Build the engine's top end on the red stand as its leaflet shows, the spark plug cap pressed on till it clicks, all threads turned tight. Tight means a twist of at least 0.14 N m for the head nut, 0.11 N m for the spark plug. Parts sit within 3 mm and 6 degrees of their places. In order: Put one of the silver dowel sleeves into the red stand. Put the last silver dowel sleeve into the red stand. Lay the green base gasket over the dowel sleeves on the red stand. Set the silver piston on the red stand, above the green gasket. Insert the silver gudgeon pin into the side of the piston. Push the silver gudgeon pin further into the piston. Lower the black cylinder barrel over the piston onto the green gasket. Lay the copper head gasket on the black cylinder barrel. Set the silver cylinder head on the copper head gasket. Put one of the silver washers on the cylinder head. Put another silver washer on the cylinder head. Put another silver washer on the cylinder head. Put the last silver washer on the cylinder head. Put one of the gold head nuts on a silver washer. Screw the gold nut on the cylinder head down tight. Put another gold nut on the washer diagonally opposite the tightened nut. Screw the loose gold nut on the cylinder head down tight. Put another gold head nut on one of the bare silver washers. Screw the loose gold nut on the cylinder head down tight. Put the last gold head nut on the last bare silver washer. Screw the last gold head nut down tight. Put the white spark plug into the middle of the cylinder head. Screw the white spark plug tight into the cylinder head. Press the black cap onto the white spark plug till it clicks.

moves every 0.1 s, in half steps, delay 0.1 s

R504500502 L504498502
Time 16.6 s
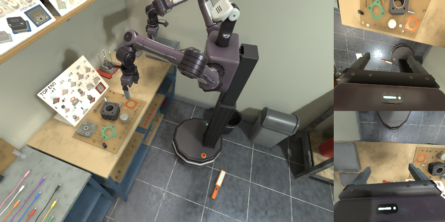C554 R482678522500600500478500402110e553603554 L459678411500600500522500597110e529608382

R500498500501496503500
R493496497504488506500
R484492496504480510500
R477490493507472514500
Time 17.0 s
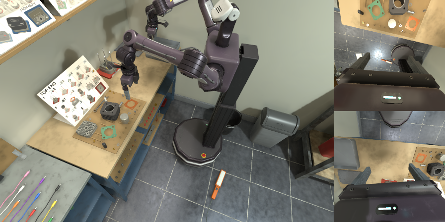C554 R480677521496600502487501401110e553603553 L459678411500600500522500597110e529608382

R472490489508466518500
R467488485506460522500
R465486486505458524500e497506512
R465486486505460524500
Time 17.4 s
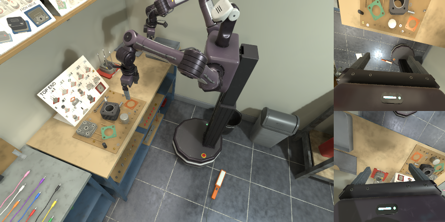C554 R473675518482598504511506401110e554602552 L459678411500600500522500597110e529608382

R463486485503460525500
R464486481498460525500
R467486480497460524500
R466486482495460522500
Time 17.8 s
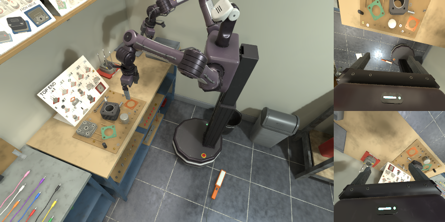C554 R464672513462592495543513411110e555604558 L459678411500600500522500597110e529608382

R470486483494464521500
R474488483494470519500
R480490485494476515500
R483490489493480512500
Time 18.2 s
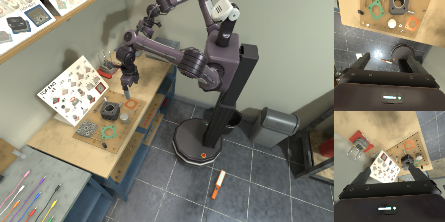C554 R457669509453586481561516422110e555607564 L459678411500600500522500597110e529608382

R488492493496484509500e499508508
R495494496498490506500e499502502
R499496497497494503500
hold
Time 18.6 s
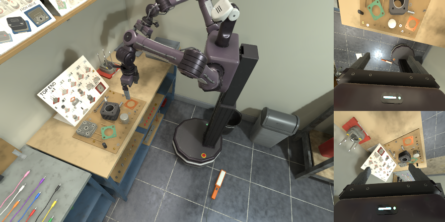C554 R455668508451583474567517428110e556609566 L459678411500600500522500597110e529608382

hold
hold
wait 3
R506498500
hold
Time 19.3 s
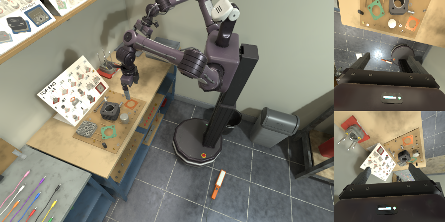C554 R455668508451583474567517428110e556609566 L459678411500600500522500597110e529608382

R506498502
hold
R504498502
hold
B501500502
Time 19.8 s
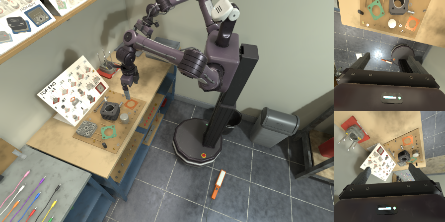C554 R455668508451583474567517428110e556609566 L459678411500600500522500597110e529608382

B502499508
B505499516
B507498524
B510498531
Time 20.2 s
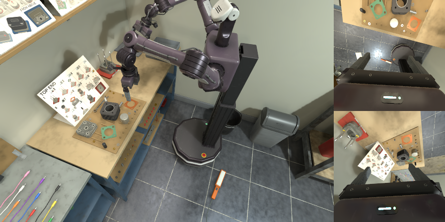C554 R453668504451583472569517430110e553609566 L460678408500600500519500598110e530608381

B512497538
B514497545
B516497552
B518497558
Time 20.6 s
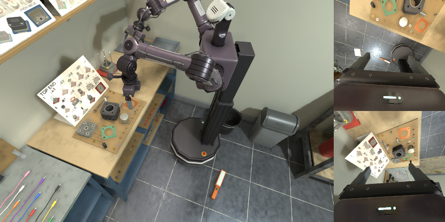C554 R444668488456583466578517439110e537609562 L463678393500600500506500600110e536608377

B519496563
B520496568
B522496572
B523496575
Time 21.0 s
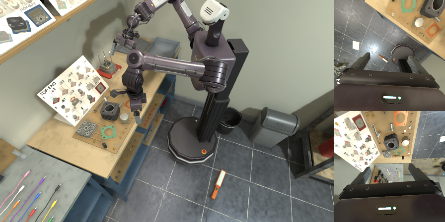C554 R434668457464583457589517459110e505609549 L474678369500600500483500599110e550608368

B524495578
B525495580
B525495581
B525496581
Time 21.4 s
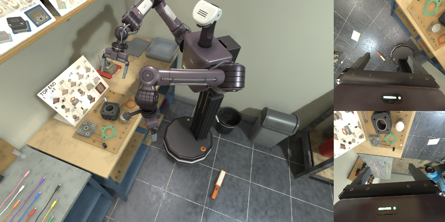C554 R431668422476583450597517482110e478609529 L492678347500600500460500592110e565608365

B525496581
B525495580
B524495578
B523496575
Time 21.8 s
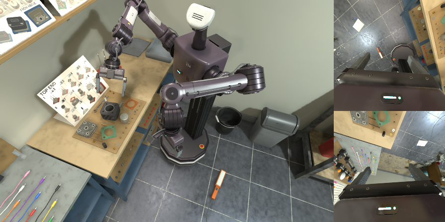C554 R437668387489583445598517506110e456609502 L514678329500600500439500579110e581608364

B522496572
B521496568
B519496563
B518496558
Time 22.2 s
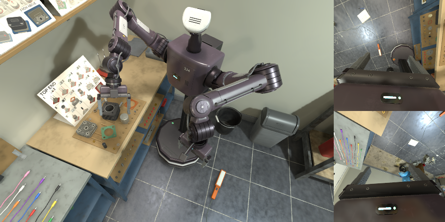C554 R449668359501583444595517527110e443609476 L537678318500600500423500564110e595608367

B516497552
B514497546
B511497539
B509498532
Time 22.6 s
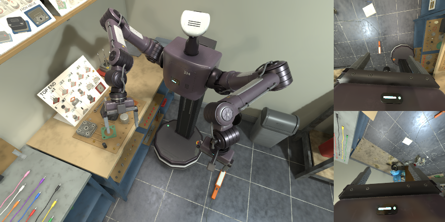C554 R460668343508583445590517539110e439609460 L552678314500600500416500554110e602608370

B508499524
B505499516
B502499508
hold
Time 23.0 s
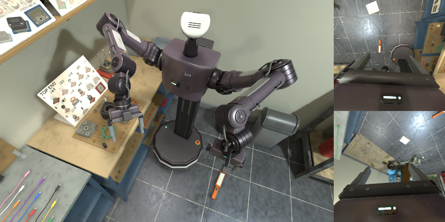C554 R466668336512583446588517545110e437609449 L560678313500600500412500548110e607608373

hold
hold
hold
hold
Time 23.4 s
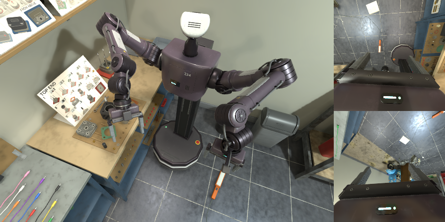C554 R466668336512583445588517545110e437609449 L560678314500600500412500548110e607608373

hold
R500508504e500512496 L500508504e493510495
R500524504e500528496 L500524504e493526495
R498540504e500540494 L500538504e495540496
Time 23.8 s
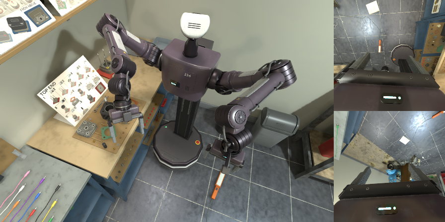C554 R466671336512583445588517545110e437611449 L560681313500600500412500548110e607610373

R499548502e499546493 L499548502e496544494
R499546502e499544493 L499548502e496544494
R498540504e500542496 L499540502e495542496
R500538504e502542496 L500536504e493540497
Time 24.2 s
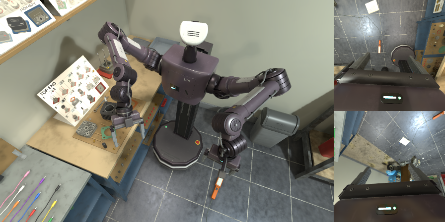C554 R466681336512583446588517545110e436621449 L560691313500600500412500548110e607620372

R500530504e503540497 L500528506e489538500
R498514504e503526497 L498514504e489524500
hold
hold
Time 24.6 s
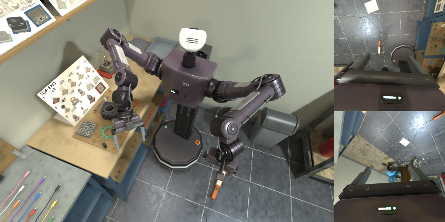C554 R466685336512583445588517545110e437626449 L559695313500600500412500548110e606625373

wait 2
R501500503
hold
R502502505501498498500
R504506506502496496500 L500498504
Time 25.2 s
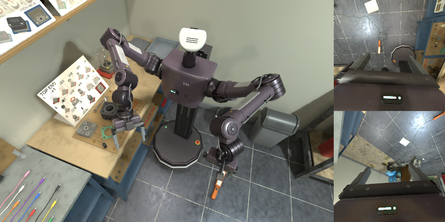C554 R466686336512583446588517545110e436626449 L560695313500600500412500548110e606625373

R506510507500496494500e484518491
R508514507501494492500e477526493
R509518510501492492500e475530492
R510520513502490490500e471534492
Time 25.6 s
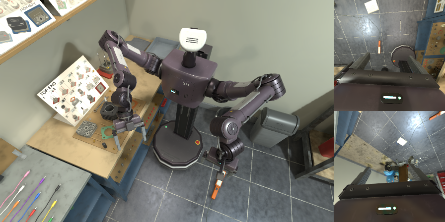C554 R467688337517583447587513548110e434629448 L560695313500600500412500548110e607625373

R511522515501490487500e465540495
R508522516502490486500e465544496
R506524517500490483500e461552499
R503524519499488482500e460558503
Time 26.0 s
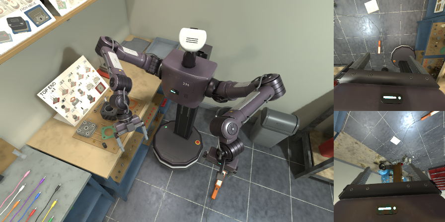C554 R470693340530581450583503556110e424641448 L560695313500600500412500548110e607625373

R497524523499490482500e460564508
R490524524499492482500e462566513
R482524527497492481500e464570520
R475524531496492483500e467570528
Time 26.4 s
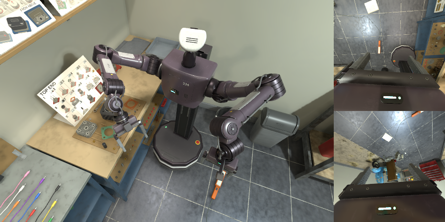C554 R469698343543576452579494561110e417651451 L560695313500600500412500548110e607625373

R468526532493494484500e471572534
R460528535493498486500e475574541
R451532541494500489500e480568548
R442534548496502490500e486562555
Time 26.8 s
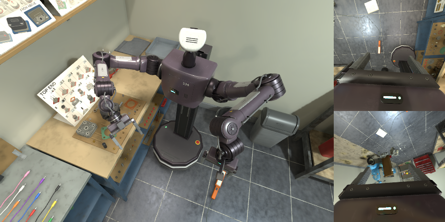C554 R460705351554567450575487564110e409671463 L559695313500600500412500548110e607625373

R436536552494504493500e491554563
R431540558494506498500e498548568
R428542566497506501500e503542568
R425542573498506504500e508530570
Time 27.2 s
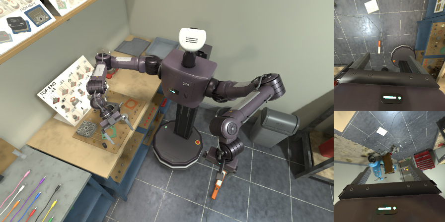C554 R445714363555563445577487562110e409682479 L559695314500600500412500548110e606626373

R426540580501506509500e514516572
R429540585501506513500e518502572
R432538589504506517500e520494568
R436532593508504518500e523480561
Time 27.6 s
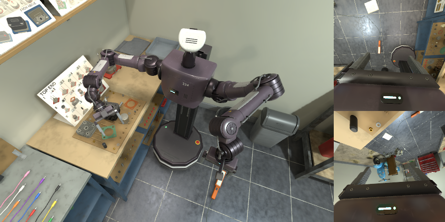C554 R428723381547567443581493559110e413682497 L559695314500600500412500548110e606625373

R443526593511502522500e525476555
R447520593512500524500e524466548 Le494500498
R452516591514496525500e527454541
R460510587518492525500e522446531
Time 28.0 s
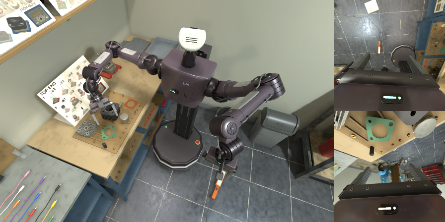C554 R415729401534578448582502558110e419674509 L559695314500600500412500548110e606625373

R467502582520490525500e520446519
R472496575520488525500e520448515
R479492567521486524500e517448505
R484490560521484522500e516446498
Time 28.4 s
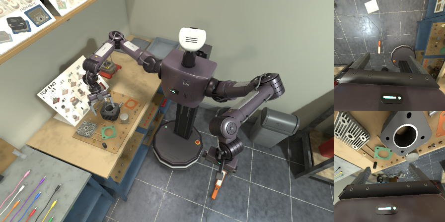C554 R407729418522590462575509565110e425661513 L559695314500600500412500548110e606625373

R487488553520484521500e516446492
R491486544520482519500e513448484
R494486536519482516500e511450479
R496488531518482514500e509456478
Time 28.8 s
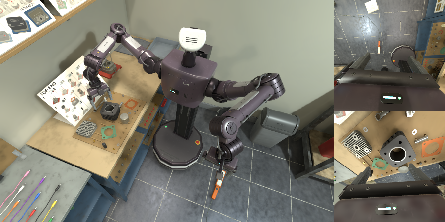C554 R404727429511597479565509576110e428649511 L559695314500600500412500548110e606625373

R498488525519484512500e506460474
R501488520517486511500e506464474
R502490516513486510500e505470476
R504492512510488506500e505476478
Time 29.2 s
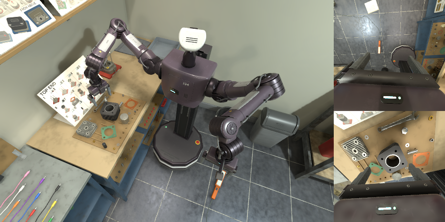C554 R403724434504600493554504584110e430641506 L559695314500600500412500548110e606625373

R503494510509490506500
R501494507507492505500
R502496505506496502500
R503496503502498501500
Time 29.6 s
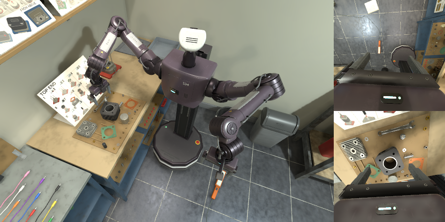C554 R403723435500600499548500588110e431638503 L559695314500600500412500548110e606625373

R501498503
hold
hold
hold
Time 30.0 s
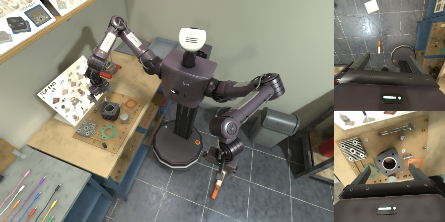C554 R403723435500600500547500588110e431638504 L559695314500600500412500548110e606625373

hold
hold
R504498500
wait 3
R502476501e513476490
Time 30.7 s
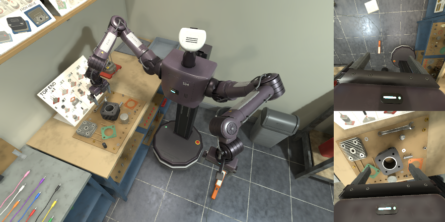C554 R403723435500600500547500588110e431638503 L559695314500600500412500548110e606625373

R502456501e529458486
R504456502e527466487
R504468502
R501482503
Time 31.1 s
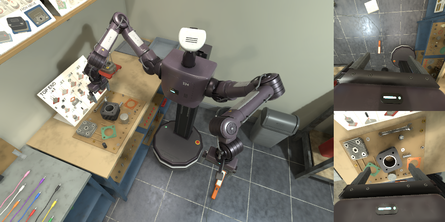C554 R403716435500600500547500588110e437631502 L559695314500600500412500548110e606625373

hold
R501498503
hold
B499500500
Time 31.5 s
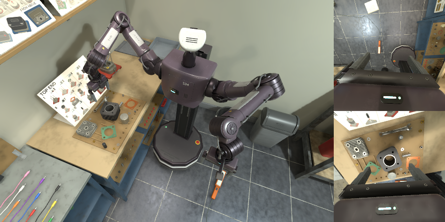C554 R403714435500600500547500588110e437631502 L559695314500600500412500548110e606625373

B493502500
B481507500
B468511500
B457515499
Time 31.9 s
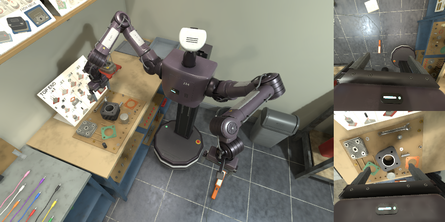C554 R406715438501600500547500588110e443631509 L562696317501600501412500548110e613625379

B449518499
B445519499
B445519500
B448518500
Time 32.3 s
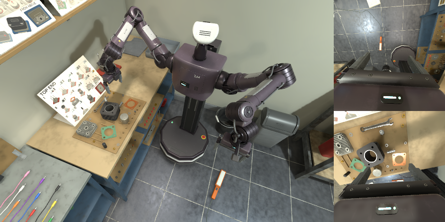C554 R426714456500600499548501588110e462631525 L582695334500600500412500548110e631625395

B454516499
B464512499
B476508500
B489504500
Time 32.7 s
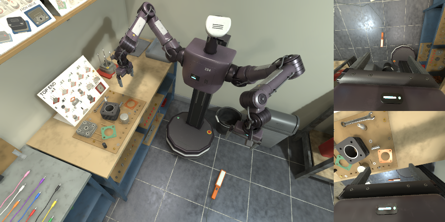C554 R441714470500600500548501588110e474631536 L596695348500600500412500548110e643625406

hold
hold
hold
hold
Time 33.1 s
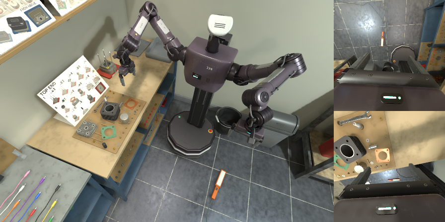C554 R440715469500600500548500588110e475631537 L596696347500600501412500548110e643625407

hold
hold
hold
hold
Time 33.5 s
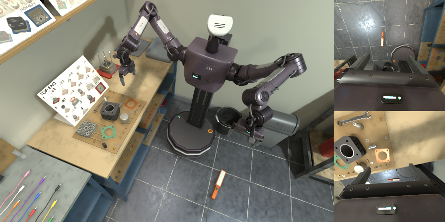C554 R441714471500600500548500588110e475631537 L597695348500600500412500548110e644625407

hold
R483506510503500508500
R464516520507500514460
R453540524513500522460
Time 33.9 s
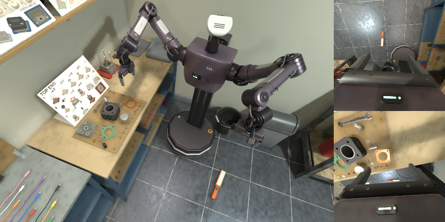C554 R439715471498600501548500588110e475631537 L596695348500600500412500548110e644625407

R449564525517500528460
R450582523517498533500
R452588522518498535460
R459586520517498533460
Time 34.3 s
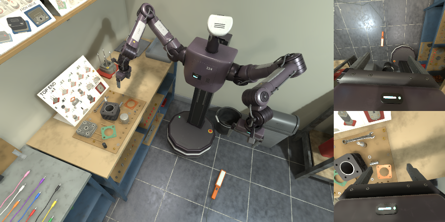C554 R427731476475596513547500588084e468632528 L596695348500600500412500548110e644625407

R470582516515498528460
R482570512509500521460
R491556507506500513460e474522453
R498538504503500508466
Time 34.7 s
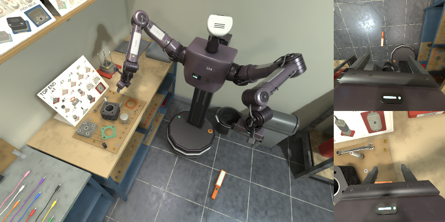C554 R420748479459588522547500588053e461637517 L596695348500600500412500548110e644625407

R501524503502500505500
hold
R501502503
hold
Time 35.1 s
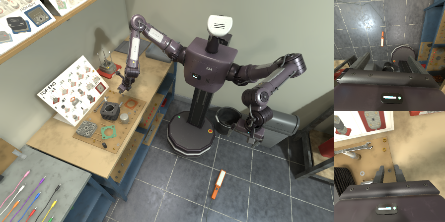C554 R420752479456587524547500588026e460639514 L596695348500600500412500548110e644625407

hold
R502498501
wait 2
R502514501
R500530500
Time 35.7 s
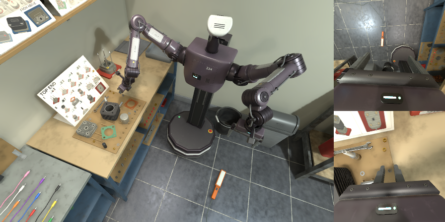C554 R420753479456587524547500588026e459639514 L596695348500600500412500548110e644625407

R500538500
R500536500
R502530501
R503520503
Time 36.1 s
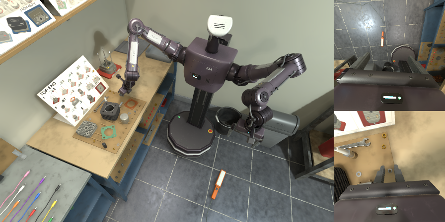C554 R420761479456587524547499588026e456645510 L596695348500600500412500548110e644625407

R503514503
R502510501
R502506501
hold
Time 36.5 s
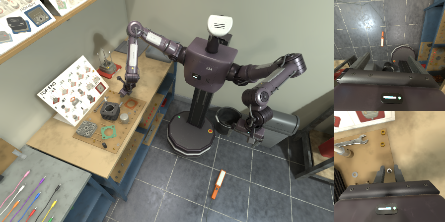C554 R420764479455586524547500588026e455646509 L597695348500600500412500548110e644625407

R502506501498500499500
hold
R502506501498500499494
hold
hold
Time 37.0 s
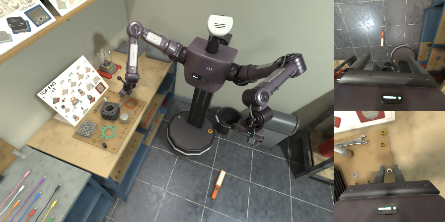C554 R420764479455586524547500588026e455646509 L597695348500600500412500548110e644625407

hold
hold
R500506500498500499494
hold
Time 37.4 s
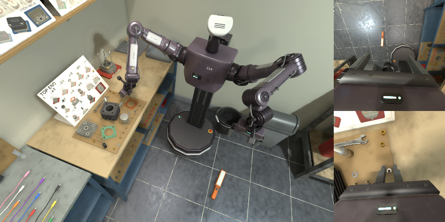C554 R420764479455586524547500588015e455646509 L597695348500600500412500548110e643625407

R500506500498500499495
hold
R500506500498500499496
hold
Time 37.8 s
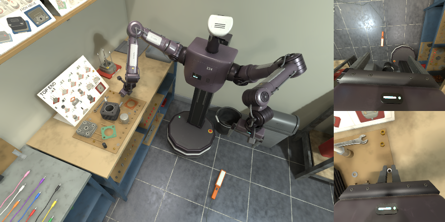C554 R420764479455586524547500588012e455646509 L597695348500600500412500548110e643625407

R500506500498500499496
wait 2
R500482500
R499458502498502499500
R495436513500510500500
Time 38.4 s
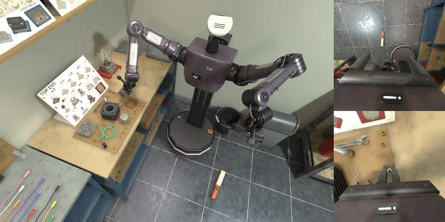C554 R420760479456587523547501588011e456644512 L596695348500600500412500548110e643625407

R490430530500520500500e523466522
R471442561500530500500
R450458590502536501500
R442466601502536501500
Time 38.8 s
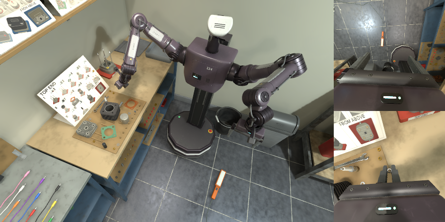C554 R415748488460587530562501579011e460639518 L597695348500600500412500548110e644625407

R442460600500534500500
R452442593500532500500
R458422582502530501500e523474507
R462408571502528501500e523470496
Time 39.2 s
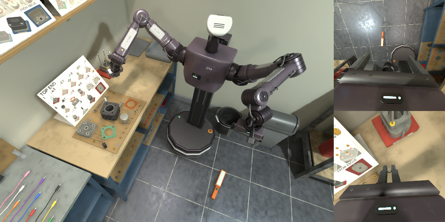C554 R401735511471587540581500558011e466635527 L596695348500600500412500548110e644625407

R465404566502526501500e520476493
R462412571500524500500e512484492
R457424580500522500500e503492488
R451442588500520500500e492504484
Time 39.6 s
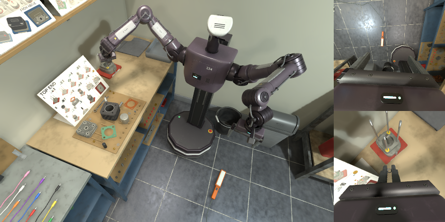C554 R392716527479587545591500542011e469630526 L596695348500600500412500548110e644625407

R449462587502516501500
R456482577502510501500
R467496560501506503500
R484510534501504503500
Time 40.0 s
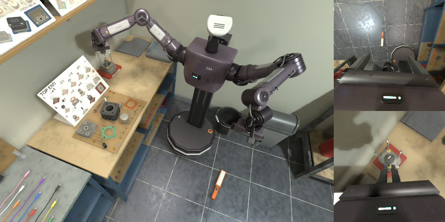C554 R381712544484587547594500533011e465635524 L596695348500600500412500548110e644625407

R498518510
R503514499
hold
hold
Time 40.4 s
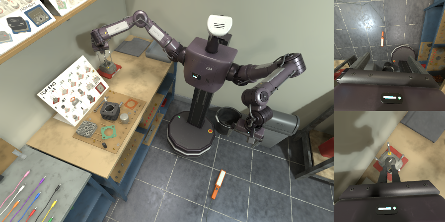C554 R380715545483586548595500532011e464636524 L596695348500600500412500548110e644625407

R504498502
hold
hold
hold
hold
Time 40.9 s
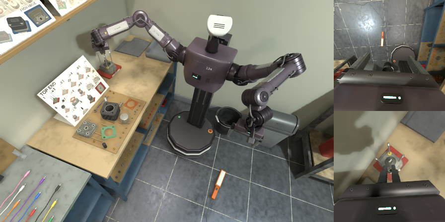C554 R381715545483586547595500533011e464636524 L596695348500600500412500548110e644625407

hold
R506504502
R506510502
R506512502
R504512502
R504512502
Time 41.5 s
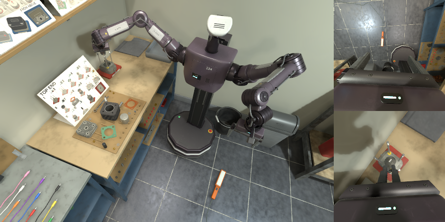C554 R381717545483586547595500533011e464637525 L596695348500600500412500548110e644625407

R504510502
R504504502
hold
hold
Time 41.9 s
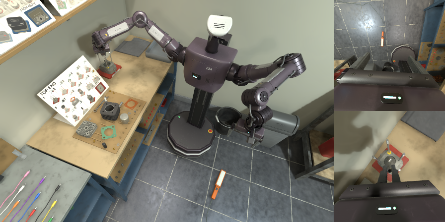C554 R381719545483586547595500533011e463638526 L596695348500600500412500548110e644625407

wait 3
R504496500
hold
hold
R504498502
R504502502
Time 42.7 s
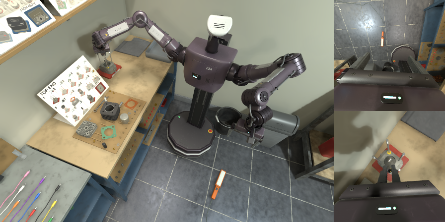C554 R381719545483586548595500533011e463637526 L596695348500600500412500548110e644625407

R504518502
R504538502
R504550502
R504556502
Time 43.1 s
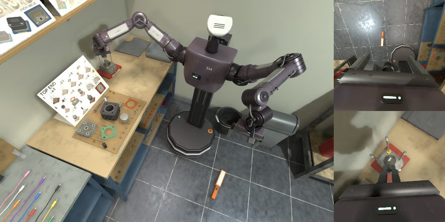C554 R381727545483586548595500533011e462641527 L596695348500600500412500548110e644625407

R504556502
R504554502
R504552502
R504550502
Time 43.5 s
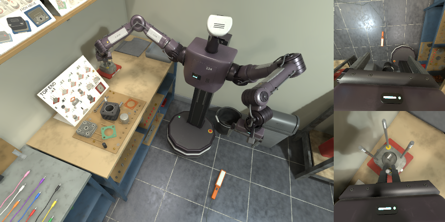C554 R381739545483587547595501533011e458647528 L596695348500600500412500548110e644625407

R504540502
R504528502
R504520502
R504514502500500500500
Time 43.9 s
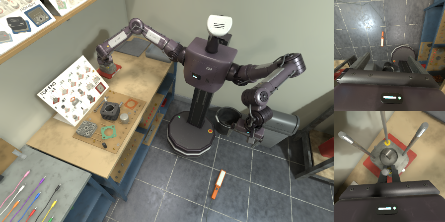C554 R381747545483586548595500533011e456651529 L596695348500600500412500548110e644625407

R504506502
hold
hold
hold
R504498502500500500515
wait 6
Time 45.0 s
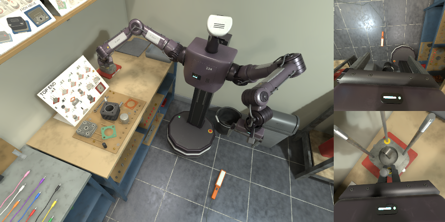C554 R381748545484586548595500533011e456652528 L596695348500600500412500548110e644625407

hold
hold
hold
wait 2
R503472497
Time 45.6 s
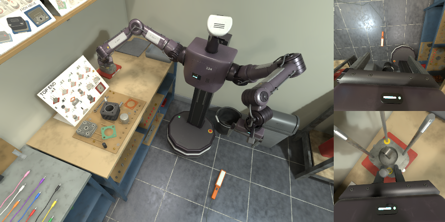C554 R381748545484586548595500533026e456652528 L596695348500600500412500548110e644625407

R505444493
R508418486e519454486
R512402481
R513392477
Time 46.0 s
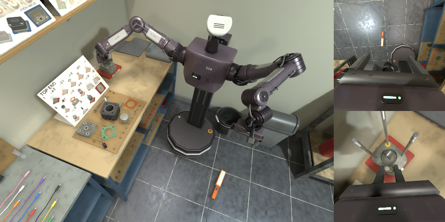C554 R382735543483586548595500533026e460642527 L596695348500600500412500548110e644625407

R516398472
R528424451496498498500
R545456427494494498494
R557490413493492497500
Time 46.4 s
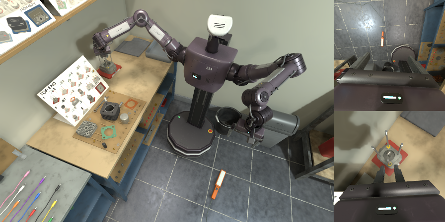C554 R387716534483587546594500534026e467633525 L596695348500600500412500548110e644625407

R564516405491490496500
R566534406487490495500
R563546409488488493496e498504504
R560558412486488492500
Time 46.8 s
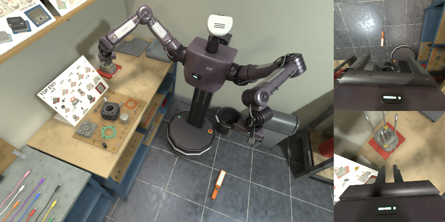C554 R400720513482591538591500541018e469631527 L596695348500600500412500548110e644625407

R557564413486486492500
R558562411486486492500
R560558412486486492500
R563548409486486492500
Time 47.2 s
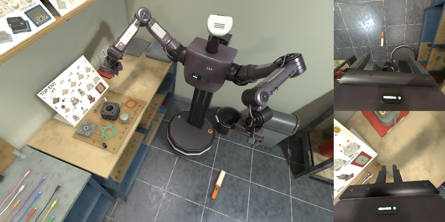C554 R411732496484594529587500550018e466635528 L596695348500600500412500548110e644625407

R566538406486486492500
R568526402486486492500e480512468
R569516400487486490500e483506461
R569510400487486490500e487502454
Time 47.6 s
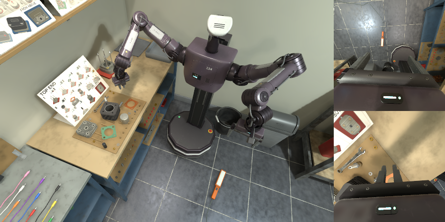C554 R425741475487598518581500559018e461640523 L596695348500600500412500548110e644625407

R568508402487486490500
R567512404487486488500
R562518411487486488500
R548528429489488491500
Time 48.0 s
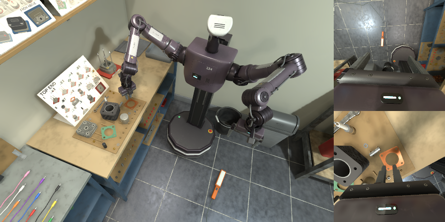C554 R440744453493599508574500567018e459640513 L597695348500600500412500548110e644625407

R536534450490490492500
R520532472492492493500
R509524489
R503512497496498498500
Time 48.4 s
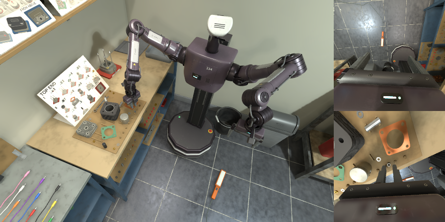C554 R449752440500600501568499573018e456643504 L597695348500600500412500548110e644625407

hold
hold
hold
hold
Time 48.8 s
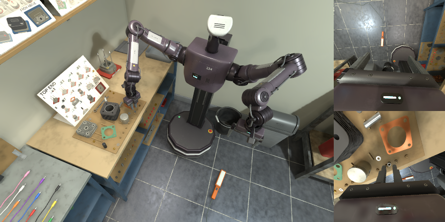C554 R449753440500600500568500573018e456644505 L597695348500600500412500548110e644625407

hold
hold
R499500502
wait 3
R501518503
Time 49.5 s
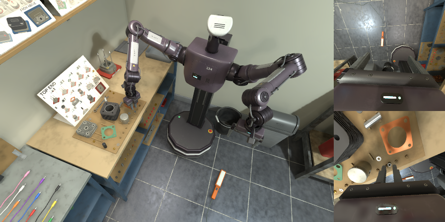C554 R449753440500600500568500573018e456644505 L597695348500600500412500548110e644625407

R498538504
R499542502502500501500
R499536502
R502526501
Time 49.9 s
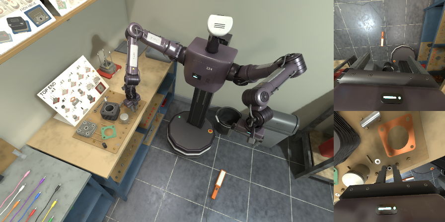C554 R448761440500600501568499573018e454647501 L596695348500600500412500548110e644625407

R503518503
R501508503
hold
hold
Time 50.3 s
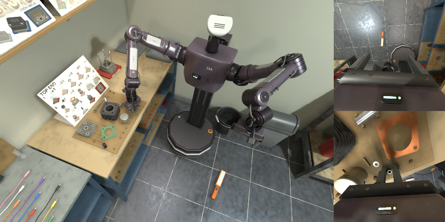C554 R448764440500600501568500573018e454648500 L597695348500600500412500548110e644625407

hold
R502498501500500500497
hold
hold
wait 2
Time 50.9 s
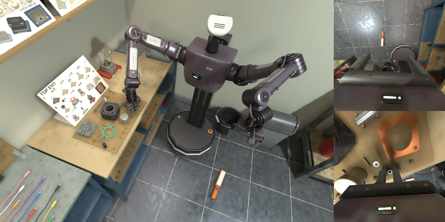C554 R448764440500600501568500573015e454648500 L597695348500600500412500548110e644625407

R501498503500500500497
hold
R502498501497500501497
hold
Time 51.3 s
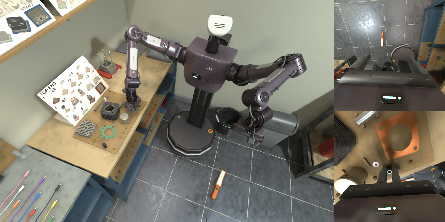C554 R448764440500600500568500573012e454648500 L597695348500600500412500548110e644625407

R501498503500500500500
R501500503500500500496
R501500503500500500508
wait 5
R502498501
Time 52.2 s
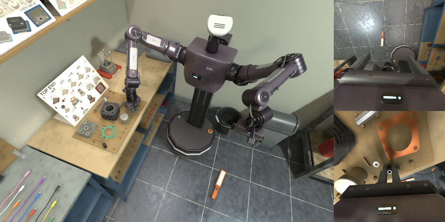C554 R448764440500600500568500573012e454648500 L597695348500600500412500548110e644625407

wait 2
R501476503
R501452503
R502432501
R502420501
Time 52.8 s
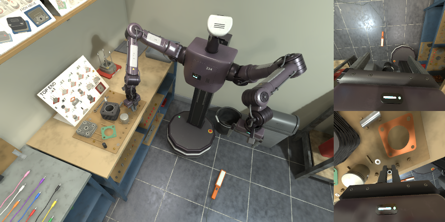C554 R448755440500600500568500573012e455645504 L596695348500600500412500548110e644625407

R502402501
R501388503
R501384503
R502390501
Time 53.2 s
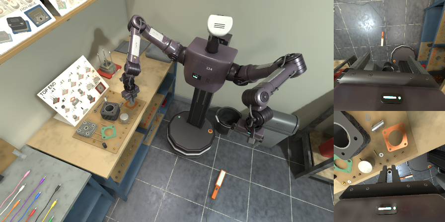C554 R448732440500600499568501573012e461636511 L597695348500600500412500548110e644625407

R502406501
R501426503
R501448503
R500466500
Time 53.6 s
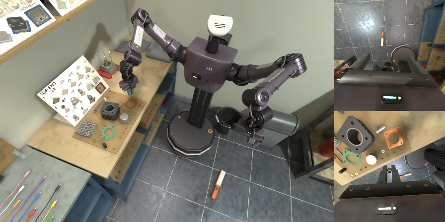C554 R448716440500600500568500573012e465631513 L597695348500600500412500548110e644625407

R500482500
R501494503
hold
hold
B501499500
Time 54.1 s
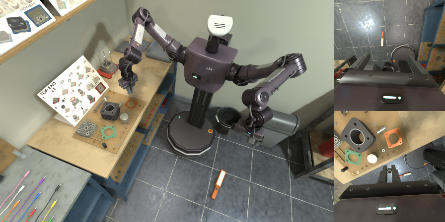C554 R448713440500600500568500573012e467629513 L597695348500600500412500548110e644625407

B506492501
B515481502
B522472502
B524471502
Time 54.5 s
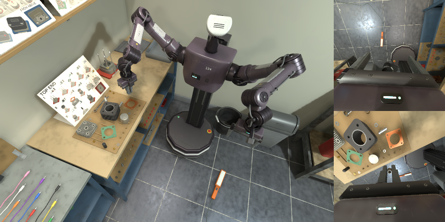C554 R443712439499600500567501574012e458629511 L592695347499600500412499548110e635625406

B518478502
B508490501
hold
hold
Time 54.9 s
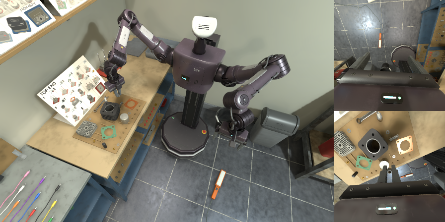C554 R430715436501600500567499574012e450629510 L578695345501600500412501548110e629625405

hold
hold
hold
hold
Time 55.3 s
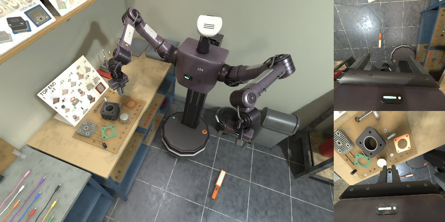C554 R433713436500600500567500574012e451629509 L582695345500600500412500547110e628625405

hold
hold
hold
R498488504500490500500
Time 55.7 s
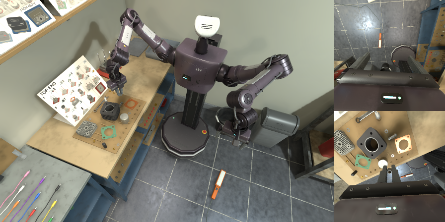C554 R432713436500600500567500574012e451629510 L582695345500600500412500547110e628625405

R490478509500480500500
R476470523500468500500
R462468541500458500500
R441472560500452500500
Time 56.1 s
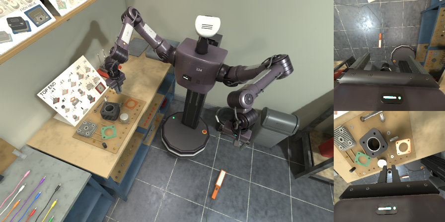C554 R428708439500600500552500585012e454627513 L581695345500600500412500547110e628625405

R422482574500450500500
R415492582500452500500
R414500584501454503500
R420504586501456503500
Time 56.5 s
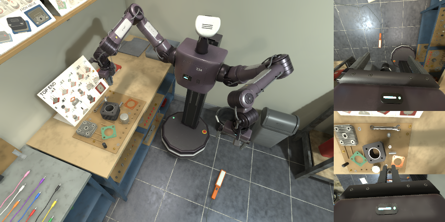C554 R411705456501600499518501598012e456626518 L581695345500600500412500547110e628625405

R424506590502456501500
R432506598502454501500
R441506603499454502500
R451506610499454502500e498510525
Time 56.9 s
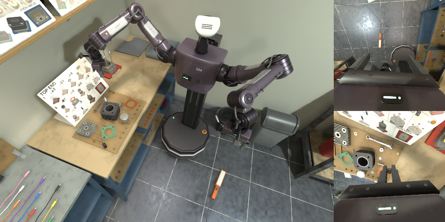C554 R394707476501600500483500599012e458626521 L581695345500600500412500547110e628625405

R462508614502454501500
R472508616502454501500
R481504615499454502500e509506530
R491504617500454500500e509508532
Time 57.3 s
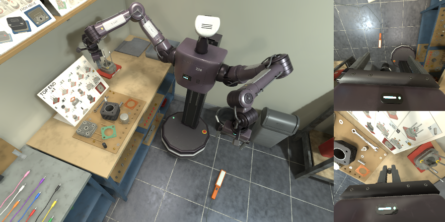C554 R386709501500600500450500587012e459627528 L581695345500600500412500547110e628625405

R494506621502456501500
R492504620502458501500
R491504617502460501500
R485504617502462501500
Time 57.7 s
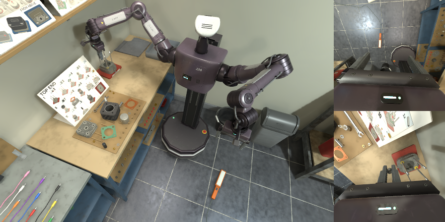C554 R383710527500600500425500566012e461627532 L581695345500600500412500547110e628625405

R480502617500464500500
R476502613500468500500
R473502603501472503500
R476504585501478503500
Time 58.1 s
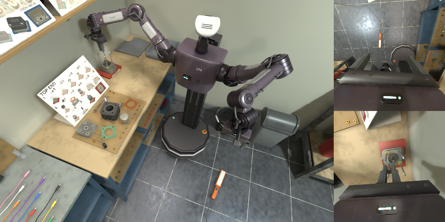C554 R378711553501600500410501544012e455632531 L581695345500600500412500547110e628625405

R481508563500486500500
R490516535500492500500
R498520510
R502512501
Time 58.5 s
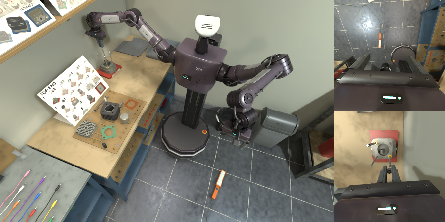C554 R374714564501600499406501535012e451637531 L581695345500600500412500547110e628625404

R504502500
hold
hold
hold
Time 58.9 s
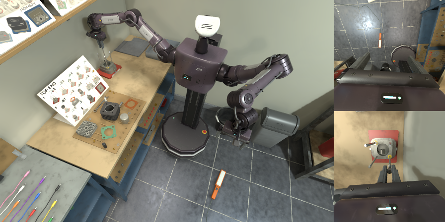C554 R374716564500600500406500535012e451638532 L581695345500600500412500547110e628625404

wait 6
R504498502
hold
hold
R503502499
R503508499
R502512501
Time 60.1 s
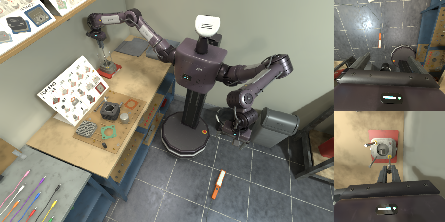C554 R374716564500600500406500535012e451638532 L581695345500600500412500547110e628625404

R502512501
R504512502
R504510500
hold
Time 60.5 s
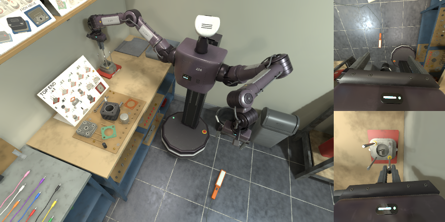C554 R373719564500600500406500535012e451639533 L581695345500600500412500547110e628625404

R504500502
hold
hold
R504508500492500503500
R504520500482500508500
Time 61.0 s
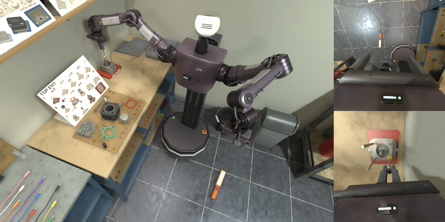C554 R373720564500600499406500535012e451639535 L581695345500600500412500547110e628625405

R504530502471500512500
R504540502462500513500
R504544502459500516500
R504544500462500515500
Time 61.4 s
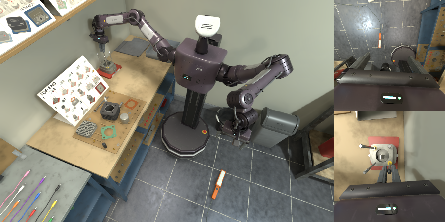C554 R373726564492597479406500535013e455645545 L581695345500600500412500547110e628625405

R504538500467500512500
R504536500475500509500
R503544499487500506500
R503552499
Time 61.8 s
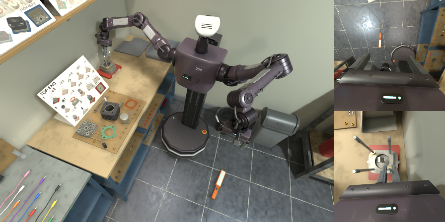C554 R373736564482587453406500535012e459658557 L581695345500600500412500547110e628625404

R503546499
R504532500
R504522500
R504516500
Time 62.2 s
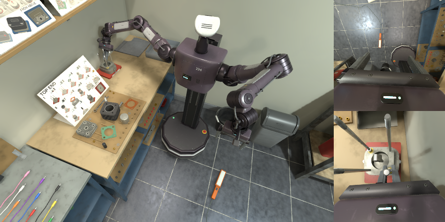C554 R373745564482587454406500535012e458662558 L581695345500600500412500547110e628625404

R504508500
R503502499
hold
hold
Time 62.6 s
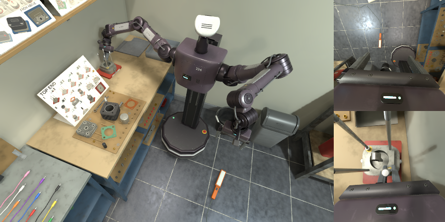C554 R373748564482587454406500535012e458663558 L581695345500600500412500547110e628625404

R504498500498500499510
R504498500498500499506
R503498499500500500500
hold
hold
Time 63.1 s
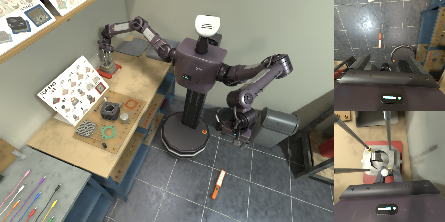C554 R373748563483587453406500535020e458663558 L581695345500600500412500547110e628625404

hold
hold
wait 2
R505476504
R506452507
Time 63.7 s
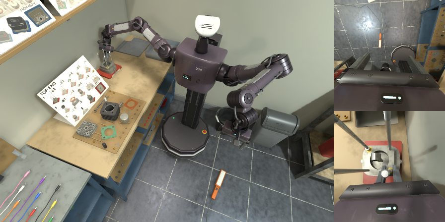C554 R373747563483587453406500535018e458662558 L581695345500600500412500547110e628625404

R507428514
R510414519
R511408522e505466489
R510412519
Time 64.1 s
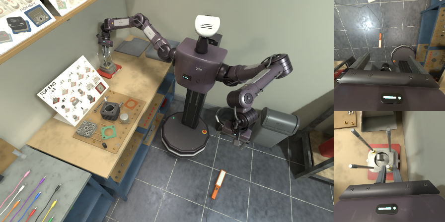C554 R374734566482587454406500535018e460656557 L581695345500600500412500547110e628625404

R508426516
R507440514
R507456509
R506472507
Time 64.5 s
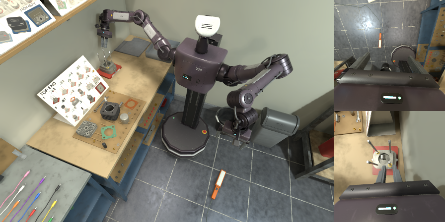C554 R376716570482587454406500535018e461649554 L581695345500600500412500547110e628625404

R503486503
hold
hold
hold
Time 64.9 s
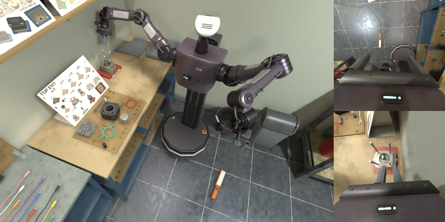C554 R376714570483587453406500535018e461648554 L581695345500600500412500547110e628625404

B501500500
B505501499
B514504496
B524507494
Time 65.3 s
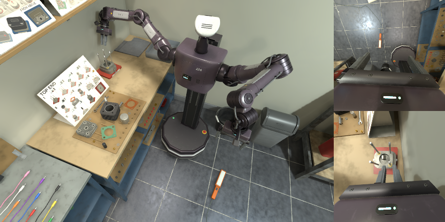C554 R376714570482587453407500535018e460648553 L581695344500600500412500548110e627625404

B533509492
B540510490
B546512489
B551514488
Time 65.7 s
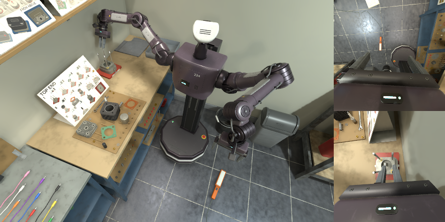C554 R374714557481587454408500538018e458648537 L572695325500600500414500550110e620625382

B554514487
B554514486
B553514487
B551514488
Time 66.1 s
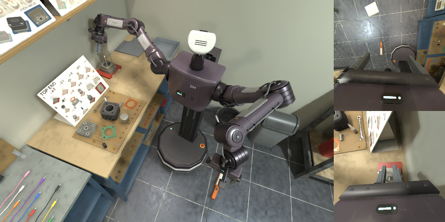C554 R371714540479587455409500542018e454648517 L558695300500600500416500554110e609625356

B547512489
B540511490
B533509492
B524507494
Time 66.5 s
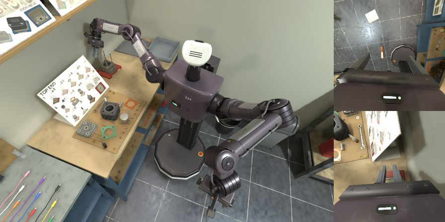C554 R368714529478587456411500545018e451648505 L549695283500600500417500556110e603625340

B514504496
hold
hold
hold
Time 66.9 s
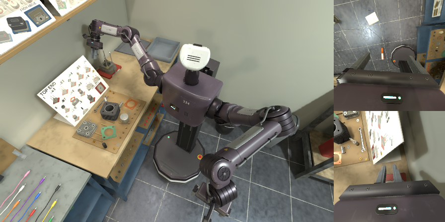C554 R367714525477587456411500546018e450649499 L546695279500600500418500557110e599625332

hold
hold
hold
hold
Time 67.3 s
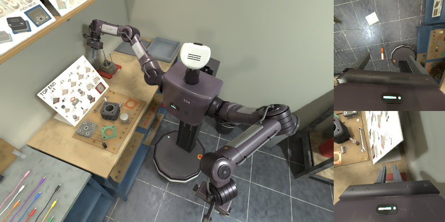C554 R367714526477587456411500546018e450648499 L546695279500600500418500557110e599625332

hold
hold
hold
R504498495500508500500
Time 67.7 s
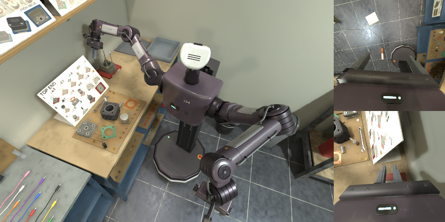C554 R368714526477587456411500546018e450648499 L546695279500600500418500557110e599625332

R505498489500520500500
R507496483500532500500
R508498481500540500500
R507498477498550499500
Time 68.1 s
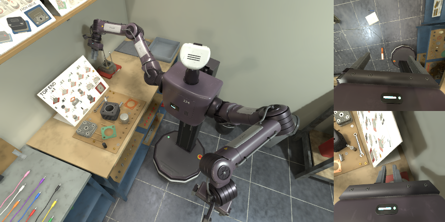C554 R368714522468587462423500564018e460645503 L546695279500600500418500557110e599625332

R507500473498558499500
R509500471499560502500
R511498472499560502540
R514498471498560499540
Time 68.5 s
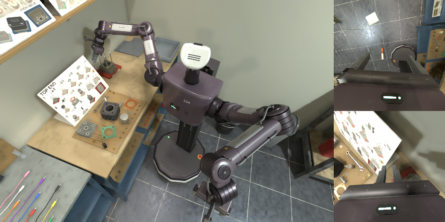C554 R370714516454586479459501591018e476649511 L546695279500600500418500557110e599625332

R515502469498560499540e536532519
R515504469499560502540e524544521
R518502471499562502540e511540515
R521502470498562499540e497524507
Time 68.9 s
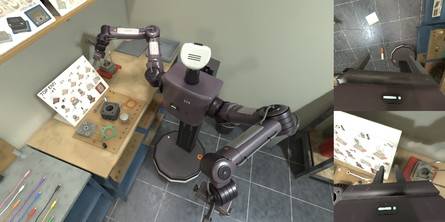C554 R372715510449586498499502600037e482655514 L546695279500600500418500557110e599625332

R524502469498560499540e483504500
R525504465500560500540e474492496
R528506462499560502500e463482489
R530506463499560502500e457450474
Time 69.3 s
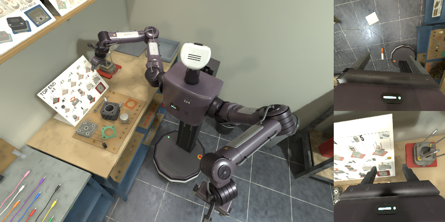C554 R378716501454586523549503587088e477656514 L546695279500600500418500557110e599625332

R535506462500562500500e451422456
R538508459500562500500e443418444
R540510454499562502500e439424437
R543510453499562502500e439432428
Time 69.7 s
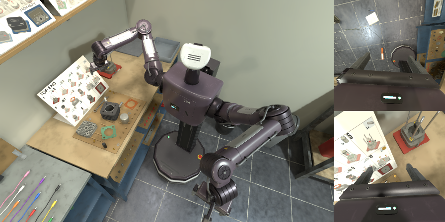C554 R384718493466585540580503560098e469644506 L546695279500600500418500557110e599625332

R547512452499562502500e441440422
R550514447499560502500e443450418
R551514443500560500500e444458415
R551514439500562500500e447466412
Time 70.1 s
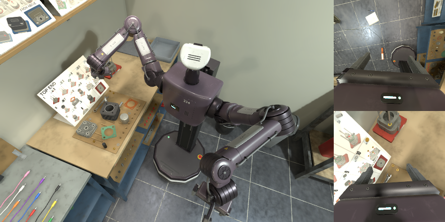C554 R396721480490585552599504512098e454628484 L546695279500600500418500557110e599625332

R549516432499562502500e454472410
R548518424499562502500e456486417
R544518419500562500500e457496426
R537520409499560502500e457504426
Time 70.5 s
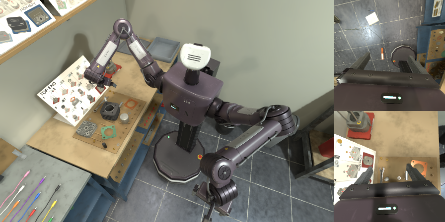C554 R406725464514584552594505466098e444624466 L546695279500600500418500557110e599625333

R532522399499560502500e455512434
R525524391498558499500e452526444
R514524385498552499500e458526438
R504524383497546501500e462528433
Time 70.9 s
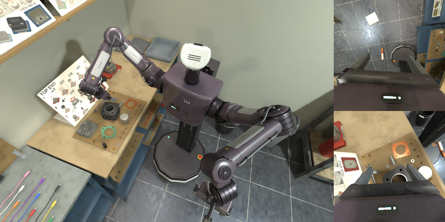C554 R412731440534584542571506430098e435628452 L546695279500600500418500557110e599625333

R496524382499542502500
R489526383497536501500
R485530384497532501500
R484534390497530501500
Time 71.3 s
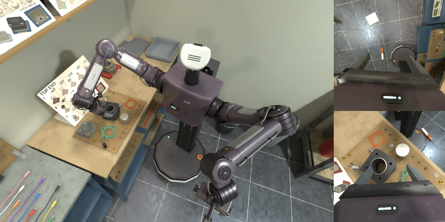C554 R411737414545584532548507413098e427637438 L546695279500600500418500557110e599625333

R484540401497526501500
R487542421497520501500
R490542444497516503500
R492534467497510503500
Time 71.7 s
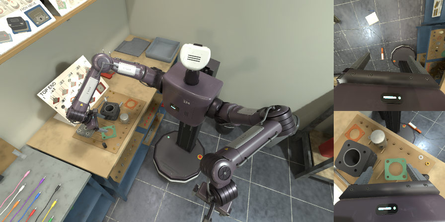C554 R409747396549583524533508406098e422647428 L546695279500600500418500557110e600625333

R493524484
R499512493
hold
R499498502
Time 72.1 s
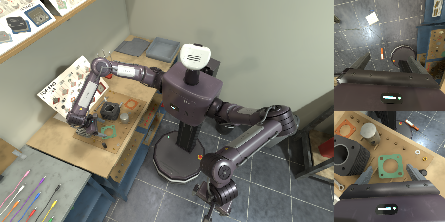C554 R408751394549584523532507405098e421650426 L546695279500600500418500557110e600625333

hold
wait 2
R502498501
R502500501
R500518500499502502500
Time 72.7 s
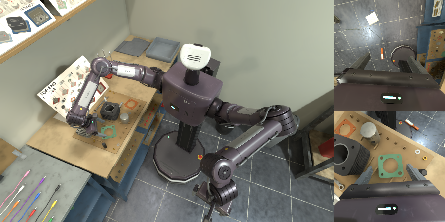C554 R408751394549584522532507405098e421650427 L546695279500600500418500557110e600625333

R500536500
R502540501
R501536503
R502526501
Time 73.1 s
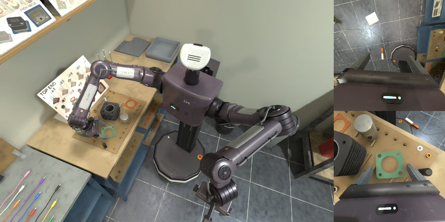C554 R407759394549584522531507405098e419655426 L546695279500600500418500557110e600625333

R502516501
R502508501
hold
hold
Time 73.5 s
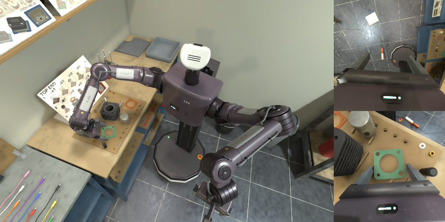C554 R407762394549584522531507405098e419657426 L546695279500600500418500557110e600625333

R501498503
hold
hold
R502498501500500500497
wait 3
R503498503500500500497
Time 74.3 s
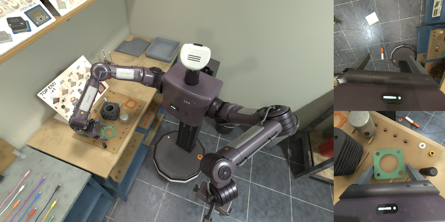C554 R407762394549584522531507405095e419657426 L546695279500600500418500557110e600625333

hold
R502498501499500502497
hold
R502498501500500500500
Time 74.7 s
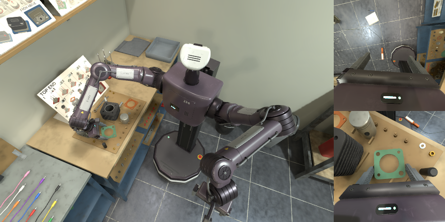C554 R407761394548585522531507405091e419657426 L546695279500600500418500557110e600625333

hold
R501500503
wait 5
R501500503
hold
hold
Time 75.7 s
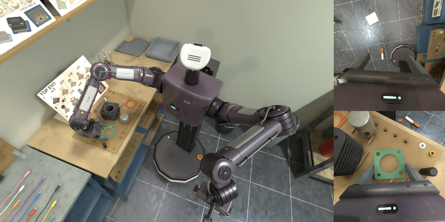C554 R407762394549585522531507405091e419657426 L546695279500600500418500557110e600625333

R501478503
R501454503
R502434501
R504422502
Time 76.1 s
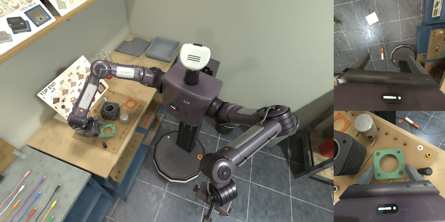C554 R407753394548585522531507405091e421652427 L546695279500600500418500557110e600625333

R505406504
R506398511
R516406541500498500500e540430514
R523422570501492498500e540434534
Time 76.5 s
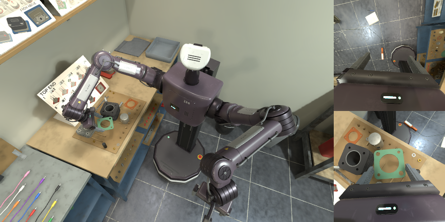C554 R408733398548585522531507405091e427638431 L546695278500600500418500557110e600625333

R513450581501476498500e529458518
R495476576500458500500e514482497
R483492564502446501500e505496487
R477500556500440500500e504498491
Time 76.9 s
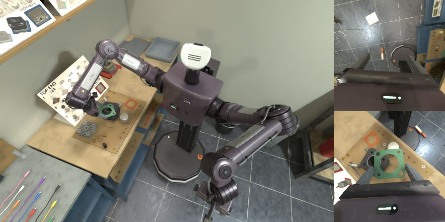C554 R408725414540585534556506417091e432632436 L546695279500600500418500557110e599625333

R477500551500438500500e506494496
R479498547500438500500e508490501
R480496544503438499500e509488504
R480494537503438499500e511486509
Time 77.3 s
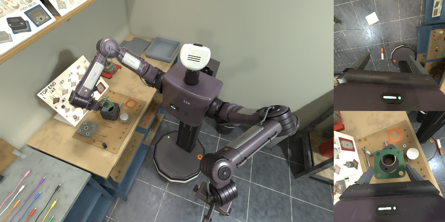C554 R402725424521585548588505452091e434629438 L546695279500600500418500557110e600625333

R480496533500438500500
R482498529500440500500
R483496530500440500500
R482496527500440500500e515488538
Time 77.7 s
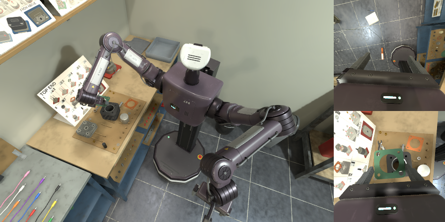C554 R398725430497585553600505498091e438625445 L546695279500600500418500557110e599625333

R484496524500440500500e515492543
R485498522501440498500e518492546
R485496520501440498500e517496554
R485496520500440500500e517500563
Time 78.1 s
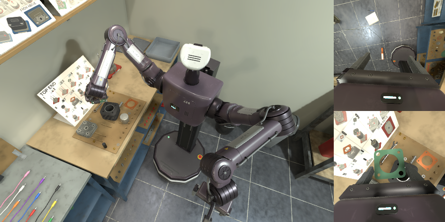C554 R394724435475585546590504543091e442623457 L546695279500600500418500557110e599625333

R486496518500440500500e513514579
R489498517500444500500e516518578
R494498510500466500500e513510542
R498498504500488500500
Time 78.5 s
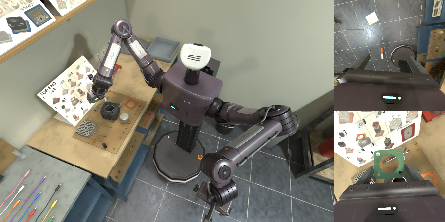C554 R391724438460585534569504573091e445625470 L546695279500600500418500557110e599625333

hold
hold
hold
hold
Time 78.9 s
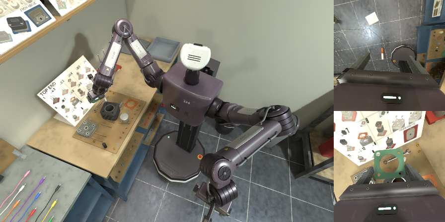C554 R391724438459585533567503574091e446626472 L546695279500600500418500557110e599625332

hold
R503496503
hold
hold
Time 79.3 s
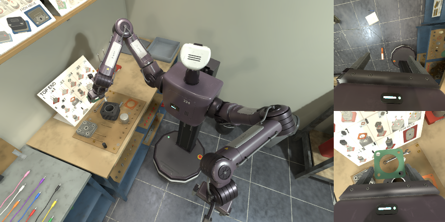C554 R391724438459585533567504574091e446625472 L546695279500600500418500557110e599625333

hold
R496498509502474501500
R491498516502448501500e529526577
R491496518500440500500e537548601
R491496518500440500500e542562603
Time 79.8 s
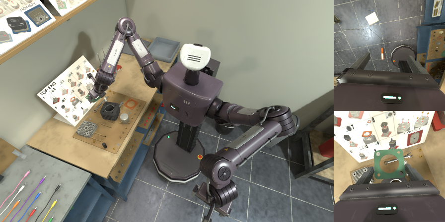C554 R390723440453585525551503586091e450628481 L546695278500600500418500557110e599625333

R490496515500438500500e548570595
R491496511502438501500e552576586
R493496512502440501500e552580573
R495496513502440501500e551582562
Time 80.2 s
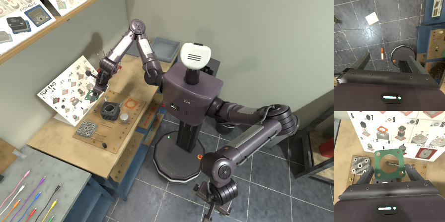C554 R387723443447585499501502600091e464647506 L546695279500600500418500557110e599625332

R495496513500438500500e547568545
R497498514500438500500e542536524
R497500514502438501500e531516513
R497502512501438503500
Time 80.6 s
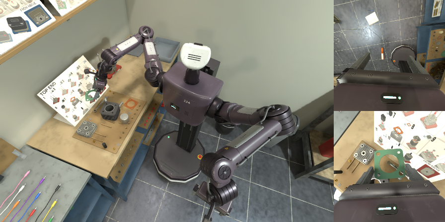C554 R386723446454585475456502590091e474657513 L546695279500600500418500557110e599625332

R500504511501440503500
R502506512502440501500
R503512514500438500500
R502516512499438502500
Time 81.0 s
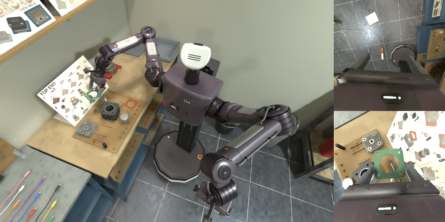C554 R385724448469585457420501560091e473656513 L546695279500600500418500557110e599625332

R505522509501442503500
R506520507502446501500
R505490504500456500500
R506456502500470500500e481478484
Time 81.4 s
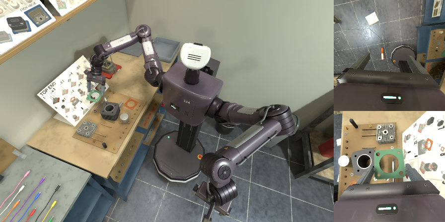C554 R386728450489585448402500521091e466651509 L546695279500600500418500557110e599625332

R506436502500484500500
R504432502
R504448502
R503468499
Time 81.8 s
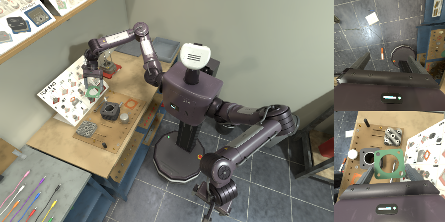C554 R386717450495585447401500510091e466647507 L546695279500600500418500557110e599625332

R502484501
R502494501
hold
hold
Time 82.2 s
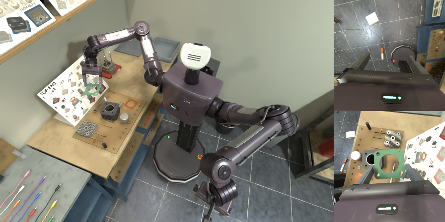C554 R386713450495585447401500511091e466646506 L546695279500600500418500557110e599625332

hold
hold
hold
R503498499
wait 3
B498500501
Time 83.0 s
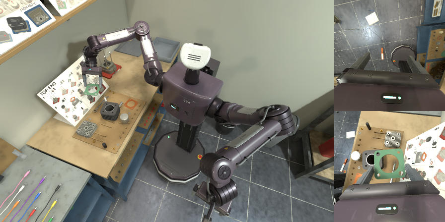C554 R386713450495585447401501511091e466646506 L546695279500600500418500557110e599625332

B490500504
B479499508
R509496506499500502500 B468498511
B459498515
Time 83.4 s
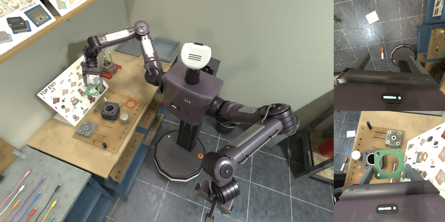C554 R387713451496585448400501509091e468646509 L550696282501600501417500556110e603625337

B451498518
B444497521
R501500498 B439497522
B436497524
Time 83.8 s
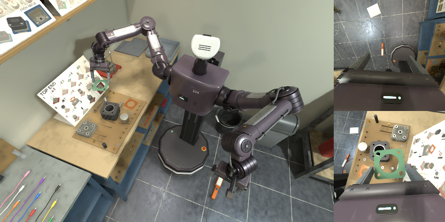C554 R400713463498585447400500503091e477646528 L572695304500600500414500551110e624625366

B435496524
B436496524
B438497523
B442497522
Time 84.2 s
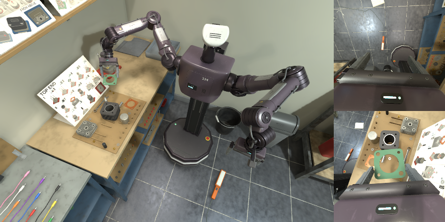C554 R412713477502585447400500496091e484646547 L596695332500600500410500544110e642625396

B448497519
B456498516
B465499513
B475499510
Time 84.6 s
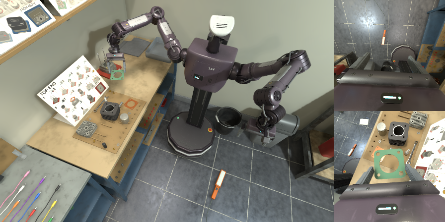C554 R421713489505585447401500490091e488646561 L612695354500600500408500539110e654625418

B485499506
hold
hold
hold
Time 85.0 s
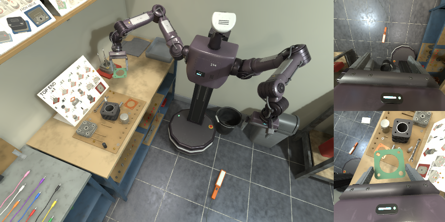C554 R423713491506585447401500488091e488646563 L616695359500600500407500538110e656625423

hold
hold
hold
hold
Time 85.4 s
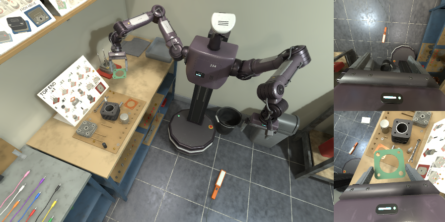C554 R422713491506585447401500489091e489646563 L616695359500600500407500538110e656625423

hold
hold
hold
R499476508
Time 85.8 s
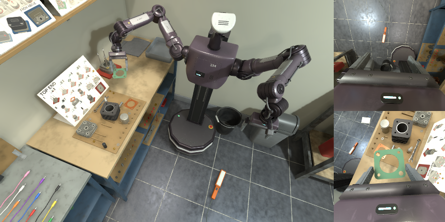C554 R422713491506585447401500488091e489646563 L616695359500600500407500538110e656625423

R492458520500502500500
R475460546498506499500
R459474570497510501500
R448492585497514501500
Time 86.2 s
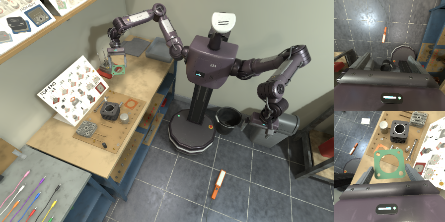C554 R419707496505585447400500491091e490642562 L616695359500600500407500538110e656625423

R443508591496518498500
R441516593496522500500
R441516593495526502500
R441512593495530502500
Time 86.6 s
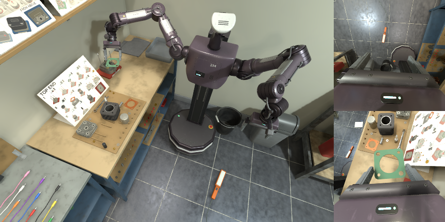C554 R405708518496583444400500507091e488643561 L616695359500600500407500538110e656625423

R441512593496532500500
R441510593497530501500
R441506593497528503500
R444502590497524503500
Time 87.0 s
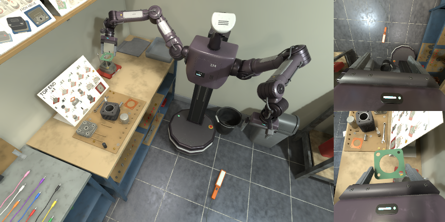C554 R392710535485581443404501526091e484647561 L616695359500600500407500538110e656625423

R450502581497520503500
R461506564499516502500
R472512547499512502500
R486516524e474528489
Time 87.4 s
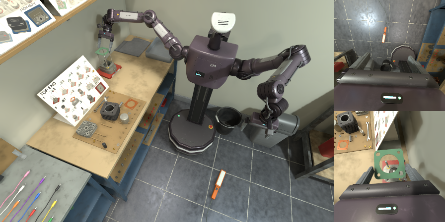C554 R380712554475579445409500542091e474654557 L616695359500600500407500538110e656625423

R497518507e486520497
R502512501
hold
hold
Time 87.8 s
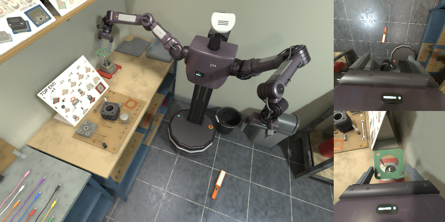C554 R379715556473579445410500543091e472656556 L616695359500600500407500538110e656625423

hold
hold
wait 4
R504498506
R506502511
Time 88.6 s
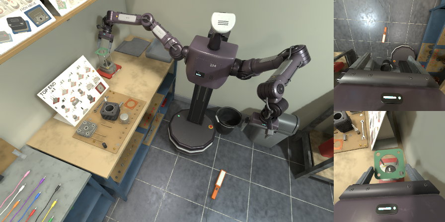C554 R379715556473579445410500543091e472656556 L616695359500600500407500538110e656625423

R507506509
R506506507
R505508504
R504510502
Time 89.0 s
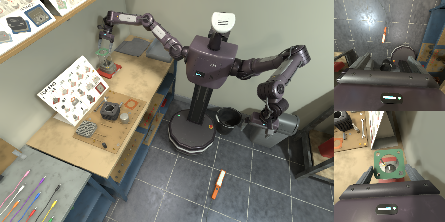C554 R379717558473579445410500543091e473657557 L616695359500600500407500538110e656625423

R502510501
R502508501
hold
hold
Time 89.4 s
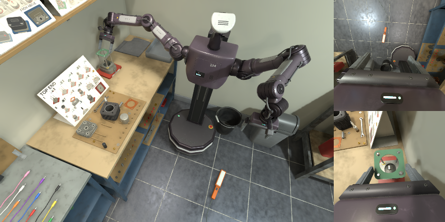C554 R379719558473579445410500543091e473658557 L616695359500600500407500538110e656625423

hold
R504518502
R504540502
R502552501
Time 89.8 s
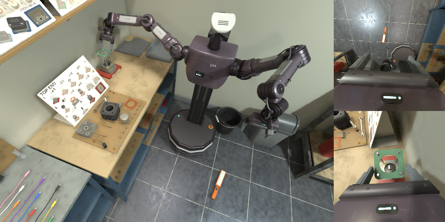C554 R379721558473579445410500543091e473659558 L616695359500600500407500538110e656625423

R502554501
R504554502
R504552500
R502552501
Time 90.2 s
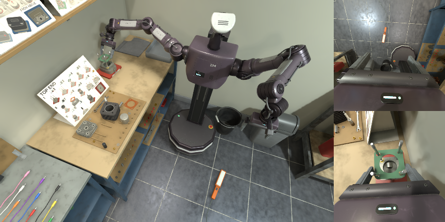C554 R379735558473579445410500543091e472667560 L616695359500600500407500538110e656625423

R502550501
R502538501
R504526502
R504520502
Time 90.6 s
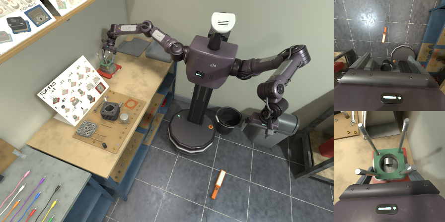C554 R379744558473579445410500543092e471671560 L616695359500600500407500538110e656625423

R504518502500500500500
R502514501
hold
hold
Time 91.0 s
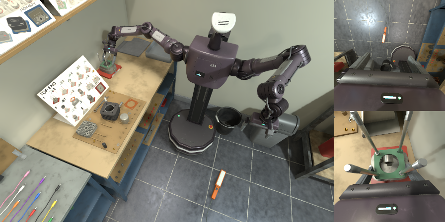C554 R379748558473579445410499543092e471673560 L616695359500600500407500538110e656625423

R502500501500500500506
hold
hold
hold
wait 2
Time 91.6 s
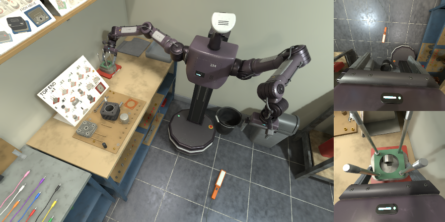C554 R379748558473579445410499543098e471673560 L616695359500600500407500538110e656625423

hold
hold
hold
hold
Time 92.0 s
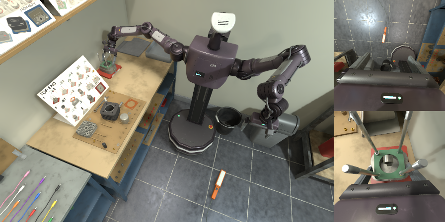C554 R379748558473579445410499543098e471673560 L616695359500600500407500538110e656625423

hold
R503474503
R506446507
R511422515
R514404519e505456493
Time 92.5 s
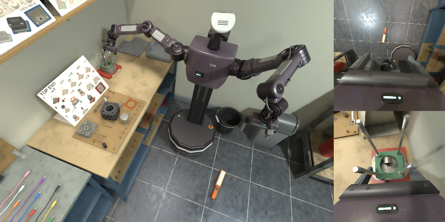C554 R380740559473579445410499543098e473667561 L616695359500600500407500538110e656625423

R514396523
R513400516501502498500
R522422483507510494500
R532450444515518489497
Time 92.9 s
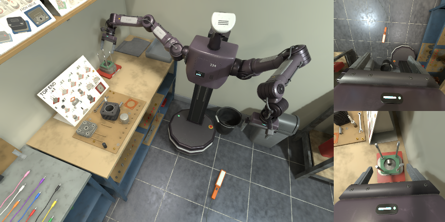C554 R382719562473580447411500546098e477655560 L616695359500600500407500538110e656625422

R538476416520522487500
R542496403523524486500
R541506398521524485500
R540510397519522484500
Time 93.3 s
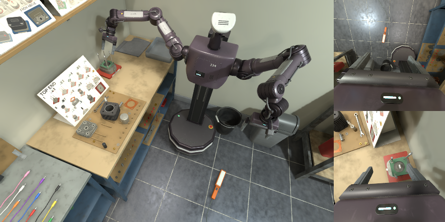C554 R391715543473590465420500560095e487649564 L616695359500600500407500538110e656625422

R540512395515518484497
R541512394512516486500
R541510394512516487497
R543512394511516489500e462492465
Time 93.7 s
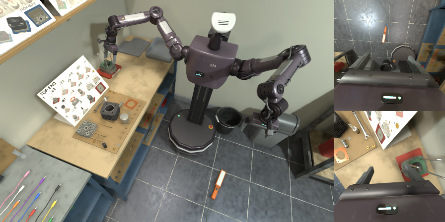C554 R399718520479596480430500571089e483647560 L616695359500600500407500538110e656625423

R543512394509514489497e460484456
R541512394509512489500e458476444
R539512393506510490497e460470434
R542514392506510490500e458482433
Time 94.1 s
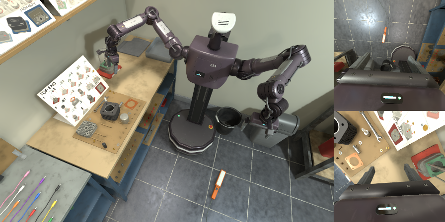C554 R408721496486598490438499578083e474642549 L616695359500600500407500538110e656625423

R541512394506510491497e458484427
R541512394503510493500e460490423
R542512392503508493497e458500423
R541512394503506493500e460504417
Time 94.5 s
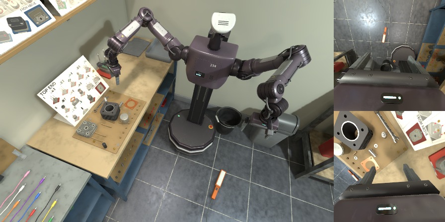C554 R417724471492600495444500583077e465640532 L616695359500600500407500538110e656625423

R539512393502506494497e470498410
R539512393502506496500e481492404
R540514391502504496500
R539516393502504496500
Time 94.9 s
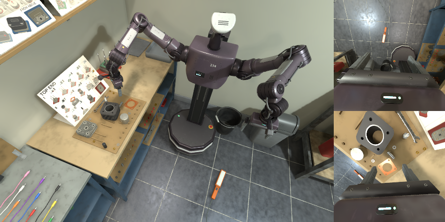C554 R424727450495600498448499585074e461639517 L616695359500600500407500538110e656625423

R538522397500504496500e498508398
R535530404500504496500e500516405
R528536427
R519538447498500499500
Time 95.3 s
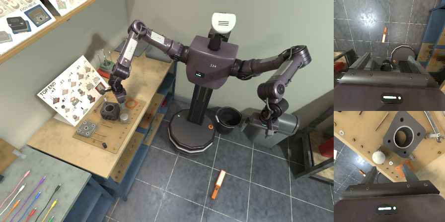C554 R433734425499600500451500587074e461641492 L616695359500600500407500538110e657625423

R510532470498500499500
R505522487
R503510497500500500500
hold
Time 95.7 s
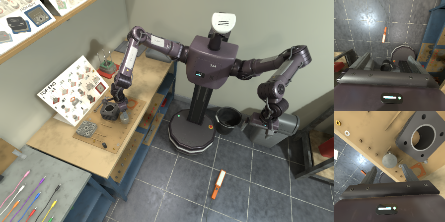C554 R435741419500600500451500587074e461643486 L616695359500600500407500538110e657625423

hold
hold
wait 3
R499498502
hold
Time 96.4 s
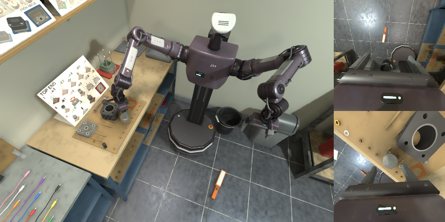C554 R435741419500600500451500587074e461643486 L616695359500600500407500538110e657625423

R501498503
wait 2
R498516504
R498534506
R498544506
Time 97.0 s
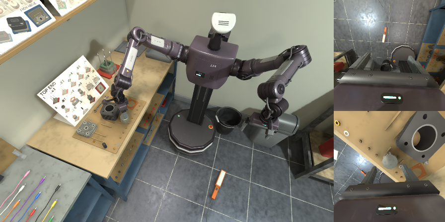C554 R435742419500600500451500587074e461644486 L616695359500600500407500538110e657625423

R498544504
R499538502
R502530501
R502522501
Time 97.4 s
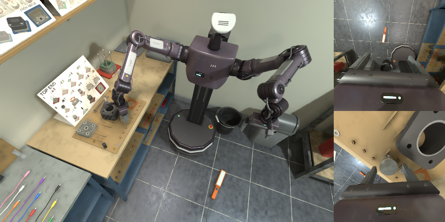C554 R434753420500600500451500587074e459649484 L616695359500600500407500538110e657625423

R501514503
R501506503
hold
hold
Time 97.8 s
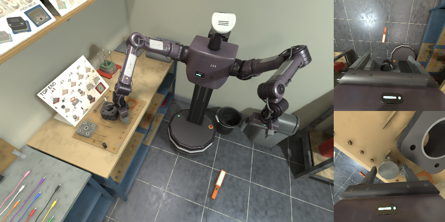C554 R434756420500600500451500587074e459650484 L616695359500600500407500538110e657625423

R502498501500500500494
hold
hold
R503498503
R503498503500500500494
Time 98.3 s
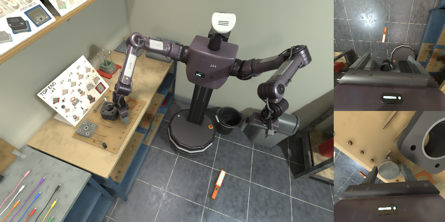C554 R434756420500600500451500587068e459650483 L616695359500600500407500538110e657625423

R501498503
R501498503498500499494
hold
R501498503499500502494
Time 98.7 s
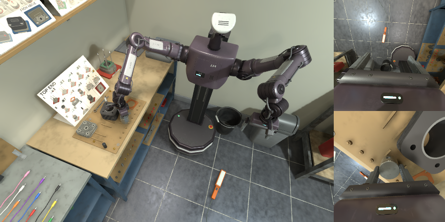C554 R434756420500600500451501587057e458650484 L616695359500600500407500538110e657625423

hold
hold
hold
R501476503
R501452503500500500500
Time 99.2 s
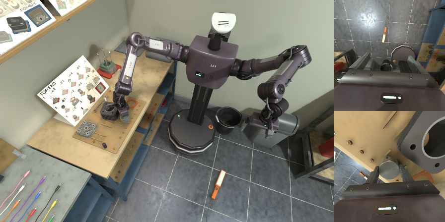C554 R434755420500600500451500587056e459649485 L616695359500600500407500538110e657625423

R500432504500498500500
R499418513500494500500
R494402526500490500500
R485396542500488500500e516462535
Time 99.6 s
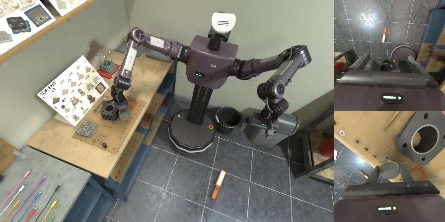C554 R434740421500600499448500586056e462641490 L616695359500600500407500538110e657625423

R477406562500488500500
R469422582502486501500
R460442598503486499500
R457458606501486498500
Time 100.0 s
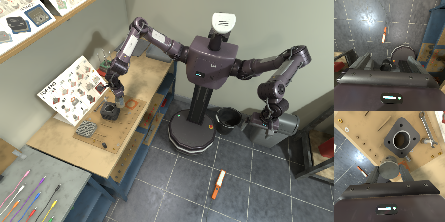C554 R427721436499600499440500580056e464635505 L616695359500600500407500538110e657625423

R457472610500486500500
R457478612502486501500e519482553
R456482614502486501500e523480544
R457480612502486501500e520488541
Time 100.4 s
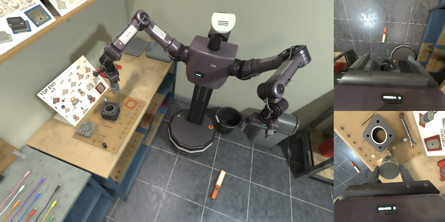C554 R417715460500600499432501573056e468632519 L616695359500600500407500538110e656625423

R457482612502486501500e518492535
R457482612502486501500
R457482612500488500500
R459482611500486500500
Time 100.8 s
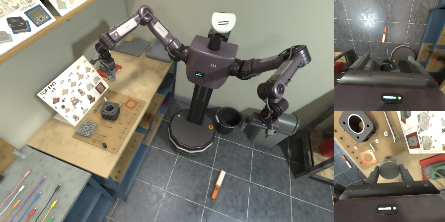C554 R408712481500600500425500566056e471630525 L616695359500600500407500538110e656625423

R457480610501486503500
R457480610501486503500
R459482611502486501500
R457484610502488501500
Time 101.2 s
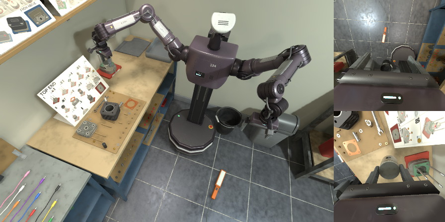C554 R397708509500600499418501557056e472629527 L616695359500600500407500538110e656625423

R457486612500488500500
R459488613500488500500
R457490610502490501500
R458492608501490503500
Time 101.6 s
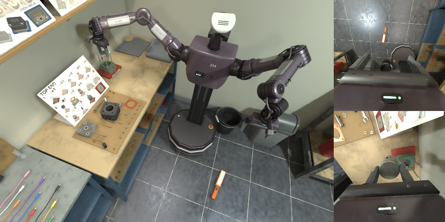C554 R386706533501600499413501549056e466635523 L616695359500600500407500538110e656625423

R465500598501492503500
R471512581502494501500
R483536552
R492556525
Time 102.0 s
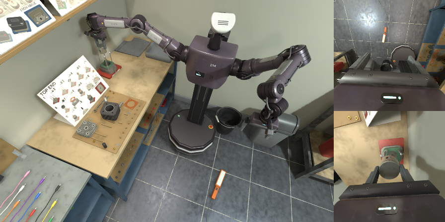C554 R378708553501600500410501544056e458647524 L616695359500600500407500538110e656625423

R500562506499500502500
R504560500
R504546500
R504528502e492520503
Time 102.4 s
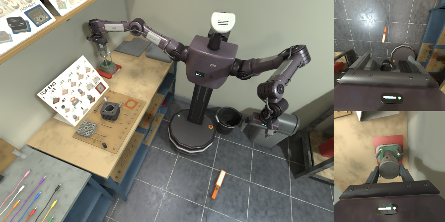C554 R378722555500600500410500544056e457651528 L616695359500600500407500538110e656625423

R504512502e494514500
hold
R504496500
hold
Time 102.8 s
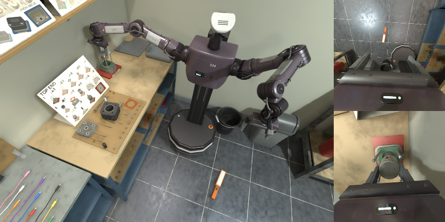C554 R377724555500600500410500544056e457653528 L616695359500600500407500538110e656625423

hold
hold
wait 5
R506496500
hold
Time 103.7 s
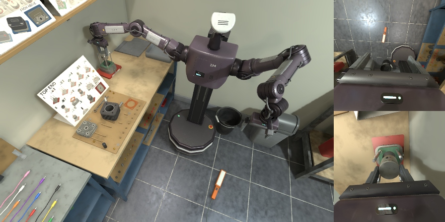C554 R378724554500600500410500544056e457652528 L616695359500600500407500538110e656625423

hold
hold
R504508502
R506518500500502500500
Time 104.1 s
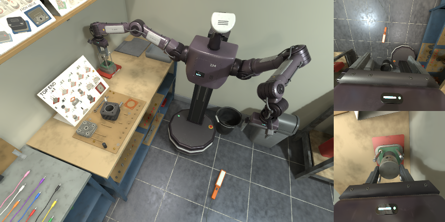C554 R378725554500600500410500544056e457652528 L616695359500600500407500538110e656625423

R506520500
R504516502
R504516502
R504516500
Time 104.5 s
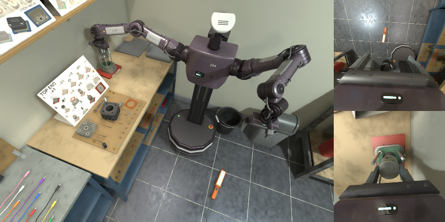C554 R378730554500600500410500545056e457654530 L616695359500600500407500538110e656625423

R504516502499500502500
R504516502
R504516502
R504516502
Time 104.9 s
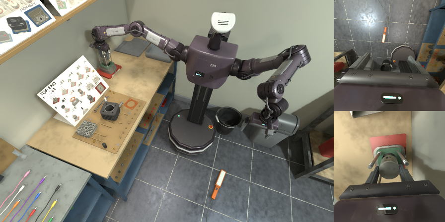C554 R378734555500600499410500545056e457656531 L616695359500600500407500538110e656625423

R504514500
R504512502
R504506502
hold
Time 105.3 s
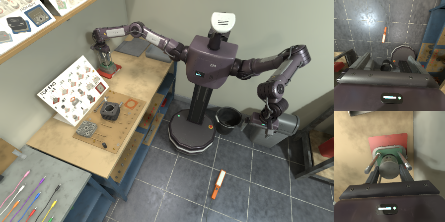C554 R378737555500600500410500545056e456657531 L616695359500600500407500538110e656625423

hold
R504498502500500500516
hold
hold
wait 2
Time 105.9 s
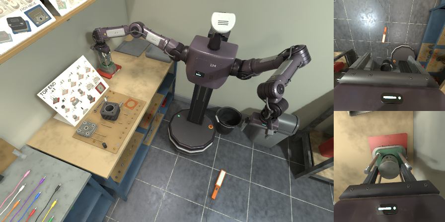C554 R378737555500600500410500545072e456657531 L616695359500600500407500538110e656625423

hold
hold
hold
R503476499
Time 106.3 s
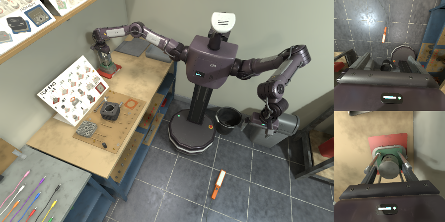C554 R378737555500600500410500545072e456657531 L616695359500600500407500538110e656625423

R503452499
R504438502
R507434499
R510424487495500502500
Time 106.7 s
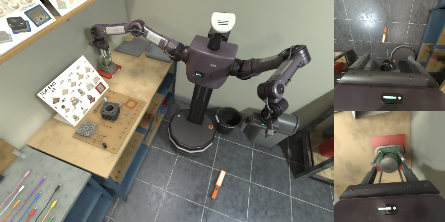C554 R378725554499600500410500545072e458651529 L616695359500600500407500538110e656625423

R515424467490500504500
R527454438484498507500
R539488410478498511494
R544504397476498512500
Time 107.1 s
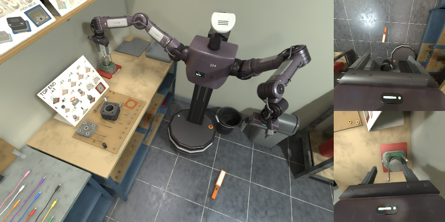C554 R383716541494599488410500544072e467640536 L616695359500600500407500538110e656625423

R546510393476498512500
R544518391476498512494
R544522391477498510494
R546524393477498508494
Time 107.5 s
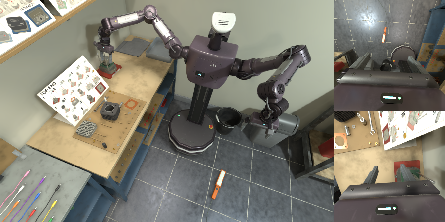C554 R392719520486595473410499543060e476641550 L616695359500600500407500538110e656625423

R545528395479498509494
R545532395482498508494
R547532396484500507494
R546532398486500507494
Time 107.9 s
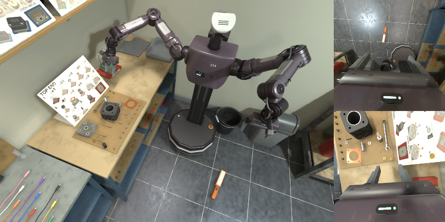C554 R403727493481589458409500542048e481652562 L616695359500600500407500538110e656625423

R545532400487498506494
R545532400490498504494
R547536400492500503494
R543540405492500503494
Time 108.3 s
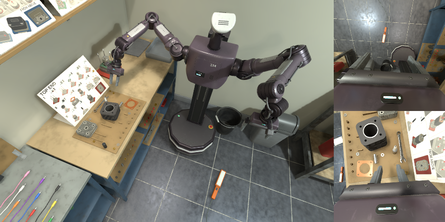C554 R413735471478585451409500542036e476658561 L616695359500600500407500538110e656625423

R539546414492500503494
R533550436495500502494
R524550458
R513540477499498502500
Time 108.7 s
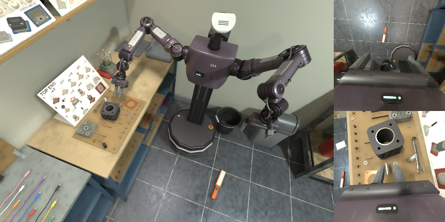C554 R419745456477582448409500542028e470662556 L616695359500600500407500538110e656625423

R506528490
R505514498
hold
R502498501
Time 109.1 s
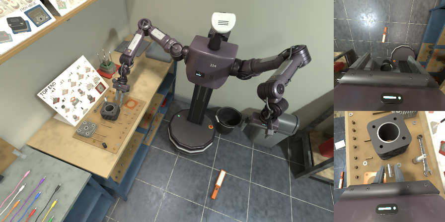C554 R420750454477582448409500541028e467664553 L616695359500600500407500538110e656625423

hold
hold
hold
hold
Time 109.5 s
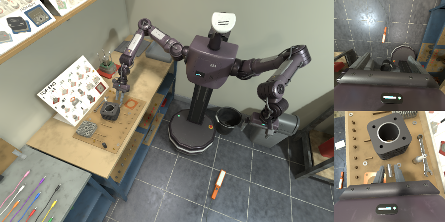C554 R420750454477582448409500541028e467664553 L616695359500600500407500538110e656625423

hold
hold
R499498502
hold
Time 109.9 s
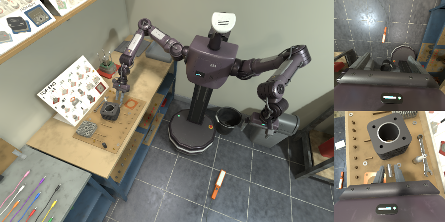C554 R420750454477582448409500541028e467664553 L616695359500600500407500538110e656625423

R502498501
hold
R504500502
R504512502498496499500
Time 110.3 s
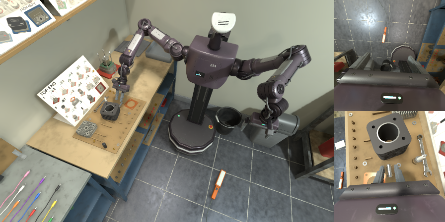C554 R420751454477582448409500541028e466664553 L616695359500600500407500538110e656625423

R504526502497492501500
R504534502499492502500
R504536502500494500500
R504532502
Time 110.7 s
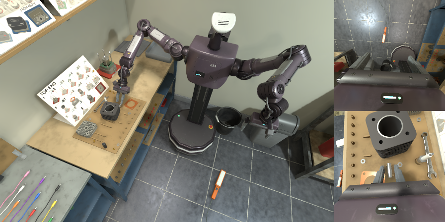C554 R420757454479582446407500536028e465665552 L616695359500600500407500538110e656625423

R502524501
R502516501
R504512502
R504506502
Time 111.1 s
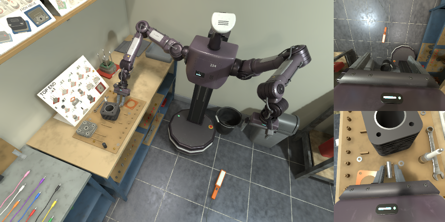C554 R420762454480582446407500536028e463666550 L616695359500600500407500538110e656625423

hold
R501498503
hold
R502498501500500500472
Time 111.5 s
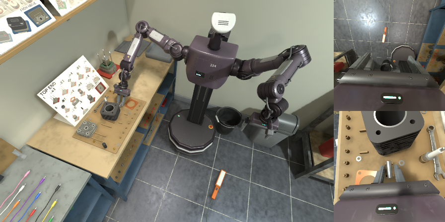C554 R420763454480582446407500536028e463666550 L616695359500600500407500538110e656625423

R502498501
hold
hold
hold
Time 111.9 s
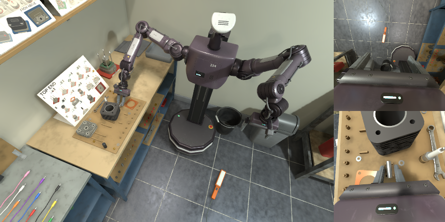C554 R420763454480582446407500535016e463666549 L616695359500600500407500538110e656625423

hold
hold
hold
R502474501e507500509
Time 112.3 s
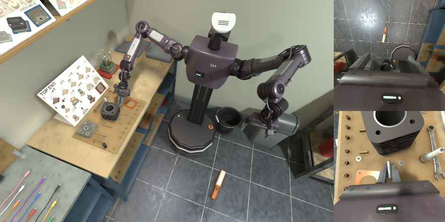C554 R420763454480582446407500535013e463666550 L616695359500600500407500538110e656625423

R501450503e513496516
R502432505e518488520
R499418513e523482522
R495406528500502500500e534478529
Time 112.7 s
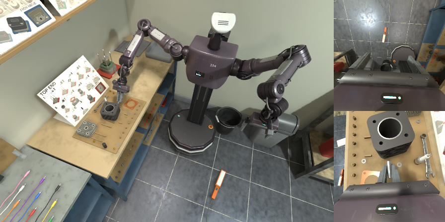C554 R420749455480582446407500536013e468664554 L616695359500600500407500538110e656625423

R489400547e544474535
R481412572500502500500e551472538
R475434593
R472458607500502500500
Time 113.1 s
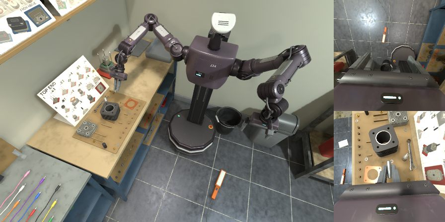C554 R416732467478582446407500537013e476659561 L616695359500600500407500538110e656625423

R469476615
R469488615500502500500
R468492616500502500500
R470488617500502500500e528492511
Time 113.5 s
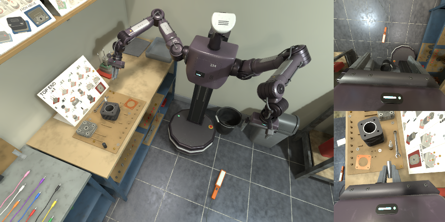C554 R408727495478582447408500539013e490653568 L616695359500600500407500538110e656625423

R470484617500502500500
R470478615500504500500
R471470613
R472464612500504500500
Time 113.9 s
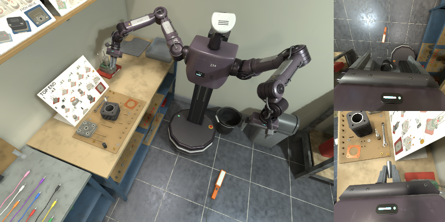C554 R400723521477582447409500540013e494650568 L616695359500600500407500538110e656625423

R470460611
R471462609502502501500
R470466611502502501500
R469474613500502500500
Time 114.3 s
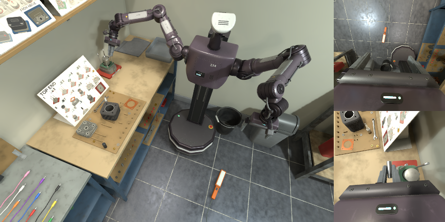C554 R394715542476582448409500542013e492646566 L616695359500600500407500538110e656625423

R470482611500502500500
R474496602
R478510582501502503500
R486536546
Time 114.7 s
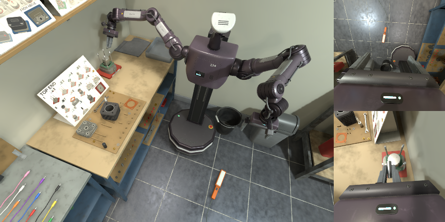C554 R386714567475582448410500543013e479651560 L616695359500600500407500538110e656625422

R494558515500502500500
R496568498
R498568495
R499568493
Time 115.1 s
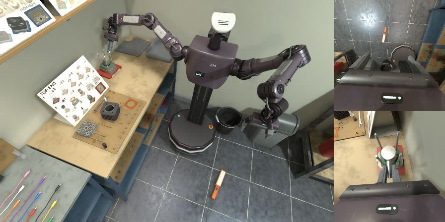C554 R385728568475582448410501543013e476659561 L616695359500600500407500538110e656625422

R499562493
R500546494
R502530496
R503512499
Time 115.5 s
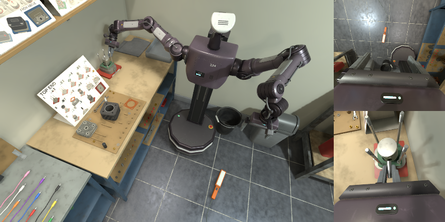C554 R384739567475582448410500544013e475665562 L616695359500600500407500538110e656625422

hold
hold
R502498501
hold
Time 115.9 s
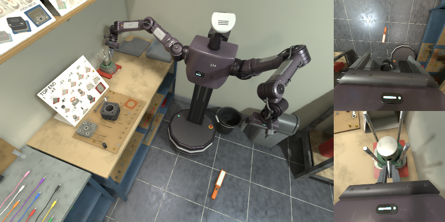C554 R384740567475582448410500544013e475665562 L616695359500600500407500538110e656625422

hold
hold
hold
hold
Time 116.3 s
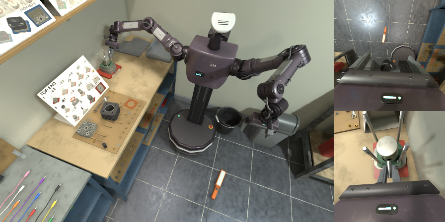C554 R384740567475582448410500544013e474665562 L616695359500600500407500538110e656625422

R502498501494500504500
R502498501486500507500
R502498501480500511500
R502498501476500512500
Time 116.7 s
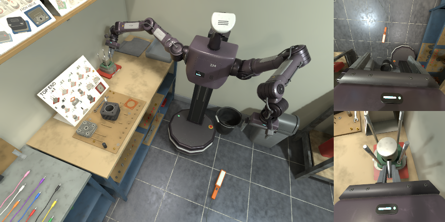C554 R384740567471575441410500544013e476669564 L616695359500600500407500538110e656625422

R502496501476500512500
R502496501478498511500
R502496501484498508500
R503498499487500506500
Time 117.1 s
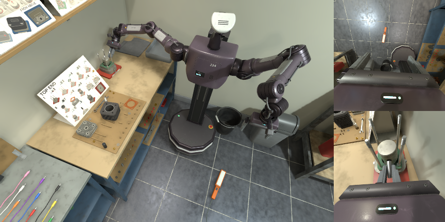C554 R384740567467562429410500543013e477677566 L616695359500600500407500538110e656625422

R502498496492500503500
R500496494497500503500
R497496492
R499498493
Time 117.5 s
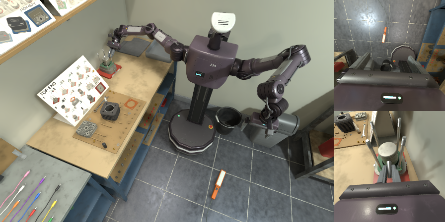C554 R383740565465559427410500543013e477678566 L616695359500600500407500538110e656625422

R500498494
hold
hold
R505498504
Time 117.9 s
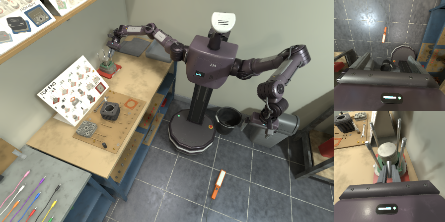C554 R383740565465559427410500543013e477678566 L616695359500600500407500538110e656625422

R508498512
R509498515
R508498512
R505498509
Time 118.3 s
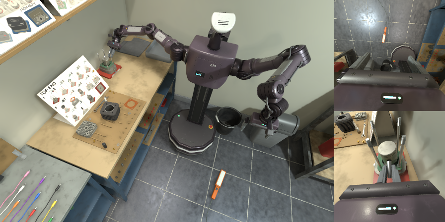C554 R384740567465559427410500543013e477679566 L616695359500600500407500538110e656625422

hold
hold
hold
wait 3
R502496496
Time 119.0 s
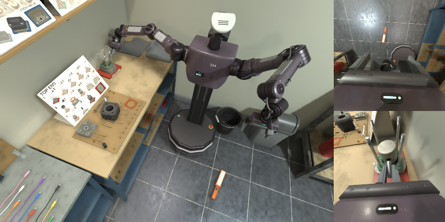C554 R384740567465559427410500543013e477679566 L616695359500600500407500538110e656625422

R501496492500502500500
R499498491
R499498491
R499498491
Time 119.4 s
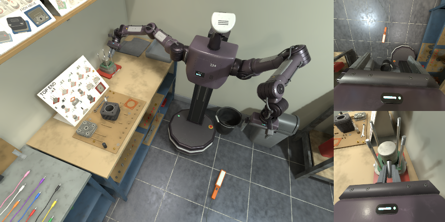C554 R383740565465559427410500544013e478678566 L616695359500600500407500538110e656625422

R500498496
R502496496
R502496496
hold
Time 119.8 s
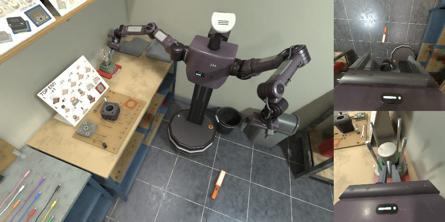C554 R383740565465559428410500544013e478677567 L616695359500600500407500538110e656625422

R501498498
hold
hold
R505498504
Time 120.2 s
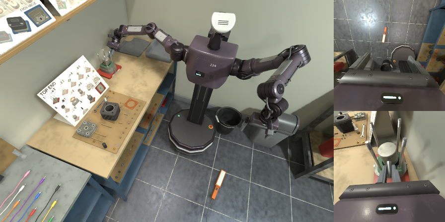C554 R383740565465559428410500544013e478678566 L616695359500600500407500538110e656625422

R507498509e493506495
R509496515
R508496512
R507498509
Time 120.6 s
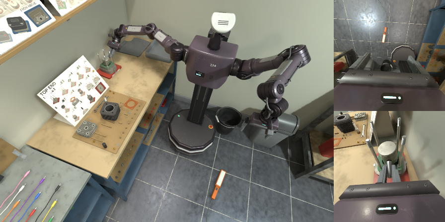C554 R384740567465559427410500544013e477678566 L616695359500600500407500538110e656625422

R505498504
hold
hold
R501496498
R499496493
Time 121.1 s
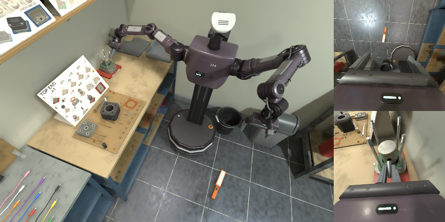C554 R384740567465559427410500544013e477678566 L616695359500600500407500538110e656625422

R497496490
R499496491
R499498493
R500498496
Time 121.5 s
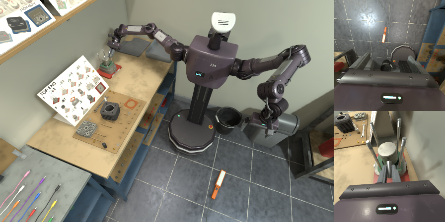C554 R383739565465559427410500544013e477678566 L616695359500600500407500538110e656625422

hold
hold
hold
R505498504
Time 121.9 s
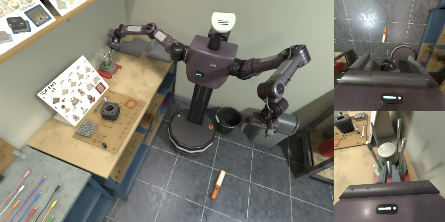C554 R383740565465559428410500544013e477678566 L616695359500600500407500538110e656625422

R507498509
R510496513
R510496513
hold
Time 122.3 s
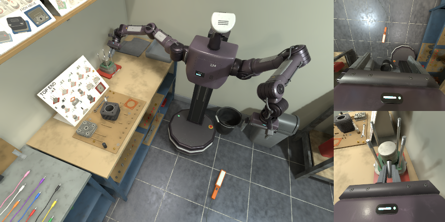C554 R384739567465559427410500544013e477678566 L616695359500600500407500538110e656625422

hold
hold
R499500497
R499502493
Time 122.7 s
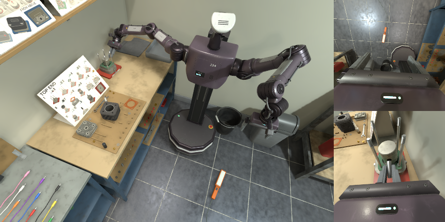C554 R384740567465559427410500544013e477678566 L616695359500600500407500538110e656625422

R499500493
R500498494
R500498494
R500498494
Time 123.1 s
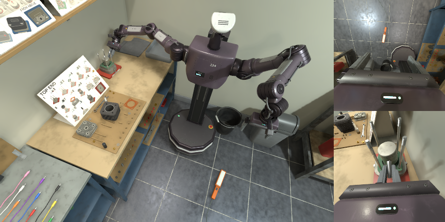C554 R383740565465559427410500544013e477678566 L616695359500600500407500538110e656625422

R500496496
hold
hold
hold
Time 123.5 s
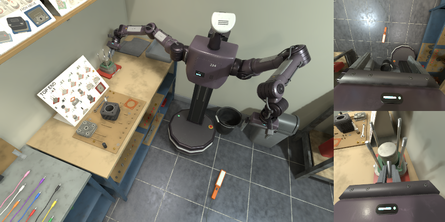C554 R383740565465559428410500544013e477678566 L616695359500600500407500538110e656625422

R505498504
R508498512
R509498515
R508498512
R508498507
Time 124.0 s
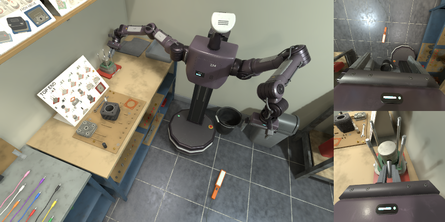C554 R384740566465559427410500544013e477678566 L616695359500600500407500538110e656625422

hold
hold
R502498501
hold
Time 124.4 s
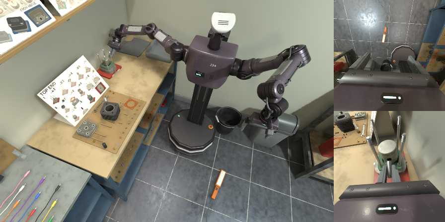C554 R384740567465559427410500544013e478678566 L616695359500600500407500538110e656625422

hold
R499496497
R496496494
R497496492
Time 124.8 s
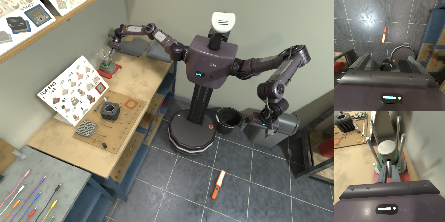C554 R383740566465559427410500544013e477679566 L616695359500600500407500538110e656625422

R499496493
R500496494
R500498494
R502498496
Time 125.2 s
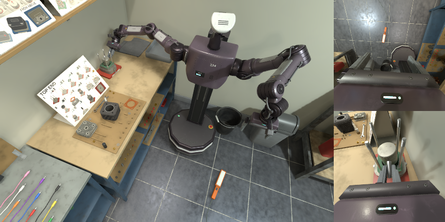C554 R383740565465559428410500544013e477678566 L616695359500600500407500538110e656625422

hold
hold
R505498504
R509498510
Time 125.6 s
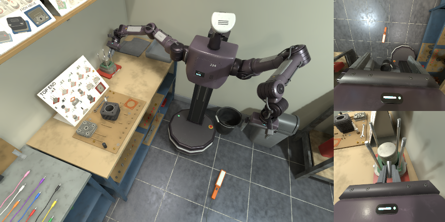C554 R383740565465559427410500544013e477678566 L616695359500600500407500538110e656625422

R509496515
R507496514
R506498507
hold
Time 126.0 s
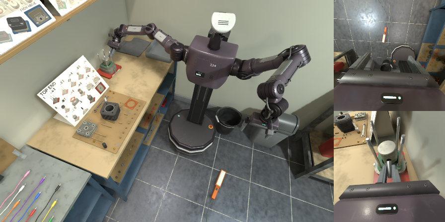C554 R384740567465559427410500544013e477679566 L616695359500600500407500538110e656625422

hold
R503498497
R503498493
R501496492
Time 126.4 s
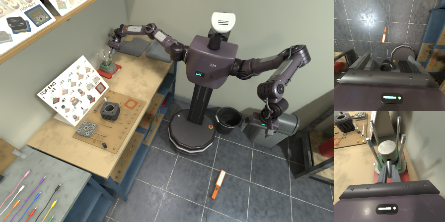C554 R384740566465559428410500544013e478678566 L616695359500600500407500538110e656625422

R499496491
R499498493
R499498493
R500498496
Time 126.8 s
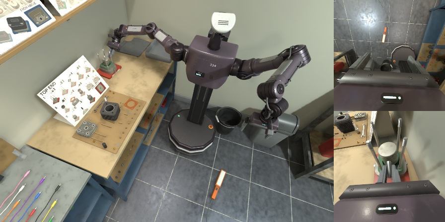C554 R383740565465559428410500544013e478678566 L616695359500600500407500538110e656625422

hold
hold
R505498504
R509498510
R510498513
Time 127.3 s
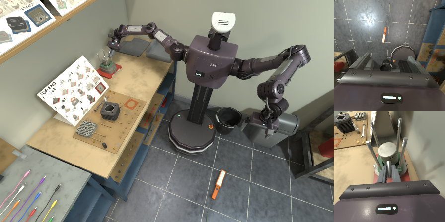C554 R383740565465559427410500544013e478678567 L616695359500600500407500538110e656625422

R507496514
R505496509
hold
hold
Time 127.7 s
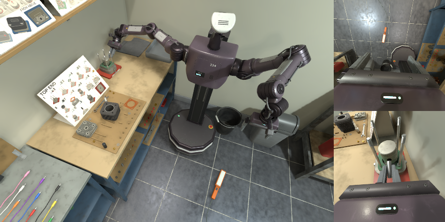C554 R384740567465559427410500544013e478678566 L616695359500600500407500538110e656625422

R504498502
hold
hold
R504498502
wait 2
R504498502505500498500
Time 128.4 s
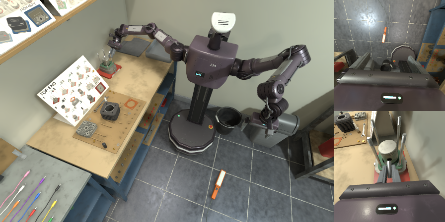C554 R384740567465559427410500544013e478678567 L616695359500600500407500538110e656625422

R504498502511500494500
R502498501516500492500
R503498499521500491500
R503498499522500489500
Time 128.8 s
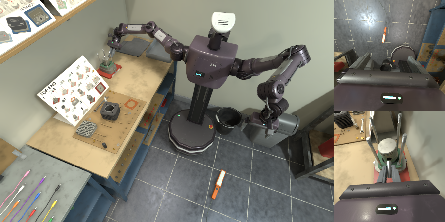C554 R384740567468568434410500544013e477672566 L616695359500600500407500538110e656625422

R502496501522500489500
R502498501518500492500
R503498503513500494500
R503498503509500495500
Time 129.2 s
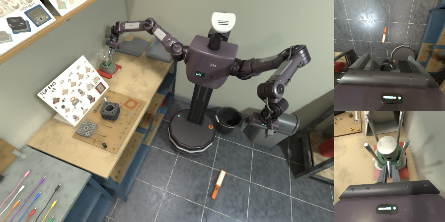C554 R384740567473578444410500544013e476667563 L616695359500600500407500538110e656625422

R501498503508500497500
hold
hold
R504496500
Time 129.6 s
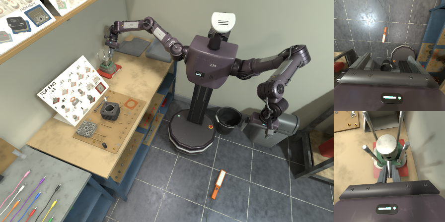C554 R384740567475582449410500544013e475665562 L616695359500600500407500538110e656625422

hold
hold
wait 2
R500498496
R497500490
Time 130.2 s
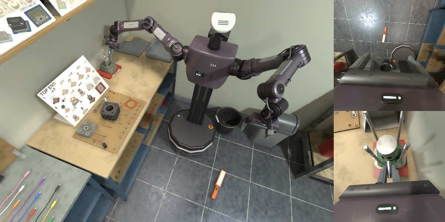C554 R384740567475582448410500544013e475665562 L616695359500600500407500538110e656625422

R496500490
R497498492
R499496493
R499496493
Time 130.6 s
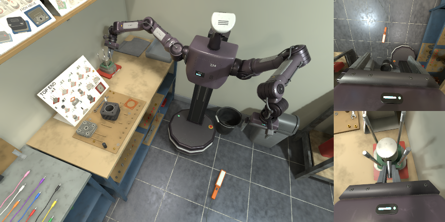C554 R383740565475582448410500544013e474664561 L616695359500600500407500538110e656625422

R500498496
hold
hold
hold
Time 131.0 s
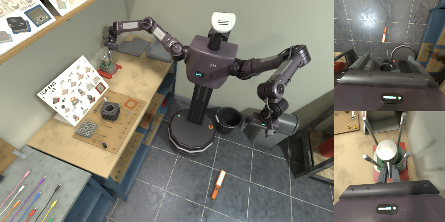C554 R383740564475582448410500544013e474665561 L616695359500600500407500538110e656625422

R500498496
R497498490
hold
hold
hold
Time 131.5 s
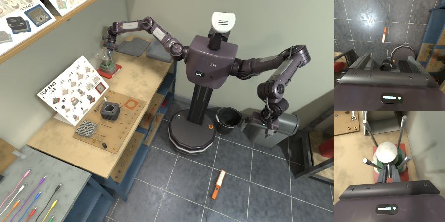C554 R382740562475582448410500543013e474664561 L616695359500600500407500538110e656625422

R504498502500500500515
hold
hold
hold
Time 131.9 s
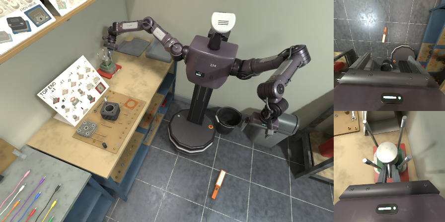C554 R382740563475582448410500543019e474664561 L616695359500600500407500538110e656625422

R503498503
R510500517
R519504534
R523504544
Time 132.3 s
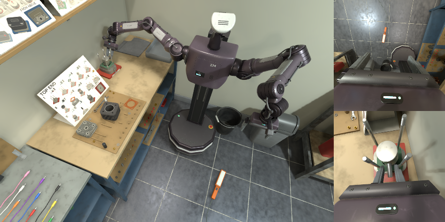C554 R383741565475582448410500544028e474665562 L616695359500600500407500538110e656625422

R527504541500500500512
R530506523
R533506505
R531506493
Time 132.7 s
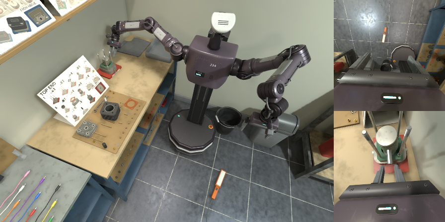C554 R389742572475582448410500544028e478664565 L616695359500600500407500538110e656625422

R525504486e519496512
R510500485e507502505
R499498487e498500499
R496498490
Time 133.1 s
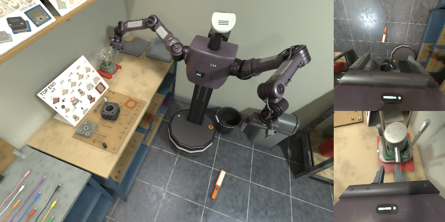C554 R392743569475582448410500544038e481663566 L616695359500600500407500538110e656625422

R497496490
R498492488
R497492490
R497494490
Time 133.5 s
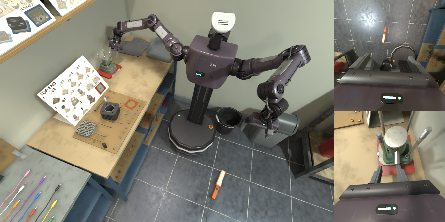C554 R391742566475582449410500544040e481663566 L616695359500600500407500538110e656625422

R497496490
hold
hold
hold
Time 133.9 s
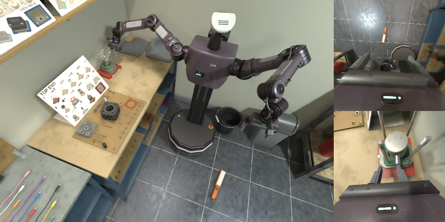C554 R390742565475582448410500544040e480663566 L616695359500600500407500538110e656625422

R500498496
R497498490
R494498487
R494498487
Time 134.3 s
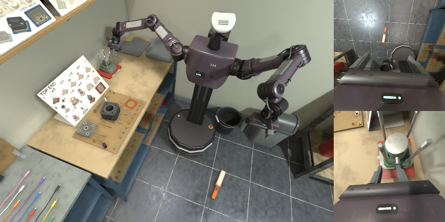C554 R389742563475582449410500544040e480663565 L616695359500600500407500538110e656625422

R496498488
R496498488
R496498488
R497498490
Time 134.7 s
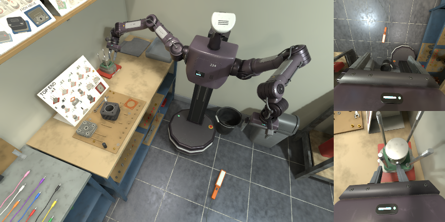C554 R388742560475582448410500544040e479663565 L616695359500600500407500538110e656625422

R500498494
hold
hold
hold
R511498520
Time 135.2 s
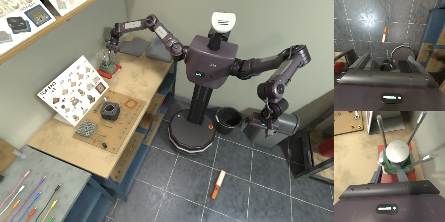C554 R387742559475582449410500544040e479662565 L616695359500600500407500538110e656625422

R519494538
R522478541
R521458534
R514428525
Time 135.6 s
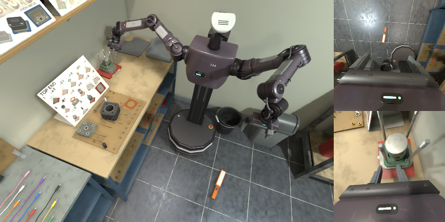C554 R391739566475582448410500544040e482660566 L616695359500600500407500538110e656625422

R509406515
R509396504500502500500
R510402487501506498500
R511438446504514495500
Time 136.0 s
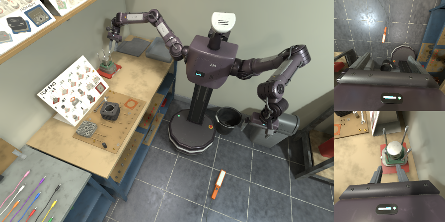C554 R393719568474582449411500545040e486649564 L616695359500600500407500538110e656625422

R512476406509520495540
R513494389511526494540e540486512
R511496388512530492540
R510496390511534489540
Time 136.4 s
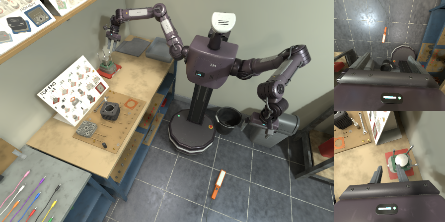C554 R395714547470587460420500560043e495644565 L616695359500600500407500538110e656625422

R511494392512536487540
R515496389512538486540e467494480
R515496388512538486531e450506475
R515496389510534487500e439504464
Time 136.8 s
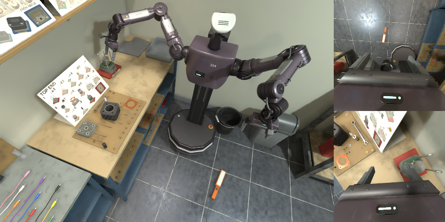C554 R397713523470593478440500580100e488643561 L616695359500600500407500538110e656625423

R515496389507532488500e437494448
R515496388505530487500e436486433
R515498388505526487500
R514498385503524488500
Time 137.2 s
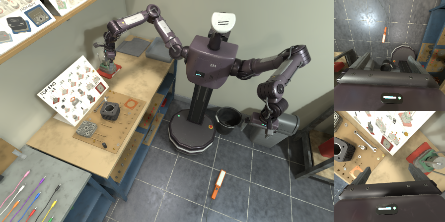C554 R400712501475596489458500591110e478641552 L616695359500600500407500538110e656625423

R514498385502524490500
R516500392502522490500
R514502396502520490500e466482398
R515506394502522490500e487462383
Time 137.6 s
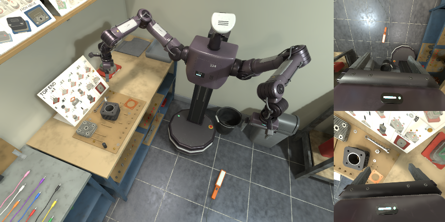C554 R403713473483598496478500598110e464639528 L616695359500600500407500538110e656625423

R517512388500522489500e492472376
R518526386500522489500
R516540392500522489500
R513558408498522488500
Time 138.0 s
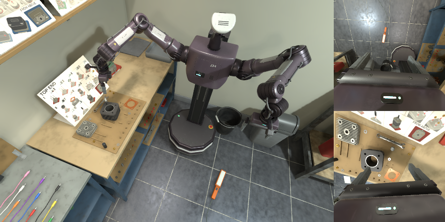C554 R406718448491600500495499600110e462637501 L616695359500600500407500538110e656625423

R510574427497520490500
R506574453497516492500
R506566474498512495500
R505550489499508497500
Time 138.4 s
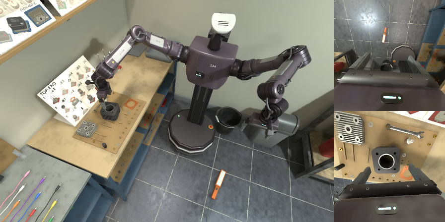C554 R408734433499600501510499599110e459646489 L616695359500600500407500538110e657625423

R503532493498504499500
R502514496
R502502501
hold
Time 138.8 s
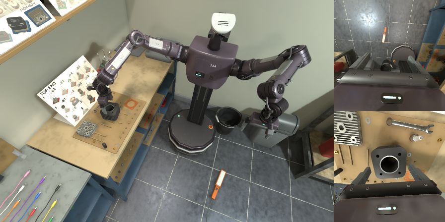C554 R408740432500600500513500599110e458649488 L616695359500600500407500538110e657625423

hold
hold
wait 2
R503508503
R505516504
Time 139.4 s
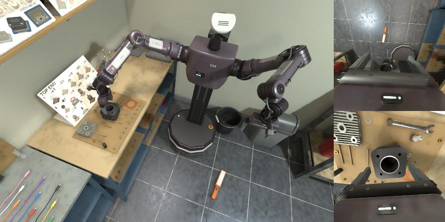C554 R408740432500600500513500599110e458649488 L616695359500600500407500538110e657625423

R503516503
R502514501498502499500
R502512501
R503512503500500500500
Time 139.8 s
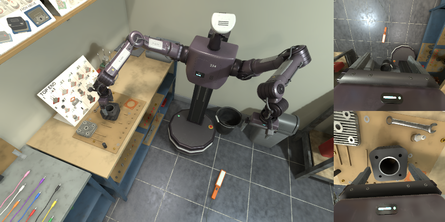C554 R409744432500600500514500599110e457651488 L616695359500600500407500538110e657625423

R503510503
R504508502
R502504501
hold
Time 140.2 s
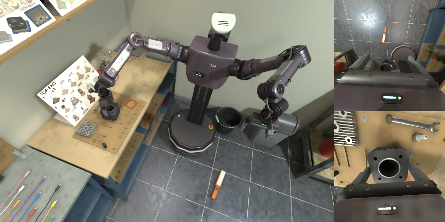C554 R409747432500600500514500599110e457652488 L616695359500600500407500538110e657625423

hold
hold
R504504502
R504512502
R503514503
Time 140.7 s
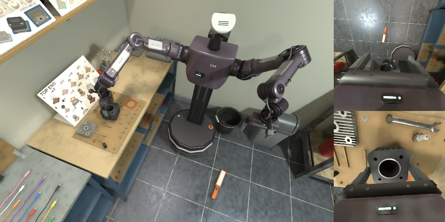C554 R409748432500600500514500599110e456652488 L616695359500600500407500538110e657625423

R501510503
hold
hold
hold
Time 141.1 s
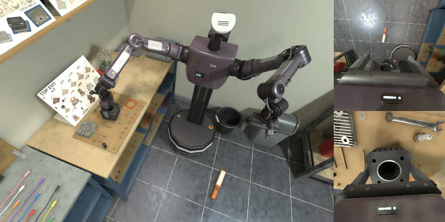C554 R409750432500600500514500599110e456653488 L616695359500600500407500538110e657625423

R504498502500500500460
R504498502500500500460
R502498501500500500460
R501498503500500500460
R501498503500500500490
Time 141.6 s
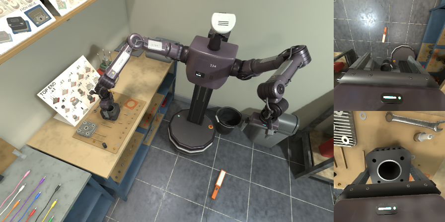C554 R409750432500600500514500599108e456653487 L616695359500600500407500538110e657625423

R501498503500500500490
R501498503500500500490
hold
hold
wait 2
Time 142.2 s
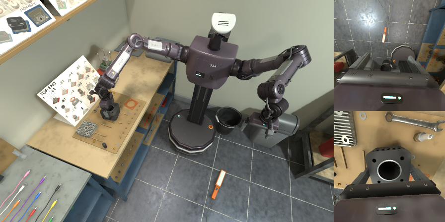C554 R409750432500600500513500599108e456653487 L616695359500600500407500538110e657625423

R501476503e502498501
R502452505
R505424509499498502500
R512396524497496503500
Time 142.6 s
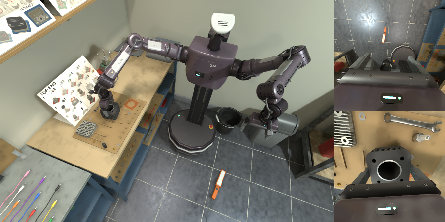C554 R408747433501600501513499599108e457650490 L615695358501600500407500538110e657625423

R522396557497494501500
R526412586499490502500
R525432603499488502500e516462588
R524440607498486499500e529458587
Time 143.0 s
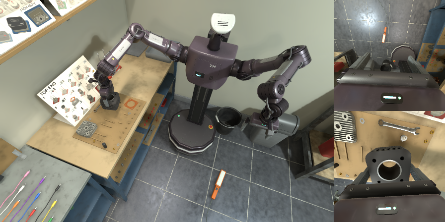C554 R412729447500600500506500600108e459641509 L616695359500600500407500538110e657625423

R523444609500484500500e542454577
R520444610502484501500e547456571
R511442612499482502500e547464565
R500444612499478502500e547468554
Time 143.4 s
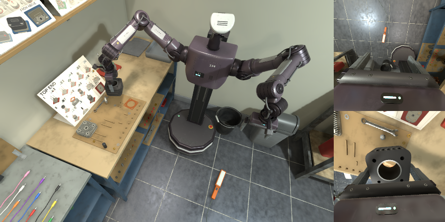C554 R416720471501600500494500600108e469634528 L616695359500600500407500538110e657625423

R485444612501474503500e543470533
R471444609501470503500
R458444604499468502500
R449444598499466502500
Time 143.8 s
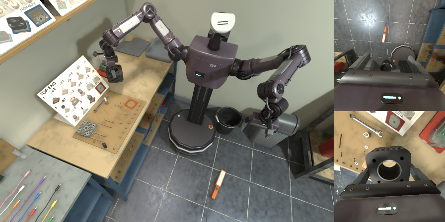C554 R411712495501600500472501596108e476629534 L616695359500600500407500538110e656625423

R441444597501464503500
R437448595502462505500
R437452595500462504500
R441454597501462503500
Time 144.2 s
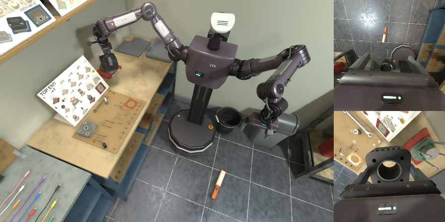C554 R399705513501600499449501586108e476626528 L616695359500600500407500538110e656625423

R446458601503460503500
R450462603503458503500
R458468604501460503500
R466472600501464503500
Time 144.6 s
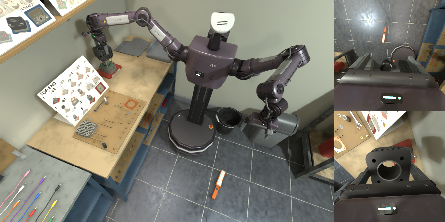C554 R384699538501600499422502562108e466634520 L616695359500600500407500538110e657625423

R476482585501470503500
R487490564503478503500
R497500533501488503500
R503502510
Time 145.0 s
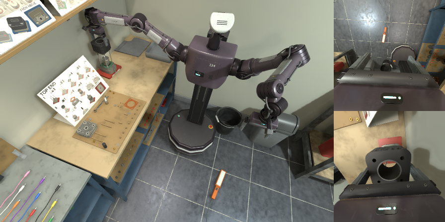C554 R378699553501600500411501545108e461642523 L616695359500600500407500538110e657625423

R505496498
hold
hold
hold
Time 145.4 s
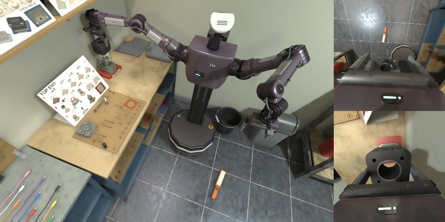C554 R378702554501600500410501543108e461643524 L616695359500600500407500538110e657625423

hold
hold
hold
hold
hold
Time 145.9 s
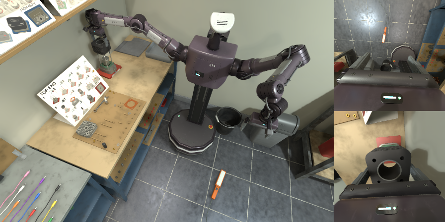C554 R377702554501600500410501544108e461643524 L616695359500600500407500538110e657625423

R508484501
hold
R508488501
R511492500502500501500
R511494500
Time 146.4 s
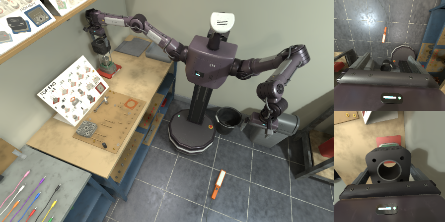C554 R378702555501600500410501544108e461643524 L616695359500600500407500538110e657625423

R509496499
R509496499499500502500
R509498499
R506492500
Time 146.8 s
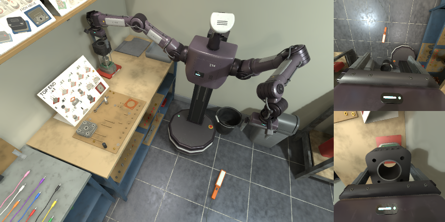C554 R378705555500600500410500544108e462642525 L616695359500600500407500538110e657625423

hold
hold
hold
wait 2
R511482500
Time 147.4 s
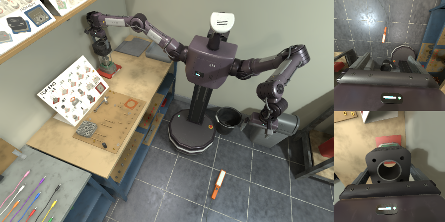C554 R378706555500600500410500544108e462642525 L616695359500600500407500538110e657625423

R512480498
hold
hold
hold
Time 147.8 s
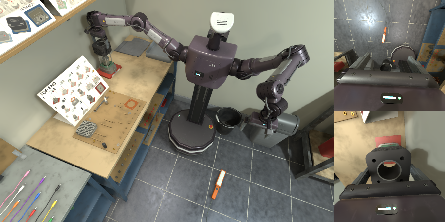C554 R378705554499600501410499544108e462641525 L616695359500600500407500538110e657625423

R511502500
R511522500
R511534500
R511532500
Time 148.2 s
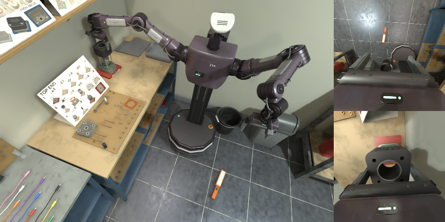C554 R378711555499600501410498544108e462642527 L616695359500600500407500538110e657625423

R512520498
R512508498
R512502498
R511502500
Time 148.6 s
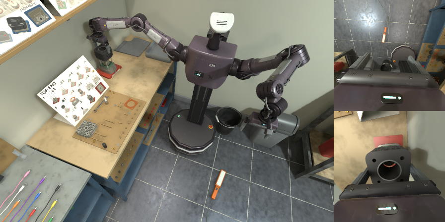C554 R378717554499600501410499544108e462643528 L616695359500600500407500538110e657625423

R511504500
R511502500
R511496500
hold
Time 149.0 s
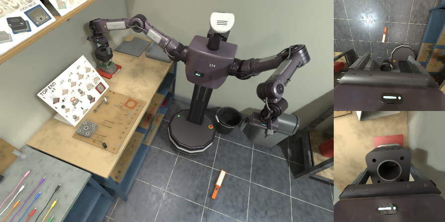C554 R378719554500600500410500544108e461644528 L616695359500600500407500538110e657625423

hold
R511488500
R512480498
R512472498
R511468500
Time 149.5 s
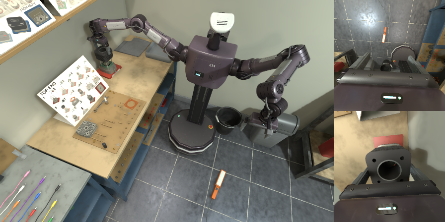C554 R378719554500600500410500544108e462644528 L615695359500600500407500538110e657625423

R513472501
hold
R512484498
hold
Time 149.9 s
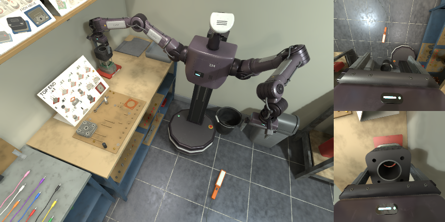C554 R378717555499600501410499544108e462643528 L616695359500600500407500538110e657625423

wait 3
R512486498
R512490498
R512496498
R512502498
R512504498
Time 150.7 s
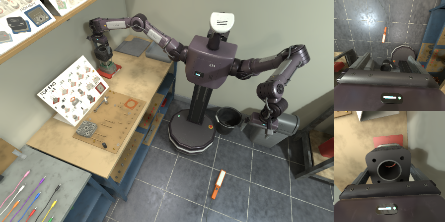C554 R378718554499600501410499544108e462643528 L616695359500600500407500538110e657625423

R512500498
R512498498
hold
hold
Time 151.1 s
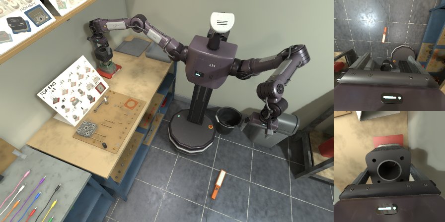C554 R378719554500600500410499544108e461644528 L616695359500600500407500538110e657625423

R512488498
R512480498
R512474498
R512468498
hold
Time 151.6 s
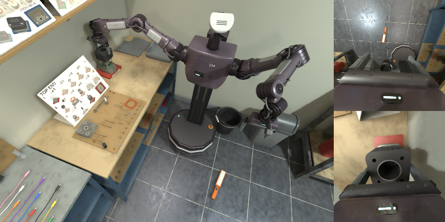C554 R378718554500600501410499544108e462643528 L615695359500600500407500538110e657625423

hold
hold
hold
hold
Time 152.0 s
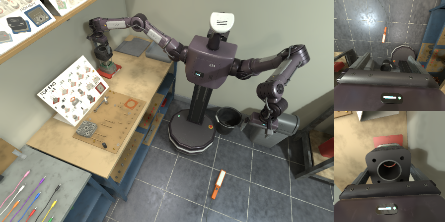C554 R378717554499600501410499544108e462643528 L616695359500600500407500538110e657625423

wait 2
R512488498
R512492498
R512498498
R512502498
R512502498
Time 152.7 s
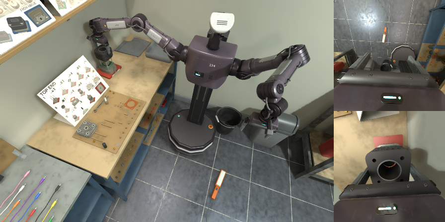C554 R378718554499600501410499544108e462643528 L616695359500600500407500538110e657625423

R512500498
R512498498
hold
hold
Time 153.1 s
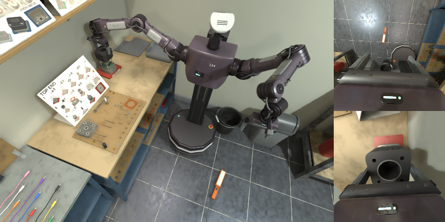C554 R378719554500600500410499544108e461644528 L616695359500600500407500538110e657625423

R512490498
R512482498
R512476498
R512470498
R512470498
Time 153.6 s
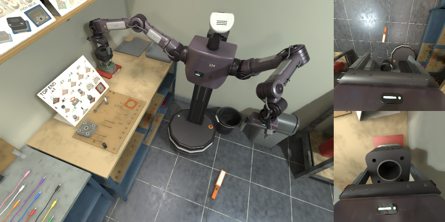C554 R378718554500600501410500544108e462643528 L615695359500600500407500538110e657625423

hold
hold
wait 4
R512488498
R512492498
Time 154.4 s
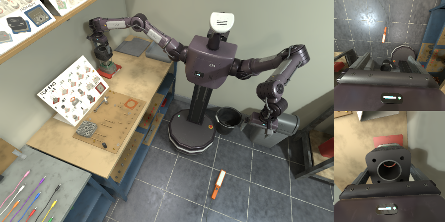C554 R378717554499600501410499544108e462643528 L616695359500600500407500538110e657625423

R512498498
R512504498
R512504498
R512500498
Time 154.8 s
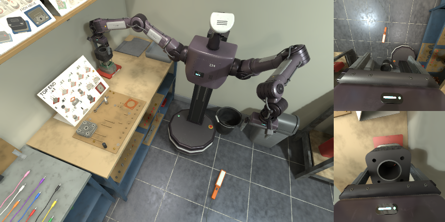C554 R378719554500600500410499544108e462644528 L616695359500600500407500538110e657625423

R512498498
hold
hold
R512490498
R512482498
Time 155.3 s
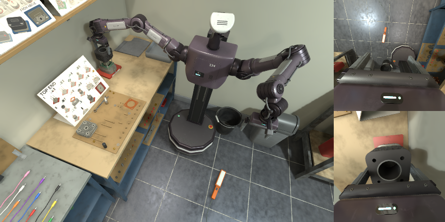C554 R378719554500600500410500544108e461644528 L616695359500600500407500538110e657625423

R512476498
R512470498
R512470498
hold
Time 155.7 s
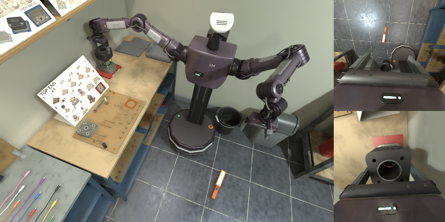C554 R378717554499600501410499544108e462643528 L616695359500600500407500538110e657625423

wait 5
R512488498
R512492498
R509496499
R510502497
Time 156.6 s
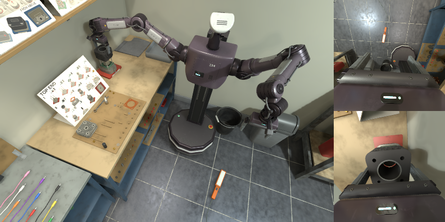C554 R378717554499600501410499544108e462643528 L616695359500600500407500538110e657625423

R510502497
R512500498
hold
R512488498
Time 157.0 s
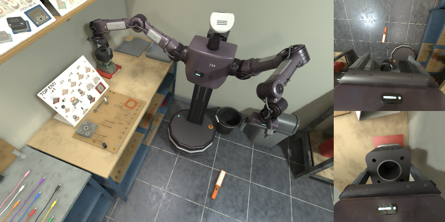C554 R378721554499600501410499544108e462644528 L615695359500600500407500538110e657625423

hold
hold
R512504498
R512522498
R512532498499500497500
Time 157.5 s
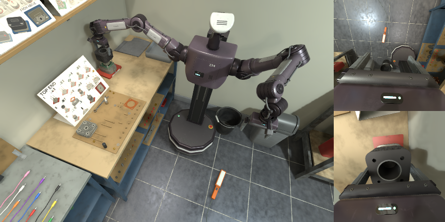C554 R378723554499600501410499544108e461645529 L616695359500600500407500538110e657625423

R512532498
R512522498
R512514498
R512506498
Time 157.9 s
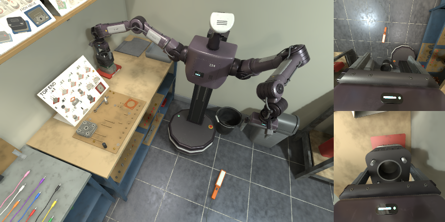C554 R378731554500600501410500544108e460648530 L616695359500600500407500538110e657625423

R512510498499500497500
hold
hold
hold
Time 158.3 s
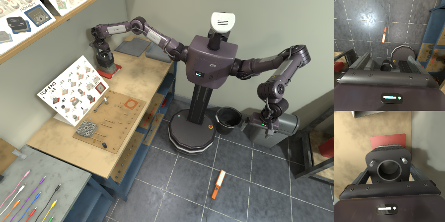C554 R378731555500600500410500544108e459649530 L616695359500600500407500538110e656625423

hold
R512488498
R512464498
R512434498
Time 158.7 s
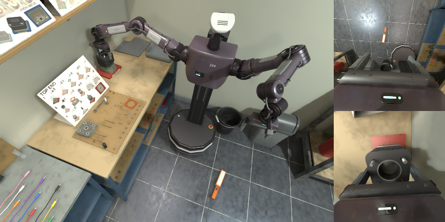C554 R378730554501600500410501544108e460648530 L615695359501600500407500538110e656625423

R512410498
R512404498e500488483
R512408498e495496481
R510414497e495496481
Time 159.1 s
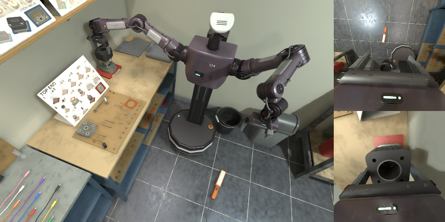C554 R378714554500600500410500544108e461643527 L616695359500600500407500538110e657625423

R510416497498498499500e498494484
R512422498500494500500e496498488
R512432498500488500500
R509454499498474499500
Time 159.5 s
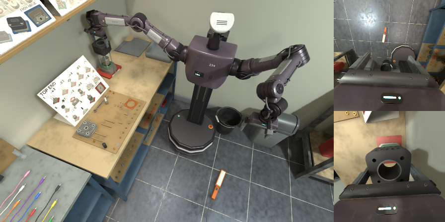C554 R379701554501600500408501539108e462641524 L616695359500600500407500538110e657625423

R504474502499460502500
R503486503500450500500
R504484502500446500500
R506480500499444502500
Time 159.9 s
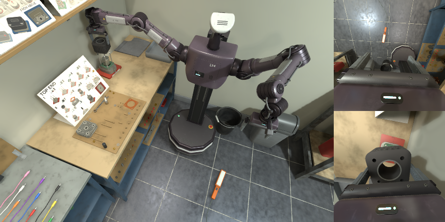C554 R378700554502600500400502503108e463640524 L615695359500600500407500538110e657625423

R509476499499442502500
R511478500499440502500
R507480499499442502500
R504480500500442500500
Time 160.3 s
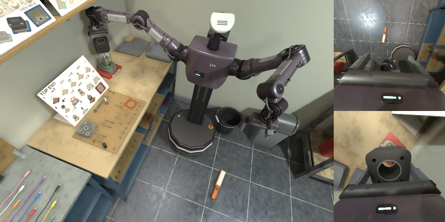C554 R379698554501600500409501458108e465637525 L616695359500600500407500538110e657625423

R506482500500442500500
R506484500499446502500
R506482500499450502500
R508478501500456500500
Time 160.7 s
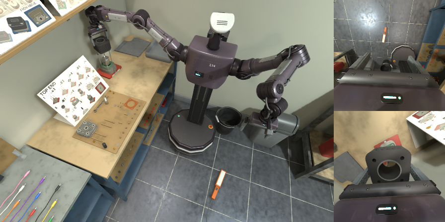C554 R378698554501600500435500424108e466637526 L616695359500600500407500538110e656625423

R508480501500462500500e492514510
R507488499500472500500e491516511
R506496500500480500500e491516507
R506502500
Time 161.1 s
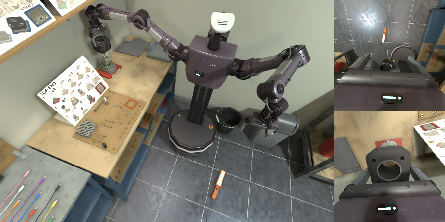C554 R379698554501600500455501411108e465639528 L616695359500600500407500538110e657625423

R507506499499498502500
R507498499
hold
hold
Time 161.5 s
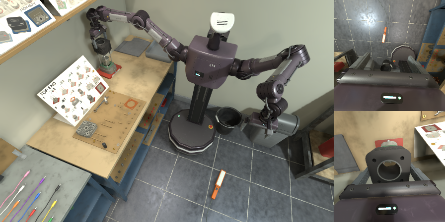C554 R378701554500600500456500410108e465639528 L616695359500600500407500538110e656625423

hold
R506484500500498500500
hold
hold
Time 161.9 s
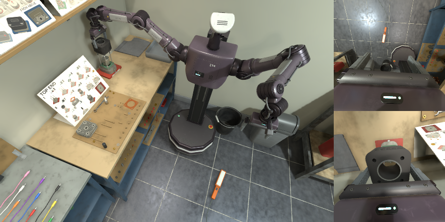C554 R378701554501600500457500410108e465639528 L616695359500600500407500538110e656625423

hold
hold
R506490500501500503500
R504496502
R504498502
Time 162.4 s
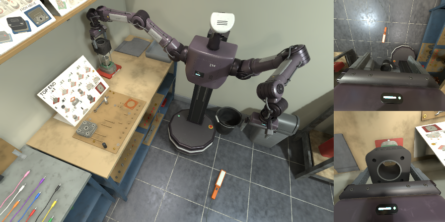C554 R378703554500600501457501410108e465639527 L616695359500600500407500538110e656625423

R504496502
R506496500
R509494499
R509490499
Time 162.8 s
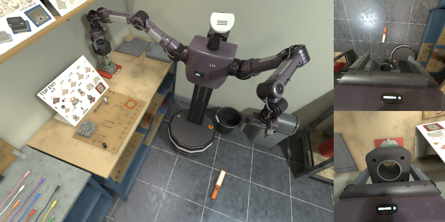C554 R378705554499600501457500410108e464639527 L616695359500600500407500538110e656625423

hold
hold
R508504501
R508522501
R506532500
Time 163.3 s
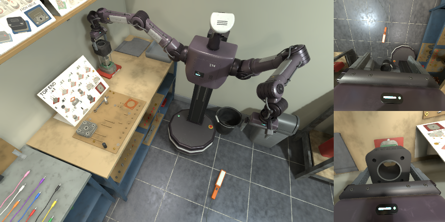C554 R378708554499600501457500410108e464640527 L616695359500600500407500538110e657625423

R507528499
R509518499
R509506499
R508500501
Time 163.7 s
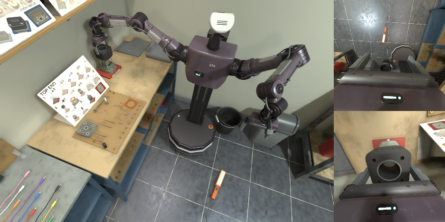C554 R378717554499600501456500410108e462642527 L615695359500600500407500538110e656625423

R508500501
R508500501
R509498499
hold
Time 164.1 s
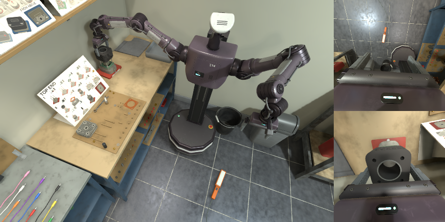C554 R378719554500600500456500410108e462643527 L616695359500600500407500538110e657625423

hold
R508488501
R508480501
R508474501
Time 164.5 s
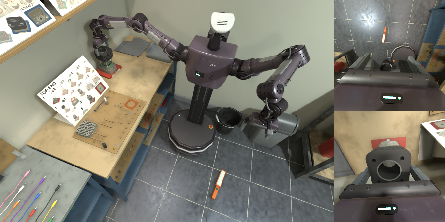C554 R378719554500600500456500410108e462643527 L616695359500600500407500538110e656625423

R509468499
hold
R509478499
hold
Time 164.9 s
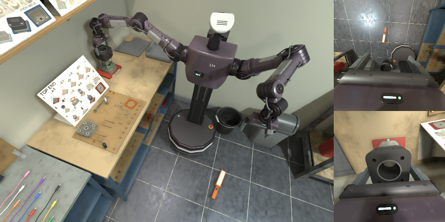C554 R378717554499600501456500410108e462642526 L616695359500600500407500538110e657625423

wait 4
R508486501
R508490501
R508494501
R508498501
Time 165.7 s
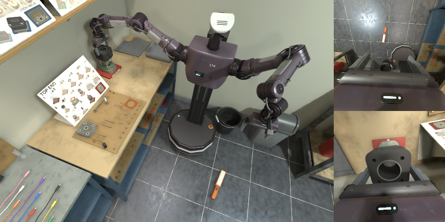C554 R378718555499600501456500410108e462642527 L616695359500600500407500538110e657625423

R508500501
R509498499
R509496499
hold
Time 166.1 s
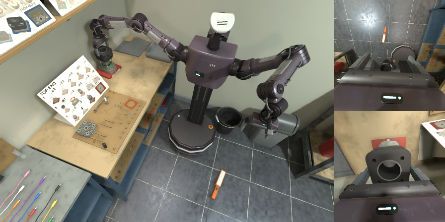C554 R378719555499600501456500410108e462643527 L616695359500600500407500538110e657625423

hold
R508488501
R508480501
R508474501
R508468501
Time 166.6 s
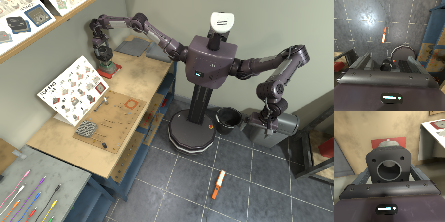C554 R378719555500600501456500410108e462642527 L615695359500600500407500538110e656625423

hold
R509478499
hold
hold
hold
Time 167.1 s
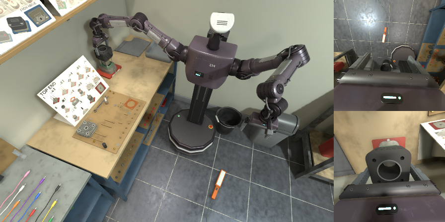C554 R378717555499600501456500410108e462642527 L616695359500600500407500538110e657625423

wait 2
R506484500
R506486500
R506492500
R506498500
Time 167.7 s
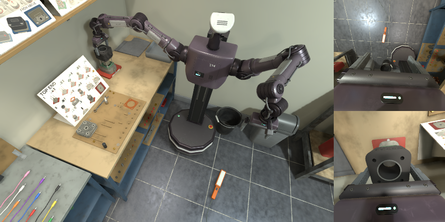C554 R378718555499600501456500410108e462642527 L616695359500600500407500538110e657625423

R506500500
R506498500
hold
R506486500
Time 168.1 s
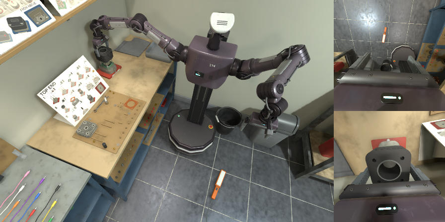C554 R378721555500600500457500410108e461643527 L616695359500600500407500538110e657625423

hold
hold
R506502500
R506520500
R506528500498500499500
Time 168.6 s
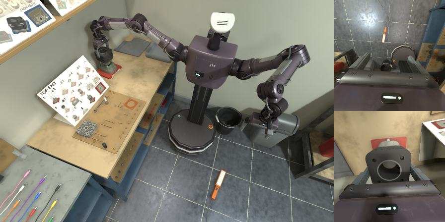C554 R378724555500600501456500410108e460645526 L616695359500600500407500538110e657625423

R506524500
R506516500
R506506500
R506500500
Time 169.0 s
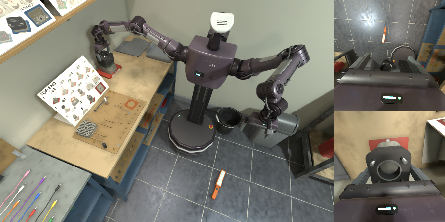C554 R378732555500600500457500410108e459648527 L616695359500600500407500538110e657625423

R506498500
R506494500
hold
hold
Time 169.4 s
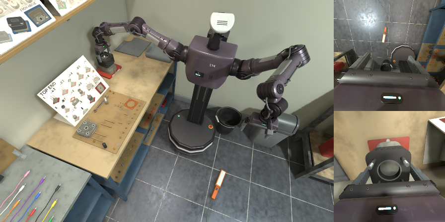C554 R378734555500600500457500410108e458649527 L616695359500600500407500538110e657625423

R506496500500500500510
hold
hold
R506494500
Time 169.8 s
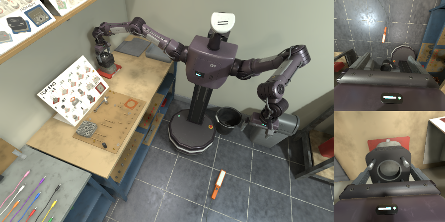C554 R378734555500600501456500410108e458649526 L616695359500600500407500538110e657625423

hold
hold
hold
hold
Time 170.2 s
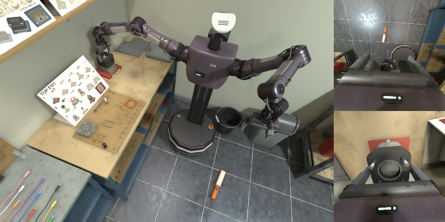C554 R378733555500600500456500410110e458649527 L616695359500600500407500538110e656625423

hold
hold
hold
hold
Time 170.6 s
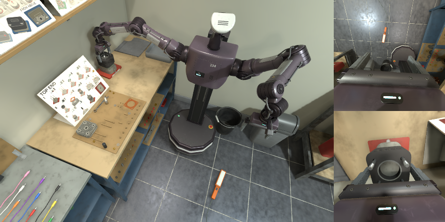C554 R378733555500600500456500410110e458649527 L616695359500600500407500538110e656625423

hold
hold
R499500502
R499502502
hold
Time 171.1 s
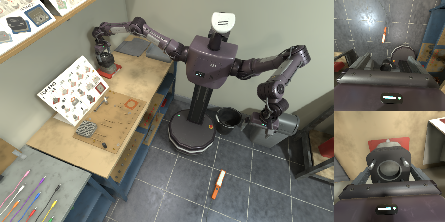C554 R378734555500600500456500410110e458650527 L616695359500600500407500538110e656625423

hold
R502496501
hold
R502486501
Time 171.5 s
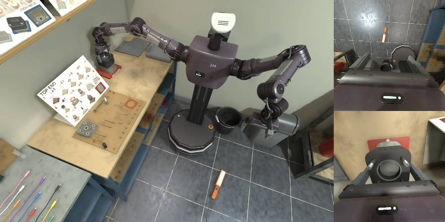C554 R378734555500600500457500410110e458650527 L616695359500600500407500538110e656625423

R504466502
R504442502
R504428502
R505428498499508502500
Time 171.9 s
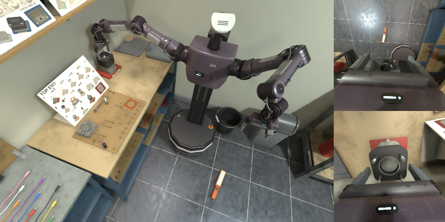C554 R378723555500600500457500410110e460646527 L616695359500600500407500538110e656625423

R510444491500526500500
R513466484500544500500
R516486476500558500500
R519496473500568500500
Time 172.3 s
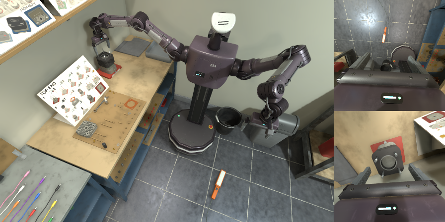C554 R380715551500600500431500428110e464639525 L616695359500600500407500538110e656625423

R522500472500574500500
R523500470500576500500
R524498469500576500500
R524500469500576500486
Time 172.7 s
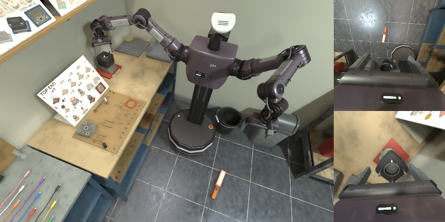C554 R384716544500600501403500477110e468633521 L616695359500600500407500538110e656625423

R522502468499576502500
R522502466497576501500
R524502467498576499500
R524502467500576500500
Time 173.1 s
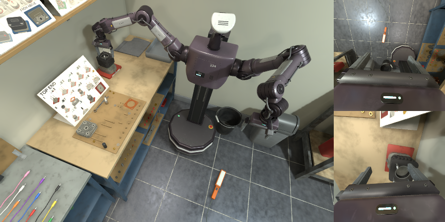C554 R389717537500600500407500536096e472628521 L616695359500600500407500538110e656625423

R524504467500576500500
R525506465500576500500e511494515
R526506463500576500500
R528506464500576500500
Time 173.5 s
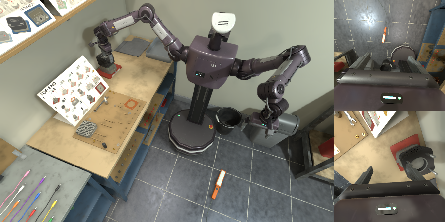C554 R394718529500600500443500582096e475626524 L616695359500600500407500538110e656625423

R528508464500576500500
R527510461500576500500
R527512459500576500500
R530512458500576500500
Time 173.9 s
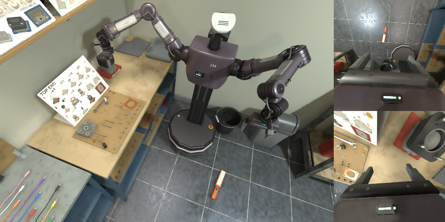C554 R400721520500600500498500600096e476627529 L616695359500600500407500538110e656625423

R531514456500576500500
R532516453498576499500
R535516452498576499500
R536518450500576500500
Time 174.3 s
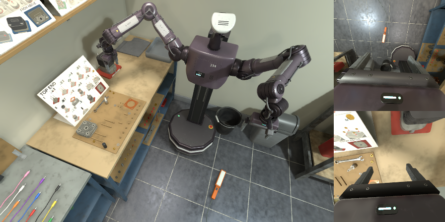C554 R406724509500600500554500584096e476630536 L616695359500600500407500538110e656625423

R537520446500576500500
R539522440500578500500
R543524436500578500500
R546526428500576500500
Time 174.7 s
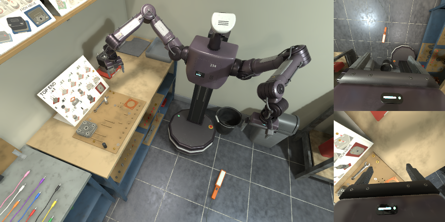C554 R415730496500600500592500540096e472637540 L616695359500600500407500538110e656625423

R552528420500574500500e468536494
R556532415500572500500e464534483
R560536410498566499500e462528467
R560540410498558499500e458534459
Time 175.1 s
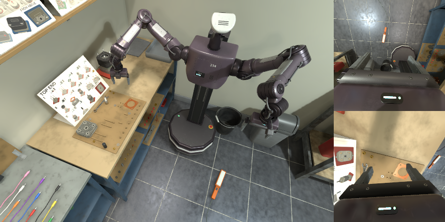C554 R426737477500600500599500487096e465644537 L616695359500600500407500538110e656625423

R555546417500550500500e459536453
R548550431498540499500e466528450
R536552448498530499500e471528456
R524546467498520499500e476530469
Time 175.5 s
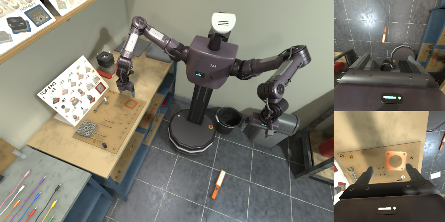C554 R437748461500600501590500457096e457651527 L616695359500600500407500538110e656625423

R513536484498510499500
R507522494498504499500
R504508500
R502500501499500502500
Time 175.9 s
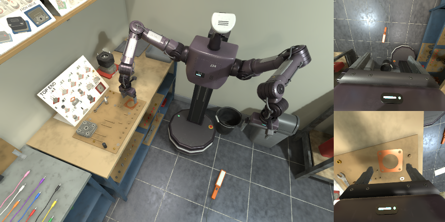C554 R438754459501600500588499452096e455654525 L616695359500600500407500538110e656625423

hold
hold
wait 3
R500498504
hold
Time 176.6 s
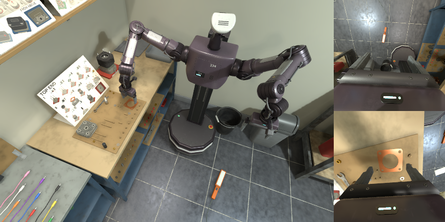C554 R438754458500600500588500452096e455654525 L616695359500600500407500538110e656625423

hold
hold
R507516503
R512536503500502500500
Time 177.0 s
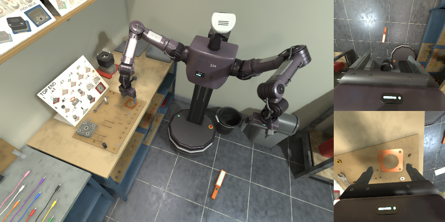C554 R438756459500600500588500452096e455655525 L616695359500600500407500538110e656625423

R509542504
R504536502
R501526503
R501518503
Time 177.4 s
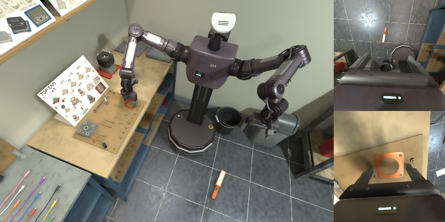C554 R439764459500600500587500451096e453659523 L616695359500600500407500538110e656625423

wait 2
R503502503
hold
R503502503500500500496
hold
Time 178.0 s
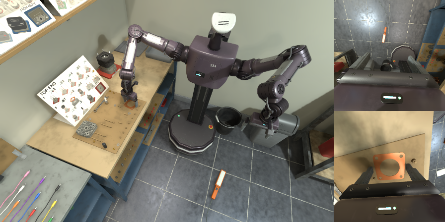C554 R439765459500600500587500451096e453660523 L616695359500600500407500538110e656625423

hold
hold
R503502503500500500496
hold
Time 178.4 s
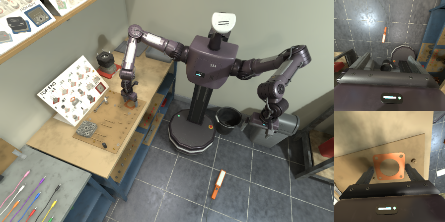C554 R439765459500600500587500451088e453660523 L616695359500600500407500538110e656625423

R503502503500500500496
hold
R502502505500500500496
hold
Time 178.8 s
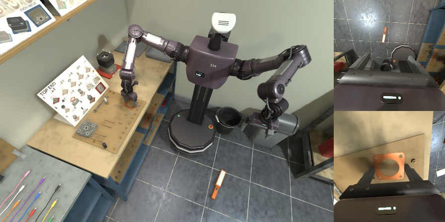C554 R439765459500600500587500451086e453660523 L616695359500600500407500538110e656625423

hold
hold
R501478503
R501454503
R502432501
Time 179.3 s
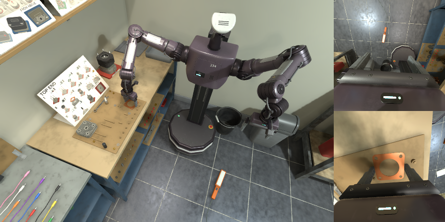C554 R439762459500600500587500451086e454658524 L616695359500600500407500538110e656625423

R503418503e518458509
R503398503e525446508
R503386503e536426502
R504382502e543420496
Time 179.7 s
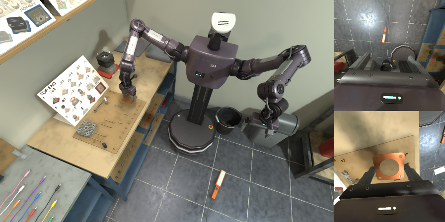C554 R439746459500600500587500451086e458651527 L616695359500600500407500538110e656625423

R504388502e549422492
R502406501e545438490
R501424503e532458491
R501446503
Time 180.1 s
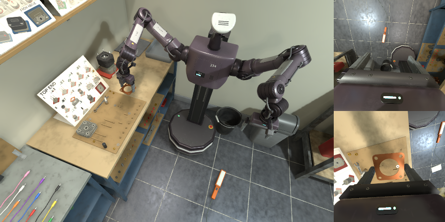C554 R440720459500600500587500451086e469633527 L616695359500600500407500538110e656625423

R501466503
R502484501
hold
R501498503
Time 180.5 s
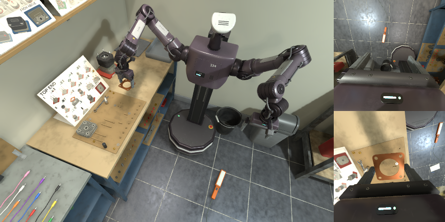C554 R440714459500600500587500451086e471631527 L616695359500600500407500538110e656625423

hold
hold
B506499502
B516497506
B527494509
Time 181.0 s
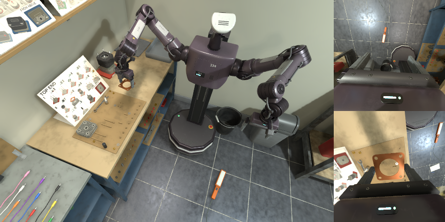C554 R439714458500600500587500451086e470631526 L616695359500600500407500538110e656625422

B535492512
B542492515
B545491516
B545491516
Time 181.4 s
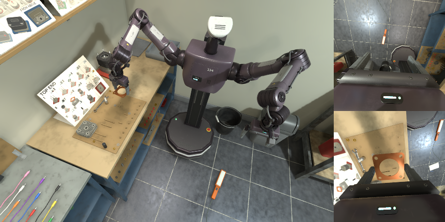C554 R431714437500600500589500455086e458631503 L612695345500600500406500534110e648625409

B542492515
B536493513
B528494510
B519496507
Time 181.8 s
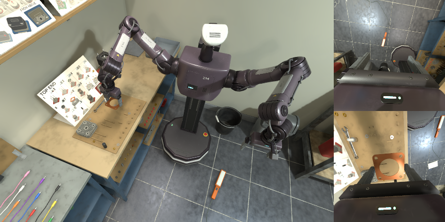C554 R425714415500600500591500459086e449631485 L609695331500600501404500529110e644625398

B508498503
hold
hold
hold
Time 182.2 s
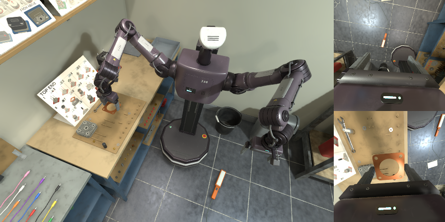C554 R423714412500600500592500460086e448631483 L609695329500600500404500529110e643625397

hold
hold
hold
hold
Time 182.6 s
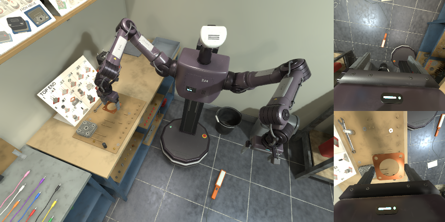C554 R423714411500600500592500460086e448631482 L609695329500600500404500529110e643625396

hold
R499484513500510500500
R495472524500520500500e519484508 L502500501
R485464552500528500500e534476529
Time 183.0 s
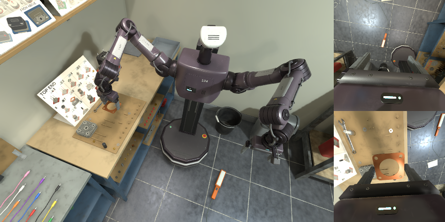C554 R423712413500600500589500455086e450629484 L609695329500600500404500529110e643625397

R478462582500534500500e535486551
R471470603500536500500e532498560
R469480613500534500500e532502558
R466488616502530501500e534502555
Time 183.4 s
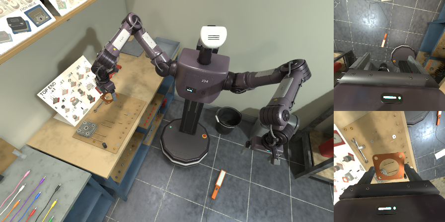C554 R417705431500600499575499434086e458628498 L609695329500600500404500529110e643625397

R466494616502526501500e535502547
R467496614502524501500e536500538
R466496616502526501500
R466498616502526501500
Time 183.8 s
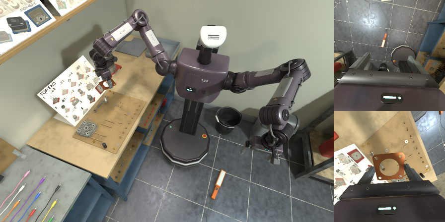C554 R409704456500600499560499420086e466629508 L609695329500600500404500529110e643625396

R466500616502526501500
R466502616502528501500e513510520
R466502616502530501500e505514519
R466504616502532501500
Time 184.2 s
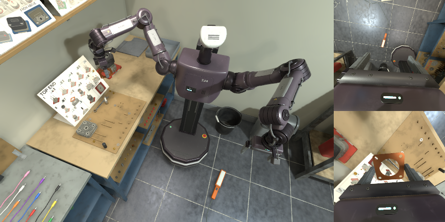C554 R401705482500600499542499409086e469631513 L609695329500600500404500529110e643625396

R467508614502536501500e497504501
R467512614502542501500e493492486
R467514614502546501500e486486475
R467514614501550503500e474502483
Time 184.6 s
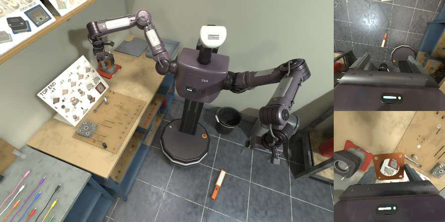C554 R393707507501600500513499401086e467630511 L609695329500600500404500529110e643625396

R467516612501552503500e463522491
R467516614502548501500e450526484
R467514614502542501500e440534478
R466510609502534501500e432550477
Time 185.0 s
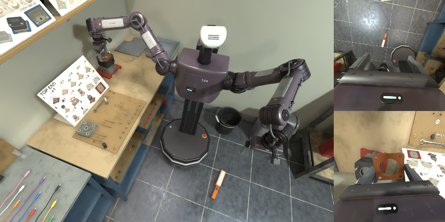C554 R386711532500600499476499403086e457636507 L609695329500600500404500529110e642625396

R469506604502528501500e426566474
R474506586502520501500e440570484
R481510563502512501500e458566496
R490516535e480542502
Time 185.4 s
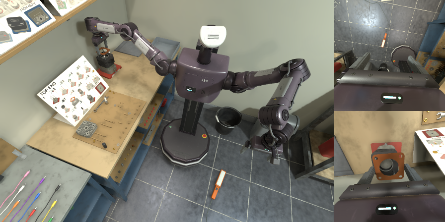C554 R379713552500600500458500409086e444650504 L609695329500600500404500529110e642625396

R497520512e493520506
R502512501e498508504
R503504499
hold
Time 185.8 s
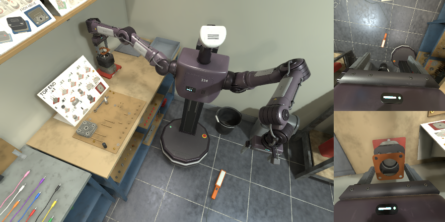C554 R378717555500600500457500410086e443653505 L609695329500600500404500529110e642625396

hold
hold
hold
hold
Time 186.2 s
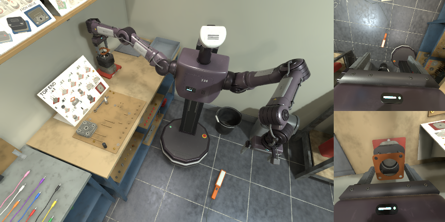C554 R378717555500600500457500410086e443653505 L609695329500600500404500529110e642625396

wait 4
R504498502
hold
hold
R504504500499502502500
R503508497
R503510499
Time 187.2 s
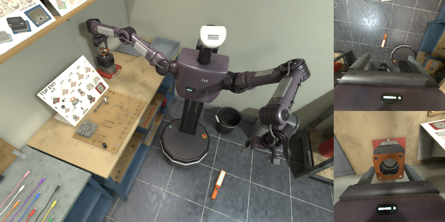C554 R378718555499600500456500410086e444653505 L609695329500600500404500529110e642625396

R502510501
R502510501
R502508501
R504506500
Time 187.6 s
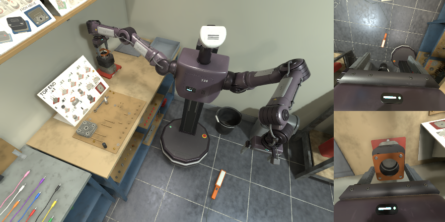C554 R378720554500600500456500410086e444654506 L609695329500600500404500529110e642625396

hold
hold
R504486502
R504476502
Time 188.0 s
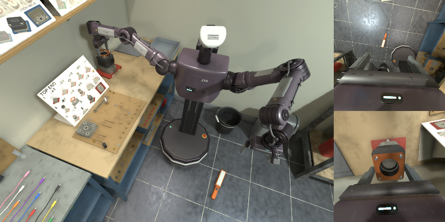C554 R378721554500600500456500410086e444653506 L609695329500600500404500529110e642625396

R504476502
R504482502
R502490501
R502496501
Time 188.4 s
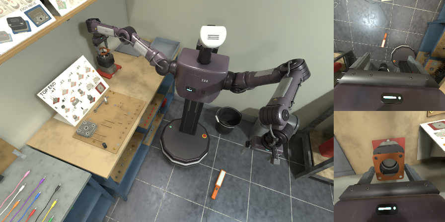C554 R378716554500600500456500410086e444652505 L609695329500600500404500529110e642625396

hold
hold
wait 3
R501500503497500497500
R501502503497498492500
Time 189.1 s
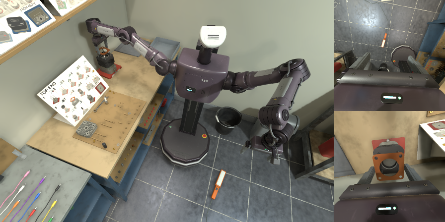C554 R378716554501600499456499410086e443653504 L609695329500600500404500529110e642625396

R502506501497498492500
R503508499
R504508502
R506508502500500500500
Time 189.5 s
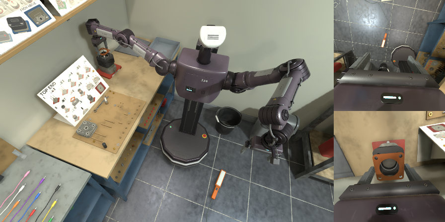C554 R378718554504600498457500410086e441656503 L609695329500600500404500529110e642625396

R504510502
R502510501
R502506501
hold
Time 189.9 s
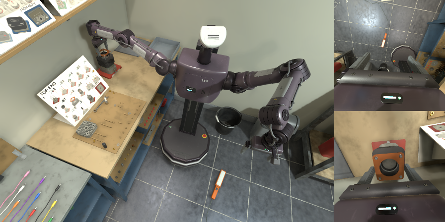C554 R378720554505600498457500410086e441657504 L609695329500600500404500529110e642625396

hold
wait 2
R504514502
R502530501
R502532501
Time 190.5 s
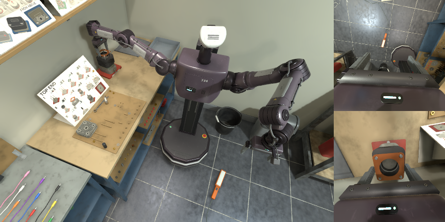C554 R378723554504600498457500410086e441658505 L609695329500600500404500529110e642625396

R504524502
R504516502
R504512502
hold
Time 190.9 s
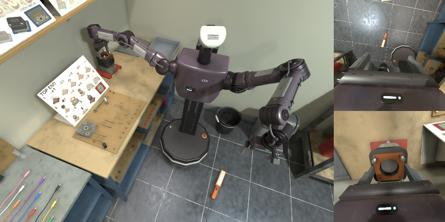C554 R378728554505600498457500410086e441660506 L609695329500600500404500529110e642625396

hold
R502500501
hold
R502500501500500500510
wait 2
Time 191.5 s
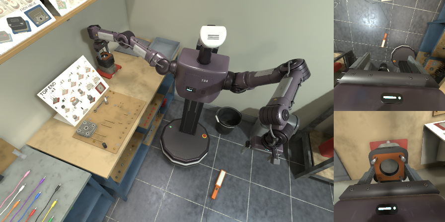C554 R378729554504600498457500410086e441660506 L609695329500600500404500529110e642625396

hold
R504500502
hold
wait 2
R504476502
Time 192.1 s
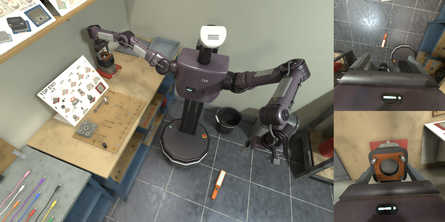C554 R378729554504600498457500410096e441660506 L609695329500600500404500529110e642625396

R503452499
R503434488500498500500
R504434469500492500500
R502460432499482502500
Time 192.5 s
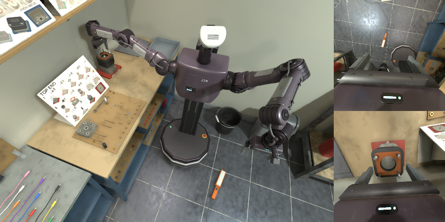C554 R378718552505600498458500409096e441656503 L609695329500600500404500529110e642625396

R498488398497474501514
R498498383498470499500e530440491
R501498382500470500500e536442497
R501496382499468502500e530454495
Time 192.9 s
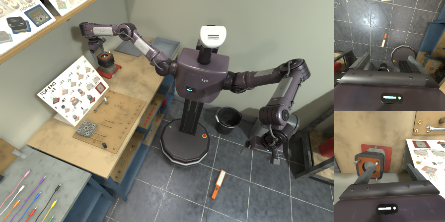C554 R377715527504600499480500402110e448640500 L609695329500600500404500529110e642625396

R498498383499468502500e519468490
R498500383499466502500
R498500383497466501500
R498500383497466501500
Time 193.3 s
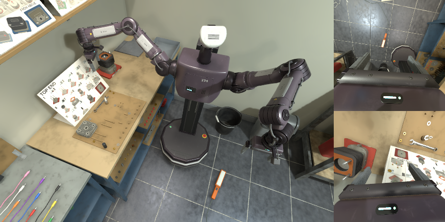C554 R377715500503600500506500400110e451634497 L609695329500600500404500529110e643625396

R498500383499466502500
R500502383499466502500
R500504383498466499500
R498506383498464499500
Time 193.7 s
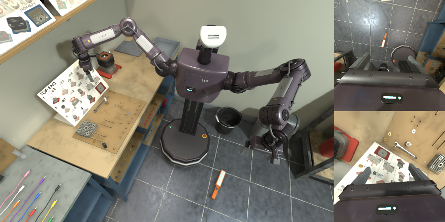C554 R376716473503600501532500405110e448633490 L609695329500600500404500529110e643625396

R498508383497464501500
R498510383497464501500
R499510385497464501500
R499514385499464502500
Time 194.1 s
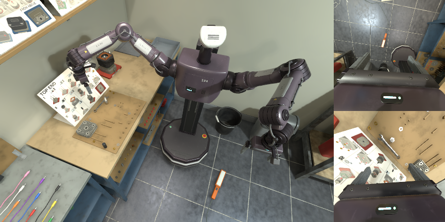C554 R375718447502600501557500418110e444635478 L609695329500600500404500529110e643625396

R497516384498462504500
R499522385497462501500
R499530390497462501500
R497546395497462501500
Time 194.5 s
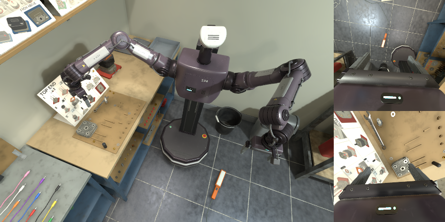C554 R375723424501600501576500435110e441637465 L609695329500600500404500529110e643625396

R498560404497462501500
R499576424497466503500
R499584444497470503500
R499578465497478501500
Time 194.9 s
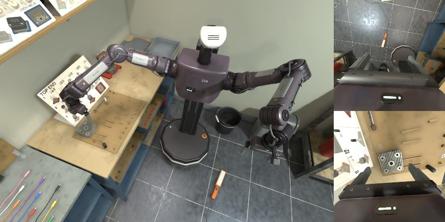C554 R374741403501600501592500460110e438648447 L609695329500600500404500529110e643625397

R500568483497484501500
R500548494497490501500
R501528498497494501500
R503510499
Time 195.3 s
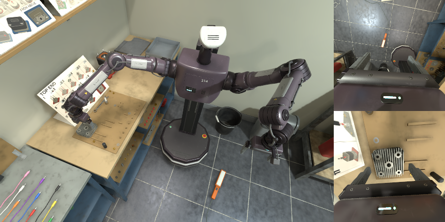C554 R374753400501600500595499469110e436654444 L609695329500600500404500529110e643625397

hold
hold
hold
hold
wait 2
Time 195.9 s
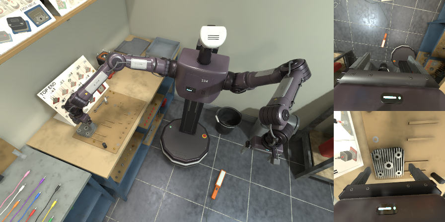C554 R374753400500600499595499469110e436654444 L609695329500600500404500529110e643625397

hold
hold
hold
R502496501
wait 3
R502508501502500501500
R500518500
R500518500
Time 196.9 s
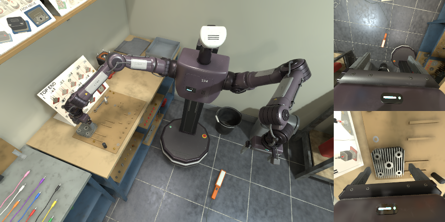C554 R374754400500600500595500469110e436655444 L609695329500600500404500529110e643625397

R500514500
R502510501
R504510502
R504510502
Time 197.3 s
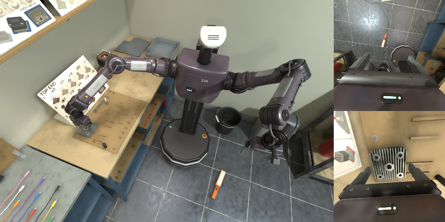C554 R373758400500600500595500469110e435658442 L609695329500600500404500529110e643625397

R501508503
R501504503
hold
hold
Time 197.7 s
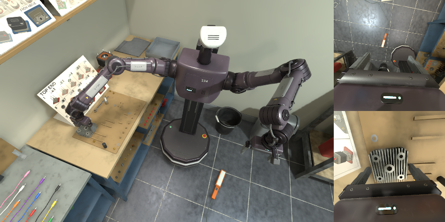C554 R373760400500600500595500469110e435659442 L609695329500600500404500529110e643625397

hold
R504504502
R504510502
hold
hold
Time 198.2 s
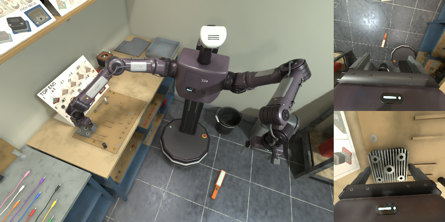C554 R373762400500600500595500469110e435660442 L609695329500600500404500529110e643625397

hold
hold
R503498503499500502460
R503498503499500502460
R502498501500500500460
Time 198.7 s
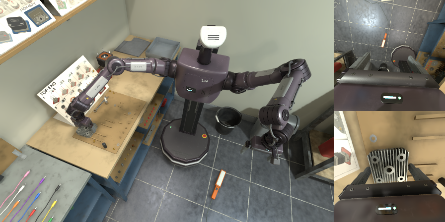C554 R373762400500600500595500469110e434660443 L609695329500600500404500529110e643625397

R502496501
R502496501500500500460
R504496502500500500490
R504496502500500500490
R504496502500500500490
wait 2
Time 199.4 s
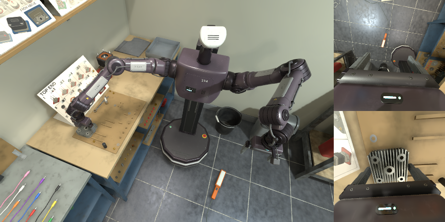C554 R373762400500600500595500469108e434660442 L609695329500600500404500529110e643625397

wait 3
R502474501
R502450501500498500500
R504426502500494500500e516460498
R507410505500486500500
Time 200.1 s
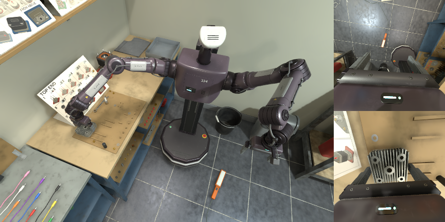C554 R373756400500600500595500470108e436654443 L609695329500600500404500529110e643625397

R510392506499478502500
R513382512500468500500
R518380520500458500500
R525388528502450501500
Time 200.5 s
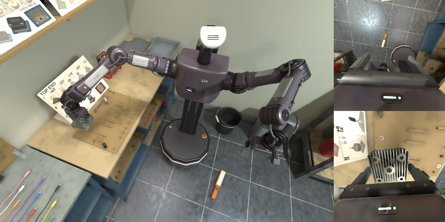C554 R375733401500600500599500490108e443640447 L609695329500600500404500529110e643625397

R532408537502444501500
R538428544500438500500e533450535
R540448544500438500500e523464544
R538462544500438500500e517474544
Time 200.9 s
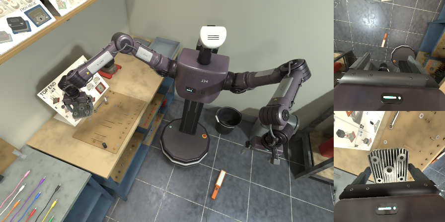C554 R382715409500600500594500534108e450628456 L609695329500600500404500529110e643625397

R538476544500438500500e512482546
R540484544500436500500e509488551
R547490549502438501500e508492559
R553494556502440501500e508496570
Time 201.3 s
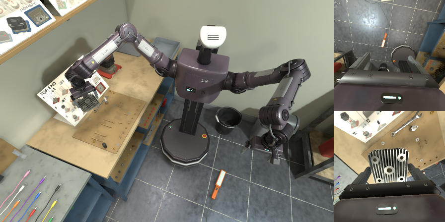C554 R390711419500600499568501573108e453624470 L609695329500600500404500529110e643625397

R561490568501446498500e513502585
R562476575501452498500e519506592
R541434564500456500500e535488553
R512396550500460500500e550464503
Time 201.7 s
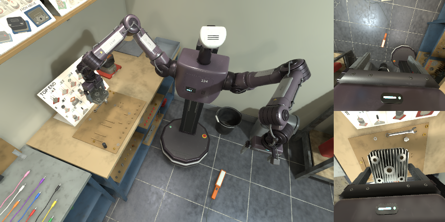C554 R401708434500600499533500594108e458624488 L609695329500600500404500529110e643625397

R493398566502456501500e540470497
R483428595502450501500e518492518
R478470618500450500500e511508537
R474504632500454500500e509514542
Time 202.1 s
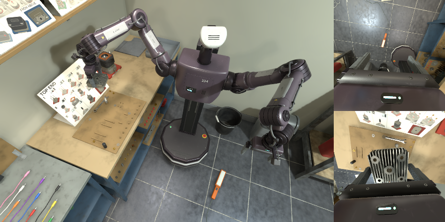C554 R399690451500600500498500600108e464621493 L609696328500600501404500529110e643625396

R476522635500456500500e508514540
R478526629502456501500e506514533
R477528625502456501500
R477528627502456501500
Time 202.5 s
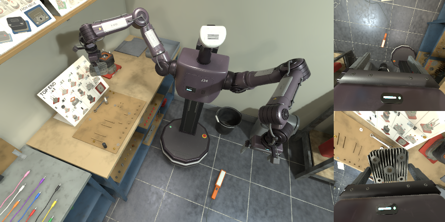C554 R393696480501600499464501593108e466625501 L609695329500600500404500529110e643625396

R476526628501454503500
R477526631501454503500
R477524631502456501500
R477522631502458501500
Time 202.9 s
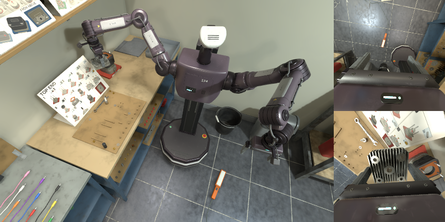C554 R388703508501600499434501575108e464627502 L609695329500600500404500529110e643625396

R477518631501462503500
R477512631501466503500
R477506627502472501500
R479502615502476501500
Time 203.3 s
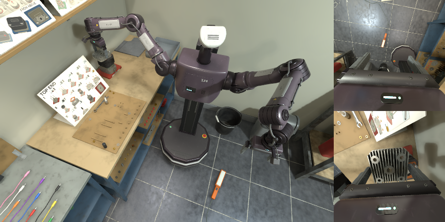C554 R382708536501600499416501554108e453635501 L609695329500600500404500529110e643625396

R484502593504482502500
R488504571503488503500
R495510539501494503500
R499514513
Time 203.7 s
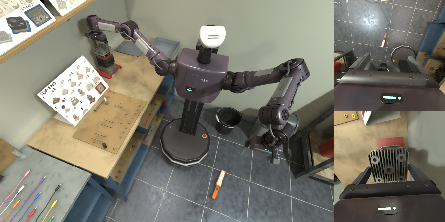C554 R378711554500600499410501543108e447645504 L609695329500600500404500529110e642625396

R502508501
hold
hold
hold
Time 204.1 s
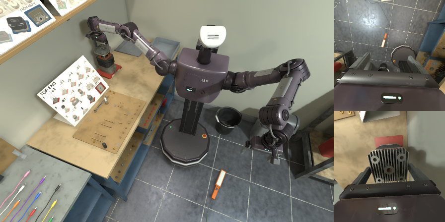C554 R378713554500600500410500543108e447645504 L609695329500600500404500529110e642625396

hold
hold
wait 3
R504500502
R503506503
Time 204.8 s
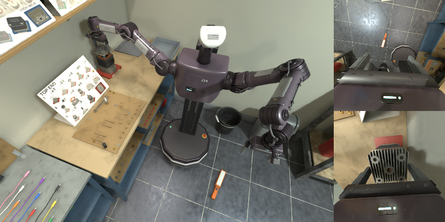C554 R378713554500600500410500543108e447646504 L609695329500600500404500529110e642625396

R503510503
R504510502
R504508500
R504506502
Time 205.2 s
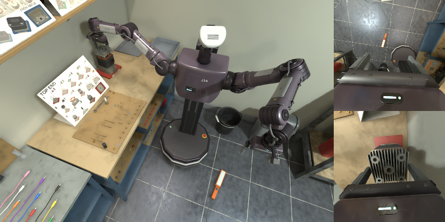C554 R378716555500600500410500543108e447646505 L609695329500600500404500529110e642625396

hold
hold
hold
R503510499
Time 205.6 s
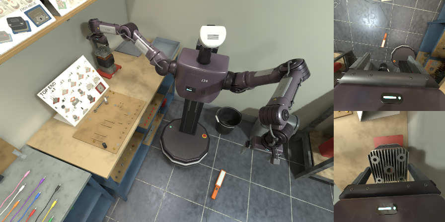C554 R378718555500600500410500543108e447647506 L609695329500600500404500529110e642625396

R503524499
R504526502
R503518503
R504514502
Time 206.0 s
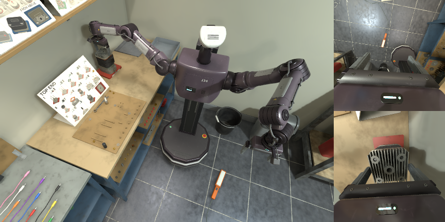C554 R378722554500600500410500543108e447648507 L609695329500600500404500529110e642625396

R504510500
R504504502
hold
hold
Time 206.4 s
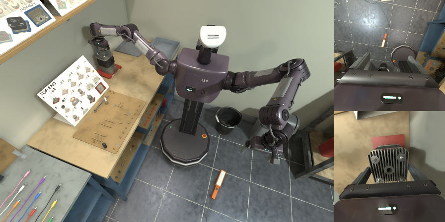C554 R378725554500600500410500544108e447649507 L609695329500600500404500529110e642625396

hold
R504500502500500500510
hold
hold
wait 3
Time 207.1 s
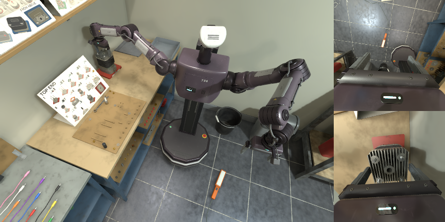C554 R378726555500600500410500544110e447649507 L609695329500600500404500529110e642625396

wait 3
R502498501
hold
R502500501
hold
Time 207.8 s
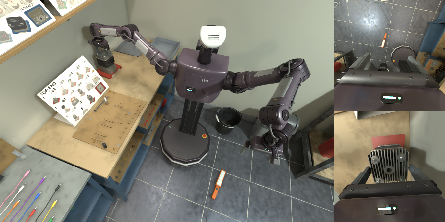C554 R378726554500600500410500544110e447649507 L609695329500600500404500529110e642625396

hold
hold
R502476501
R503454497
R512448477500508500500
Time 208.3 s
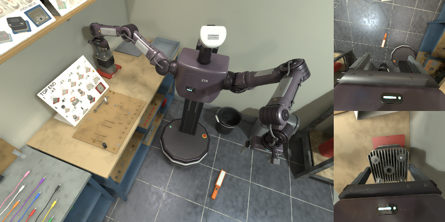C554 R378723554500600500410500543110e447647506 L609695329500600500404500529110e642625396

R518456449500518500500
R526476420500526500500
R531496398500532500460e547454511
R532508390500530500460
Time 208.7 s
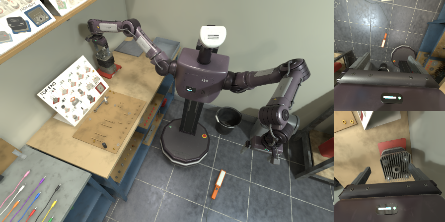C554 R382716541500600500418500557110e456636506 L609695329500600500404500529110e642625396

R533510392498528499460
R533512392498526499500
R534514391498522499460
R534516391498520499460
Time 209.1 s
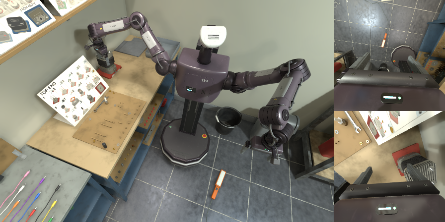C554 R389718516500600501431500573087e465633511 L609695329500600500404500529110e642625396

R531516392498518499460
R531516392498516499463
R533518392500516500500
R533518392500516500500
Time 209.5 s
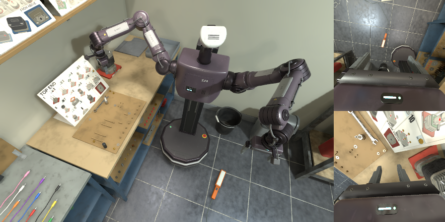C554 R396722492500600500442500581030e466634514 L609695329500600500404500529110e642625396

R533518392498514499500e472524499
R533518392498512499500e464528494
R531520392500512500500
R530520394500512500500e456514471
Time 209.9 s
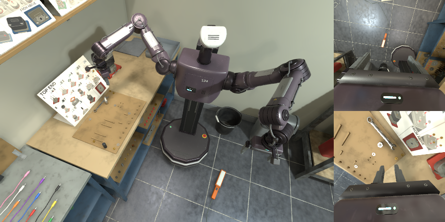C554 R403727467500600500451500587028e458640512 L609695329500600500404500529110e642625396

R533518392498510499500e458504459
R533518392498510499500e456502448
R533518392500510500500e455502441
R533518392499508502500e450512437
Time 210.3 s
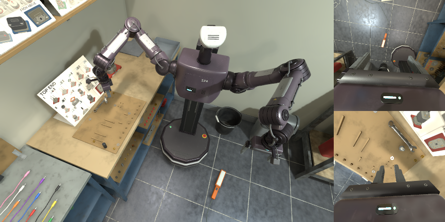C554 R409731446501600500457500590028e451640504 L609695329500600500404500529110e643625396

R533518392497506501500e456510428
R532520394498506499500e459512421
R532520394500506500500e459520414
R530518395498506499500e467516411
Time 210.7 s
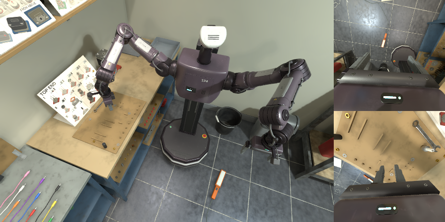C554 R416736419500600501463499593028e439643483 L609695329500600500404500529110e643625396

R529518397498506499500e483502404
R531522398497506501500
R531524396499504502500e501502392
R531528398497504501500
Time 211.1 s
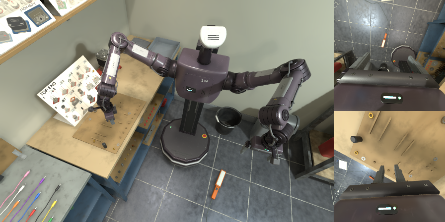C554 R423741396500600501468499595028e437644461 L609695329500600500404500529110e643625397

R529536406
R524538425498502499500
R516538446
R508530469
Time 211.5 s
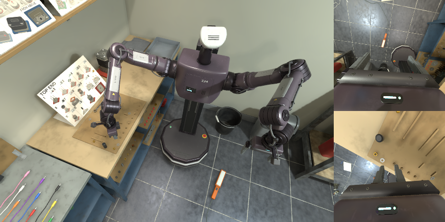C554 R429750377501600501470500595028e440647443 L609695329500600500404500529110e643625397

R506522485
R502510494
R500502500
hold
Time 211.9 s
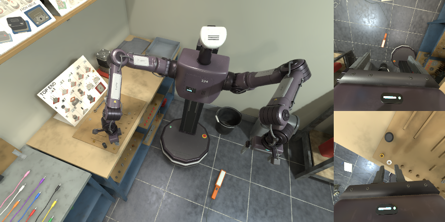C554 R430754373501600500470500595028e440648440 L609695329500600500404500529110e643625397

hold
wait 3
R500498504
hold
hold
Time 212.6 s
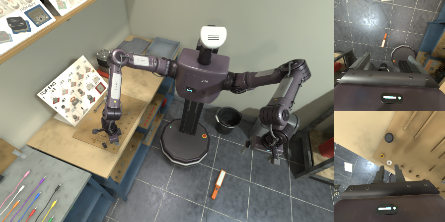C554 R429754374501600500470500595028e440648441 L609695329500600500404500529110e643625397

hold
R502516501499502502500
R502536501
R503542503
R501536503
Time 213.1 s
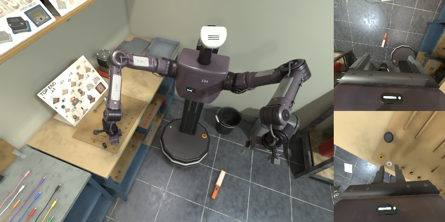C554 R430760374500600500471500596028e440651439 L609695329500600500404500529110e643625397

R501526503500500500500
R501516503
R501508503
R501502503
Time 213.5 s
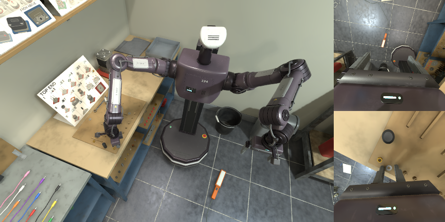C554 R430765374500600500471500596028e439653437 L609695329500600500404500529110e643625397

hold
hold
R501500503500500500472
hold
hold
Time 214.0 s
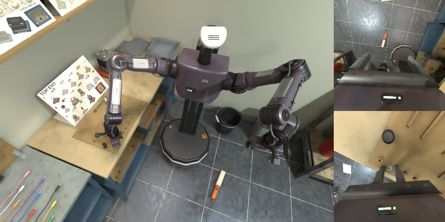C554 R430765374500600500470500596028e439653437 L609695329500600500404500529110e643625397

hold
hold
hold
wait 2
R501478503
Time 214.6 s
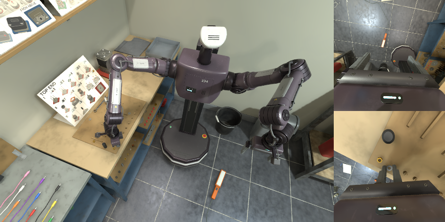C554 R430765374500600500470500596017e439653437 L609695329500600500404500529110e643625397

R498454506
R491438516500502500500
R482432534500504500500
R463434560500506500500
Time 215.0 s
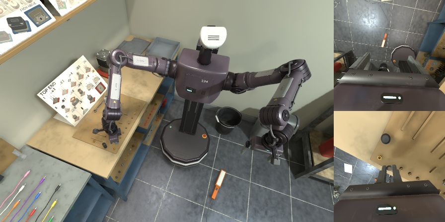C554 R427753377500600499472500596017e439647444 L609695329500600500404500529110e643625397

R446442584502506501500
R439454596502506501500
R437460597e486506583
R436466599502504501500e489512580
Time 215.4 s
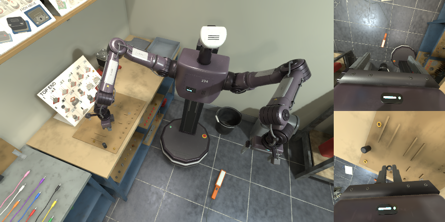C554 R414742396500600499476501597017e436646465 L609695329500600500404500529110e643625397

R437470602502504501500e501504572
R441472603502504501500e516484562
R444470607502504501500e520478556
R449468611502504501500e523480555
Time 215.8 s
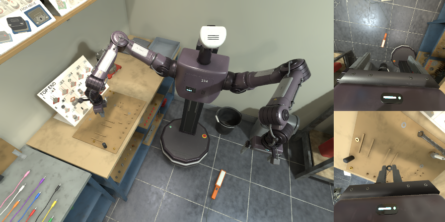C554 R401736418500600500479500598017e438645481 L609695329500600500404500529110e643625397

R452470612502504501500e526480552
R460470613502504501500e531478547
R467470614500504500500e532476543
R475470615500504500500
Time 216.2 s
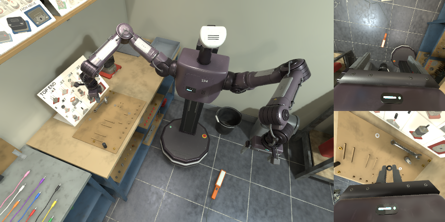C554 R392731440500600500481500598017e443641490 L609695329500600500404500529110e643625396

R480470617502504501500
R487470618502506501500
R491470617e535488536
R498472618500504500500
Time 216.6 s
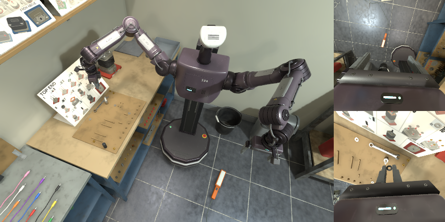C554 R387724466500600500485500599017e451636500 L609695329500600500404500529110e643625396

R501474619500504500500
R503472620502504501500
R504474618502504501500
R502476617500504500500
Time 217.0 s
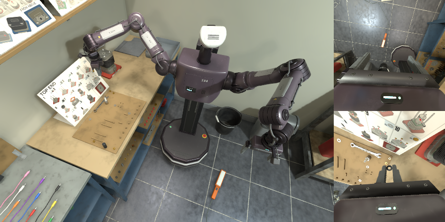C554 R387718495500600500488500599017e461632507 L609695329500600500404500529110e643625396

R499478618500504500500
R496480621500504500500
R492482620502504501500
R489486617
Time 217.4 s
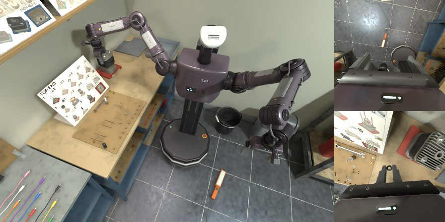C554 R385714522500600500491500600017e461632507 L609695329500600500404500529110e642625396

R488490609502502501500
R487498592500502500500
R487504568500502500500
R493514538
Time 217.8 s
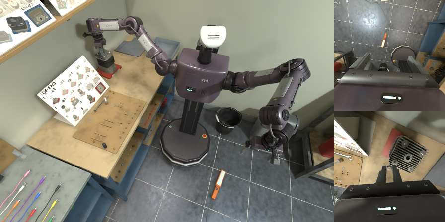C554 R382714542500600499492501600017e453638505 L609695329500600500404500529110e642625396

R501520513
R504514502
hold
hold
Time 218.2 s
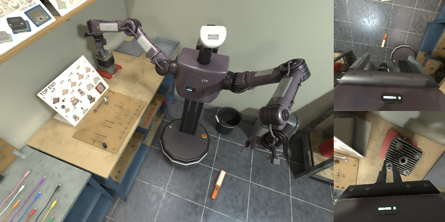C554 R381717543500600500493500600017e453640506 L609695329500600500404500529110e643625396

hold
hold
hold
hold
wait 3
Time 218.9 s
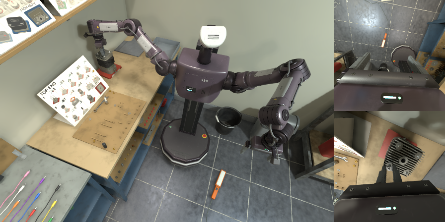C554 R381717543500600500493500600017e453640506 L609695329500600500404500529110e642625396

hold
R506500502
hold
R504498502
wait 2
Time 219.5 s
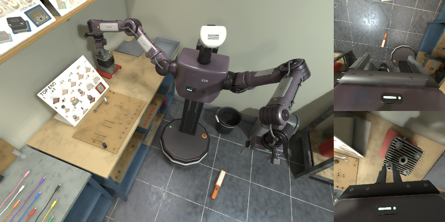C554 R382717543500600500493500600017e453640506 L609695329500600500404500529110e642625396

R504504502
R504508502
R504508502
R504508502
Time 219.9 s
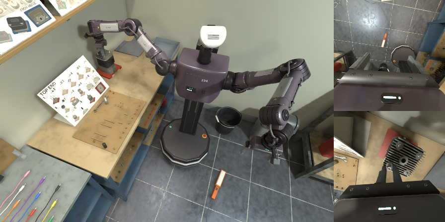C554 R382718543500600500493500600017e453640507 L609695329500600500404500529110e642625396

R504510502
R504508502
R504504502
R504500502
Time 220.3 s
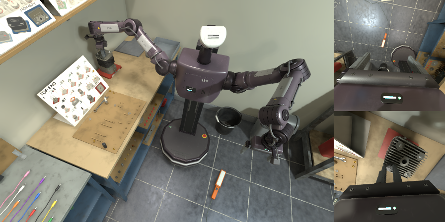C554 R382720543500600500493500600017e453641508 L609695329500600500404500529110e642625396

hold
hold
R504506502
R504512502
hold
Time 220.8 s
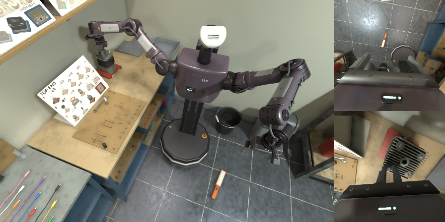C554 R382721543500600500493500600017e453641508 L609695329500600500404500529110e642625396

R504502502
hold
hold
R504500502500500500511
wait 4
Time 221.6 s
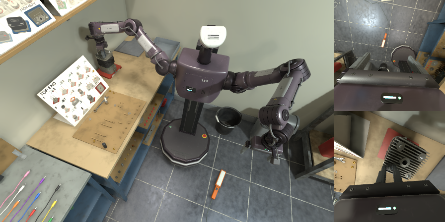C554 R382722544500600500493500600027e453641509 L609695329500600500404500529110e643625396

hold
hold
hold
R502478501
R501456492
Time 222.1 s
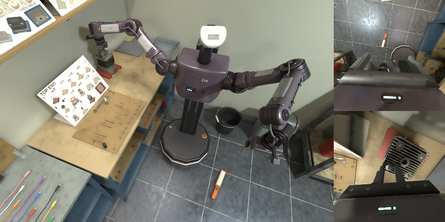C554 R382720543500600500492500600028e453641508 L609695329500600500404500529110e642625396

R498460456
R495480416500498500500
R493492396500496500500e508482490
R491498389500496500500e505488493
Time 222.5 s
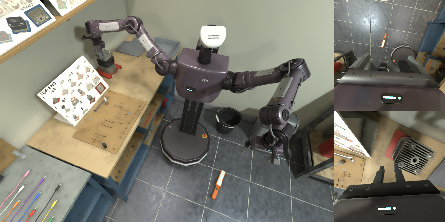C554 R381715527500600500491500600028e456635505 L609695329500600500404500529110e642625396

R492500387500496500500e500490489
R492500387498494499500
R492498387498494499500
R492500387500494500500
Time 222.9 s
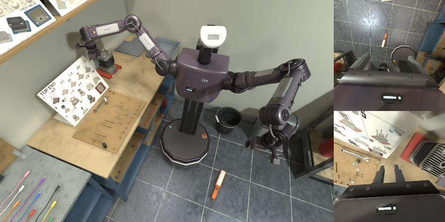C554 R379715505500600500488500599028e456634503 L609695329500600500404500529110e643625396

R492504387500494500500
R492508387498494499500
R493516389497494501500
R492524391499494502500
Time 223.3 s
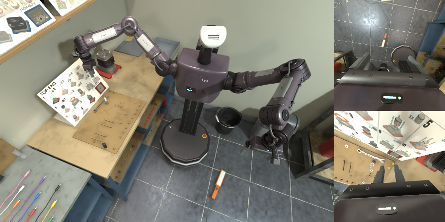C554 R376718476500600501483499598028e450634495 L609695329500600500404500529110e643625396

R492532391500494500500
R494538394498494499500
R492544397497494501500
R493550400499494502500
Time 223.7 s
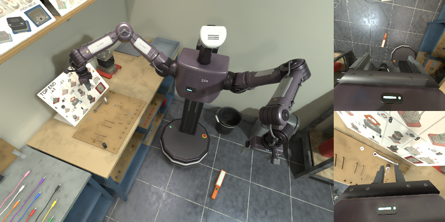C554 R374726452500600501478500598028e442640485 L609695329500600500404500529110e643625396

R494556403499494502500
R495562407498494499500
R493564415498496499500
R494566424499496502500
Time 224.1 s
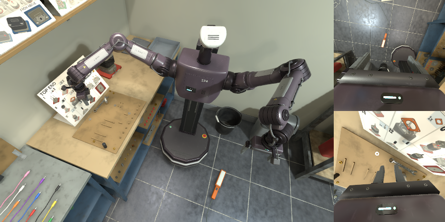C554 R373740431501600501474500597028e435648470 L609695329500600500404500529110e643625396

R497562443499494502500
R500554463
R501538481497496501500
R501524492
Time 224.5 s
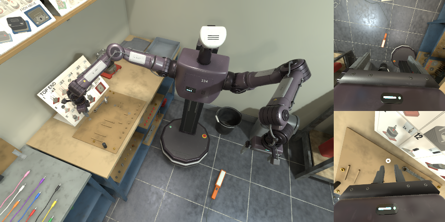C554 R372752422501600501472499596028e432653463 L609695329500600500404500529110e643625397

R501510498
hold
hold
R504498502
R504498502
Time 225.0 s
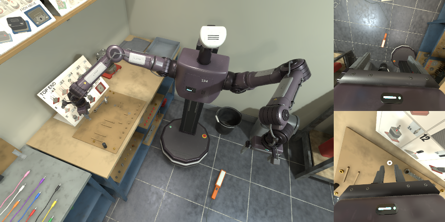C554 R372755421500600500471500596028e432655461 L609695329500600500404500529110e643625397

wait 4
R504496502
hold
hold
R503516503
R505534504
R505540504
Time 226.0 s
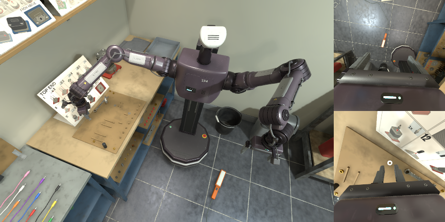C554 R372757421500600500471500596028e431657461 L609695329500600500404500529110e643625397

R502536501
R501526503501500503500
R503516503
hold
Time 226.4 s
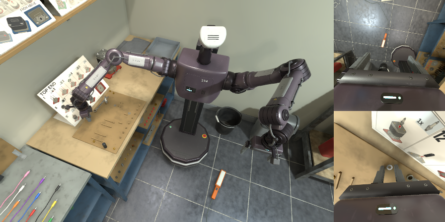C554 R372764421500600501471499596028e430660460 L609695329500600500404500529110e643625397

R504500502
hold
hold
R504500502500500500472
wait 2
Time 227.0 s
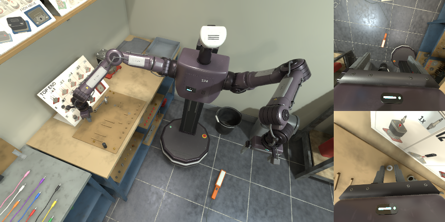C554 R372765421500600500471499596027e430660460 L609695329500600500404500529110e643625396

hold
hold
hold
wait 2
R502478505
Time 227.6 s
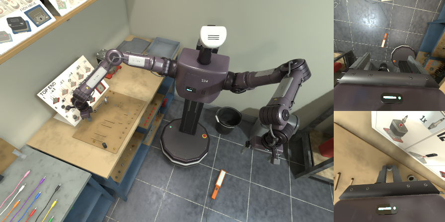C554 R372765421500600500471500596016e430660460 L609695329500600500404500529110e643625397

R502452505
R502430505500504500500
R506418511500510500500
R508402523500518500500
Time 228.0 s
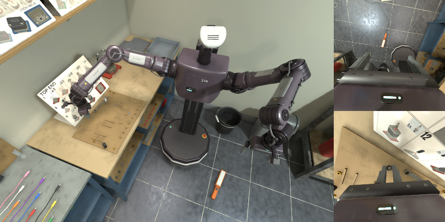C554 R372752422499600500474500597016e432654464 L609695329500600500404500529110e643625397

R508392540500524500500
R510398560501528498500
R513408579501530498500
R516424593501530498500e532456554
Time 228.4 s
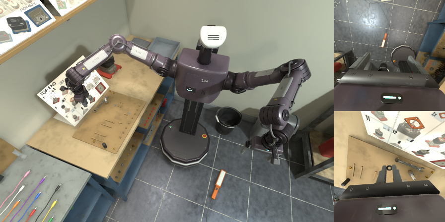C554 R374730434500600500494500600016e437645475 L609695329500600500404500529110e643625397

R518438604502530501500e539452553
R517450613502530501500e539464557
R518460615501530498500e536476556
R517468617501528498500e539474546
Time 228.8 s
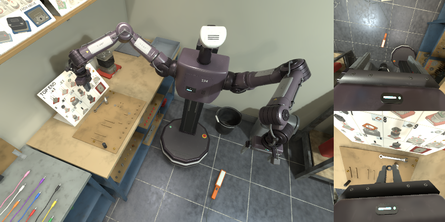C554 R377719458500600500517500598016e446636489 L609695329500600500404500529110e643625396

R517472617502528501500e543472539
R519476618502530501500
R519478618500532500500
R518484620500532500500
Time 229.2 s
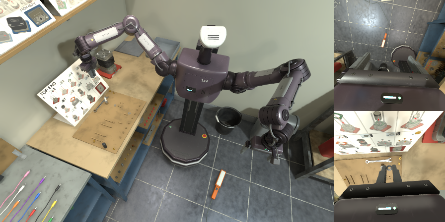C554 R380714484500600500540500592016e455632499 L609695329500600500404500529110e643625396

R518488620501532498500
R518494620501530498500
R516496619502530501500
R516496619502530501500
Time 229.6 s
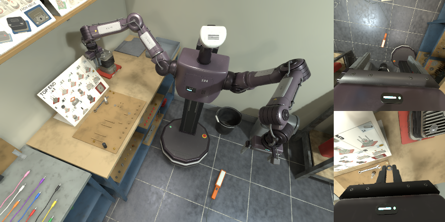C554 R383713511500600500560500580016e459633506 L609695329500600500404500529110e643625396

R518496620502528501500
R519498618500526500500
R518498620500524500500
R516498614502522501500
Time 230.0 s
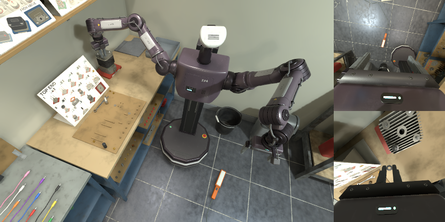C554 R386712534500600500574500567016e459635509 L609695329500600500404500529110e642625396

R515500607502518501500
R513504590502514501500
R512508567502510501500
R508516538
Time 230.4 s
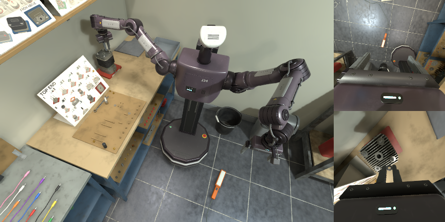C554 R389713555500600500582500557016e454641510 L609695329500600500404500529110e642625396

R504520512
R504514502500500500500
hold
hold
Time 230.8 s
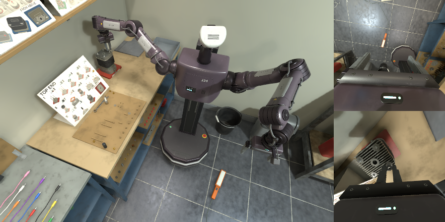C554 R389717558500600500583500556016e454644511 L609695329500600500404500529110e642625396

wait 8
R501500503
hold
hold
hold
R504504502
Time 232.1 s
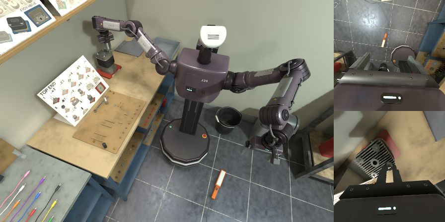C554 R389717558500600500583500556016e453645511 L609695329500600500404500529110e642625396

R504508500
R502510501
R502510501
R502508501
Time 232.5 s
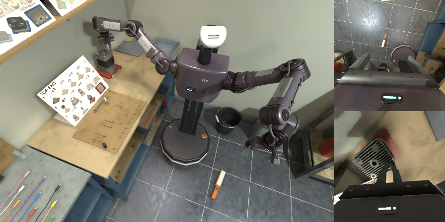C554 R389719558500600500583500556016e454645512 L609695329500600500404500529110e642625396

R504506502
R504504502
hold
hold
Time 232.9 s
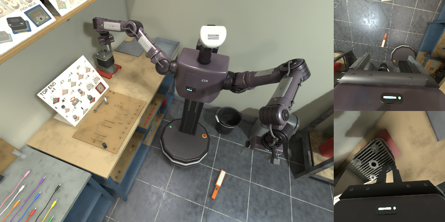C554 R389720558500600500583500556016e454646513 L609695329500600500404500529110e642625396

R502506501
R502512501
hold
R503502503
hold
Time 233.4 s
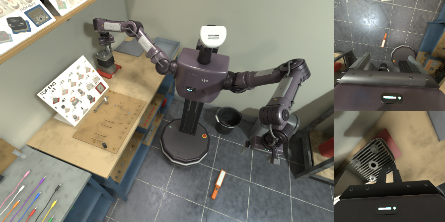C554 R389722558500600500583500556016e454646513 L609695329500600500404500529110e642625396

hold
R504502502501500498512
hold
hold
hold
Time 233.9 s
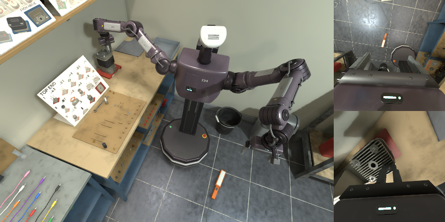C554 R389722558501600501583499556022e454646513 L609695329500600500404500529110e642625396

R500502500
R500502500500500500500
hold
hold
R500478500
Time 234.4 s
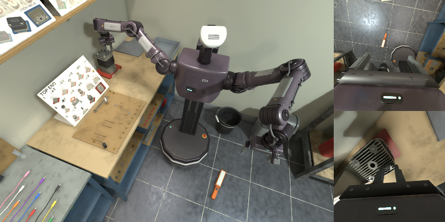C554 R389722558500600501583499556028e454646513 L609695329500600500404500529110e642625396

R503458493
R516466461500508500500
R529484423500514500500
R532494401499518502500e569458526
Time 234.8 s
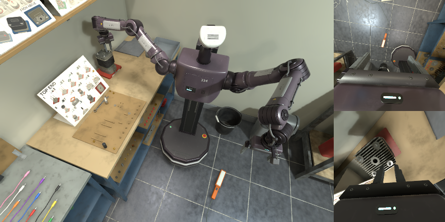C554 R391717552501600501585499553028e460639514 L609695329500600500404500529110e642625396

R528504393499520502500
R522512388498520499500
R515518389498520499500
R508520391498520499500
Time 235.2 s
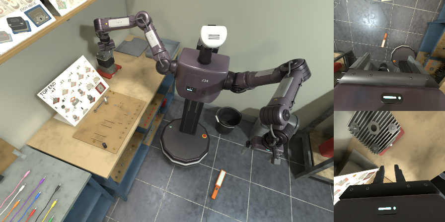C554 R396718528500600501592500540028e471637519 L609695329500600500404500529110e642625396

R506522390498522499500
R506524390498522499500e483512500
R506524390500522500500e480498485
R510526390500524500500e476502486
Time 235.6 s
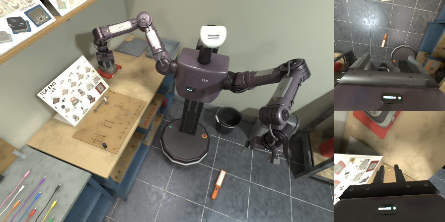C554 R397722506500600501596500526028e469639520 L609695329500600500404500529110e642625396

R518528393498526499500e473516493
R527528397497526501500
R539528399499524502500
R550528404500526500500e474518494
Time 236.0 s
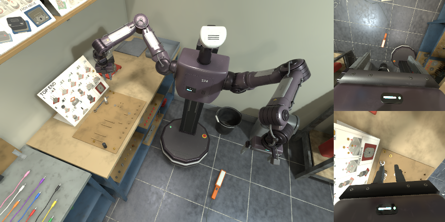C554 R401729482500600501600500508028e464641518 L609695329500600500404500529110e642625396

R557528409498526499500e476506486
R568528413498526499500e477508488
R574528418498526499500
R577528423500526500500e469518485
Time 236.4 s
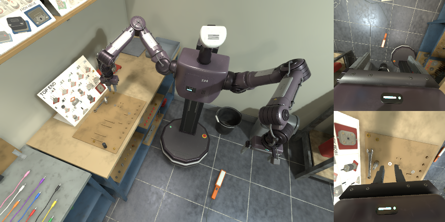C554 R415736459500600501599500486028e457645516 L609695329500600500404500529110e643625396

R577532428500526500500e466508471
R576538434498526499500e461518469
R570542440498526499500e453532468
R554546453500524500500
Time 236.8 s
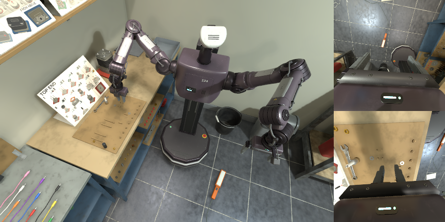C554 R432744443500600500594500466028e448650509 L609695329500600500404500529110e643625396

R537546468500520500500
R520536482498514499500
R511524494498508499500
R506510500
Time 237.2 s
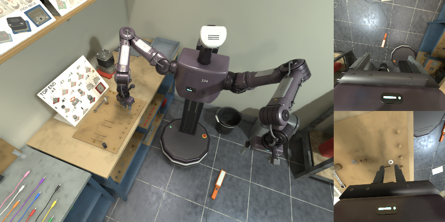C554 R439753437500600500589500454028e442655504 L609695329500600500404500529110e643625396

hold
hold
hold
hold
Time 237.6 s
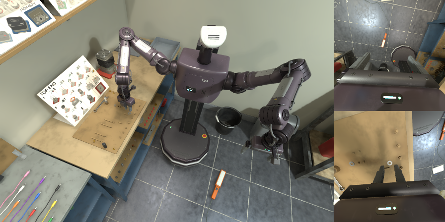C554 R439754436500600500589500454028e442655504 L609695329500600500404500529110e643625396

hold
hold
R500498500
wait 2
R501500503
hold
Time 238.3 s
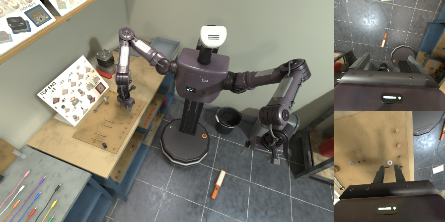C554 R439754436501600500589500454028e442655504 L609695329500600500404500529110e643625396

R501502503
R502518501499502502500
R504536500
R504540500
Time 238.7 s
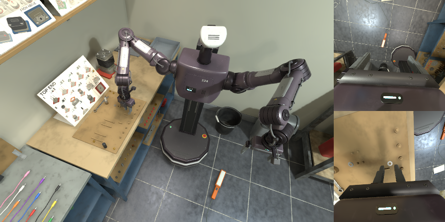C554 R439759436500600500588500453028e441656503 L609695329500600500404500529110e643625396

R502536501
R502528501
R502518501
R502508501
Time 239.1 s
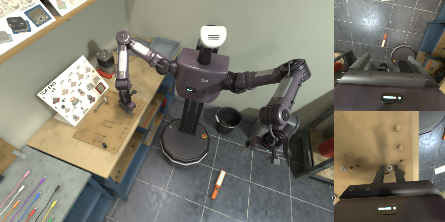C554 R439765436500600500588500453028e439658500 L609695329500600500404500529110e643625396

hold
hold
hold
R501504503500500500472
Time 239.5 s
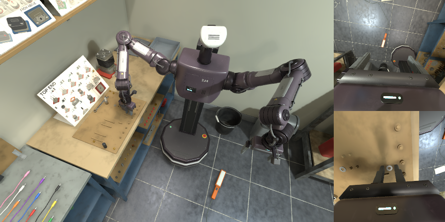C554 R439765436500600500588500453028e439658500 L609695329500600500404500529110e643625396

hold
hold
hold
hold
hold
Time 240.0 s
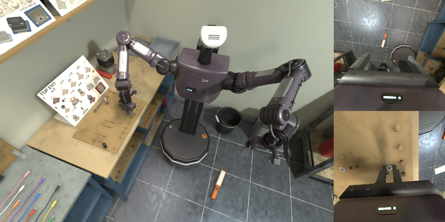C554 R439765436500600500588500453016e439658500 L609695329500600500404500529110e643625396

hold
hold
R501480503
R498456504
R489438511500510500500
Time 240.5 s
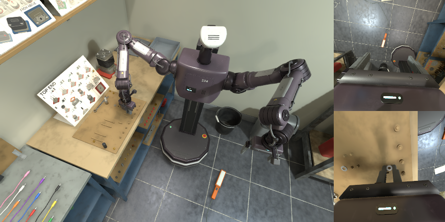C554 R439761436500600500588500453016e440656502 L609695329500600500404500529110e643625396

R478430523500520500500
R454432544500524500500
R433438564500526500500
R421448572500526500500
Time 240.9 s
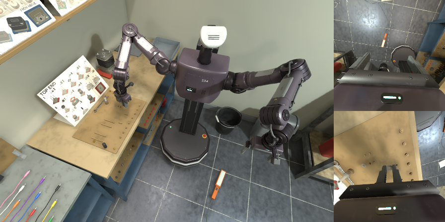C554 R429746445500600500579500438016e450648511 L609695329500600500404500529110e643625396

R416458574500524500500
R416464578502522501500
R419464582502520501500
R424464586500520500500
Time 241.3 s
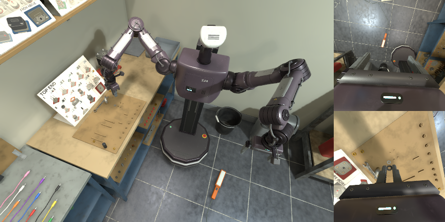C554 R410737462500600500567500426016e458643514 L609695329500600500404500529110e643625396

R430466592500522500500
R437466597501522503500
R444464600501522503500
R455464605500522500500
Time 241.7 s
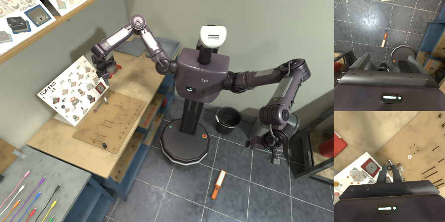C554 R397731480500600500555500417016e460640515 L609695329500600500404500529110e643625396

R465466609500522500500
R473466610502522501500
R480466613502522501500
R486468615502522501500
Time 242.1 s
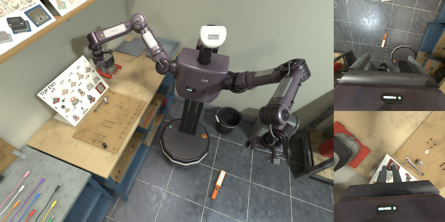C554 R389724504500600500540500408016e462638514 L609695329500600500404500529110e643625396

R487468616502522501500
R487470618500520500500
R485474617500520500500
R479480617502518501500
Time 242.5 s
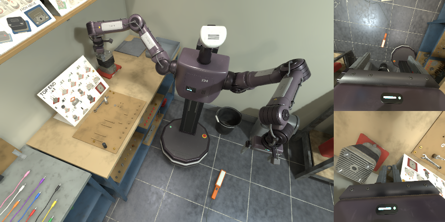C554 R384716533500600499523499403016e457639510 L609695329500600500404500529110e643625396

R475482615502518501500
R472486607501516503500e431566468
R467488597501512503500e451574489
R473492582502510501500e473572513
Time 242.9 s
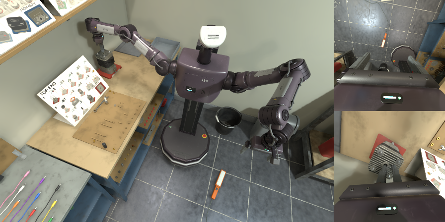C554 R378714556500600500511500401016e443653504 L609695329500600500404500529110e642625396

R477500566501508503500e490572530
R484510545501506503500e499556528
R494520519e501526513
R500522504e500504504
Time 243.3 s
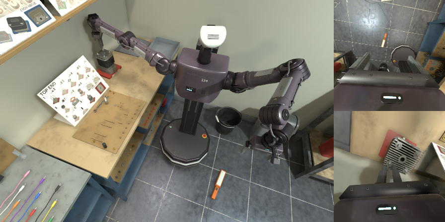C554 R374715566500600500507500400016e442664509 L609695329500600500404500529110e642625396

Re499502502
hold
hold
hold
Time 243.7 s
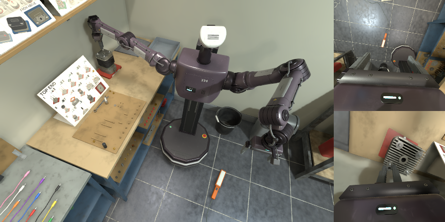C554 R374717566500600501507501400016e442664509 L609695329500600500404500529110e642625396

hold
hold
hold
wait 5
R504498500
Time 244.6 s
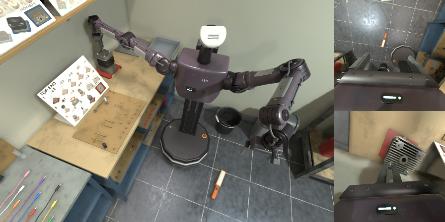C554 R374717566500600500507500400016e442664509 L609695329500600500404500529110e642625396

hold
hold
hold
R504502502e502494501
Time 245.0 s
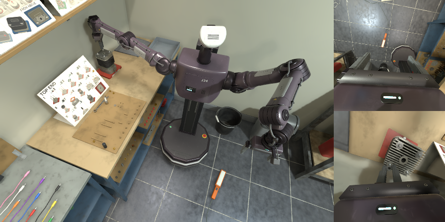C554 R374717566500600500507500400016e442664509 L609695329500600500404500529110e642625396

R504508500e504488502
R504508500e504488502
R504508500e502494501
R502508501e500500500
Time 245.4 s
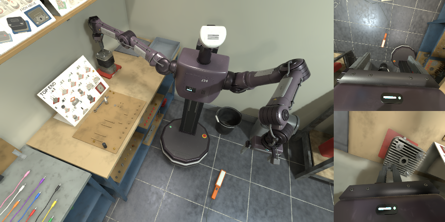C554 R374718565500600500507500400016e443662509 L609695329500600500404500529110e642625396

R502508501e498504504
R504506502498500499500e500506500
Re501502503
hold
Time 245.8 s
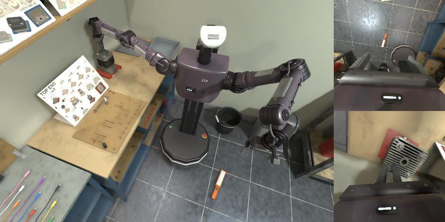C554 R374720565500600500507500400016e443662509 L609695329500600500404500529110e642625396

hold
R504506500
R504512500
R504510502
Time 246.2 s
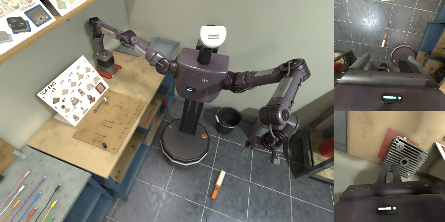C554 R374721565500600500507500400016e443661509 L609695329500600500404500529110e642625396

hold
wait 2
R504500502500500500512
hold
hold
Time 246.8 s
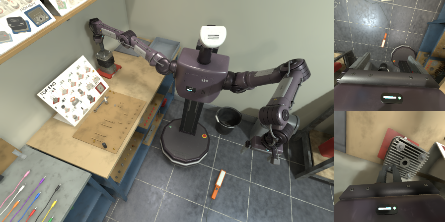C554 R374722565500600500507500400016e443662509 L609695329500600500404500529110e643625396

hold
hold
R503500499
hold
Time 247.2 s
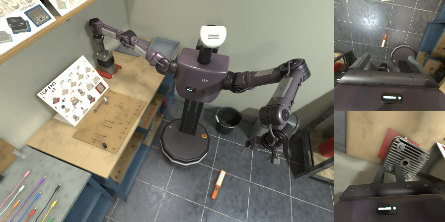C554 R374722566500600500507500400028e443661509 L609695329500600500404500529110e642625396

hold
R502500501
hold
hold
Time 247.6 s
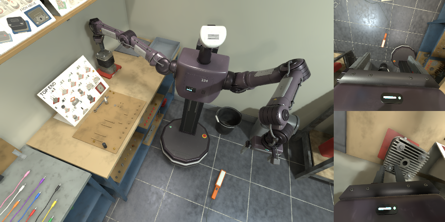C554 R374722565500600500507500400028e443662509 L609695329500600500404500529110e642625396

R502476501
R504456495
R512464475e503458482
R521486448e508440475
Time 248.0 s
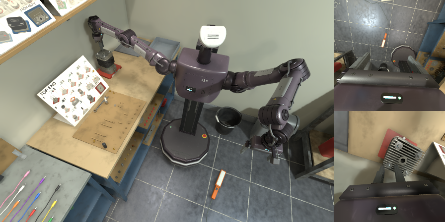C554 R374717564500600500507500400028e443660509 L609695329500600500404500529110e642625396

R525496433500502500500e519434480
R530502415e539426494
R535508398e557426508
R538514390e562440519
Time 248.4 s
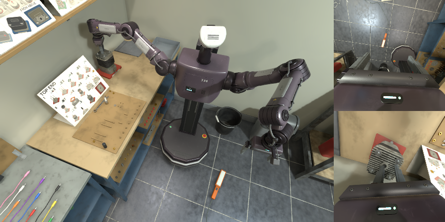C554 R380717547499600500506500400028e449644505 L609695329500600500404500529110e642625396

R539520388498502499500
R536524390
R535530391
R535534393
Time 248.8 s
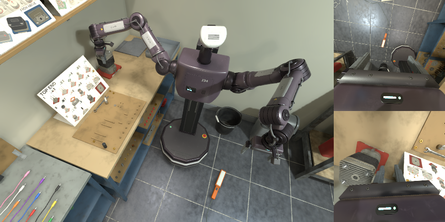C554 R389723519500600501505501400028e464635513 L609695329500600500404500529110e642625396

R535534393498502499500
R537534394
R536534396e495510507
R535534393
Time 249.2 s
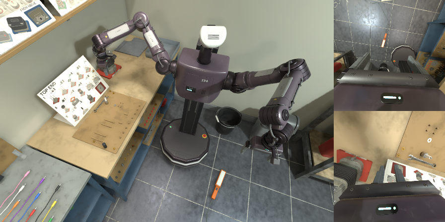C554 R396730496500600500504500400028e466637516 L609695329500600500404500529110e642625396

R535534393
R535536393
R534538395
R534542401
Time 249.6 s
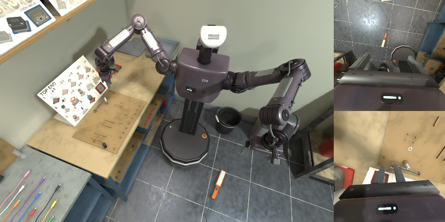C554 R404739472500600500504500400028e459642515 L609695329500600500404500529110e643625396

R532548411
R523552432
R517550453
R511540474
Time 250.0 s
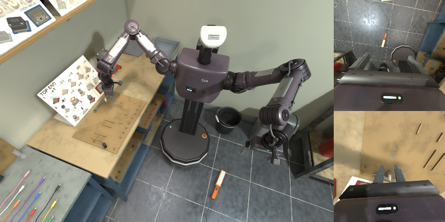C554 R408749457500600500504500400028e451647511 L609695329500600500404500529110e643625396

R506528490
R503514497
hold
R504498502
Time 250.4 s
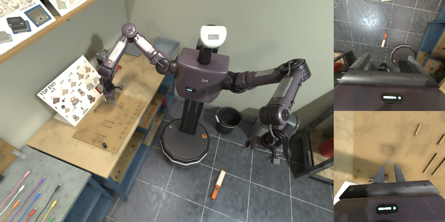C554 R409754454500600500504500400028e447651509 L609695329500600500404500529110e643625396

hold
hold
R504518502500502500500
R506536502
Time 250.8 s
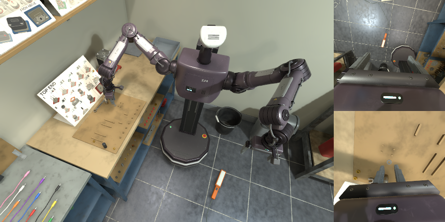C554 R410756454500600500504500400028e447651509 L609695329500600500404500529110e643625396

R506542502
R503536503
R502526501
R502516501
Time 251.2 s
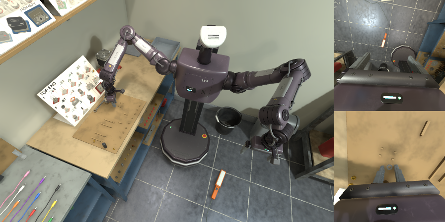C554 R410764454500600500504500400028e444654507 L609695329500600500404500529110e643625396

R504508502
hold
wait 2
R504502502500500500472
hold
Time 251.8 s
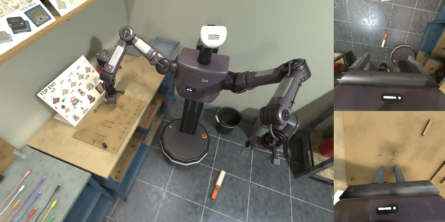C554 R410765454500600500503500400028e444654507 L609695329500600500404500529110e643625396

hold
hold
hold
hold
hold
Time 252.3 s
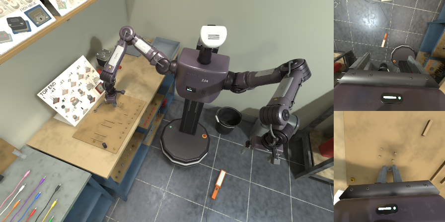C554 R410765454500600500503500400017e444654507 L609695329500600500404500529110e643625396

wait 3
R502480501
R501456503
R497436512500498500500
R493426523500496500500
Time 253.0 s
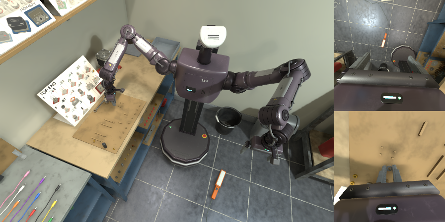C554 R410759454500600500504500400017e446652508 L609695329500600500404500529110e643625396

R482422549500492500500
R470426574500488500500
R463434591500484500500
R460444598501482498500
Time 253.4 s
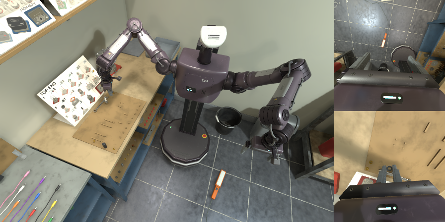C554 R404743467500600500511500401017e455644513 L609695329500600500404500529110e643625396

R457448599500480500500
R457450599500476500500
R457450599502472501500
R459452602502468501500
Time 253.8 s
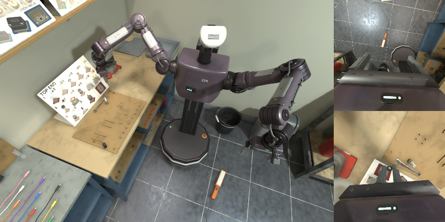C554 R393730491500600500531500405017e462636512 L609695329500600500404500529110e643625396

R459452602500464500500
R459452602500460500500
R459456602501456503500
R458460604501456503500
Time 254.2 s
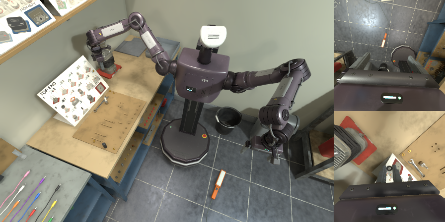C554 R383720514500600500558500418017e459632506 L609695329500600500404500529110e643625396

R457466606500456500500
R454472607500456500500
R455480605501460503500
R459486600501464503500
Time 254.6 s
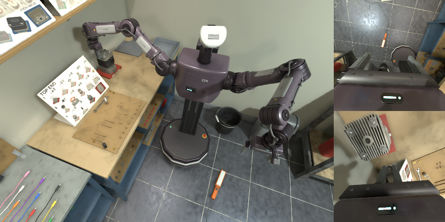C554 R373714537501600499581499441017e447640499 L609695329500600500404500529110e643625396

R468496584501470503500
R476506564501478503500
R486516533501488503500
R496522509
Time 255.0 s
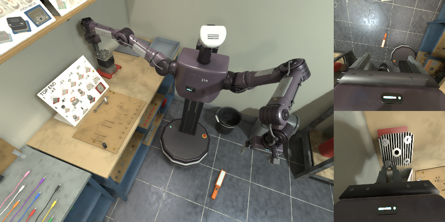C554 R367715550500600500590500456017e441655502 L609695329500600500404500529110e643625396

R502514501
hold
hold
hold
hold
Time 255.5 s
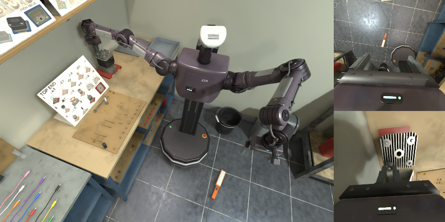C554 R367717550500600500590500456017e441655502 L609695329500600500404500529110e643625396

hold
hold
R504498502
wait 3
R503502503
R503508503
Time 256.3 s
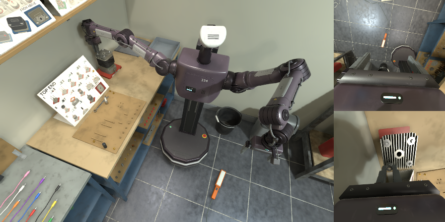C554 R367717551500600500590500456017e441656502 L609695329500600500404500529110e643625396

R503510503
R502508501
R502508501
R504508502
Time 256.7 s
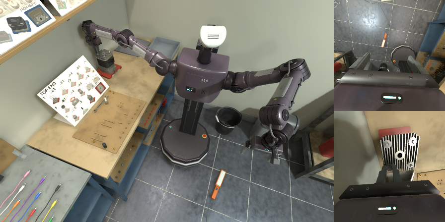C554 R367719551500600500590500456017e440656502 L609695329500600500404500529110e643625396

hold
hold
hold
R502506501
R502512501
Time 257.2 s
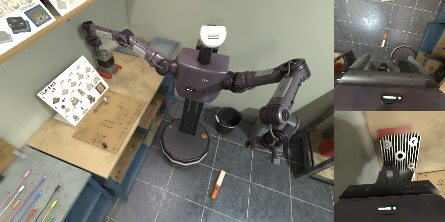C554 R367720551500600500590500456017e440657503 L609695329500600500404500529110e643625396

hold
R504502502
hold
hold
R503500499498500499511
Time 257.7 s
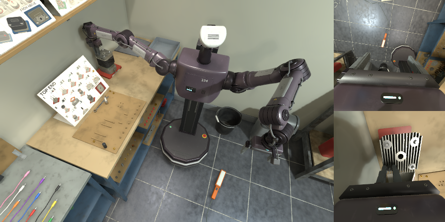C554 R367722551499600500590501456017e440657503 L609695329500600500404500529110e643625396

hold
hold
hold
hold
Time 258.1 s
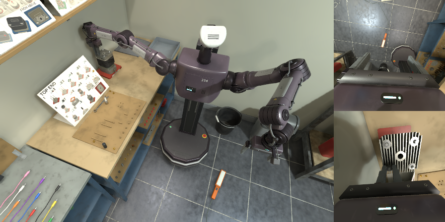C554 R367722551500600499590500456017e440657503 L609695329500600500404500529110e643625396

R503500503
hold
hold
R502476501
R505454493500496500500
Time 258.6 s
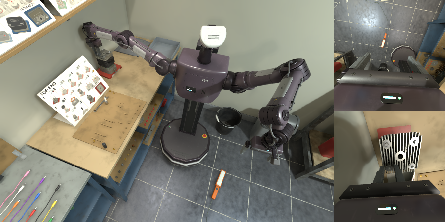C554 R367722551500600499590500456028e440657502 L609695329500600500404500529110e643625396

R510460459503482499500
R515480415503466499493
R517492388504458500500
R518496382504454500500e540418460
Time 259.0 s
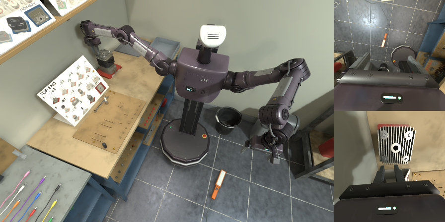C554 R369715538500600501596500473028e446640496 L609695329500600500404500529110e643625396

R520498383503454499500
R519500385503454499500
R516500386503452499500
R516500386503452499500
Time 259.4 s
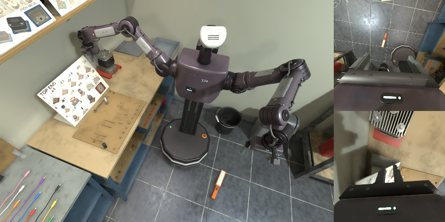C554 R372715515500600505600500504021e452630490 L609695329500600500404500529110e642625396

R518498386504454502500
R519498385504454502500
R517500384502452501500
R516504386502452501500e506492485
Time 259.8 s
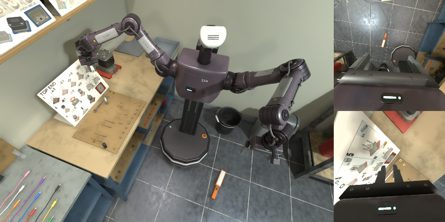C554 R376715485496600508590500544021e458621479 L609695329500600500404500529110e643625396

R516510386503452503500e494504504
R514512387503452503500e484512507
R515514388503452503500e474520505
R516518386501450503500e467528502
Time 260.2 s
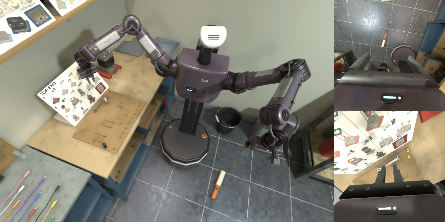C554 R379718460491599509567500574021e455623480 L609695329500600500404500529110e643625396

R515522383501450503500e458538496
R514524385502452505500e458536481
R515528388502452505500e468524461
R517532388500450504500e478516443
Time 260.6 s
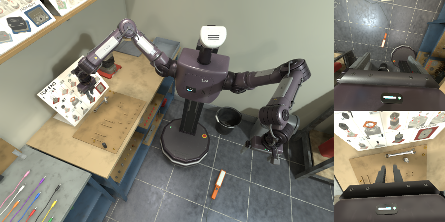C554 R382723434485599506535499594021e448630476 L609695329500600500404500529110e643625396

R515536388500450504500e483514437
R515536389498450506500e485516431
R515540389498448506500e483522435
R516544392498448506500e480534438
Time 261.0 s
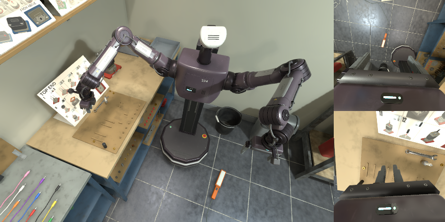C554 R385732409481598500497499600021e444633461 L609695329500600500404500529110e643625396

R514548396498448506500e483534435
R513550404498448506500
R513548419496450505500
R512546438497456503500e486538464
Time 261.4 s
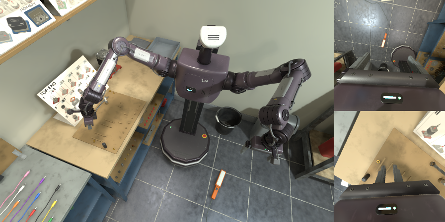C554 R388743386479597491458499591021e442640448 L609695329500600500404500529110e643625397

R506536459497464503500
R503532477497474503500
R503522488497482503500
R502512494497488501500
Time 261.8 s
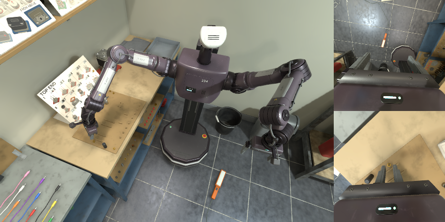C554 R390752377480597485437499578021e440645445 L609695329500600500404500529110e643625397

R503504499
R502500501500498500500
hold
hold
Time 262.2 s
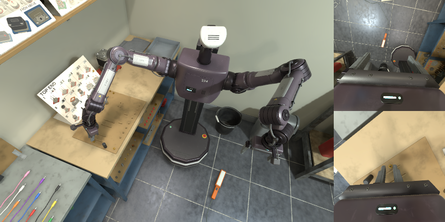C554 R390753377481597483434500575021e440646445 L609695329500600500404500529110e643625397

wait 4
R501496503
hold
hold
hold
R500518504500496500497
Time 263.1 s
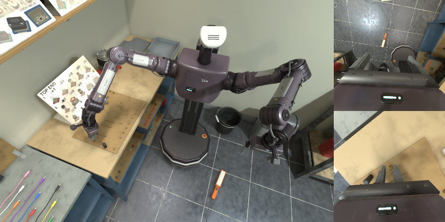C554 R389753377481597483434500575021e440646445 L609695329500600500404500529110e643625397

R498538506498494499500
R498542504498494499500
R501536503
R501526503
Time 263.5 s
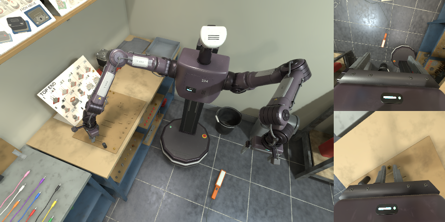C554 R389759377482597482431500573018e438649444 L609695329500600500404500529110e643625397

R501516503
R504506502
R504500502
hold
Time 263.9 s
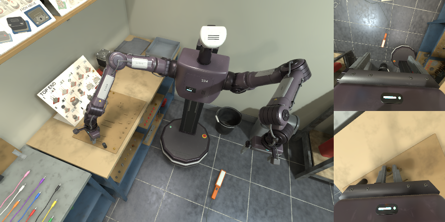C554 R389764377482597482431500572018e437652442 L609695329500600500404500529110e643625397

hold
R501498503499500502494
hold
R501498503500500500500
hold
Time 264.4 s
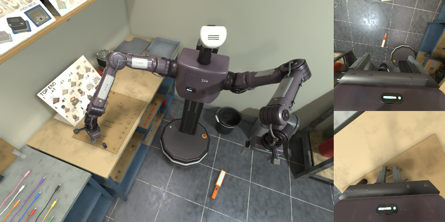C554 R389764377481597482431500572018e437652443 L609695329500600500404500529110e643625397

hold
R502498501500500500496
hold
R502498501500500500496
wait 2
R503474503
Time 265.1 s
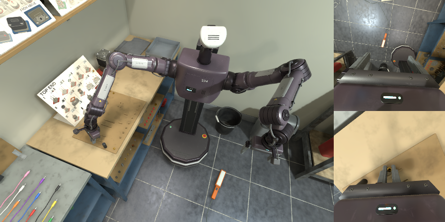C554 R389764377482597482431500572012e437652442 L609695329500600500404500529110e643625397

R503450503
R502432501
R504420502
R502400501
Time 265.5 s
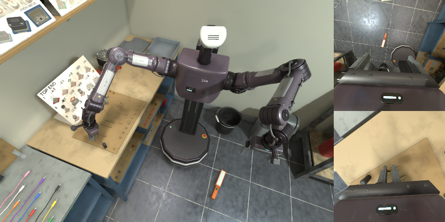C554 R389751377481597482431500572012e440645447 L609695329500600500404500529110e643625397

R502386501e520460519
R503384503e518466520
R503390503e516472515
R502404501e513480505
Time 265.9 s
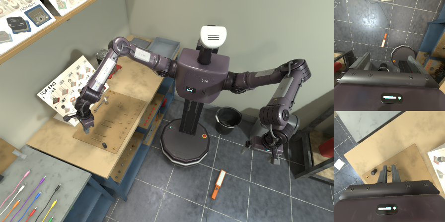C554 R389729377481596482431500572012e443638452 L609695329500600500404500529110e643625397

R500424500e509488499
R502448501e506494496
R502466501e505498493
R501482503e501502492
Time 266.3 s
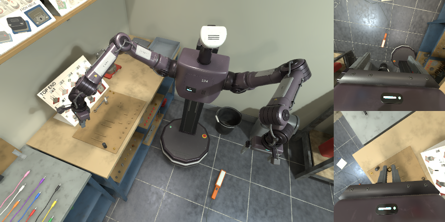C554 R389714377482597482431500572012e445634454 L609695329500600500404500529110e643625397

hold
hold
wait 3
R504500502
hold
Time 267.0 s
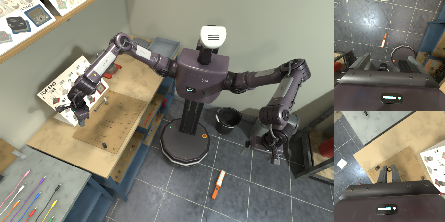C554 R389713377482597482431500572012e445634454 L609695329500600500404500529110e643625397

hold
hold
B496500499
B486500495
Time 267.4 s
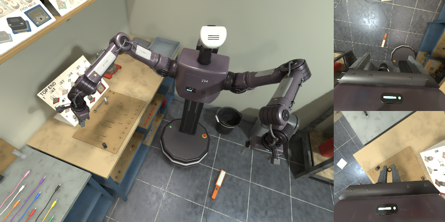C554 R389713377482597482431500572012e445634454 L609695329500600500404500529110e643625397

B472501491
B458502486
B448502483
B443502482
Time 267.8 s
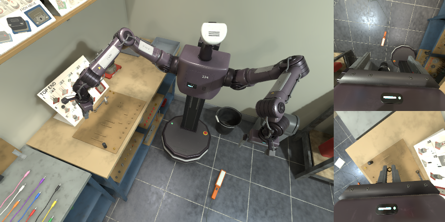C554 R391713401481597483434500575012e450634476 L609695343500600500405500533110e647625411

B443502482
B448503483
B457502486
B469501490
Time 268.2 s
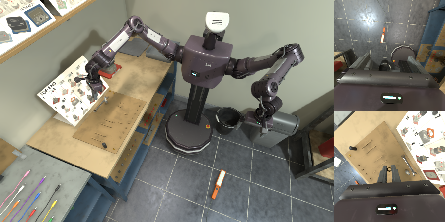C554 R395713429480597483437501578012e457634497 L610695362500600500407500537110e649625424

B484501494
R499500497
hold
hold
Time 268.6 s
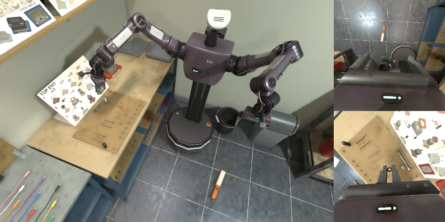C554 R396714436480597484439500579012e460634506 L610695366500600500408500538110e651625430

hold
hold
hold
hold
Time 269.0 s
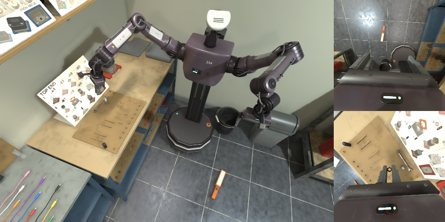C554 R397713437480597484439500579012e460634507 L611695366500600500408500538110e651625430

hold
hold
hold
R504488506500490500500
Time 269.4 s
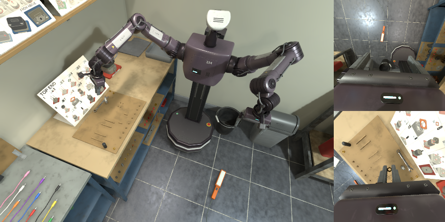C554 R396714436480597484439500579012e460634507 L610695366500600500408500538110e651625430

R503480508500480500500
R502474512500470500500
R501472518500460500500
R501474530500450500500
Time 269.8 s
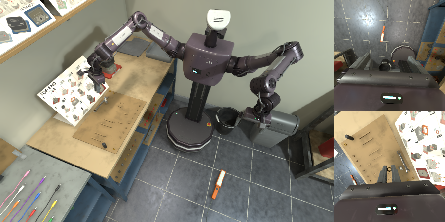C554 R396709439484597480422500563012e461632510 L611695366500600500408500538110e651625430

R498476542500442500500
R497482555500440500500
R498490564498440499500
R497498570500438500500
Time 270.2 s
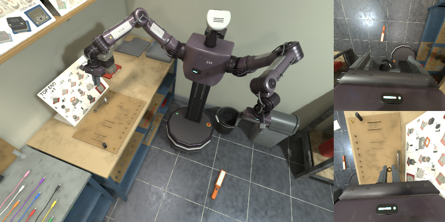C554 R395705450494597475403500523012e463630517 L611695366500600500408500538110e651625430

R496502574500438500500
R494504578500440500500
R494504579500440500500
R494504579500438500500
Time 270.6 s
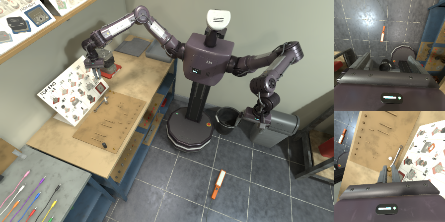C554 R393706467507596474403500476012e465629521 L611695366500600500408500538110e651625430

R495504580502438501500
R496506578502440501500
R494506578500440500500
R494506578500438500500
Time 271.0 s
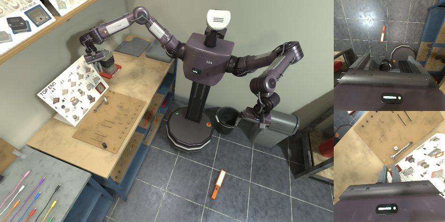C554 R391708484517597481425500434012e465628519 L611695366500600500408500538110e651625430

R494506578500438500500
R494506579500440500500
R495504582500440500500
R492504588500440500500
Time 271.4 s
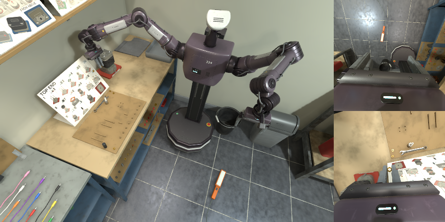C554 R389709502525596490463500407012e463631517 L610695366500600500408500538110e651625430

R489504595500440500500
R489504601499442502500e478528513
R488502605499446502500e475534524
R490502610500450500500e471544534
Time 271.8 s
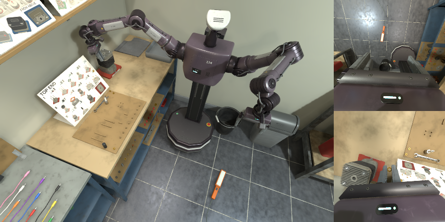C554 R386711520526597500501500400012e460634518 L610695366500600500408500538110e651625430

R488502603500458500500e472550543
R490506584500468500500e476550542
R494510562500478500500e479546535
R499516534502488501500e485534520
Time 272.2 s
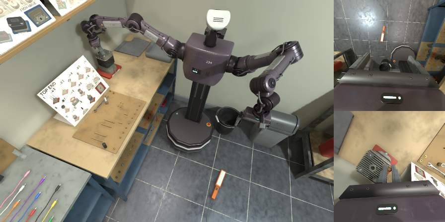C554 R383712541525597507530499405012e454644527 L610695366500600500408500538110e651625430

R502520512e491522507
R504512502
R504502500
hold
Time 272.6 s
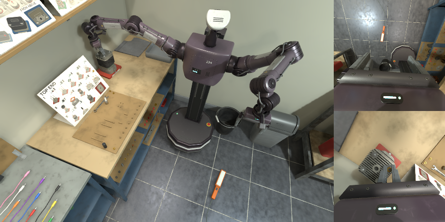C554 R383715544525597509533500406012e452648530 L610695366500600500408500538110e651625430

hold
hold
hold
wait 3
R502504501
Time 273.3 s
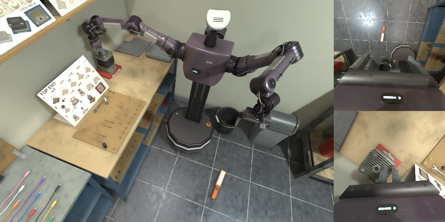C554 R383715544525597509533500406012e452648530 L610695366500600500408500538110e651625430

R503512499
R503514499e493516501
R502512501e493518506
R502510501e494516504
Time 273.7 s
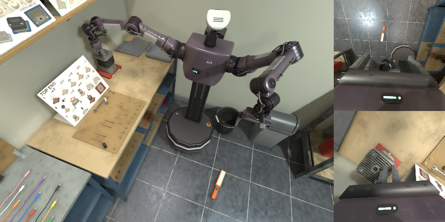C554 R383718543525597509533500406012e451651530 L610695366500600500408500538110e651625430

R504508502e495514502
hold
hold
hold
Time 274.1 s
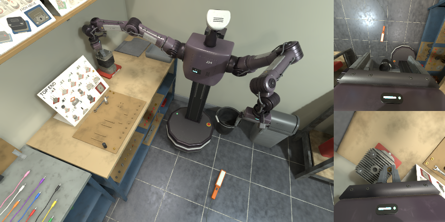C554 R383719544525597509533500406012e451652530 L611695366500600500408500538110e651625430

R503502499499548502500
R503502497499598502500
R502502496498614499500
R502502496500614500500
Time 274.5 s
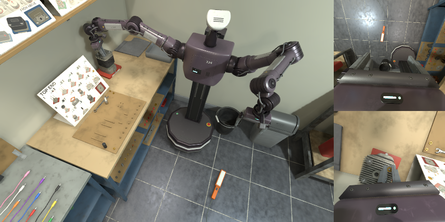C554 R383719543525597497487500401012e452651533 L611695366500600500408500538110e651625430

R502502496500614500500
R499502497500614500500
R499502497500614500500
R498502499500614500500
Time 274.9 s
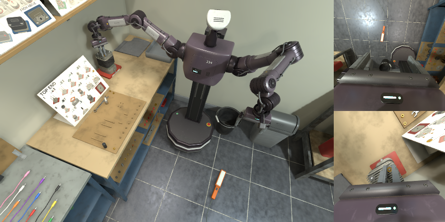C554 R382719542514597478415500447012e458644538 L611695366500600500408500538110e651625430

R498502499500614500500
R497502501500614500500
R499502502498614499500e542462513
R499502502498612499500
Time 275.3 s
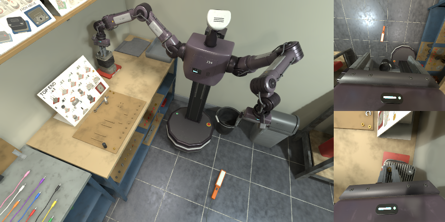C554 R381719542489597477409499542012e469631541 L611695366500600500408500538110e651625430

R500502504499612497500
R500502504499612497500
R502502505498614499500
R502502505498614499500
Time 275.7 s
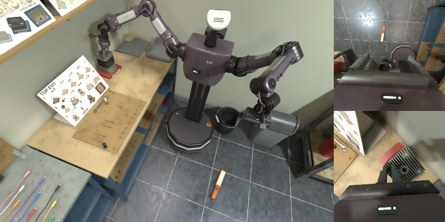C554 R380720543475596493473500596012e475626542 L611695366500600500408500538110e651625430

R503502503499612497500
R505502504498612499500
R505502504498614499500
R507502505498614499500
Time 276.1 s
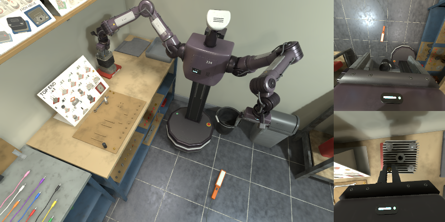C554 R381720544477597512547500589012e473627540 L610695366500600500408500538110e651625430

R507502503500614500500
R507502503500614500500
R508500501498614499500
R508502501497614501500
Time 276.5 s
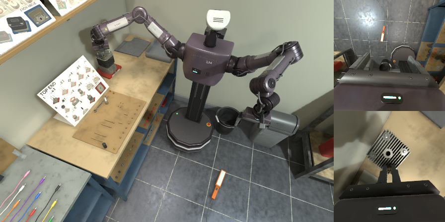C554 R381720544495596526598500521012e463634532 L610695366500600500408500538110e651625430

R509502499499614502500e445560432
R507502499500614500500e455566430
R507502499500614500500
R505502498500612500500
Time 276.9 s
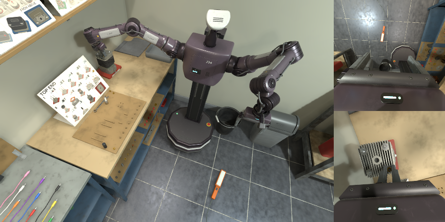C554 R382720544518597519572500430012e450651516 L610695366500600500408500538110e651625430

R505502498499610502500
R503502497499608502500e487542516
R503502497500610500500e499508530
R503502497500608500500e504494534
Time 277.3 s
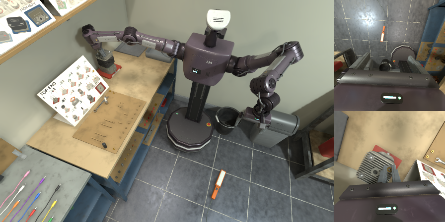C554 R383720543526597499495500400012e446660518 L611695366500600500408500538110e651625430

R503502497500570500500
R503502499498524499500
hold
hold
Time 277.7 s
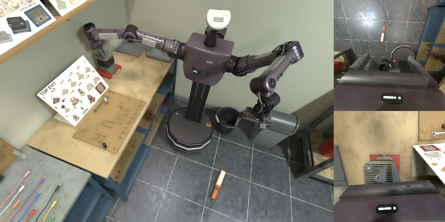C554 R383720543524597491464501407012e447659521 L611695366500600500408500538110e651625430

R502502501498500499510
R502502501498500499506
hold
hold
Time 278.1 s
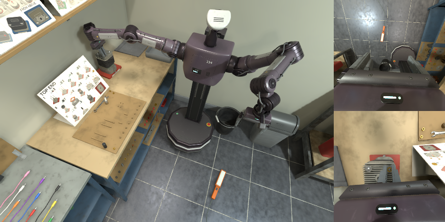C554 R383720543524597491463501407012e447660521 L611695366500600500408500538110e651625430

hold
R503496499499498502500
R504494500501492503500
R504494502501456509500
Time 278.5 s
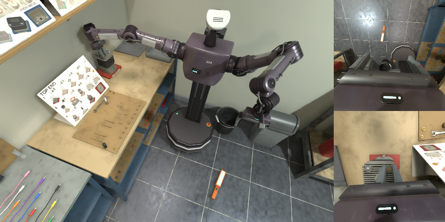C554 R382720543524597492466500406018e447659521 L610695366500600500408500538110e651625430

R502498505501416518500
R500498504500402522500e531432530
R500496504496402520500
R500494504492400520500
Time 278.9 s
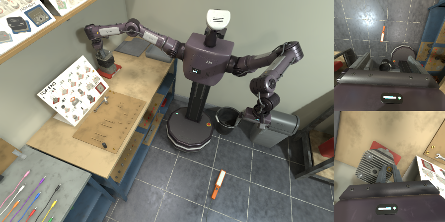C554 R382720543513599502524499403018e451650524 L610695366500600500408500538110e651625430

R499496502490396520500
R501496498490392513500
R503498499496392505500
R503498499499392502500
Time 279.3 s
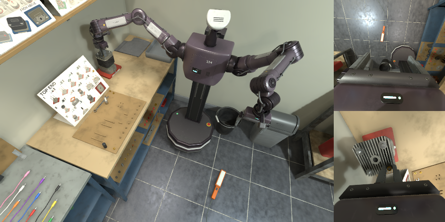C554 R382720543500600500592500460018e461638537 L611695367500600500408500538110e651625430

R503498499500392500500
R502496501500392500500
R503496503500392500500
R503498503498392499500
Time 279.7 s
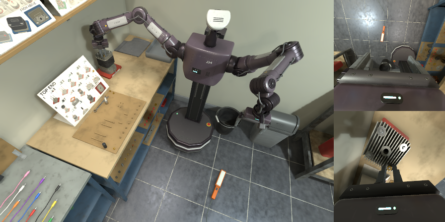C554 R382720543501600501591499542018e463634534 L610695366500600500408500538110e651625430

R504498502498392499500
R502498501499392502500
R502498501499392502500
R504498502499392502500
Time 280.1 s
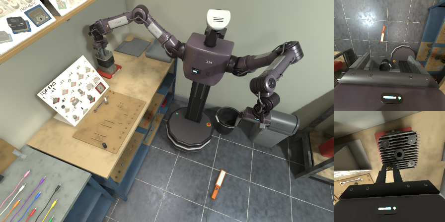C554 R382720543501600500530499595018e464631530 L610695366500600500408500538110e651625430

R504498502500392500500
R502498501500392500500
R502496501500392500500
R504498502500392500500
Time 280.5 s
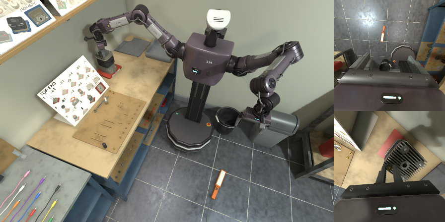C554 R382720543500600501449499586018e464630526 L610695366500600500408500538110e651625430

R504498502498392499500
R502498501498392499500e489512480
R502498501497392501500
R502498501498392499500
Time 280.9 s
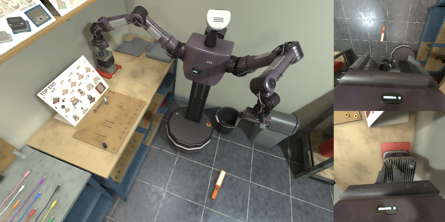C554 R382720543500600500402500520018e462632522 L610695366500600500408500538110e651625430

R502498501500392500500
R504498502500392500500
R502498501500392500500
R502498501498392499500
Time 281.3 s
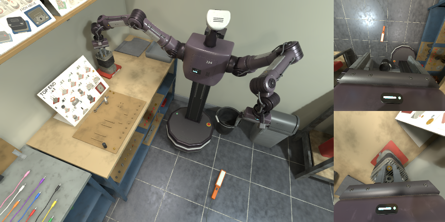C554 R382720543500600501420500440018e459635518 L611695366500600500408500538110e651625430

R504498502498392499500
R504498502500420500500
R504498502500466500500
hold
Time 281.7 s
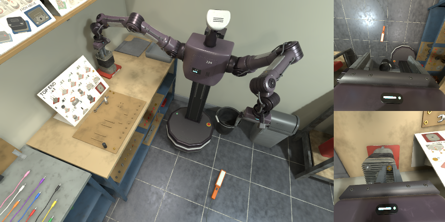C554 R382720543500600500464500407018e456638517 L610695366500600500408500538110e651625430

hold
R502498501500502500494
hold
hold
hold
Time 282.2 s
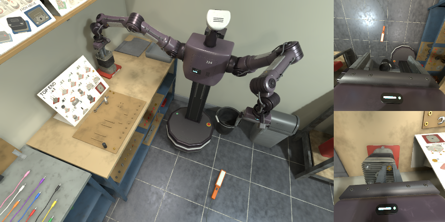C554 R382720543500600500464500407013e456639518 L610695366500600500408500538110e651625430

R504498500499500502496
hold
R504498502500510500496
R504498502500552500500
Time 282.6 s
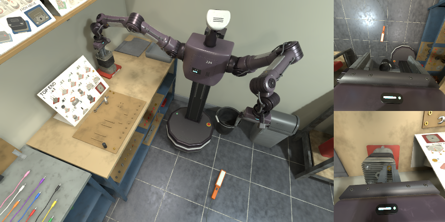C554 R382720543500600500463500407012e456638517 L610695366500600500408500538110e651625430

R504498502500592500500
R504498502498608499500
R502498501498610499500
R502498501500610500500
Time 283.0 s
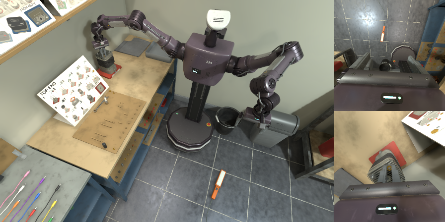C554 R382720543500600500408500461012e459635520 L611695366500600500408500538110e651625430

R502498501499610502500
R502498501499610502500
R502498501500610500500
R502498501500610500500
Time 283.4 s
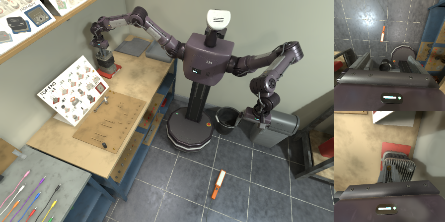C554 R382720543500600500410500543012e462632523 L611695366500600500408500538110e651625430

R502498501499610502500
R502498501501610503500
R502498501500610500500
R502498501500610500500
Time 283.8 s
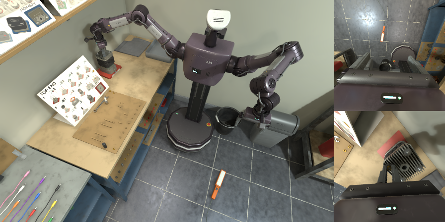C554 R382720543500600500463500593012e464631526 L611695366500600500408500538110e651625430

R502498501500610500500
R502498501500610500500
R502498501500610500500
R502498501500610500500
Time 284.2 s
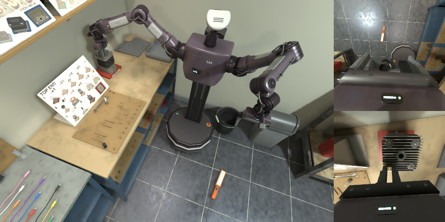C554 R382720543501600500555500584012e464632531 L610695366500600500408500538110e651625430

R502498501502610501500
R502498501502610501500
R504498502499610502500
R504498502499610502500
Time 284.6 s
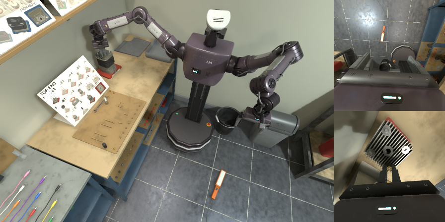C554 R382720543500600500599500514012e462635535 L610695366500600500408500538110e651625430

R504498502500610500500
R504498502500610500500
R504498502500610500500e488522508
R504498502498610499500
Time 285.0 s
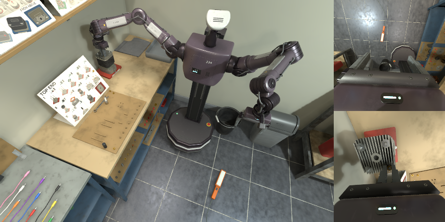C554 R382720543500600500576500435012e460640539 L610695366500600500408500538110e651625430

R504498502498610499500e488522508
R504498502500610500500e492512503
R504498502500610500500e496504498
R504498502500610500500e499502497
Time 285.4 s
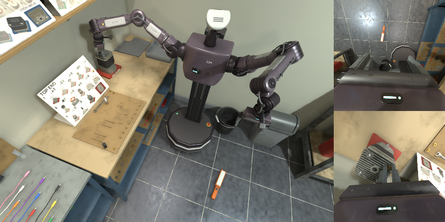C554 R381720543500600500501500400012e459643540 L611695366500600500408500538110e651625430

R504498502500610500500e496506498
R504500500500610500500e495512502
R504500500500600500500
R504498500500558500500e496508500
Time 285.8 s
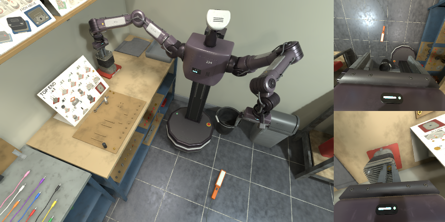C554 R382720543500600500428500431012e458645541 L610695366500600500408500538110e651625430

R504498500500518500500
hold
hold
R504498502500500500510
R504498502500500500506
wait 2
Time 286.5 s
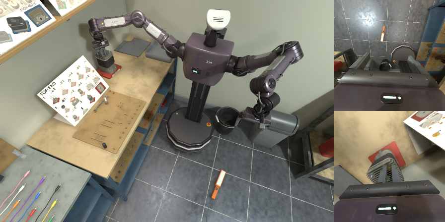C554 R382720543500600501422500437012e458645541 L611695366500600500408500538110e651625430

hold
hold
R504498502500488500500
R504498502499448502500
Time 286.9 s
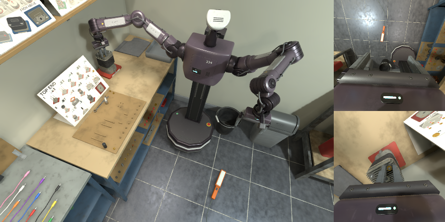C554 R382720543500600500422500437018e458645541 L611695366500600500408500538110e651625430

R502498501499408502500
R504498500498390499500
R504498502500388500500e509474478
R502498501500388500500
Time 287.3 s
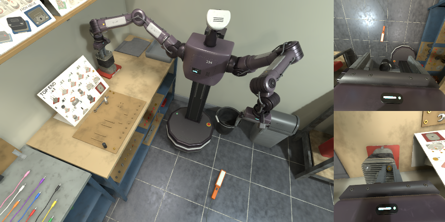C554 R382721543500600500482500402018e460639539 L611695366500600500408500538110e651625430

R504496502500388500500
R504498502500388500500
R504498502499388502500
R502498501499388502500
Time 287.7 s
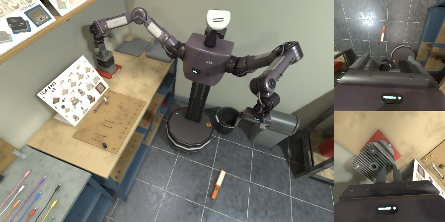C554 R382720543501600500554500416018e462636535 L611695366500600500408500538110e651625430

R502496501500390500500
R504498502500390500500
R502498501499388502500
R504498502499388502500
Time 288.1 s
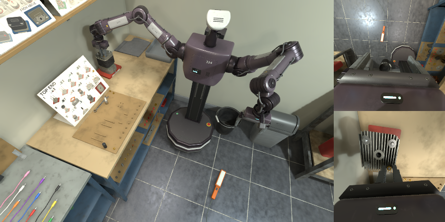C554 R382720543501600500599499486018e463633532 L610695366500600500408500538110e651625430

R503496503500388500500
R503498503500388500500
R502498501499390502500e496496472
R503498499499390502500
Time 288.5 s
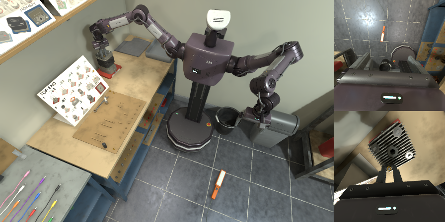C554 R382721543501600500567499574018e464631526 L611695366500600500408500538110e651625430

R503498499500388500500
R502498501500388500500
R502498501498388499500
R504498502498390499500
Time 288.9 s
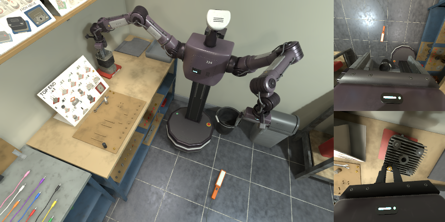C554 R382720543500600501487499599018e462632522 L611695366500600500408500538110e651625430

R503498503500390500500
R502498501499388502500
R503498499498388499500
R502496501500388500500
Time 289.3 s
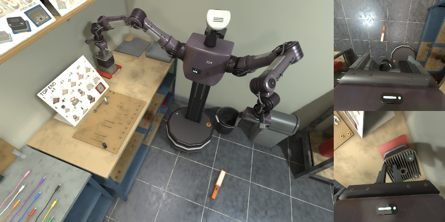C554 R382721543500600501423499563018e460634519 L610695366500600500408500538110e651625430

R503498503500388500500
R504498502498390499500
R502498501498390499500
R504498502500388500500
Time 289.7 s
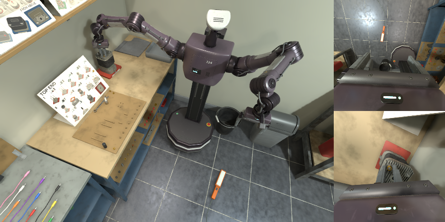C554 R382720543500600500404500472018e455640517 L610695366500600500408500538110e651625430

R504498500500388500500
R504498500500388500500e490514498
R502498501500388500500e498502504
R502498501500390500500e500500504
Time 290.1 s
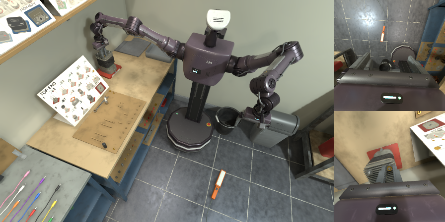C554 R382720543500600500459500409018e454643516 L610695366500600500408500538110e651625430

R504498502500400500500
R504498502500440500500
hold
R502498501500498500500
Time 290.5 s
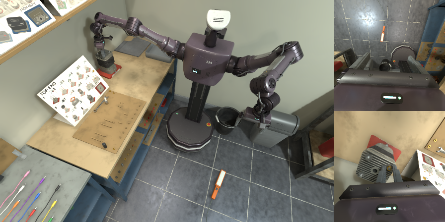C554 R382720543500600500516500401018e453644516 L611695366500600500408500538110e651625430

hold
R504498502500500500494
hold
R504498502
hold
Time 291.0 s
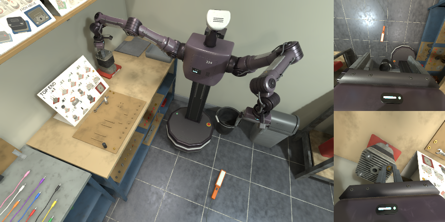C554 R382720543500600500516500401013e453644516 L611695366500600500408500538110e651625430

R504498502500500500496
hold
R504498502500512500496
R504498502500554500500
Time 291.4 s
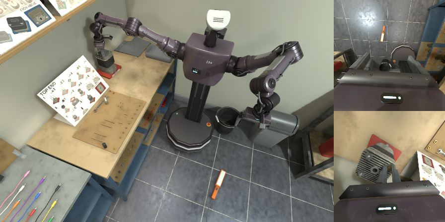C554 R382720543500600500515500401012e453644516 L610695366500600500408500538110e651625430

R502498501499592502500
R502498501499608502500
R502498501500612500500
R502498501500612500500
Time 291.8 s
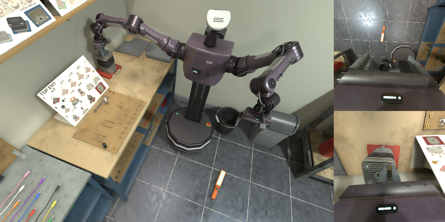C554 R382721543500600500448500414012e456639517 L611695366500600500408500538110e651625430

R502498501499612502500
R502498501499612502500
R502498501499612502500
R502498501499612502500
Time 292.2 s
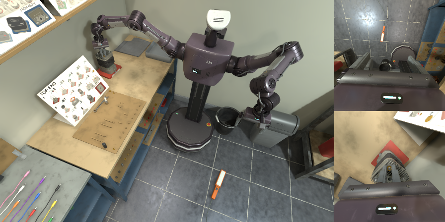C554 R382721543500600501401500484012e460634519 L611695366500600500408500538110e651625430

R502498501499612502500
R504498502499612502500
R504498502499612502500
R502498501500610500500
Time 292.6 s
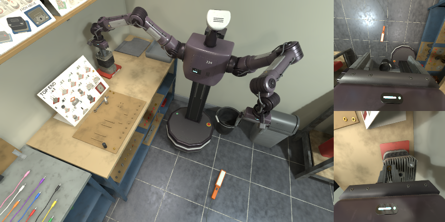C554 R382721543500600501417500556012e462632522 L611695366500600500408500538110e651625430

R502498501500610500500
R502498501499612502500
R504498502499612502500
R504498502500612500500
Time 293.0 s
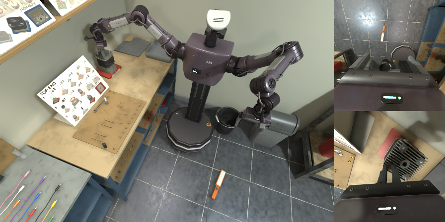C554 R382721543500600500499500600012e464631527 L611695366500600500408500538110e651625430

R504498502500612500500
R502498501500612500500
R502498501500612500500
R504498502500610500500
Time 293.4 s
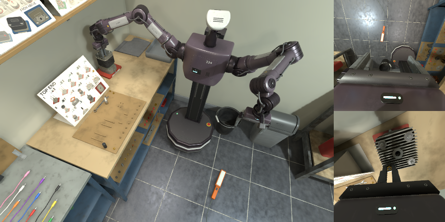C554 R382721543501600500576499565012e463633532 L610695366500600500408500538110e651625430

R504498502499610502500
R504498502500612500500
R504498502500612500500
R504498502500612500500
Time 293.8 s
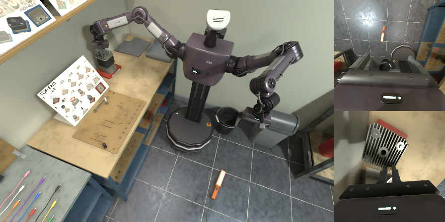C554 R382721543500600500599500485012e462636536 L610695366500600500408500538110e651625430

R504498502500612500500
R504498502500612500500
R504498502500612500500e487524510
R504498502499612502500
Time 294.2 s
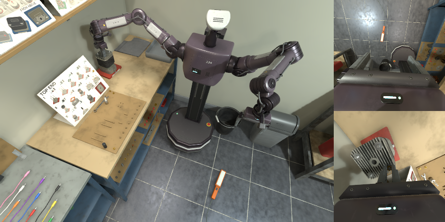C554 R382721543500600500553500415012e459641539 L610695366500600500408500538110e651625430

R504498502499610502500e494510504
R504498502500610500500e498502495
R504498502500612500500e494506498
R504498500500612500500
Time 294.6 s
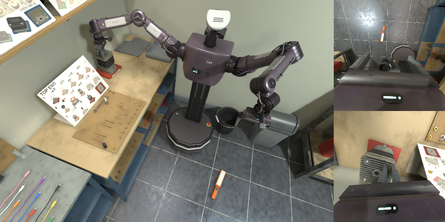C554 R382721543500600500471500404012e459643541 L611695366500600500408500538110e651625430

R504498502500602500500e495512502
R504498502497560501500
R504498502499518502500
R504498502500502500500
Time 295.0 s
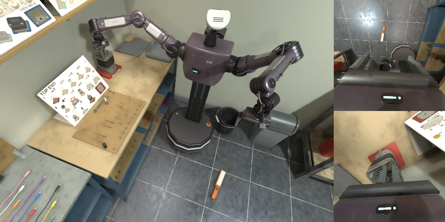C554 R382721543500600500423500436012e458645542 L610695366500600500408500538110e651625430

hold
hold
R504498502500500500510
R504498502500500500506
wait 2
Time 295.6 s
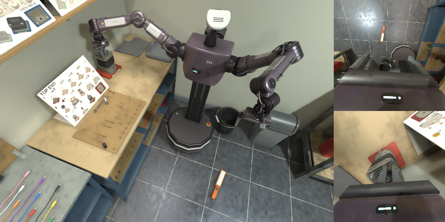C554 R382721543500600500422500437012e458645541 L611695366500600500408500538110e651625430

hold
hold
R503498499500490500500
R503498499500448500500
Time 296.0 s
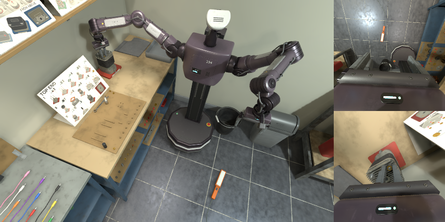C554 R382721543500600500424500435018e458645541 L610695366500600500408500538110e651625430

R504498502500408500500
R504498502500394500500e515472484
R504498502500392500500
R504496502500392500500
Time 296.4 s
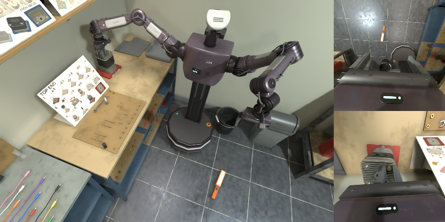C554 R382721543500600500490500400018e460639538 L611695366500600500408500538110e651625430

R502498501499392502500
R504498502499392502500
R504498502500392500500
R504498502500392500500
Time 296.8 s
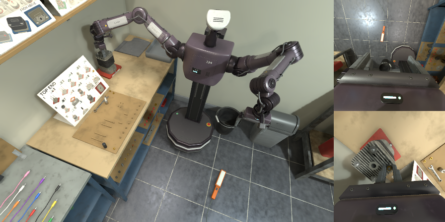C554 R382721543500600500559500419018e462636536 L610695366500600500408500538110e651625430

R502498501500390500500
R502498501500390500500
R501496503500392500500
R504498502500392500500
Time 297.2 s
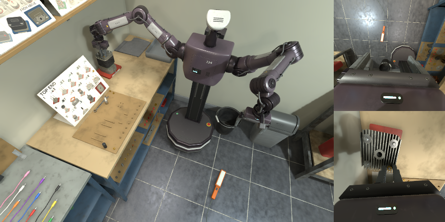C554 R382721543501600500600499501018e463632531 L610695366500600500408500538110e651625430

R504498502499392502500
R504496502499392502500
R504498502500392500500e495498474
R502498501500392500500
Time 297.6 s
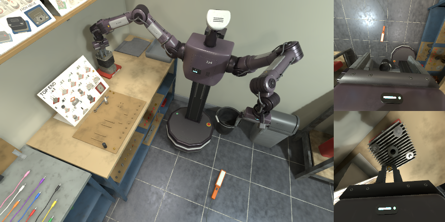C554 R382721543500600501566499575018e464631527 L611695366500600500408500538110e651625430

R502498501498392499500
R502498501498392499500
R503498503499392502500
R502498501499392502500
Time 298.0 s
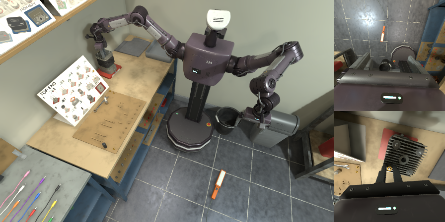C554 R382721543500600501489499599018e462632523 L610695366500600500408500538110e651625430

R503498499500392500500
R504498502500392500500
R502498501498392499500
R502498501498392499500e479524487
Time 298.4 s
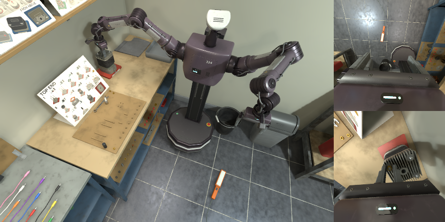C554 R382721543500600500419500558018e460634520 L611695366500600500408500538110e651625430

R503498503500392500500
R504498502500392500500
R503496499500392500500
R504498502500392500500
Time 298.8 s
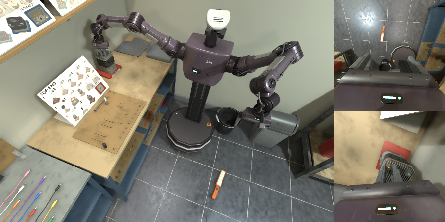C554 R382721543499600501402500478018e456639516 L610695366500600500408500538110e651625430

R504498502498402499500
R502498501498442499500
hold
R504498502
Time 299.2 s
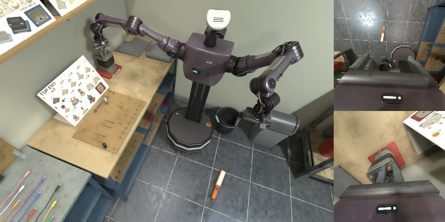C554 R381721543500600500423500437018e454642516 L610695366500600500408500538110e651625430

hold
hold
R504498502500500500482
hold
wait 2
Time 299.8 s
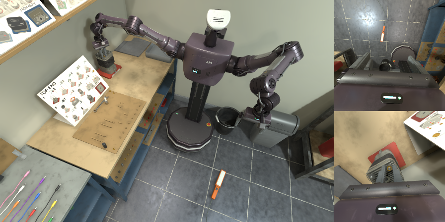C554 R382721543500600500423500437018e454642516 L611695366500600500408500538110e651625430

hold
hold
hold
R502498501500530500500
R502498501500574500500
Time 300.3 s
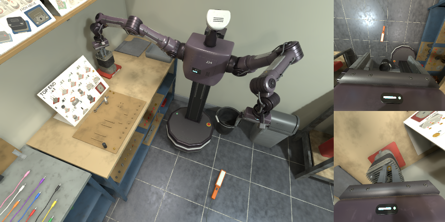C554 R382721543500600500417500444012e454642516 L611695366500600500408500538110e651625430

R502498501500600500500
R502498501500608500500
R502498501500610500500
R504498502500610500500
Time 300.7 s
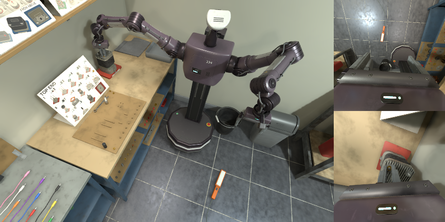C554 R382721543500600500402500521012e458637518 L611695366500600500408500538110e651625430

R504498502500608500500
R504498502500608500500
R504498502500608500500
R504498502500608500500
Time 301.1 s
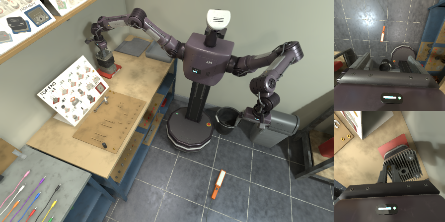C554 R382721543500600500442500581012e460634521 L610695366500600500408500538110e651625430

R504498502502610501500
R504498502502610501500
R504498502500608500500
R504498502500608500500
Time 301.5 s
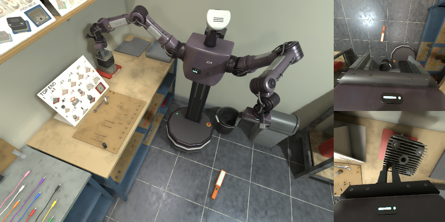C554 R382721543501600500522500598012e463631524 L610695366500600500408500538110e651625430

R504498502500610500500
R504498502500610500500
R504498502500608500500
R504498502500608500500e498506510
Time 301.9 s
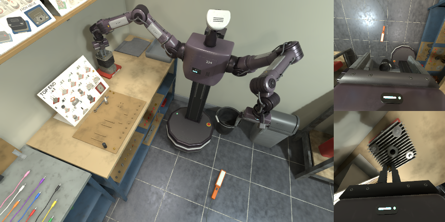C554 R382721543500600500587500549012e464631529 L610695366500600500408500538110e651625430

R504498502500610500500
R504498502500610500500
R504498502500608500500
R504498502500608500500
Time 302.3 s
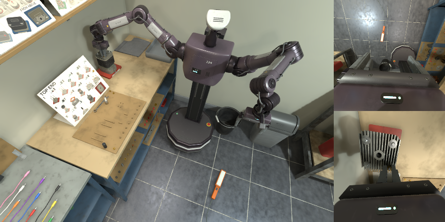C554 R382721543500600500591500458012e463633533 L610695366500600500408500538110e651625430

R504498502500582500500
R504498502500536500500
hold
hold
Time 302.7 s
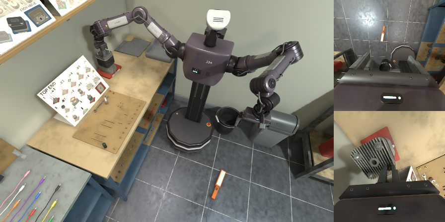C554 R382721543500600500570500429012e463635535 L610695366500600500408500538110e651625430

R504498502500550500500
R504498502500590500500
R504498502500564500500
R504498502498524499500
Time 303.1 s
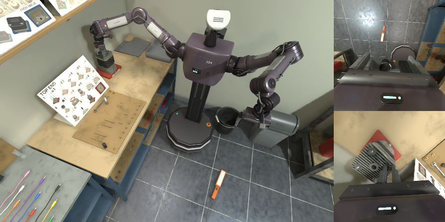C554 R382721543500600500537500407012e462637537 L610695366500600500408500538110e651625430

hold
hold
R504498502500500500510
R504498502500500500506
hold
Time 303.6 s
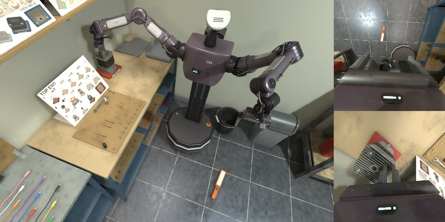C554 R382721543500600500533500406015e461637537 L610695366500600500408500538110e651625430

hold
hold
R503498499
hold
hold
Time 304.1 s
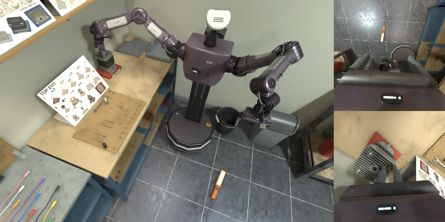C554 R382721543500600500533500406018e461637537 L610695366500600500408500538110e651625430

hold
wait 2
R502494501499492502500
R502490501499482502500
R504486502500472500500
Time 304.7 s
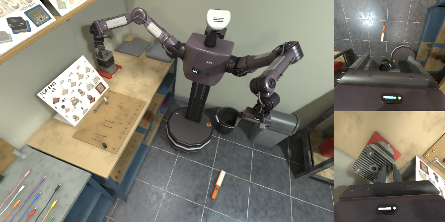C554 R382721543500600499537499407018e462637537 L610695366500600500408500538110e651625430

R504482502500464500500
R502480501500456500500
R505480498500454500500
R512484475500464500500
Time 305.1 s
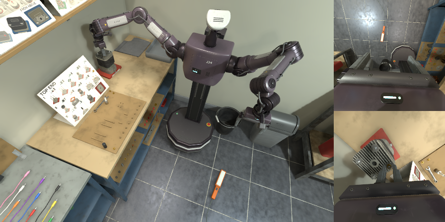C554 R382717543500600500563499422018e463634534 L611695366500600500408500538110e651625430

R520492446500478500503e518474483
R528502421499494502500e519476486
R535514404500508500500e512484492
R534530400500512500500e502496494
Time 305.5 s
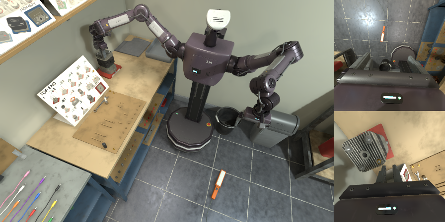C554 R386717529500600500572500431018e467629532 L611695366500600500408500538110e651625430

R532542405500512500500
R532552410500510500500
R530556411500508500500
R532558411498506499500
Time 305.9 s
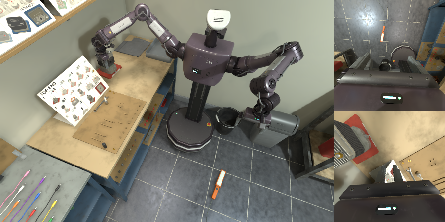C554 R392726510500600500566500425021e465630532 L610695366500600500408500538110e651625430

R531560413497506501500
R527562423499504502500
R524564434500502500500
R519562454e472532473
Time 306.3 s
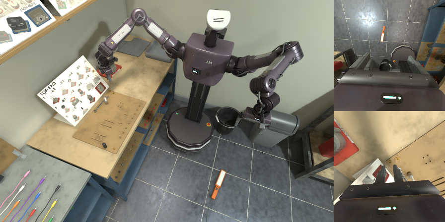C554 R399741490500600500563500422021e458639527 L611695366500600500408500538110e651625430

R511556472497502501500e478528480
R507540488e485522490
R505524498e488518493
R504510502500500500500
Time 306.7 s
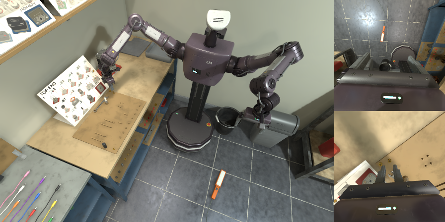C554 R401753484500600500562500422021e454643525 L610695366500600500408500538110e651625430

hold
hold
R502496501
hold
hold
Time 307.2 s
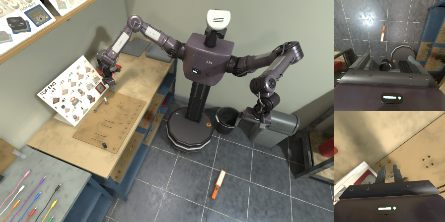C554 R401754484500600500562500422021e454644525 L611695366500600500408500538110e651625430

hold
R506518502500498500500
R507536503500496500500
R506540502499496502500
R504534502
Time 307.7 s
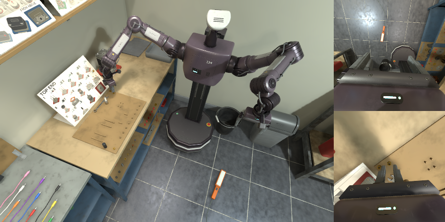C554 R402759484500600500563500423021e452647525 L611695366500600500408500538110e651625430

R504526502
R504516502500500500500
R504506502
hold
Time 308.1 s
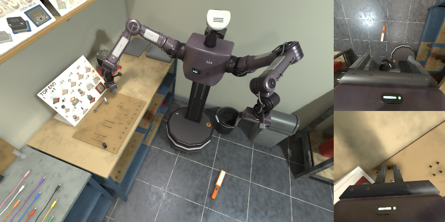C554 R402765484500600500564500423021e451650524 L610695366500600500408500538110e651625430

hold
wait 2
R502498501500500500494
hold
hold
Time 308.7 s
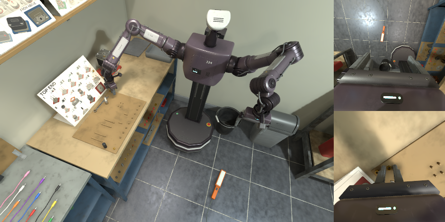C554 R402765484500600500564500423021e451650524 L610695366500600500408500538110e651625430

hold
R503498503500500500495
hold
R502498501499500502496
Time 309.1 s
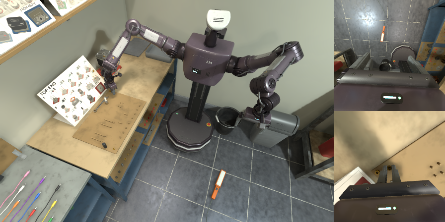C554 R402765484500600500564500423013e451650524 L611695366500600500408500538110e651625430

hold
R504498502500500500496
hold
hold
R504476502
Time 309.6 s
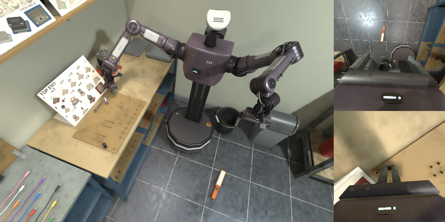C554 R402765484500600500564500423012e451650524 L610695366500600500408500538110e651625430

R503454503
R501436503500496500500
R502428505500492500500e523458496
R500410511500488500500e531448498
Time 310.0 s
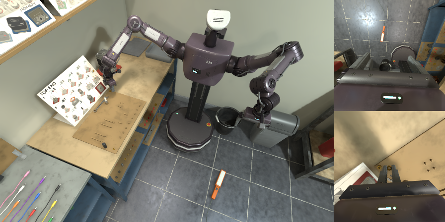C554 R402752485500600500566500425012e455642526 L611695366500600500408500538110e651625430

R496398520500484500500e537446500
R492398536500478500500
R485404552500472500500
R478424575500468500500
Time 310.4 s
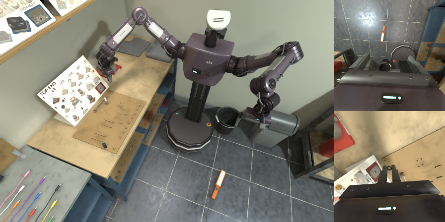C554 R399731492500600499578500437012e464631528 L611695366500600500408500538110e651625430

R472444590503464499500e520482510
R468458599503462499500
R468466601500462500500
R469468604500462500500
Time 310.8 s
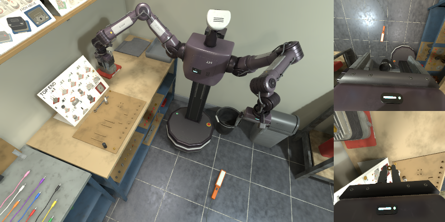C554 R392721513500600499592499462012e468628531 L610695366500600500408500538110e651625430

R469466604502462501500
R469468604501462503500
R469474604499466502500
R469480604500472500500
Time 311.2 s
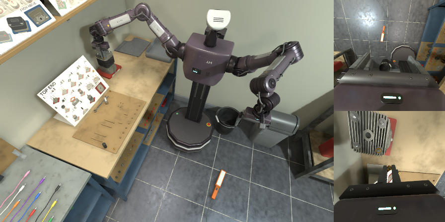C554 R384714536500600499599500489012e466629531 L611695366500600500408500538110e651625430

R468484606502476501500
R469490602502480501500
R473494593500486500500
R478500575499490502500
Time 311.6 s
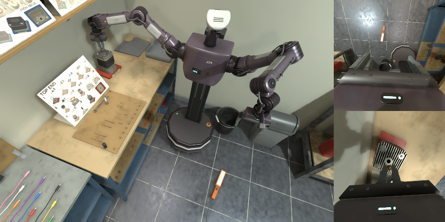C554 R377712558501600500600499504012e460638534 L610695366500600500408500538110e651625430

R484508554501494503500
R494516530
R500518511
R504512502500500500500
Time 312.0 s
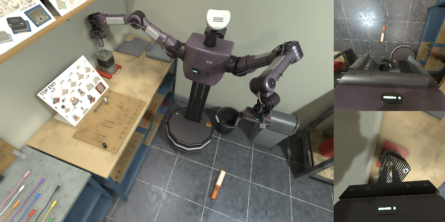C554 R374715565500600500600500507012e457643536 L610695366500600500408500538110e651625430

hold
hold
hold
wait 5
R503504499
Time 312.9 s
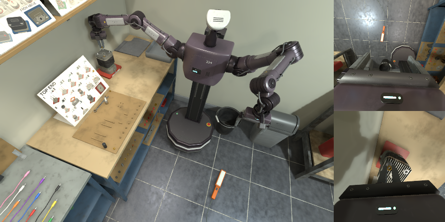C554 R374716565500600500600500507012e457644536 L610695366500600500408500538110e651625430

R503510499
R503512499
R502512501
R504510502
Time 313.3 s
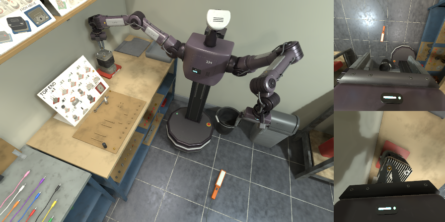C554 R374718565500600500600500507012e456644537 L610695366500600500408500538110e651625430

R504508502
hold
hold
R502500501499544502500
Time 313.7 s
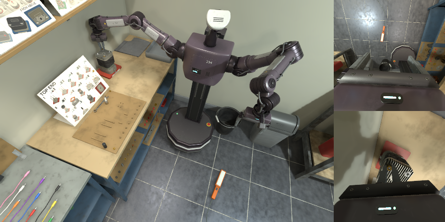C554 R374720565500600500600500507012e456645537 L611695366500600500408500538110e651625430

R502500501499588502500
R502500501498602499500
R502500501498604499500
R502500501500604500500e489520495
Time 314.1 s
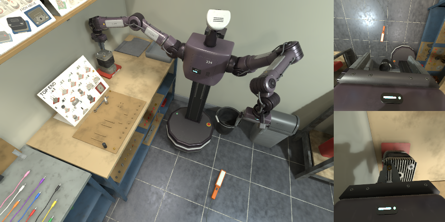C554 R374720565500600500585500448012e454649537 L611695366500600500408500538110e651625430

R502500501500604500500
R502500501499606502500
R502500501499606502500
R504500502500604500500
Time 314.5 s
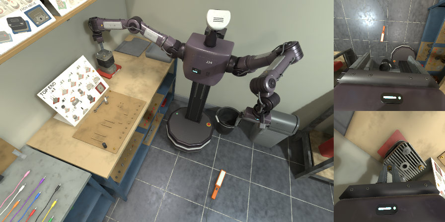C554 R374720565499600500522500402012e451654535 L610695366500600500408500538110e651625430

R504500502500604500500
R504500500500604500500
R504500500499604502500
R504500500499606502500
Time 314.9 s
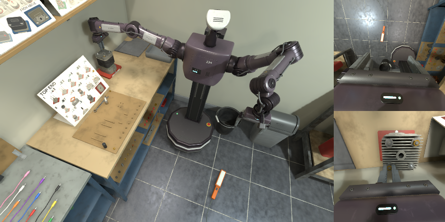C554 R374720566500600501445501416012e449660533 L610695366500600500408500538110e651625430

R504500500500598500500
R504500500498560499500
hold
hold
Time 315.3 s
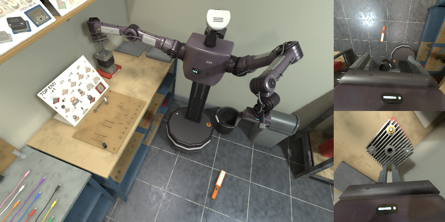C554 R374720566500600501409500459012e447664532 L610695366500600500408500538110e651625430

R504500500500500500500
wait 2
R503500499500500500510
R503500499500500500509
hold
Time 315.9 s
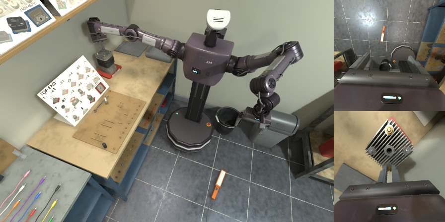C554 R374720566500600501409501459012e447664532 L611695366500600500408500538110e651625430

hold
hold
hold
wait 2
R504496502499492502500
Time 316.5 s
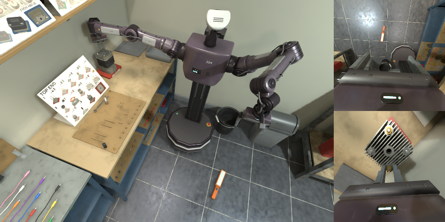C554 R374721565500600501409501459021e447664532 L610695366500600500408500538110e651625430

R506496502497450501500
R504496500498408499500
R504494500500390500500
R504496500500386500500
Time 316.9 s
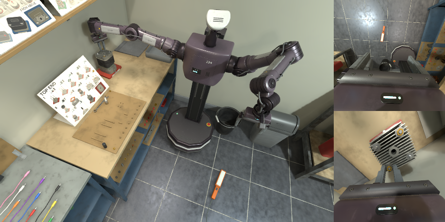C554 R374720565500600500437500422021e449660533 L611695366500600500408500538110e651625430

R504496500500386500500
R504496502500388500500
R502496501500388500500
R504498502500386500500
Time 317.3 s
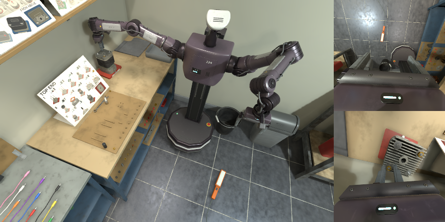C554 R374720565500600500509500400021e451655535 L611695366500600500408500538110e651625430

R504496502499386502500
R504496502499388502500
R504498502500388500500
R502498501500388500500
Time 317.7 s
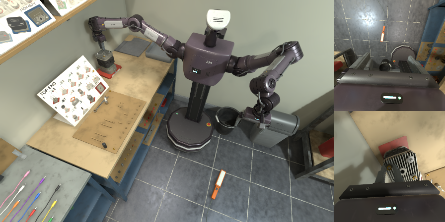C554 R374720565500600500588500452021e455647537 L611695366500600500408500538110e651625430

R502498501499386502500
R504498500499394502500
R504496502500436500500
R502498501500480500500
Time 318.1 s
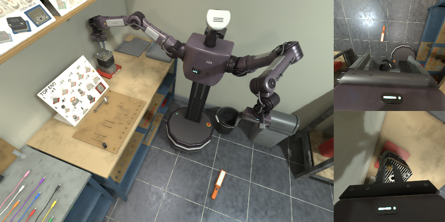C554 R374720565500600500597500524021e457644537 L610695366500600500408500538110e651625430

hold
hold
R504498502500502500494
hold
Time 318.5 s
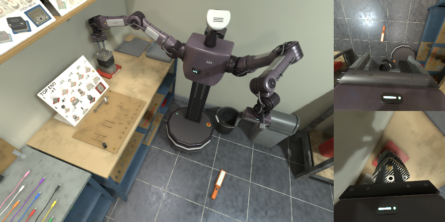C554 R374720565500600500594500533021e457644537 L610695366500600500408500538110e651625430

hold
hold
R504498502499500502494
R504498502499500502495
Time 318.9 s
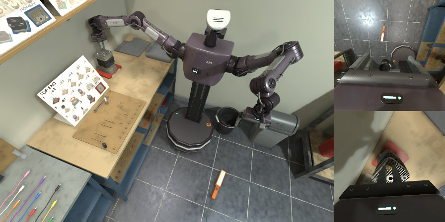C554 R374720565500600500595500533013e457644537 L611695366500600500408500538110e651625430

R502498501500500500496
hold
R502498501500506500496
R502498501500546500500
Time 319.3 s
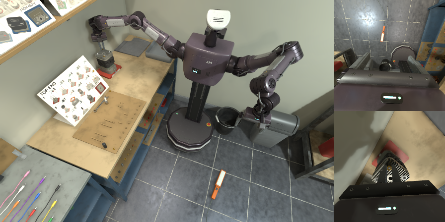C554 R374720565500600500595500532012e457644537 L611695366500600500408500538110e651625430

R502498501500588500500
R502498501502608501500
R504498502502610501500e492514499
R504498502499610502500
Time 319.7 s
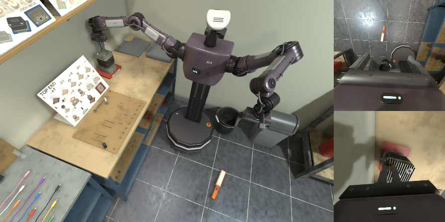C554 R374720565500600500597500477012e455647537 L610695366500600500408500538110e651625430

R504498502499610502500
R504498502500610500500
R504498500500610500500
R504498500500610500500
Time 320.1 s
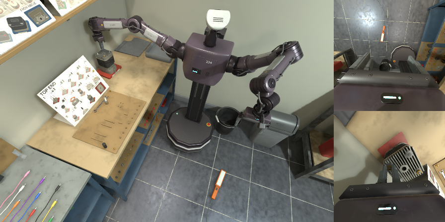C554 R374720565500600500547500412012e453651536 L610695366500600500408500538110e651625430

R504498500498610499500
R504498500499610502500
R504498500499610502500
R504498500500608500500
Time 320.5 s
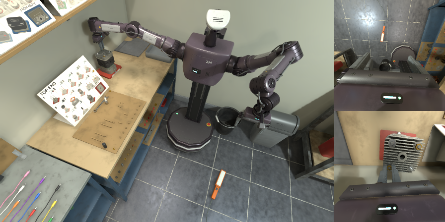C554 R374720566500600501455500411012e449660533 L610695366500600500408500538110e651625430

R504498500500602500500
R505498498500562500500
R505498498498520499500
hold
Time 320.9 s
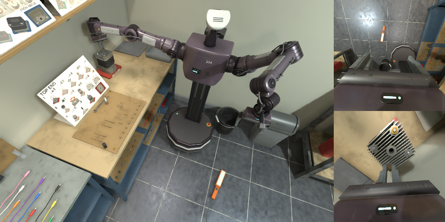C554 R374720566500600501413501451012e447664532 L610695366500600500408500538110e651625430

hold
R505498498500498500510
R505498498500498500509
hold
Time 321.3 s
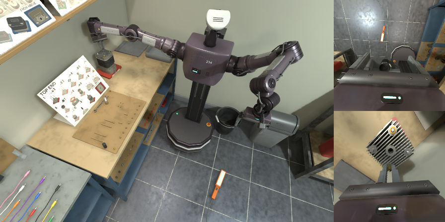C554 R374720566500600501412501452012e447664532 L610695366500600500408500538110e651625430

hold
hold
hold
R503498503499492502500
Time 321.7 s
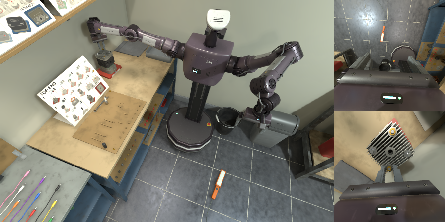C554 R374720565500600501413501451021e447664532 L611695366500600500408500538110e651625430

R503498503499452502500
R504498502500412500500
R504496500500394500500
R504498500500392500500
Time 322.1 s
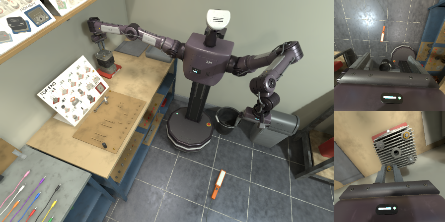C554 R374720565500600500443500418021e448662533 L610695366500600500408500538110e651625430

R502498501500390500500e513468510
R504498502500390500500
R504496502500392500500
R504496502500392500500
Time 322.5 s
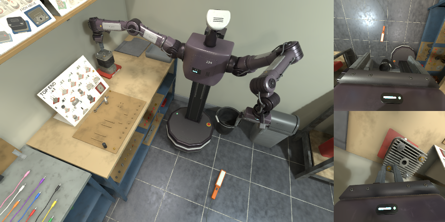C554 R374720565500600500533500406021e452653536 L611695366500600500408500538110e651625430

R504498502500392500500
R502498501499400502500
R502498501499438502500
hold
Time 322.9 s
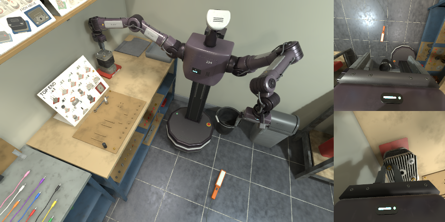C554 R374720565500600500584500446021e454649537 L610695366500600500408500538110e651625430

R504498502502498501500
hold
hold
hold
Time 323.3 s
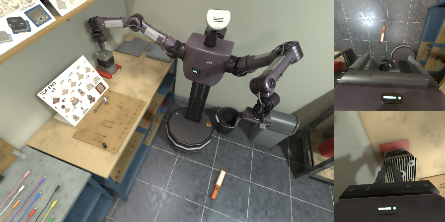C554 R374720565500600500586500449021e455648537 L610695366500600500408500538110e651625430

hold
R504498502500500500494
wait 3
R502498501500500500495
hold
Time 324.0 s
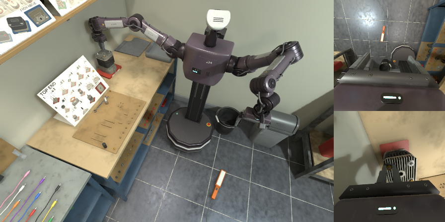C554 R374720565500600500586500449015e455648537 L610695366500600500408500538110e651625430

R504498500499500502496
hold
R504498502498526499496
R504498502498570499500
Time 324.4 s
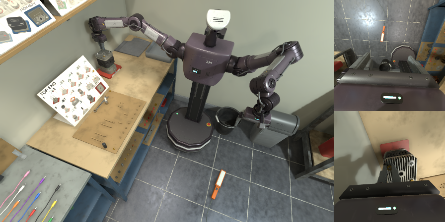C554 R374720565500600500585500447012e454649537 L610695366500600500408500538110e651625430

R504498500500600500500
R504498500500608500500
R504498500500608500500
R504498500500608500500
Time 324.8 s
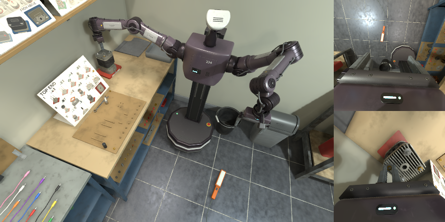C554 R374720565500600500526500403012e451655535 L610695366500600500408500538110e651625430

R504498500500608500500
R504498500499608502500
R504498500499608502500
R504498500500608500500
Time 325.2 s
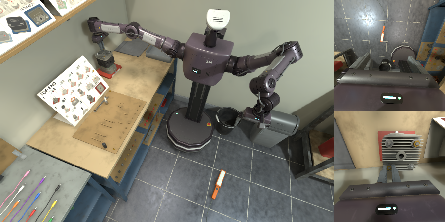C554 R374720565500600500446500416012e448662533 L610695366500600500408500538110e651625430

R504498500500584500500
R504498500500540500500
hold
hold
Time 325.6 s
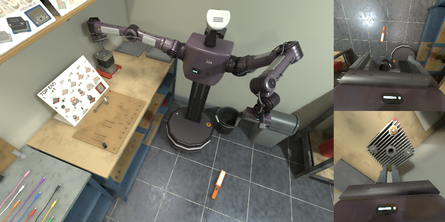C554 R374720566500600501412500452012e447664532 L610695366500600500408500538110e651625430

R504498500500498500510
R504498500500498500509
hold
hold
hold
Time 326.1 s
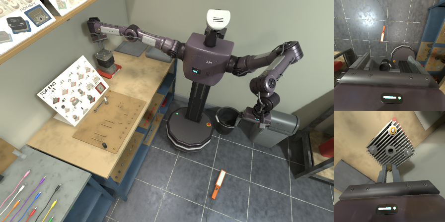C554 R374720565500600501412501452022e447664532 L611695366500600500408500538110e651625430

hold
R504498502500492500500
R504498502500454500500
R502496501500412500500
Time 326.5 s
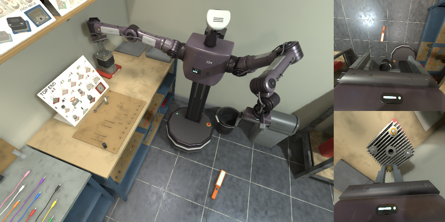C554 R374720565500600501414501449021e447664532 L611695366500600500408500538110e651625430

R502496501500394500500
R504498500500390500500
R504498500498390499500
R504498502500392500500
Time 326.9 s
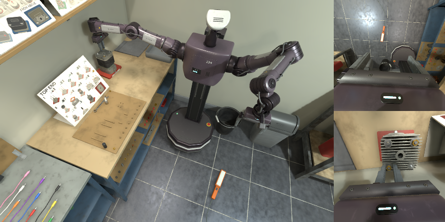C554 R374720565500600500482500402021e450657534 L611695366500600500408500538110e651625430

R504498502500392500500
R504498502500392500500
R504498502499392502500
R504496502499398502500
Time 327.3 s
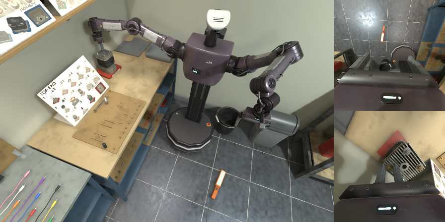C554 R374720565500600500552500414021e452653536 L610695366500600500408500538110e651625430

R504496502500438500500
R504498502500480500500
hold
hold
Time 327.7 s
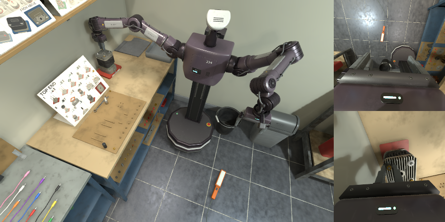C554 R374720565500600500586500449021e454649537 L611695366500600500408500538110e651625430

R504498502500500500494
hold
hold
hold
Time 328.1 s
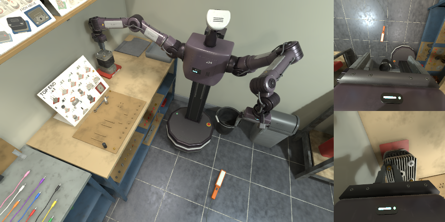C554 R374720565500600500586500449018e454649537 L610695366500600500408500538110e651625430

R502498501500500500495
hold
R504498500499500502496
hold
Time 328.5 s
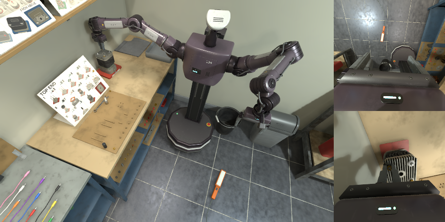C554 R374720565500600500586500449012e454649537 L610695366500600500408500538110e651625430

R504498500500508500496
R504498502500548500500e493510495
R504498500500588500500
R504498500500606500500
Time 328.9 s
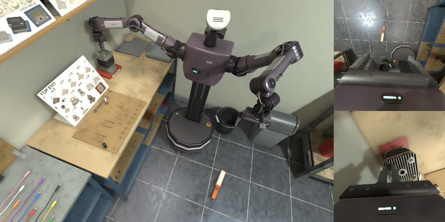C554 R374720565500600500563500422012e453651536 L610695366500600500408500538110e651625430

R504498500500608500500
R504498500500608500500
R504498500500608500500
R504498500499608502500
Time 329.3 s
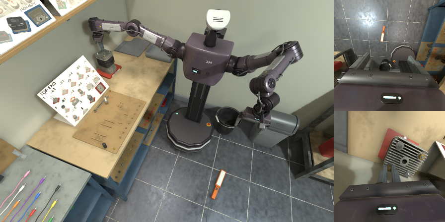C554 R374720565500600501485501401012e450658534 L610695366500600500408500538110e651625430

R504498500499608502500
R504498500498610499500
R504498500498602499500
R504498500500562500500
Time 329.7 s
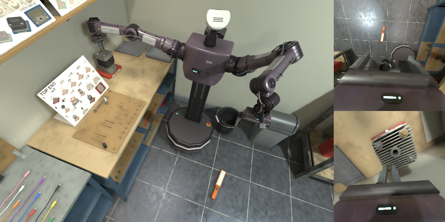C554 R374720565501600500417501444012e447664532 L610695366500600500408500538110e651625430

hold
R503498499499502502500
hold
hold
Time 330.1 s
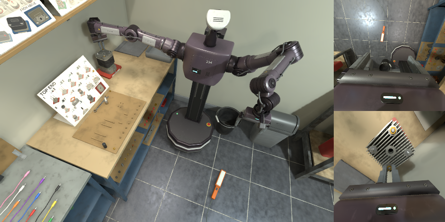C554 R374720565500600500412500452012e447664532 L611695366500600500408500538110e651625430

R504498500500498500510
R504498500500498500509
hold
hold
hold
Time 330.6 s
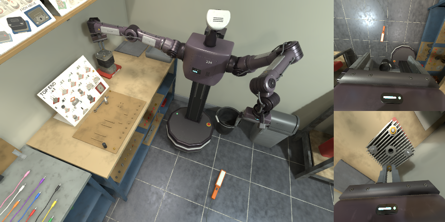C554 R374720565500600500413500452022e447664532 L611695366500600500408500538110e651625430

hold
R504498502500492500500
R504498502500454500500
R504496502500412500500
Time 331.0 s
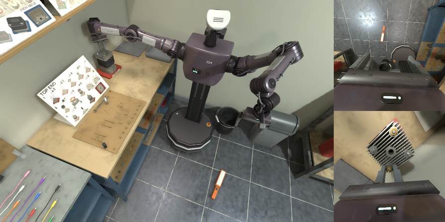C554 R374720565500600500416500445021e447664532 L611695366500600500408500538110e651625430

R504496502500394500500
R504498502500390500500
R504498502500390500500
R504498502500392500500
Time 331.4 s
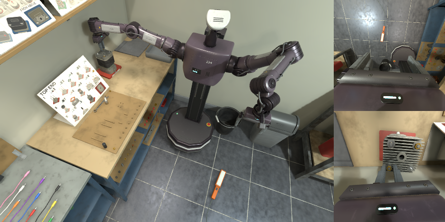C554 R374720565500600500482500402021e449659534 L611695366500600500408500538110e651625430

R504498502500392500500
R502496501500392500500
R502496501500392500500
R504498502500398500500
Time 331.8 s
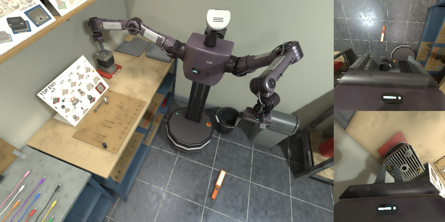C554 R374720565500600500568500427021e453651536 L611695366500600500408500538110e651625430

R504498502499438502500
R504498500499480502500
hold
hold
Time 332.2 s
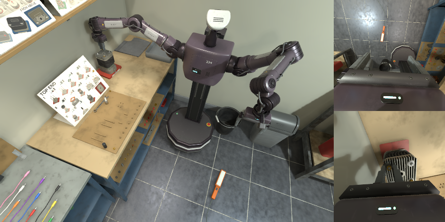C554 R374720565500600500586500449021e454649537 L611695366500600500408500538110e651625430

R502498501500502500494
hold
hold
hold
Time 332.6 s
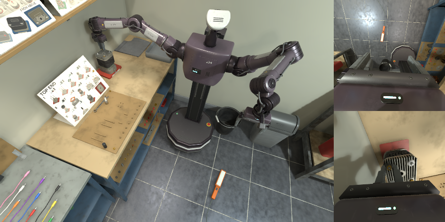C554 R374720565500600500586500449017e454649537 L610695366500600500408500538110e651625430

R504498502500500500494
hold
R504498502500500500496
hold
R504498502500508500496
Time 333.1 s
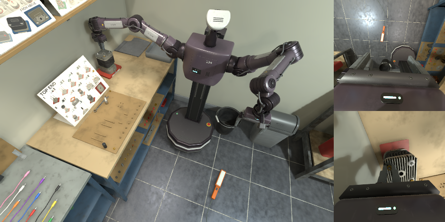C554 R374720565500600500586500449012e454649537 L610695366500600500408500538110e651625430

R504498502500546500500
R504498502500586500500e490518494
R504498502500606500500
R504498500500610500500
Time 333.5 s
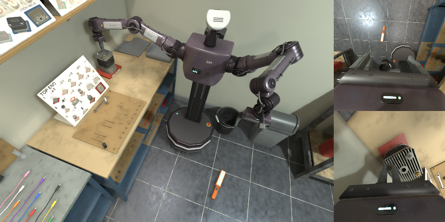C554 R374720565500600500546500411012e452653536 L610695366500600500408500538110e651625430

R504498500500608500500
R504498500499608502500
R504498500499608502500
R504498500500608500500
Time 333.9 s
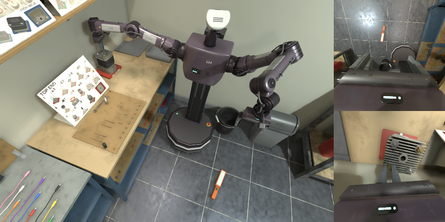C554 R374720565500600500464500407012e449660533 L610695366500600500408500538110e651625430

R504498500500608500500
R505498498500600500500
R505498498500562500500
R505498498500522500500
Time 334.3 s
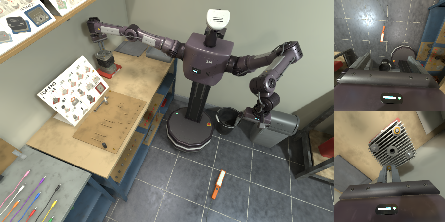C554 R374720566500600501413501450012e447664532 L610695366500600500408500538110e651625430

hold
hold
R505498498497498501510
R505498498497498501509
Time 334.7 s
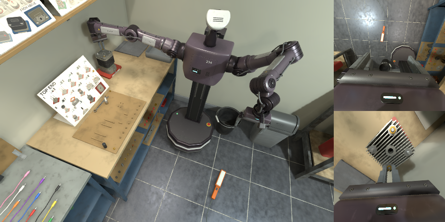C554 R374720566500600501412501452012e447664532 L610695366500600500408500538110e651625430

hold
hold
hold
hold
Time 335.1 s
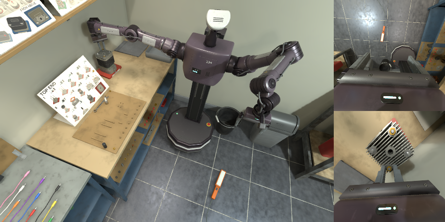C554 R374720565500600500412500452021e447664532 L611695366500600500408500538110e651625430

R503498503500490500500
R503500503500452500500
R504498502500412500500
R504496500500394500500
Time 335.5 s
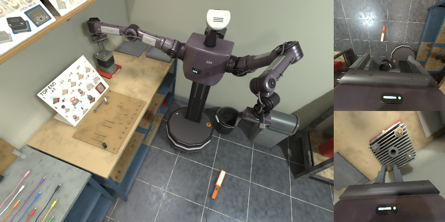C554 R374721565500600500427500431021e448663532 L610695366500600500408500538110e651625430

R503496499500392500500
R504498502500392500500
R504498502500390500500
R504498502500390500500
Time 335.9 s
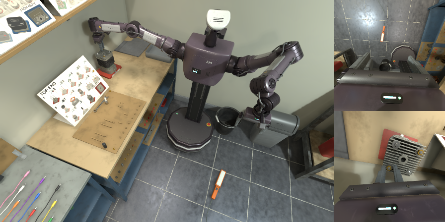C554 R374720565500600500513500401021e450656535 L611695366500600500408500538110e651625430

R504496502500392500500
R504498502500392500500
R504498502499400502500
R504498502499438502500
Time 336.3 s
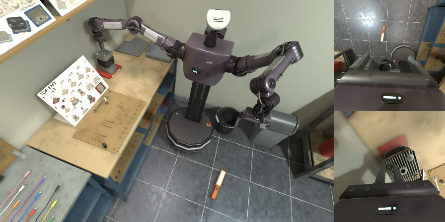C554 R374720565500600500581500441021e454650537 L611695366500600500408500538110e651625430

hold
R502498501
R502498501500500500500
hold
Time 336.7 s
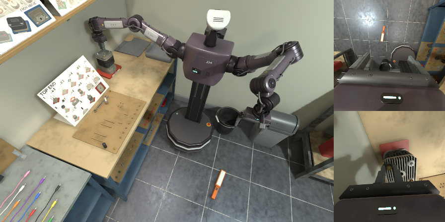C554 R374720565500600500586500449021e454649537 L610695366500600500408500538110e651625430

R504498502500500500494
hold
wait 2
R502498501500502500494
hold
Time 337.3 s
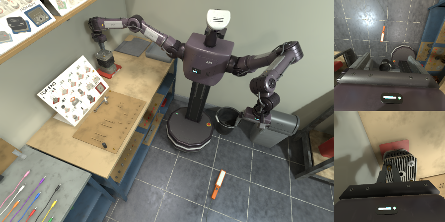C554 R374720565500600500586500449013e454650537 L610695366500600500408500538110e651625430

R504496500499500502496
hold
R504498500500506500496
R504498502500546500500
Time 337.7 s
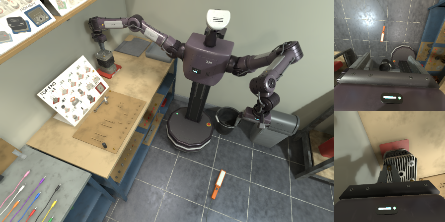C554 R374720565500600500585500448012e454649537 L610695366500600500408500538110e651625430

R504498500500588500500
R504498500500606500500
R504498500500608500500
R504498500500608500500
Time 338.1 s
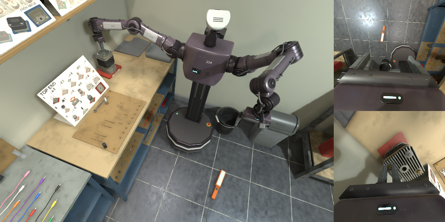C554 R374720565500600500536500407012e451655535 L610695366500600500408500538110e651625430

R504498500500608500500
R504498500500610500500
R504498500499608502500
R504498500499608502500
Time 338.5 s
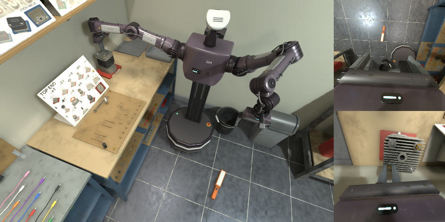C554 R374720565500600500455501411012e448662533 L610695366500600500408500538110e651625430

R504498500500602500500
R504498500500562500500
R504498500500520500500
hold
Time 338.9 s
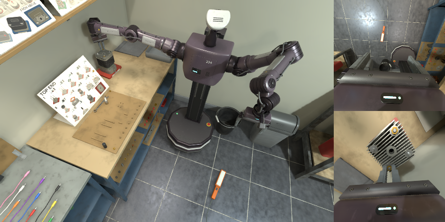C554 R374720565500600501413501451012e447665532 L610695366500600500408500538110e651625430

hold
R503498499498498499510
R503498499498498499509
hold
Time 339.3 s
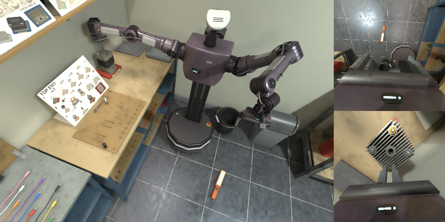C554 R374720565501600500412501452012e447665532 L611695366500600500408500538110e651625430

hold
R504498500
hold
R506496502499492502500
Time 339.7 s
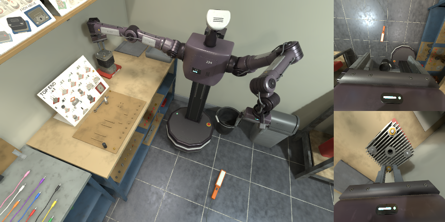C554 R374721565501600500413501451021e447665532 L610695366500600500408500538110e651625430

R503498503499454502500
R504498502500412500500
R504498502502394501500
R504496502502392501500
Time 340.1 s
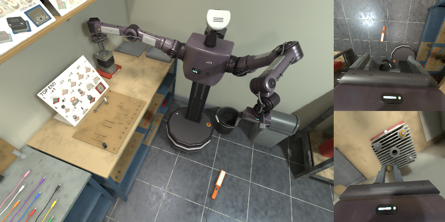C554 R374721565500600500443500418021e448661533 L610695366500600500408500538110e651625430

R504496502500392500500
R504498502500390500500
R504498500500390500500
R503496499500392500500
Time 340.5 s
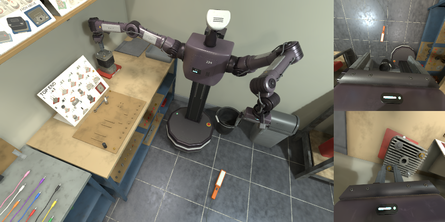C554 R374721565500600500523500403021e451655535 L611695366500600500408500538110e651625430

R504498502500392500500
R504498502500398500500
R504498502499438502500
R504498502499480502500
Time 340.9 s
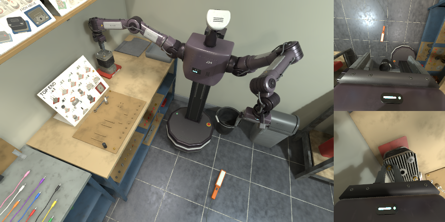C554 R374720565500600500584500446021e454650537 L611695366500600500408500538110e651625430

hold
hold
hold
R502496501500500500494
hold
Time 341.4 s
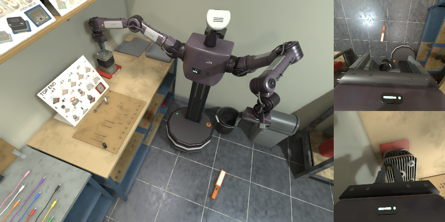C554 R374721565500600500586500449021e454650537 L610695366500600500408500538110e651625430

R504498502
R504500502500500500494
R504498502
R504498502500500500496
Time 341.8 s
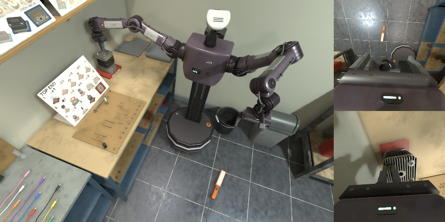C554 R374720565500600500586500449013e454650537 L611695366500600500408500538110e651625430

hold
R504498502500502500496
R504498502500508500500
R504498502500546500500
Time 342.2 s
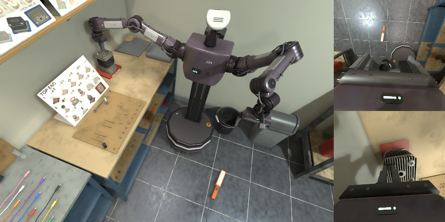C554 R374720565500600500585500448012e453650537 L611695366500600500408500538110e651625430

R504498502500588500500
R504498500500606500500e487524490
R504498500500608500500
R504498500500608500500
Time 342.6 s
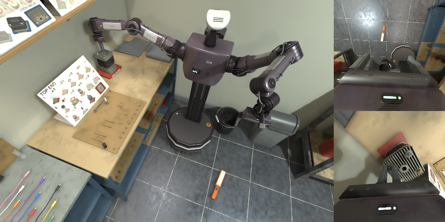C554 R374720565500600500536500407012e451655535 L610695366500600500408500538110e651625430

R504498500500608500500
R504498500500608500500
R504498500500610500500
R504498500499610502500
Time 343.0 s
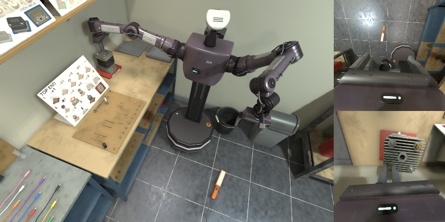C554 R374720565500600500455500411012e448662533 L610695366500600500408500538110e651625430

R504498500499600502500
R505498498500560500500
R505498498500520500500
hold
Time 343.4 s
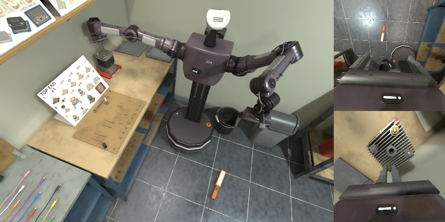C554 R374720566500600501413500450012e447665532 L610695366500600500408500538110e651625430

hold
R505498498498498499510
R505498498498498499509
hold
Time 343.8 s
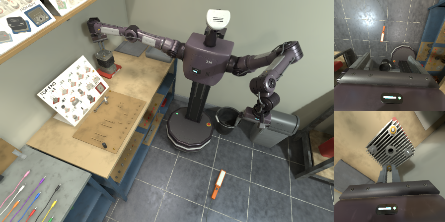C554 R374720566500600500412500452012e447665532 L610695366500600500408500538110e651625430

hold
hold
hold
R504500502500474500500
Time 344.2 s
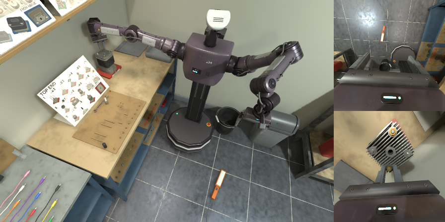C554 R374720565500600500413500451021e447665532 L611695366500600500408500538110e651625430

R503500503500430500500
R503498503500402500500
R504496502500392500500
R504496500500390500500
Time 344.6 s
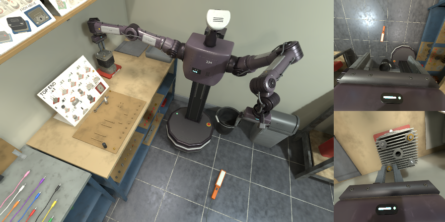C554 R374721565500600500461500408021e448661533 L610695366500600500408500538110e651625430

R504498500500390500500
R504498502499392502500
R503498503499392502500
R502496501500390500500
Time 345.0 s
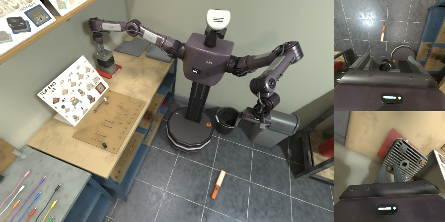C554 R374721565500600500543500410021e451654536 L611695366500600500408500538110e651625430

R504496502500392500500
R504498500500418500500
R504498502500462500500
R502498501
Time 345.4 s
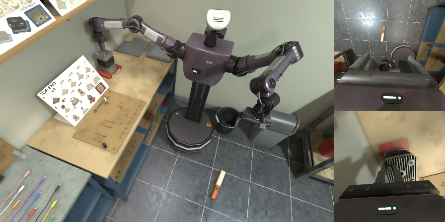C554 R374721565500600500586499449021e453650537 L611695366500600500408500538110e651625430

R502498501501500503500
hold
R504496502500500500500
hold
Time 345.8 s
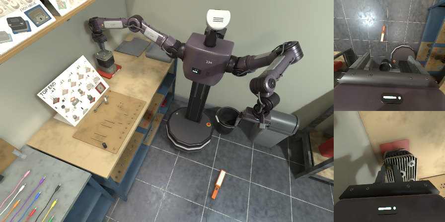C554 R374720565500600500586500449021e454650537 L611695366500600500408500538110e651625430

hold
R502498501500500500494
hold
R504498502
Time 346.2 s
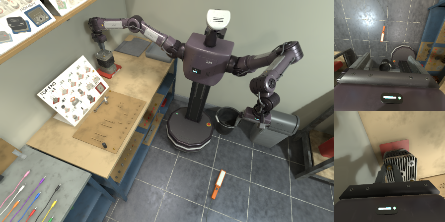C554 R374720565500600500586500449021e453650536 L610695366500600500408500538110e651625430

hold
R504498502499500502494
hold
R504498502500500500496
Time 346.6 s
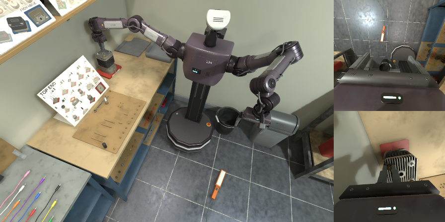C554 R374721565500600500586500449012e454650537 L610695366500600500408500538110e651625430

hold
R504498500500526500496
R504498502500570500500
R504498500500598500500
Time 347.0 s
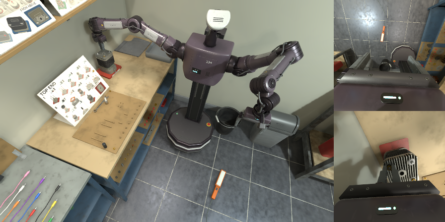C554 R374721565500600500577500436012e453650537 L610695366500600500408500538110e651625430

R504498500500608500500
R504498500500610500500
R504498500500608500500
R504498500499608502500
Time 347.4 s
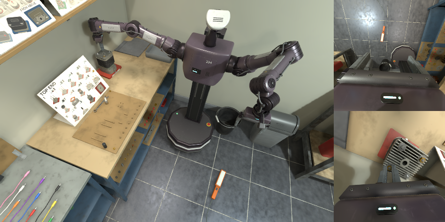C554 R374721565500600500495500400012e449659534 L610695366500600500408500538110e651625430

R504498500499608502500
R504498500500608500500
R504498500500608500500
R504498500500584500500
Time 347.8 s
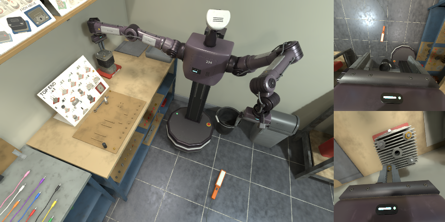C554 R374721566500600501423501437012e447664532 L610695366500600500408500538110e651625430

R504498500499540502500
hold
hold
R505498498498498499510
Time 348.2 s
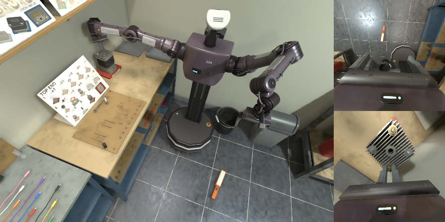C554 R374721566500600501412500452012e447665532 L611695366500600500408500538110e651625430

R505498498498498499509
hold
hold
R504498502500492500500
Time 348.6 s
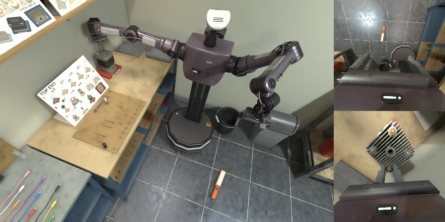C554 R374721565500600500413500451022e447665532 L611695366500600500408500538110e651625430

R503498503500454500500
R503498503500412500500
R504498502500394500500
R504496502500390500500
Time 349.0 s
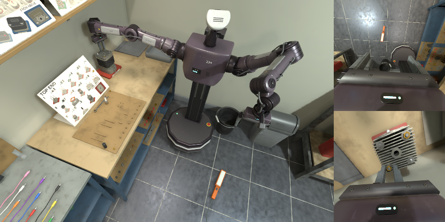C554 R374721565500600500452500412021e448662533 L610695366500600500408500538110e651625430

R504496500500390500500
R504498500500392500500
R502498501500392500500
R504498502500392500500
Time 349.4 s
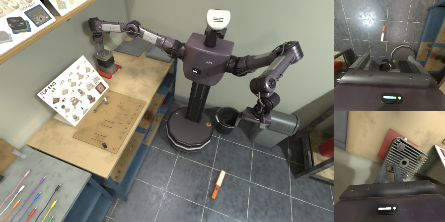C554 R374721565500600500523500403021e450658534 L611695366500600500408500538110e651625430

R504498502499392502500
R504496502499398502500
R504496502500438500500
R504498502502480501500
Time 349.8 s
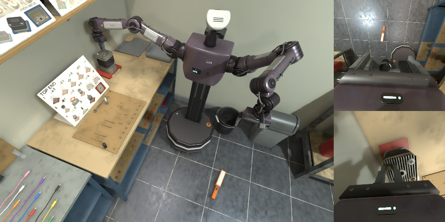C554 R374720565500600500585500448021e453651536 L611695366500600500408500538110e651625430

hold
hold
R502496501500500500494
hold
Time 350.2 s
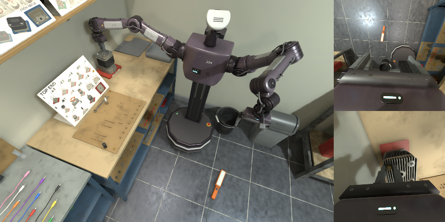C554 R374721565500600500586500449021e453650536 L610695366500600500408500538110e651625430

R504498502
hold
R504498502499502502495
hold
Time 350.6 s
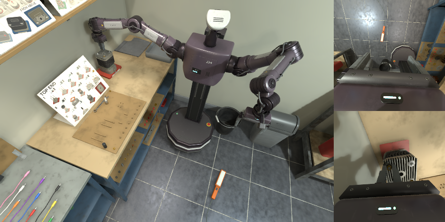C554 R374721565500600500586500449013e453650537 L610695366500600500408500538110e651625430

R504498502500500500496
hold
R504498500500508500496
R504498500500546500500
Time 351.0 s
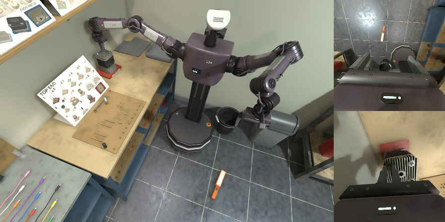C554 R374721565500600500585500448012e453650537 L610695366500600500408500538110e651625430

R504498502500586500500
R504498502500606500500
R504498500499610502500
R504498500499608502500
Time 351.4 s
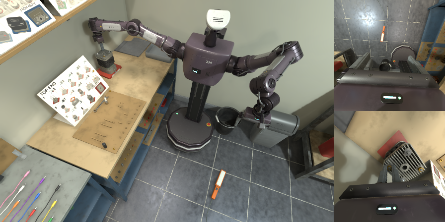C554 R374721565500600501526501403012e450657535 L610695366500600500408500538110e651625430

R504498500500608500500
R504498500500608500500
R504498500499608502500
R504498500499610502500
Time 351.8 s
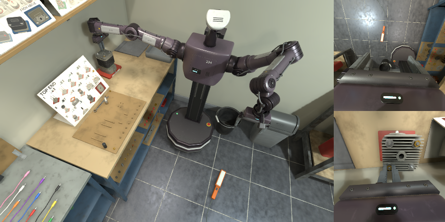C554 R374721565500600501455501411012e448662533 L610695366500600500408500538110e651625430

R504498500498602499500
R504498500498562499500
hold
hold
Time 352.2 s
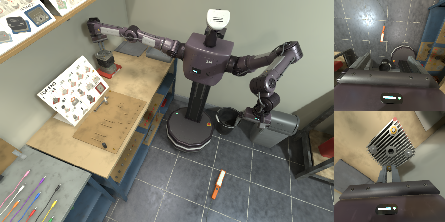C554 R374721566501600500413501451012e447665532 L610695366500600500408500538110e651625430

hold
R505498498500500500510
R503498497500500500509
hold
R504498500
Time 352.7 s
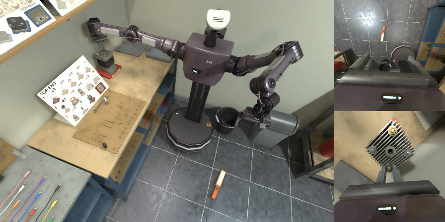C554 R374721565500600500412501452021e447665532 L611695366500600500408500538110e651625430

R506498502500474500500
R505500504500430500500
R503498503499400502500
R504496502499392502500
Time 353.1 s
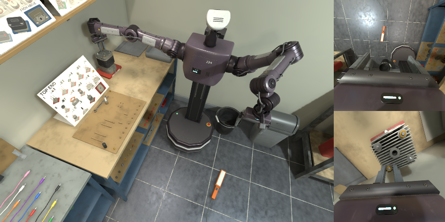C554 R374721565500600500443500418021e448663533 L610695366500600500408500538110e651625430

R504496500500390500500
R504498500500390500500
R504498502500392500500
R502498501500392500500
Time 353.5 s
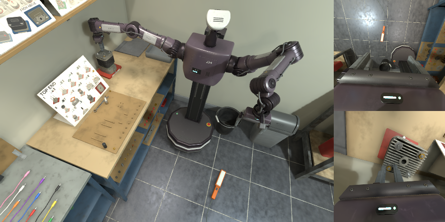C554 R374721565500600500523500403021e450657535 L611695366500600500408500538110e651625430

R504498502500392500500
R504498502502392501500
R504496502501416503500
R504496502500460500500
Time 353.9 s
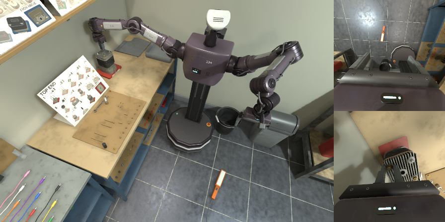C554 R374721565500600500581500441021e452652536 L610695366500600500408500538110e651625430

hold
hold
hold
R504498502499502502494
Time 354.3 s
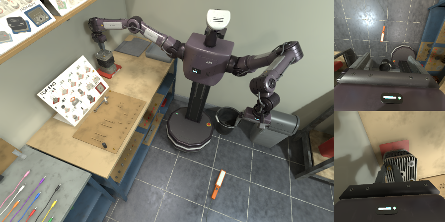C554 R374721565500600500586500449021e453651536 L610695366500600500408500538110e651625430

hold
R504498502500500500500
hold
R502498501500500500495
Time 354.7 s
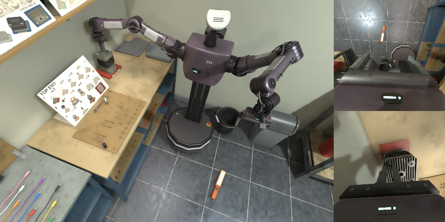C554 R374721565500600500586500449015e453651536 L611695366500600500408500538110e651625430

hold
R504498500500500500496
hold
R504498500500524500496
R504498500499570502500
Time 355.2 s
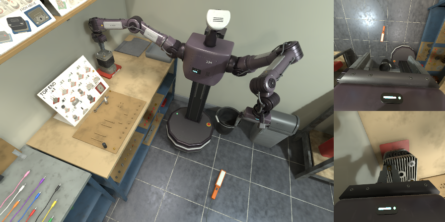C554 R374721565500600500582500443012e453651536 L610695366500600500408500538110e651625430

R504498500499600502500
R504498500500608500500
R504498500500608500500
R504498500500608500500
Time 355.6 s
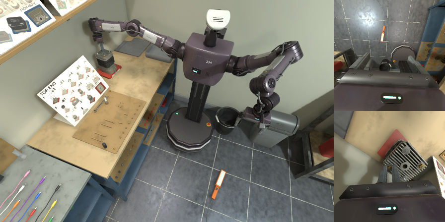C554 R374721565500600501526501403012e450656535 L610695366500600500408500538110e651625430

R504498500499608502500
R504498500499608502500
R504498500497608501500
R504498500498608499500
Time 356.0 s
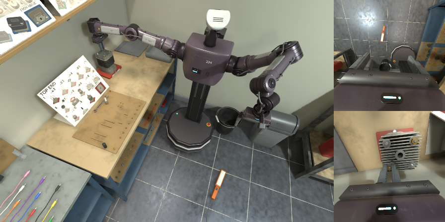C554 R374721565500600501446501416012e448662533 L610695366500600500408500538110e651625430

R504498500500584500500
R504498500500540500500
hold
hold
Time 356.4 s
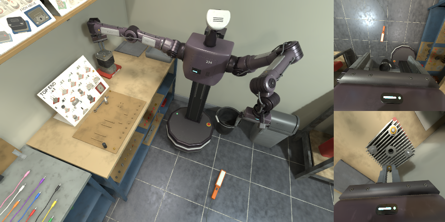C554 R374721565500600500412501452012e447666532 L611695366500600500408500538110e651625430

R503498499499498502510
R503498499499498502509
hold
hold
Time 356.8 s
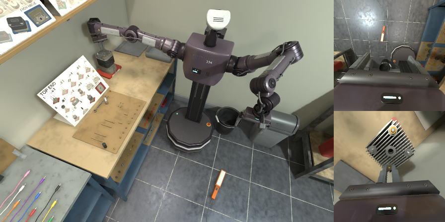C554 R374721565500600500412500452012e447666532 L611695366500600500408500538110e651625430

hold
hold
R506498502500492500500
R506498502500454500500
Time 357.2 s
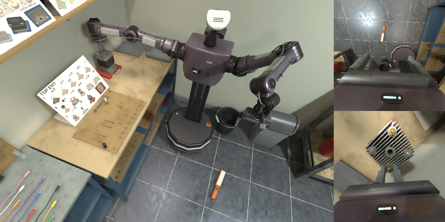C554 R374721565500600500414500449021e447665532 L611695366500600500408500538110e651625430

R504496502500412500500
R504496502500394500500
R504498502500390500500
R504498502500390500500
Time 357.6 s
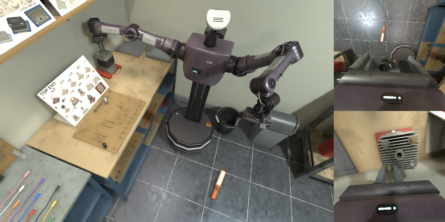C554 R374721565500600500461500408021e448663533 L611695366500600500408500538110e651625430

R504498502500392500500
R504496502500392500500
R504498500500392500500
R504498500500392500500
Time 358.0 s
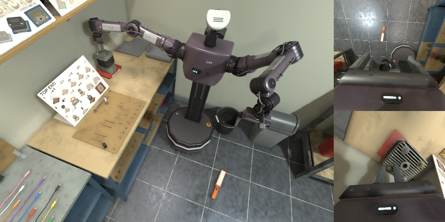C554 R374721565500600500552500414021e451655535 L610695366500600500408500538110e651625430

R504498502499398502500
R502496501499438502500
R502496501502480501500
hold
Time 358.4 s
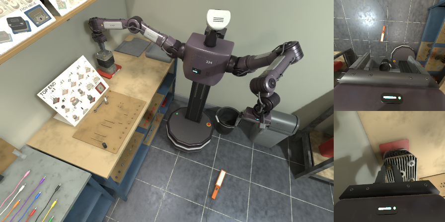C554 R374721565500600500586500449021e453651537 L611695366500600500408500538110e651625430

hold
R504498502499500502479
hold
hold
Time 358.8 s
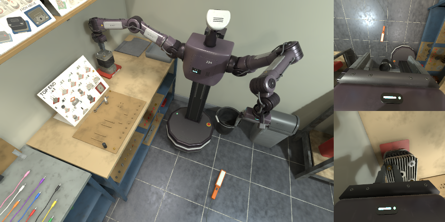C554 R374721565499600500586501449021e453651537 L610695366500600500408500538110e651625430

hold
hold
hold
hold
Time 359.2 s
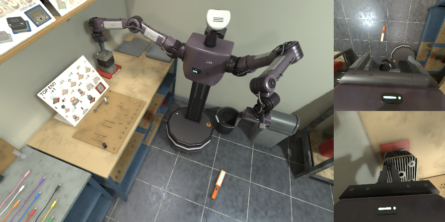C554 R374721565499600500586501449012e453651537 L610695366500600500408500538110e651625430

hold
R504498500500526500500
R504498500498570499500
R504500500498600499500
R504500500500608500500
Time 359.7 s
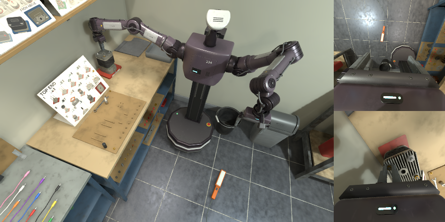C554 R374721565500600500555500416012e451655535 L610695366500600500408500538110e651625430

R504500500500608500500
R504500500500608500500
R504500500500610500500
R504500500500610500500
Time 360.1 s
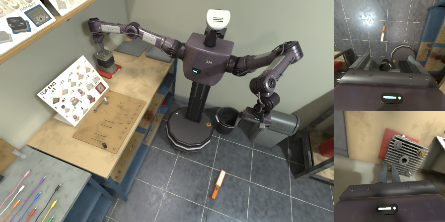C554 R374721565500600501475501403012e448661533 L610695366500600500408500538110e651625430

R504500500499610502500
R504500500499610502500
R504500500498586499500
R504500500498542499500
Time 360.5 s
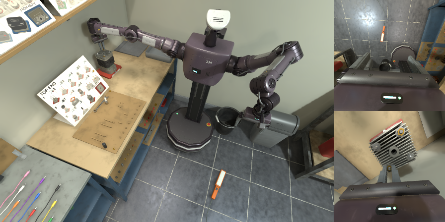C554 R374721565500600501418500443012e447665532 L611695366500600500408500538110e651625430

hold
hold
R503498499500500500510
R503498499500498500509
hold
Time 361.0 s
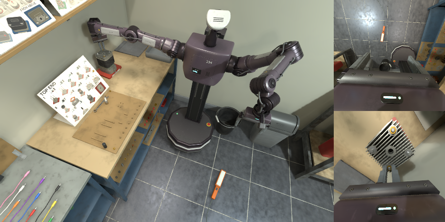C554 R374721565500600500413500452012e447666532 L611695366500600500408500538110e651625430

hold
R504498500
R506498502500500500500
R504498502500492500500
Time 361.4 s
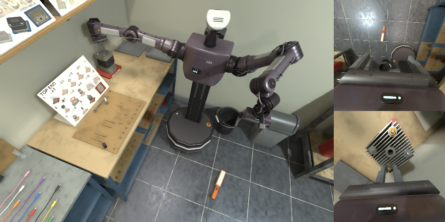C554 R374721565500600500413500451021e447666532 L610695366500600500408500538110e651625430

R504498502500454500500
R504498502500412500500
R504498502500394500500
R504496502500392500500
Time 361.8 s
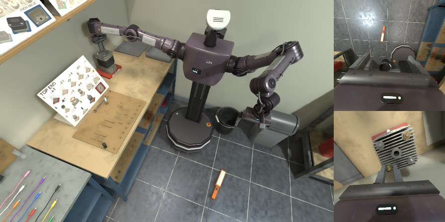C554 R374721565500600500452500412021e448663533 L610695366500600500408500538110e651625430

R504496502500390500500
R504498500500390500500
R504498500500392500500
R504498502500392500500
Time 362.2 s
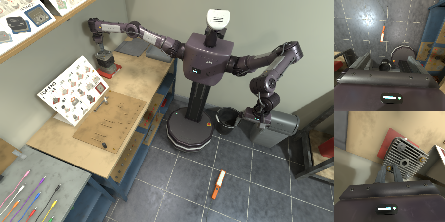C554 R374721565500600500523500403021e449658534 L611695366500600500408500538110e651625430

R504496502500392500500
R504498502500398500500
R504498502499438502500
R502498501499480502500
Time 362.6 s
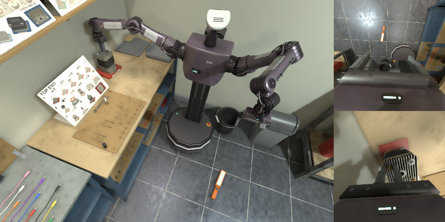C554 R374721565500600500584500446021e452652536 L611695366500600500408500538110e651625430

hold
hold
R504498502500500500479
hold
hold
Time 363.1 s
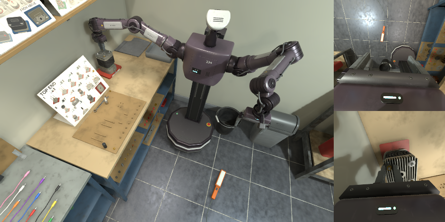C554 R374721565500600500586500449021e453651537 L610695366500600500408500538110e651625430

hold
hold
hold
R504498502500508500500
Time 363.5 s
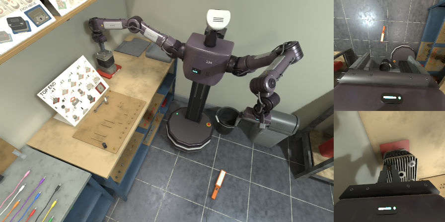C554 R374721565500600500586500449012e453651537 L610695366500600500408500538110e651625430

R504498502500540500500
R504498502500574500500
R504498500500588500500
R504498500500592500500
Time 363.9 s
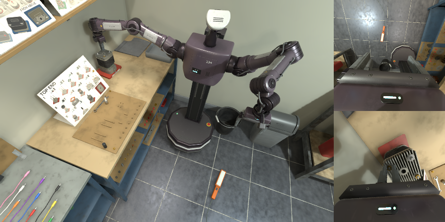C554 R374721565500600500554500416012e451655535 L610695366500600500408500538110e651625430

R504498500500592500500
R504498500500586500500
R504498500499554502500
hold
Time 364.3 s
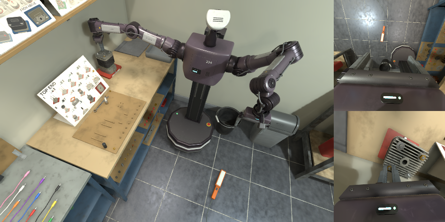C554 R374721565500600500501500400012e449660534 L610695366500600500408500538110e651625430

hold
R504498500500502500510
R504498500500502500509
hold
hold
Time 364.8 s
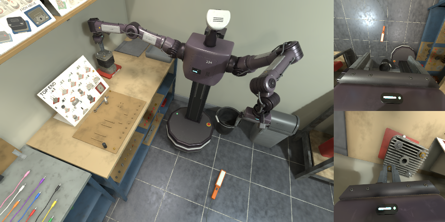C554 R374721565500600501499501400018e449660534 L611695366500600500408500538110e651625430

hold
hold
hold
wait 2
R504494502500490500500
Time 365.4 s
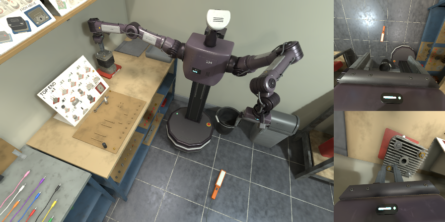C554 R374721565500600501499501400021e449660534 L610695366500600500408500538110e651625430

R504490502500480500500
R504484502500470500500
R504480500500460500500
R505478498498448499500
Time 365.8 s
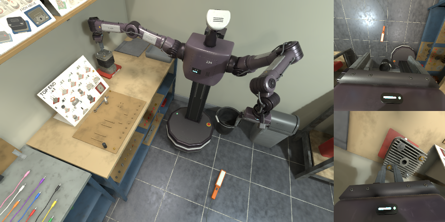C554 R374719565500600501517501401021e449658534 L610695366500600500408500538110e651625430

R507476492500436500500
R517484464500426500500
R525492433500420500500
R534496421500416500500
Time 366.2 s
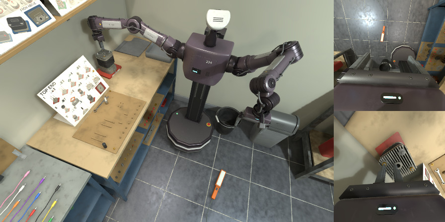C554 R377716557500600500569500428021e455646535 L610695366500600500408500538110e651625430

R540498423500414500500
R542502433500412500500
R543506442498414499500
R544506449498414499500
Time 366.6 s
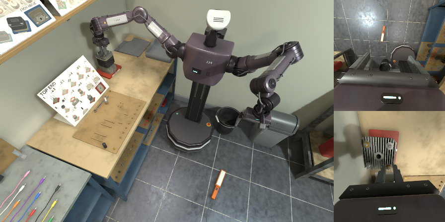C554 R385716542500600500599500486021e464634538 L611695366500600500408500538110e651625430

R545504453500414500500
R547504459500414500500
R546506461498414499500
R545506464498414499500e523484507
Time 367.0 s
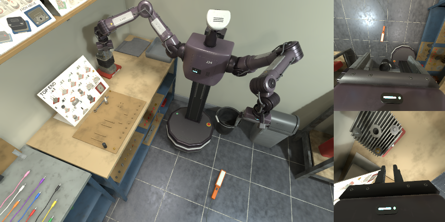C554 R395718532500600500586500551021e473626539 L611695366500600500408500538110e651625430

R539506468500414500500e515498521
R532506468498414499500e505508526
R527508466498414499500e498514525
R522508461500412500500e491520522
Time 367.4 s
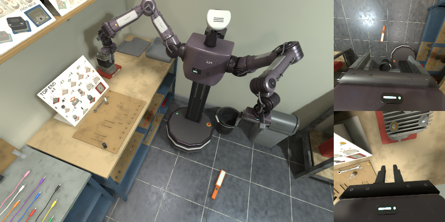C554 R401719525500600500544500590021e475626543 L611695366500600500408500538110e651625430

R518506462500412500500e488518513
R511506461500414500500e485514500
R505506461500414500500e487502484
R499506459500412500500e487494469
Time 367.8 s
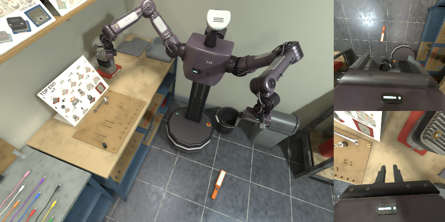C554 R404722515500600500470500595021e473630545 L610695366500600500408500538110e651625430

R495506459500412500500e482500471
R491506458500414500500e478502469
R487508458498414499500
R482510458498414499500
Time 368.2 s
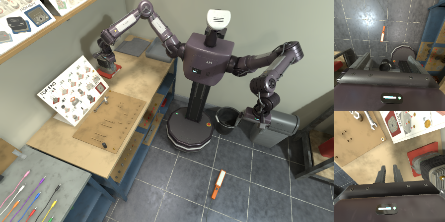C554 R402724506501600500417500556021e469629537 L610695366500600500408500538110e651625430

R482514458499414502500
R482520460499414502500
R485528464500416500500
R487536469500422500500
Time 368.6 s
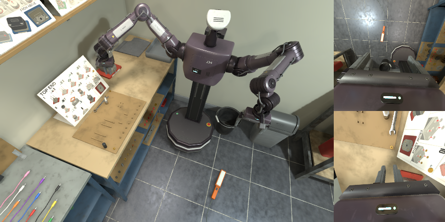C554 R397729496501600501400501493021e465629526 L611695366500600500408500538110e651625430

R489542474497430501500
R491546479497436501500
R493550484499444502500
R496554488500452500500
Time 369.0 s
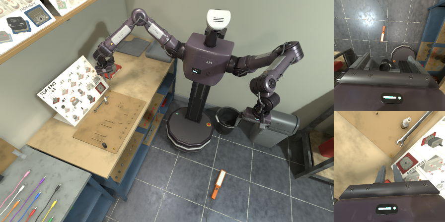C554 R395740491500600500416500446021e461632519 L610695366500600500408500538110e651625430

R497554490500460500500
R498548495499468502500
R501540498499474502500
R503528499499482502500
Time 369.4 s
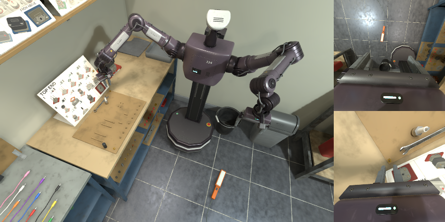C554 R394750490500600501431501428021e458636515 L610695366500600500408500538110e651625430

R503516499500488500500
R502506501
hold
hold
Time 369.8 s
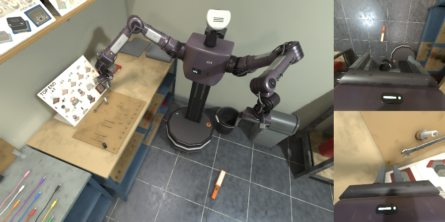C554 R394753489500600501437501422021e456639514 L611695366500600500408500538110e651625430

hold
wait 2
R504510502500506500500
R504524502497510501500
R504532502497510501500
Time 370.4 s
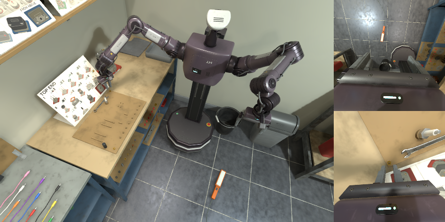C554 R394756489500600500434500425021e455640514 L611695366500600500408500538110e651625430

R504532502500506500500
R503528503
R504520502500502500500
R502514501
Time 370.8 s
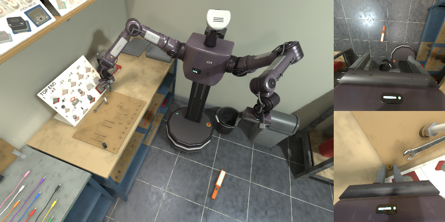C554 R394763490500600500431500427021e453644514 L610695366500600500408500538110e651625430

R502510501
hold
hold
hold
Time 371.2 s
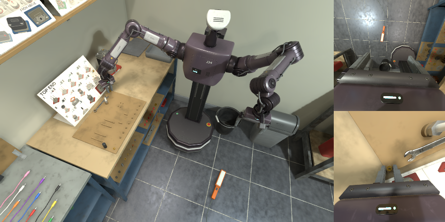C554 R394765490500600500431500427021e452645514 L610695366500600500408500538110e651625430

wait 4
R502496501500500500494
hold
hold
R504498502499500502494
hold
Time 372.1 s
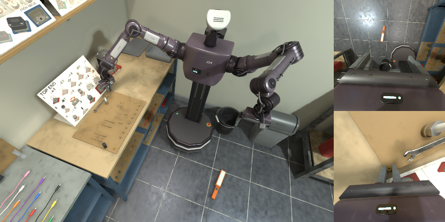C554 R394764489500600500431500427012e452645514 L610695366500600500408500538110e651625430

R504498502500500500496
hold
R502498501500500500496
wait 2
R503476503
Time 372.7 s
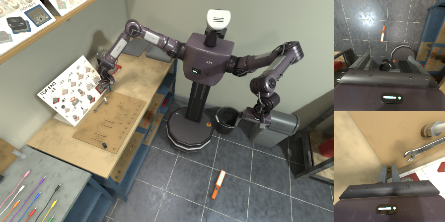C554 R394764489500600500431500427012e452645514 L611695366500600500408500538110e651625430

R503450503
R501430503500496500500
R502418505500492500500
R498402510500488500500
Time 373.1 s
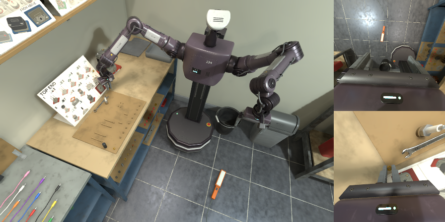C554 R394755490500600500432500426012e455639515 L610695366500600500408500538110e651625430

R494390519500482500500
R487392538500474500500
R479402556500468500500
R468424578501464498500
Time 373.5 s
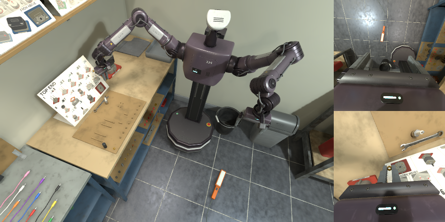C554 R391730496499600499446499416012e466627516 L611695366500600500408500538110e651625430

R460444594501458498500
R457456601500456500500
R456458603499456502500
R457462606502458501500
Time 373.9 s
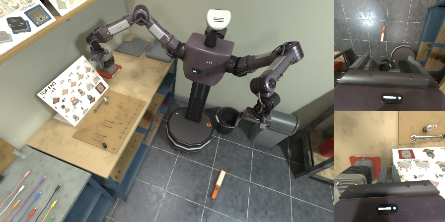C554 R382718516500600499475499403012e465628518 L610695366500600500408500538110e651625430

R459466606502462501500
R458476604499470502500
R460486598499480502500
R467500582500486500500
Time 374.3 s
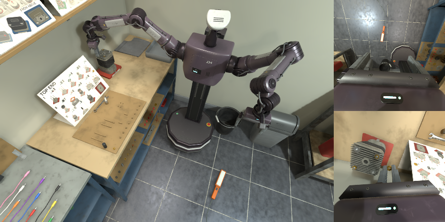C554 R372712539500600500501500400012e457639526 L611695366500600500408500538110e651625430

R475508561500490500500
R489514532
R500518511e491524507
R504510502
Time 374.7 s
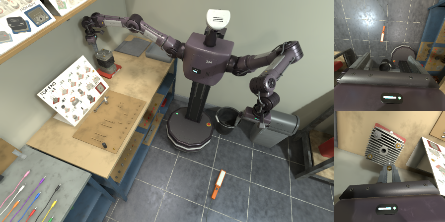C554 R367714550500600499507499400012e453648532 L610695366500600500408500538110e651625430

R504502500
hold
hold
hold
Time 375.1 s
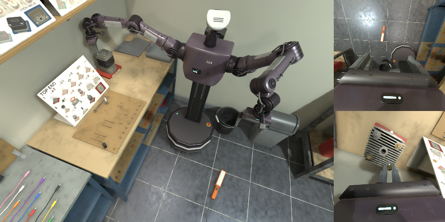C554 R367716550500600500507500400012e453649532 L611695366500600500408500538110e651625430

hold
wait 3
R501504503
R501512503
R504514502
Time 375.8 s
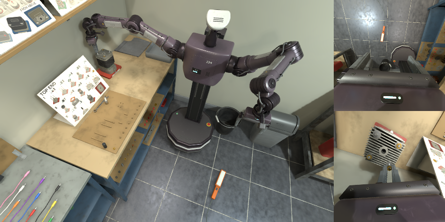C554 R367717550500600500507500400012e452650533 L611695366500600500408500538110e651625430

R504512502e496510500
R504508502e493514501
R504508502e495514502
Re496510500
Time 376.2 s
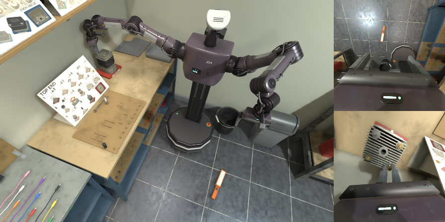C554 R367719550500600500507500400012e452651533 L611695366500600500408500538110e651625430

hold
hold
hold
R502500501499544502500e498506499
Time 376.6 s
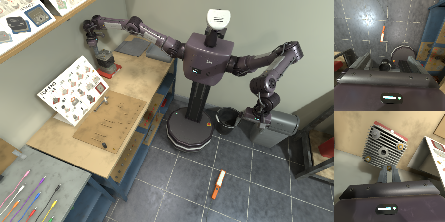C554 R367720551500600500507500400012e452652533 L611695366500600500408500538110e651625430

R502500501499590502500
R502500501500606500500
R502500501500606500500
R502500501500606500500
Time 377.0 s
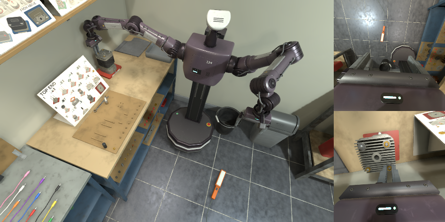C554 R367720550500600500438500422012e453649532 L611695366500600500408500538110e651625430

R502500501500606500500
R502500501499606502500
R502500501499604502500
R502500501500604500500
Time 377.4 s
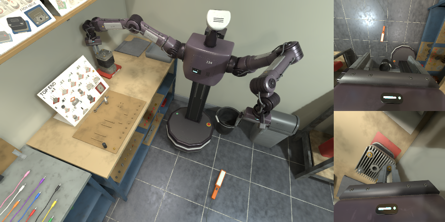C554 R367720550500600500400500492012e453647530 L611695366500600500408500538110e651625430

R502500501500606500500
R502500501500606500500
R504500502500598500500
R504500502499560502500
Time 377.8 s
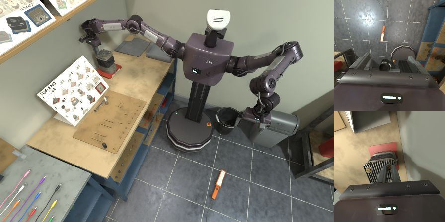C554 R367720550500600500419500559012e453648530 L611695366500600500408500538110e651625430

hold
R504500502500502500500
hold
hold
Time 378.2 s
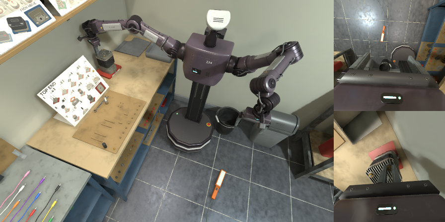C554 R367720550500600500431500573012e453648530 L611695366500600500408500538110e651625430

R504500500500498500510
R504500500500498500509
hold
hold
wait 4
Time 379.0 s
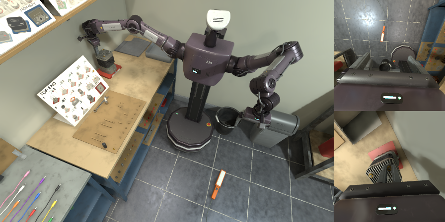C554 R367720550500600500431500573021e453647530 L610695366500600500408500538110e651625430

R502498501500490500500
R502496501500452500500
R503496503500410500500
R503496503500394500500
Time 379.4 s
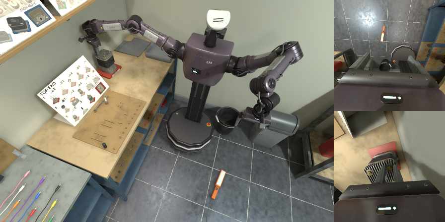C554 R367720550500600501410500543021e453647530 L610695366500600500408500538110e651625430

R504496502500392500500
R504496502500392500500
R504498502498392499500
R504498502498392499500
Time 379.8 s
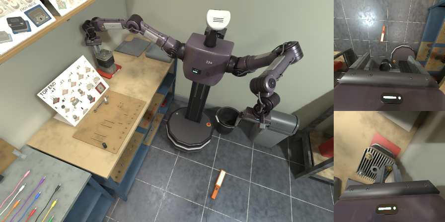C554 R367720550500600501407500462021e453648531 L611695366500600500408500538110e651625430

R502498501500392500500
R502498501500392500500e493516506
R504498502500398500500
R504498500500438500500
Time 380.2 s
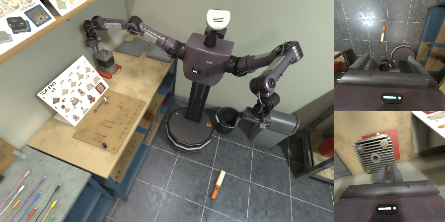C554 R367720550500600501464500407021e452651532 L610695366500600500408500538110e651625430

R504500502500480500500
hold
hold
R504496500498502499494
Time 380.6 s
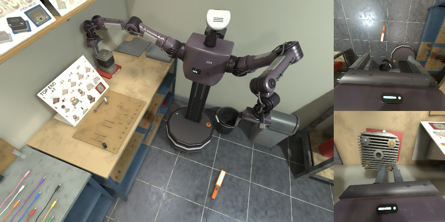C554 R367720551500600501473501404021e452652533 L610695366500600500408500538110e651625430

hold
hold
hold
hold
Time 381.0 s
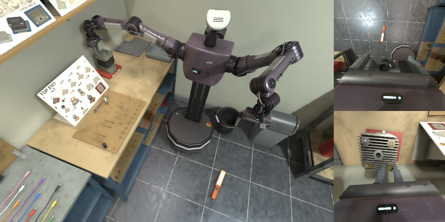C554 R367720550500600500472500404015e452652533 L610695366500600500408500538110e651625430

R504498502499500502495
hold
R502498501500500500496
hold
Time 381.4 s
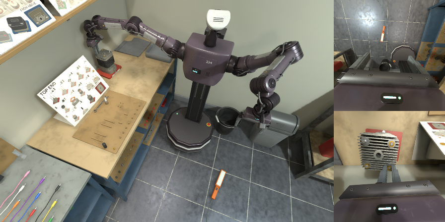C554 R367720551500600500472500404012e452652533 L611695366500600500408500538110e651625430

R502498501500500500496
R502498501500506500500
R502498501500546500500
R502498501501588503500
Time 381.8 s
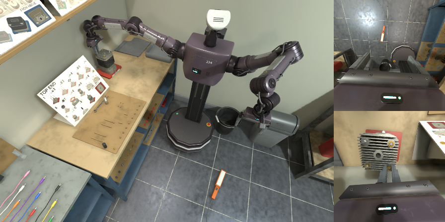C554 R367720551500600500458500409012e452651533 L611695366500600500408500538110e651625430

R502498501501606503500
R502498501500608500500
R502498501498608499500
R502498501499608502500
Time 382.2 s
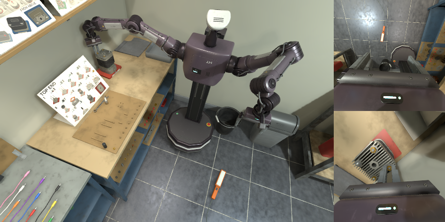C554 R367720550500600500409501459012e453648531 L611695366500600500408500538110e651625430

R502498501499608502500
R502498501500610500500
R502498501500608500500
R502498501500600500500
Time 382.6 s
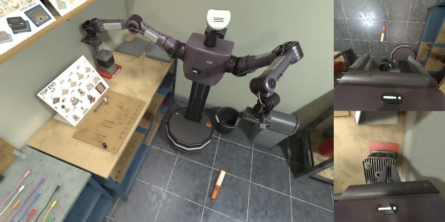C554 R367720550501600500409500541012e453647530 L611695366500600500408500538110e651625430

R503498499500562500500
hold
R504498502499502502500
hold
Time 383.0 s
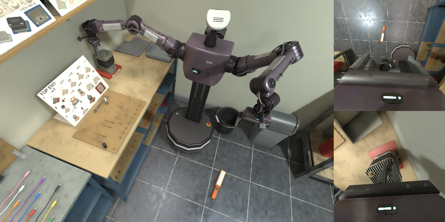C554 R367720550500600500431500572012e453647530 L610695366500600500408500538110e651625430

hold
R504498502500498500510
R504498500500498500509
R503498499500500500500
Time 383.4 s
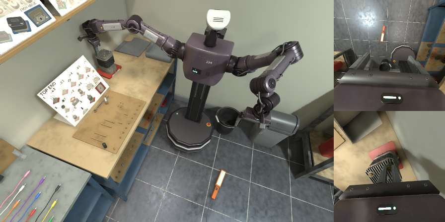C554 R367720550500600500430500572012e453647530 L610695366500600500408500538110e651625430

hold
R504498502
hold
R504498502500492500500
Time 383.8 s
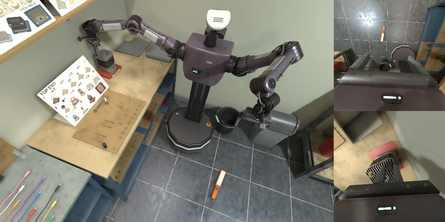C554 R367720550500600500430500572021e453647530 L611695366500600500408500538110e651625430

R504498502500454500500
R504496502500412500500
R502496501500394500500
R502498501500392500500
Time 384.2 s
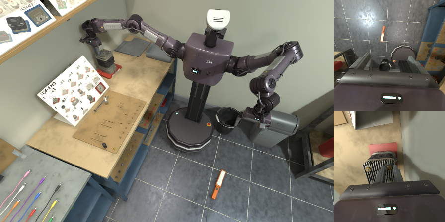C554 R367720550500600501403500524021e453647530 L611695366500600500408500538110e651625430

R504500502500392500500
R504498502500392500500
R504496502498392499500
R504498502498392499500e495514507
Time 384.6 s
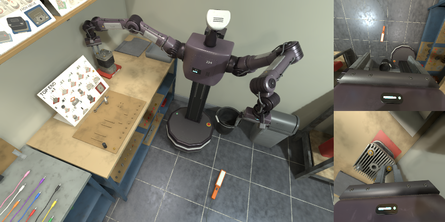C554 R367720550500600501417501444021e453649531 L611695366500600500408500538110e651625430

R504500502500392500500
R502498501500400500500
R504498502500438500500
R504498502
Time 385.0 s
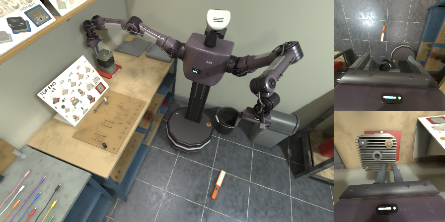C554 R367720550500600501469501405021e452651532 L611695366500600500408500538110e651625430

R503496499498498499500
hold
R504498502
R504498502499500502494
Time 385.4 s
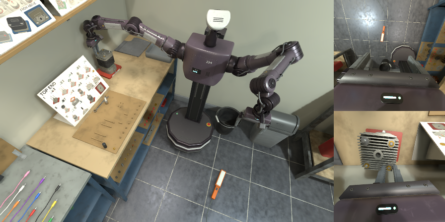C554 R367720550500600500473500404021e451652533 L611695366500600500408500538110e651625430

hold
hold
hold
hold
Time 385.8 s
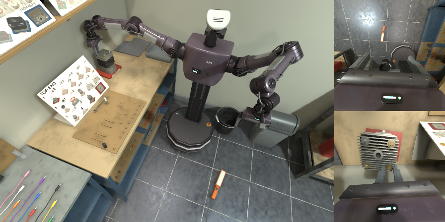C554 R367720550500600500473500404015e452652533 L611695366500600500408500538110e651625430

R504498502500500500495
hold
R504498500500500500496
hold
R504498502500500500496
R504498502500508500500
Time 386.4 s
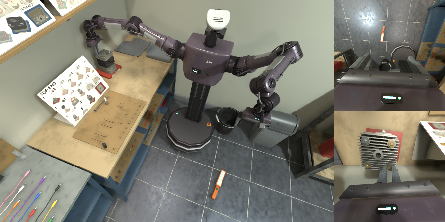C554 R367720551500600500473500404012e452652533 L610695366500600500408500538110e651625430

R502498501500546500500
R503498499500588500500
R503498499500606500500
R503498499500610500500
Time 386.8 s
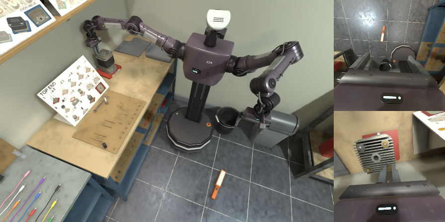C554 R367720551500600500433500425012e452649531 L611695366500600500408500538110e651625430

R502498501500610500500
R502498501499610502500
R503498499499610502500
R503498499500608500500
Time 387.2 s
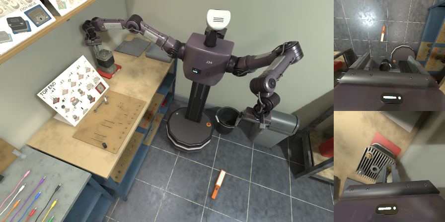C554 R367720551500600500400500500012e453647530 L611695366500600500408500538110e651625430

R503498499500608500500
R503498499500602500500
R503498499499562502500
R503498499499520502500
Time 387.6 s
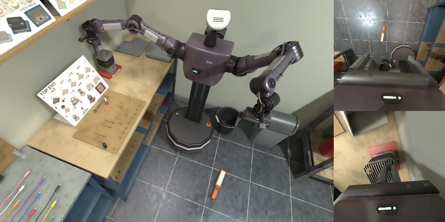C554 R367720551501600500428500569012e453647530 L610695366500600500408500538110e651625430

hold
hold
R503498499500500500510
R503498499500500500509
hold
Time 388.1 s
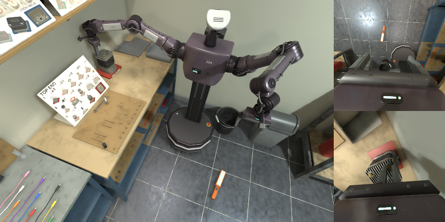C554 R367720551500600501431500572012e453647530 L611695366500600500408500538110e651625430

hold
R503498503500474500500
R503498503500430500500
R503496503498400499500
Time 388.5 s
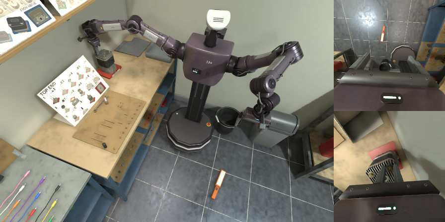C554 R367720550501600501420500560021e453647530 L611695366500600500408500538110e651625430

R504496502498392499500
R504498502499392502500
R504498502499392502500
R504498500500392500500
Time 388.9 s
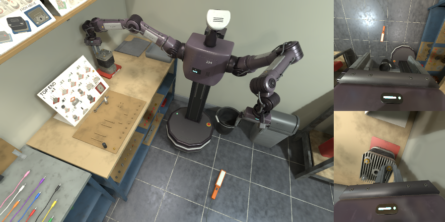C554 R367720550500600500402500482021e453647531 L610695366500600500408500538110e651625430

R504498502500392500500e494514504
R502498501500392500500
R502498501500392500500
R504498502500416500500
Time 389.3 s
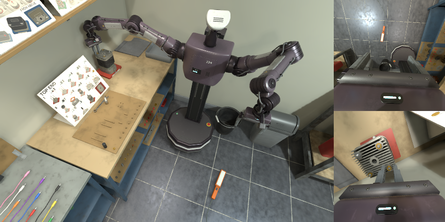C554 R367720550499600501439500421021e452649532 L611695366500600500408500538110e651625430

R506500502498462499500
R504498500498492499500
R504498502500500500500
R504498502
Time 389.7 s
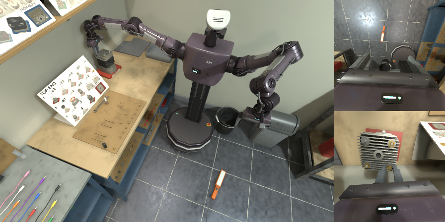C554 R367720550500600500473500404021e451652533 L610695366500600500408500538110e651625430

R502498501500500500494
hold
R504498502
hold
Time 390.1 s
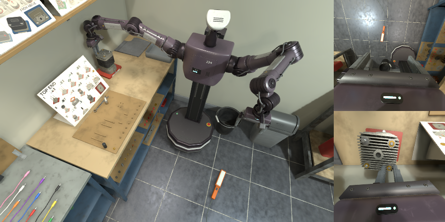C554 R367720550500600500473500404017e451653533 L610695366500600500408500538110e651625430

R504496500500500500494
hold
R504498500500500500496
hold
R504498500500526500496
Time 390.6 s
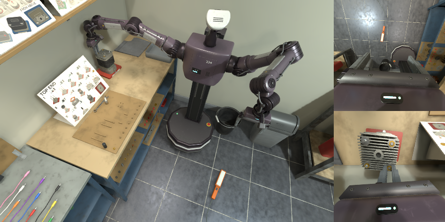C554 R367720551500600500473500404012e451652533 L610695366500600500408500538110e651625430

R504498500500570500500
R504498500500600500500
R503498499500608500500
R503498499499610502500
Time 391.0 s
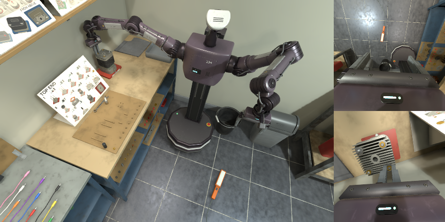C554 R367720551500600501426501433012e452649531 L611695366500600500408500538110e651625430

R503498499499610502500
R503498499500610500500
R503498499500610500500
R503498499499610502500
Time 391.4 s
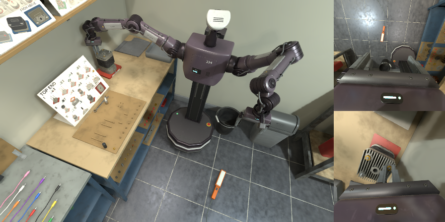C554 R367720551500600501400500499012e453647530 L611695366500600500408500538110e651625430

R503498499499610502500
R503498499499586502500
R503498499499542502500
hold
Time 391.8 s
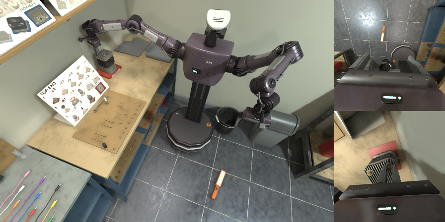C554 R367720551500600501429500571012e453647530 L610695366500600500408500538110e651625430

hold
R503498499498500499510
R503498499498500499509
hold
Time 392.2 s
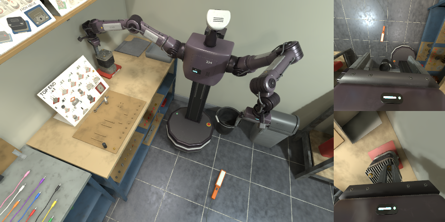C554 R367720551501600500431500572012e453647530 L611695366500600500408500538110e651625430

hold
hold
hold
R503496503500492500500
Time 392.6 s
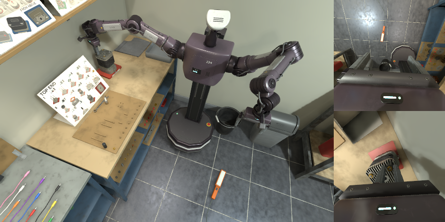C554 R367720550501600500430500572022e453647530 L611695366500600500408500538110e651625430

R503496503500454500500
R504498502499412502500
R504498502499394502500
R504498502500392500500
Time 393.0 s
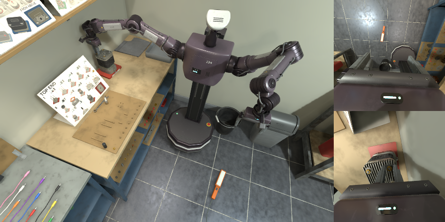C554 R367720550500600500406500534021e453647530 L610695366500600500408500538110e651625430

R504498502500392500500
R504498502500392500500e497506501
R502498501500392500500
R502498501500392500500
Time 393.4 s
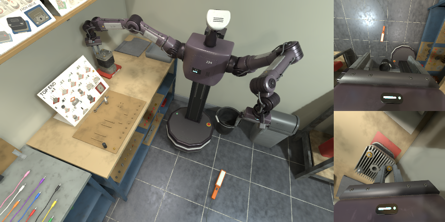C554 R367720550500600501407500462021e453647531 L610695366500600500408500538110e651625430

R504498502500392500500
R504498502500400500500
R504498502498438499500
R504498500498480499500
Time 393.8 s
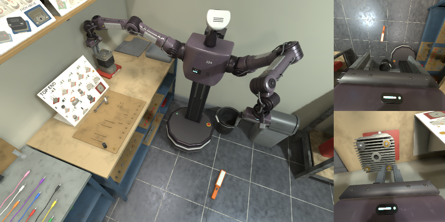C554 R367720550499600500469500405021e451652533 L610695366500600500408500538110e651625430

R504498500500498500500
hold
R504498502500500500494
hold
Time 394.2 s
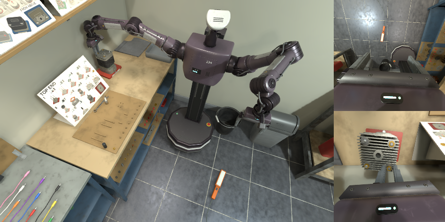C554 R367720550500600500473500404021e451652533 L611695366500600500408500538110e651625430

hold
hold
R502496501500502500494
hold
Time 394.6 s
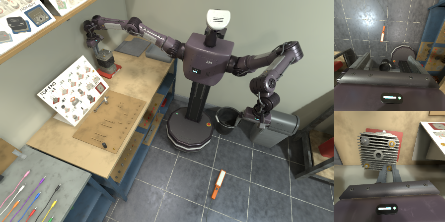C554 R367720551500600500473500404013e451653533 L610695366500600500408500538110e651625430

R503496499499500502496
hold
R502496501500508500496
R502496501500546500500
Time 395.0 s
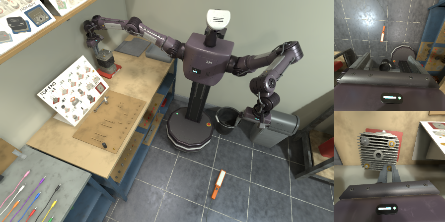C554 R367720551500600500473500404012e451652533 L610695366500600500408500538110e651625430

R502496501499588502500
R502496501499606502500
R502498501500608500500
R503498499500608500500
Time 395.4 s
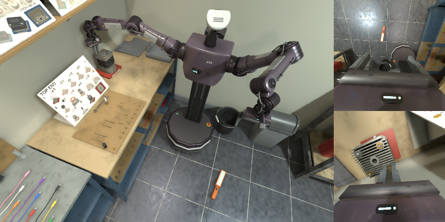C554 R367720551500600500426500433012e452649532 L611695366500600500408500538110e651625430

R503498499500610500500
R502498501500608500500
R502498501499608502500
R502498501499610502500
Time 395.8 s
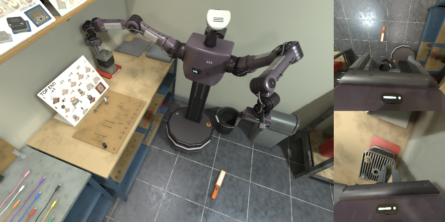C554 R367720551501600500402501520012e453647530 L611695366500600500408500538110e651625430

R503498499500602500500
R503496499500562500500
hold
hold
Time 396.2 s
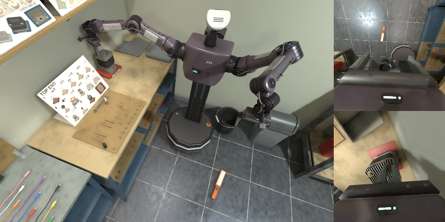C554 R367720551501600500430500572012e453648530 L610695366500600500408500538110e651625430

R502496501500500500510
R502496501500500500509
hold
R503496499499498502500
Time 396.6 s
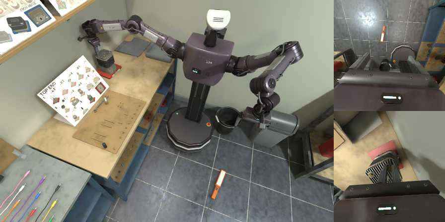C554 R367720551501600500431500572012e453648530 L611695366500600500408500538110e651625430

hold
R504498502
R503498503500492500500
R503498503500454500500
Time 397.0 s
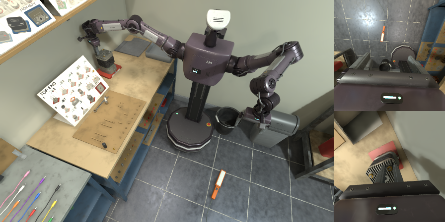C554 R367720550500600500430500571021e453647530 L611695366500600500408500538110e651625430

R504498502500412500500
R504498502500394500500
R504498502500390500500
R504498502500392500500
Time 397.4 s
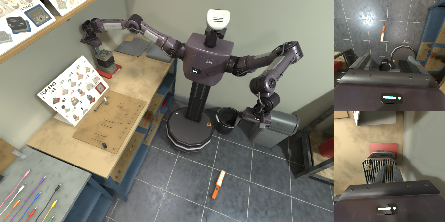C554 R367720550500600501401500513021e453647530 L611695366500600500408500538110e651625430

R504498502500392500500e497506501
R504498502498392499500
R504498500498392499500
R504498502500392500500
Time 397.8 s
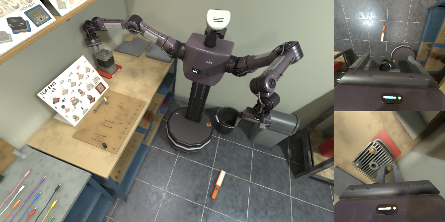C554 R367720550500600500424500435021e452649532 L611695366500600500408500538110e651625430

R504498502500400500500
R504498502500438500500
hold
R503498499500498500500
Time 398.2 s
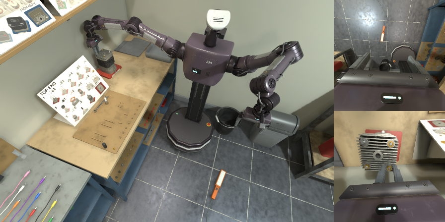C554 R367720551500600501473500404021e451652533 L610695366500600500408500538110e651625430

hold
R504498502500500500494
hold
hold
hold
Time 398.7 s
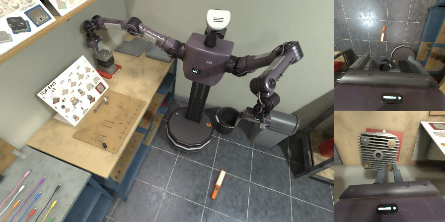C554 R367720550500600501473501404021e451653533 L610695366500600500408500538110e651625430

R504498502500502500494
Re501496498
R503498499497500501496
hold
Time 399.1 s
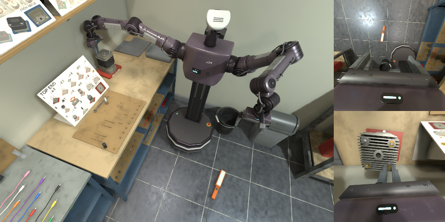C554 R367720551500600501472501404012e451652533 L611695366500600500408500538110e651625430

R502498501500508500496
R502498501500546500500
R502498501500588500500
R503498499500606500500
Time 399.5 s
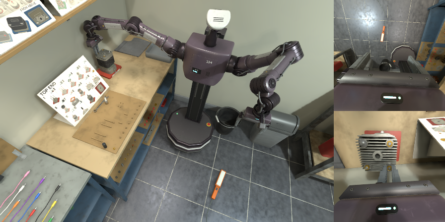C554 R367720551500600500458500409012e452651533 L611695366500600500408500538110e651625430

R503498499499608502500
R503498499499608502500
R502498501500610500500
R502498501500610500500
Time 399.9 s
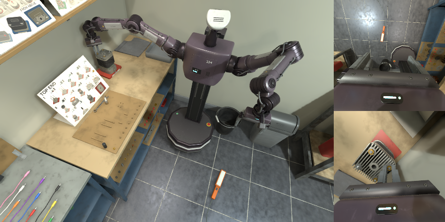C554 R367720551500600500402500479012e453647531 L611695366500600500408500538110e651625430

R503498499500608500500
R503498499500608500500
R503498499499602502500
R503498499499562502500
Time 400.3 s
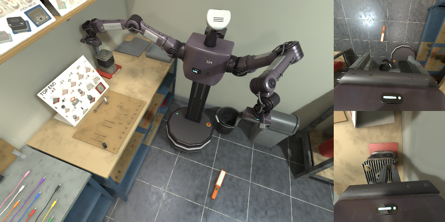C554 R367720551501600500418500558012e453647530 L610695366500600500408500538110e651625430

R503498499500520500500
hold
hold
R503498499499500502510
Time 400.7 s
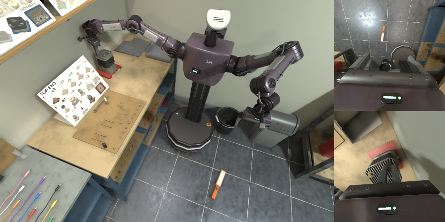C554 R367720551501600501430500572012e453647530 L610695366500600500408500538110e651625430

R503498499499500502509
hold
hold
R503498499498498499500
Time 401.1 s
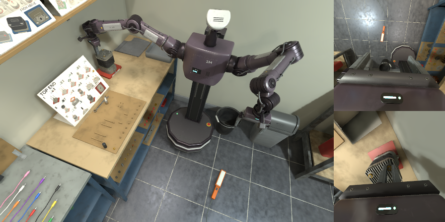C554 R367720551500600501431500572012e453647530 L611695366500600500408500538110e651625430

hold
R503498503500492500500
R503496503500454500500
R504496502500412500500
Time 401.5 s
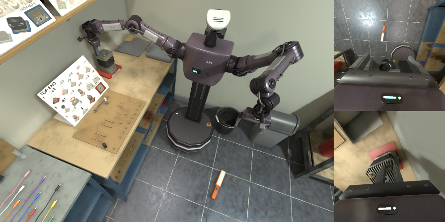C554 R367721550500600500426500567021e453647530 L611695366500600500408500538110e651625430

R504498502500394500500
R504498502500390500500
R504498502500392500500
R504498502498392499500
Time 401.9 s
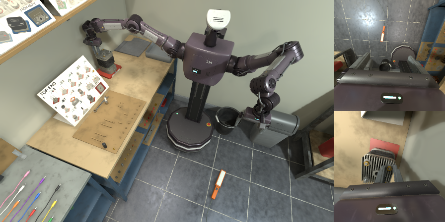C554 R367720550500600501400500492021e453647530 L611695366500600500408500538110e651625430

R504498502498392499500
R504498502499392502500e496512505
R502498501499392502500
R503498499500400500500e493522508
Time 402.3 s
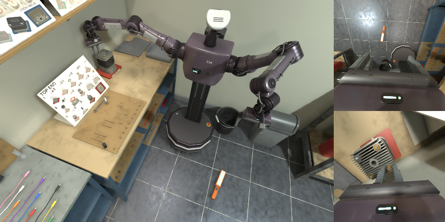C554 R367720550499600500439500421021e452650532 L610695366500600500408500538110e651625430

R504498502501438498500
hold
hold
hold
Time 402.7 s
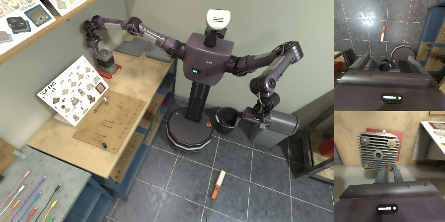C554 R367720550500600501473501404021e451652533 L610695366500600500408500538110e651625430

R504498502499500502494
hold
hold
hold
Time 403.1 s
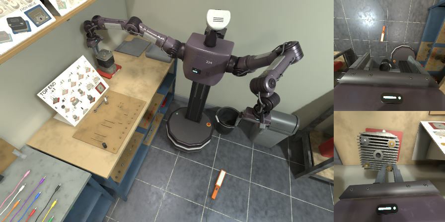C554 R367720550499600500473500404020e451652533 L611695366500600500408500538110e651625430

hold
R504498500500500500495
hold
R504498500500500500496
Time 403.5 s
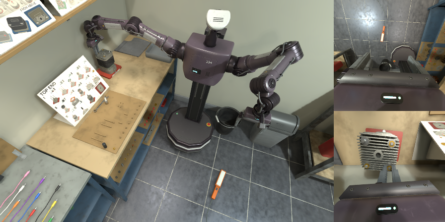C554 R367720551499600500473500404012e452652533 L610695366500600500408500538110e651625430

hold
R504498500500500500496
R504498500498526499500
R504498500498570499500
R504498500500598500500
R503498499500608500500
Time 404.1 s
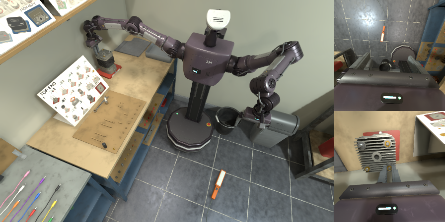C554 R367720551500600500442500419012e452649531 L610695366500600500408500538110e651625430

R503498499500610500500
R503498499499610502500
R503498499499610502500
R503498499499610502500
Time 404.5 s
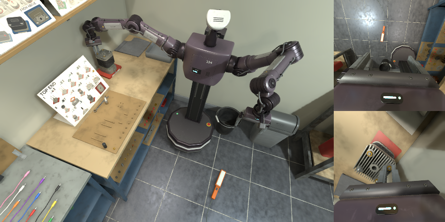C554 R367720551500600501402500478012e453647530 L611695366500600500408500538110e651625430

R503498499499610502500
R503498499497610501500
R503498499497586501500
R503498499500540500500
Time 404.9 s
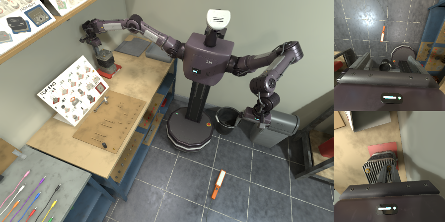C554 R367721551500600500423500564012e453647530 L610695366500600500408500538110e651625430

R503498499500510500500
hold
hold
R503498499500500500510
R503498499500500500509
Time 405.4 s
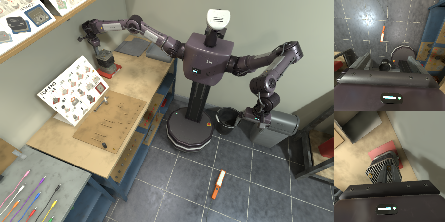C554 R367721551501600501430500572012e453647530 L611695366500600500408500538110e651625430

hold
hold
hold
hold
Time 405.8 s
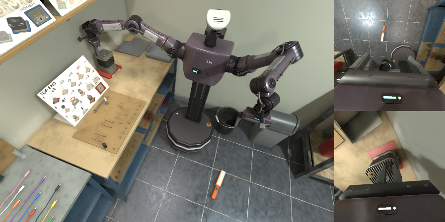C554 R367721550501600501430500572021e453647530 L611695366500600500408500538110e651625430

R503498503499474502500
R503498503499430502500
R504496502498402499500
R504496502500392500500
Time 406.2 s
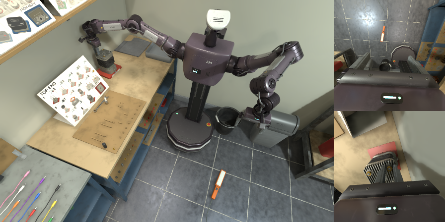C554 R367721550500600500410500543021e453647530 L611695366500600500408500538110e651625430

R504498502500392500500
R502498501500392500500
R504498502500392500500e497510503
R504498502500392500500
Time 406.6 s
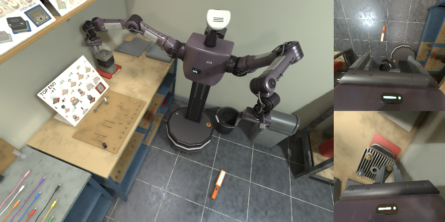C554 R367721550500600501404500472021e453648531 L611695366500600500408500538110e651625430

R504498502498392499500
R504498502498392499500
R502498501500416500500e493518506
R504498502500460500500
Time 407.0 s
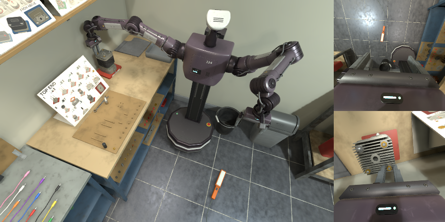C554 R367721551500600500464500407021e452652533 L610695366500600500408500538110e651625430

hold
R504498500
hold
R502498501500502500494
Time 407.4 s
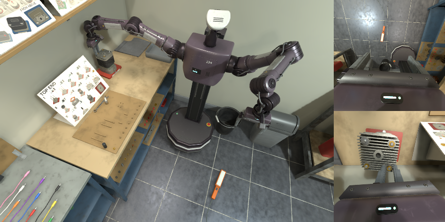C554 R367721550500600500473500404021e452652533 L611695366500600500408500538110e651625430

hold
hold
R504498502500500500494
hold
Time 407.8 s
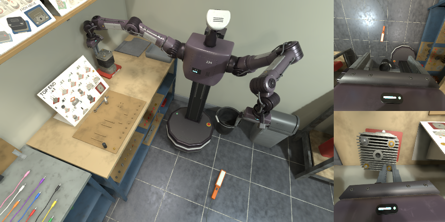C554 R367721551500600500473500404012e451652533 L610695366500600500408500538110e651625430

R504498500499500502496
hold
R504498500500500500496
R504498500500524500500
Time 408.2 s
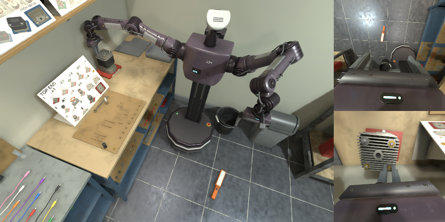C554 R367721551499600500473500404012e452651533 L610695366500600500408500538110e651625430

R504498500500570500500
R504498500500600500500
R503498499500608500500
R503498499498610499500
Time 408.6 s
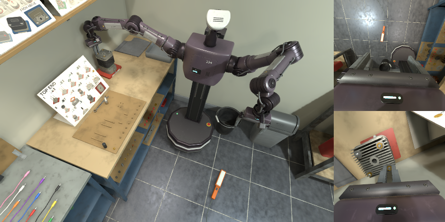C554 R367721551500600501420500441012e453648531 L611695366500600500408500538110e651625430

R503498499498610499500
R503498499499610502500
R503498499499610502500
R503498499500610500500
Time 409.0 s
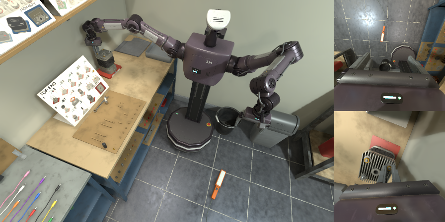C554 R367721551500600501402500520012e453647530 L611695366500600500408500538110e651625430

R503498499500610500500
R503498499499586502500
R503498499499540502500
hold
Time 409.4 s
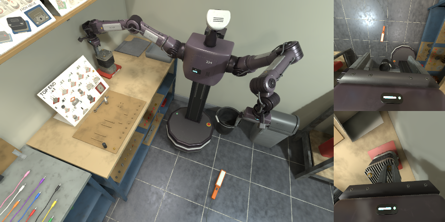C554 R367721551500600501430500571012e453647530 L610695366500600500408500538110e651625430

hold
R503498499500502500510
R503498499500502500509
hold
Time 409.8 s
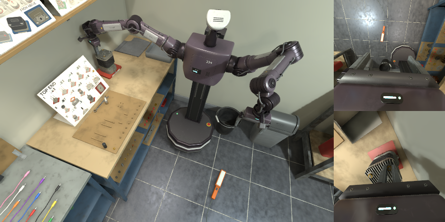C554 R367721550500600501431500572018e453648530 L611695366500600500408500538110e651625430

hold
R503496503498492499500
R503496503498452499500
R504498502499412502500
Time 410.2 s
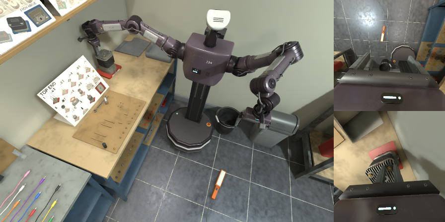C554 R367721550501600500425501566021e453648530 L611695366500600500408500538110e651625430

R504498502499394502500
R504496502500392500500
R504498502500392500500
R502498501500392500500
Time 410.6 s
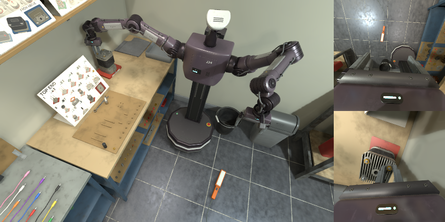C554 R367721550500600501402500482021e453647531 L611695366500600500408500538110e651625430

R502498501500392500500e495512502
R504498502500392500500
R504498500498392499500
R504498502500400500500
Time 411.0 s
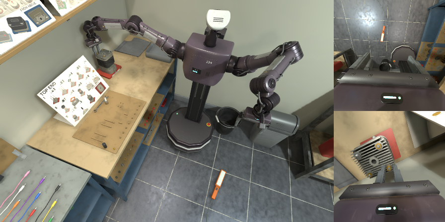C554 R367721550500600500448500415021e452650532 L611695366500600500408500538110e651625430

R504498502500438500500
R504498502
R504498502500498500500
hold
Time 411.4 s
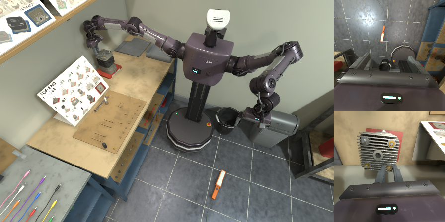C554 R367721550500600501473500404021e451652533 L611695366500600500408500538110e651625430

R504498500500500500494
hold
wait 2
R502498501500502500494
hold
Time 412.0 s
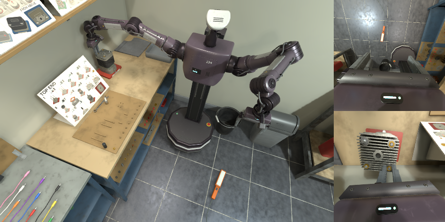C554 R367721550500600501473500404015e451652533 L610695366500600500408500538110e651625430

R502498501499500502496
hold
R502498501500508500496
R502498501500546500500
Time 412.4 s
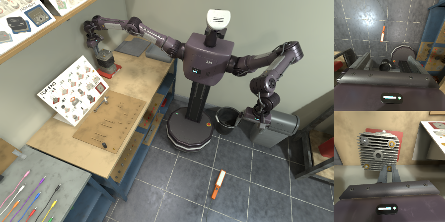C554 R367721551500600501472500404012e451652533 L611695366500600500408500538110e651625430

R502498501499588502500
R502498501499606502500
R502498501500608500500
R502498501500608500500
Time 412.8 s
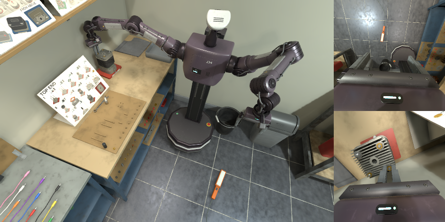C554 R367721550500600501419500441012e452649531 L611695366500600500408500538110e651625430

R502498501499608502500
R502498501499608502500
R502498501500608500500
R502498501500608500500
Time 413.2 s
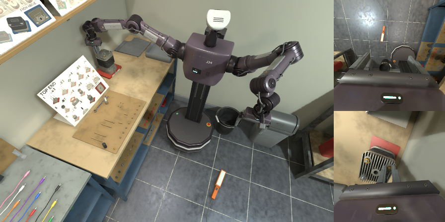C554 R367721550500600500402500521012e453647530 L611695366500600500408500538110e651625430

R504498502499600502500
R504498502499562502500
R504498500500522500500
hold
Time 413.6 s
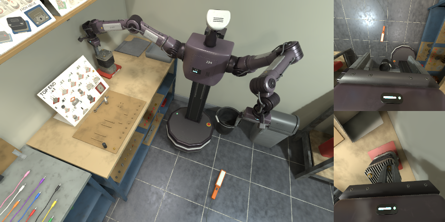C554 R367721550500600500430500572012e453647530 L610695366500600500408500538110e651625430

hold
R504498502500498500510
R504498502500498500509
hold
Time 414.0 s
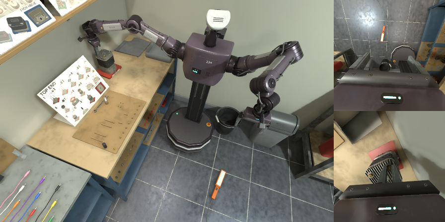C554 R367721550500600500430500572012e453647530 L610695366500600500408500538110e651625430

hold
hold
hold
R502496501500492500500
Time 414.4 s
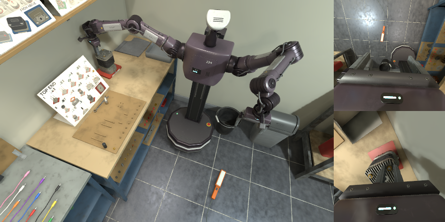C554 R367721550500600500430500572021e453647530 L611695366500600500408500538110e651625430

R502496501500454500500
R504498502500412500500
R504498502500394500500
R504498502500392500500
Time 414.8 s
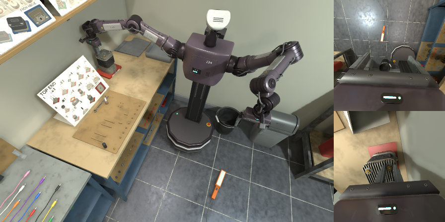C554 R367721550500600501406500534021e453647530 L610695366500600500408500538110e651625430

R504498502498392499500
R503498499498392499500e497506501
R502498501500392500500
R504496500500392500500
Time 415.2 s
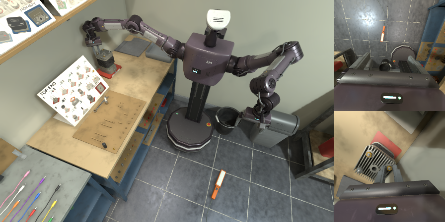C554 R367721550500600500412500453021e453648531 L610695366500600500408500538110e651625430

R504498502500392500500
R504500502498398499500
R504498502498438499500
R504498502500480500500
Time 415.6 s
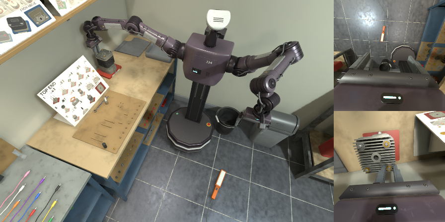C554 R367721550500600500464500407021e452651532 L611695366500600500408500538110e651625430

hold
hold
R504496502500502500494
hold
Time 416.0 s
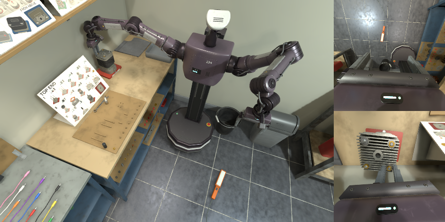C554 R367721550500600501473501404021e452651532 L611695366500600500408500538110e651625430

hold
hold
hold
R503498499499500502495
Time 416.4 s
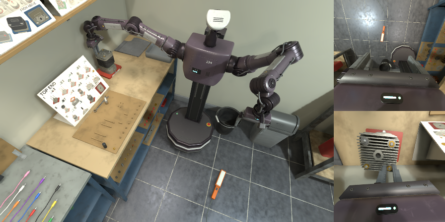C554 R367721551500600500473501404015e452651532 L610695366500600500408500538110e651625430

hold
R502498501500500500496
hold
R502498501500500500496
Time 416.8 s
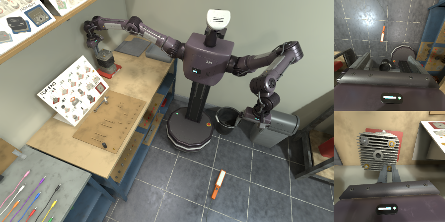C554 R367721551500600501472501404012e452651532 L611695366500600500408500538110e651625430

R502498501499506502500
R502498501499546502500
R502498501500588500500
R503498499500606500500
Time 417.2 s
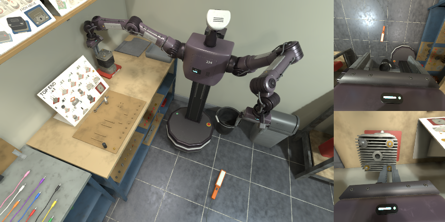C554 R367721551500600501450500413012e452650531 L611695366500600500408500538110e651625430

R503498499499608502500
R503498499499608502500
R502498501499610502500
R502498501499610502500
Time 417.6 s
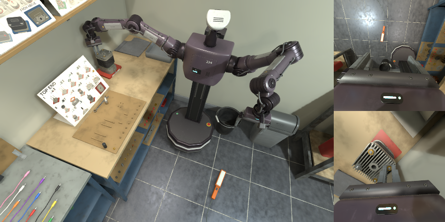C554 R367721551500600501402500479012e453647530 L610695366500600500408500538110e651625430

R503498499500610500500
R503498499500608500500
R503498499499600502500
R503498499499562502500
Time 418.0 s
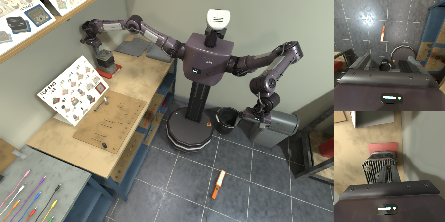C554 R367721551501600501419500558012e453648530 L610695366500600500408500538110e651625430

hold
hold
R502498501500500500510
R502498501500500500509
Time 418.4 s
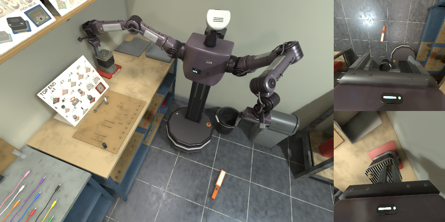C554 R367721551501600501430500572012e452648530 L611695366500600500408500538110e651625430

hold
hold
hold
hold
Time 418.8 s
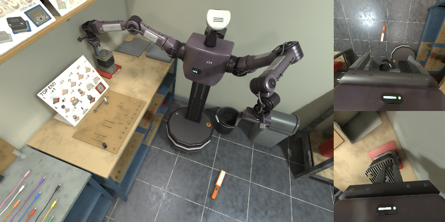C554 R367721550501600501431500572021e452648530 L611695366500600500408500538110e651625430

R506498502497492501500
R506498502497452501500
R504496502500412500500
R502496501502394501500
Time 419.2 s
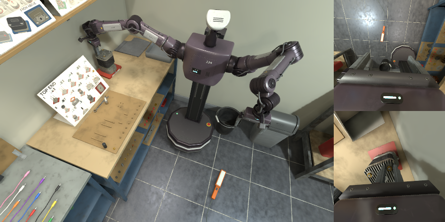C554 R367721550500600500415500552021e453647530 L611695366500600500408500538110e651625430

R502498501500392500500
R504498502500392500500
R504498502500392500500
R504496502498392499500
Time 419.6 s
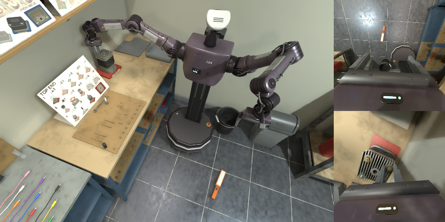C554 R367721550500600501402500482021e453647530 L610695366500600500408500538110e651625430

R504498502498392499500
R504500502500392500500e493518506
R502498501500400500500
R504498500500438500500
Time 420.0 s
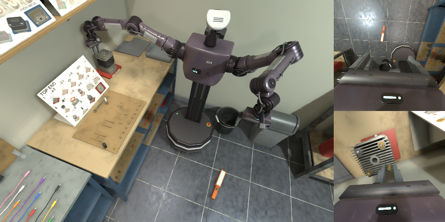C554 R367721550500600501456500410021e451652532 L610695366500600500408500538110e651625430

R504498500500480500500
hold
R504498502
R504498502500500500494
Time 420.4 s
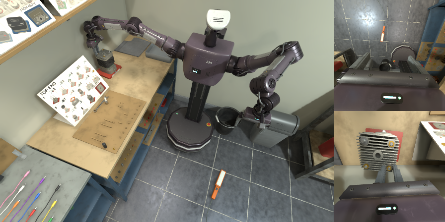C554 R367721550500600501473501404021e451652533 L611695366500600500408500538110e651625430

hold
hold
hold
R504498502499500502495
hold
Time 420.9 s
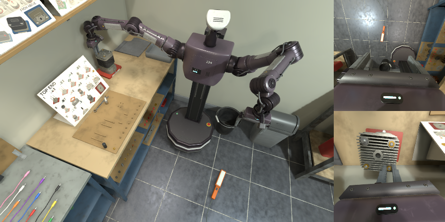C554 R367721551500600501473501404013e451652532 L610695366500600500408500538110e651625430

R502498501498500499496
hold
R502498501500508500496
R502498501499548502500
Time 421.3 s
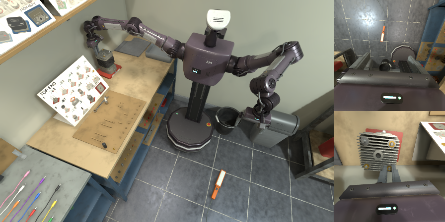C554 R367721551500600500473500404012e451653533 L611695366500600500408500538110e651625430

R502498501499588502500
R502498501500604500500
R502498501500608500500
R502498501500608500500
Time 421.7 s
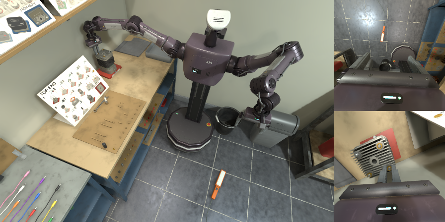C554 R367721551500600500419500441012e453649531 L611695366500600500408500538110e651625430

R502498501500608500500
R502498501500610500500
R502498501500608500500
R502498501502608501500
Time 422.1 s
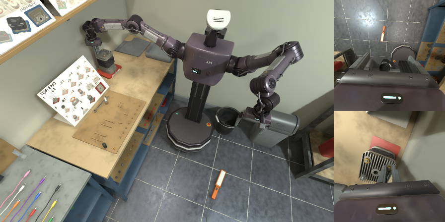C554 R367721551501600500402501521012e453648530 L611695366500600500408500538110e651625430

R503498499502600501500
R503498499499562502500
hold
R504498502500502500500
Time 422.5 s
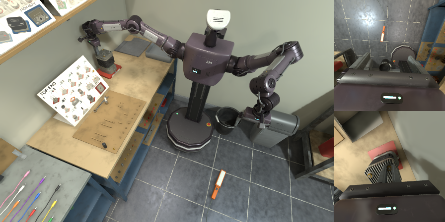C554 R367721551501600500430500571012e453648530 L610695366500600500408500538110e651625430

hold
hold
R503498499500500500510
R503498499500500500509
hold
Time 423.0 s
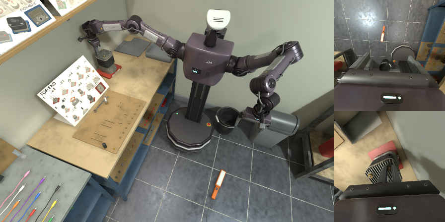C554 R367721551501600500431500572012e453648530 L611695366500600500408500538110e651625430

hold
hold
hold
R505498504499492502500
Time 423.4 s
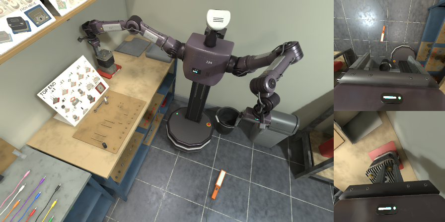C554 R367721550501600500431500572021e453648530 L610695366500600500408500538110e651625430

R505498504499452502500
R504496502500412500500
R502496501500394500500
R502498501500392500500
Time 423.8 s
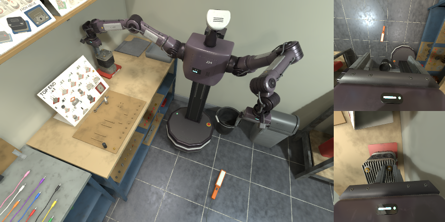C554 R367721550500600501403500523021e453647530 L611695366500600500408500538110e651625430

R504498502500392500500
R504498502500392500500
R502498501498392499500e496512505
R502498501498392499500
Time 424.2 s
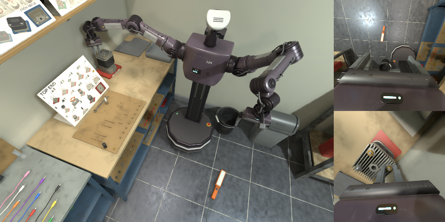C554 R367721551500600501412500452021e453648531 L610695366500600500408500538110e651625430

R504498500500392500500
R504498502500400500500
R504498502500438500500
hold
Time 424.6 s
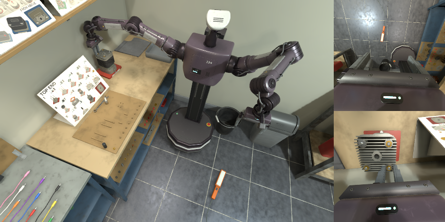C554 R367721550500600500472500404021e452651532 L610695366500600500408500538110e651625430

R504496502500498500500
hold
R504498500500500500479
hold
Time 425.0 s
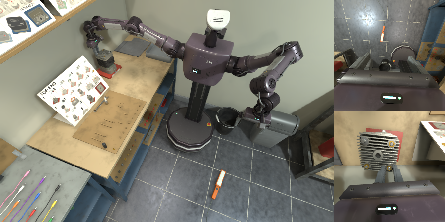C554 R367721550500600500473500404021e452652532 L611695366500600500408500538110e651625430

hold
hold
hold
R502496501
R502496501499508502500
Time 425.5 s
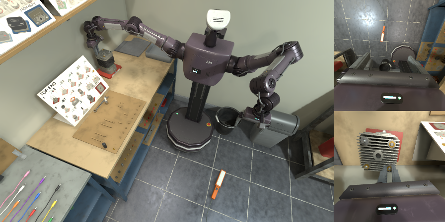C554 R367721550500600501473501404012e452652532 L610695366500600500408500538110e651625430

R502496501499548502500
R502496501500588500500
R502496501500606500500
R502496501499608502500
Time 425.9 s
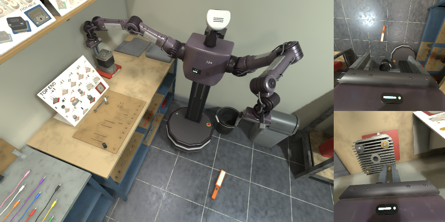C554 R367721550500600500441500419012e452650531 L611695366500600500408500538110e651625430

R502496501499608502500
R502496501500608500500
R502496501500608500500
R502496501500608500500
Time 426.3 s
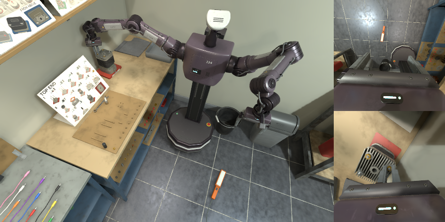C554 R367721550500600500400500500012e453647530 L611695366500600500408500538110e651625430

R502498501500608500500
R504498502500600500500
R504496502500562500500
R504496502500522500500
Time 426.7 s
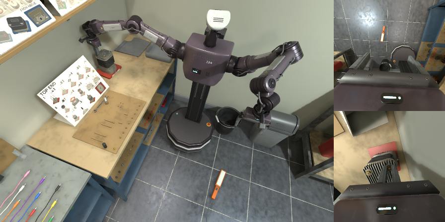C554 R367721550501600500424501565012e453648530 L610695366500600500408500538110e651625430

hold
hold
R504496502500502500510
R504496502500502500509
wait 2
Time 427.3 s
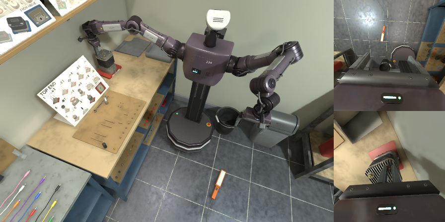C554 R367721550501600500430501572012e452648530 L610695366500600500408500538110e651625430

hold
R504498500
R504500500500478500500
R502500501499442502500
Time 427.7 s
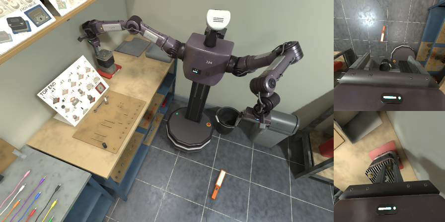C554 R367721550501600500429501570021e453648530 L611695366500600500408500538110e651625430

R502498501499418502500
R504496502500410500500
R504496502500408500500
R504498502500410500500
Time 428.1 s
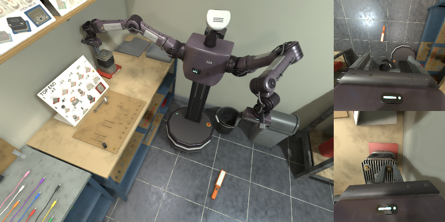C554 R367721550500600500401500516021e453647530 L611695366500600500408500538110e651625430

R504498502500432500500
R504498502500468500500
hold
hold
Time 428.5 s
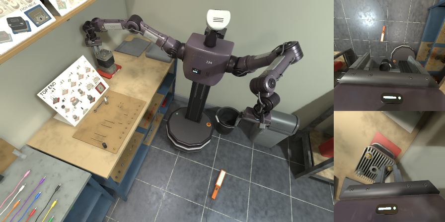C554 R367721550500600501403501475021e453648530 L610695366500600500408500538110e651625430

R504498502499500502479
hold
hold
hold
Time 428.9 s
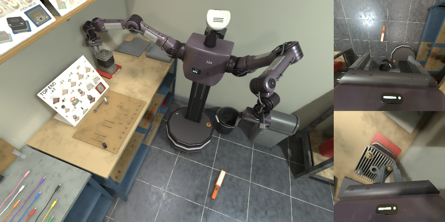C554 R367721551500600500403500475020e453647531 L611695366500600500408500538110e651625430

hold
hold
R503498499500506500500
R503498499500530500500
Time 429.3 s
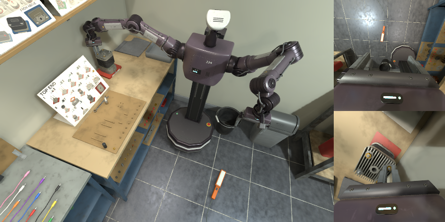C554 R367721551500600500403500475012e453647531 L610695366500600500408500538110e651625430

R502498501500550500500
R502498501500538500500
R504498502500516500500
hold
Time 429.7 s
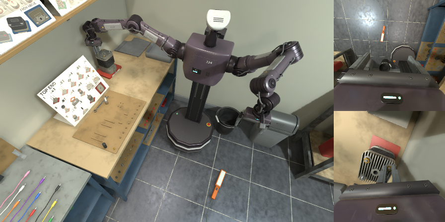C554 R367721550500600501400500500012e453647530 L611695366500600500408500538110e651625430

hold
R502498501500502500510
R502498501500502500509
hold
hold
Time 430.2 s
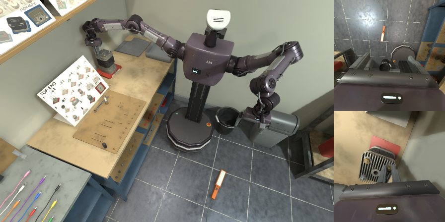C554 R367721550500600501400500500012e453647530 L611695366500600500408500538110e651625430

hold
hold
hold
hold
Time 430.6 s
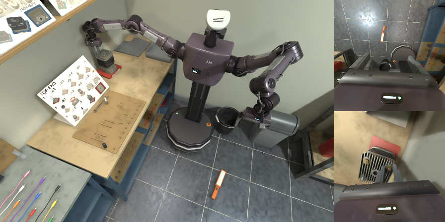C554 R367721550500600501400500501021e453648530 L610695366500600500408500538110e651625430

R504492500499492502500
R504488500499480502500
R504484502500468500500
R504484502500460500500
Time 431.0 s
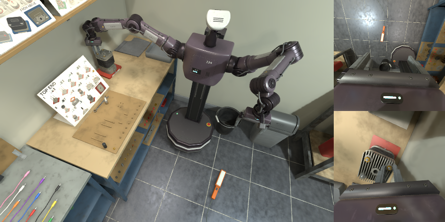C554 R367720550500600500400500491021e453647530 L611695366500600500408500538110e651625430

R504482502500454500500
R504478500498456499500
R508482490500484500500
R512490477500516500500
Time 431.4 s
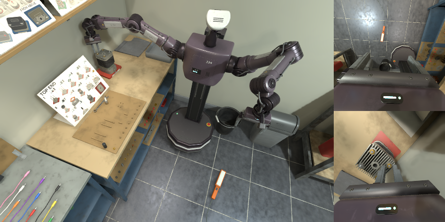C554 R367716549500600500408500462021e454645530 L610695366500600500408500538110e651625430

R515492467500542500500
R516494466500556500500
R517496464500562500500
R517498464500562500500
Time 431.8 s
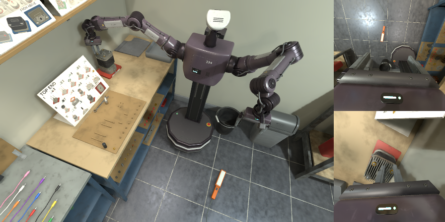C554 R370715542500600500400500500021e457639526 L611695366500600500408500538110e651625430

R516496466500562500500
R516494466500562500500
R517494464500560500500
R517494464500560500500
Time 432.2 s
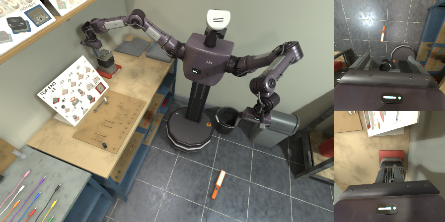C554 R373715534500600501409500541021e459636523 L610695366500600500408500538110e651625430

R517494464500560500500
R517494464499560502500
R517492464499562502500
R517490464500562500500e503496499
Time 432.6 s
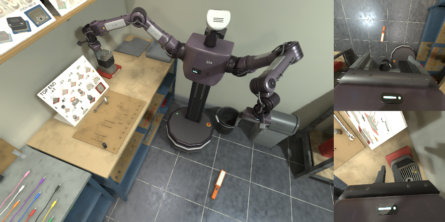C554 R376714525500600500442500581021e462631521 L610695366500600500408500538110e651625430

R518492462500560500500
R518492462500560500500
R518488460500560500500
R521488459498560499500
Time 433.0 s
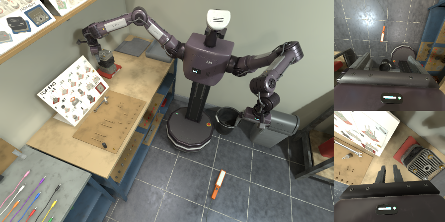C554 R380712516500600500485500599021e463630521 L610695366500600500408500538110e651625430

R521486453500562500500
R523484449500562500500
R526484441500558500500
R527484433500554500500
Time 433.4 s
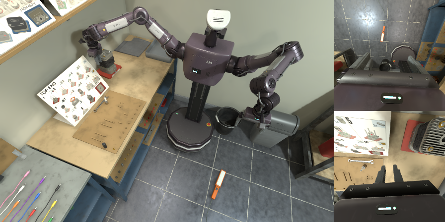C554 R384709504500600500532500595021e464629521 L610695366500600500408500538110e651625430

R529488430500548500500
R530496432500542500500
R524514445498532499500
R518530460498524499500
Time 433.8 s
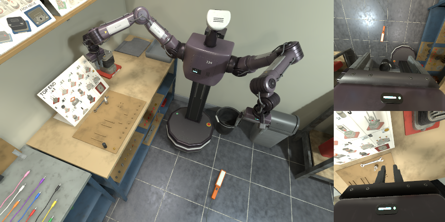C554 R390709490500600500560500580021e464629519 L611695366500600500408500538110e651625430

R512534477500514500500
R506526491
R504512500
R504502502498500499500
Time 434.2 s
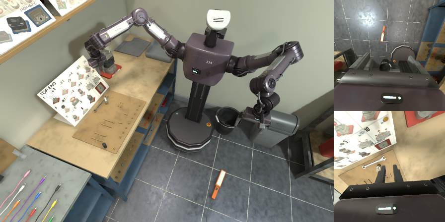C554 R391715486500600500565500576021e462631520 L610695366500600500408500538110e651625430

R504498502
R504498502500500500500
hold
B504500500
B511500500
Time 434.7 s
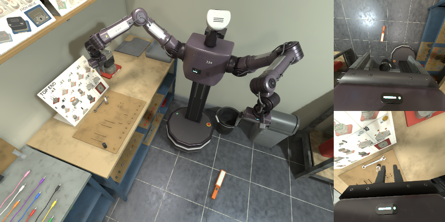C554 R391715486500600500565500576021e462632520 L611695366500600500408500538110e651625429

B518500500
B525501500
B533501500
B539501500
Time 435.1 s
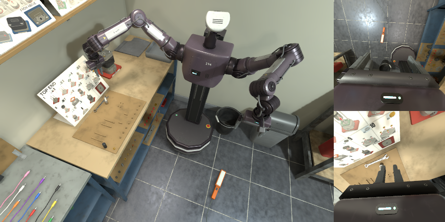C554 R388715478500600500565500576021e458632509 L607695358500600500408500538110e647625419

B543501500
B545501500
B548501500
B550501500
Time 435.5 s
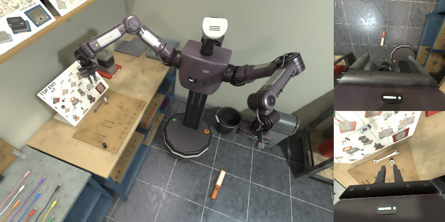C554 R381715460500600500565500576021e451632491 L600695339500600500408500538110e640625401

B551501500
B550501500
B548501500
B544501499
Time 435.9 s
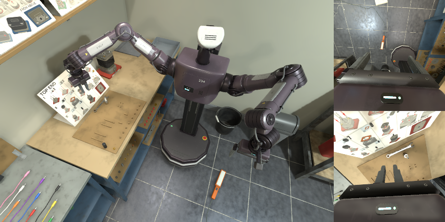C554 R373715439500600500565500576021e443632470 L592695318500600500408500538110e632625380

B540501499
B535501500
B529501500
B522501500
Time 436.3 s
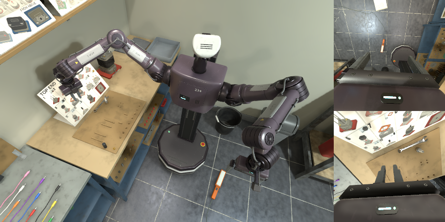C554 R367715423500600500565500576021e437631456 L586695303500600500408500538110e626625365

B515500500
B508500500
hold
hold
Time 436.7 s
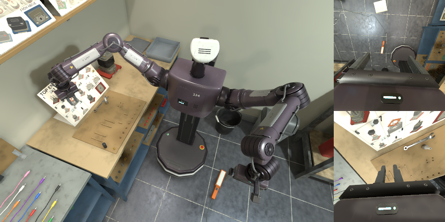C554 R364715418500600500565500576021e436631452 L584695297500600500408500538110e625625361

hold
hold
hold
hold
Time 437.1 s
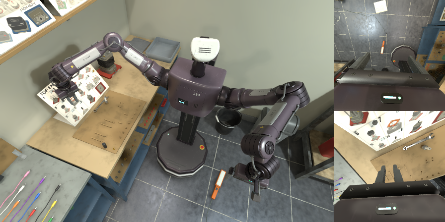C554 R365715418500600500565500576021e435632452 L584695298500600500408500538110e624625361

hold
hold
R523498486500494500500
R544500466500486500500
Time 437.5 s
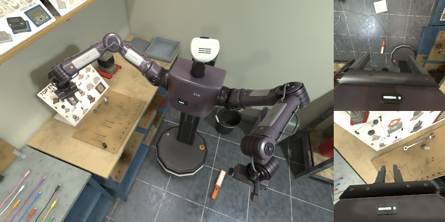C554 R365715418500600500565500576021e436631452 L584695297500600500408500538110e625625361

R562502448499480502500
R578508435500474500500e504498512
R588514428500472500500e497504507
R588524428500472500500
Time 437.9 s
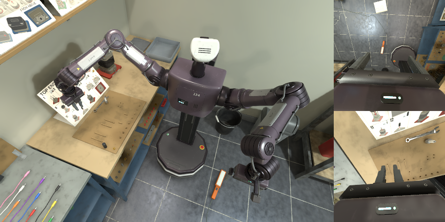C554 R380717405500600500551500586021e437630455 L584695297500600500408500538110e625625361

R585534429500474500500
R584542431500474500500
R581546434498476499500 L502500501
R581550434498480499500
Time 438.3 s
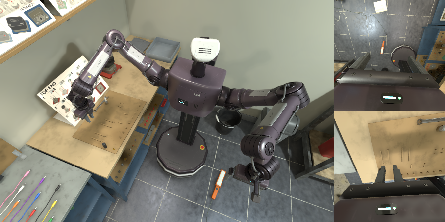C554 R398726389500600500532500595021e436631451 L584695297500600500408500538110e624625361

R581550434498484499500
R580552435500488500500e479526446
R574556439500490500500e481530440
R565560446498492499500e483532441
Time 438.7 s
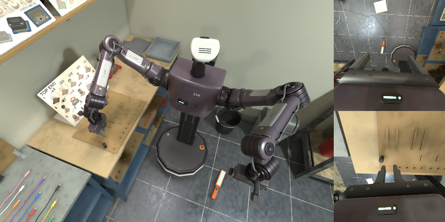C554 R416738374500600501521499598021e432636440 L584695297500600500408500538110e624625361

R548558461e479538450
R529556475498498499500e484534459
R515544489
R507528499
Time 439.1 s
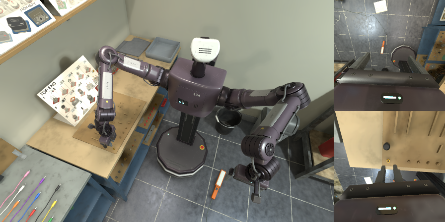C554 R425751366500600500518500598021e429642432 L584695297500600500408500538110e625625361

R502512501
hold
hold
hold
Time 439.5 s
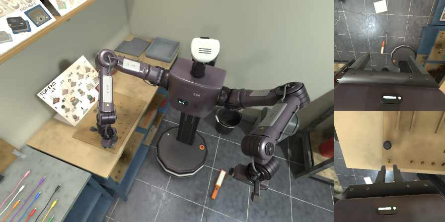C554 R426753366500600500518500598021e429643431 L584695297500600500408500538110e625625361

hold
hold
hold
R499498502
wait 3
R498520504500496500500
R497538503500494500500
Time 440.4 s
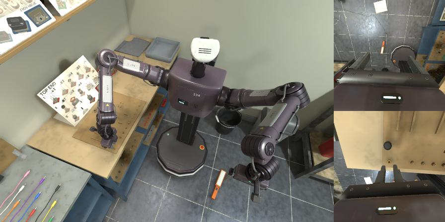C554 R425754366500600500518500598021e429643431 L584695297500600500408500538110e625625361

R495542502
R497536501
R501528503
R502518501
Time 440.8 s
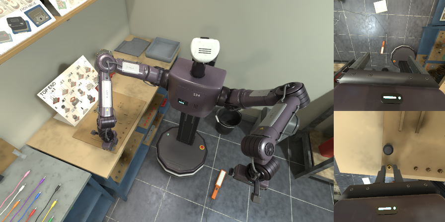C554 R424763366500600500515500599021e428647427 L584695297500600500408500538110e625625361

R502508501
hold
R501498503
hold
R501498503500500500494
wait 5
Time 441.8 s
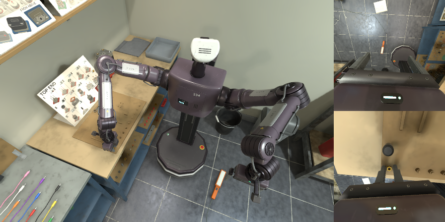C554 R425765366500600500515500599021e427648426 L584695297500600500408500538110e625625361

hold
R501498503500500500495
hold
R501500503500500500496
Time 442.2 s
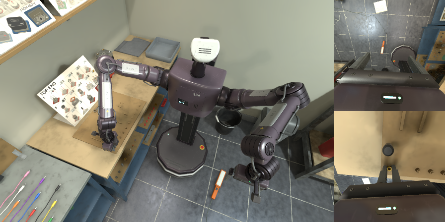C554 R425765366500600500515500599012e427648426 L584695297500600500408500538110e625625361

hold
R501498503500500500496
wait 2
R500476500
R498454504500498500500
R496440516500494500500
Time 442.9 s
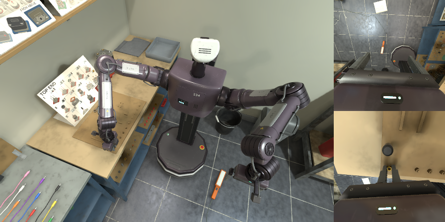C554 R424763366500600500515500599012e427647427 L584695297500600500408500538110e625625361

R486436533500488500500
R471438560500484500500
R459446585500484500500
R454456598500484500500
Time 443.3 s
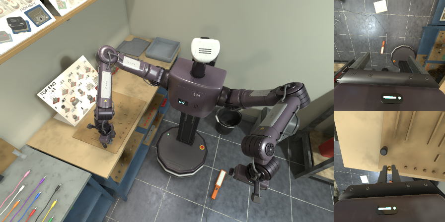C554 R420748376500600499506501600012e428641445 L584695297500600500408500538110e625625361

R452464603502486501500
R450468603502488501500
R452472603502488501500
R453474606502488501500e535478562
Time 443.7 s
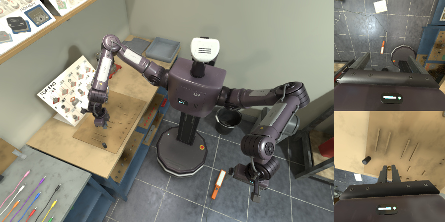C554 R408740397501600499495501600012e432641466 L584695297500600500408500538110e624625361

R454474609502488501500
R456472609502490501500
R460474609502490501500
R466476611502490501500
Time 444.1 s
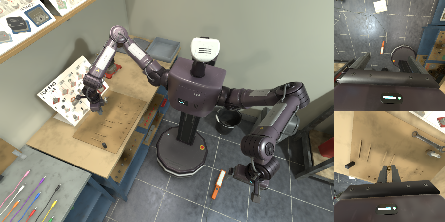C554 R398735421500600500487501599012e442634478 L584695297500600500408500538110e624625361

R470474611500488500500e541484536
R474474612499488502500e537500543
R477474614502488501500e531512547
R485474612502488501500e529516544
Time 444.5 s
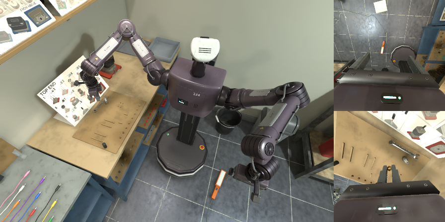C554 R391730446500600499478501597012e451634488 L584695297500600500408500538110e624625361

R491476613500488500500e533502531
R495476614500490500500e533500526
R499474614502488501500e530500523
R505474614502488501500e530492512
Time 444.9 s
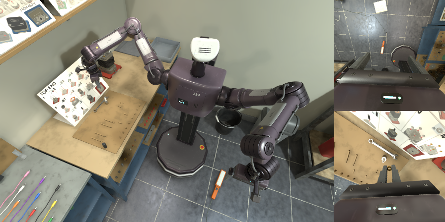C554 R388724471500600499469501595012e459634495 L584695297500600500408500538110e624625361

R507474615502488501500
R509476616500488500500
R510476614500488500500e513502510
R512478615502488501500e506510513
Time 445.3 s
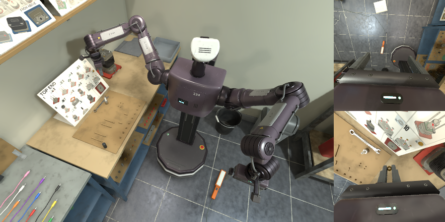C554 R389719496500600499460501592012e464632497 L584695297500600500408500538110e624625361

R509480616502490501500e497504501
R509480616500490500500e484500491
R507480615500488500500
R503482616502488501500
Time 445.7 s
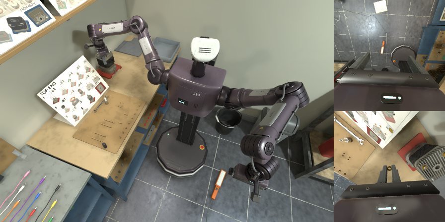C554 R391715519500600499454501589012e463633496 L584695297500600500408500538110e624625361

R501486615502490501500
R498490611500492500500
R496494606502492501500
R494498588502492501500
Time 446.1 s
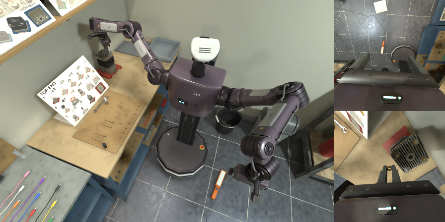C554 R390712547500600499447501584012e448642493 L584695297500600500408500538110e624625361

R495506565
R499516534502498501500
R502520512
R502512501
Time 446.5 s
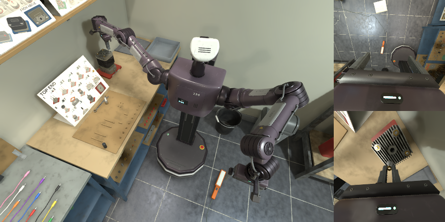C554 R389715558500600500443500582012e444650495 L584695297500600500408500538110e624625361

hold
hold
hold
R504500502
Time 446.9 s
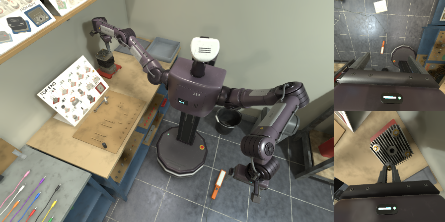C554 R388716558500600500444500583012e444650495 L584695297500600500408500538110e624625361

hold
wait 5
R504500502
hold
R504498500
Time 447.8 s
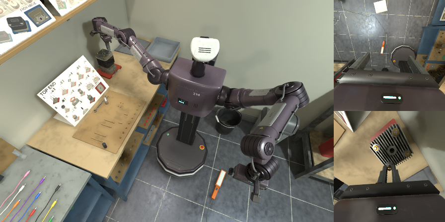C554 R389716558500600500444500583012e444650495 L584695297500600500408500538110e624625361

R504498500
R504498502
R504500502
R502508501
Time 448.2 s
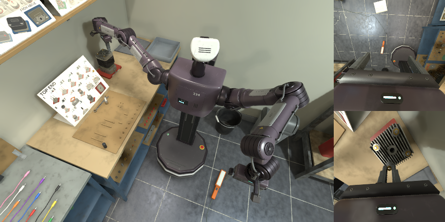C554 R389716558500600500444500583012e444649495 L584695297500600500408500538110e624625361

R502516501
R502518501
R504514502
R504508500
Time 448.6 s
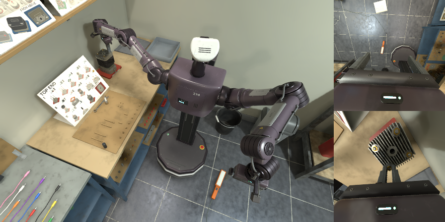C554 R389720558500600500444500583012e445650496 L584695297500600500408500538110e624625361

hold
hold
R504502502500546500500
R504502502500592500500
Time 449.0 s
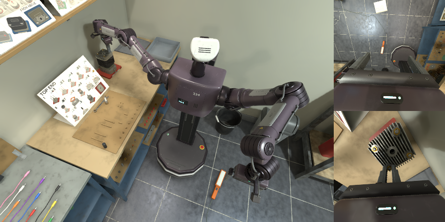C554 R389720558500600500456500590012e444651496 L584695297500600500408500538110e624625361

R504502502500608500500
R504502502500610500500e477542499
R504502502500610500500
R504502502500610500500e490520498
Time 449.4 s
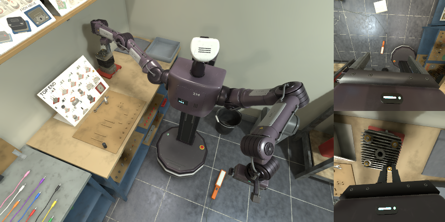C554 R389720558500600500536500593012e440659495 L584695297500600500408500538110e624625361

R506502502500610500500e498506499
R506502502500610500500e500500500
R506502502500610500500e500500500
R506502500500610500500e500500500
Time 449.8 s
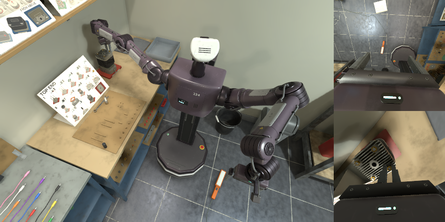C554 R389720558499600500593500537012e440659496 L584695297500600500408500538110e624625361

R506502500500610500500e500500500
R506502500500610500500e498502499
R506502500498610499500e497502497
R506502500498610499500e497502497
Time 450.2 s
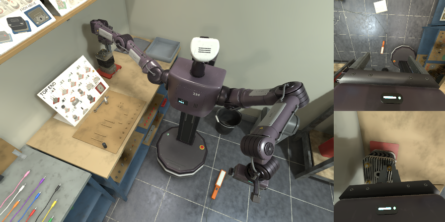C554 R389720558499600500590501456012e440659496 L584695297500600500408500538110e624625361

R506502500499610497500e498500499
R506502500499610497500e498500499
R506502500500610500500e499500497
R506502500500610500500e500500500
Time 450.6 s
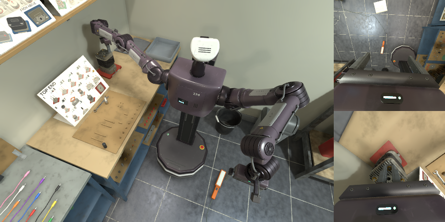C554 R389720558499600500528500404012e440659496 L584695297500600500408500538110e624625361

R506502500498610499500e500500500
R506502500498610499500e500500500
R504502500501610498500e496504498
R504502500501610498500e498502499
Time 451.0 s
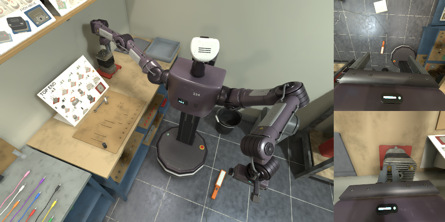C554 R389720558500600500448500415012e440659496 L584695297500600500408500538110e624625361

R504502500498610499500e500500500
R504502500498610499500
R506502500500610500500
R504502500500604500500
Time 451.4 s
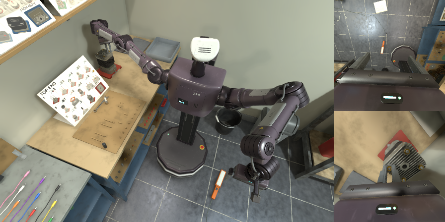C554 R389720558500600500402500481012e438662495 L584695297500600500408500538110e624625361

R504502500500564500500
R504502500500522500500
hold
hold
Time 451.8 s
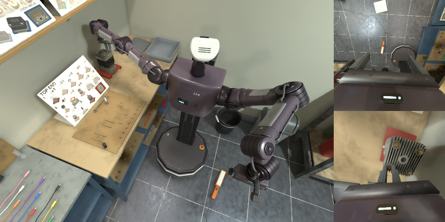C554 R389720558500600500400500510012e438663495 L584695297500600500408500538110e624625361

R504502500498500499510
R504502500498500499509
hold
hold
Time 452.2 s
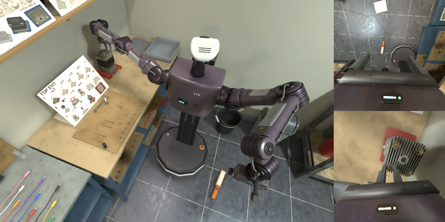C554 R389721558500600500400500509022e438663495 L584695297500600500408500538110e624625361

R504498502500494500500
R504496502500454500500
R504496502500410500500
R504496502500390500500
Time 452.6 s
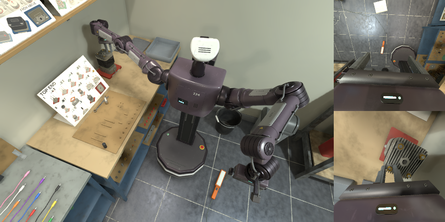C554 R389720558500600500401500485021e438662495 L584695297500600500408500538110e624625361

R504496502500388500500
R504496502500388500500
R504498502500388500500
R502498501499388502500
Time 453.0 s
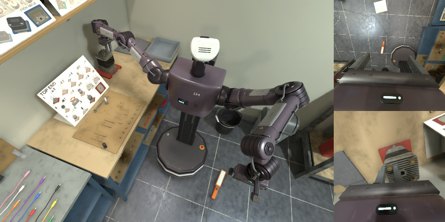C554 R389720558501600500457500410021e443653496 L584695297500600500408500538110e624625361

R502498501499388502500
R504498502500388500500
R504498502500388500500
R502498501500390500500
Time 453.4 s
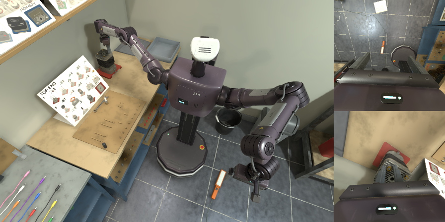C554 R389720558501600500541500409021e447646495 L584695297500600500408500538110e624625361

R501498503499390502500
R504500502499388502500
R504498502500388500500
R502498501500390500500
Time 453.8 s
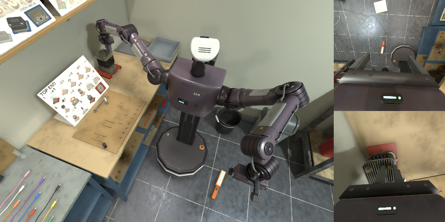C554 R389720558501600500596499472021e448643494 L584695297500600500408500538110e624625361

R502500501499390502500
R502498501499388502500
R504498502499388502500
R504498502500390500500
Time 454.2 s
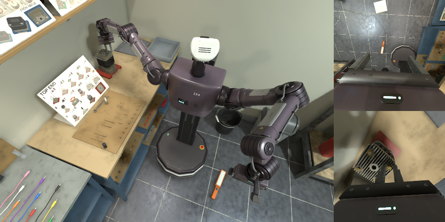C554 R389720558500600500584500554021e448642494 L584695297500600500408500538110e624625361

R502498501500388500500
R502498501499388502500
R502500501499388502500
R502500501500388500500
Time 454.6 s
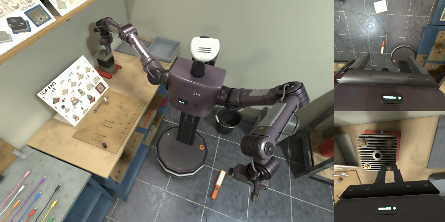C554 R389720558500600500513500599021e447644494 L584695297500600500408500538110e624625361

R502498501500390500500e498506504
R504498502498390499500e504498502
R504498502498388499500
R503498499500388500500e500502500
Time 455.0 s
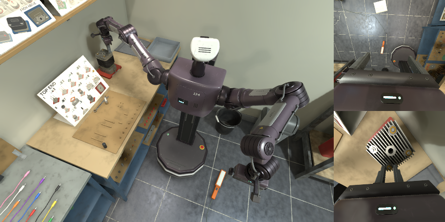C554 R389720558500600500434500575021e447645495 L584695297500600500408500538110e624625361

R502498501500388500500e501498498
R504498502500388500500
R502500501500388500500e499502502
R502500501500388500500
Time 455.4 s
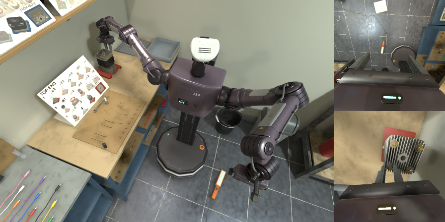C554 R389720558500600500400500499021e447645495 L584695297500600500408500538110e624625361

R504498502500388500500e498508506
R504498502498388499500
R504498502498396499500
R504500502500436500500
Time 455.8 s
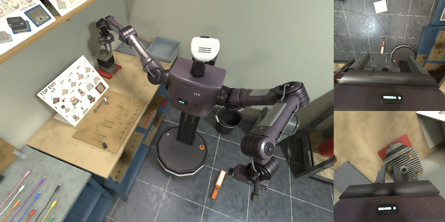C554 R389720558500600500428500431021e447647496 L584695297500600500408500538110e624625361

R502500501500478500500
R503498499
hold
R504498502500502500494
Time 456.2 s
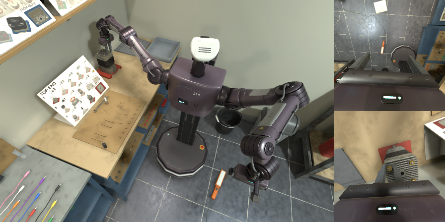C554 R389720558501600500442500419021e447649497 L584695297500600500408500538110e624625361

hold
hold
hold
hold
R502498501499500502494
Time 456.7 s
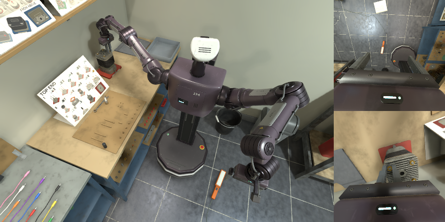C554 R389720558501600500442500419015e447649497 L584695297500600500408500538110e624625361

hold
R504498502
R504498502500508500500
R504498502500548500496
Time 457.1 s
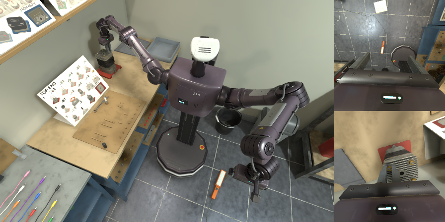C554 R389720558500600500440500420012e447649497 L584695297500600500408500538110e624625361

R504498502500590500500
R504498502500608500500
R504498502500612500500
R506498502500612500500
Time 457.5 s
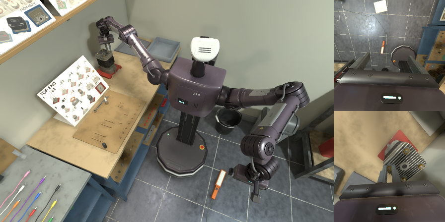C554 R389720558500600500401500484012e447645495 L584695297500600500408500538110e624625361

R506498502500612500500
R506498502500612500500
R506498502500612500500
R506498502500612500500
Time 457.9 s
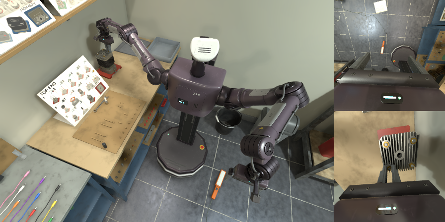C554 R389720558499600500424500565012e449642494 L584695297500600500408500538110e624625361

R506498502500612500500
R506498502500612500500
R506498502500612500500
R506498500498612499500
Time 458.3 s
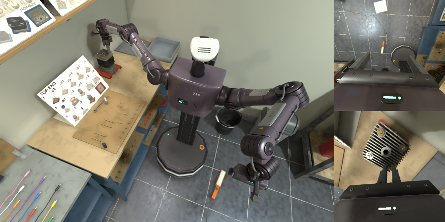C554 R389720558499600500500500600012e449643494 L584695297500600500408500538110e624625361

R506498500498612499500e491522507
R506498500500612500500
R506498500500612500500
R506498500500612500500
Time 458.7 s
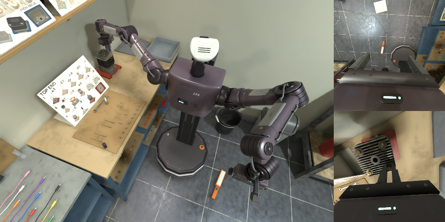C554 R389720558499600500576500565012e447647496 L584695297500600500408500538110e624625361

R506498500500612500500
R506498500498612499500
R506498500498612499500e468550498
R506498500500612500500
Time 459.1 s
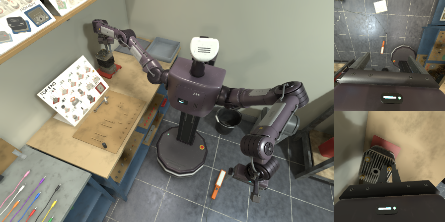C554 R389720558500600500600500496012e444652496 L584695297500600500408500538110e624625361

R504498500500612500500
R504498500500612500500e487520495
R504498500501612498500e494506498
R504498500500612500500e496504498
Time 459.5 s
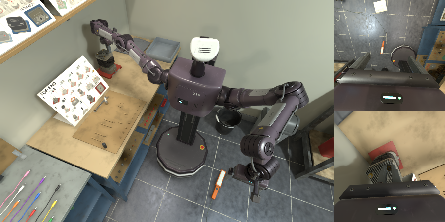C554 R389720558500600500553500415012e440659495 L584695297500600500408500538110e624625361

R504498500500612500500e498502499
R504498500500610500500e500500500
R504498502500610500500e498502499
R504498502500612500500e498502499
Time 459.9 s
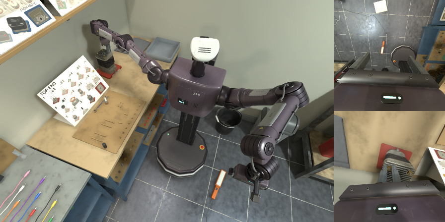C554 R389720558500600500470500404012e439660495 L584695297500600500408500538110e624625361

R504498502500612500500e500500500
R504498502500612500500e500502500
R504498502500614500500
R504498502500612500500
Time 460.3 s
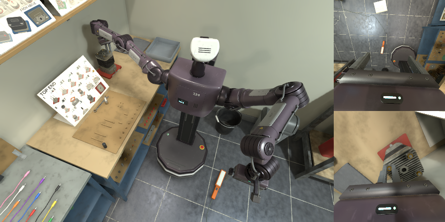C554 R389720558500600500413500451012e439660495 L584695297500600500408500538110e624625361

R504498502500604500500e496510500
R506498502500564500500
R506498502502522501500
hold
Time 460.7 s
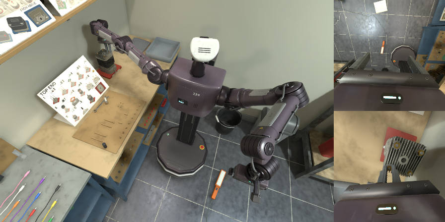C554 R389720558500600499400500509012e438662495 L584695297500600500408500538110e624625361

R506498502500500500500
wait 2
R506498502500498500510
R506498502500498500509
hold
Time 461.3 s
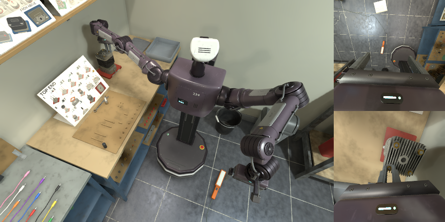C554 R389720558500600499401500510012e438662495 L584695297500600500408500538110e624625361

hold
hold
hold
R503500499500492500500
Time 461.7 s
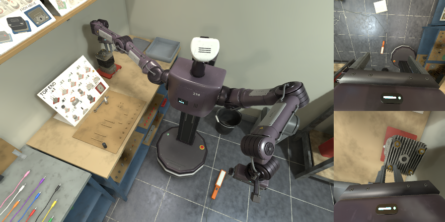C554 R389720559500600500400500510021e438662495 L584695297500600500408500538110e624625361

R501500498500452500500
R502500501500410500500
R504498502500392500500
R504498502500388500500
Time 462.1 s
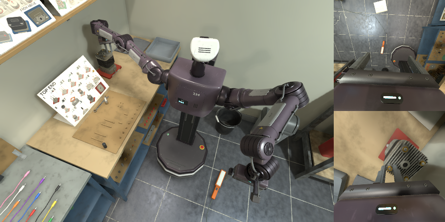C554 R389721558501600500411500454021e441658496 L584695297500600500408500538110e624625361

R504496502500388500500
R502498501500388500500
R502498501499388502500
R502498501499388502500
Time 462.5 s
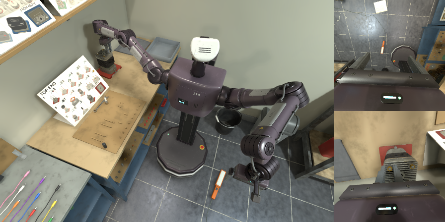C554 R389721558501600500467500406021e444652496 L584695297500600500408500538110e624625361

R504498502500388500500
R504498502500388500500
R502498501500390500500
R502498501500390500500
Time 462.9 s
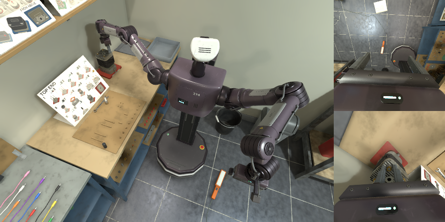C554 R389720558501600500559500419021e447645495 L584695297500600500408500538110e624625361

R503498503499388502500
R503498503499388502500
R504500502500390500500
R502500501500390500500
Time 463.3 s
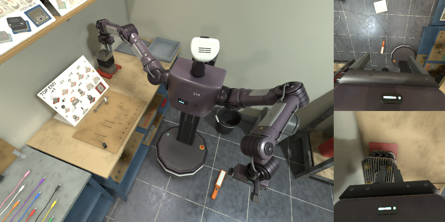C554 R389720558501600500600499492021e448643494 L584695297500600500408500538110e624625361

R500498500499388502500
R502498501499388502500
R504498502500388500500
R504498502500388500500
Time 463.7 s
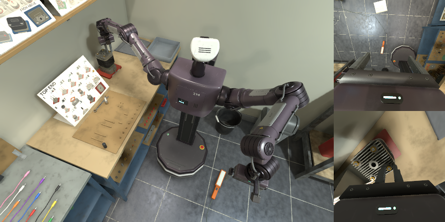C554 R389720558500600501570499571021e448643494 L584695297500600500408500538110e624625361

R502498501500390500500
R502500501497390501500
R503500499497388501500e500506504
R504498500500388500500e501496498
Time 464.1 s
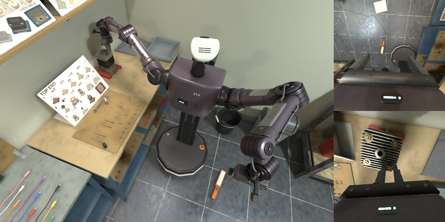C554 R389721558500600500492500600021e447645495 L584695297500600500408500538110e624625361

R504496502500390500500e500498500
R502498501500388500500
R502500501500388500500e499504502
R504500502500388500500e501500498
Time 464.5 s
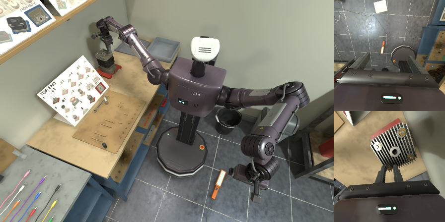C554 R389720558500600500419500559021e447645495 L584695297500600500408500538110e624625361

R504498502500388500500e502500501
R502498501500388500500e499502502
R502498501500388500500e499502502
R504498502500388500500
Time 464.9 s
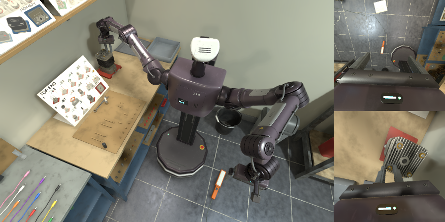C554 R389720558500600500403500477021e447645495 L584695297500600500408500538110e624625361

R504498502500388500500e498512506
R502500501498396499500
R502498501500436500500
R502500501500478500500
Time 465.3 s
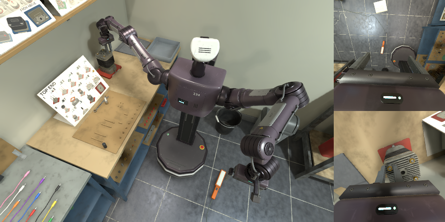C554 R389720558500600500439500421021e447648496 L584695297500600500408500538110e624625361

hold
hold
R504498502500500500494
hold
hold
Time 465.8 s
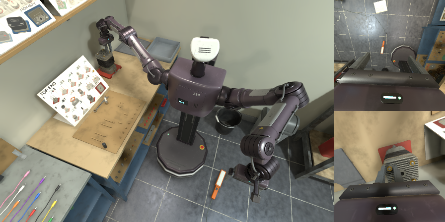C554 R389720558501600500442500418021e447648496 L584695297500600500408500538110e624625361

R502498501500502500494
R502498501500502500495
R504498502500500500496
hold
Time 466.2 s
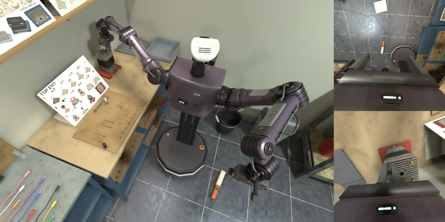C554 R389720558501600500442500419012e447648496 L584695297500600500408500538110e624625361

R504498502500500500496
R504498502500508500500
R504498502500548500500
R504498502500590500500
R504498502502608501500
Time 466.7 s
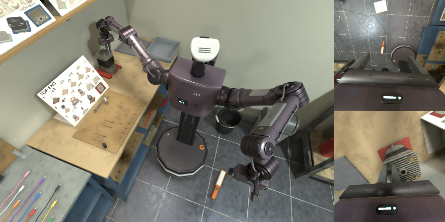C554 R389720558501600500417500444012e447647495 L584695297500600500408500538110e624625361

R504498502502612501500
R506498502500612500500
R506498502499612502500
R506498502500612500500
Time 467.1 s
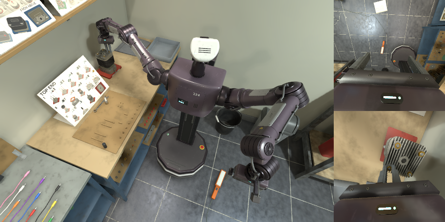C554 R389721558500600500401500516012e448644494 L584695297500600500408500538110e624625361

R506498502500614500500
R506498502500614500500
R506498502500612500500
R506498502500612500500
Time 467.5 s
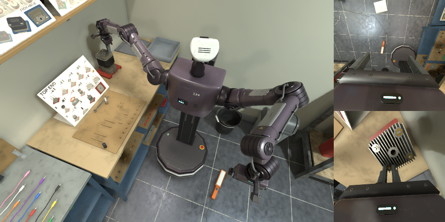C554 R389721558500600500448500586012e449643494 L584695297500600500408500538110e624625361

R506498502500612500500
R506498500500612500500
R506498500500612500500
R506498500500612500500
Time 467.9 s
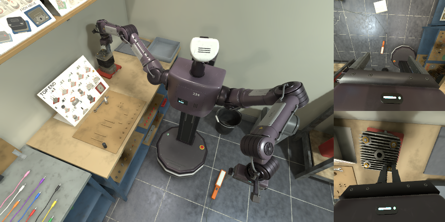C554 R389721558499600500541500591012e448645495 L584695297500600500408500538110e624625361

R506498500500614500500e481532505
R506498500500612500500
R506498500498612499500
R506498500498612499500
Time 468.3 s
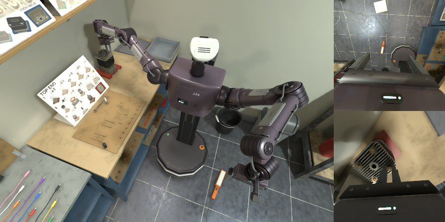C554 R389721558500600500596500528012e445651496 L584695297500600500408500538110e624625361

R506498500500612500500
R506498500500612500500
R504498500500612500500
R504498500501612498500e489514495
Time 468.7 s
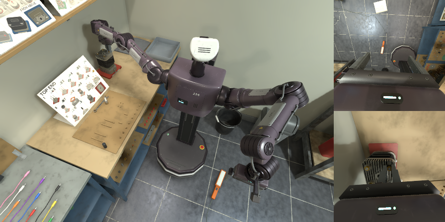C554 R389721558500600500583500445012e440659496 L584695297500600500408500538110e624625361

R504498500500612500500e497500497
R504498500500612500500e498502499
R504498500500612500500e496506498
R504498500500610500500e500500500
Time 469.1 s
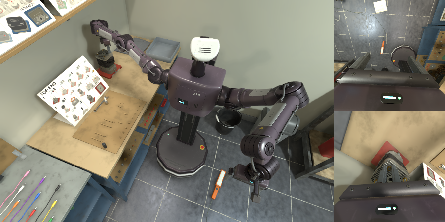C554 R389721558500600500512500401012e440660495 L584695297500600500408500538110e624625361

R504498500500612500500e500498500
R504498502500612500500e498502499
R504498502500612500500e500500500
R504498502499612502500e500502500
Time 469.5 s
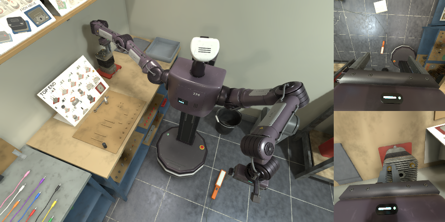C554 R389721558501600500433501426012e440659495 L584695297500600500408500538110e624625361

R504498502499612502500e497508501
R504498502500612500500
R504498502500606500500
R504498502500566500500
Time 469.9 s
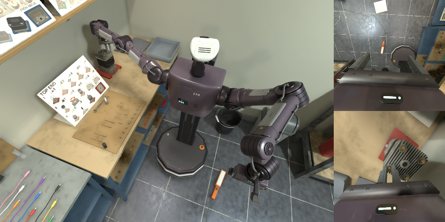C554 R389721558500600500400500500012e438663495 L584695297500600500408500538110e624625361

hold
R506498502
hold
R506498502500500500510
R506498502500500500509
hold
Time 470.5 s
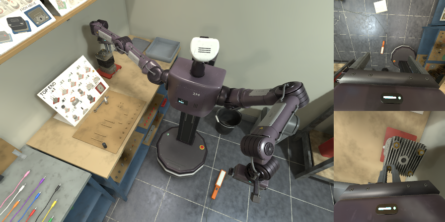C554 R389721558500600499401500510012e438663495 L584695297500600500408500538110e624625361

hold
R503500499500490500500
R501500498500452500500
R502498501500410500500
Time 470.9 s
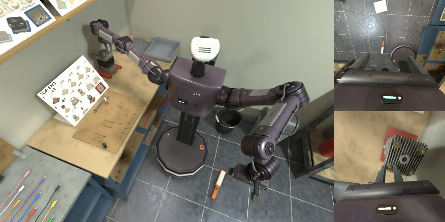C554 R389721558500600500400500502021e438662495 L584695297500600500408500538110e624625361

R504498502500390500500
R504498502500388500500
R504498502500388500500
R504498502499388502500
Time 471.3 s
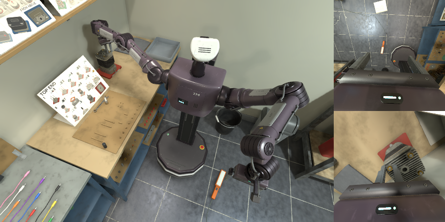C554 R389721558501600500430500428021e442655496 L584695297500600500408500538110e624625361

R502498501499388502500
R502498501500388500500
R502500501500390500500
R504498502500390500500
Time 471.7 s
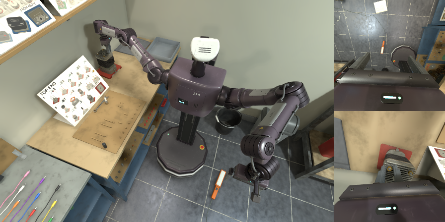C554 R389721558501600500510500400021e446648496 L584695297500600500408500538110e624625361

R504498502500388500500
R504498502499388502500
R502498501499388502500
R502498501500390500500
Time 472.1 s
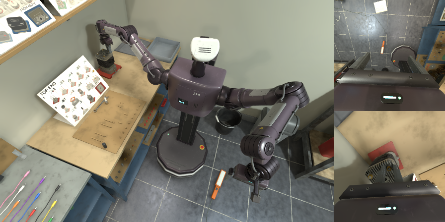C554 R389721558500600500582500443021e448644495 L584695297500600500408500538110e624625361

R504498502500390500500
R502500501499388502500
R502498501499388502500
R504498502500390500500
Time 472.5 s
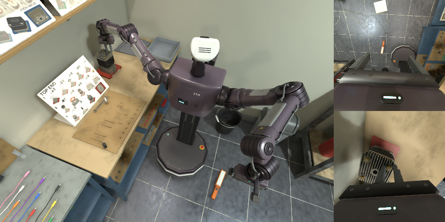C554 R389721558500600500599500514021e448643494 L584695297500600500408500538110e624625361

R504498502500390500500
R502500501499388502500
R502500501499388502500
R502498501500388500500
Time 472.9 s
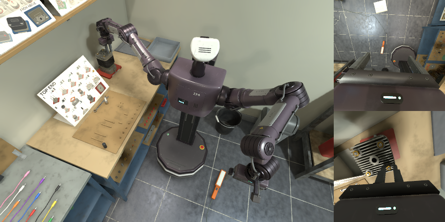C554 R389721558500600500554500584021e448643494 L584695297500600500408500538110e624625361

R502498501500388500500e498508504
R502498501498390499500e501504503
R504498502498390499500
R504498502500388500500e499502502
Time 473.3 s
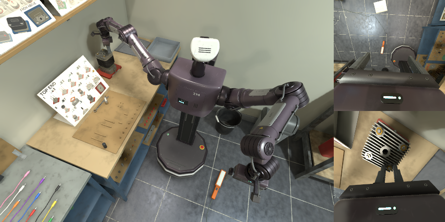C554 R389721558500600500461500592021e447645495 L584695297500600500408500538110e624625361

R502500501499388502500e500498500
R502498501499388502500e500498500
R504498502500388500500e500502500
R504498500500388500500e498502499
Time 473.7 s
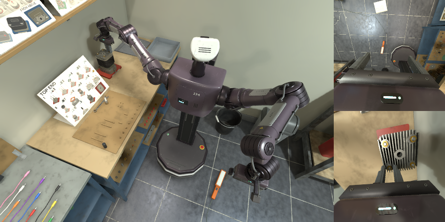C554 R389721558500600500405500531021e447645495 L584695297500600500408500538110e624625361

R503498499500386500500
R502498501500386500500e496512505
R501500503500388500500
R504498502500396500500
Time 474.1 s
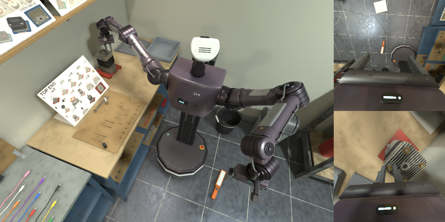C554 R389721558500600500415500447021e447647496 L584695297500600500408500538110e624625361

R504500500500436500500
hold
R504498502500498500500
hold
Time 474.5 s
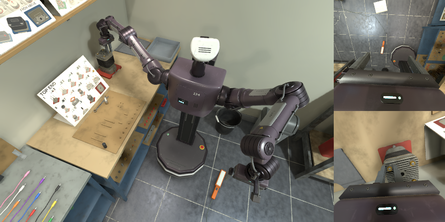C554 R389721558500600500442500418021e446649496 L584695297500600500408500538110e624625361

hold
R502498501500502500479
hold
hold
hold
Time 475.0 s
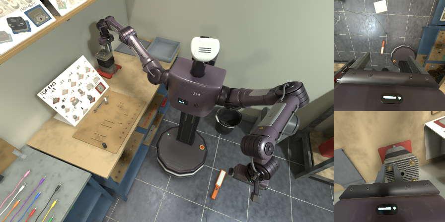C554 R389721558500600500442500419017e446649496 L584695297500600500408500538110e624625361

hold
hold
R504498502500508500500
R504498502500548500500
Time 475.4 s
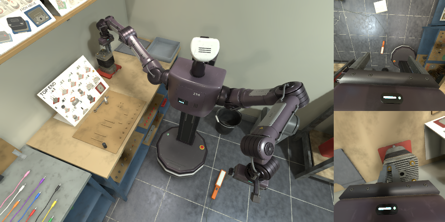C554 R389721558500600500441500419012e446649496 L584695297500600500408500538110e624625361

R504498502500590500500
R504498502500610500500
R504498502500614500500
R504498502500614500500
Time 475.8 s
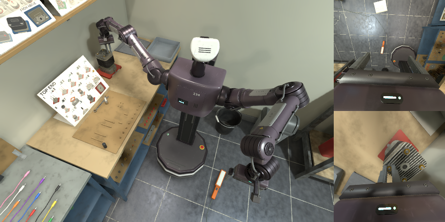C554 R389721558500600500401500485012e447645495 L584695297500600500408500538110e624625361

R506498502500612500500
R506498502500612500500
R506498502500614500500
R506498502500614500500
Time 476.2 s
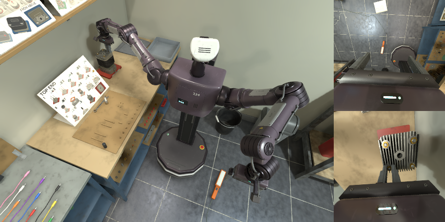C554 R389721558500600500425500566012e448643494 L584695297500600500408500538110e624625361

R506498502500614500500
R506498502500612500500
R507498503500612500500
R508498501500614500500
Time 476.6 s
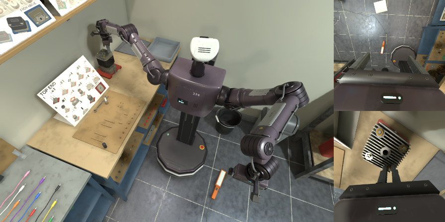C554 R388721558500600500502500600012e449644495 L584695297500600500408500538110e624625361

R508498501500614500500e491520507
R506498500500614500500
R506498500500614500500
R506498500500614500500
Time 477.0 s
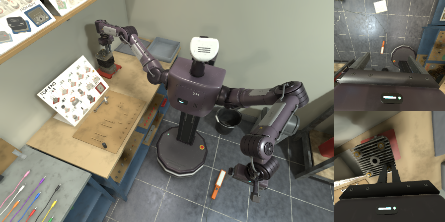C554 R389721558499600500578500562012e447648496 L584695297500600500408500538110e624625361

R506498500500614500500
R506500500498612499500
R506500500498612499500
R506500500500614500500
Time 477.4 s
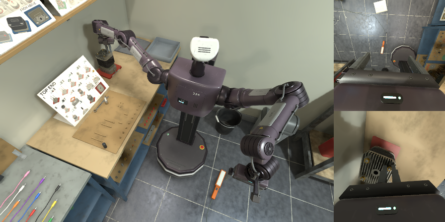C554 R389721558500600500598500480012e442655496 L584695297500600500408500538110e624625361

R504498500500614500500
R504498500500612500500e487520495
R504498500500612500500e496506498
R504500500500614500500e498502499
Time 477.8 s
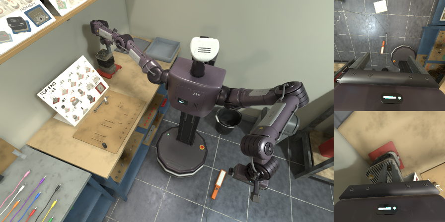C554 R389721558500600501548501412012e440659496 L584695297500600500408500538110e624625361

R504500500498606499500e496504498
R504500500498566499500
R504498502500524500500
hold
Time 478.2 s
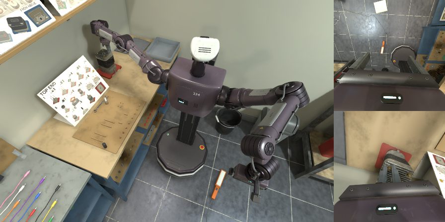C554 R389721558500600500500500400012e439660496 L584695297500600500408500538110e624625361

hold
R502500501500502500510
R502500501500502500509
hold
hold
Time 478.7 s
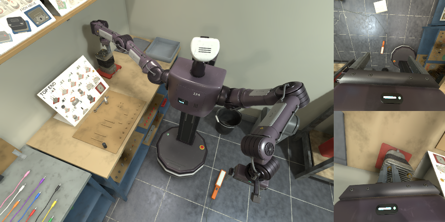C554 R389721558500600500500500400012e439660495 L584695297500600500408500538110e624625361

hold
hold
hold
R504496500
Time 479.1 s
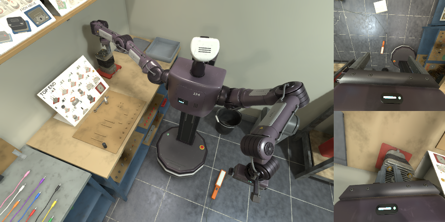C554 R389721558501600500499500400021e439660496 L584695297500600500408500538110e624625361

hold
hold
hold
R502496501500492500500
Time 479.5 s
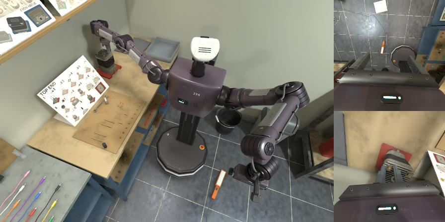C554 R389721558500600500499500400021e439660495 L584695297500600500408500538110e624625361

R502492501500480500500
R504486502500468500500
R504482502500460500500
R504478502499452502500
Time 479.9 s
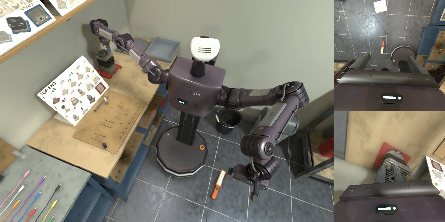C554 R389719558501600500517500402021e440658495 L584695297500600500408500538110e624625361

R503480493499450502500
R504486458500462500500
R500492420500476500509e546430499
R492494393500488500500e559428504
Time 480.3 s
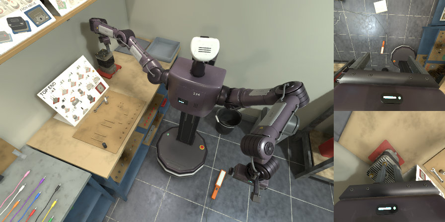C554 R389716549500600500549500413021e447646495 L584695297500600500408500538110e624625361

R487492384500494500500e548442498
R475496386498494499500e526462489
R465500389498496499500
R457500392498496499500
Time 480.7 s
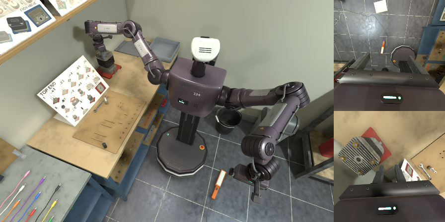C554 R383715523500600501553500415030e453637494 L584695297500600500408500538110e624625361

R454498395498494499500e481492473
R462498392499494502500e482486469
R474498388499494502500
R496496388497494501500
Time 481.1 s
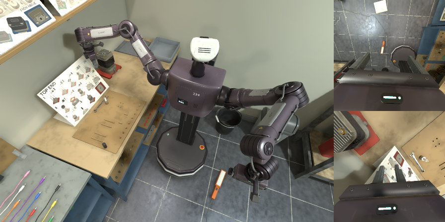C554 R374715499500600501557501418030e450635488 L584695297500600500408500538110e624625361

R519496389498494499500
R541498394498494499500
R556504400497492501500
R564522407498492499500
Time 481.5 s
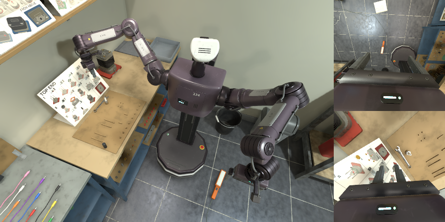C554 R382715475500600500561500421030e455633491 L584695297500600500408500538110e624625361

R561542419500494500500
R549568438500496500500
R535586456498496499500
R521582474
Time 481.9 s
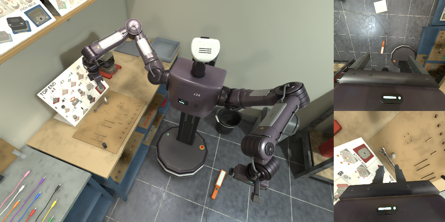C554 R393729460500600501564501423030e455639497 L584695297500600500408500538110e624625361

R512568487498498499500
R508548497
R504530500
R504512500
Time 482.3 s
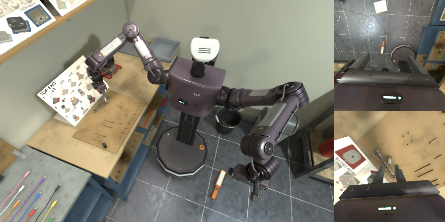C554 R394741459501600500564500424030e452643497 L584695297500600500408500538110e624625361

hold
hold
R502498501
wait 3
R501514503500498500500
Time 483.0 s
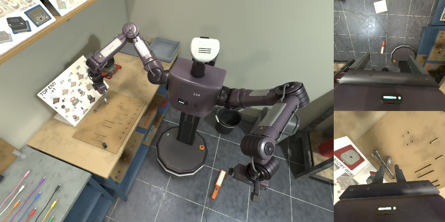C554 R394742458501600500564500424030e452644497 L584695297500600500408500538110e624625361

R499532502500496500500
R500540500
R500542500499498502500
R501542503
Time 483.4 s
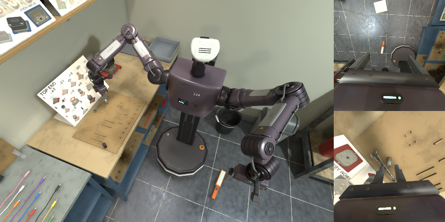C554 R394748458501600500566500425030e449646497 L584695297500600500408500538110e624625361

R504540502
R504534502
R502526501
R502518501
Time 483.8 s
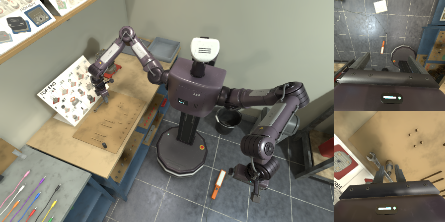C554 R394758459500600500566500425030e446650496 L584695297500600500408500538110e624625361

R502512501
R504506502
hold
R502498501
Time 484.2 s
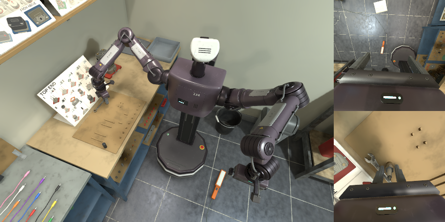C554 R394760459500600500566500425030e445650496 L584695297500600500408500538110e624625361

hold
hold
hold
R502498501500500500495
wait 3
R504498502500500500495
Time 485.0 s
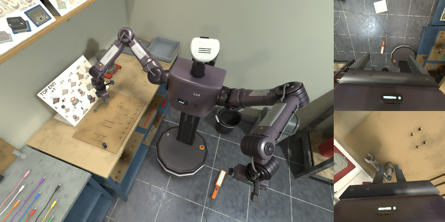C554 R394760458500600500566500425025e445650496 L584695297500600500408500538110e624625361

hold
R502498501500500500495
hold
R502498501500500500495
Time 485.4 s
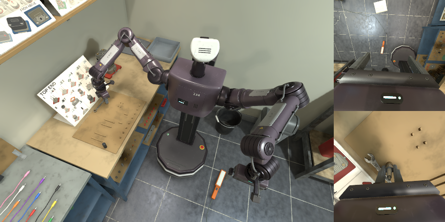C554 R394760458500600500566500425020e445650496 L584695297500600500408500538110e624625361

hold
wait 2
R502476501
R503454503499498502500
R503442508500488500500
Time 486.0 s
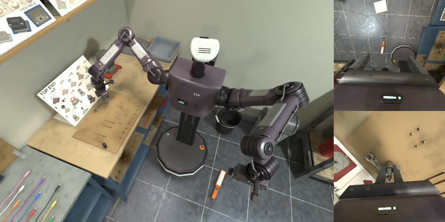C554 R394756459500600500567500426020e447648497 L584695297500600500408500538110e624625361

R501436513500478500500
R496430535500466500500
R493428560500456500500
R491432581500452500500
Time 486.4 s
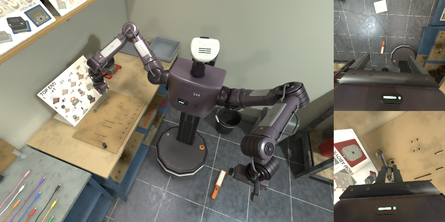C554 R392741466500600500583500444020e454640497 L584695297500600500408500538110e624625361

R488438594500452500500
R487444601500452500500
R486448602500452500500
R486448604500452500500
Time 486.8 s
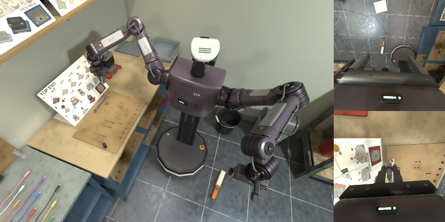C554 R389728488500600500598500478020e461632494 L584695297500600500408500538110e624625361

R486448604502452501500
R486448604502452501500
R486450604500452500500
R486454604499452502500
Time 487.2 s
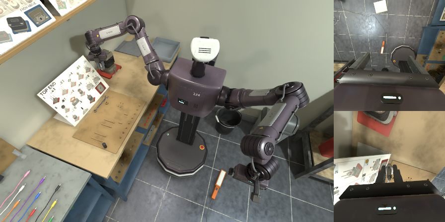C554 R385717511501600500599499515020e459628488 L584695297500600500408500538110e624625361

R487458607499456502500
R487464611502462501500
R485472612502466501500
R486480609501472503500
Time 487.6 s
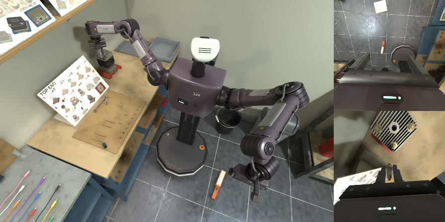C554 R381709535501600499590500544020e449633485 L584695297500600500408500538110e624625361

R486488602501478503500
R490498584502484501500
R492506562500488500500
R497514533
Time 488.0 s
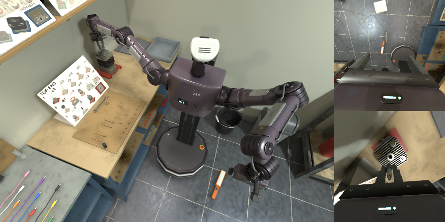C554 R378709553501600499583500556020e441649491 L584695298500600500408500538110e624625361

R500520511
R504512502502500501500
hold
hold
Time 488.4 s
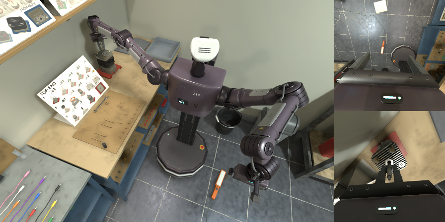C554 R378712554500600500582500557020e440651492 L584695297500600500408500538110e624625361

R502500501
hold
hold
hold
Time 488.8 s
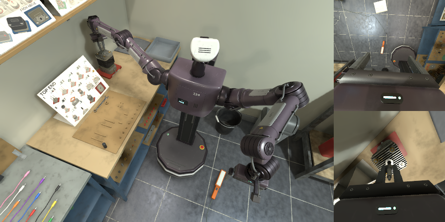C554 R378712554500600500582500557020e440651492 L584695297500600500408500538110e624625361

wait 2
R504508502
R504520502
R504522502
R504518502502500501500
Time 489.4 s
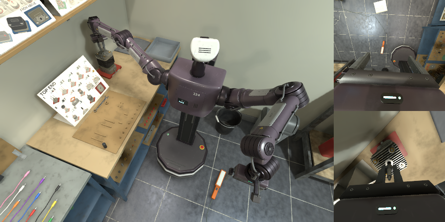C554 R378715554500600500582500557020e440652492 L584695297500600500408500538110e624625361

R504514500
R504512500
R504510502
R504510502
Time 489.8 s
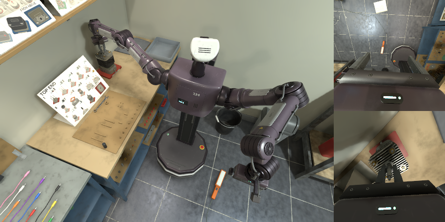C554 R378718554500600501582500557020e441651492 L584695297500600500408500538110e624625361

R504508502
hold
R504500502
hold
R504500502500508500500
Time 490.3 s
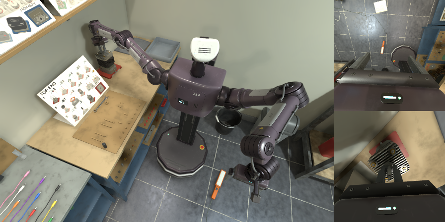C554 R378719554500600501582500557020e441652493 L584695297500600500408500538110e624625361

R504500502500548500500
R504500502500592500500
R504500502500612500500
R504500502500614500500
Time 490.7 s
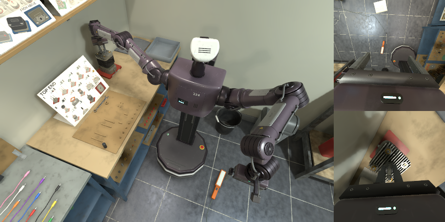C554 R378720554500600501597500524020e439654492 L584695297500600500408500538110e624625361

R506500502500614500500
R506500502500616500500
R506500502502616501500e494514500
R506500502502616501500e499500502
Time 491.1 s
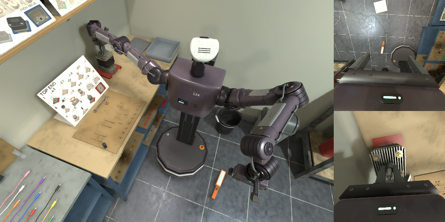C554 R378720554500600500574500433020e435662492 L584695297500600500408500538110e624625361

R506500502500616500500e500498500
R506500502500614500500e500500500
R506500500500614500500e499504502
R506500500500616500500e500500500
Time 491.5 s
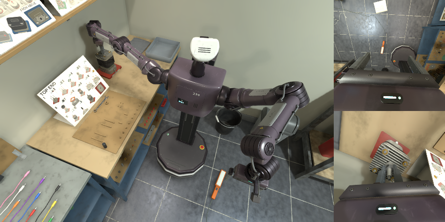C554 R378720554500600500496500400020e436662492 L584695297500600500408500538110e624625361

R506500500500616500500e500500500
R506500500500614500500
R506500500500614500500
R506500500500608500500
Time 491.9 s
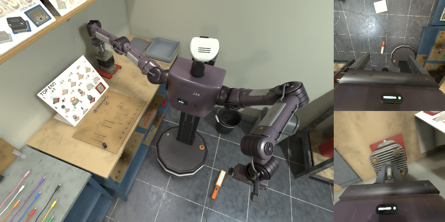C554 R378720555500600500421500439020e435664492 L584695297500600500408500538110e624625361

R504500500500568500500
hold
hold
hold
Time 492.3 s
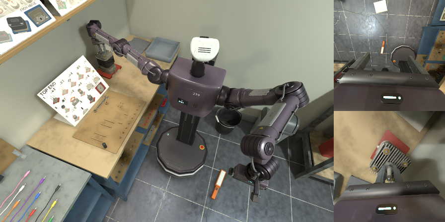C554 R378720555500600500403500475020e434666492 L584695297500600500408500538110e624625361

R504500500500500500510
hold
hold
hold
hold
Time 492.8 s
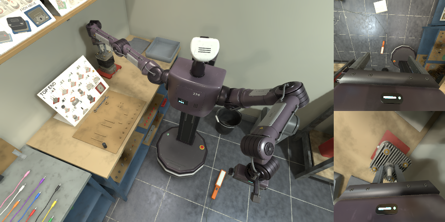C554 R378720554500600500403500475030e434666492 L584695297500600500408500538110e624625361

hold
R504498502500478500500e504484500
R504498502500436500500e511466500
R504494502500406500500
R504494500500398500500
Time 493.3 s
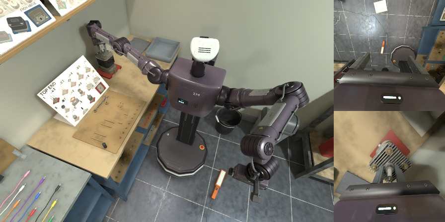C554 R378720555501600500416501445030e436660492 L584695297500600500408500538110e624625361

R504496500499398502500
R502498501499398502500
R502496501500398500500
R502498501500398500500
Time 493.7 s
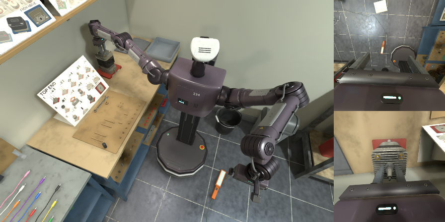C554 R378719554500600500470500405030e439655493 L584695297500600500408500538110e624625361

R504498502500400500500
R504498502500400500500
R504498502499398502500
R504498502499398502500
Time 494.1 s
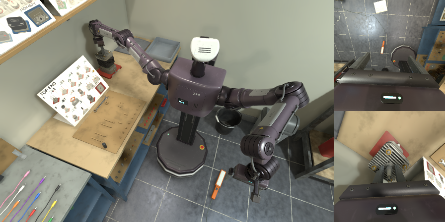C554 R378719554500600500555500417030e442650493 L584695297500600500408500538110e624625361

R502498501500400500500
R502498501500400500500
R502500501500398500500
R504498502499398502500
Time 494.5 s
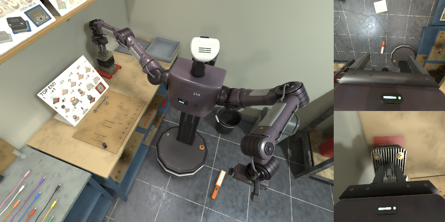C554 R378719554500600500598500480030e443649493 L584695297500600500408500538110e624625361

R504498502499422502500
R504498502500464500500
hold
R502498501
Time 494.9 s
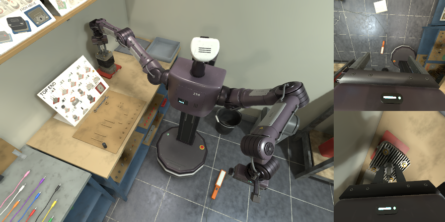C554 R378719554500600500597500526030e443650494 L584695297500600500408500538110e624625361

hold
R504498502499502502495
hold
R504498502500500500500
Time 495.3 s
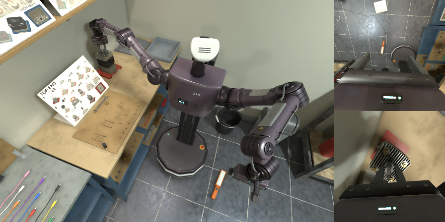C554 R378719554499600500597501525030e443649494 L584695297500600500408500538110e624625361

R502498501
hold
R502498501500500500495
hold
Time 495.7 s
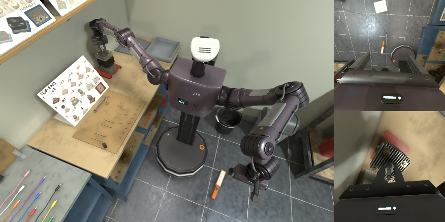C554 R378719554500600500597500525020e443650494 L584695297500600500408500538110e624625361

R504498502500500500495
hold
R504498502500500500495
R504498502500524500500
R504498502500566500500
R504498502500594500500
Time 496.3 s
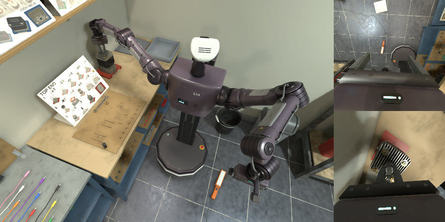C554 R378719554500600500600500502020e443649493 L584695297500600500408500538110e624625361

R504498502500600500500
R504498502500600500500
R504498502500602500500
R504498502500602500500e496504498
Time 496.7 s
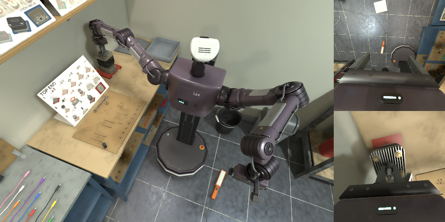C554 R378719554500600500579500438020e442649493 L584695297500600500408500538110e624625361

R504498502500602500500
R506500502500602500500
R506498502500602500500
R506500502500602500500
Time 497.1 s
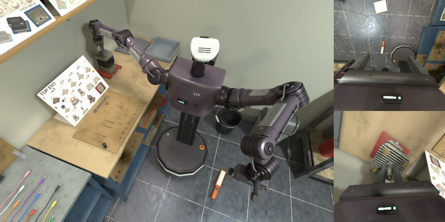C554 R378719554500600500502500400020e441652493 L584695297500600500408500538110e624625361

R506500502500600500500
R504500502500600500500
R504500502500602500500
R506500502500602500500
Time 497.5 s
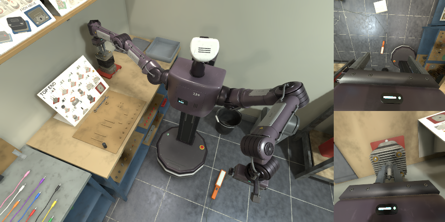C554 R378719554500600500438500421020e438657492 L584695297500600500408500538110e624625361

R506500502500602500500
R504500502500578500500
R504498502500536500500
hold
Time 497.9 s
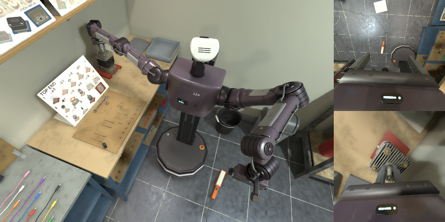C554 R378719554500600500403500475020e435664492 L584695297500600500408500538110e624625361

hold
R506498502500498500510
hold
hold
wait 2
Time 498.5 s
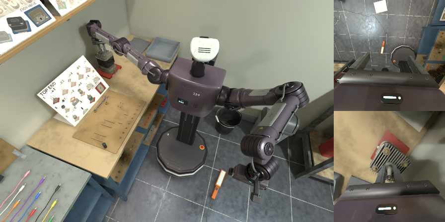C554 R378719554500600500403500475021e435664492 L584695297500600500408500538110e624625361

R504500500
R503500499500492500500
R502500501500456500500
R502498501500418500500
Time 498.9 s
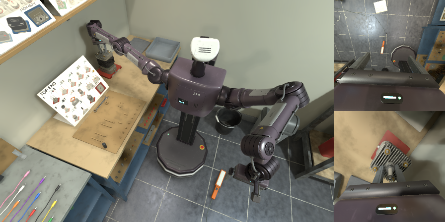C554 R378719555500600500405500469030e436663492 L584695297500600500408500538110e624625361

R504496502500400500500
R504498502500398500500
R503498499500398500500
R502498501500398500500
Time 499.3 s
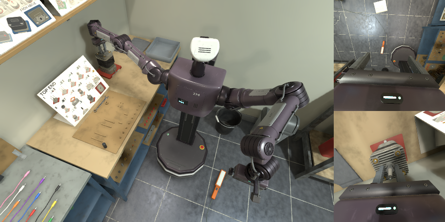C554 R378719555501600500452500412030e438656492 L584695297500600500408500538110e624625361

R502498501499398502500
R504498502499400502500
R504498502500400500500
R502498501500398500500
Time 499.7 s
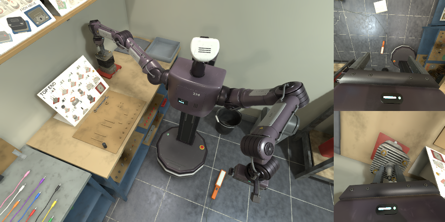C554 R378719554500600500519500402030e441652493 L584695297500600500408500538110e624625361

R502498501499398502500
R504498502499400502500
R504500502500400500500
R504498502500398500500
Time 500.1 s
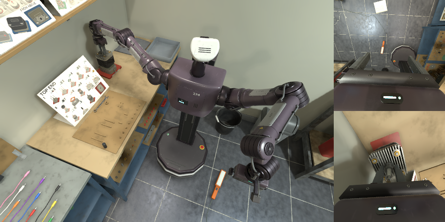C554 R378719554500600500583500444030e443649493 L584695297500600500408500538110e624625361

R502498501499398502500
R502498501499406502500
R504498502500442500500
hold
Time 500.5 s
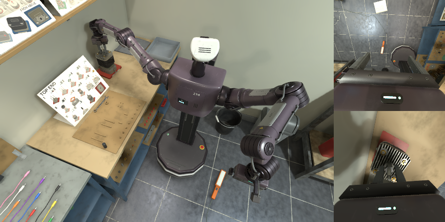C554 R378719554500600500598500522030e443650494 L584695297500600500408500538110e624625361

hold
hold
R502498501499500502495
hold
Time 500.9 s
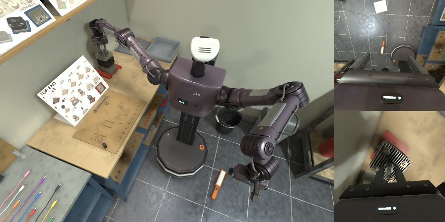C554 R378719554500600500597500525030e443650494 L584695297500600500408500538110e624625361

hold
hold
R504498502500500500495
hold
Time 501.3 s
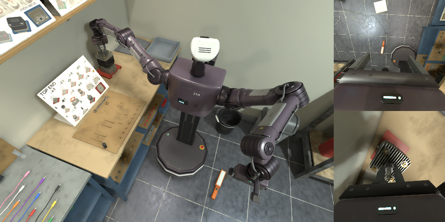C554 R378719554499600500597501525020e443650494 L584695297500600500408500538110e624625361

R504498502500502500495
hold
R504498502500500500495
hold
R504498502500522500500
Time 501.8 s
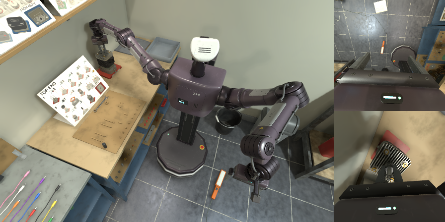C554 R378719554500600500597501525020e443650494 L584695297500600500408500538110e624625361

R504498502500564500500
R504498502500594500500
R504498502500602500500
R504498502500602500500
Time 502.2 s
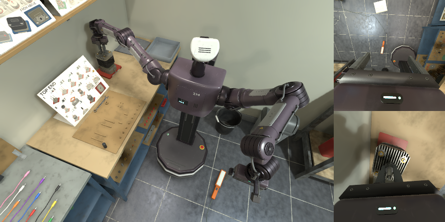C554 R378719554499600500596501473020e443649493 L584695297500600500408500538110e624625361

R504498502500600500500
R506498502500600500500e494508498
R506498502500602500500
R506500502500602500500
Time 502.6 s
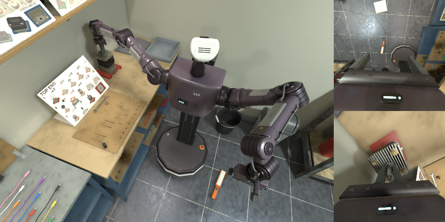C554 R378719554500600500549500413020e442651493 L584695297500600500408500538110e624625361

R504500502500602500500
R504500502500602500500
R506500502500602500500e484528498
R506500502500602500500
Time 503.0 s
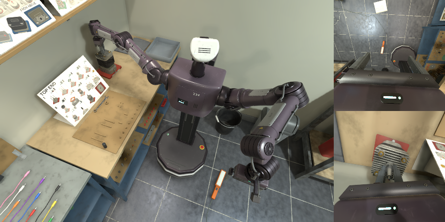C554 R378719554500600500473500404020e438656492 L584695297500600500408500538110e624625361

R506500502500600500500
R506500502500600500500
R506500502500602500500
R504500502500578500500
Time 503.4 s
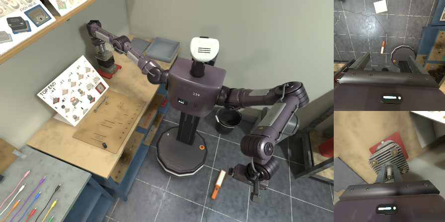C554 R378720554500600500413500451020e435663492 L584695297500600500408500538110e624625361

R504498502500536500500
hold
hold
R506498502500498500510
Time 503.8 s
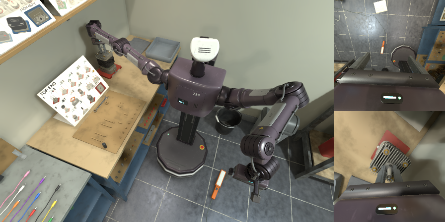C554 R378720554500600500403500476020e435664492 L584695297500600500408500538110e624625361

hold
hold
hold
hold
hold
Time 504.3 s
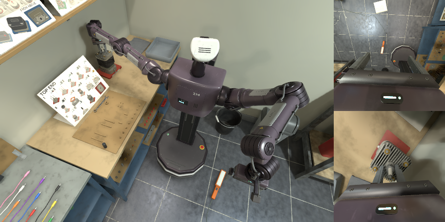C554 R378719555500600500403500475030e435664492 L584695297500600500408500538110e624625361

R501500498500492500500
R503500499500456500500
R504498502500418500500
R504498502500402500500
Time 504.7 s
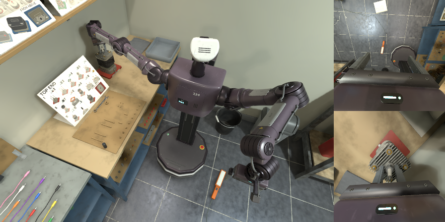C554 R378720554500600500416500445030e436662492 L584695297500600500408500538110e624625361

R504498502500398500500
R504498502500398500500
R502498501500398500500
R502498501500398500500
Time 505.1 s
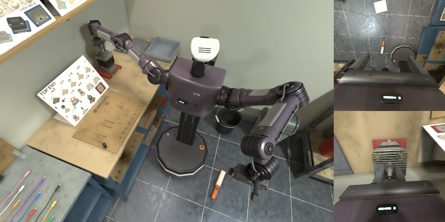C554 R378720554501600501480501402030e439655492 L584695297500600500408500538110e624625361

R502498501499398502500
R504498502499398502500
R504498502500400500500
R504498502500400500500
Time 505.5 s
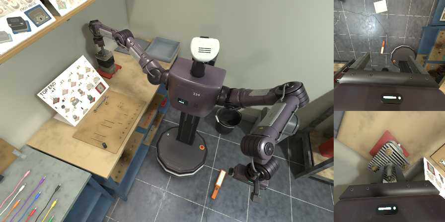C554 R378720555500600500555500416030e442650493 L584695297500600500408500538110e624625361

R502498501500398500500
R502498501500398500500
R504498502500400500500
R504498502499400502500
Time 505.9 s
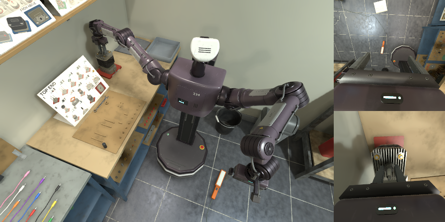C554 R378720554500600501598500480030e443649493 L584695297500600500408500538110e624625361

R502498501499406502500
R504498502500442500500
hold
R502500501500498500500
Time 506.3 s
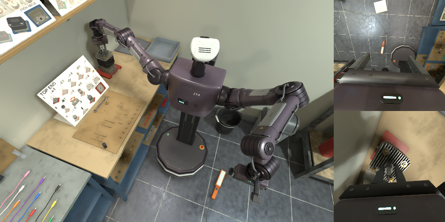C554 R378719555500600500597500525030e443649494 L584695297500600500408500538110e624625361

hold
R502498501499500502495
hold
hold
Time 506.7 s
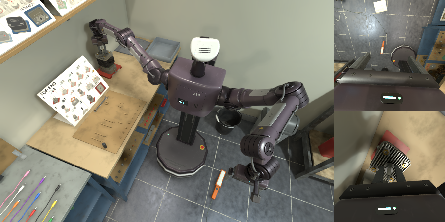C554 R378720554499600500597501525030e443649494 L584695297500600500408500538110e624625361

hold
hold
R504498502500502500495
hold
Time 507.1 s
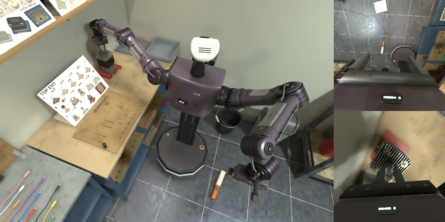C554 R378720554499600500597501525021e443649494 L584695297500600500408500538110e624625361

R504498502500500500495
hold
R504498502500500500495
R504498502500508500500
R504498502500544500500
R504498502500582500500
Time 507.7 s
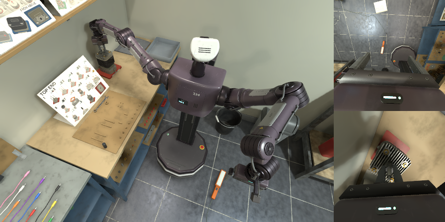C554 R378720554499600500598501518020e443649493 L584695297500600500408500538110e624625361

R504498502500598500500
R504498502500602500500
R504498502500602500500
R504498502500600500500e494508500
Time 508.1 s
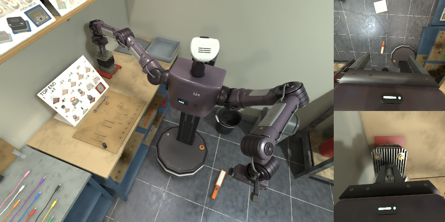C554 R378720554500600501584501446020e442650493 L584695297500600500408500538110e624625361

R504498502500600500500
R506498502500602500500
R506498502500602500500
R504498502500602500500
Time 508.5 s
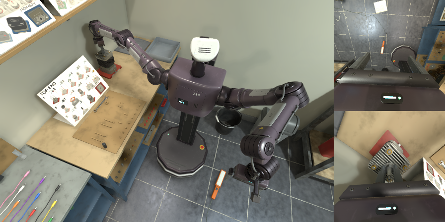C554 R378720554500600500521500402020e440653493 L584695297500600500408500538110e624625361

R504498502500602500500
R506498502500600500500e486528498
R506498502500602500500
R506498502500602500500
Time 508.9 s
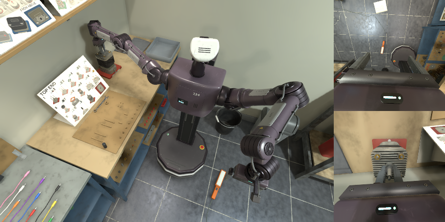C554 R378720554500600500446500416020e437659492 L584695297500600500408500538110e624625361

R504498502500600500500
R504498502500594500500
R504498502500558500500
R506498502502520501500
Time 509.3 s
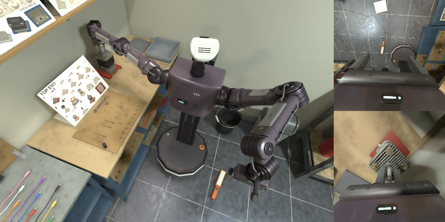C554 R378720554501600500404500472020e435665492 L584695297500600500408500538110e624625361

hold
hold
R504498502500498500510
hold
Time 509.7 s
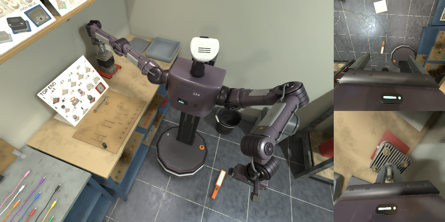C554 R378720554500600500403500476020e435665492 L584695297500600500408500538110e624625361

hold
hold
hold
R504500500
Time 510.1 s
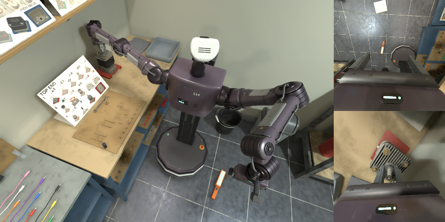C554 R378720555500600500403500476030e435665492 L584695297500600500408500538110e624625361

R504500500500492500500
R502498501500456500500
R502498501500418500500
R504498500500400500500
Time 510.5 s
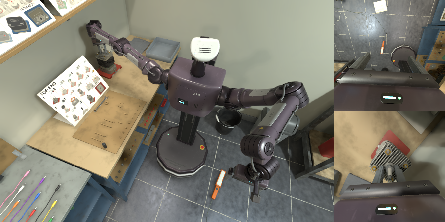C554 R378720555500600500411500454030e436662492 L584695297500600500408500538110e624625361

R504498502500398500500
R504498502500398500500
R504498502500398500500
R502498501500398500500
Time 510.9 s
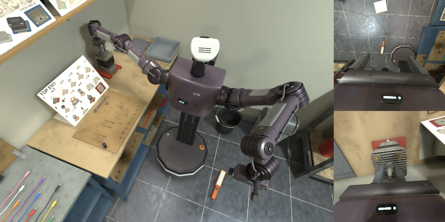C554 R378720555500600501470501405030e439655493 L584695297500600500408500538110e624625361

R502498501500398500500
R502498501500400500500
R504498502499400502500
R504498502499398502500
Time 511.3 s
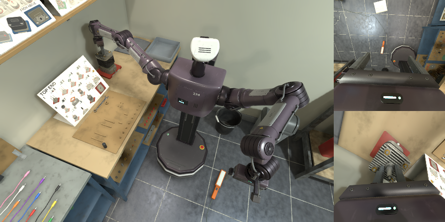C554 R378720554500600501546500411030e442650493 L584695297500600500408500538110e624625361

R504498502500398500500
R502498501500400500500
R502498501500400500500
R504498502500400500500
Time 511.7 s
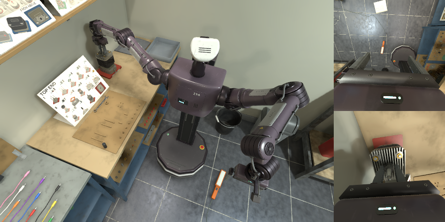C554 R378720554500600500595500470030e443649493 L584695297500600500408500538110e624625361

R504498502500406500500
R504498502499442502500
hold
R502498501500498500500
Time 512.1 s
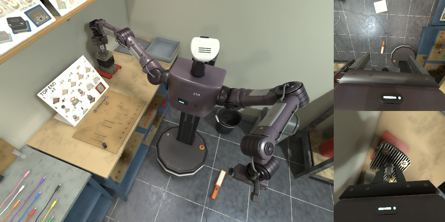C554 R378720554500600500597500525030e443649494 L584695297500600500408500538110e624625361

hold
R502500501
R504498502500500500495
R504498502
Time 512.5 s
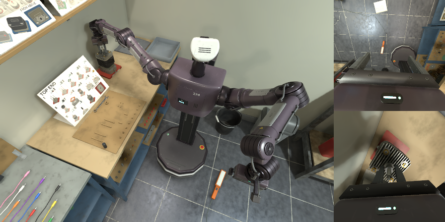C554 R378720554500600500597500525030e443649494 L584695297500600500408500538110e624625361

hold
hold
hold
R502498501499502502495
hold
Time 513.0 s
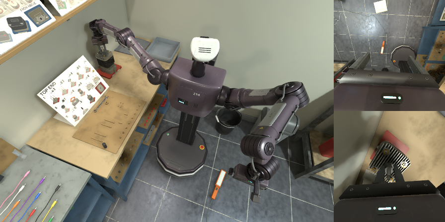C554 R378720554500600500597500525025e443649494 L584695297500600500408500538110e624625361

R504498502500500500495
hold
R504498502500500500495
R504498502500508500500
R504498502500544500500
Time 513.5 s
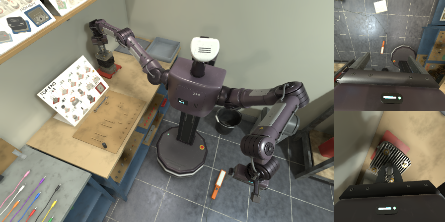C554 R378720554500600500597500525020e443649494 L584695297500600500408500538110e624625361

R504498502500582500500
R504498502500598500500
R504498502500600500500
R504498502500602500500
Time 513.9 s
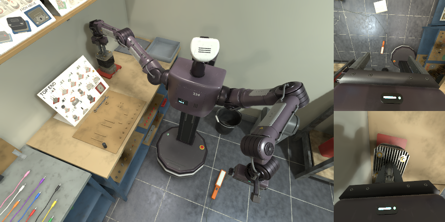C554 R378720554500600500596500473020e443649493 L584695297500600500408500538110e624625361

R504498502500602500500e496506500
R504498502500602500500
R506498502500602500500
R506498502500602500500
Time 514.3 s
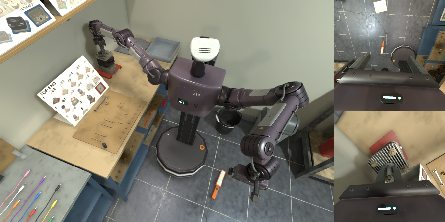C554 R378720554500600500540500408020e441651493 L584695297500600500408500538110e624625361

R506498502500600500500
R504498502500600500500
R504498502500602500500
R506498502500602500500
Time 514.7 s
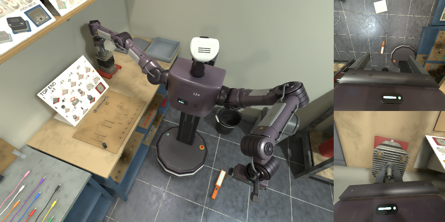C554 R378720554500600500464500407020e438658492 L584695297500600500408500538110e624625361

R506498502500602500500
R506498502500602500500
R504498502502594501500
R504498502500558500500
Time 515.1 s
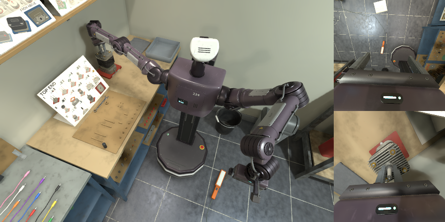C554 R378720554500600500413500451020e435663492 L584695297500600500408500538110e624625361

R506498502500518500500
hold
hold
R504498502500498500510
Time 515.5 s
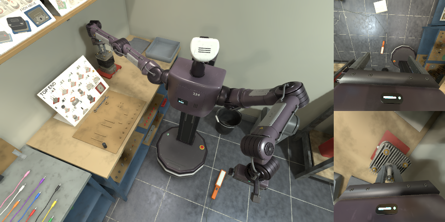C554 R378720554500600500403500476020e435665492 L584695297500600500408500538110e624625361

hold
hold
hold
R504500500500492500500
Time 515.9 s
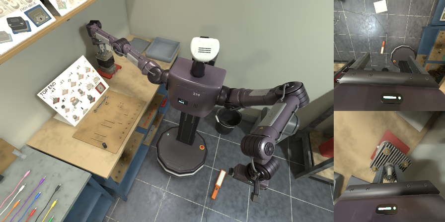C554 R378720555500600500403500475030e435665492 L584695297500600500408500538110e624625361

R503500499500456500500
R502498501500418500500
R504498502500402500500
R504498502500398500500
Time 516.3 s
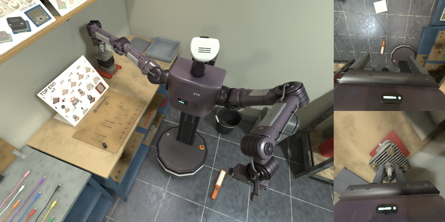C554 R378720555501600500422500437030e436661492 L584695297500600500408500538110e624625361

R504498500500398500500
R502498501499398502500
R502498501499398502500
R504498502500398500500
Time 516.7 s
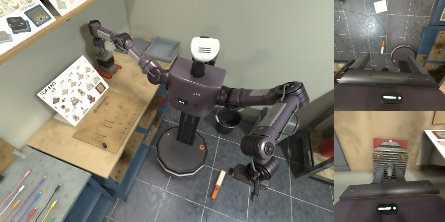C554 R378720554500600500480500402030e439655493 L584695297500600500408500538110e624625361

R502498501500400500500
R502498501500400500500
R504498502499398502500
R504498502499398502500
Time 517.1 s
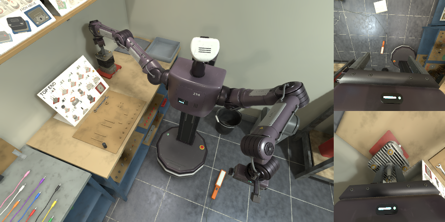C554 R378720554501600500563500422030e442650493 L584695297500600500408500538110e624625361

R504498502500400500500
R504498502500400500500
R502500501499398502500
R502500501499406502500
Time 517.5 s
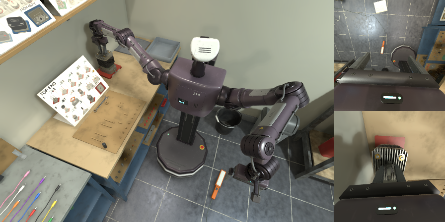C554 R378720554500600500599500490030e443649493 L584695297500600500408500538110e624625361

R504498502500442500500
hold
hold
R502498501499502502495
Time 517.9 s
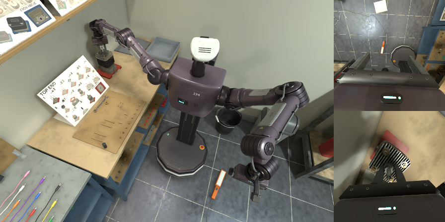C554 R378720554500600500597500525030e443650494 L584695297500600500408500538110e624625361

hold
R502498501500500500500
hold
hold
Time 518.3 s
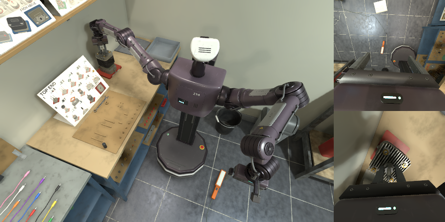C554 R378720554500600500597500525025e443650494 L584695297500600500408500538110e624625361

R504498502500500500495
hold
R504498502500500500495
hold
R504498502500500500495
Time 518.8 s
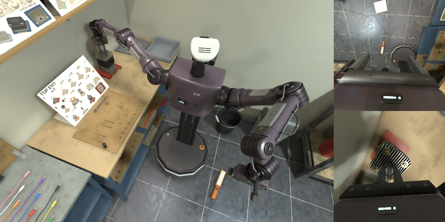C554 R378720554500600500597500525020e443650494 L584695297500600500408500538110e624625361

R504498502500508500500
R504498502500544500500
R504498502500582500500
R504498502500600500500
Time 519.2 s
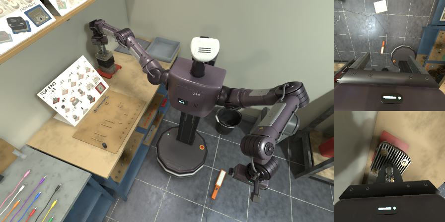C554 R378720554500600500600500492020e443649493 L584695297500600500408500538110e624625361

R504498502500602500500
R504498502500602500500
R504498502500600500500
R506498502500600500500e493510497
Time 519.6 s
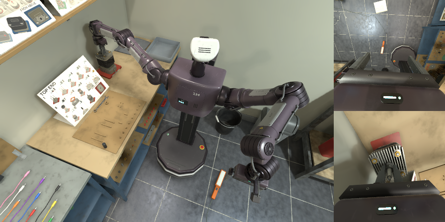C554 R378720554500600500565500424020e441651493 L584695297500600500408500538110e624625361

R506498502500602500500
R506498502500602500500
R506498502500602500500
R506498502500602500500
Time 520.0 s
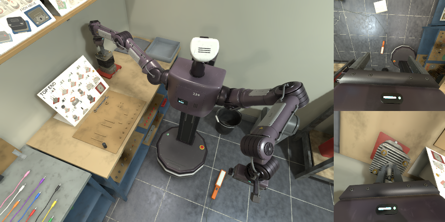C554 R378720554500600500492500400020e439655493 L584695297500600500408500538110e624625361

R506498502500600500500
R506498502500602500500
R506498502501602498500
R506498502500602500500
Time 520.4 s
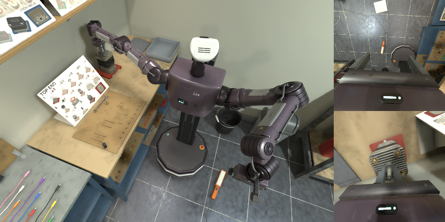C554 R378720554500600500431500428020e436661492 L584695297500600500408500538110e624625361

R506498502500594500500
R506498502501558498500
hold
hold
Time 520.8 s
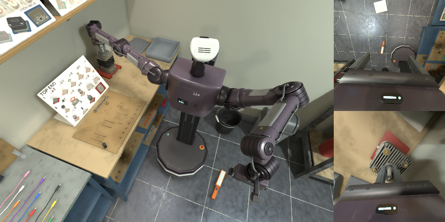C554 R378720554500600500403500476020e435666492 L584695297500600500408500538110e624625361

hold
R506498502500498500510
hold
hold
hold
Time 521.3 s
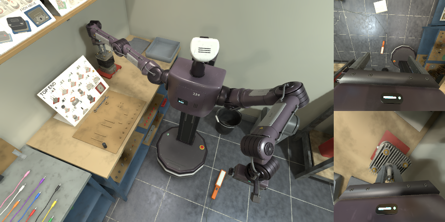C554 R378720554500600500403500476024e435666492 L584695297500600500408500538110e624625361

R504498500
hold
R502500501500476500500
R502500501500434500500
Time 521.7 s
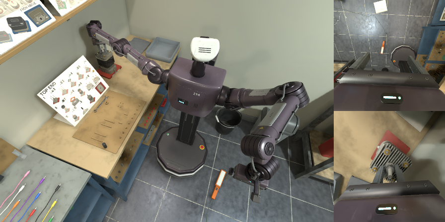C554 R378720555500600500405500469030e435665492 L584695297500600500408500538110e624625361

R504498502500406500500
R504498502500398500500
R504498502500398500500
R503498499500398500500
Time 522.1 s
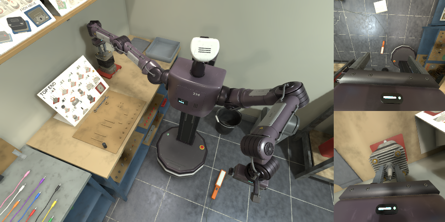C554 R378720555501600500452500412030e437659492 L584695297500600500408500538110e624625361

R502498501499398502500
R502498501499398502500
R504498502500398500500
R504498502500400500500
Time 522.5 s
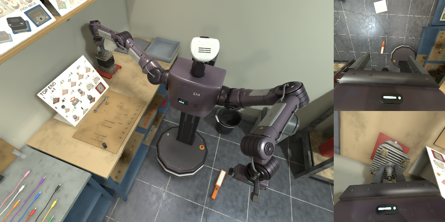C554 R378720554500600500519500402030e440654493 L584695297500600500408500538110e624625361

R502498501499400502500
R502498501499398502500
R504498502500398500500
R504498502500400500500
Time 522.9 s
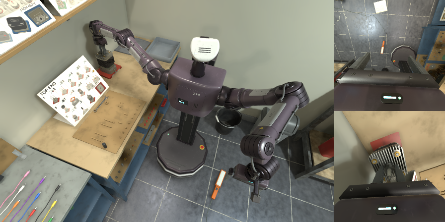C554 R378720554500600500588500453030e442650493 L584695297500600500408500538110e624625361

R504498502499400502500
R502498501499400502500
R502498501500422500500
R504498502500464500500
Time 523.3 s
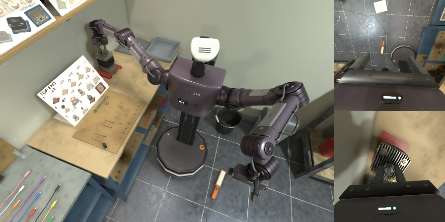C554 R378720554500600500599500516030e443649494 L584695297500600500408500538110e624625361

hold
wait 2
R502498501500500500495
hold
hold
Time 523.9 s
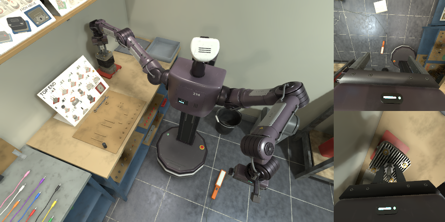C554 R378720554500600500597500525030e443650494 L584695297500600500408500538110e624625361

hold
hold
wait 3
R504498502499500502495
hold
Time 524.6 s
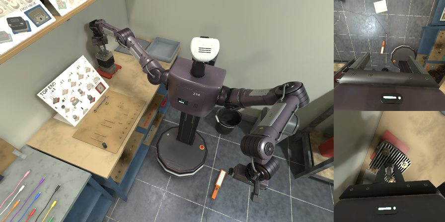C554 R378720554500600500597500525021e443650494 L584695297500600500408500538110e624625361

R504498502500500500495
hold
R504498502500524500495
R504498502500566500500
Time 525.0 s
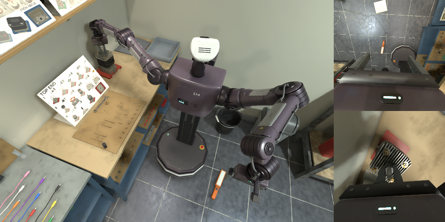C554 R378720554500600500598500518020e443649494 L584695297500600500408500538110e624625361

R504500502500592500500
R504500502500600500500
R504500502500602500500
R504500502500602500500
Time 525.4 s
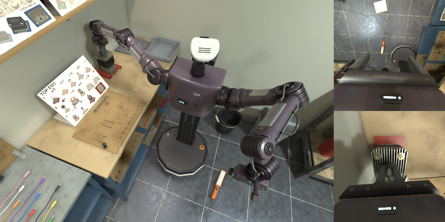C554 R378720554500600500584501446020e442650493 L584695297500600500408500538110e624625361

R504500502500602500500e492510499
R504500502500602500500
R504500502500602500500
R504500502500600500500
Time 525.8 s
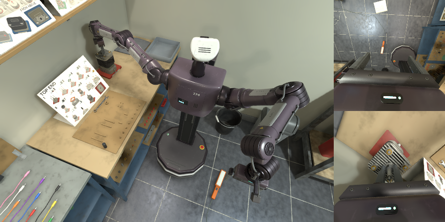C554 R378720554500600500521500402020e440653493 L584695297500600500408500538110e624625361

R506500502500600500500
R506500502500602500500
R506500502500602500500
R506500502500602500500
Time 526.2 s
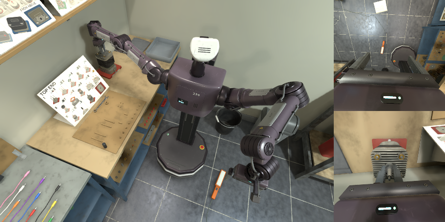C554 R378720554500600500446500416020e436660492 L584695297500600500408500538110e624625361

R504500502500602500500
R504500502500602500500
R504500502500578500500
R504500502500536500500
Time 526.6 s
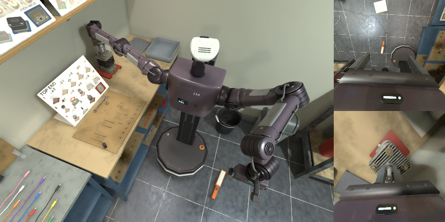C554 R378720554500600500404500472020e434665492 L584695297500600500408500538110e624625361

hold
hold
R506500502500498500510
hold
hold
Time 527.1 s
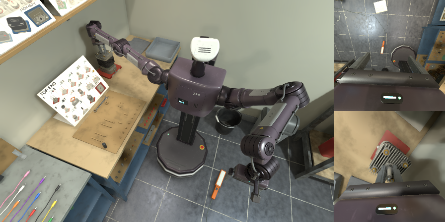C554 R378720554500600500403500476020e434666492 L584695297500600500408500538110e624625361

hold
hold
R504498502
R503498499500492500500
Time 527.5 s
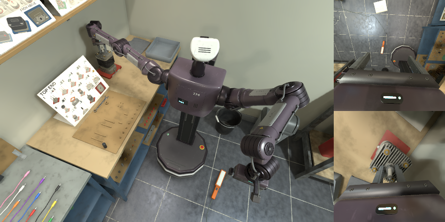C554 R378720555500600500403500475030e435666492 L584695297500600500408500538110e624625361

R503498499500456500500e506478500
R502498501500418500500
R504496502500400500500
R504498502500398500500
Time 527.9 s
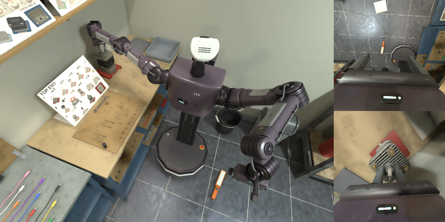C554 R378720555501600500422501438030e437660492 L584695297500600500408500538110e624625361

R502498501500398500500
R502498501500398500500
R502498501499398502500
R504498502499398502500
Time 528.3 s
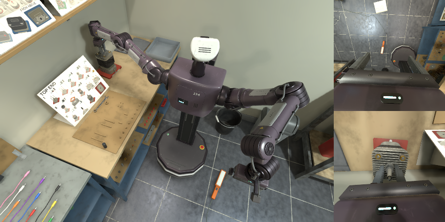C554 R378720554501600501490501401030e440653493 L584695297500600500408500538110e624625361

R504498502500400500500
R502498501500400500500
R502498501500398500500
R504498502500398500500
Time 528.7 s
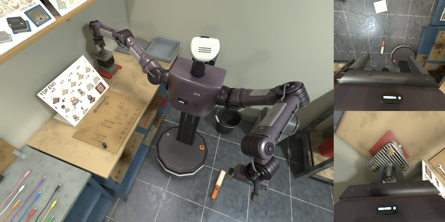C554 R378720554500600500563500422030e442650493 L584695297500600500408500538110e624625361

R504500502500400500500
R504498502499400502500
R502498501499398502500
R502498501500406500500
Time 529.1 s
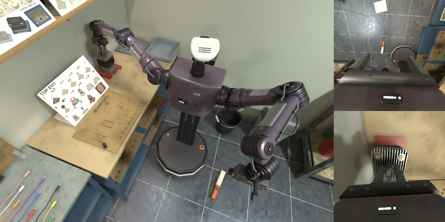C554 R378720554500600500599500490030e443649493 L584695297500600500408500538110e624625361

R502500501500442500500
hold
R504498502
hold
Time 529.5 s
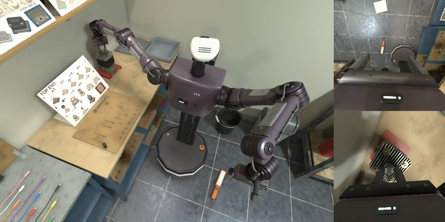C554 R378721554500600500597500525030e443649494 L584695297500600500408500538110e624625361

hold
hold
R502498501500500500495
hold
hold
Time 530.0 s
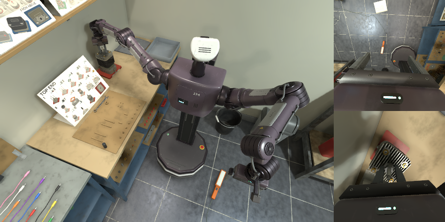C554 R378720554500600500597500525030e443649494 L584695297500600500408500538110e624625361

R504498502500500500495
hold
R504498502500500500495
hold
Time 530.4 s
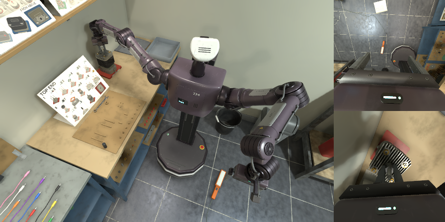C554 R378720554500600500597500525020e443649494 L584695297500600500408500538110e624625361

R504498502500500500495
R504498502500524500500
R504498502499568502500
R504498502499598502500
R504498502500606500500
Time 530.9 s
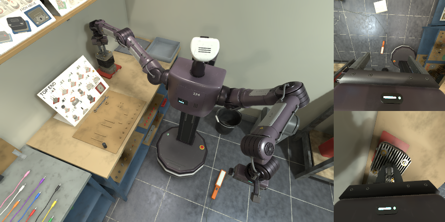C554 R378720554500600500600500501020e443649493 L584695297500600500408500538110e624625361

R504498502500606500500
R506498502500606500500
R506498502500606500500e494508498
R506498502500604500500
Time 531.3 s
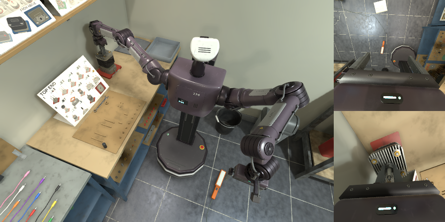C554 R378720554500600500561500421020e442650493 L584695297500600500408500538110e624625361

R506498502500606500500
R506498502500606500500
R506498502500606500500
R506498502500606500500
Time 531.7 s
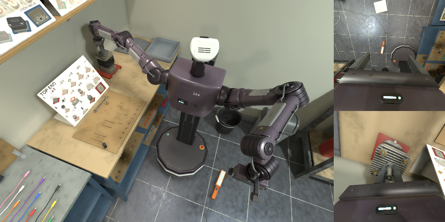C554 R378720554500600500485500401020e439656493 L584695297500600500408500538110e624625361

R506498500500606500500
R506498500500606500500
R506498500500582500500
R504498502500538500500
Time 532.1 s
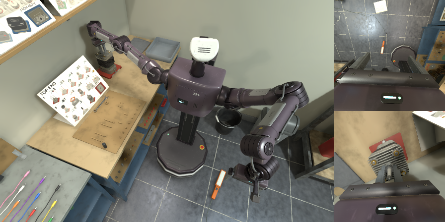C554 R378721554500600500419500441020e436662492 L584695297500600500408500538110e624625361

R504498502500510500500
hold
hold
R506498502500502500510
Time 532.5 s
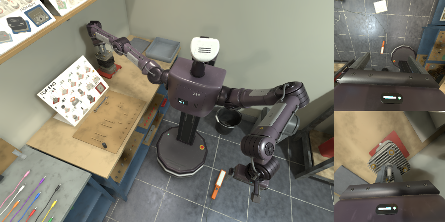C554 R378721554500600500414500449020e435663492 L584695297500600500408500538110e624625361

hold
hold
hold
hold
hold
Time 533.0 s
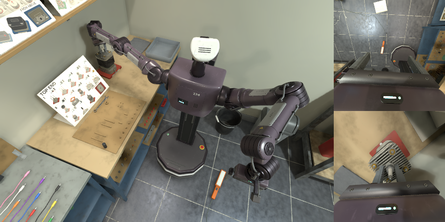C554 R378720555500600500414500450030e436663492 L584695297500600500408500538110e624625361

hold
hold
R503498499
hold
hold
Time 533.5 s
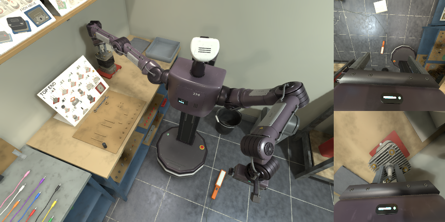C554 R378720554500600500414500449030e435663492 L584695297500600500408500538110e624625361

hold
R502488501500490500500
R502476501500480500500
R504460502500468500500
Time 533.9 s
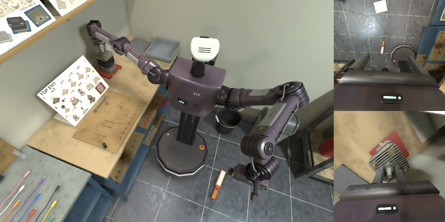C554 R378718554500600500418500443030e435662492 L584695297500600500408500538110e624625361

R504448500500456500500
R503440497500448500500
R505440489499444502500
R509460463499448502500e515434478
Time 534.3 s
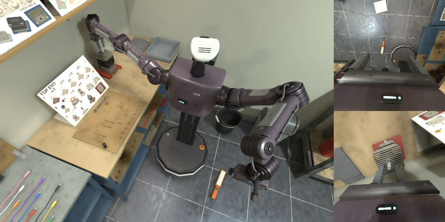C554 R378706553500600500445500416030e437655490 L584695297500600500408500538110e624625361

R512484429500454500500
R511498403500456500500
R509504387498454499500
R505508381498454499500
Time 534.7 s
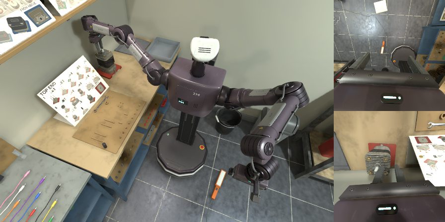C554 R380705537500600501473501404030e443640486 L584695297500600500408500538110e624625361

R501514382500454500500
R496518382498454499500e537462489
R494518381498454499500
R494518381498456499500
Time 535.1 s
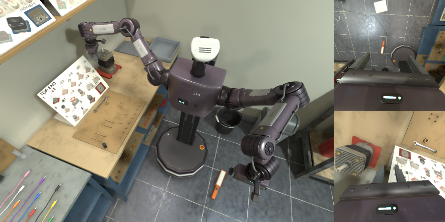C554 R379708507500600501513501401030e454627483 L584695297500600500408500538110e624625361

R492520382498456499500
R491522384498456499500e493508501
R494524383497456501500e482526518
R497522384497454501500e478526513
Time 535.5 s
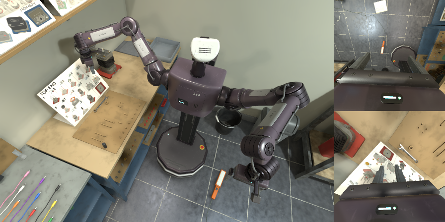C554 R377714480500600501546501411030e453628483 L584695297500600500408500538110e624625361

R499520385500454500500e473514491
R504522383500454500500e473506476
R511524382498454499500
R517524384498452499500
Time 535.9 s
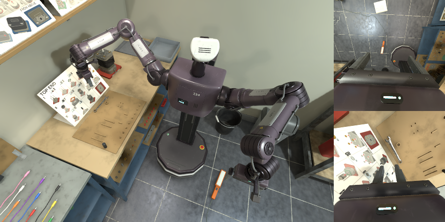C554 R377718457500600501571501430030e449630481 L584695297500600500408500538110e624625361

R523522386500452500500
R528522388499452502500
R533522388497452501500
R539522388498452499500e474500453
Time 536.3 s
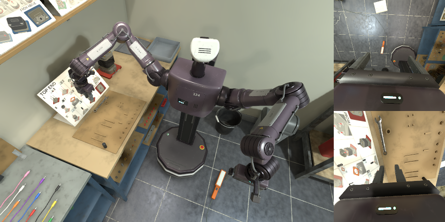C554 R383724428500600501594501465030e442631472 L584695297500600500408500538110e624625361

R543522390500452500500
R548522392500450500500
R552524394498450499500
R553526396498450499500
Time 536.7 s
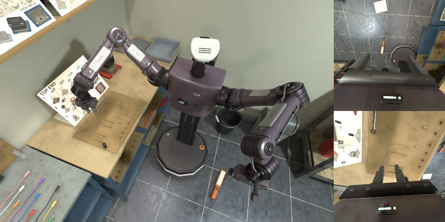C554 R393730404500600501600500503030e437631460 L584695297500600500408500538110e624625361

R552526398497448501500
R553530401497446501500e482512428
R552534404498446499500e478524426
R543536416498448499500e480528432
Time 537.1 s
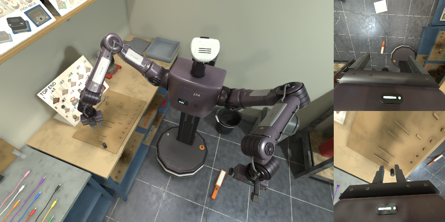C554 R403736384500600501593500538030e434632449 L584695297500600500408500538110e624625361

R533536434498454499500e483530441
R524532456500462500500e487526454
R515530474499470502500e493516465
R509524484497478501500e497510475
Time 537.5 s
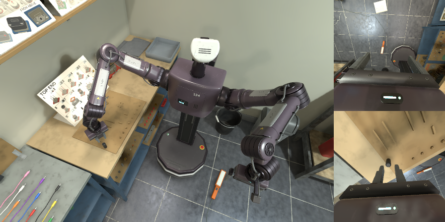C554 R410745370499600501573500568030e431639435 L584695297500600500408500538110e625625361

R507516492498484499500e495512485
R503506497e495510491
R502502501500498500500e496506494
R501500503e499504493
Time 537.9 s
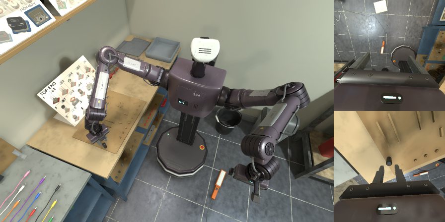C554 R411748369500600500568500573030e430641433 L584695297500600500408500538110e625625361

Re500502494
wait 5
R500498504
hold
hold
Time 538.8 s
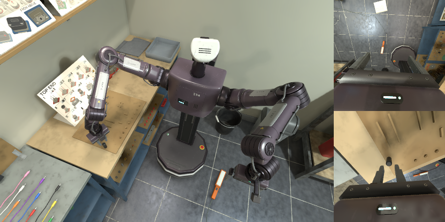C554 R411748369500600500568500573030e430641434 L584695297500600500408500538110e625625361

R501500503
R499514502
R498530504
R498538504
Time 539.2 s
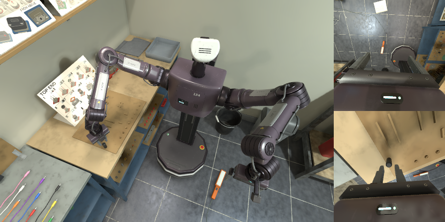C554 R411751369500600500568500573030e429642433 L584695297500600500408500538110e625625361

R498540504
R499536502
R501528503
R502518501
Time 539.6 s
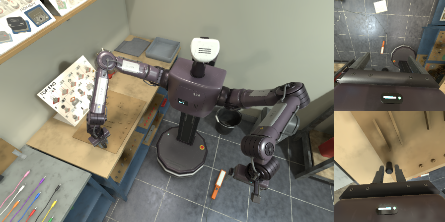C554 R410759369500600501568500573030e427645431 L584695297500600500408500538110e625625361

R502512501
R501506503
hold
hold
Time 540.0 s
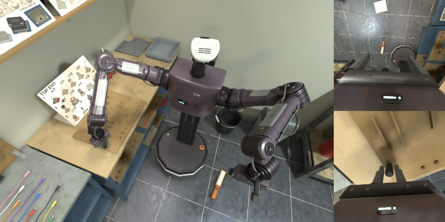C554 R410761369500600500568500573030e427647430 L584695297500600500408500538110e625625361

hold
R502498501500498500470
hold
hold
hold
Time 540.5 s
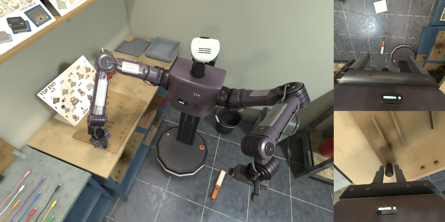C554 R410761369500600500568500574030e427647429 L584695297500600500408500538110e625625361

hold
hold
hold
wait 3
R501474503
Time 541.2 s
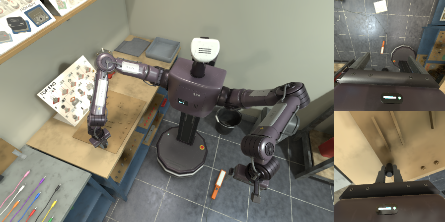C554 R410761369500600500568500574020e427647429 L584695297500600500408500538110e625625361

R500450506498498499500
R495436517500488500500
R486432535500478500500
R471432561500472500500
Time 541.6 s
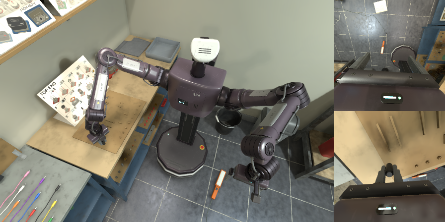C554 R409751372500600500563500578020e428643434 L584695297500600500408500538110e625625361

R458440587500470500500
R453448600500472500500e519474570
R452454603502474501500e525474562
R451458605502476501500e527476556
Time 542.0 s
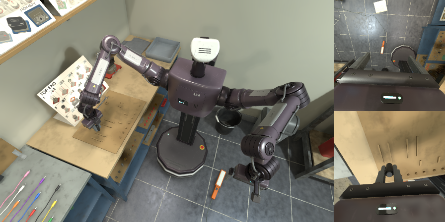C554 R399738390500600499544501590020e432636451 L584695297500600500408500538110e625625361

R451462605502478501500e530478549
R452464608502480501500e531478541
R456464609502480501500e531478534
R459464611502478501500e525488538
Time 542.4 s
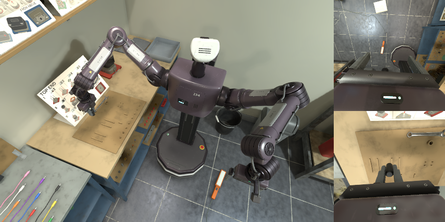C554 R387729416500600499527501596020e440630466 L584695297500600500408500538110e624625361

R463464612502478501500e523496539
R467466612500478500500e521500539
R474464612500478500500e519502538
R479464615502478501500e520504536
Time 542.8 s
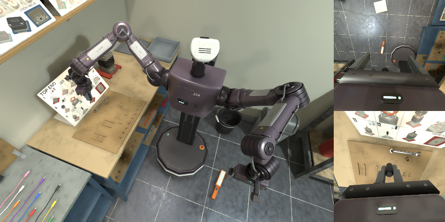C554 R380723438500600499512501599020e444630473 L584695297500600500408500538110e624625361

R485464617502478501500e520502532
R492466615500478500500e522492520
R498464618500478500500e521494517
R502464617502478501500e521494513
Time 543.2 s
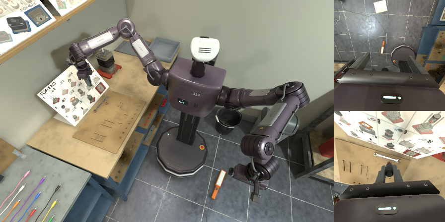C554 R376714467500600499493501600020e451629482 L584695297500600500408500538110e624625361

R507466615502478501500
R511466617502476501500
R513466617500476500500
R513468617500478500500
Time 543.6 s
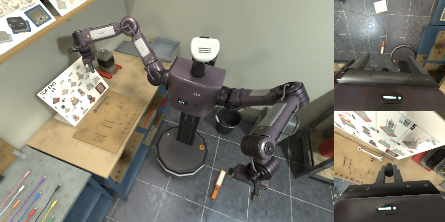C554 R377708490500600499478501598020e454627483 L584695297500600500408500538110e624625361

R513468617502478501500
R512470619502478501500
R510474619500480500500
R508476620500480500500
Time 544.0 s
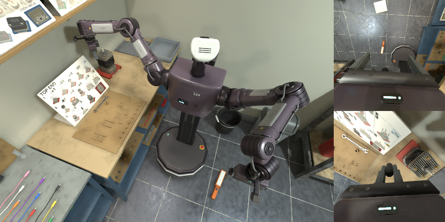C554 R379701519500600499460501592020e451628480 L584695297500600500408500538110e624625361

R503480620502480501500
R499484618502482501500
R498488611501484503500
R497496594501488503500
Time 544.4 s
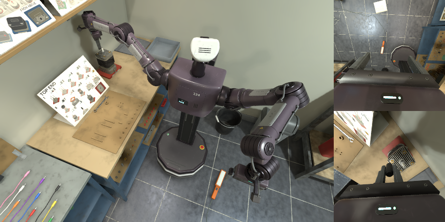C554 R379697545500600499448501585020e442641485 L584695297500600500408500538110e624625361

R497504572500492500500
R498516538500494500500
R500522511502498501500
R502512501
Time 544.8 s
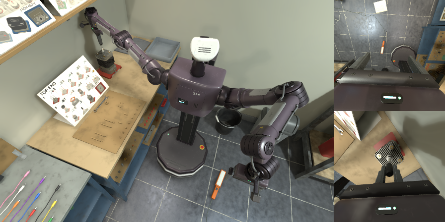C554 R378700555501600499444501583020e439652491 L584695298500600500408500538110e624625361

hold
hold
hold
R504500502
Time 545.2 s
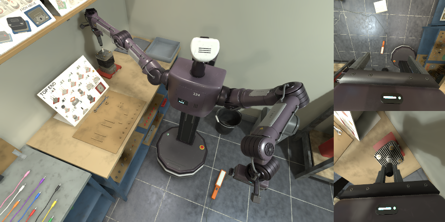C554 R378701554500600500444500583020e439652491 L584695297500600500408500538110e624625361

hold
hold
hold
hold
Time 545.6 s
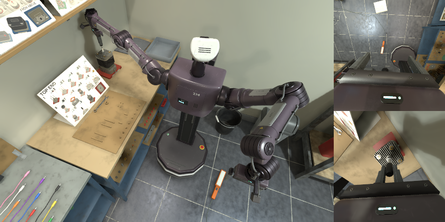C554 R378701554500600500444500583020e439652491 L584695297500600500408500538110e624625361

hold
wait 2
R504500500
hold
R504498502
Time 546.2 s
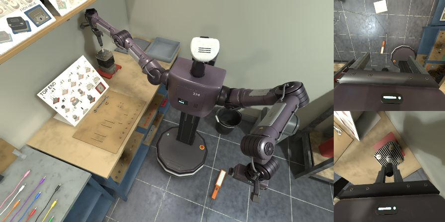C554 R378701554500600500444500583020e439651491 L584695297500600500408500538110e624625361

hold
hold
R504506502
R504512502
R504512502
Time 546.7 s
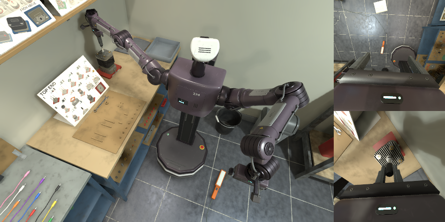C554 R378702554500600500444500583020e440651491 L584695297500600500408500538110e624625361

R502512501
R502512501
R504512502
hold
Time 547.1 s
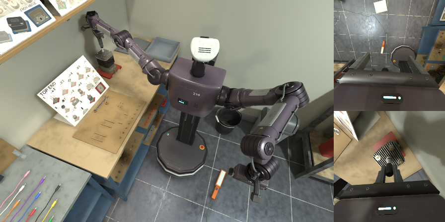C554 R378705555500600500444500583020e440651491 L584695297500600500408500538110e624625361

hold
hold
hold
R502514501
R502526501
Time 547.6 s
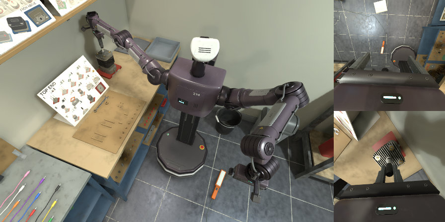C554 R378706555500600500444500583020e440651491 L584695297500600500408500538110e624625361

R502528501
R504520502
R504516500
R504510502
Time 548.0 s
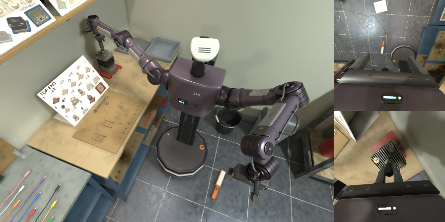C554 R378712554500600500444500583020e440652492 L584695297500600500408500538110e624625361

R504514502
R504518502
hold
hold
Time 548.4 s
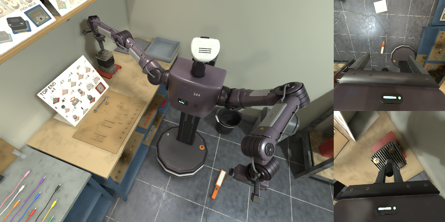C554 R378712554499600500444500583020e440652492 L584695297500600500408500538110e624625361

R504510502
R504504502
R504498502500500500500
R504494502
R504492502
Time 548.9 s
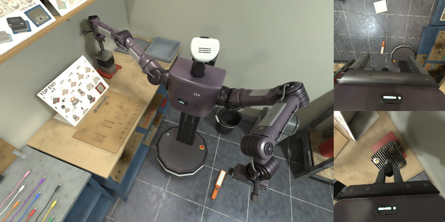C554 R378712554500600500444500583020e440652492 L584695297500600500408500538110e624625361

hold
hold
R506496502
R506498502
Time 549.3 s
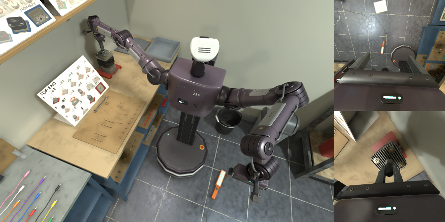C554 R378712554500600500444500583020e440651492 L584695297500600500408500538110e624625361

hold
R504498502
hold
hold
R504498502500500500510
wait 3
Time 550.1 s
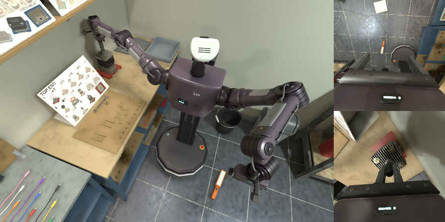C554 R378712554500600500444500583020e440651492 L584695297500600500408500538110e624625361

hold
hold
hold
hold
hold
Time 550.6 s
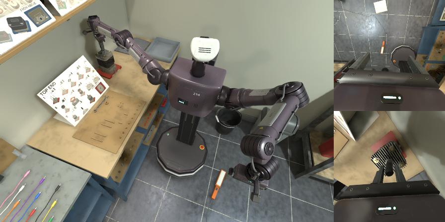C554 R378712555500600500444500583030e440651492 L584695297500600500408500538110e624625361

R504480502
R504460500
R510444496
R522440489500500500530e505472487
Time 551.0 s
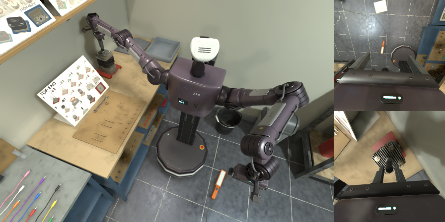C554 R378706554500600500444500583030e440650491 L584695297500600500408500538110e624625361

R547458476e525440480
R567482458e558412480
R573490452e572416486
R567494456
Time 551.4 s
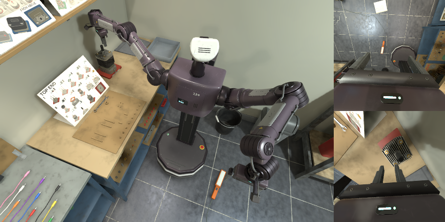C554 R391699546499600500444499583041e452632487 L584695297500600500408500538110e624625361

R552498467
R538500476e536490517
R526500485e523514533
R522500489e514520534
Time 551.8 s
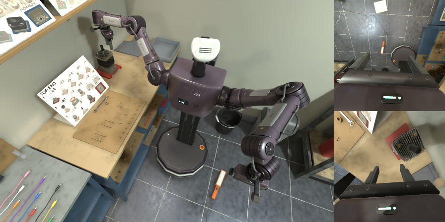C554 R399698540499600501444499583060e462628491 L584695297500600500408500538110e624625361

R515498495e507516520
hold
hold
hold
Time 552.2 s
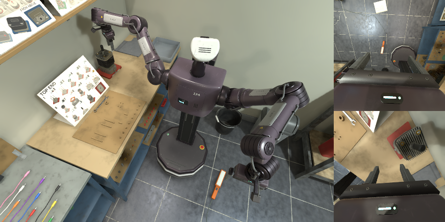C554 R401698539500600500444500583060e463630493 L584695297500600500408500538110e624625361

hold
R504500502
hold
hold
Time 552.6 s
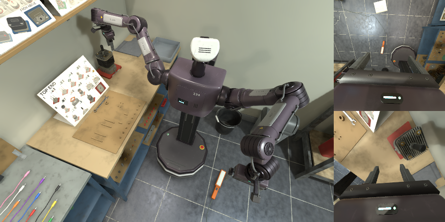C554 R401699539500600500444500583060e463630493 L584695297500600500408500538110e624625361

hold
hold
hold
hold
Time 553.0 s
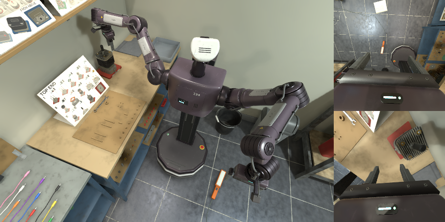C554 R401698539500600500444500583060e463630493 L584695297500600500408500538110e624625361

hold
hold
hold
hold
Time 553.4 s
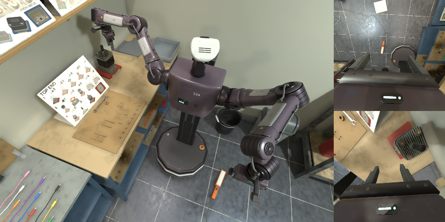C554 R401698539500600500444500583060e463630493 L584695297500600500408500538110e624625361

done
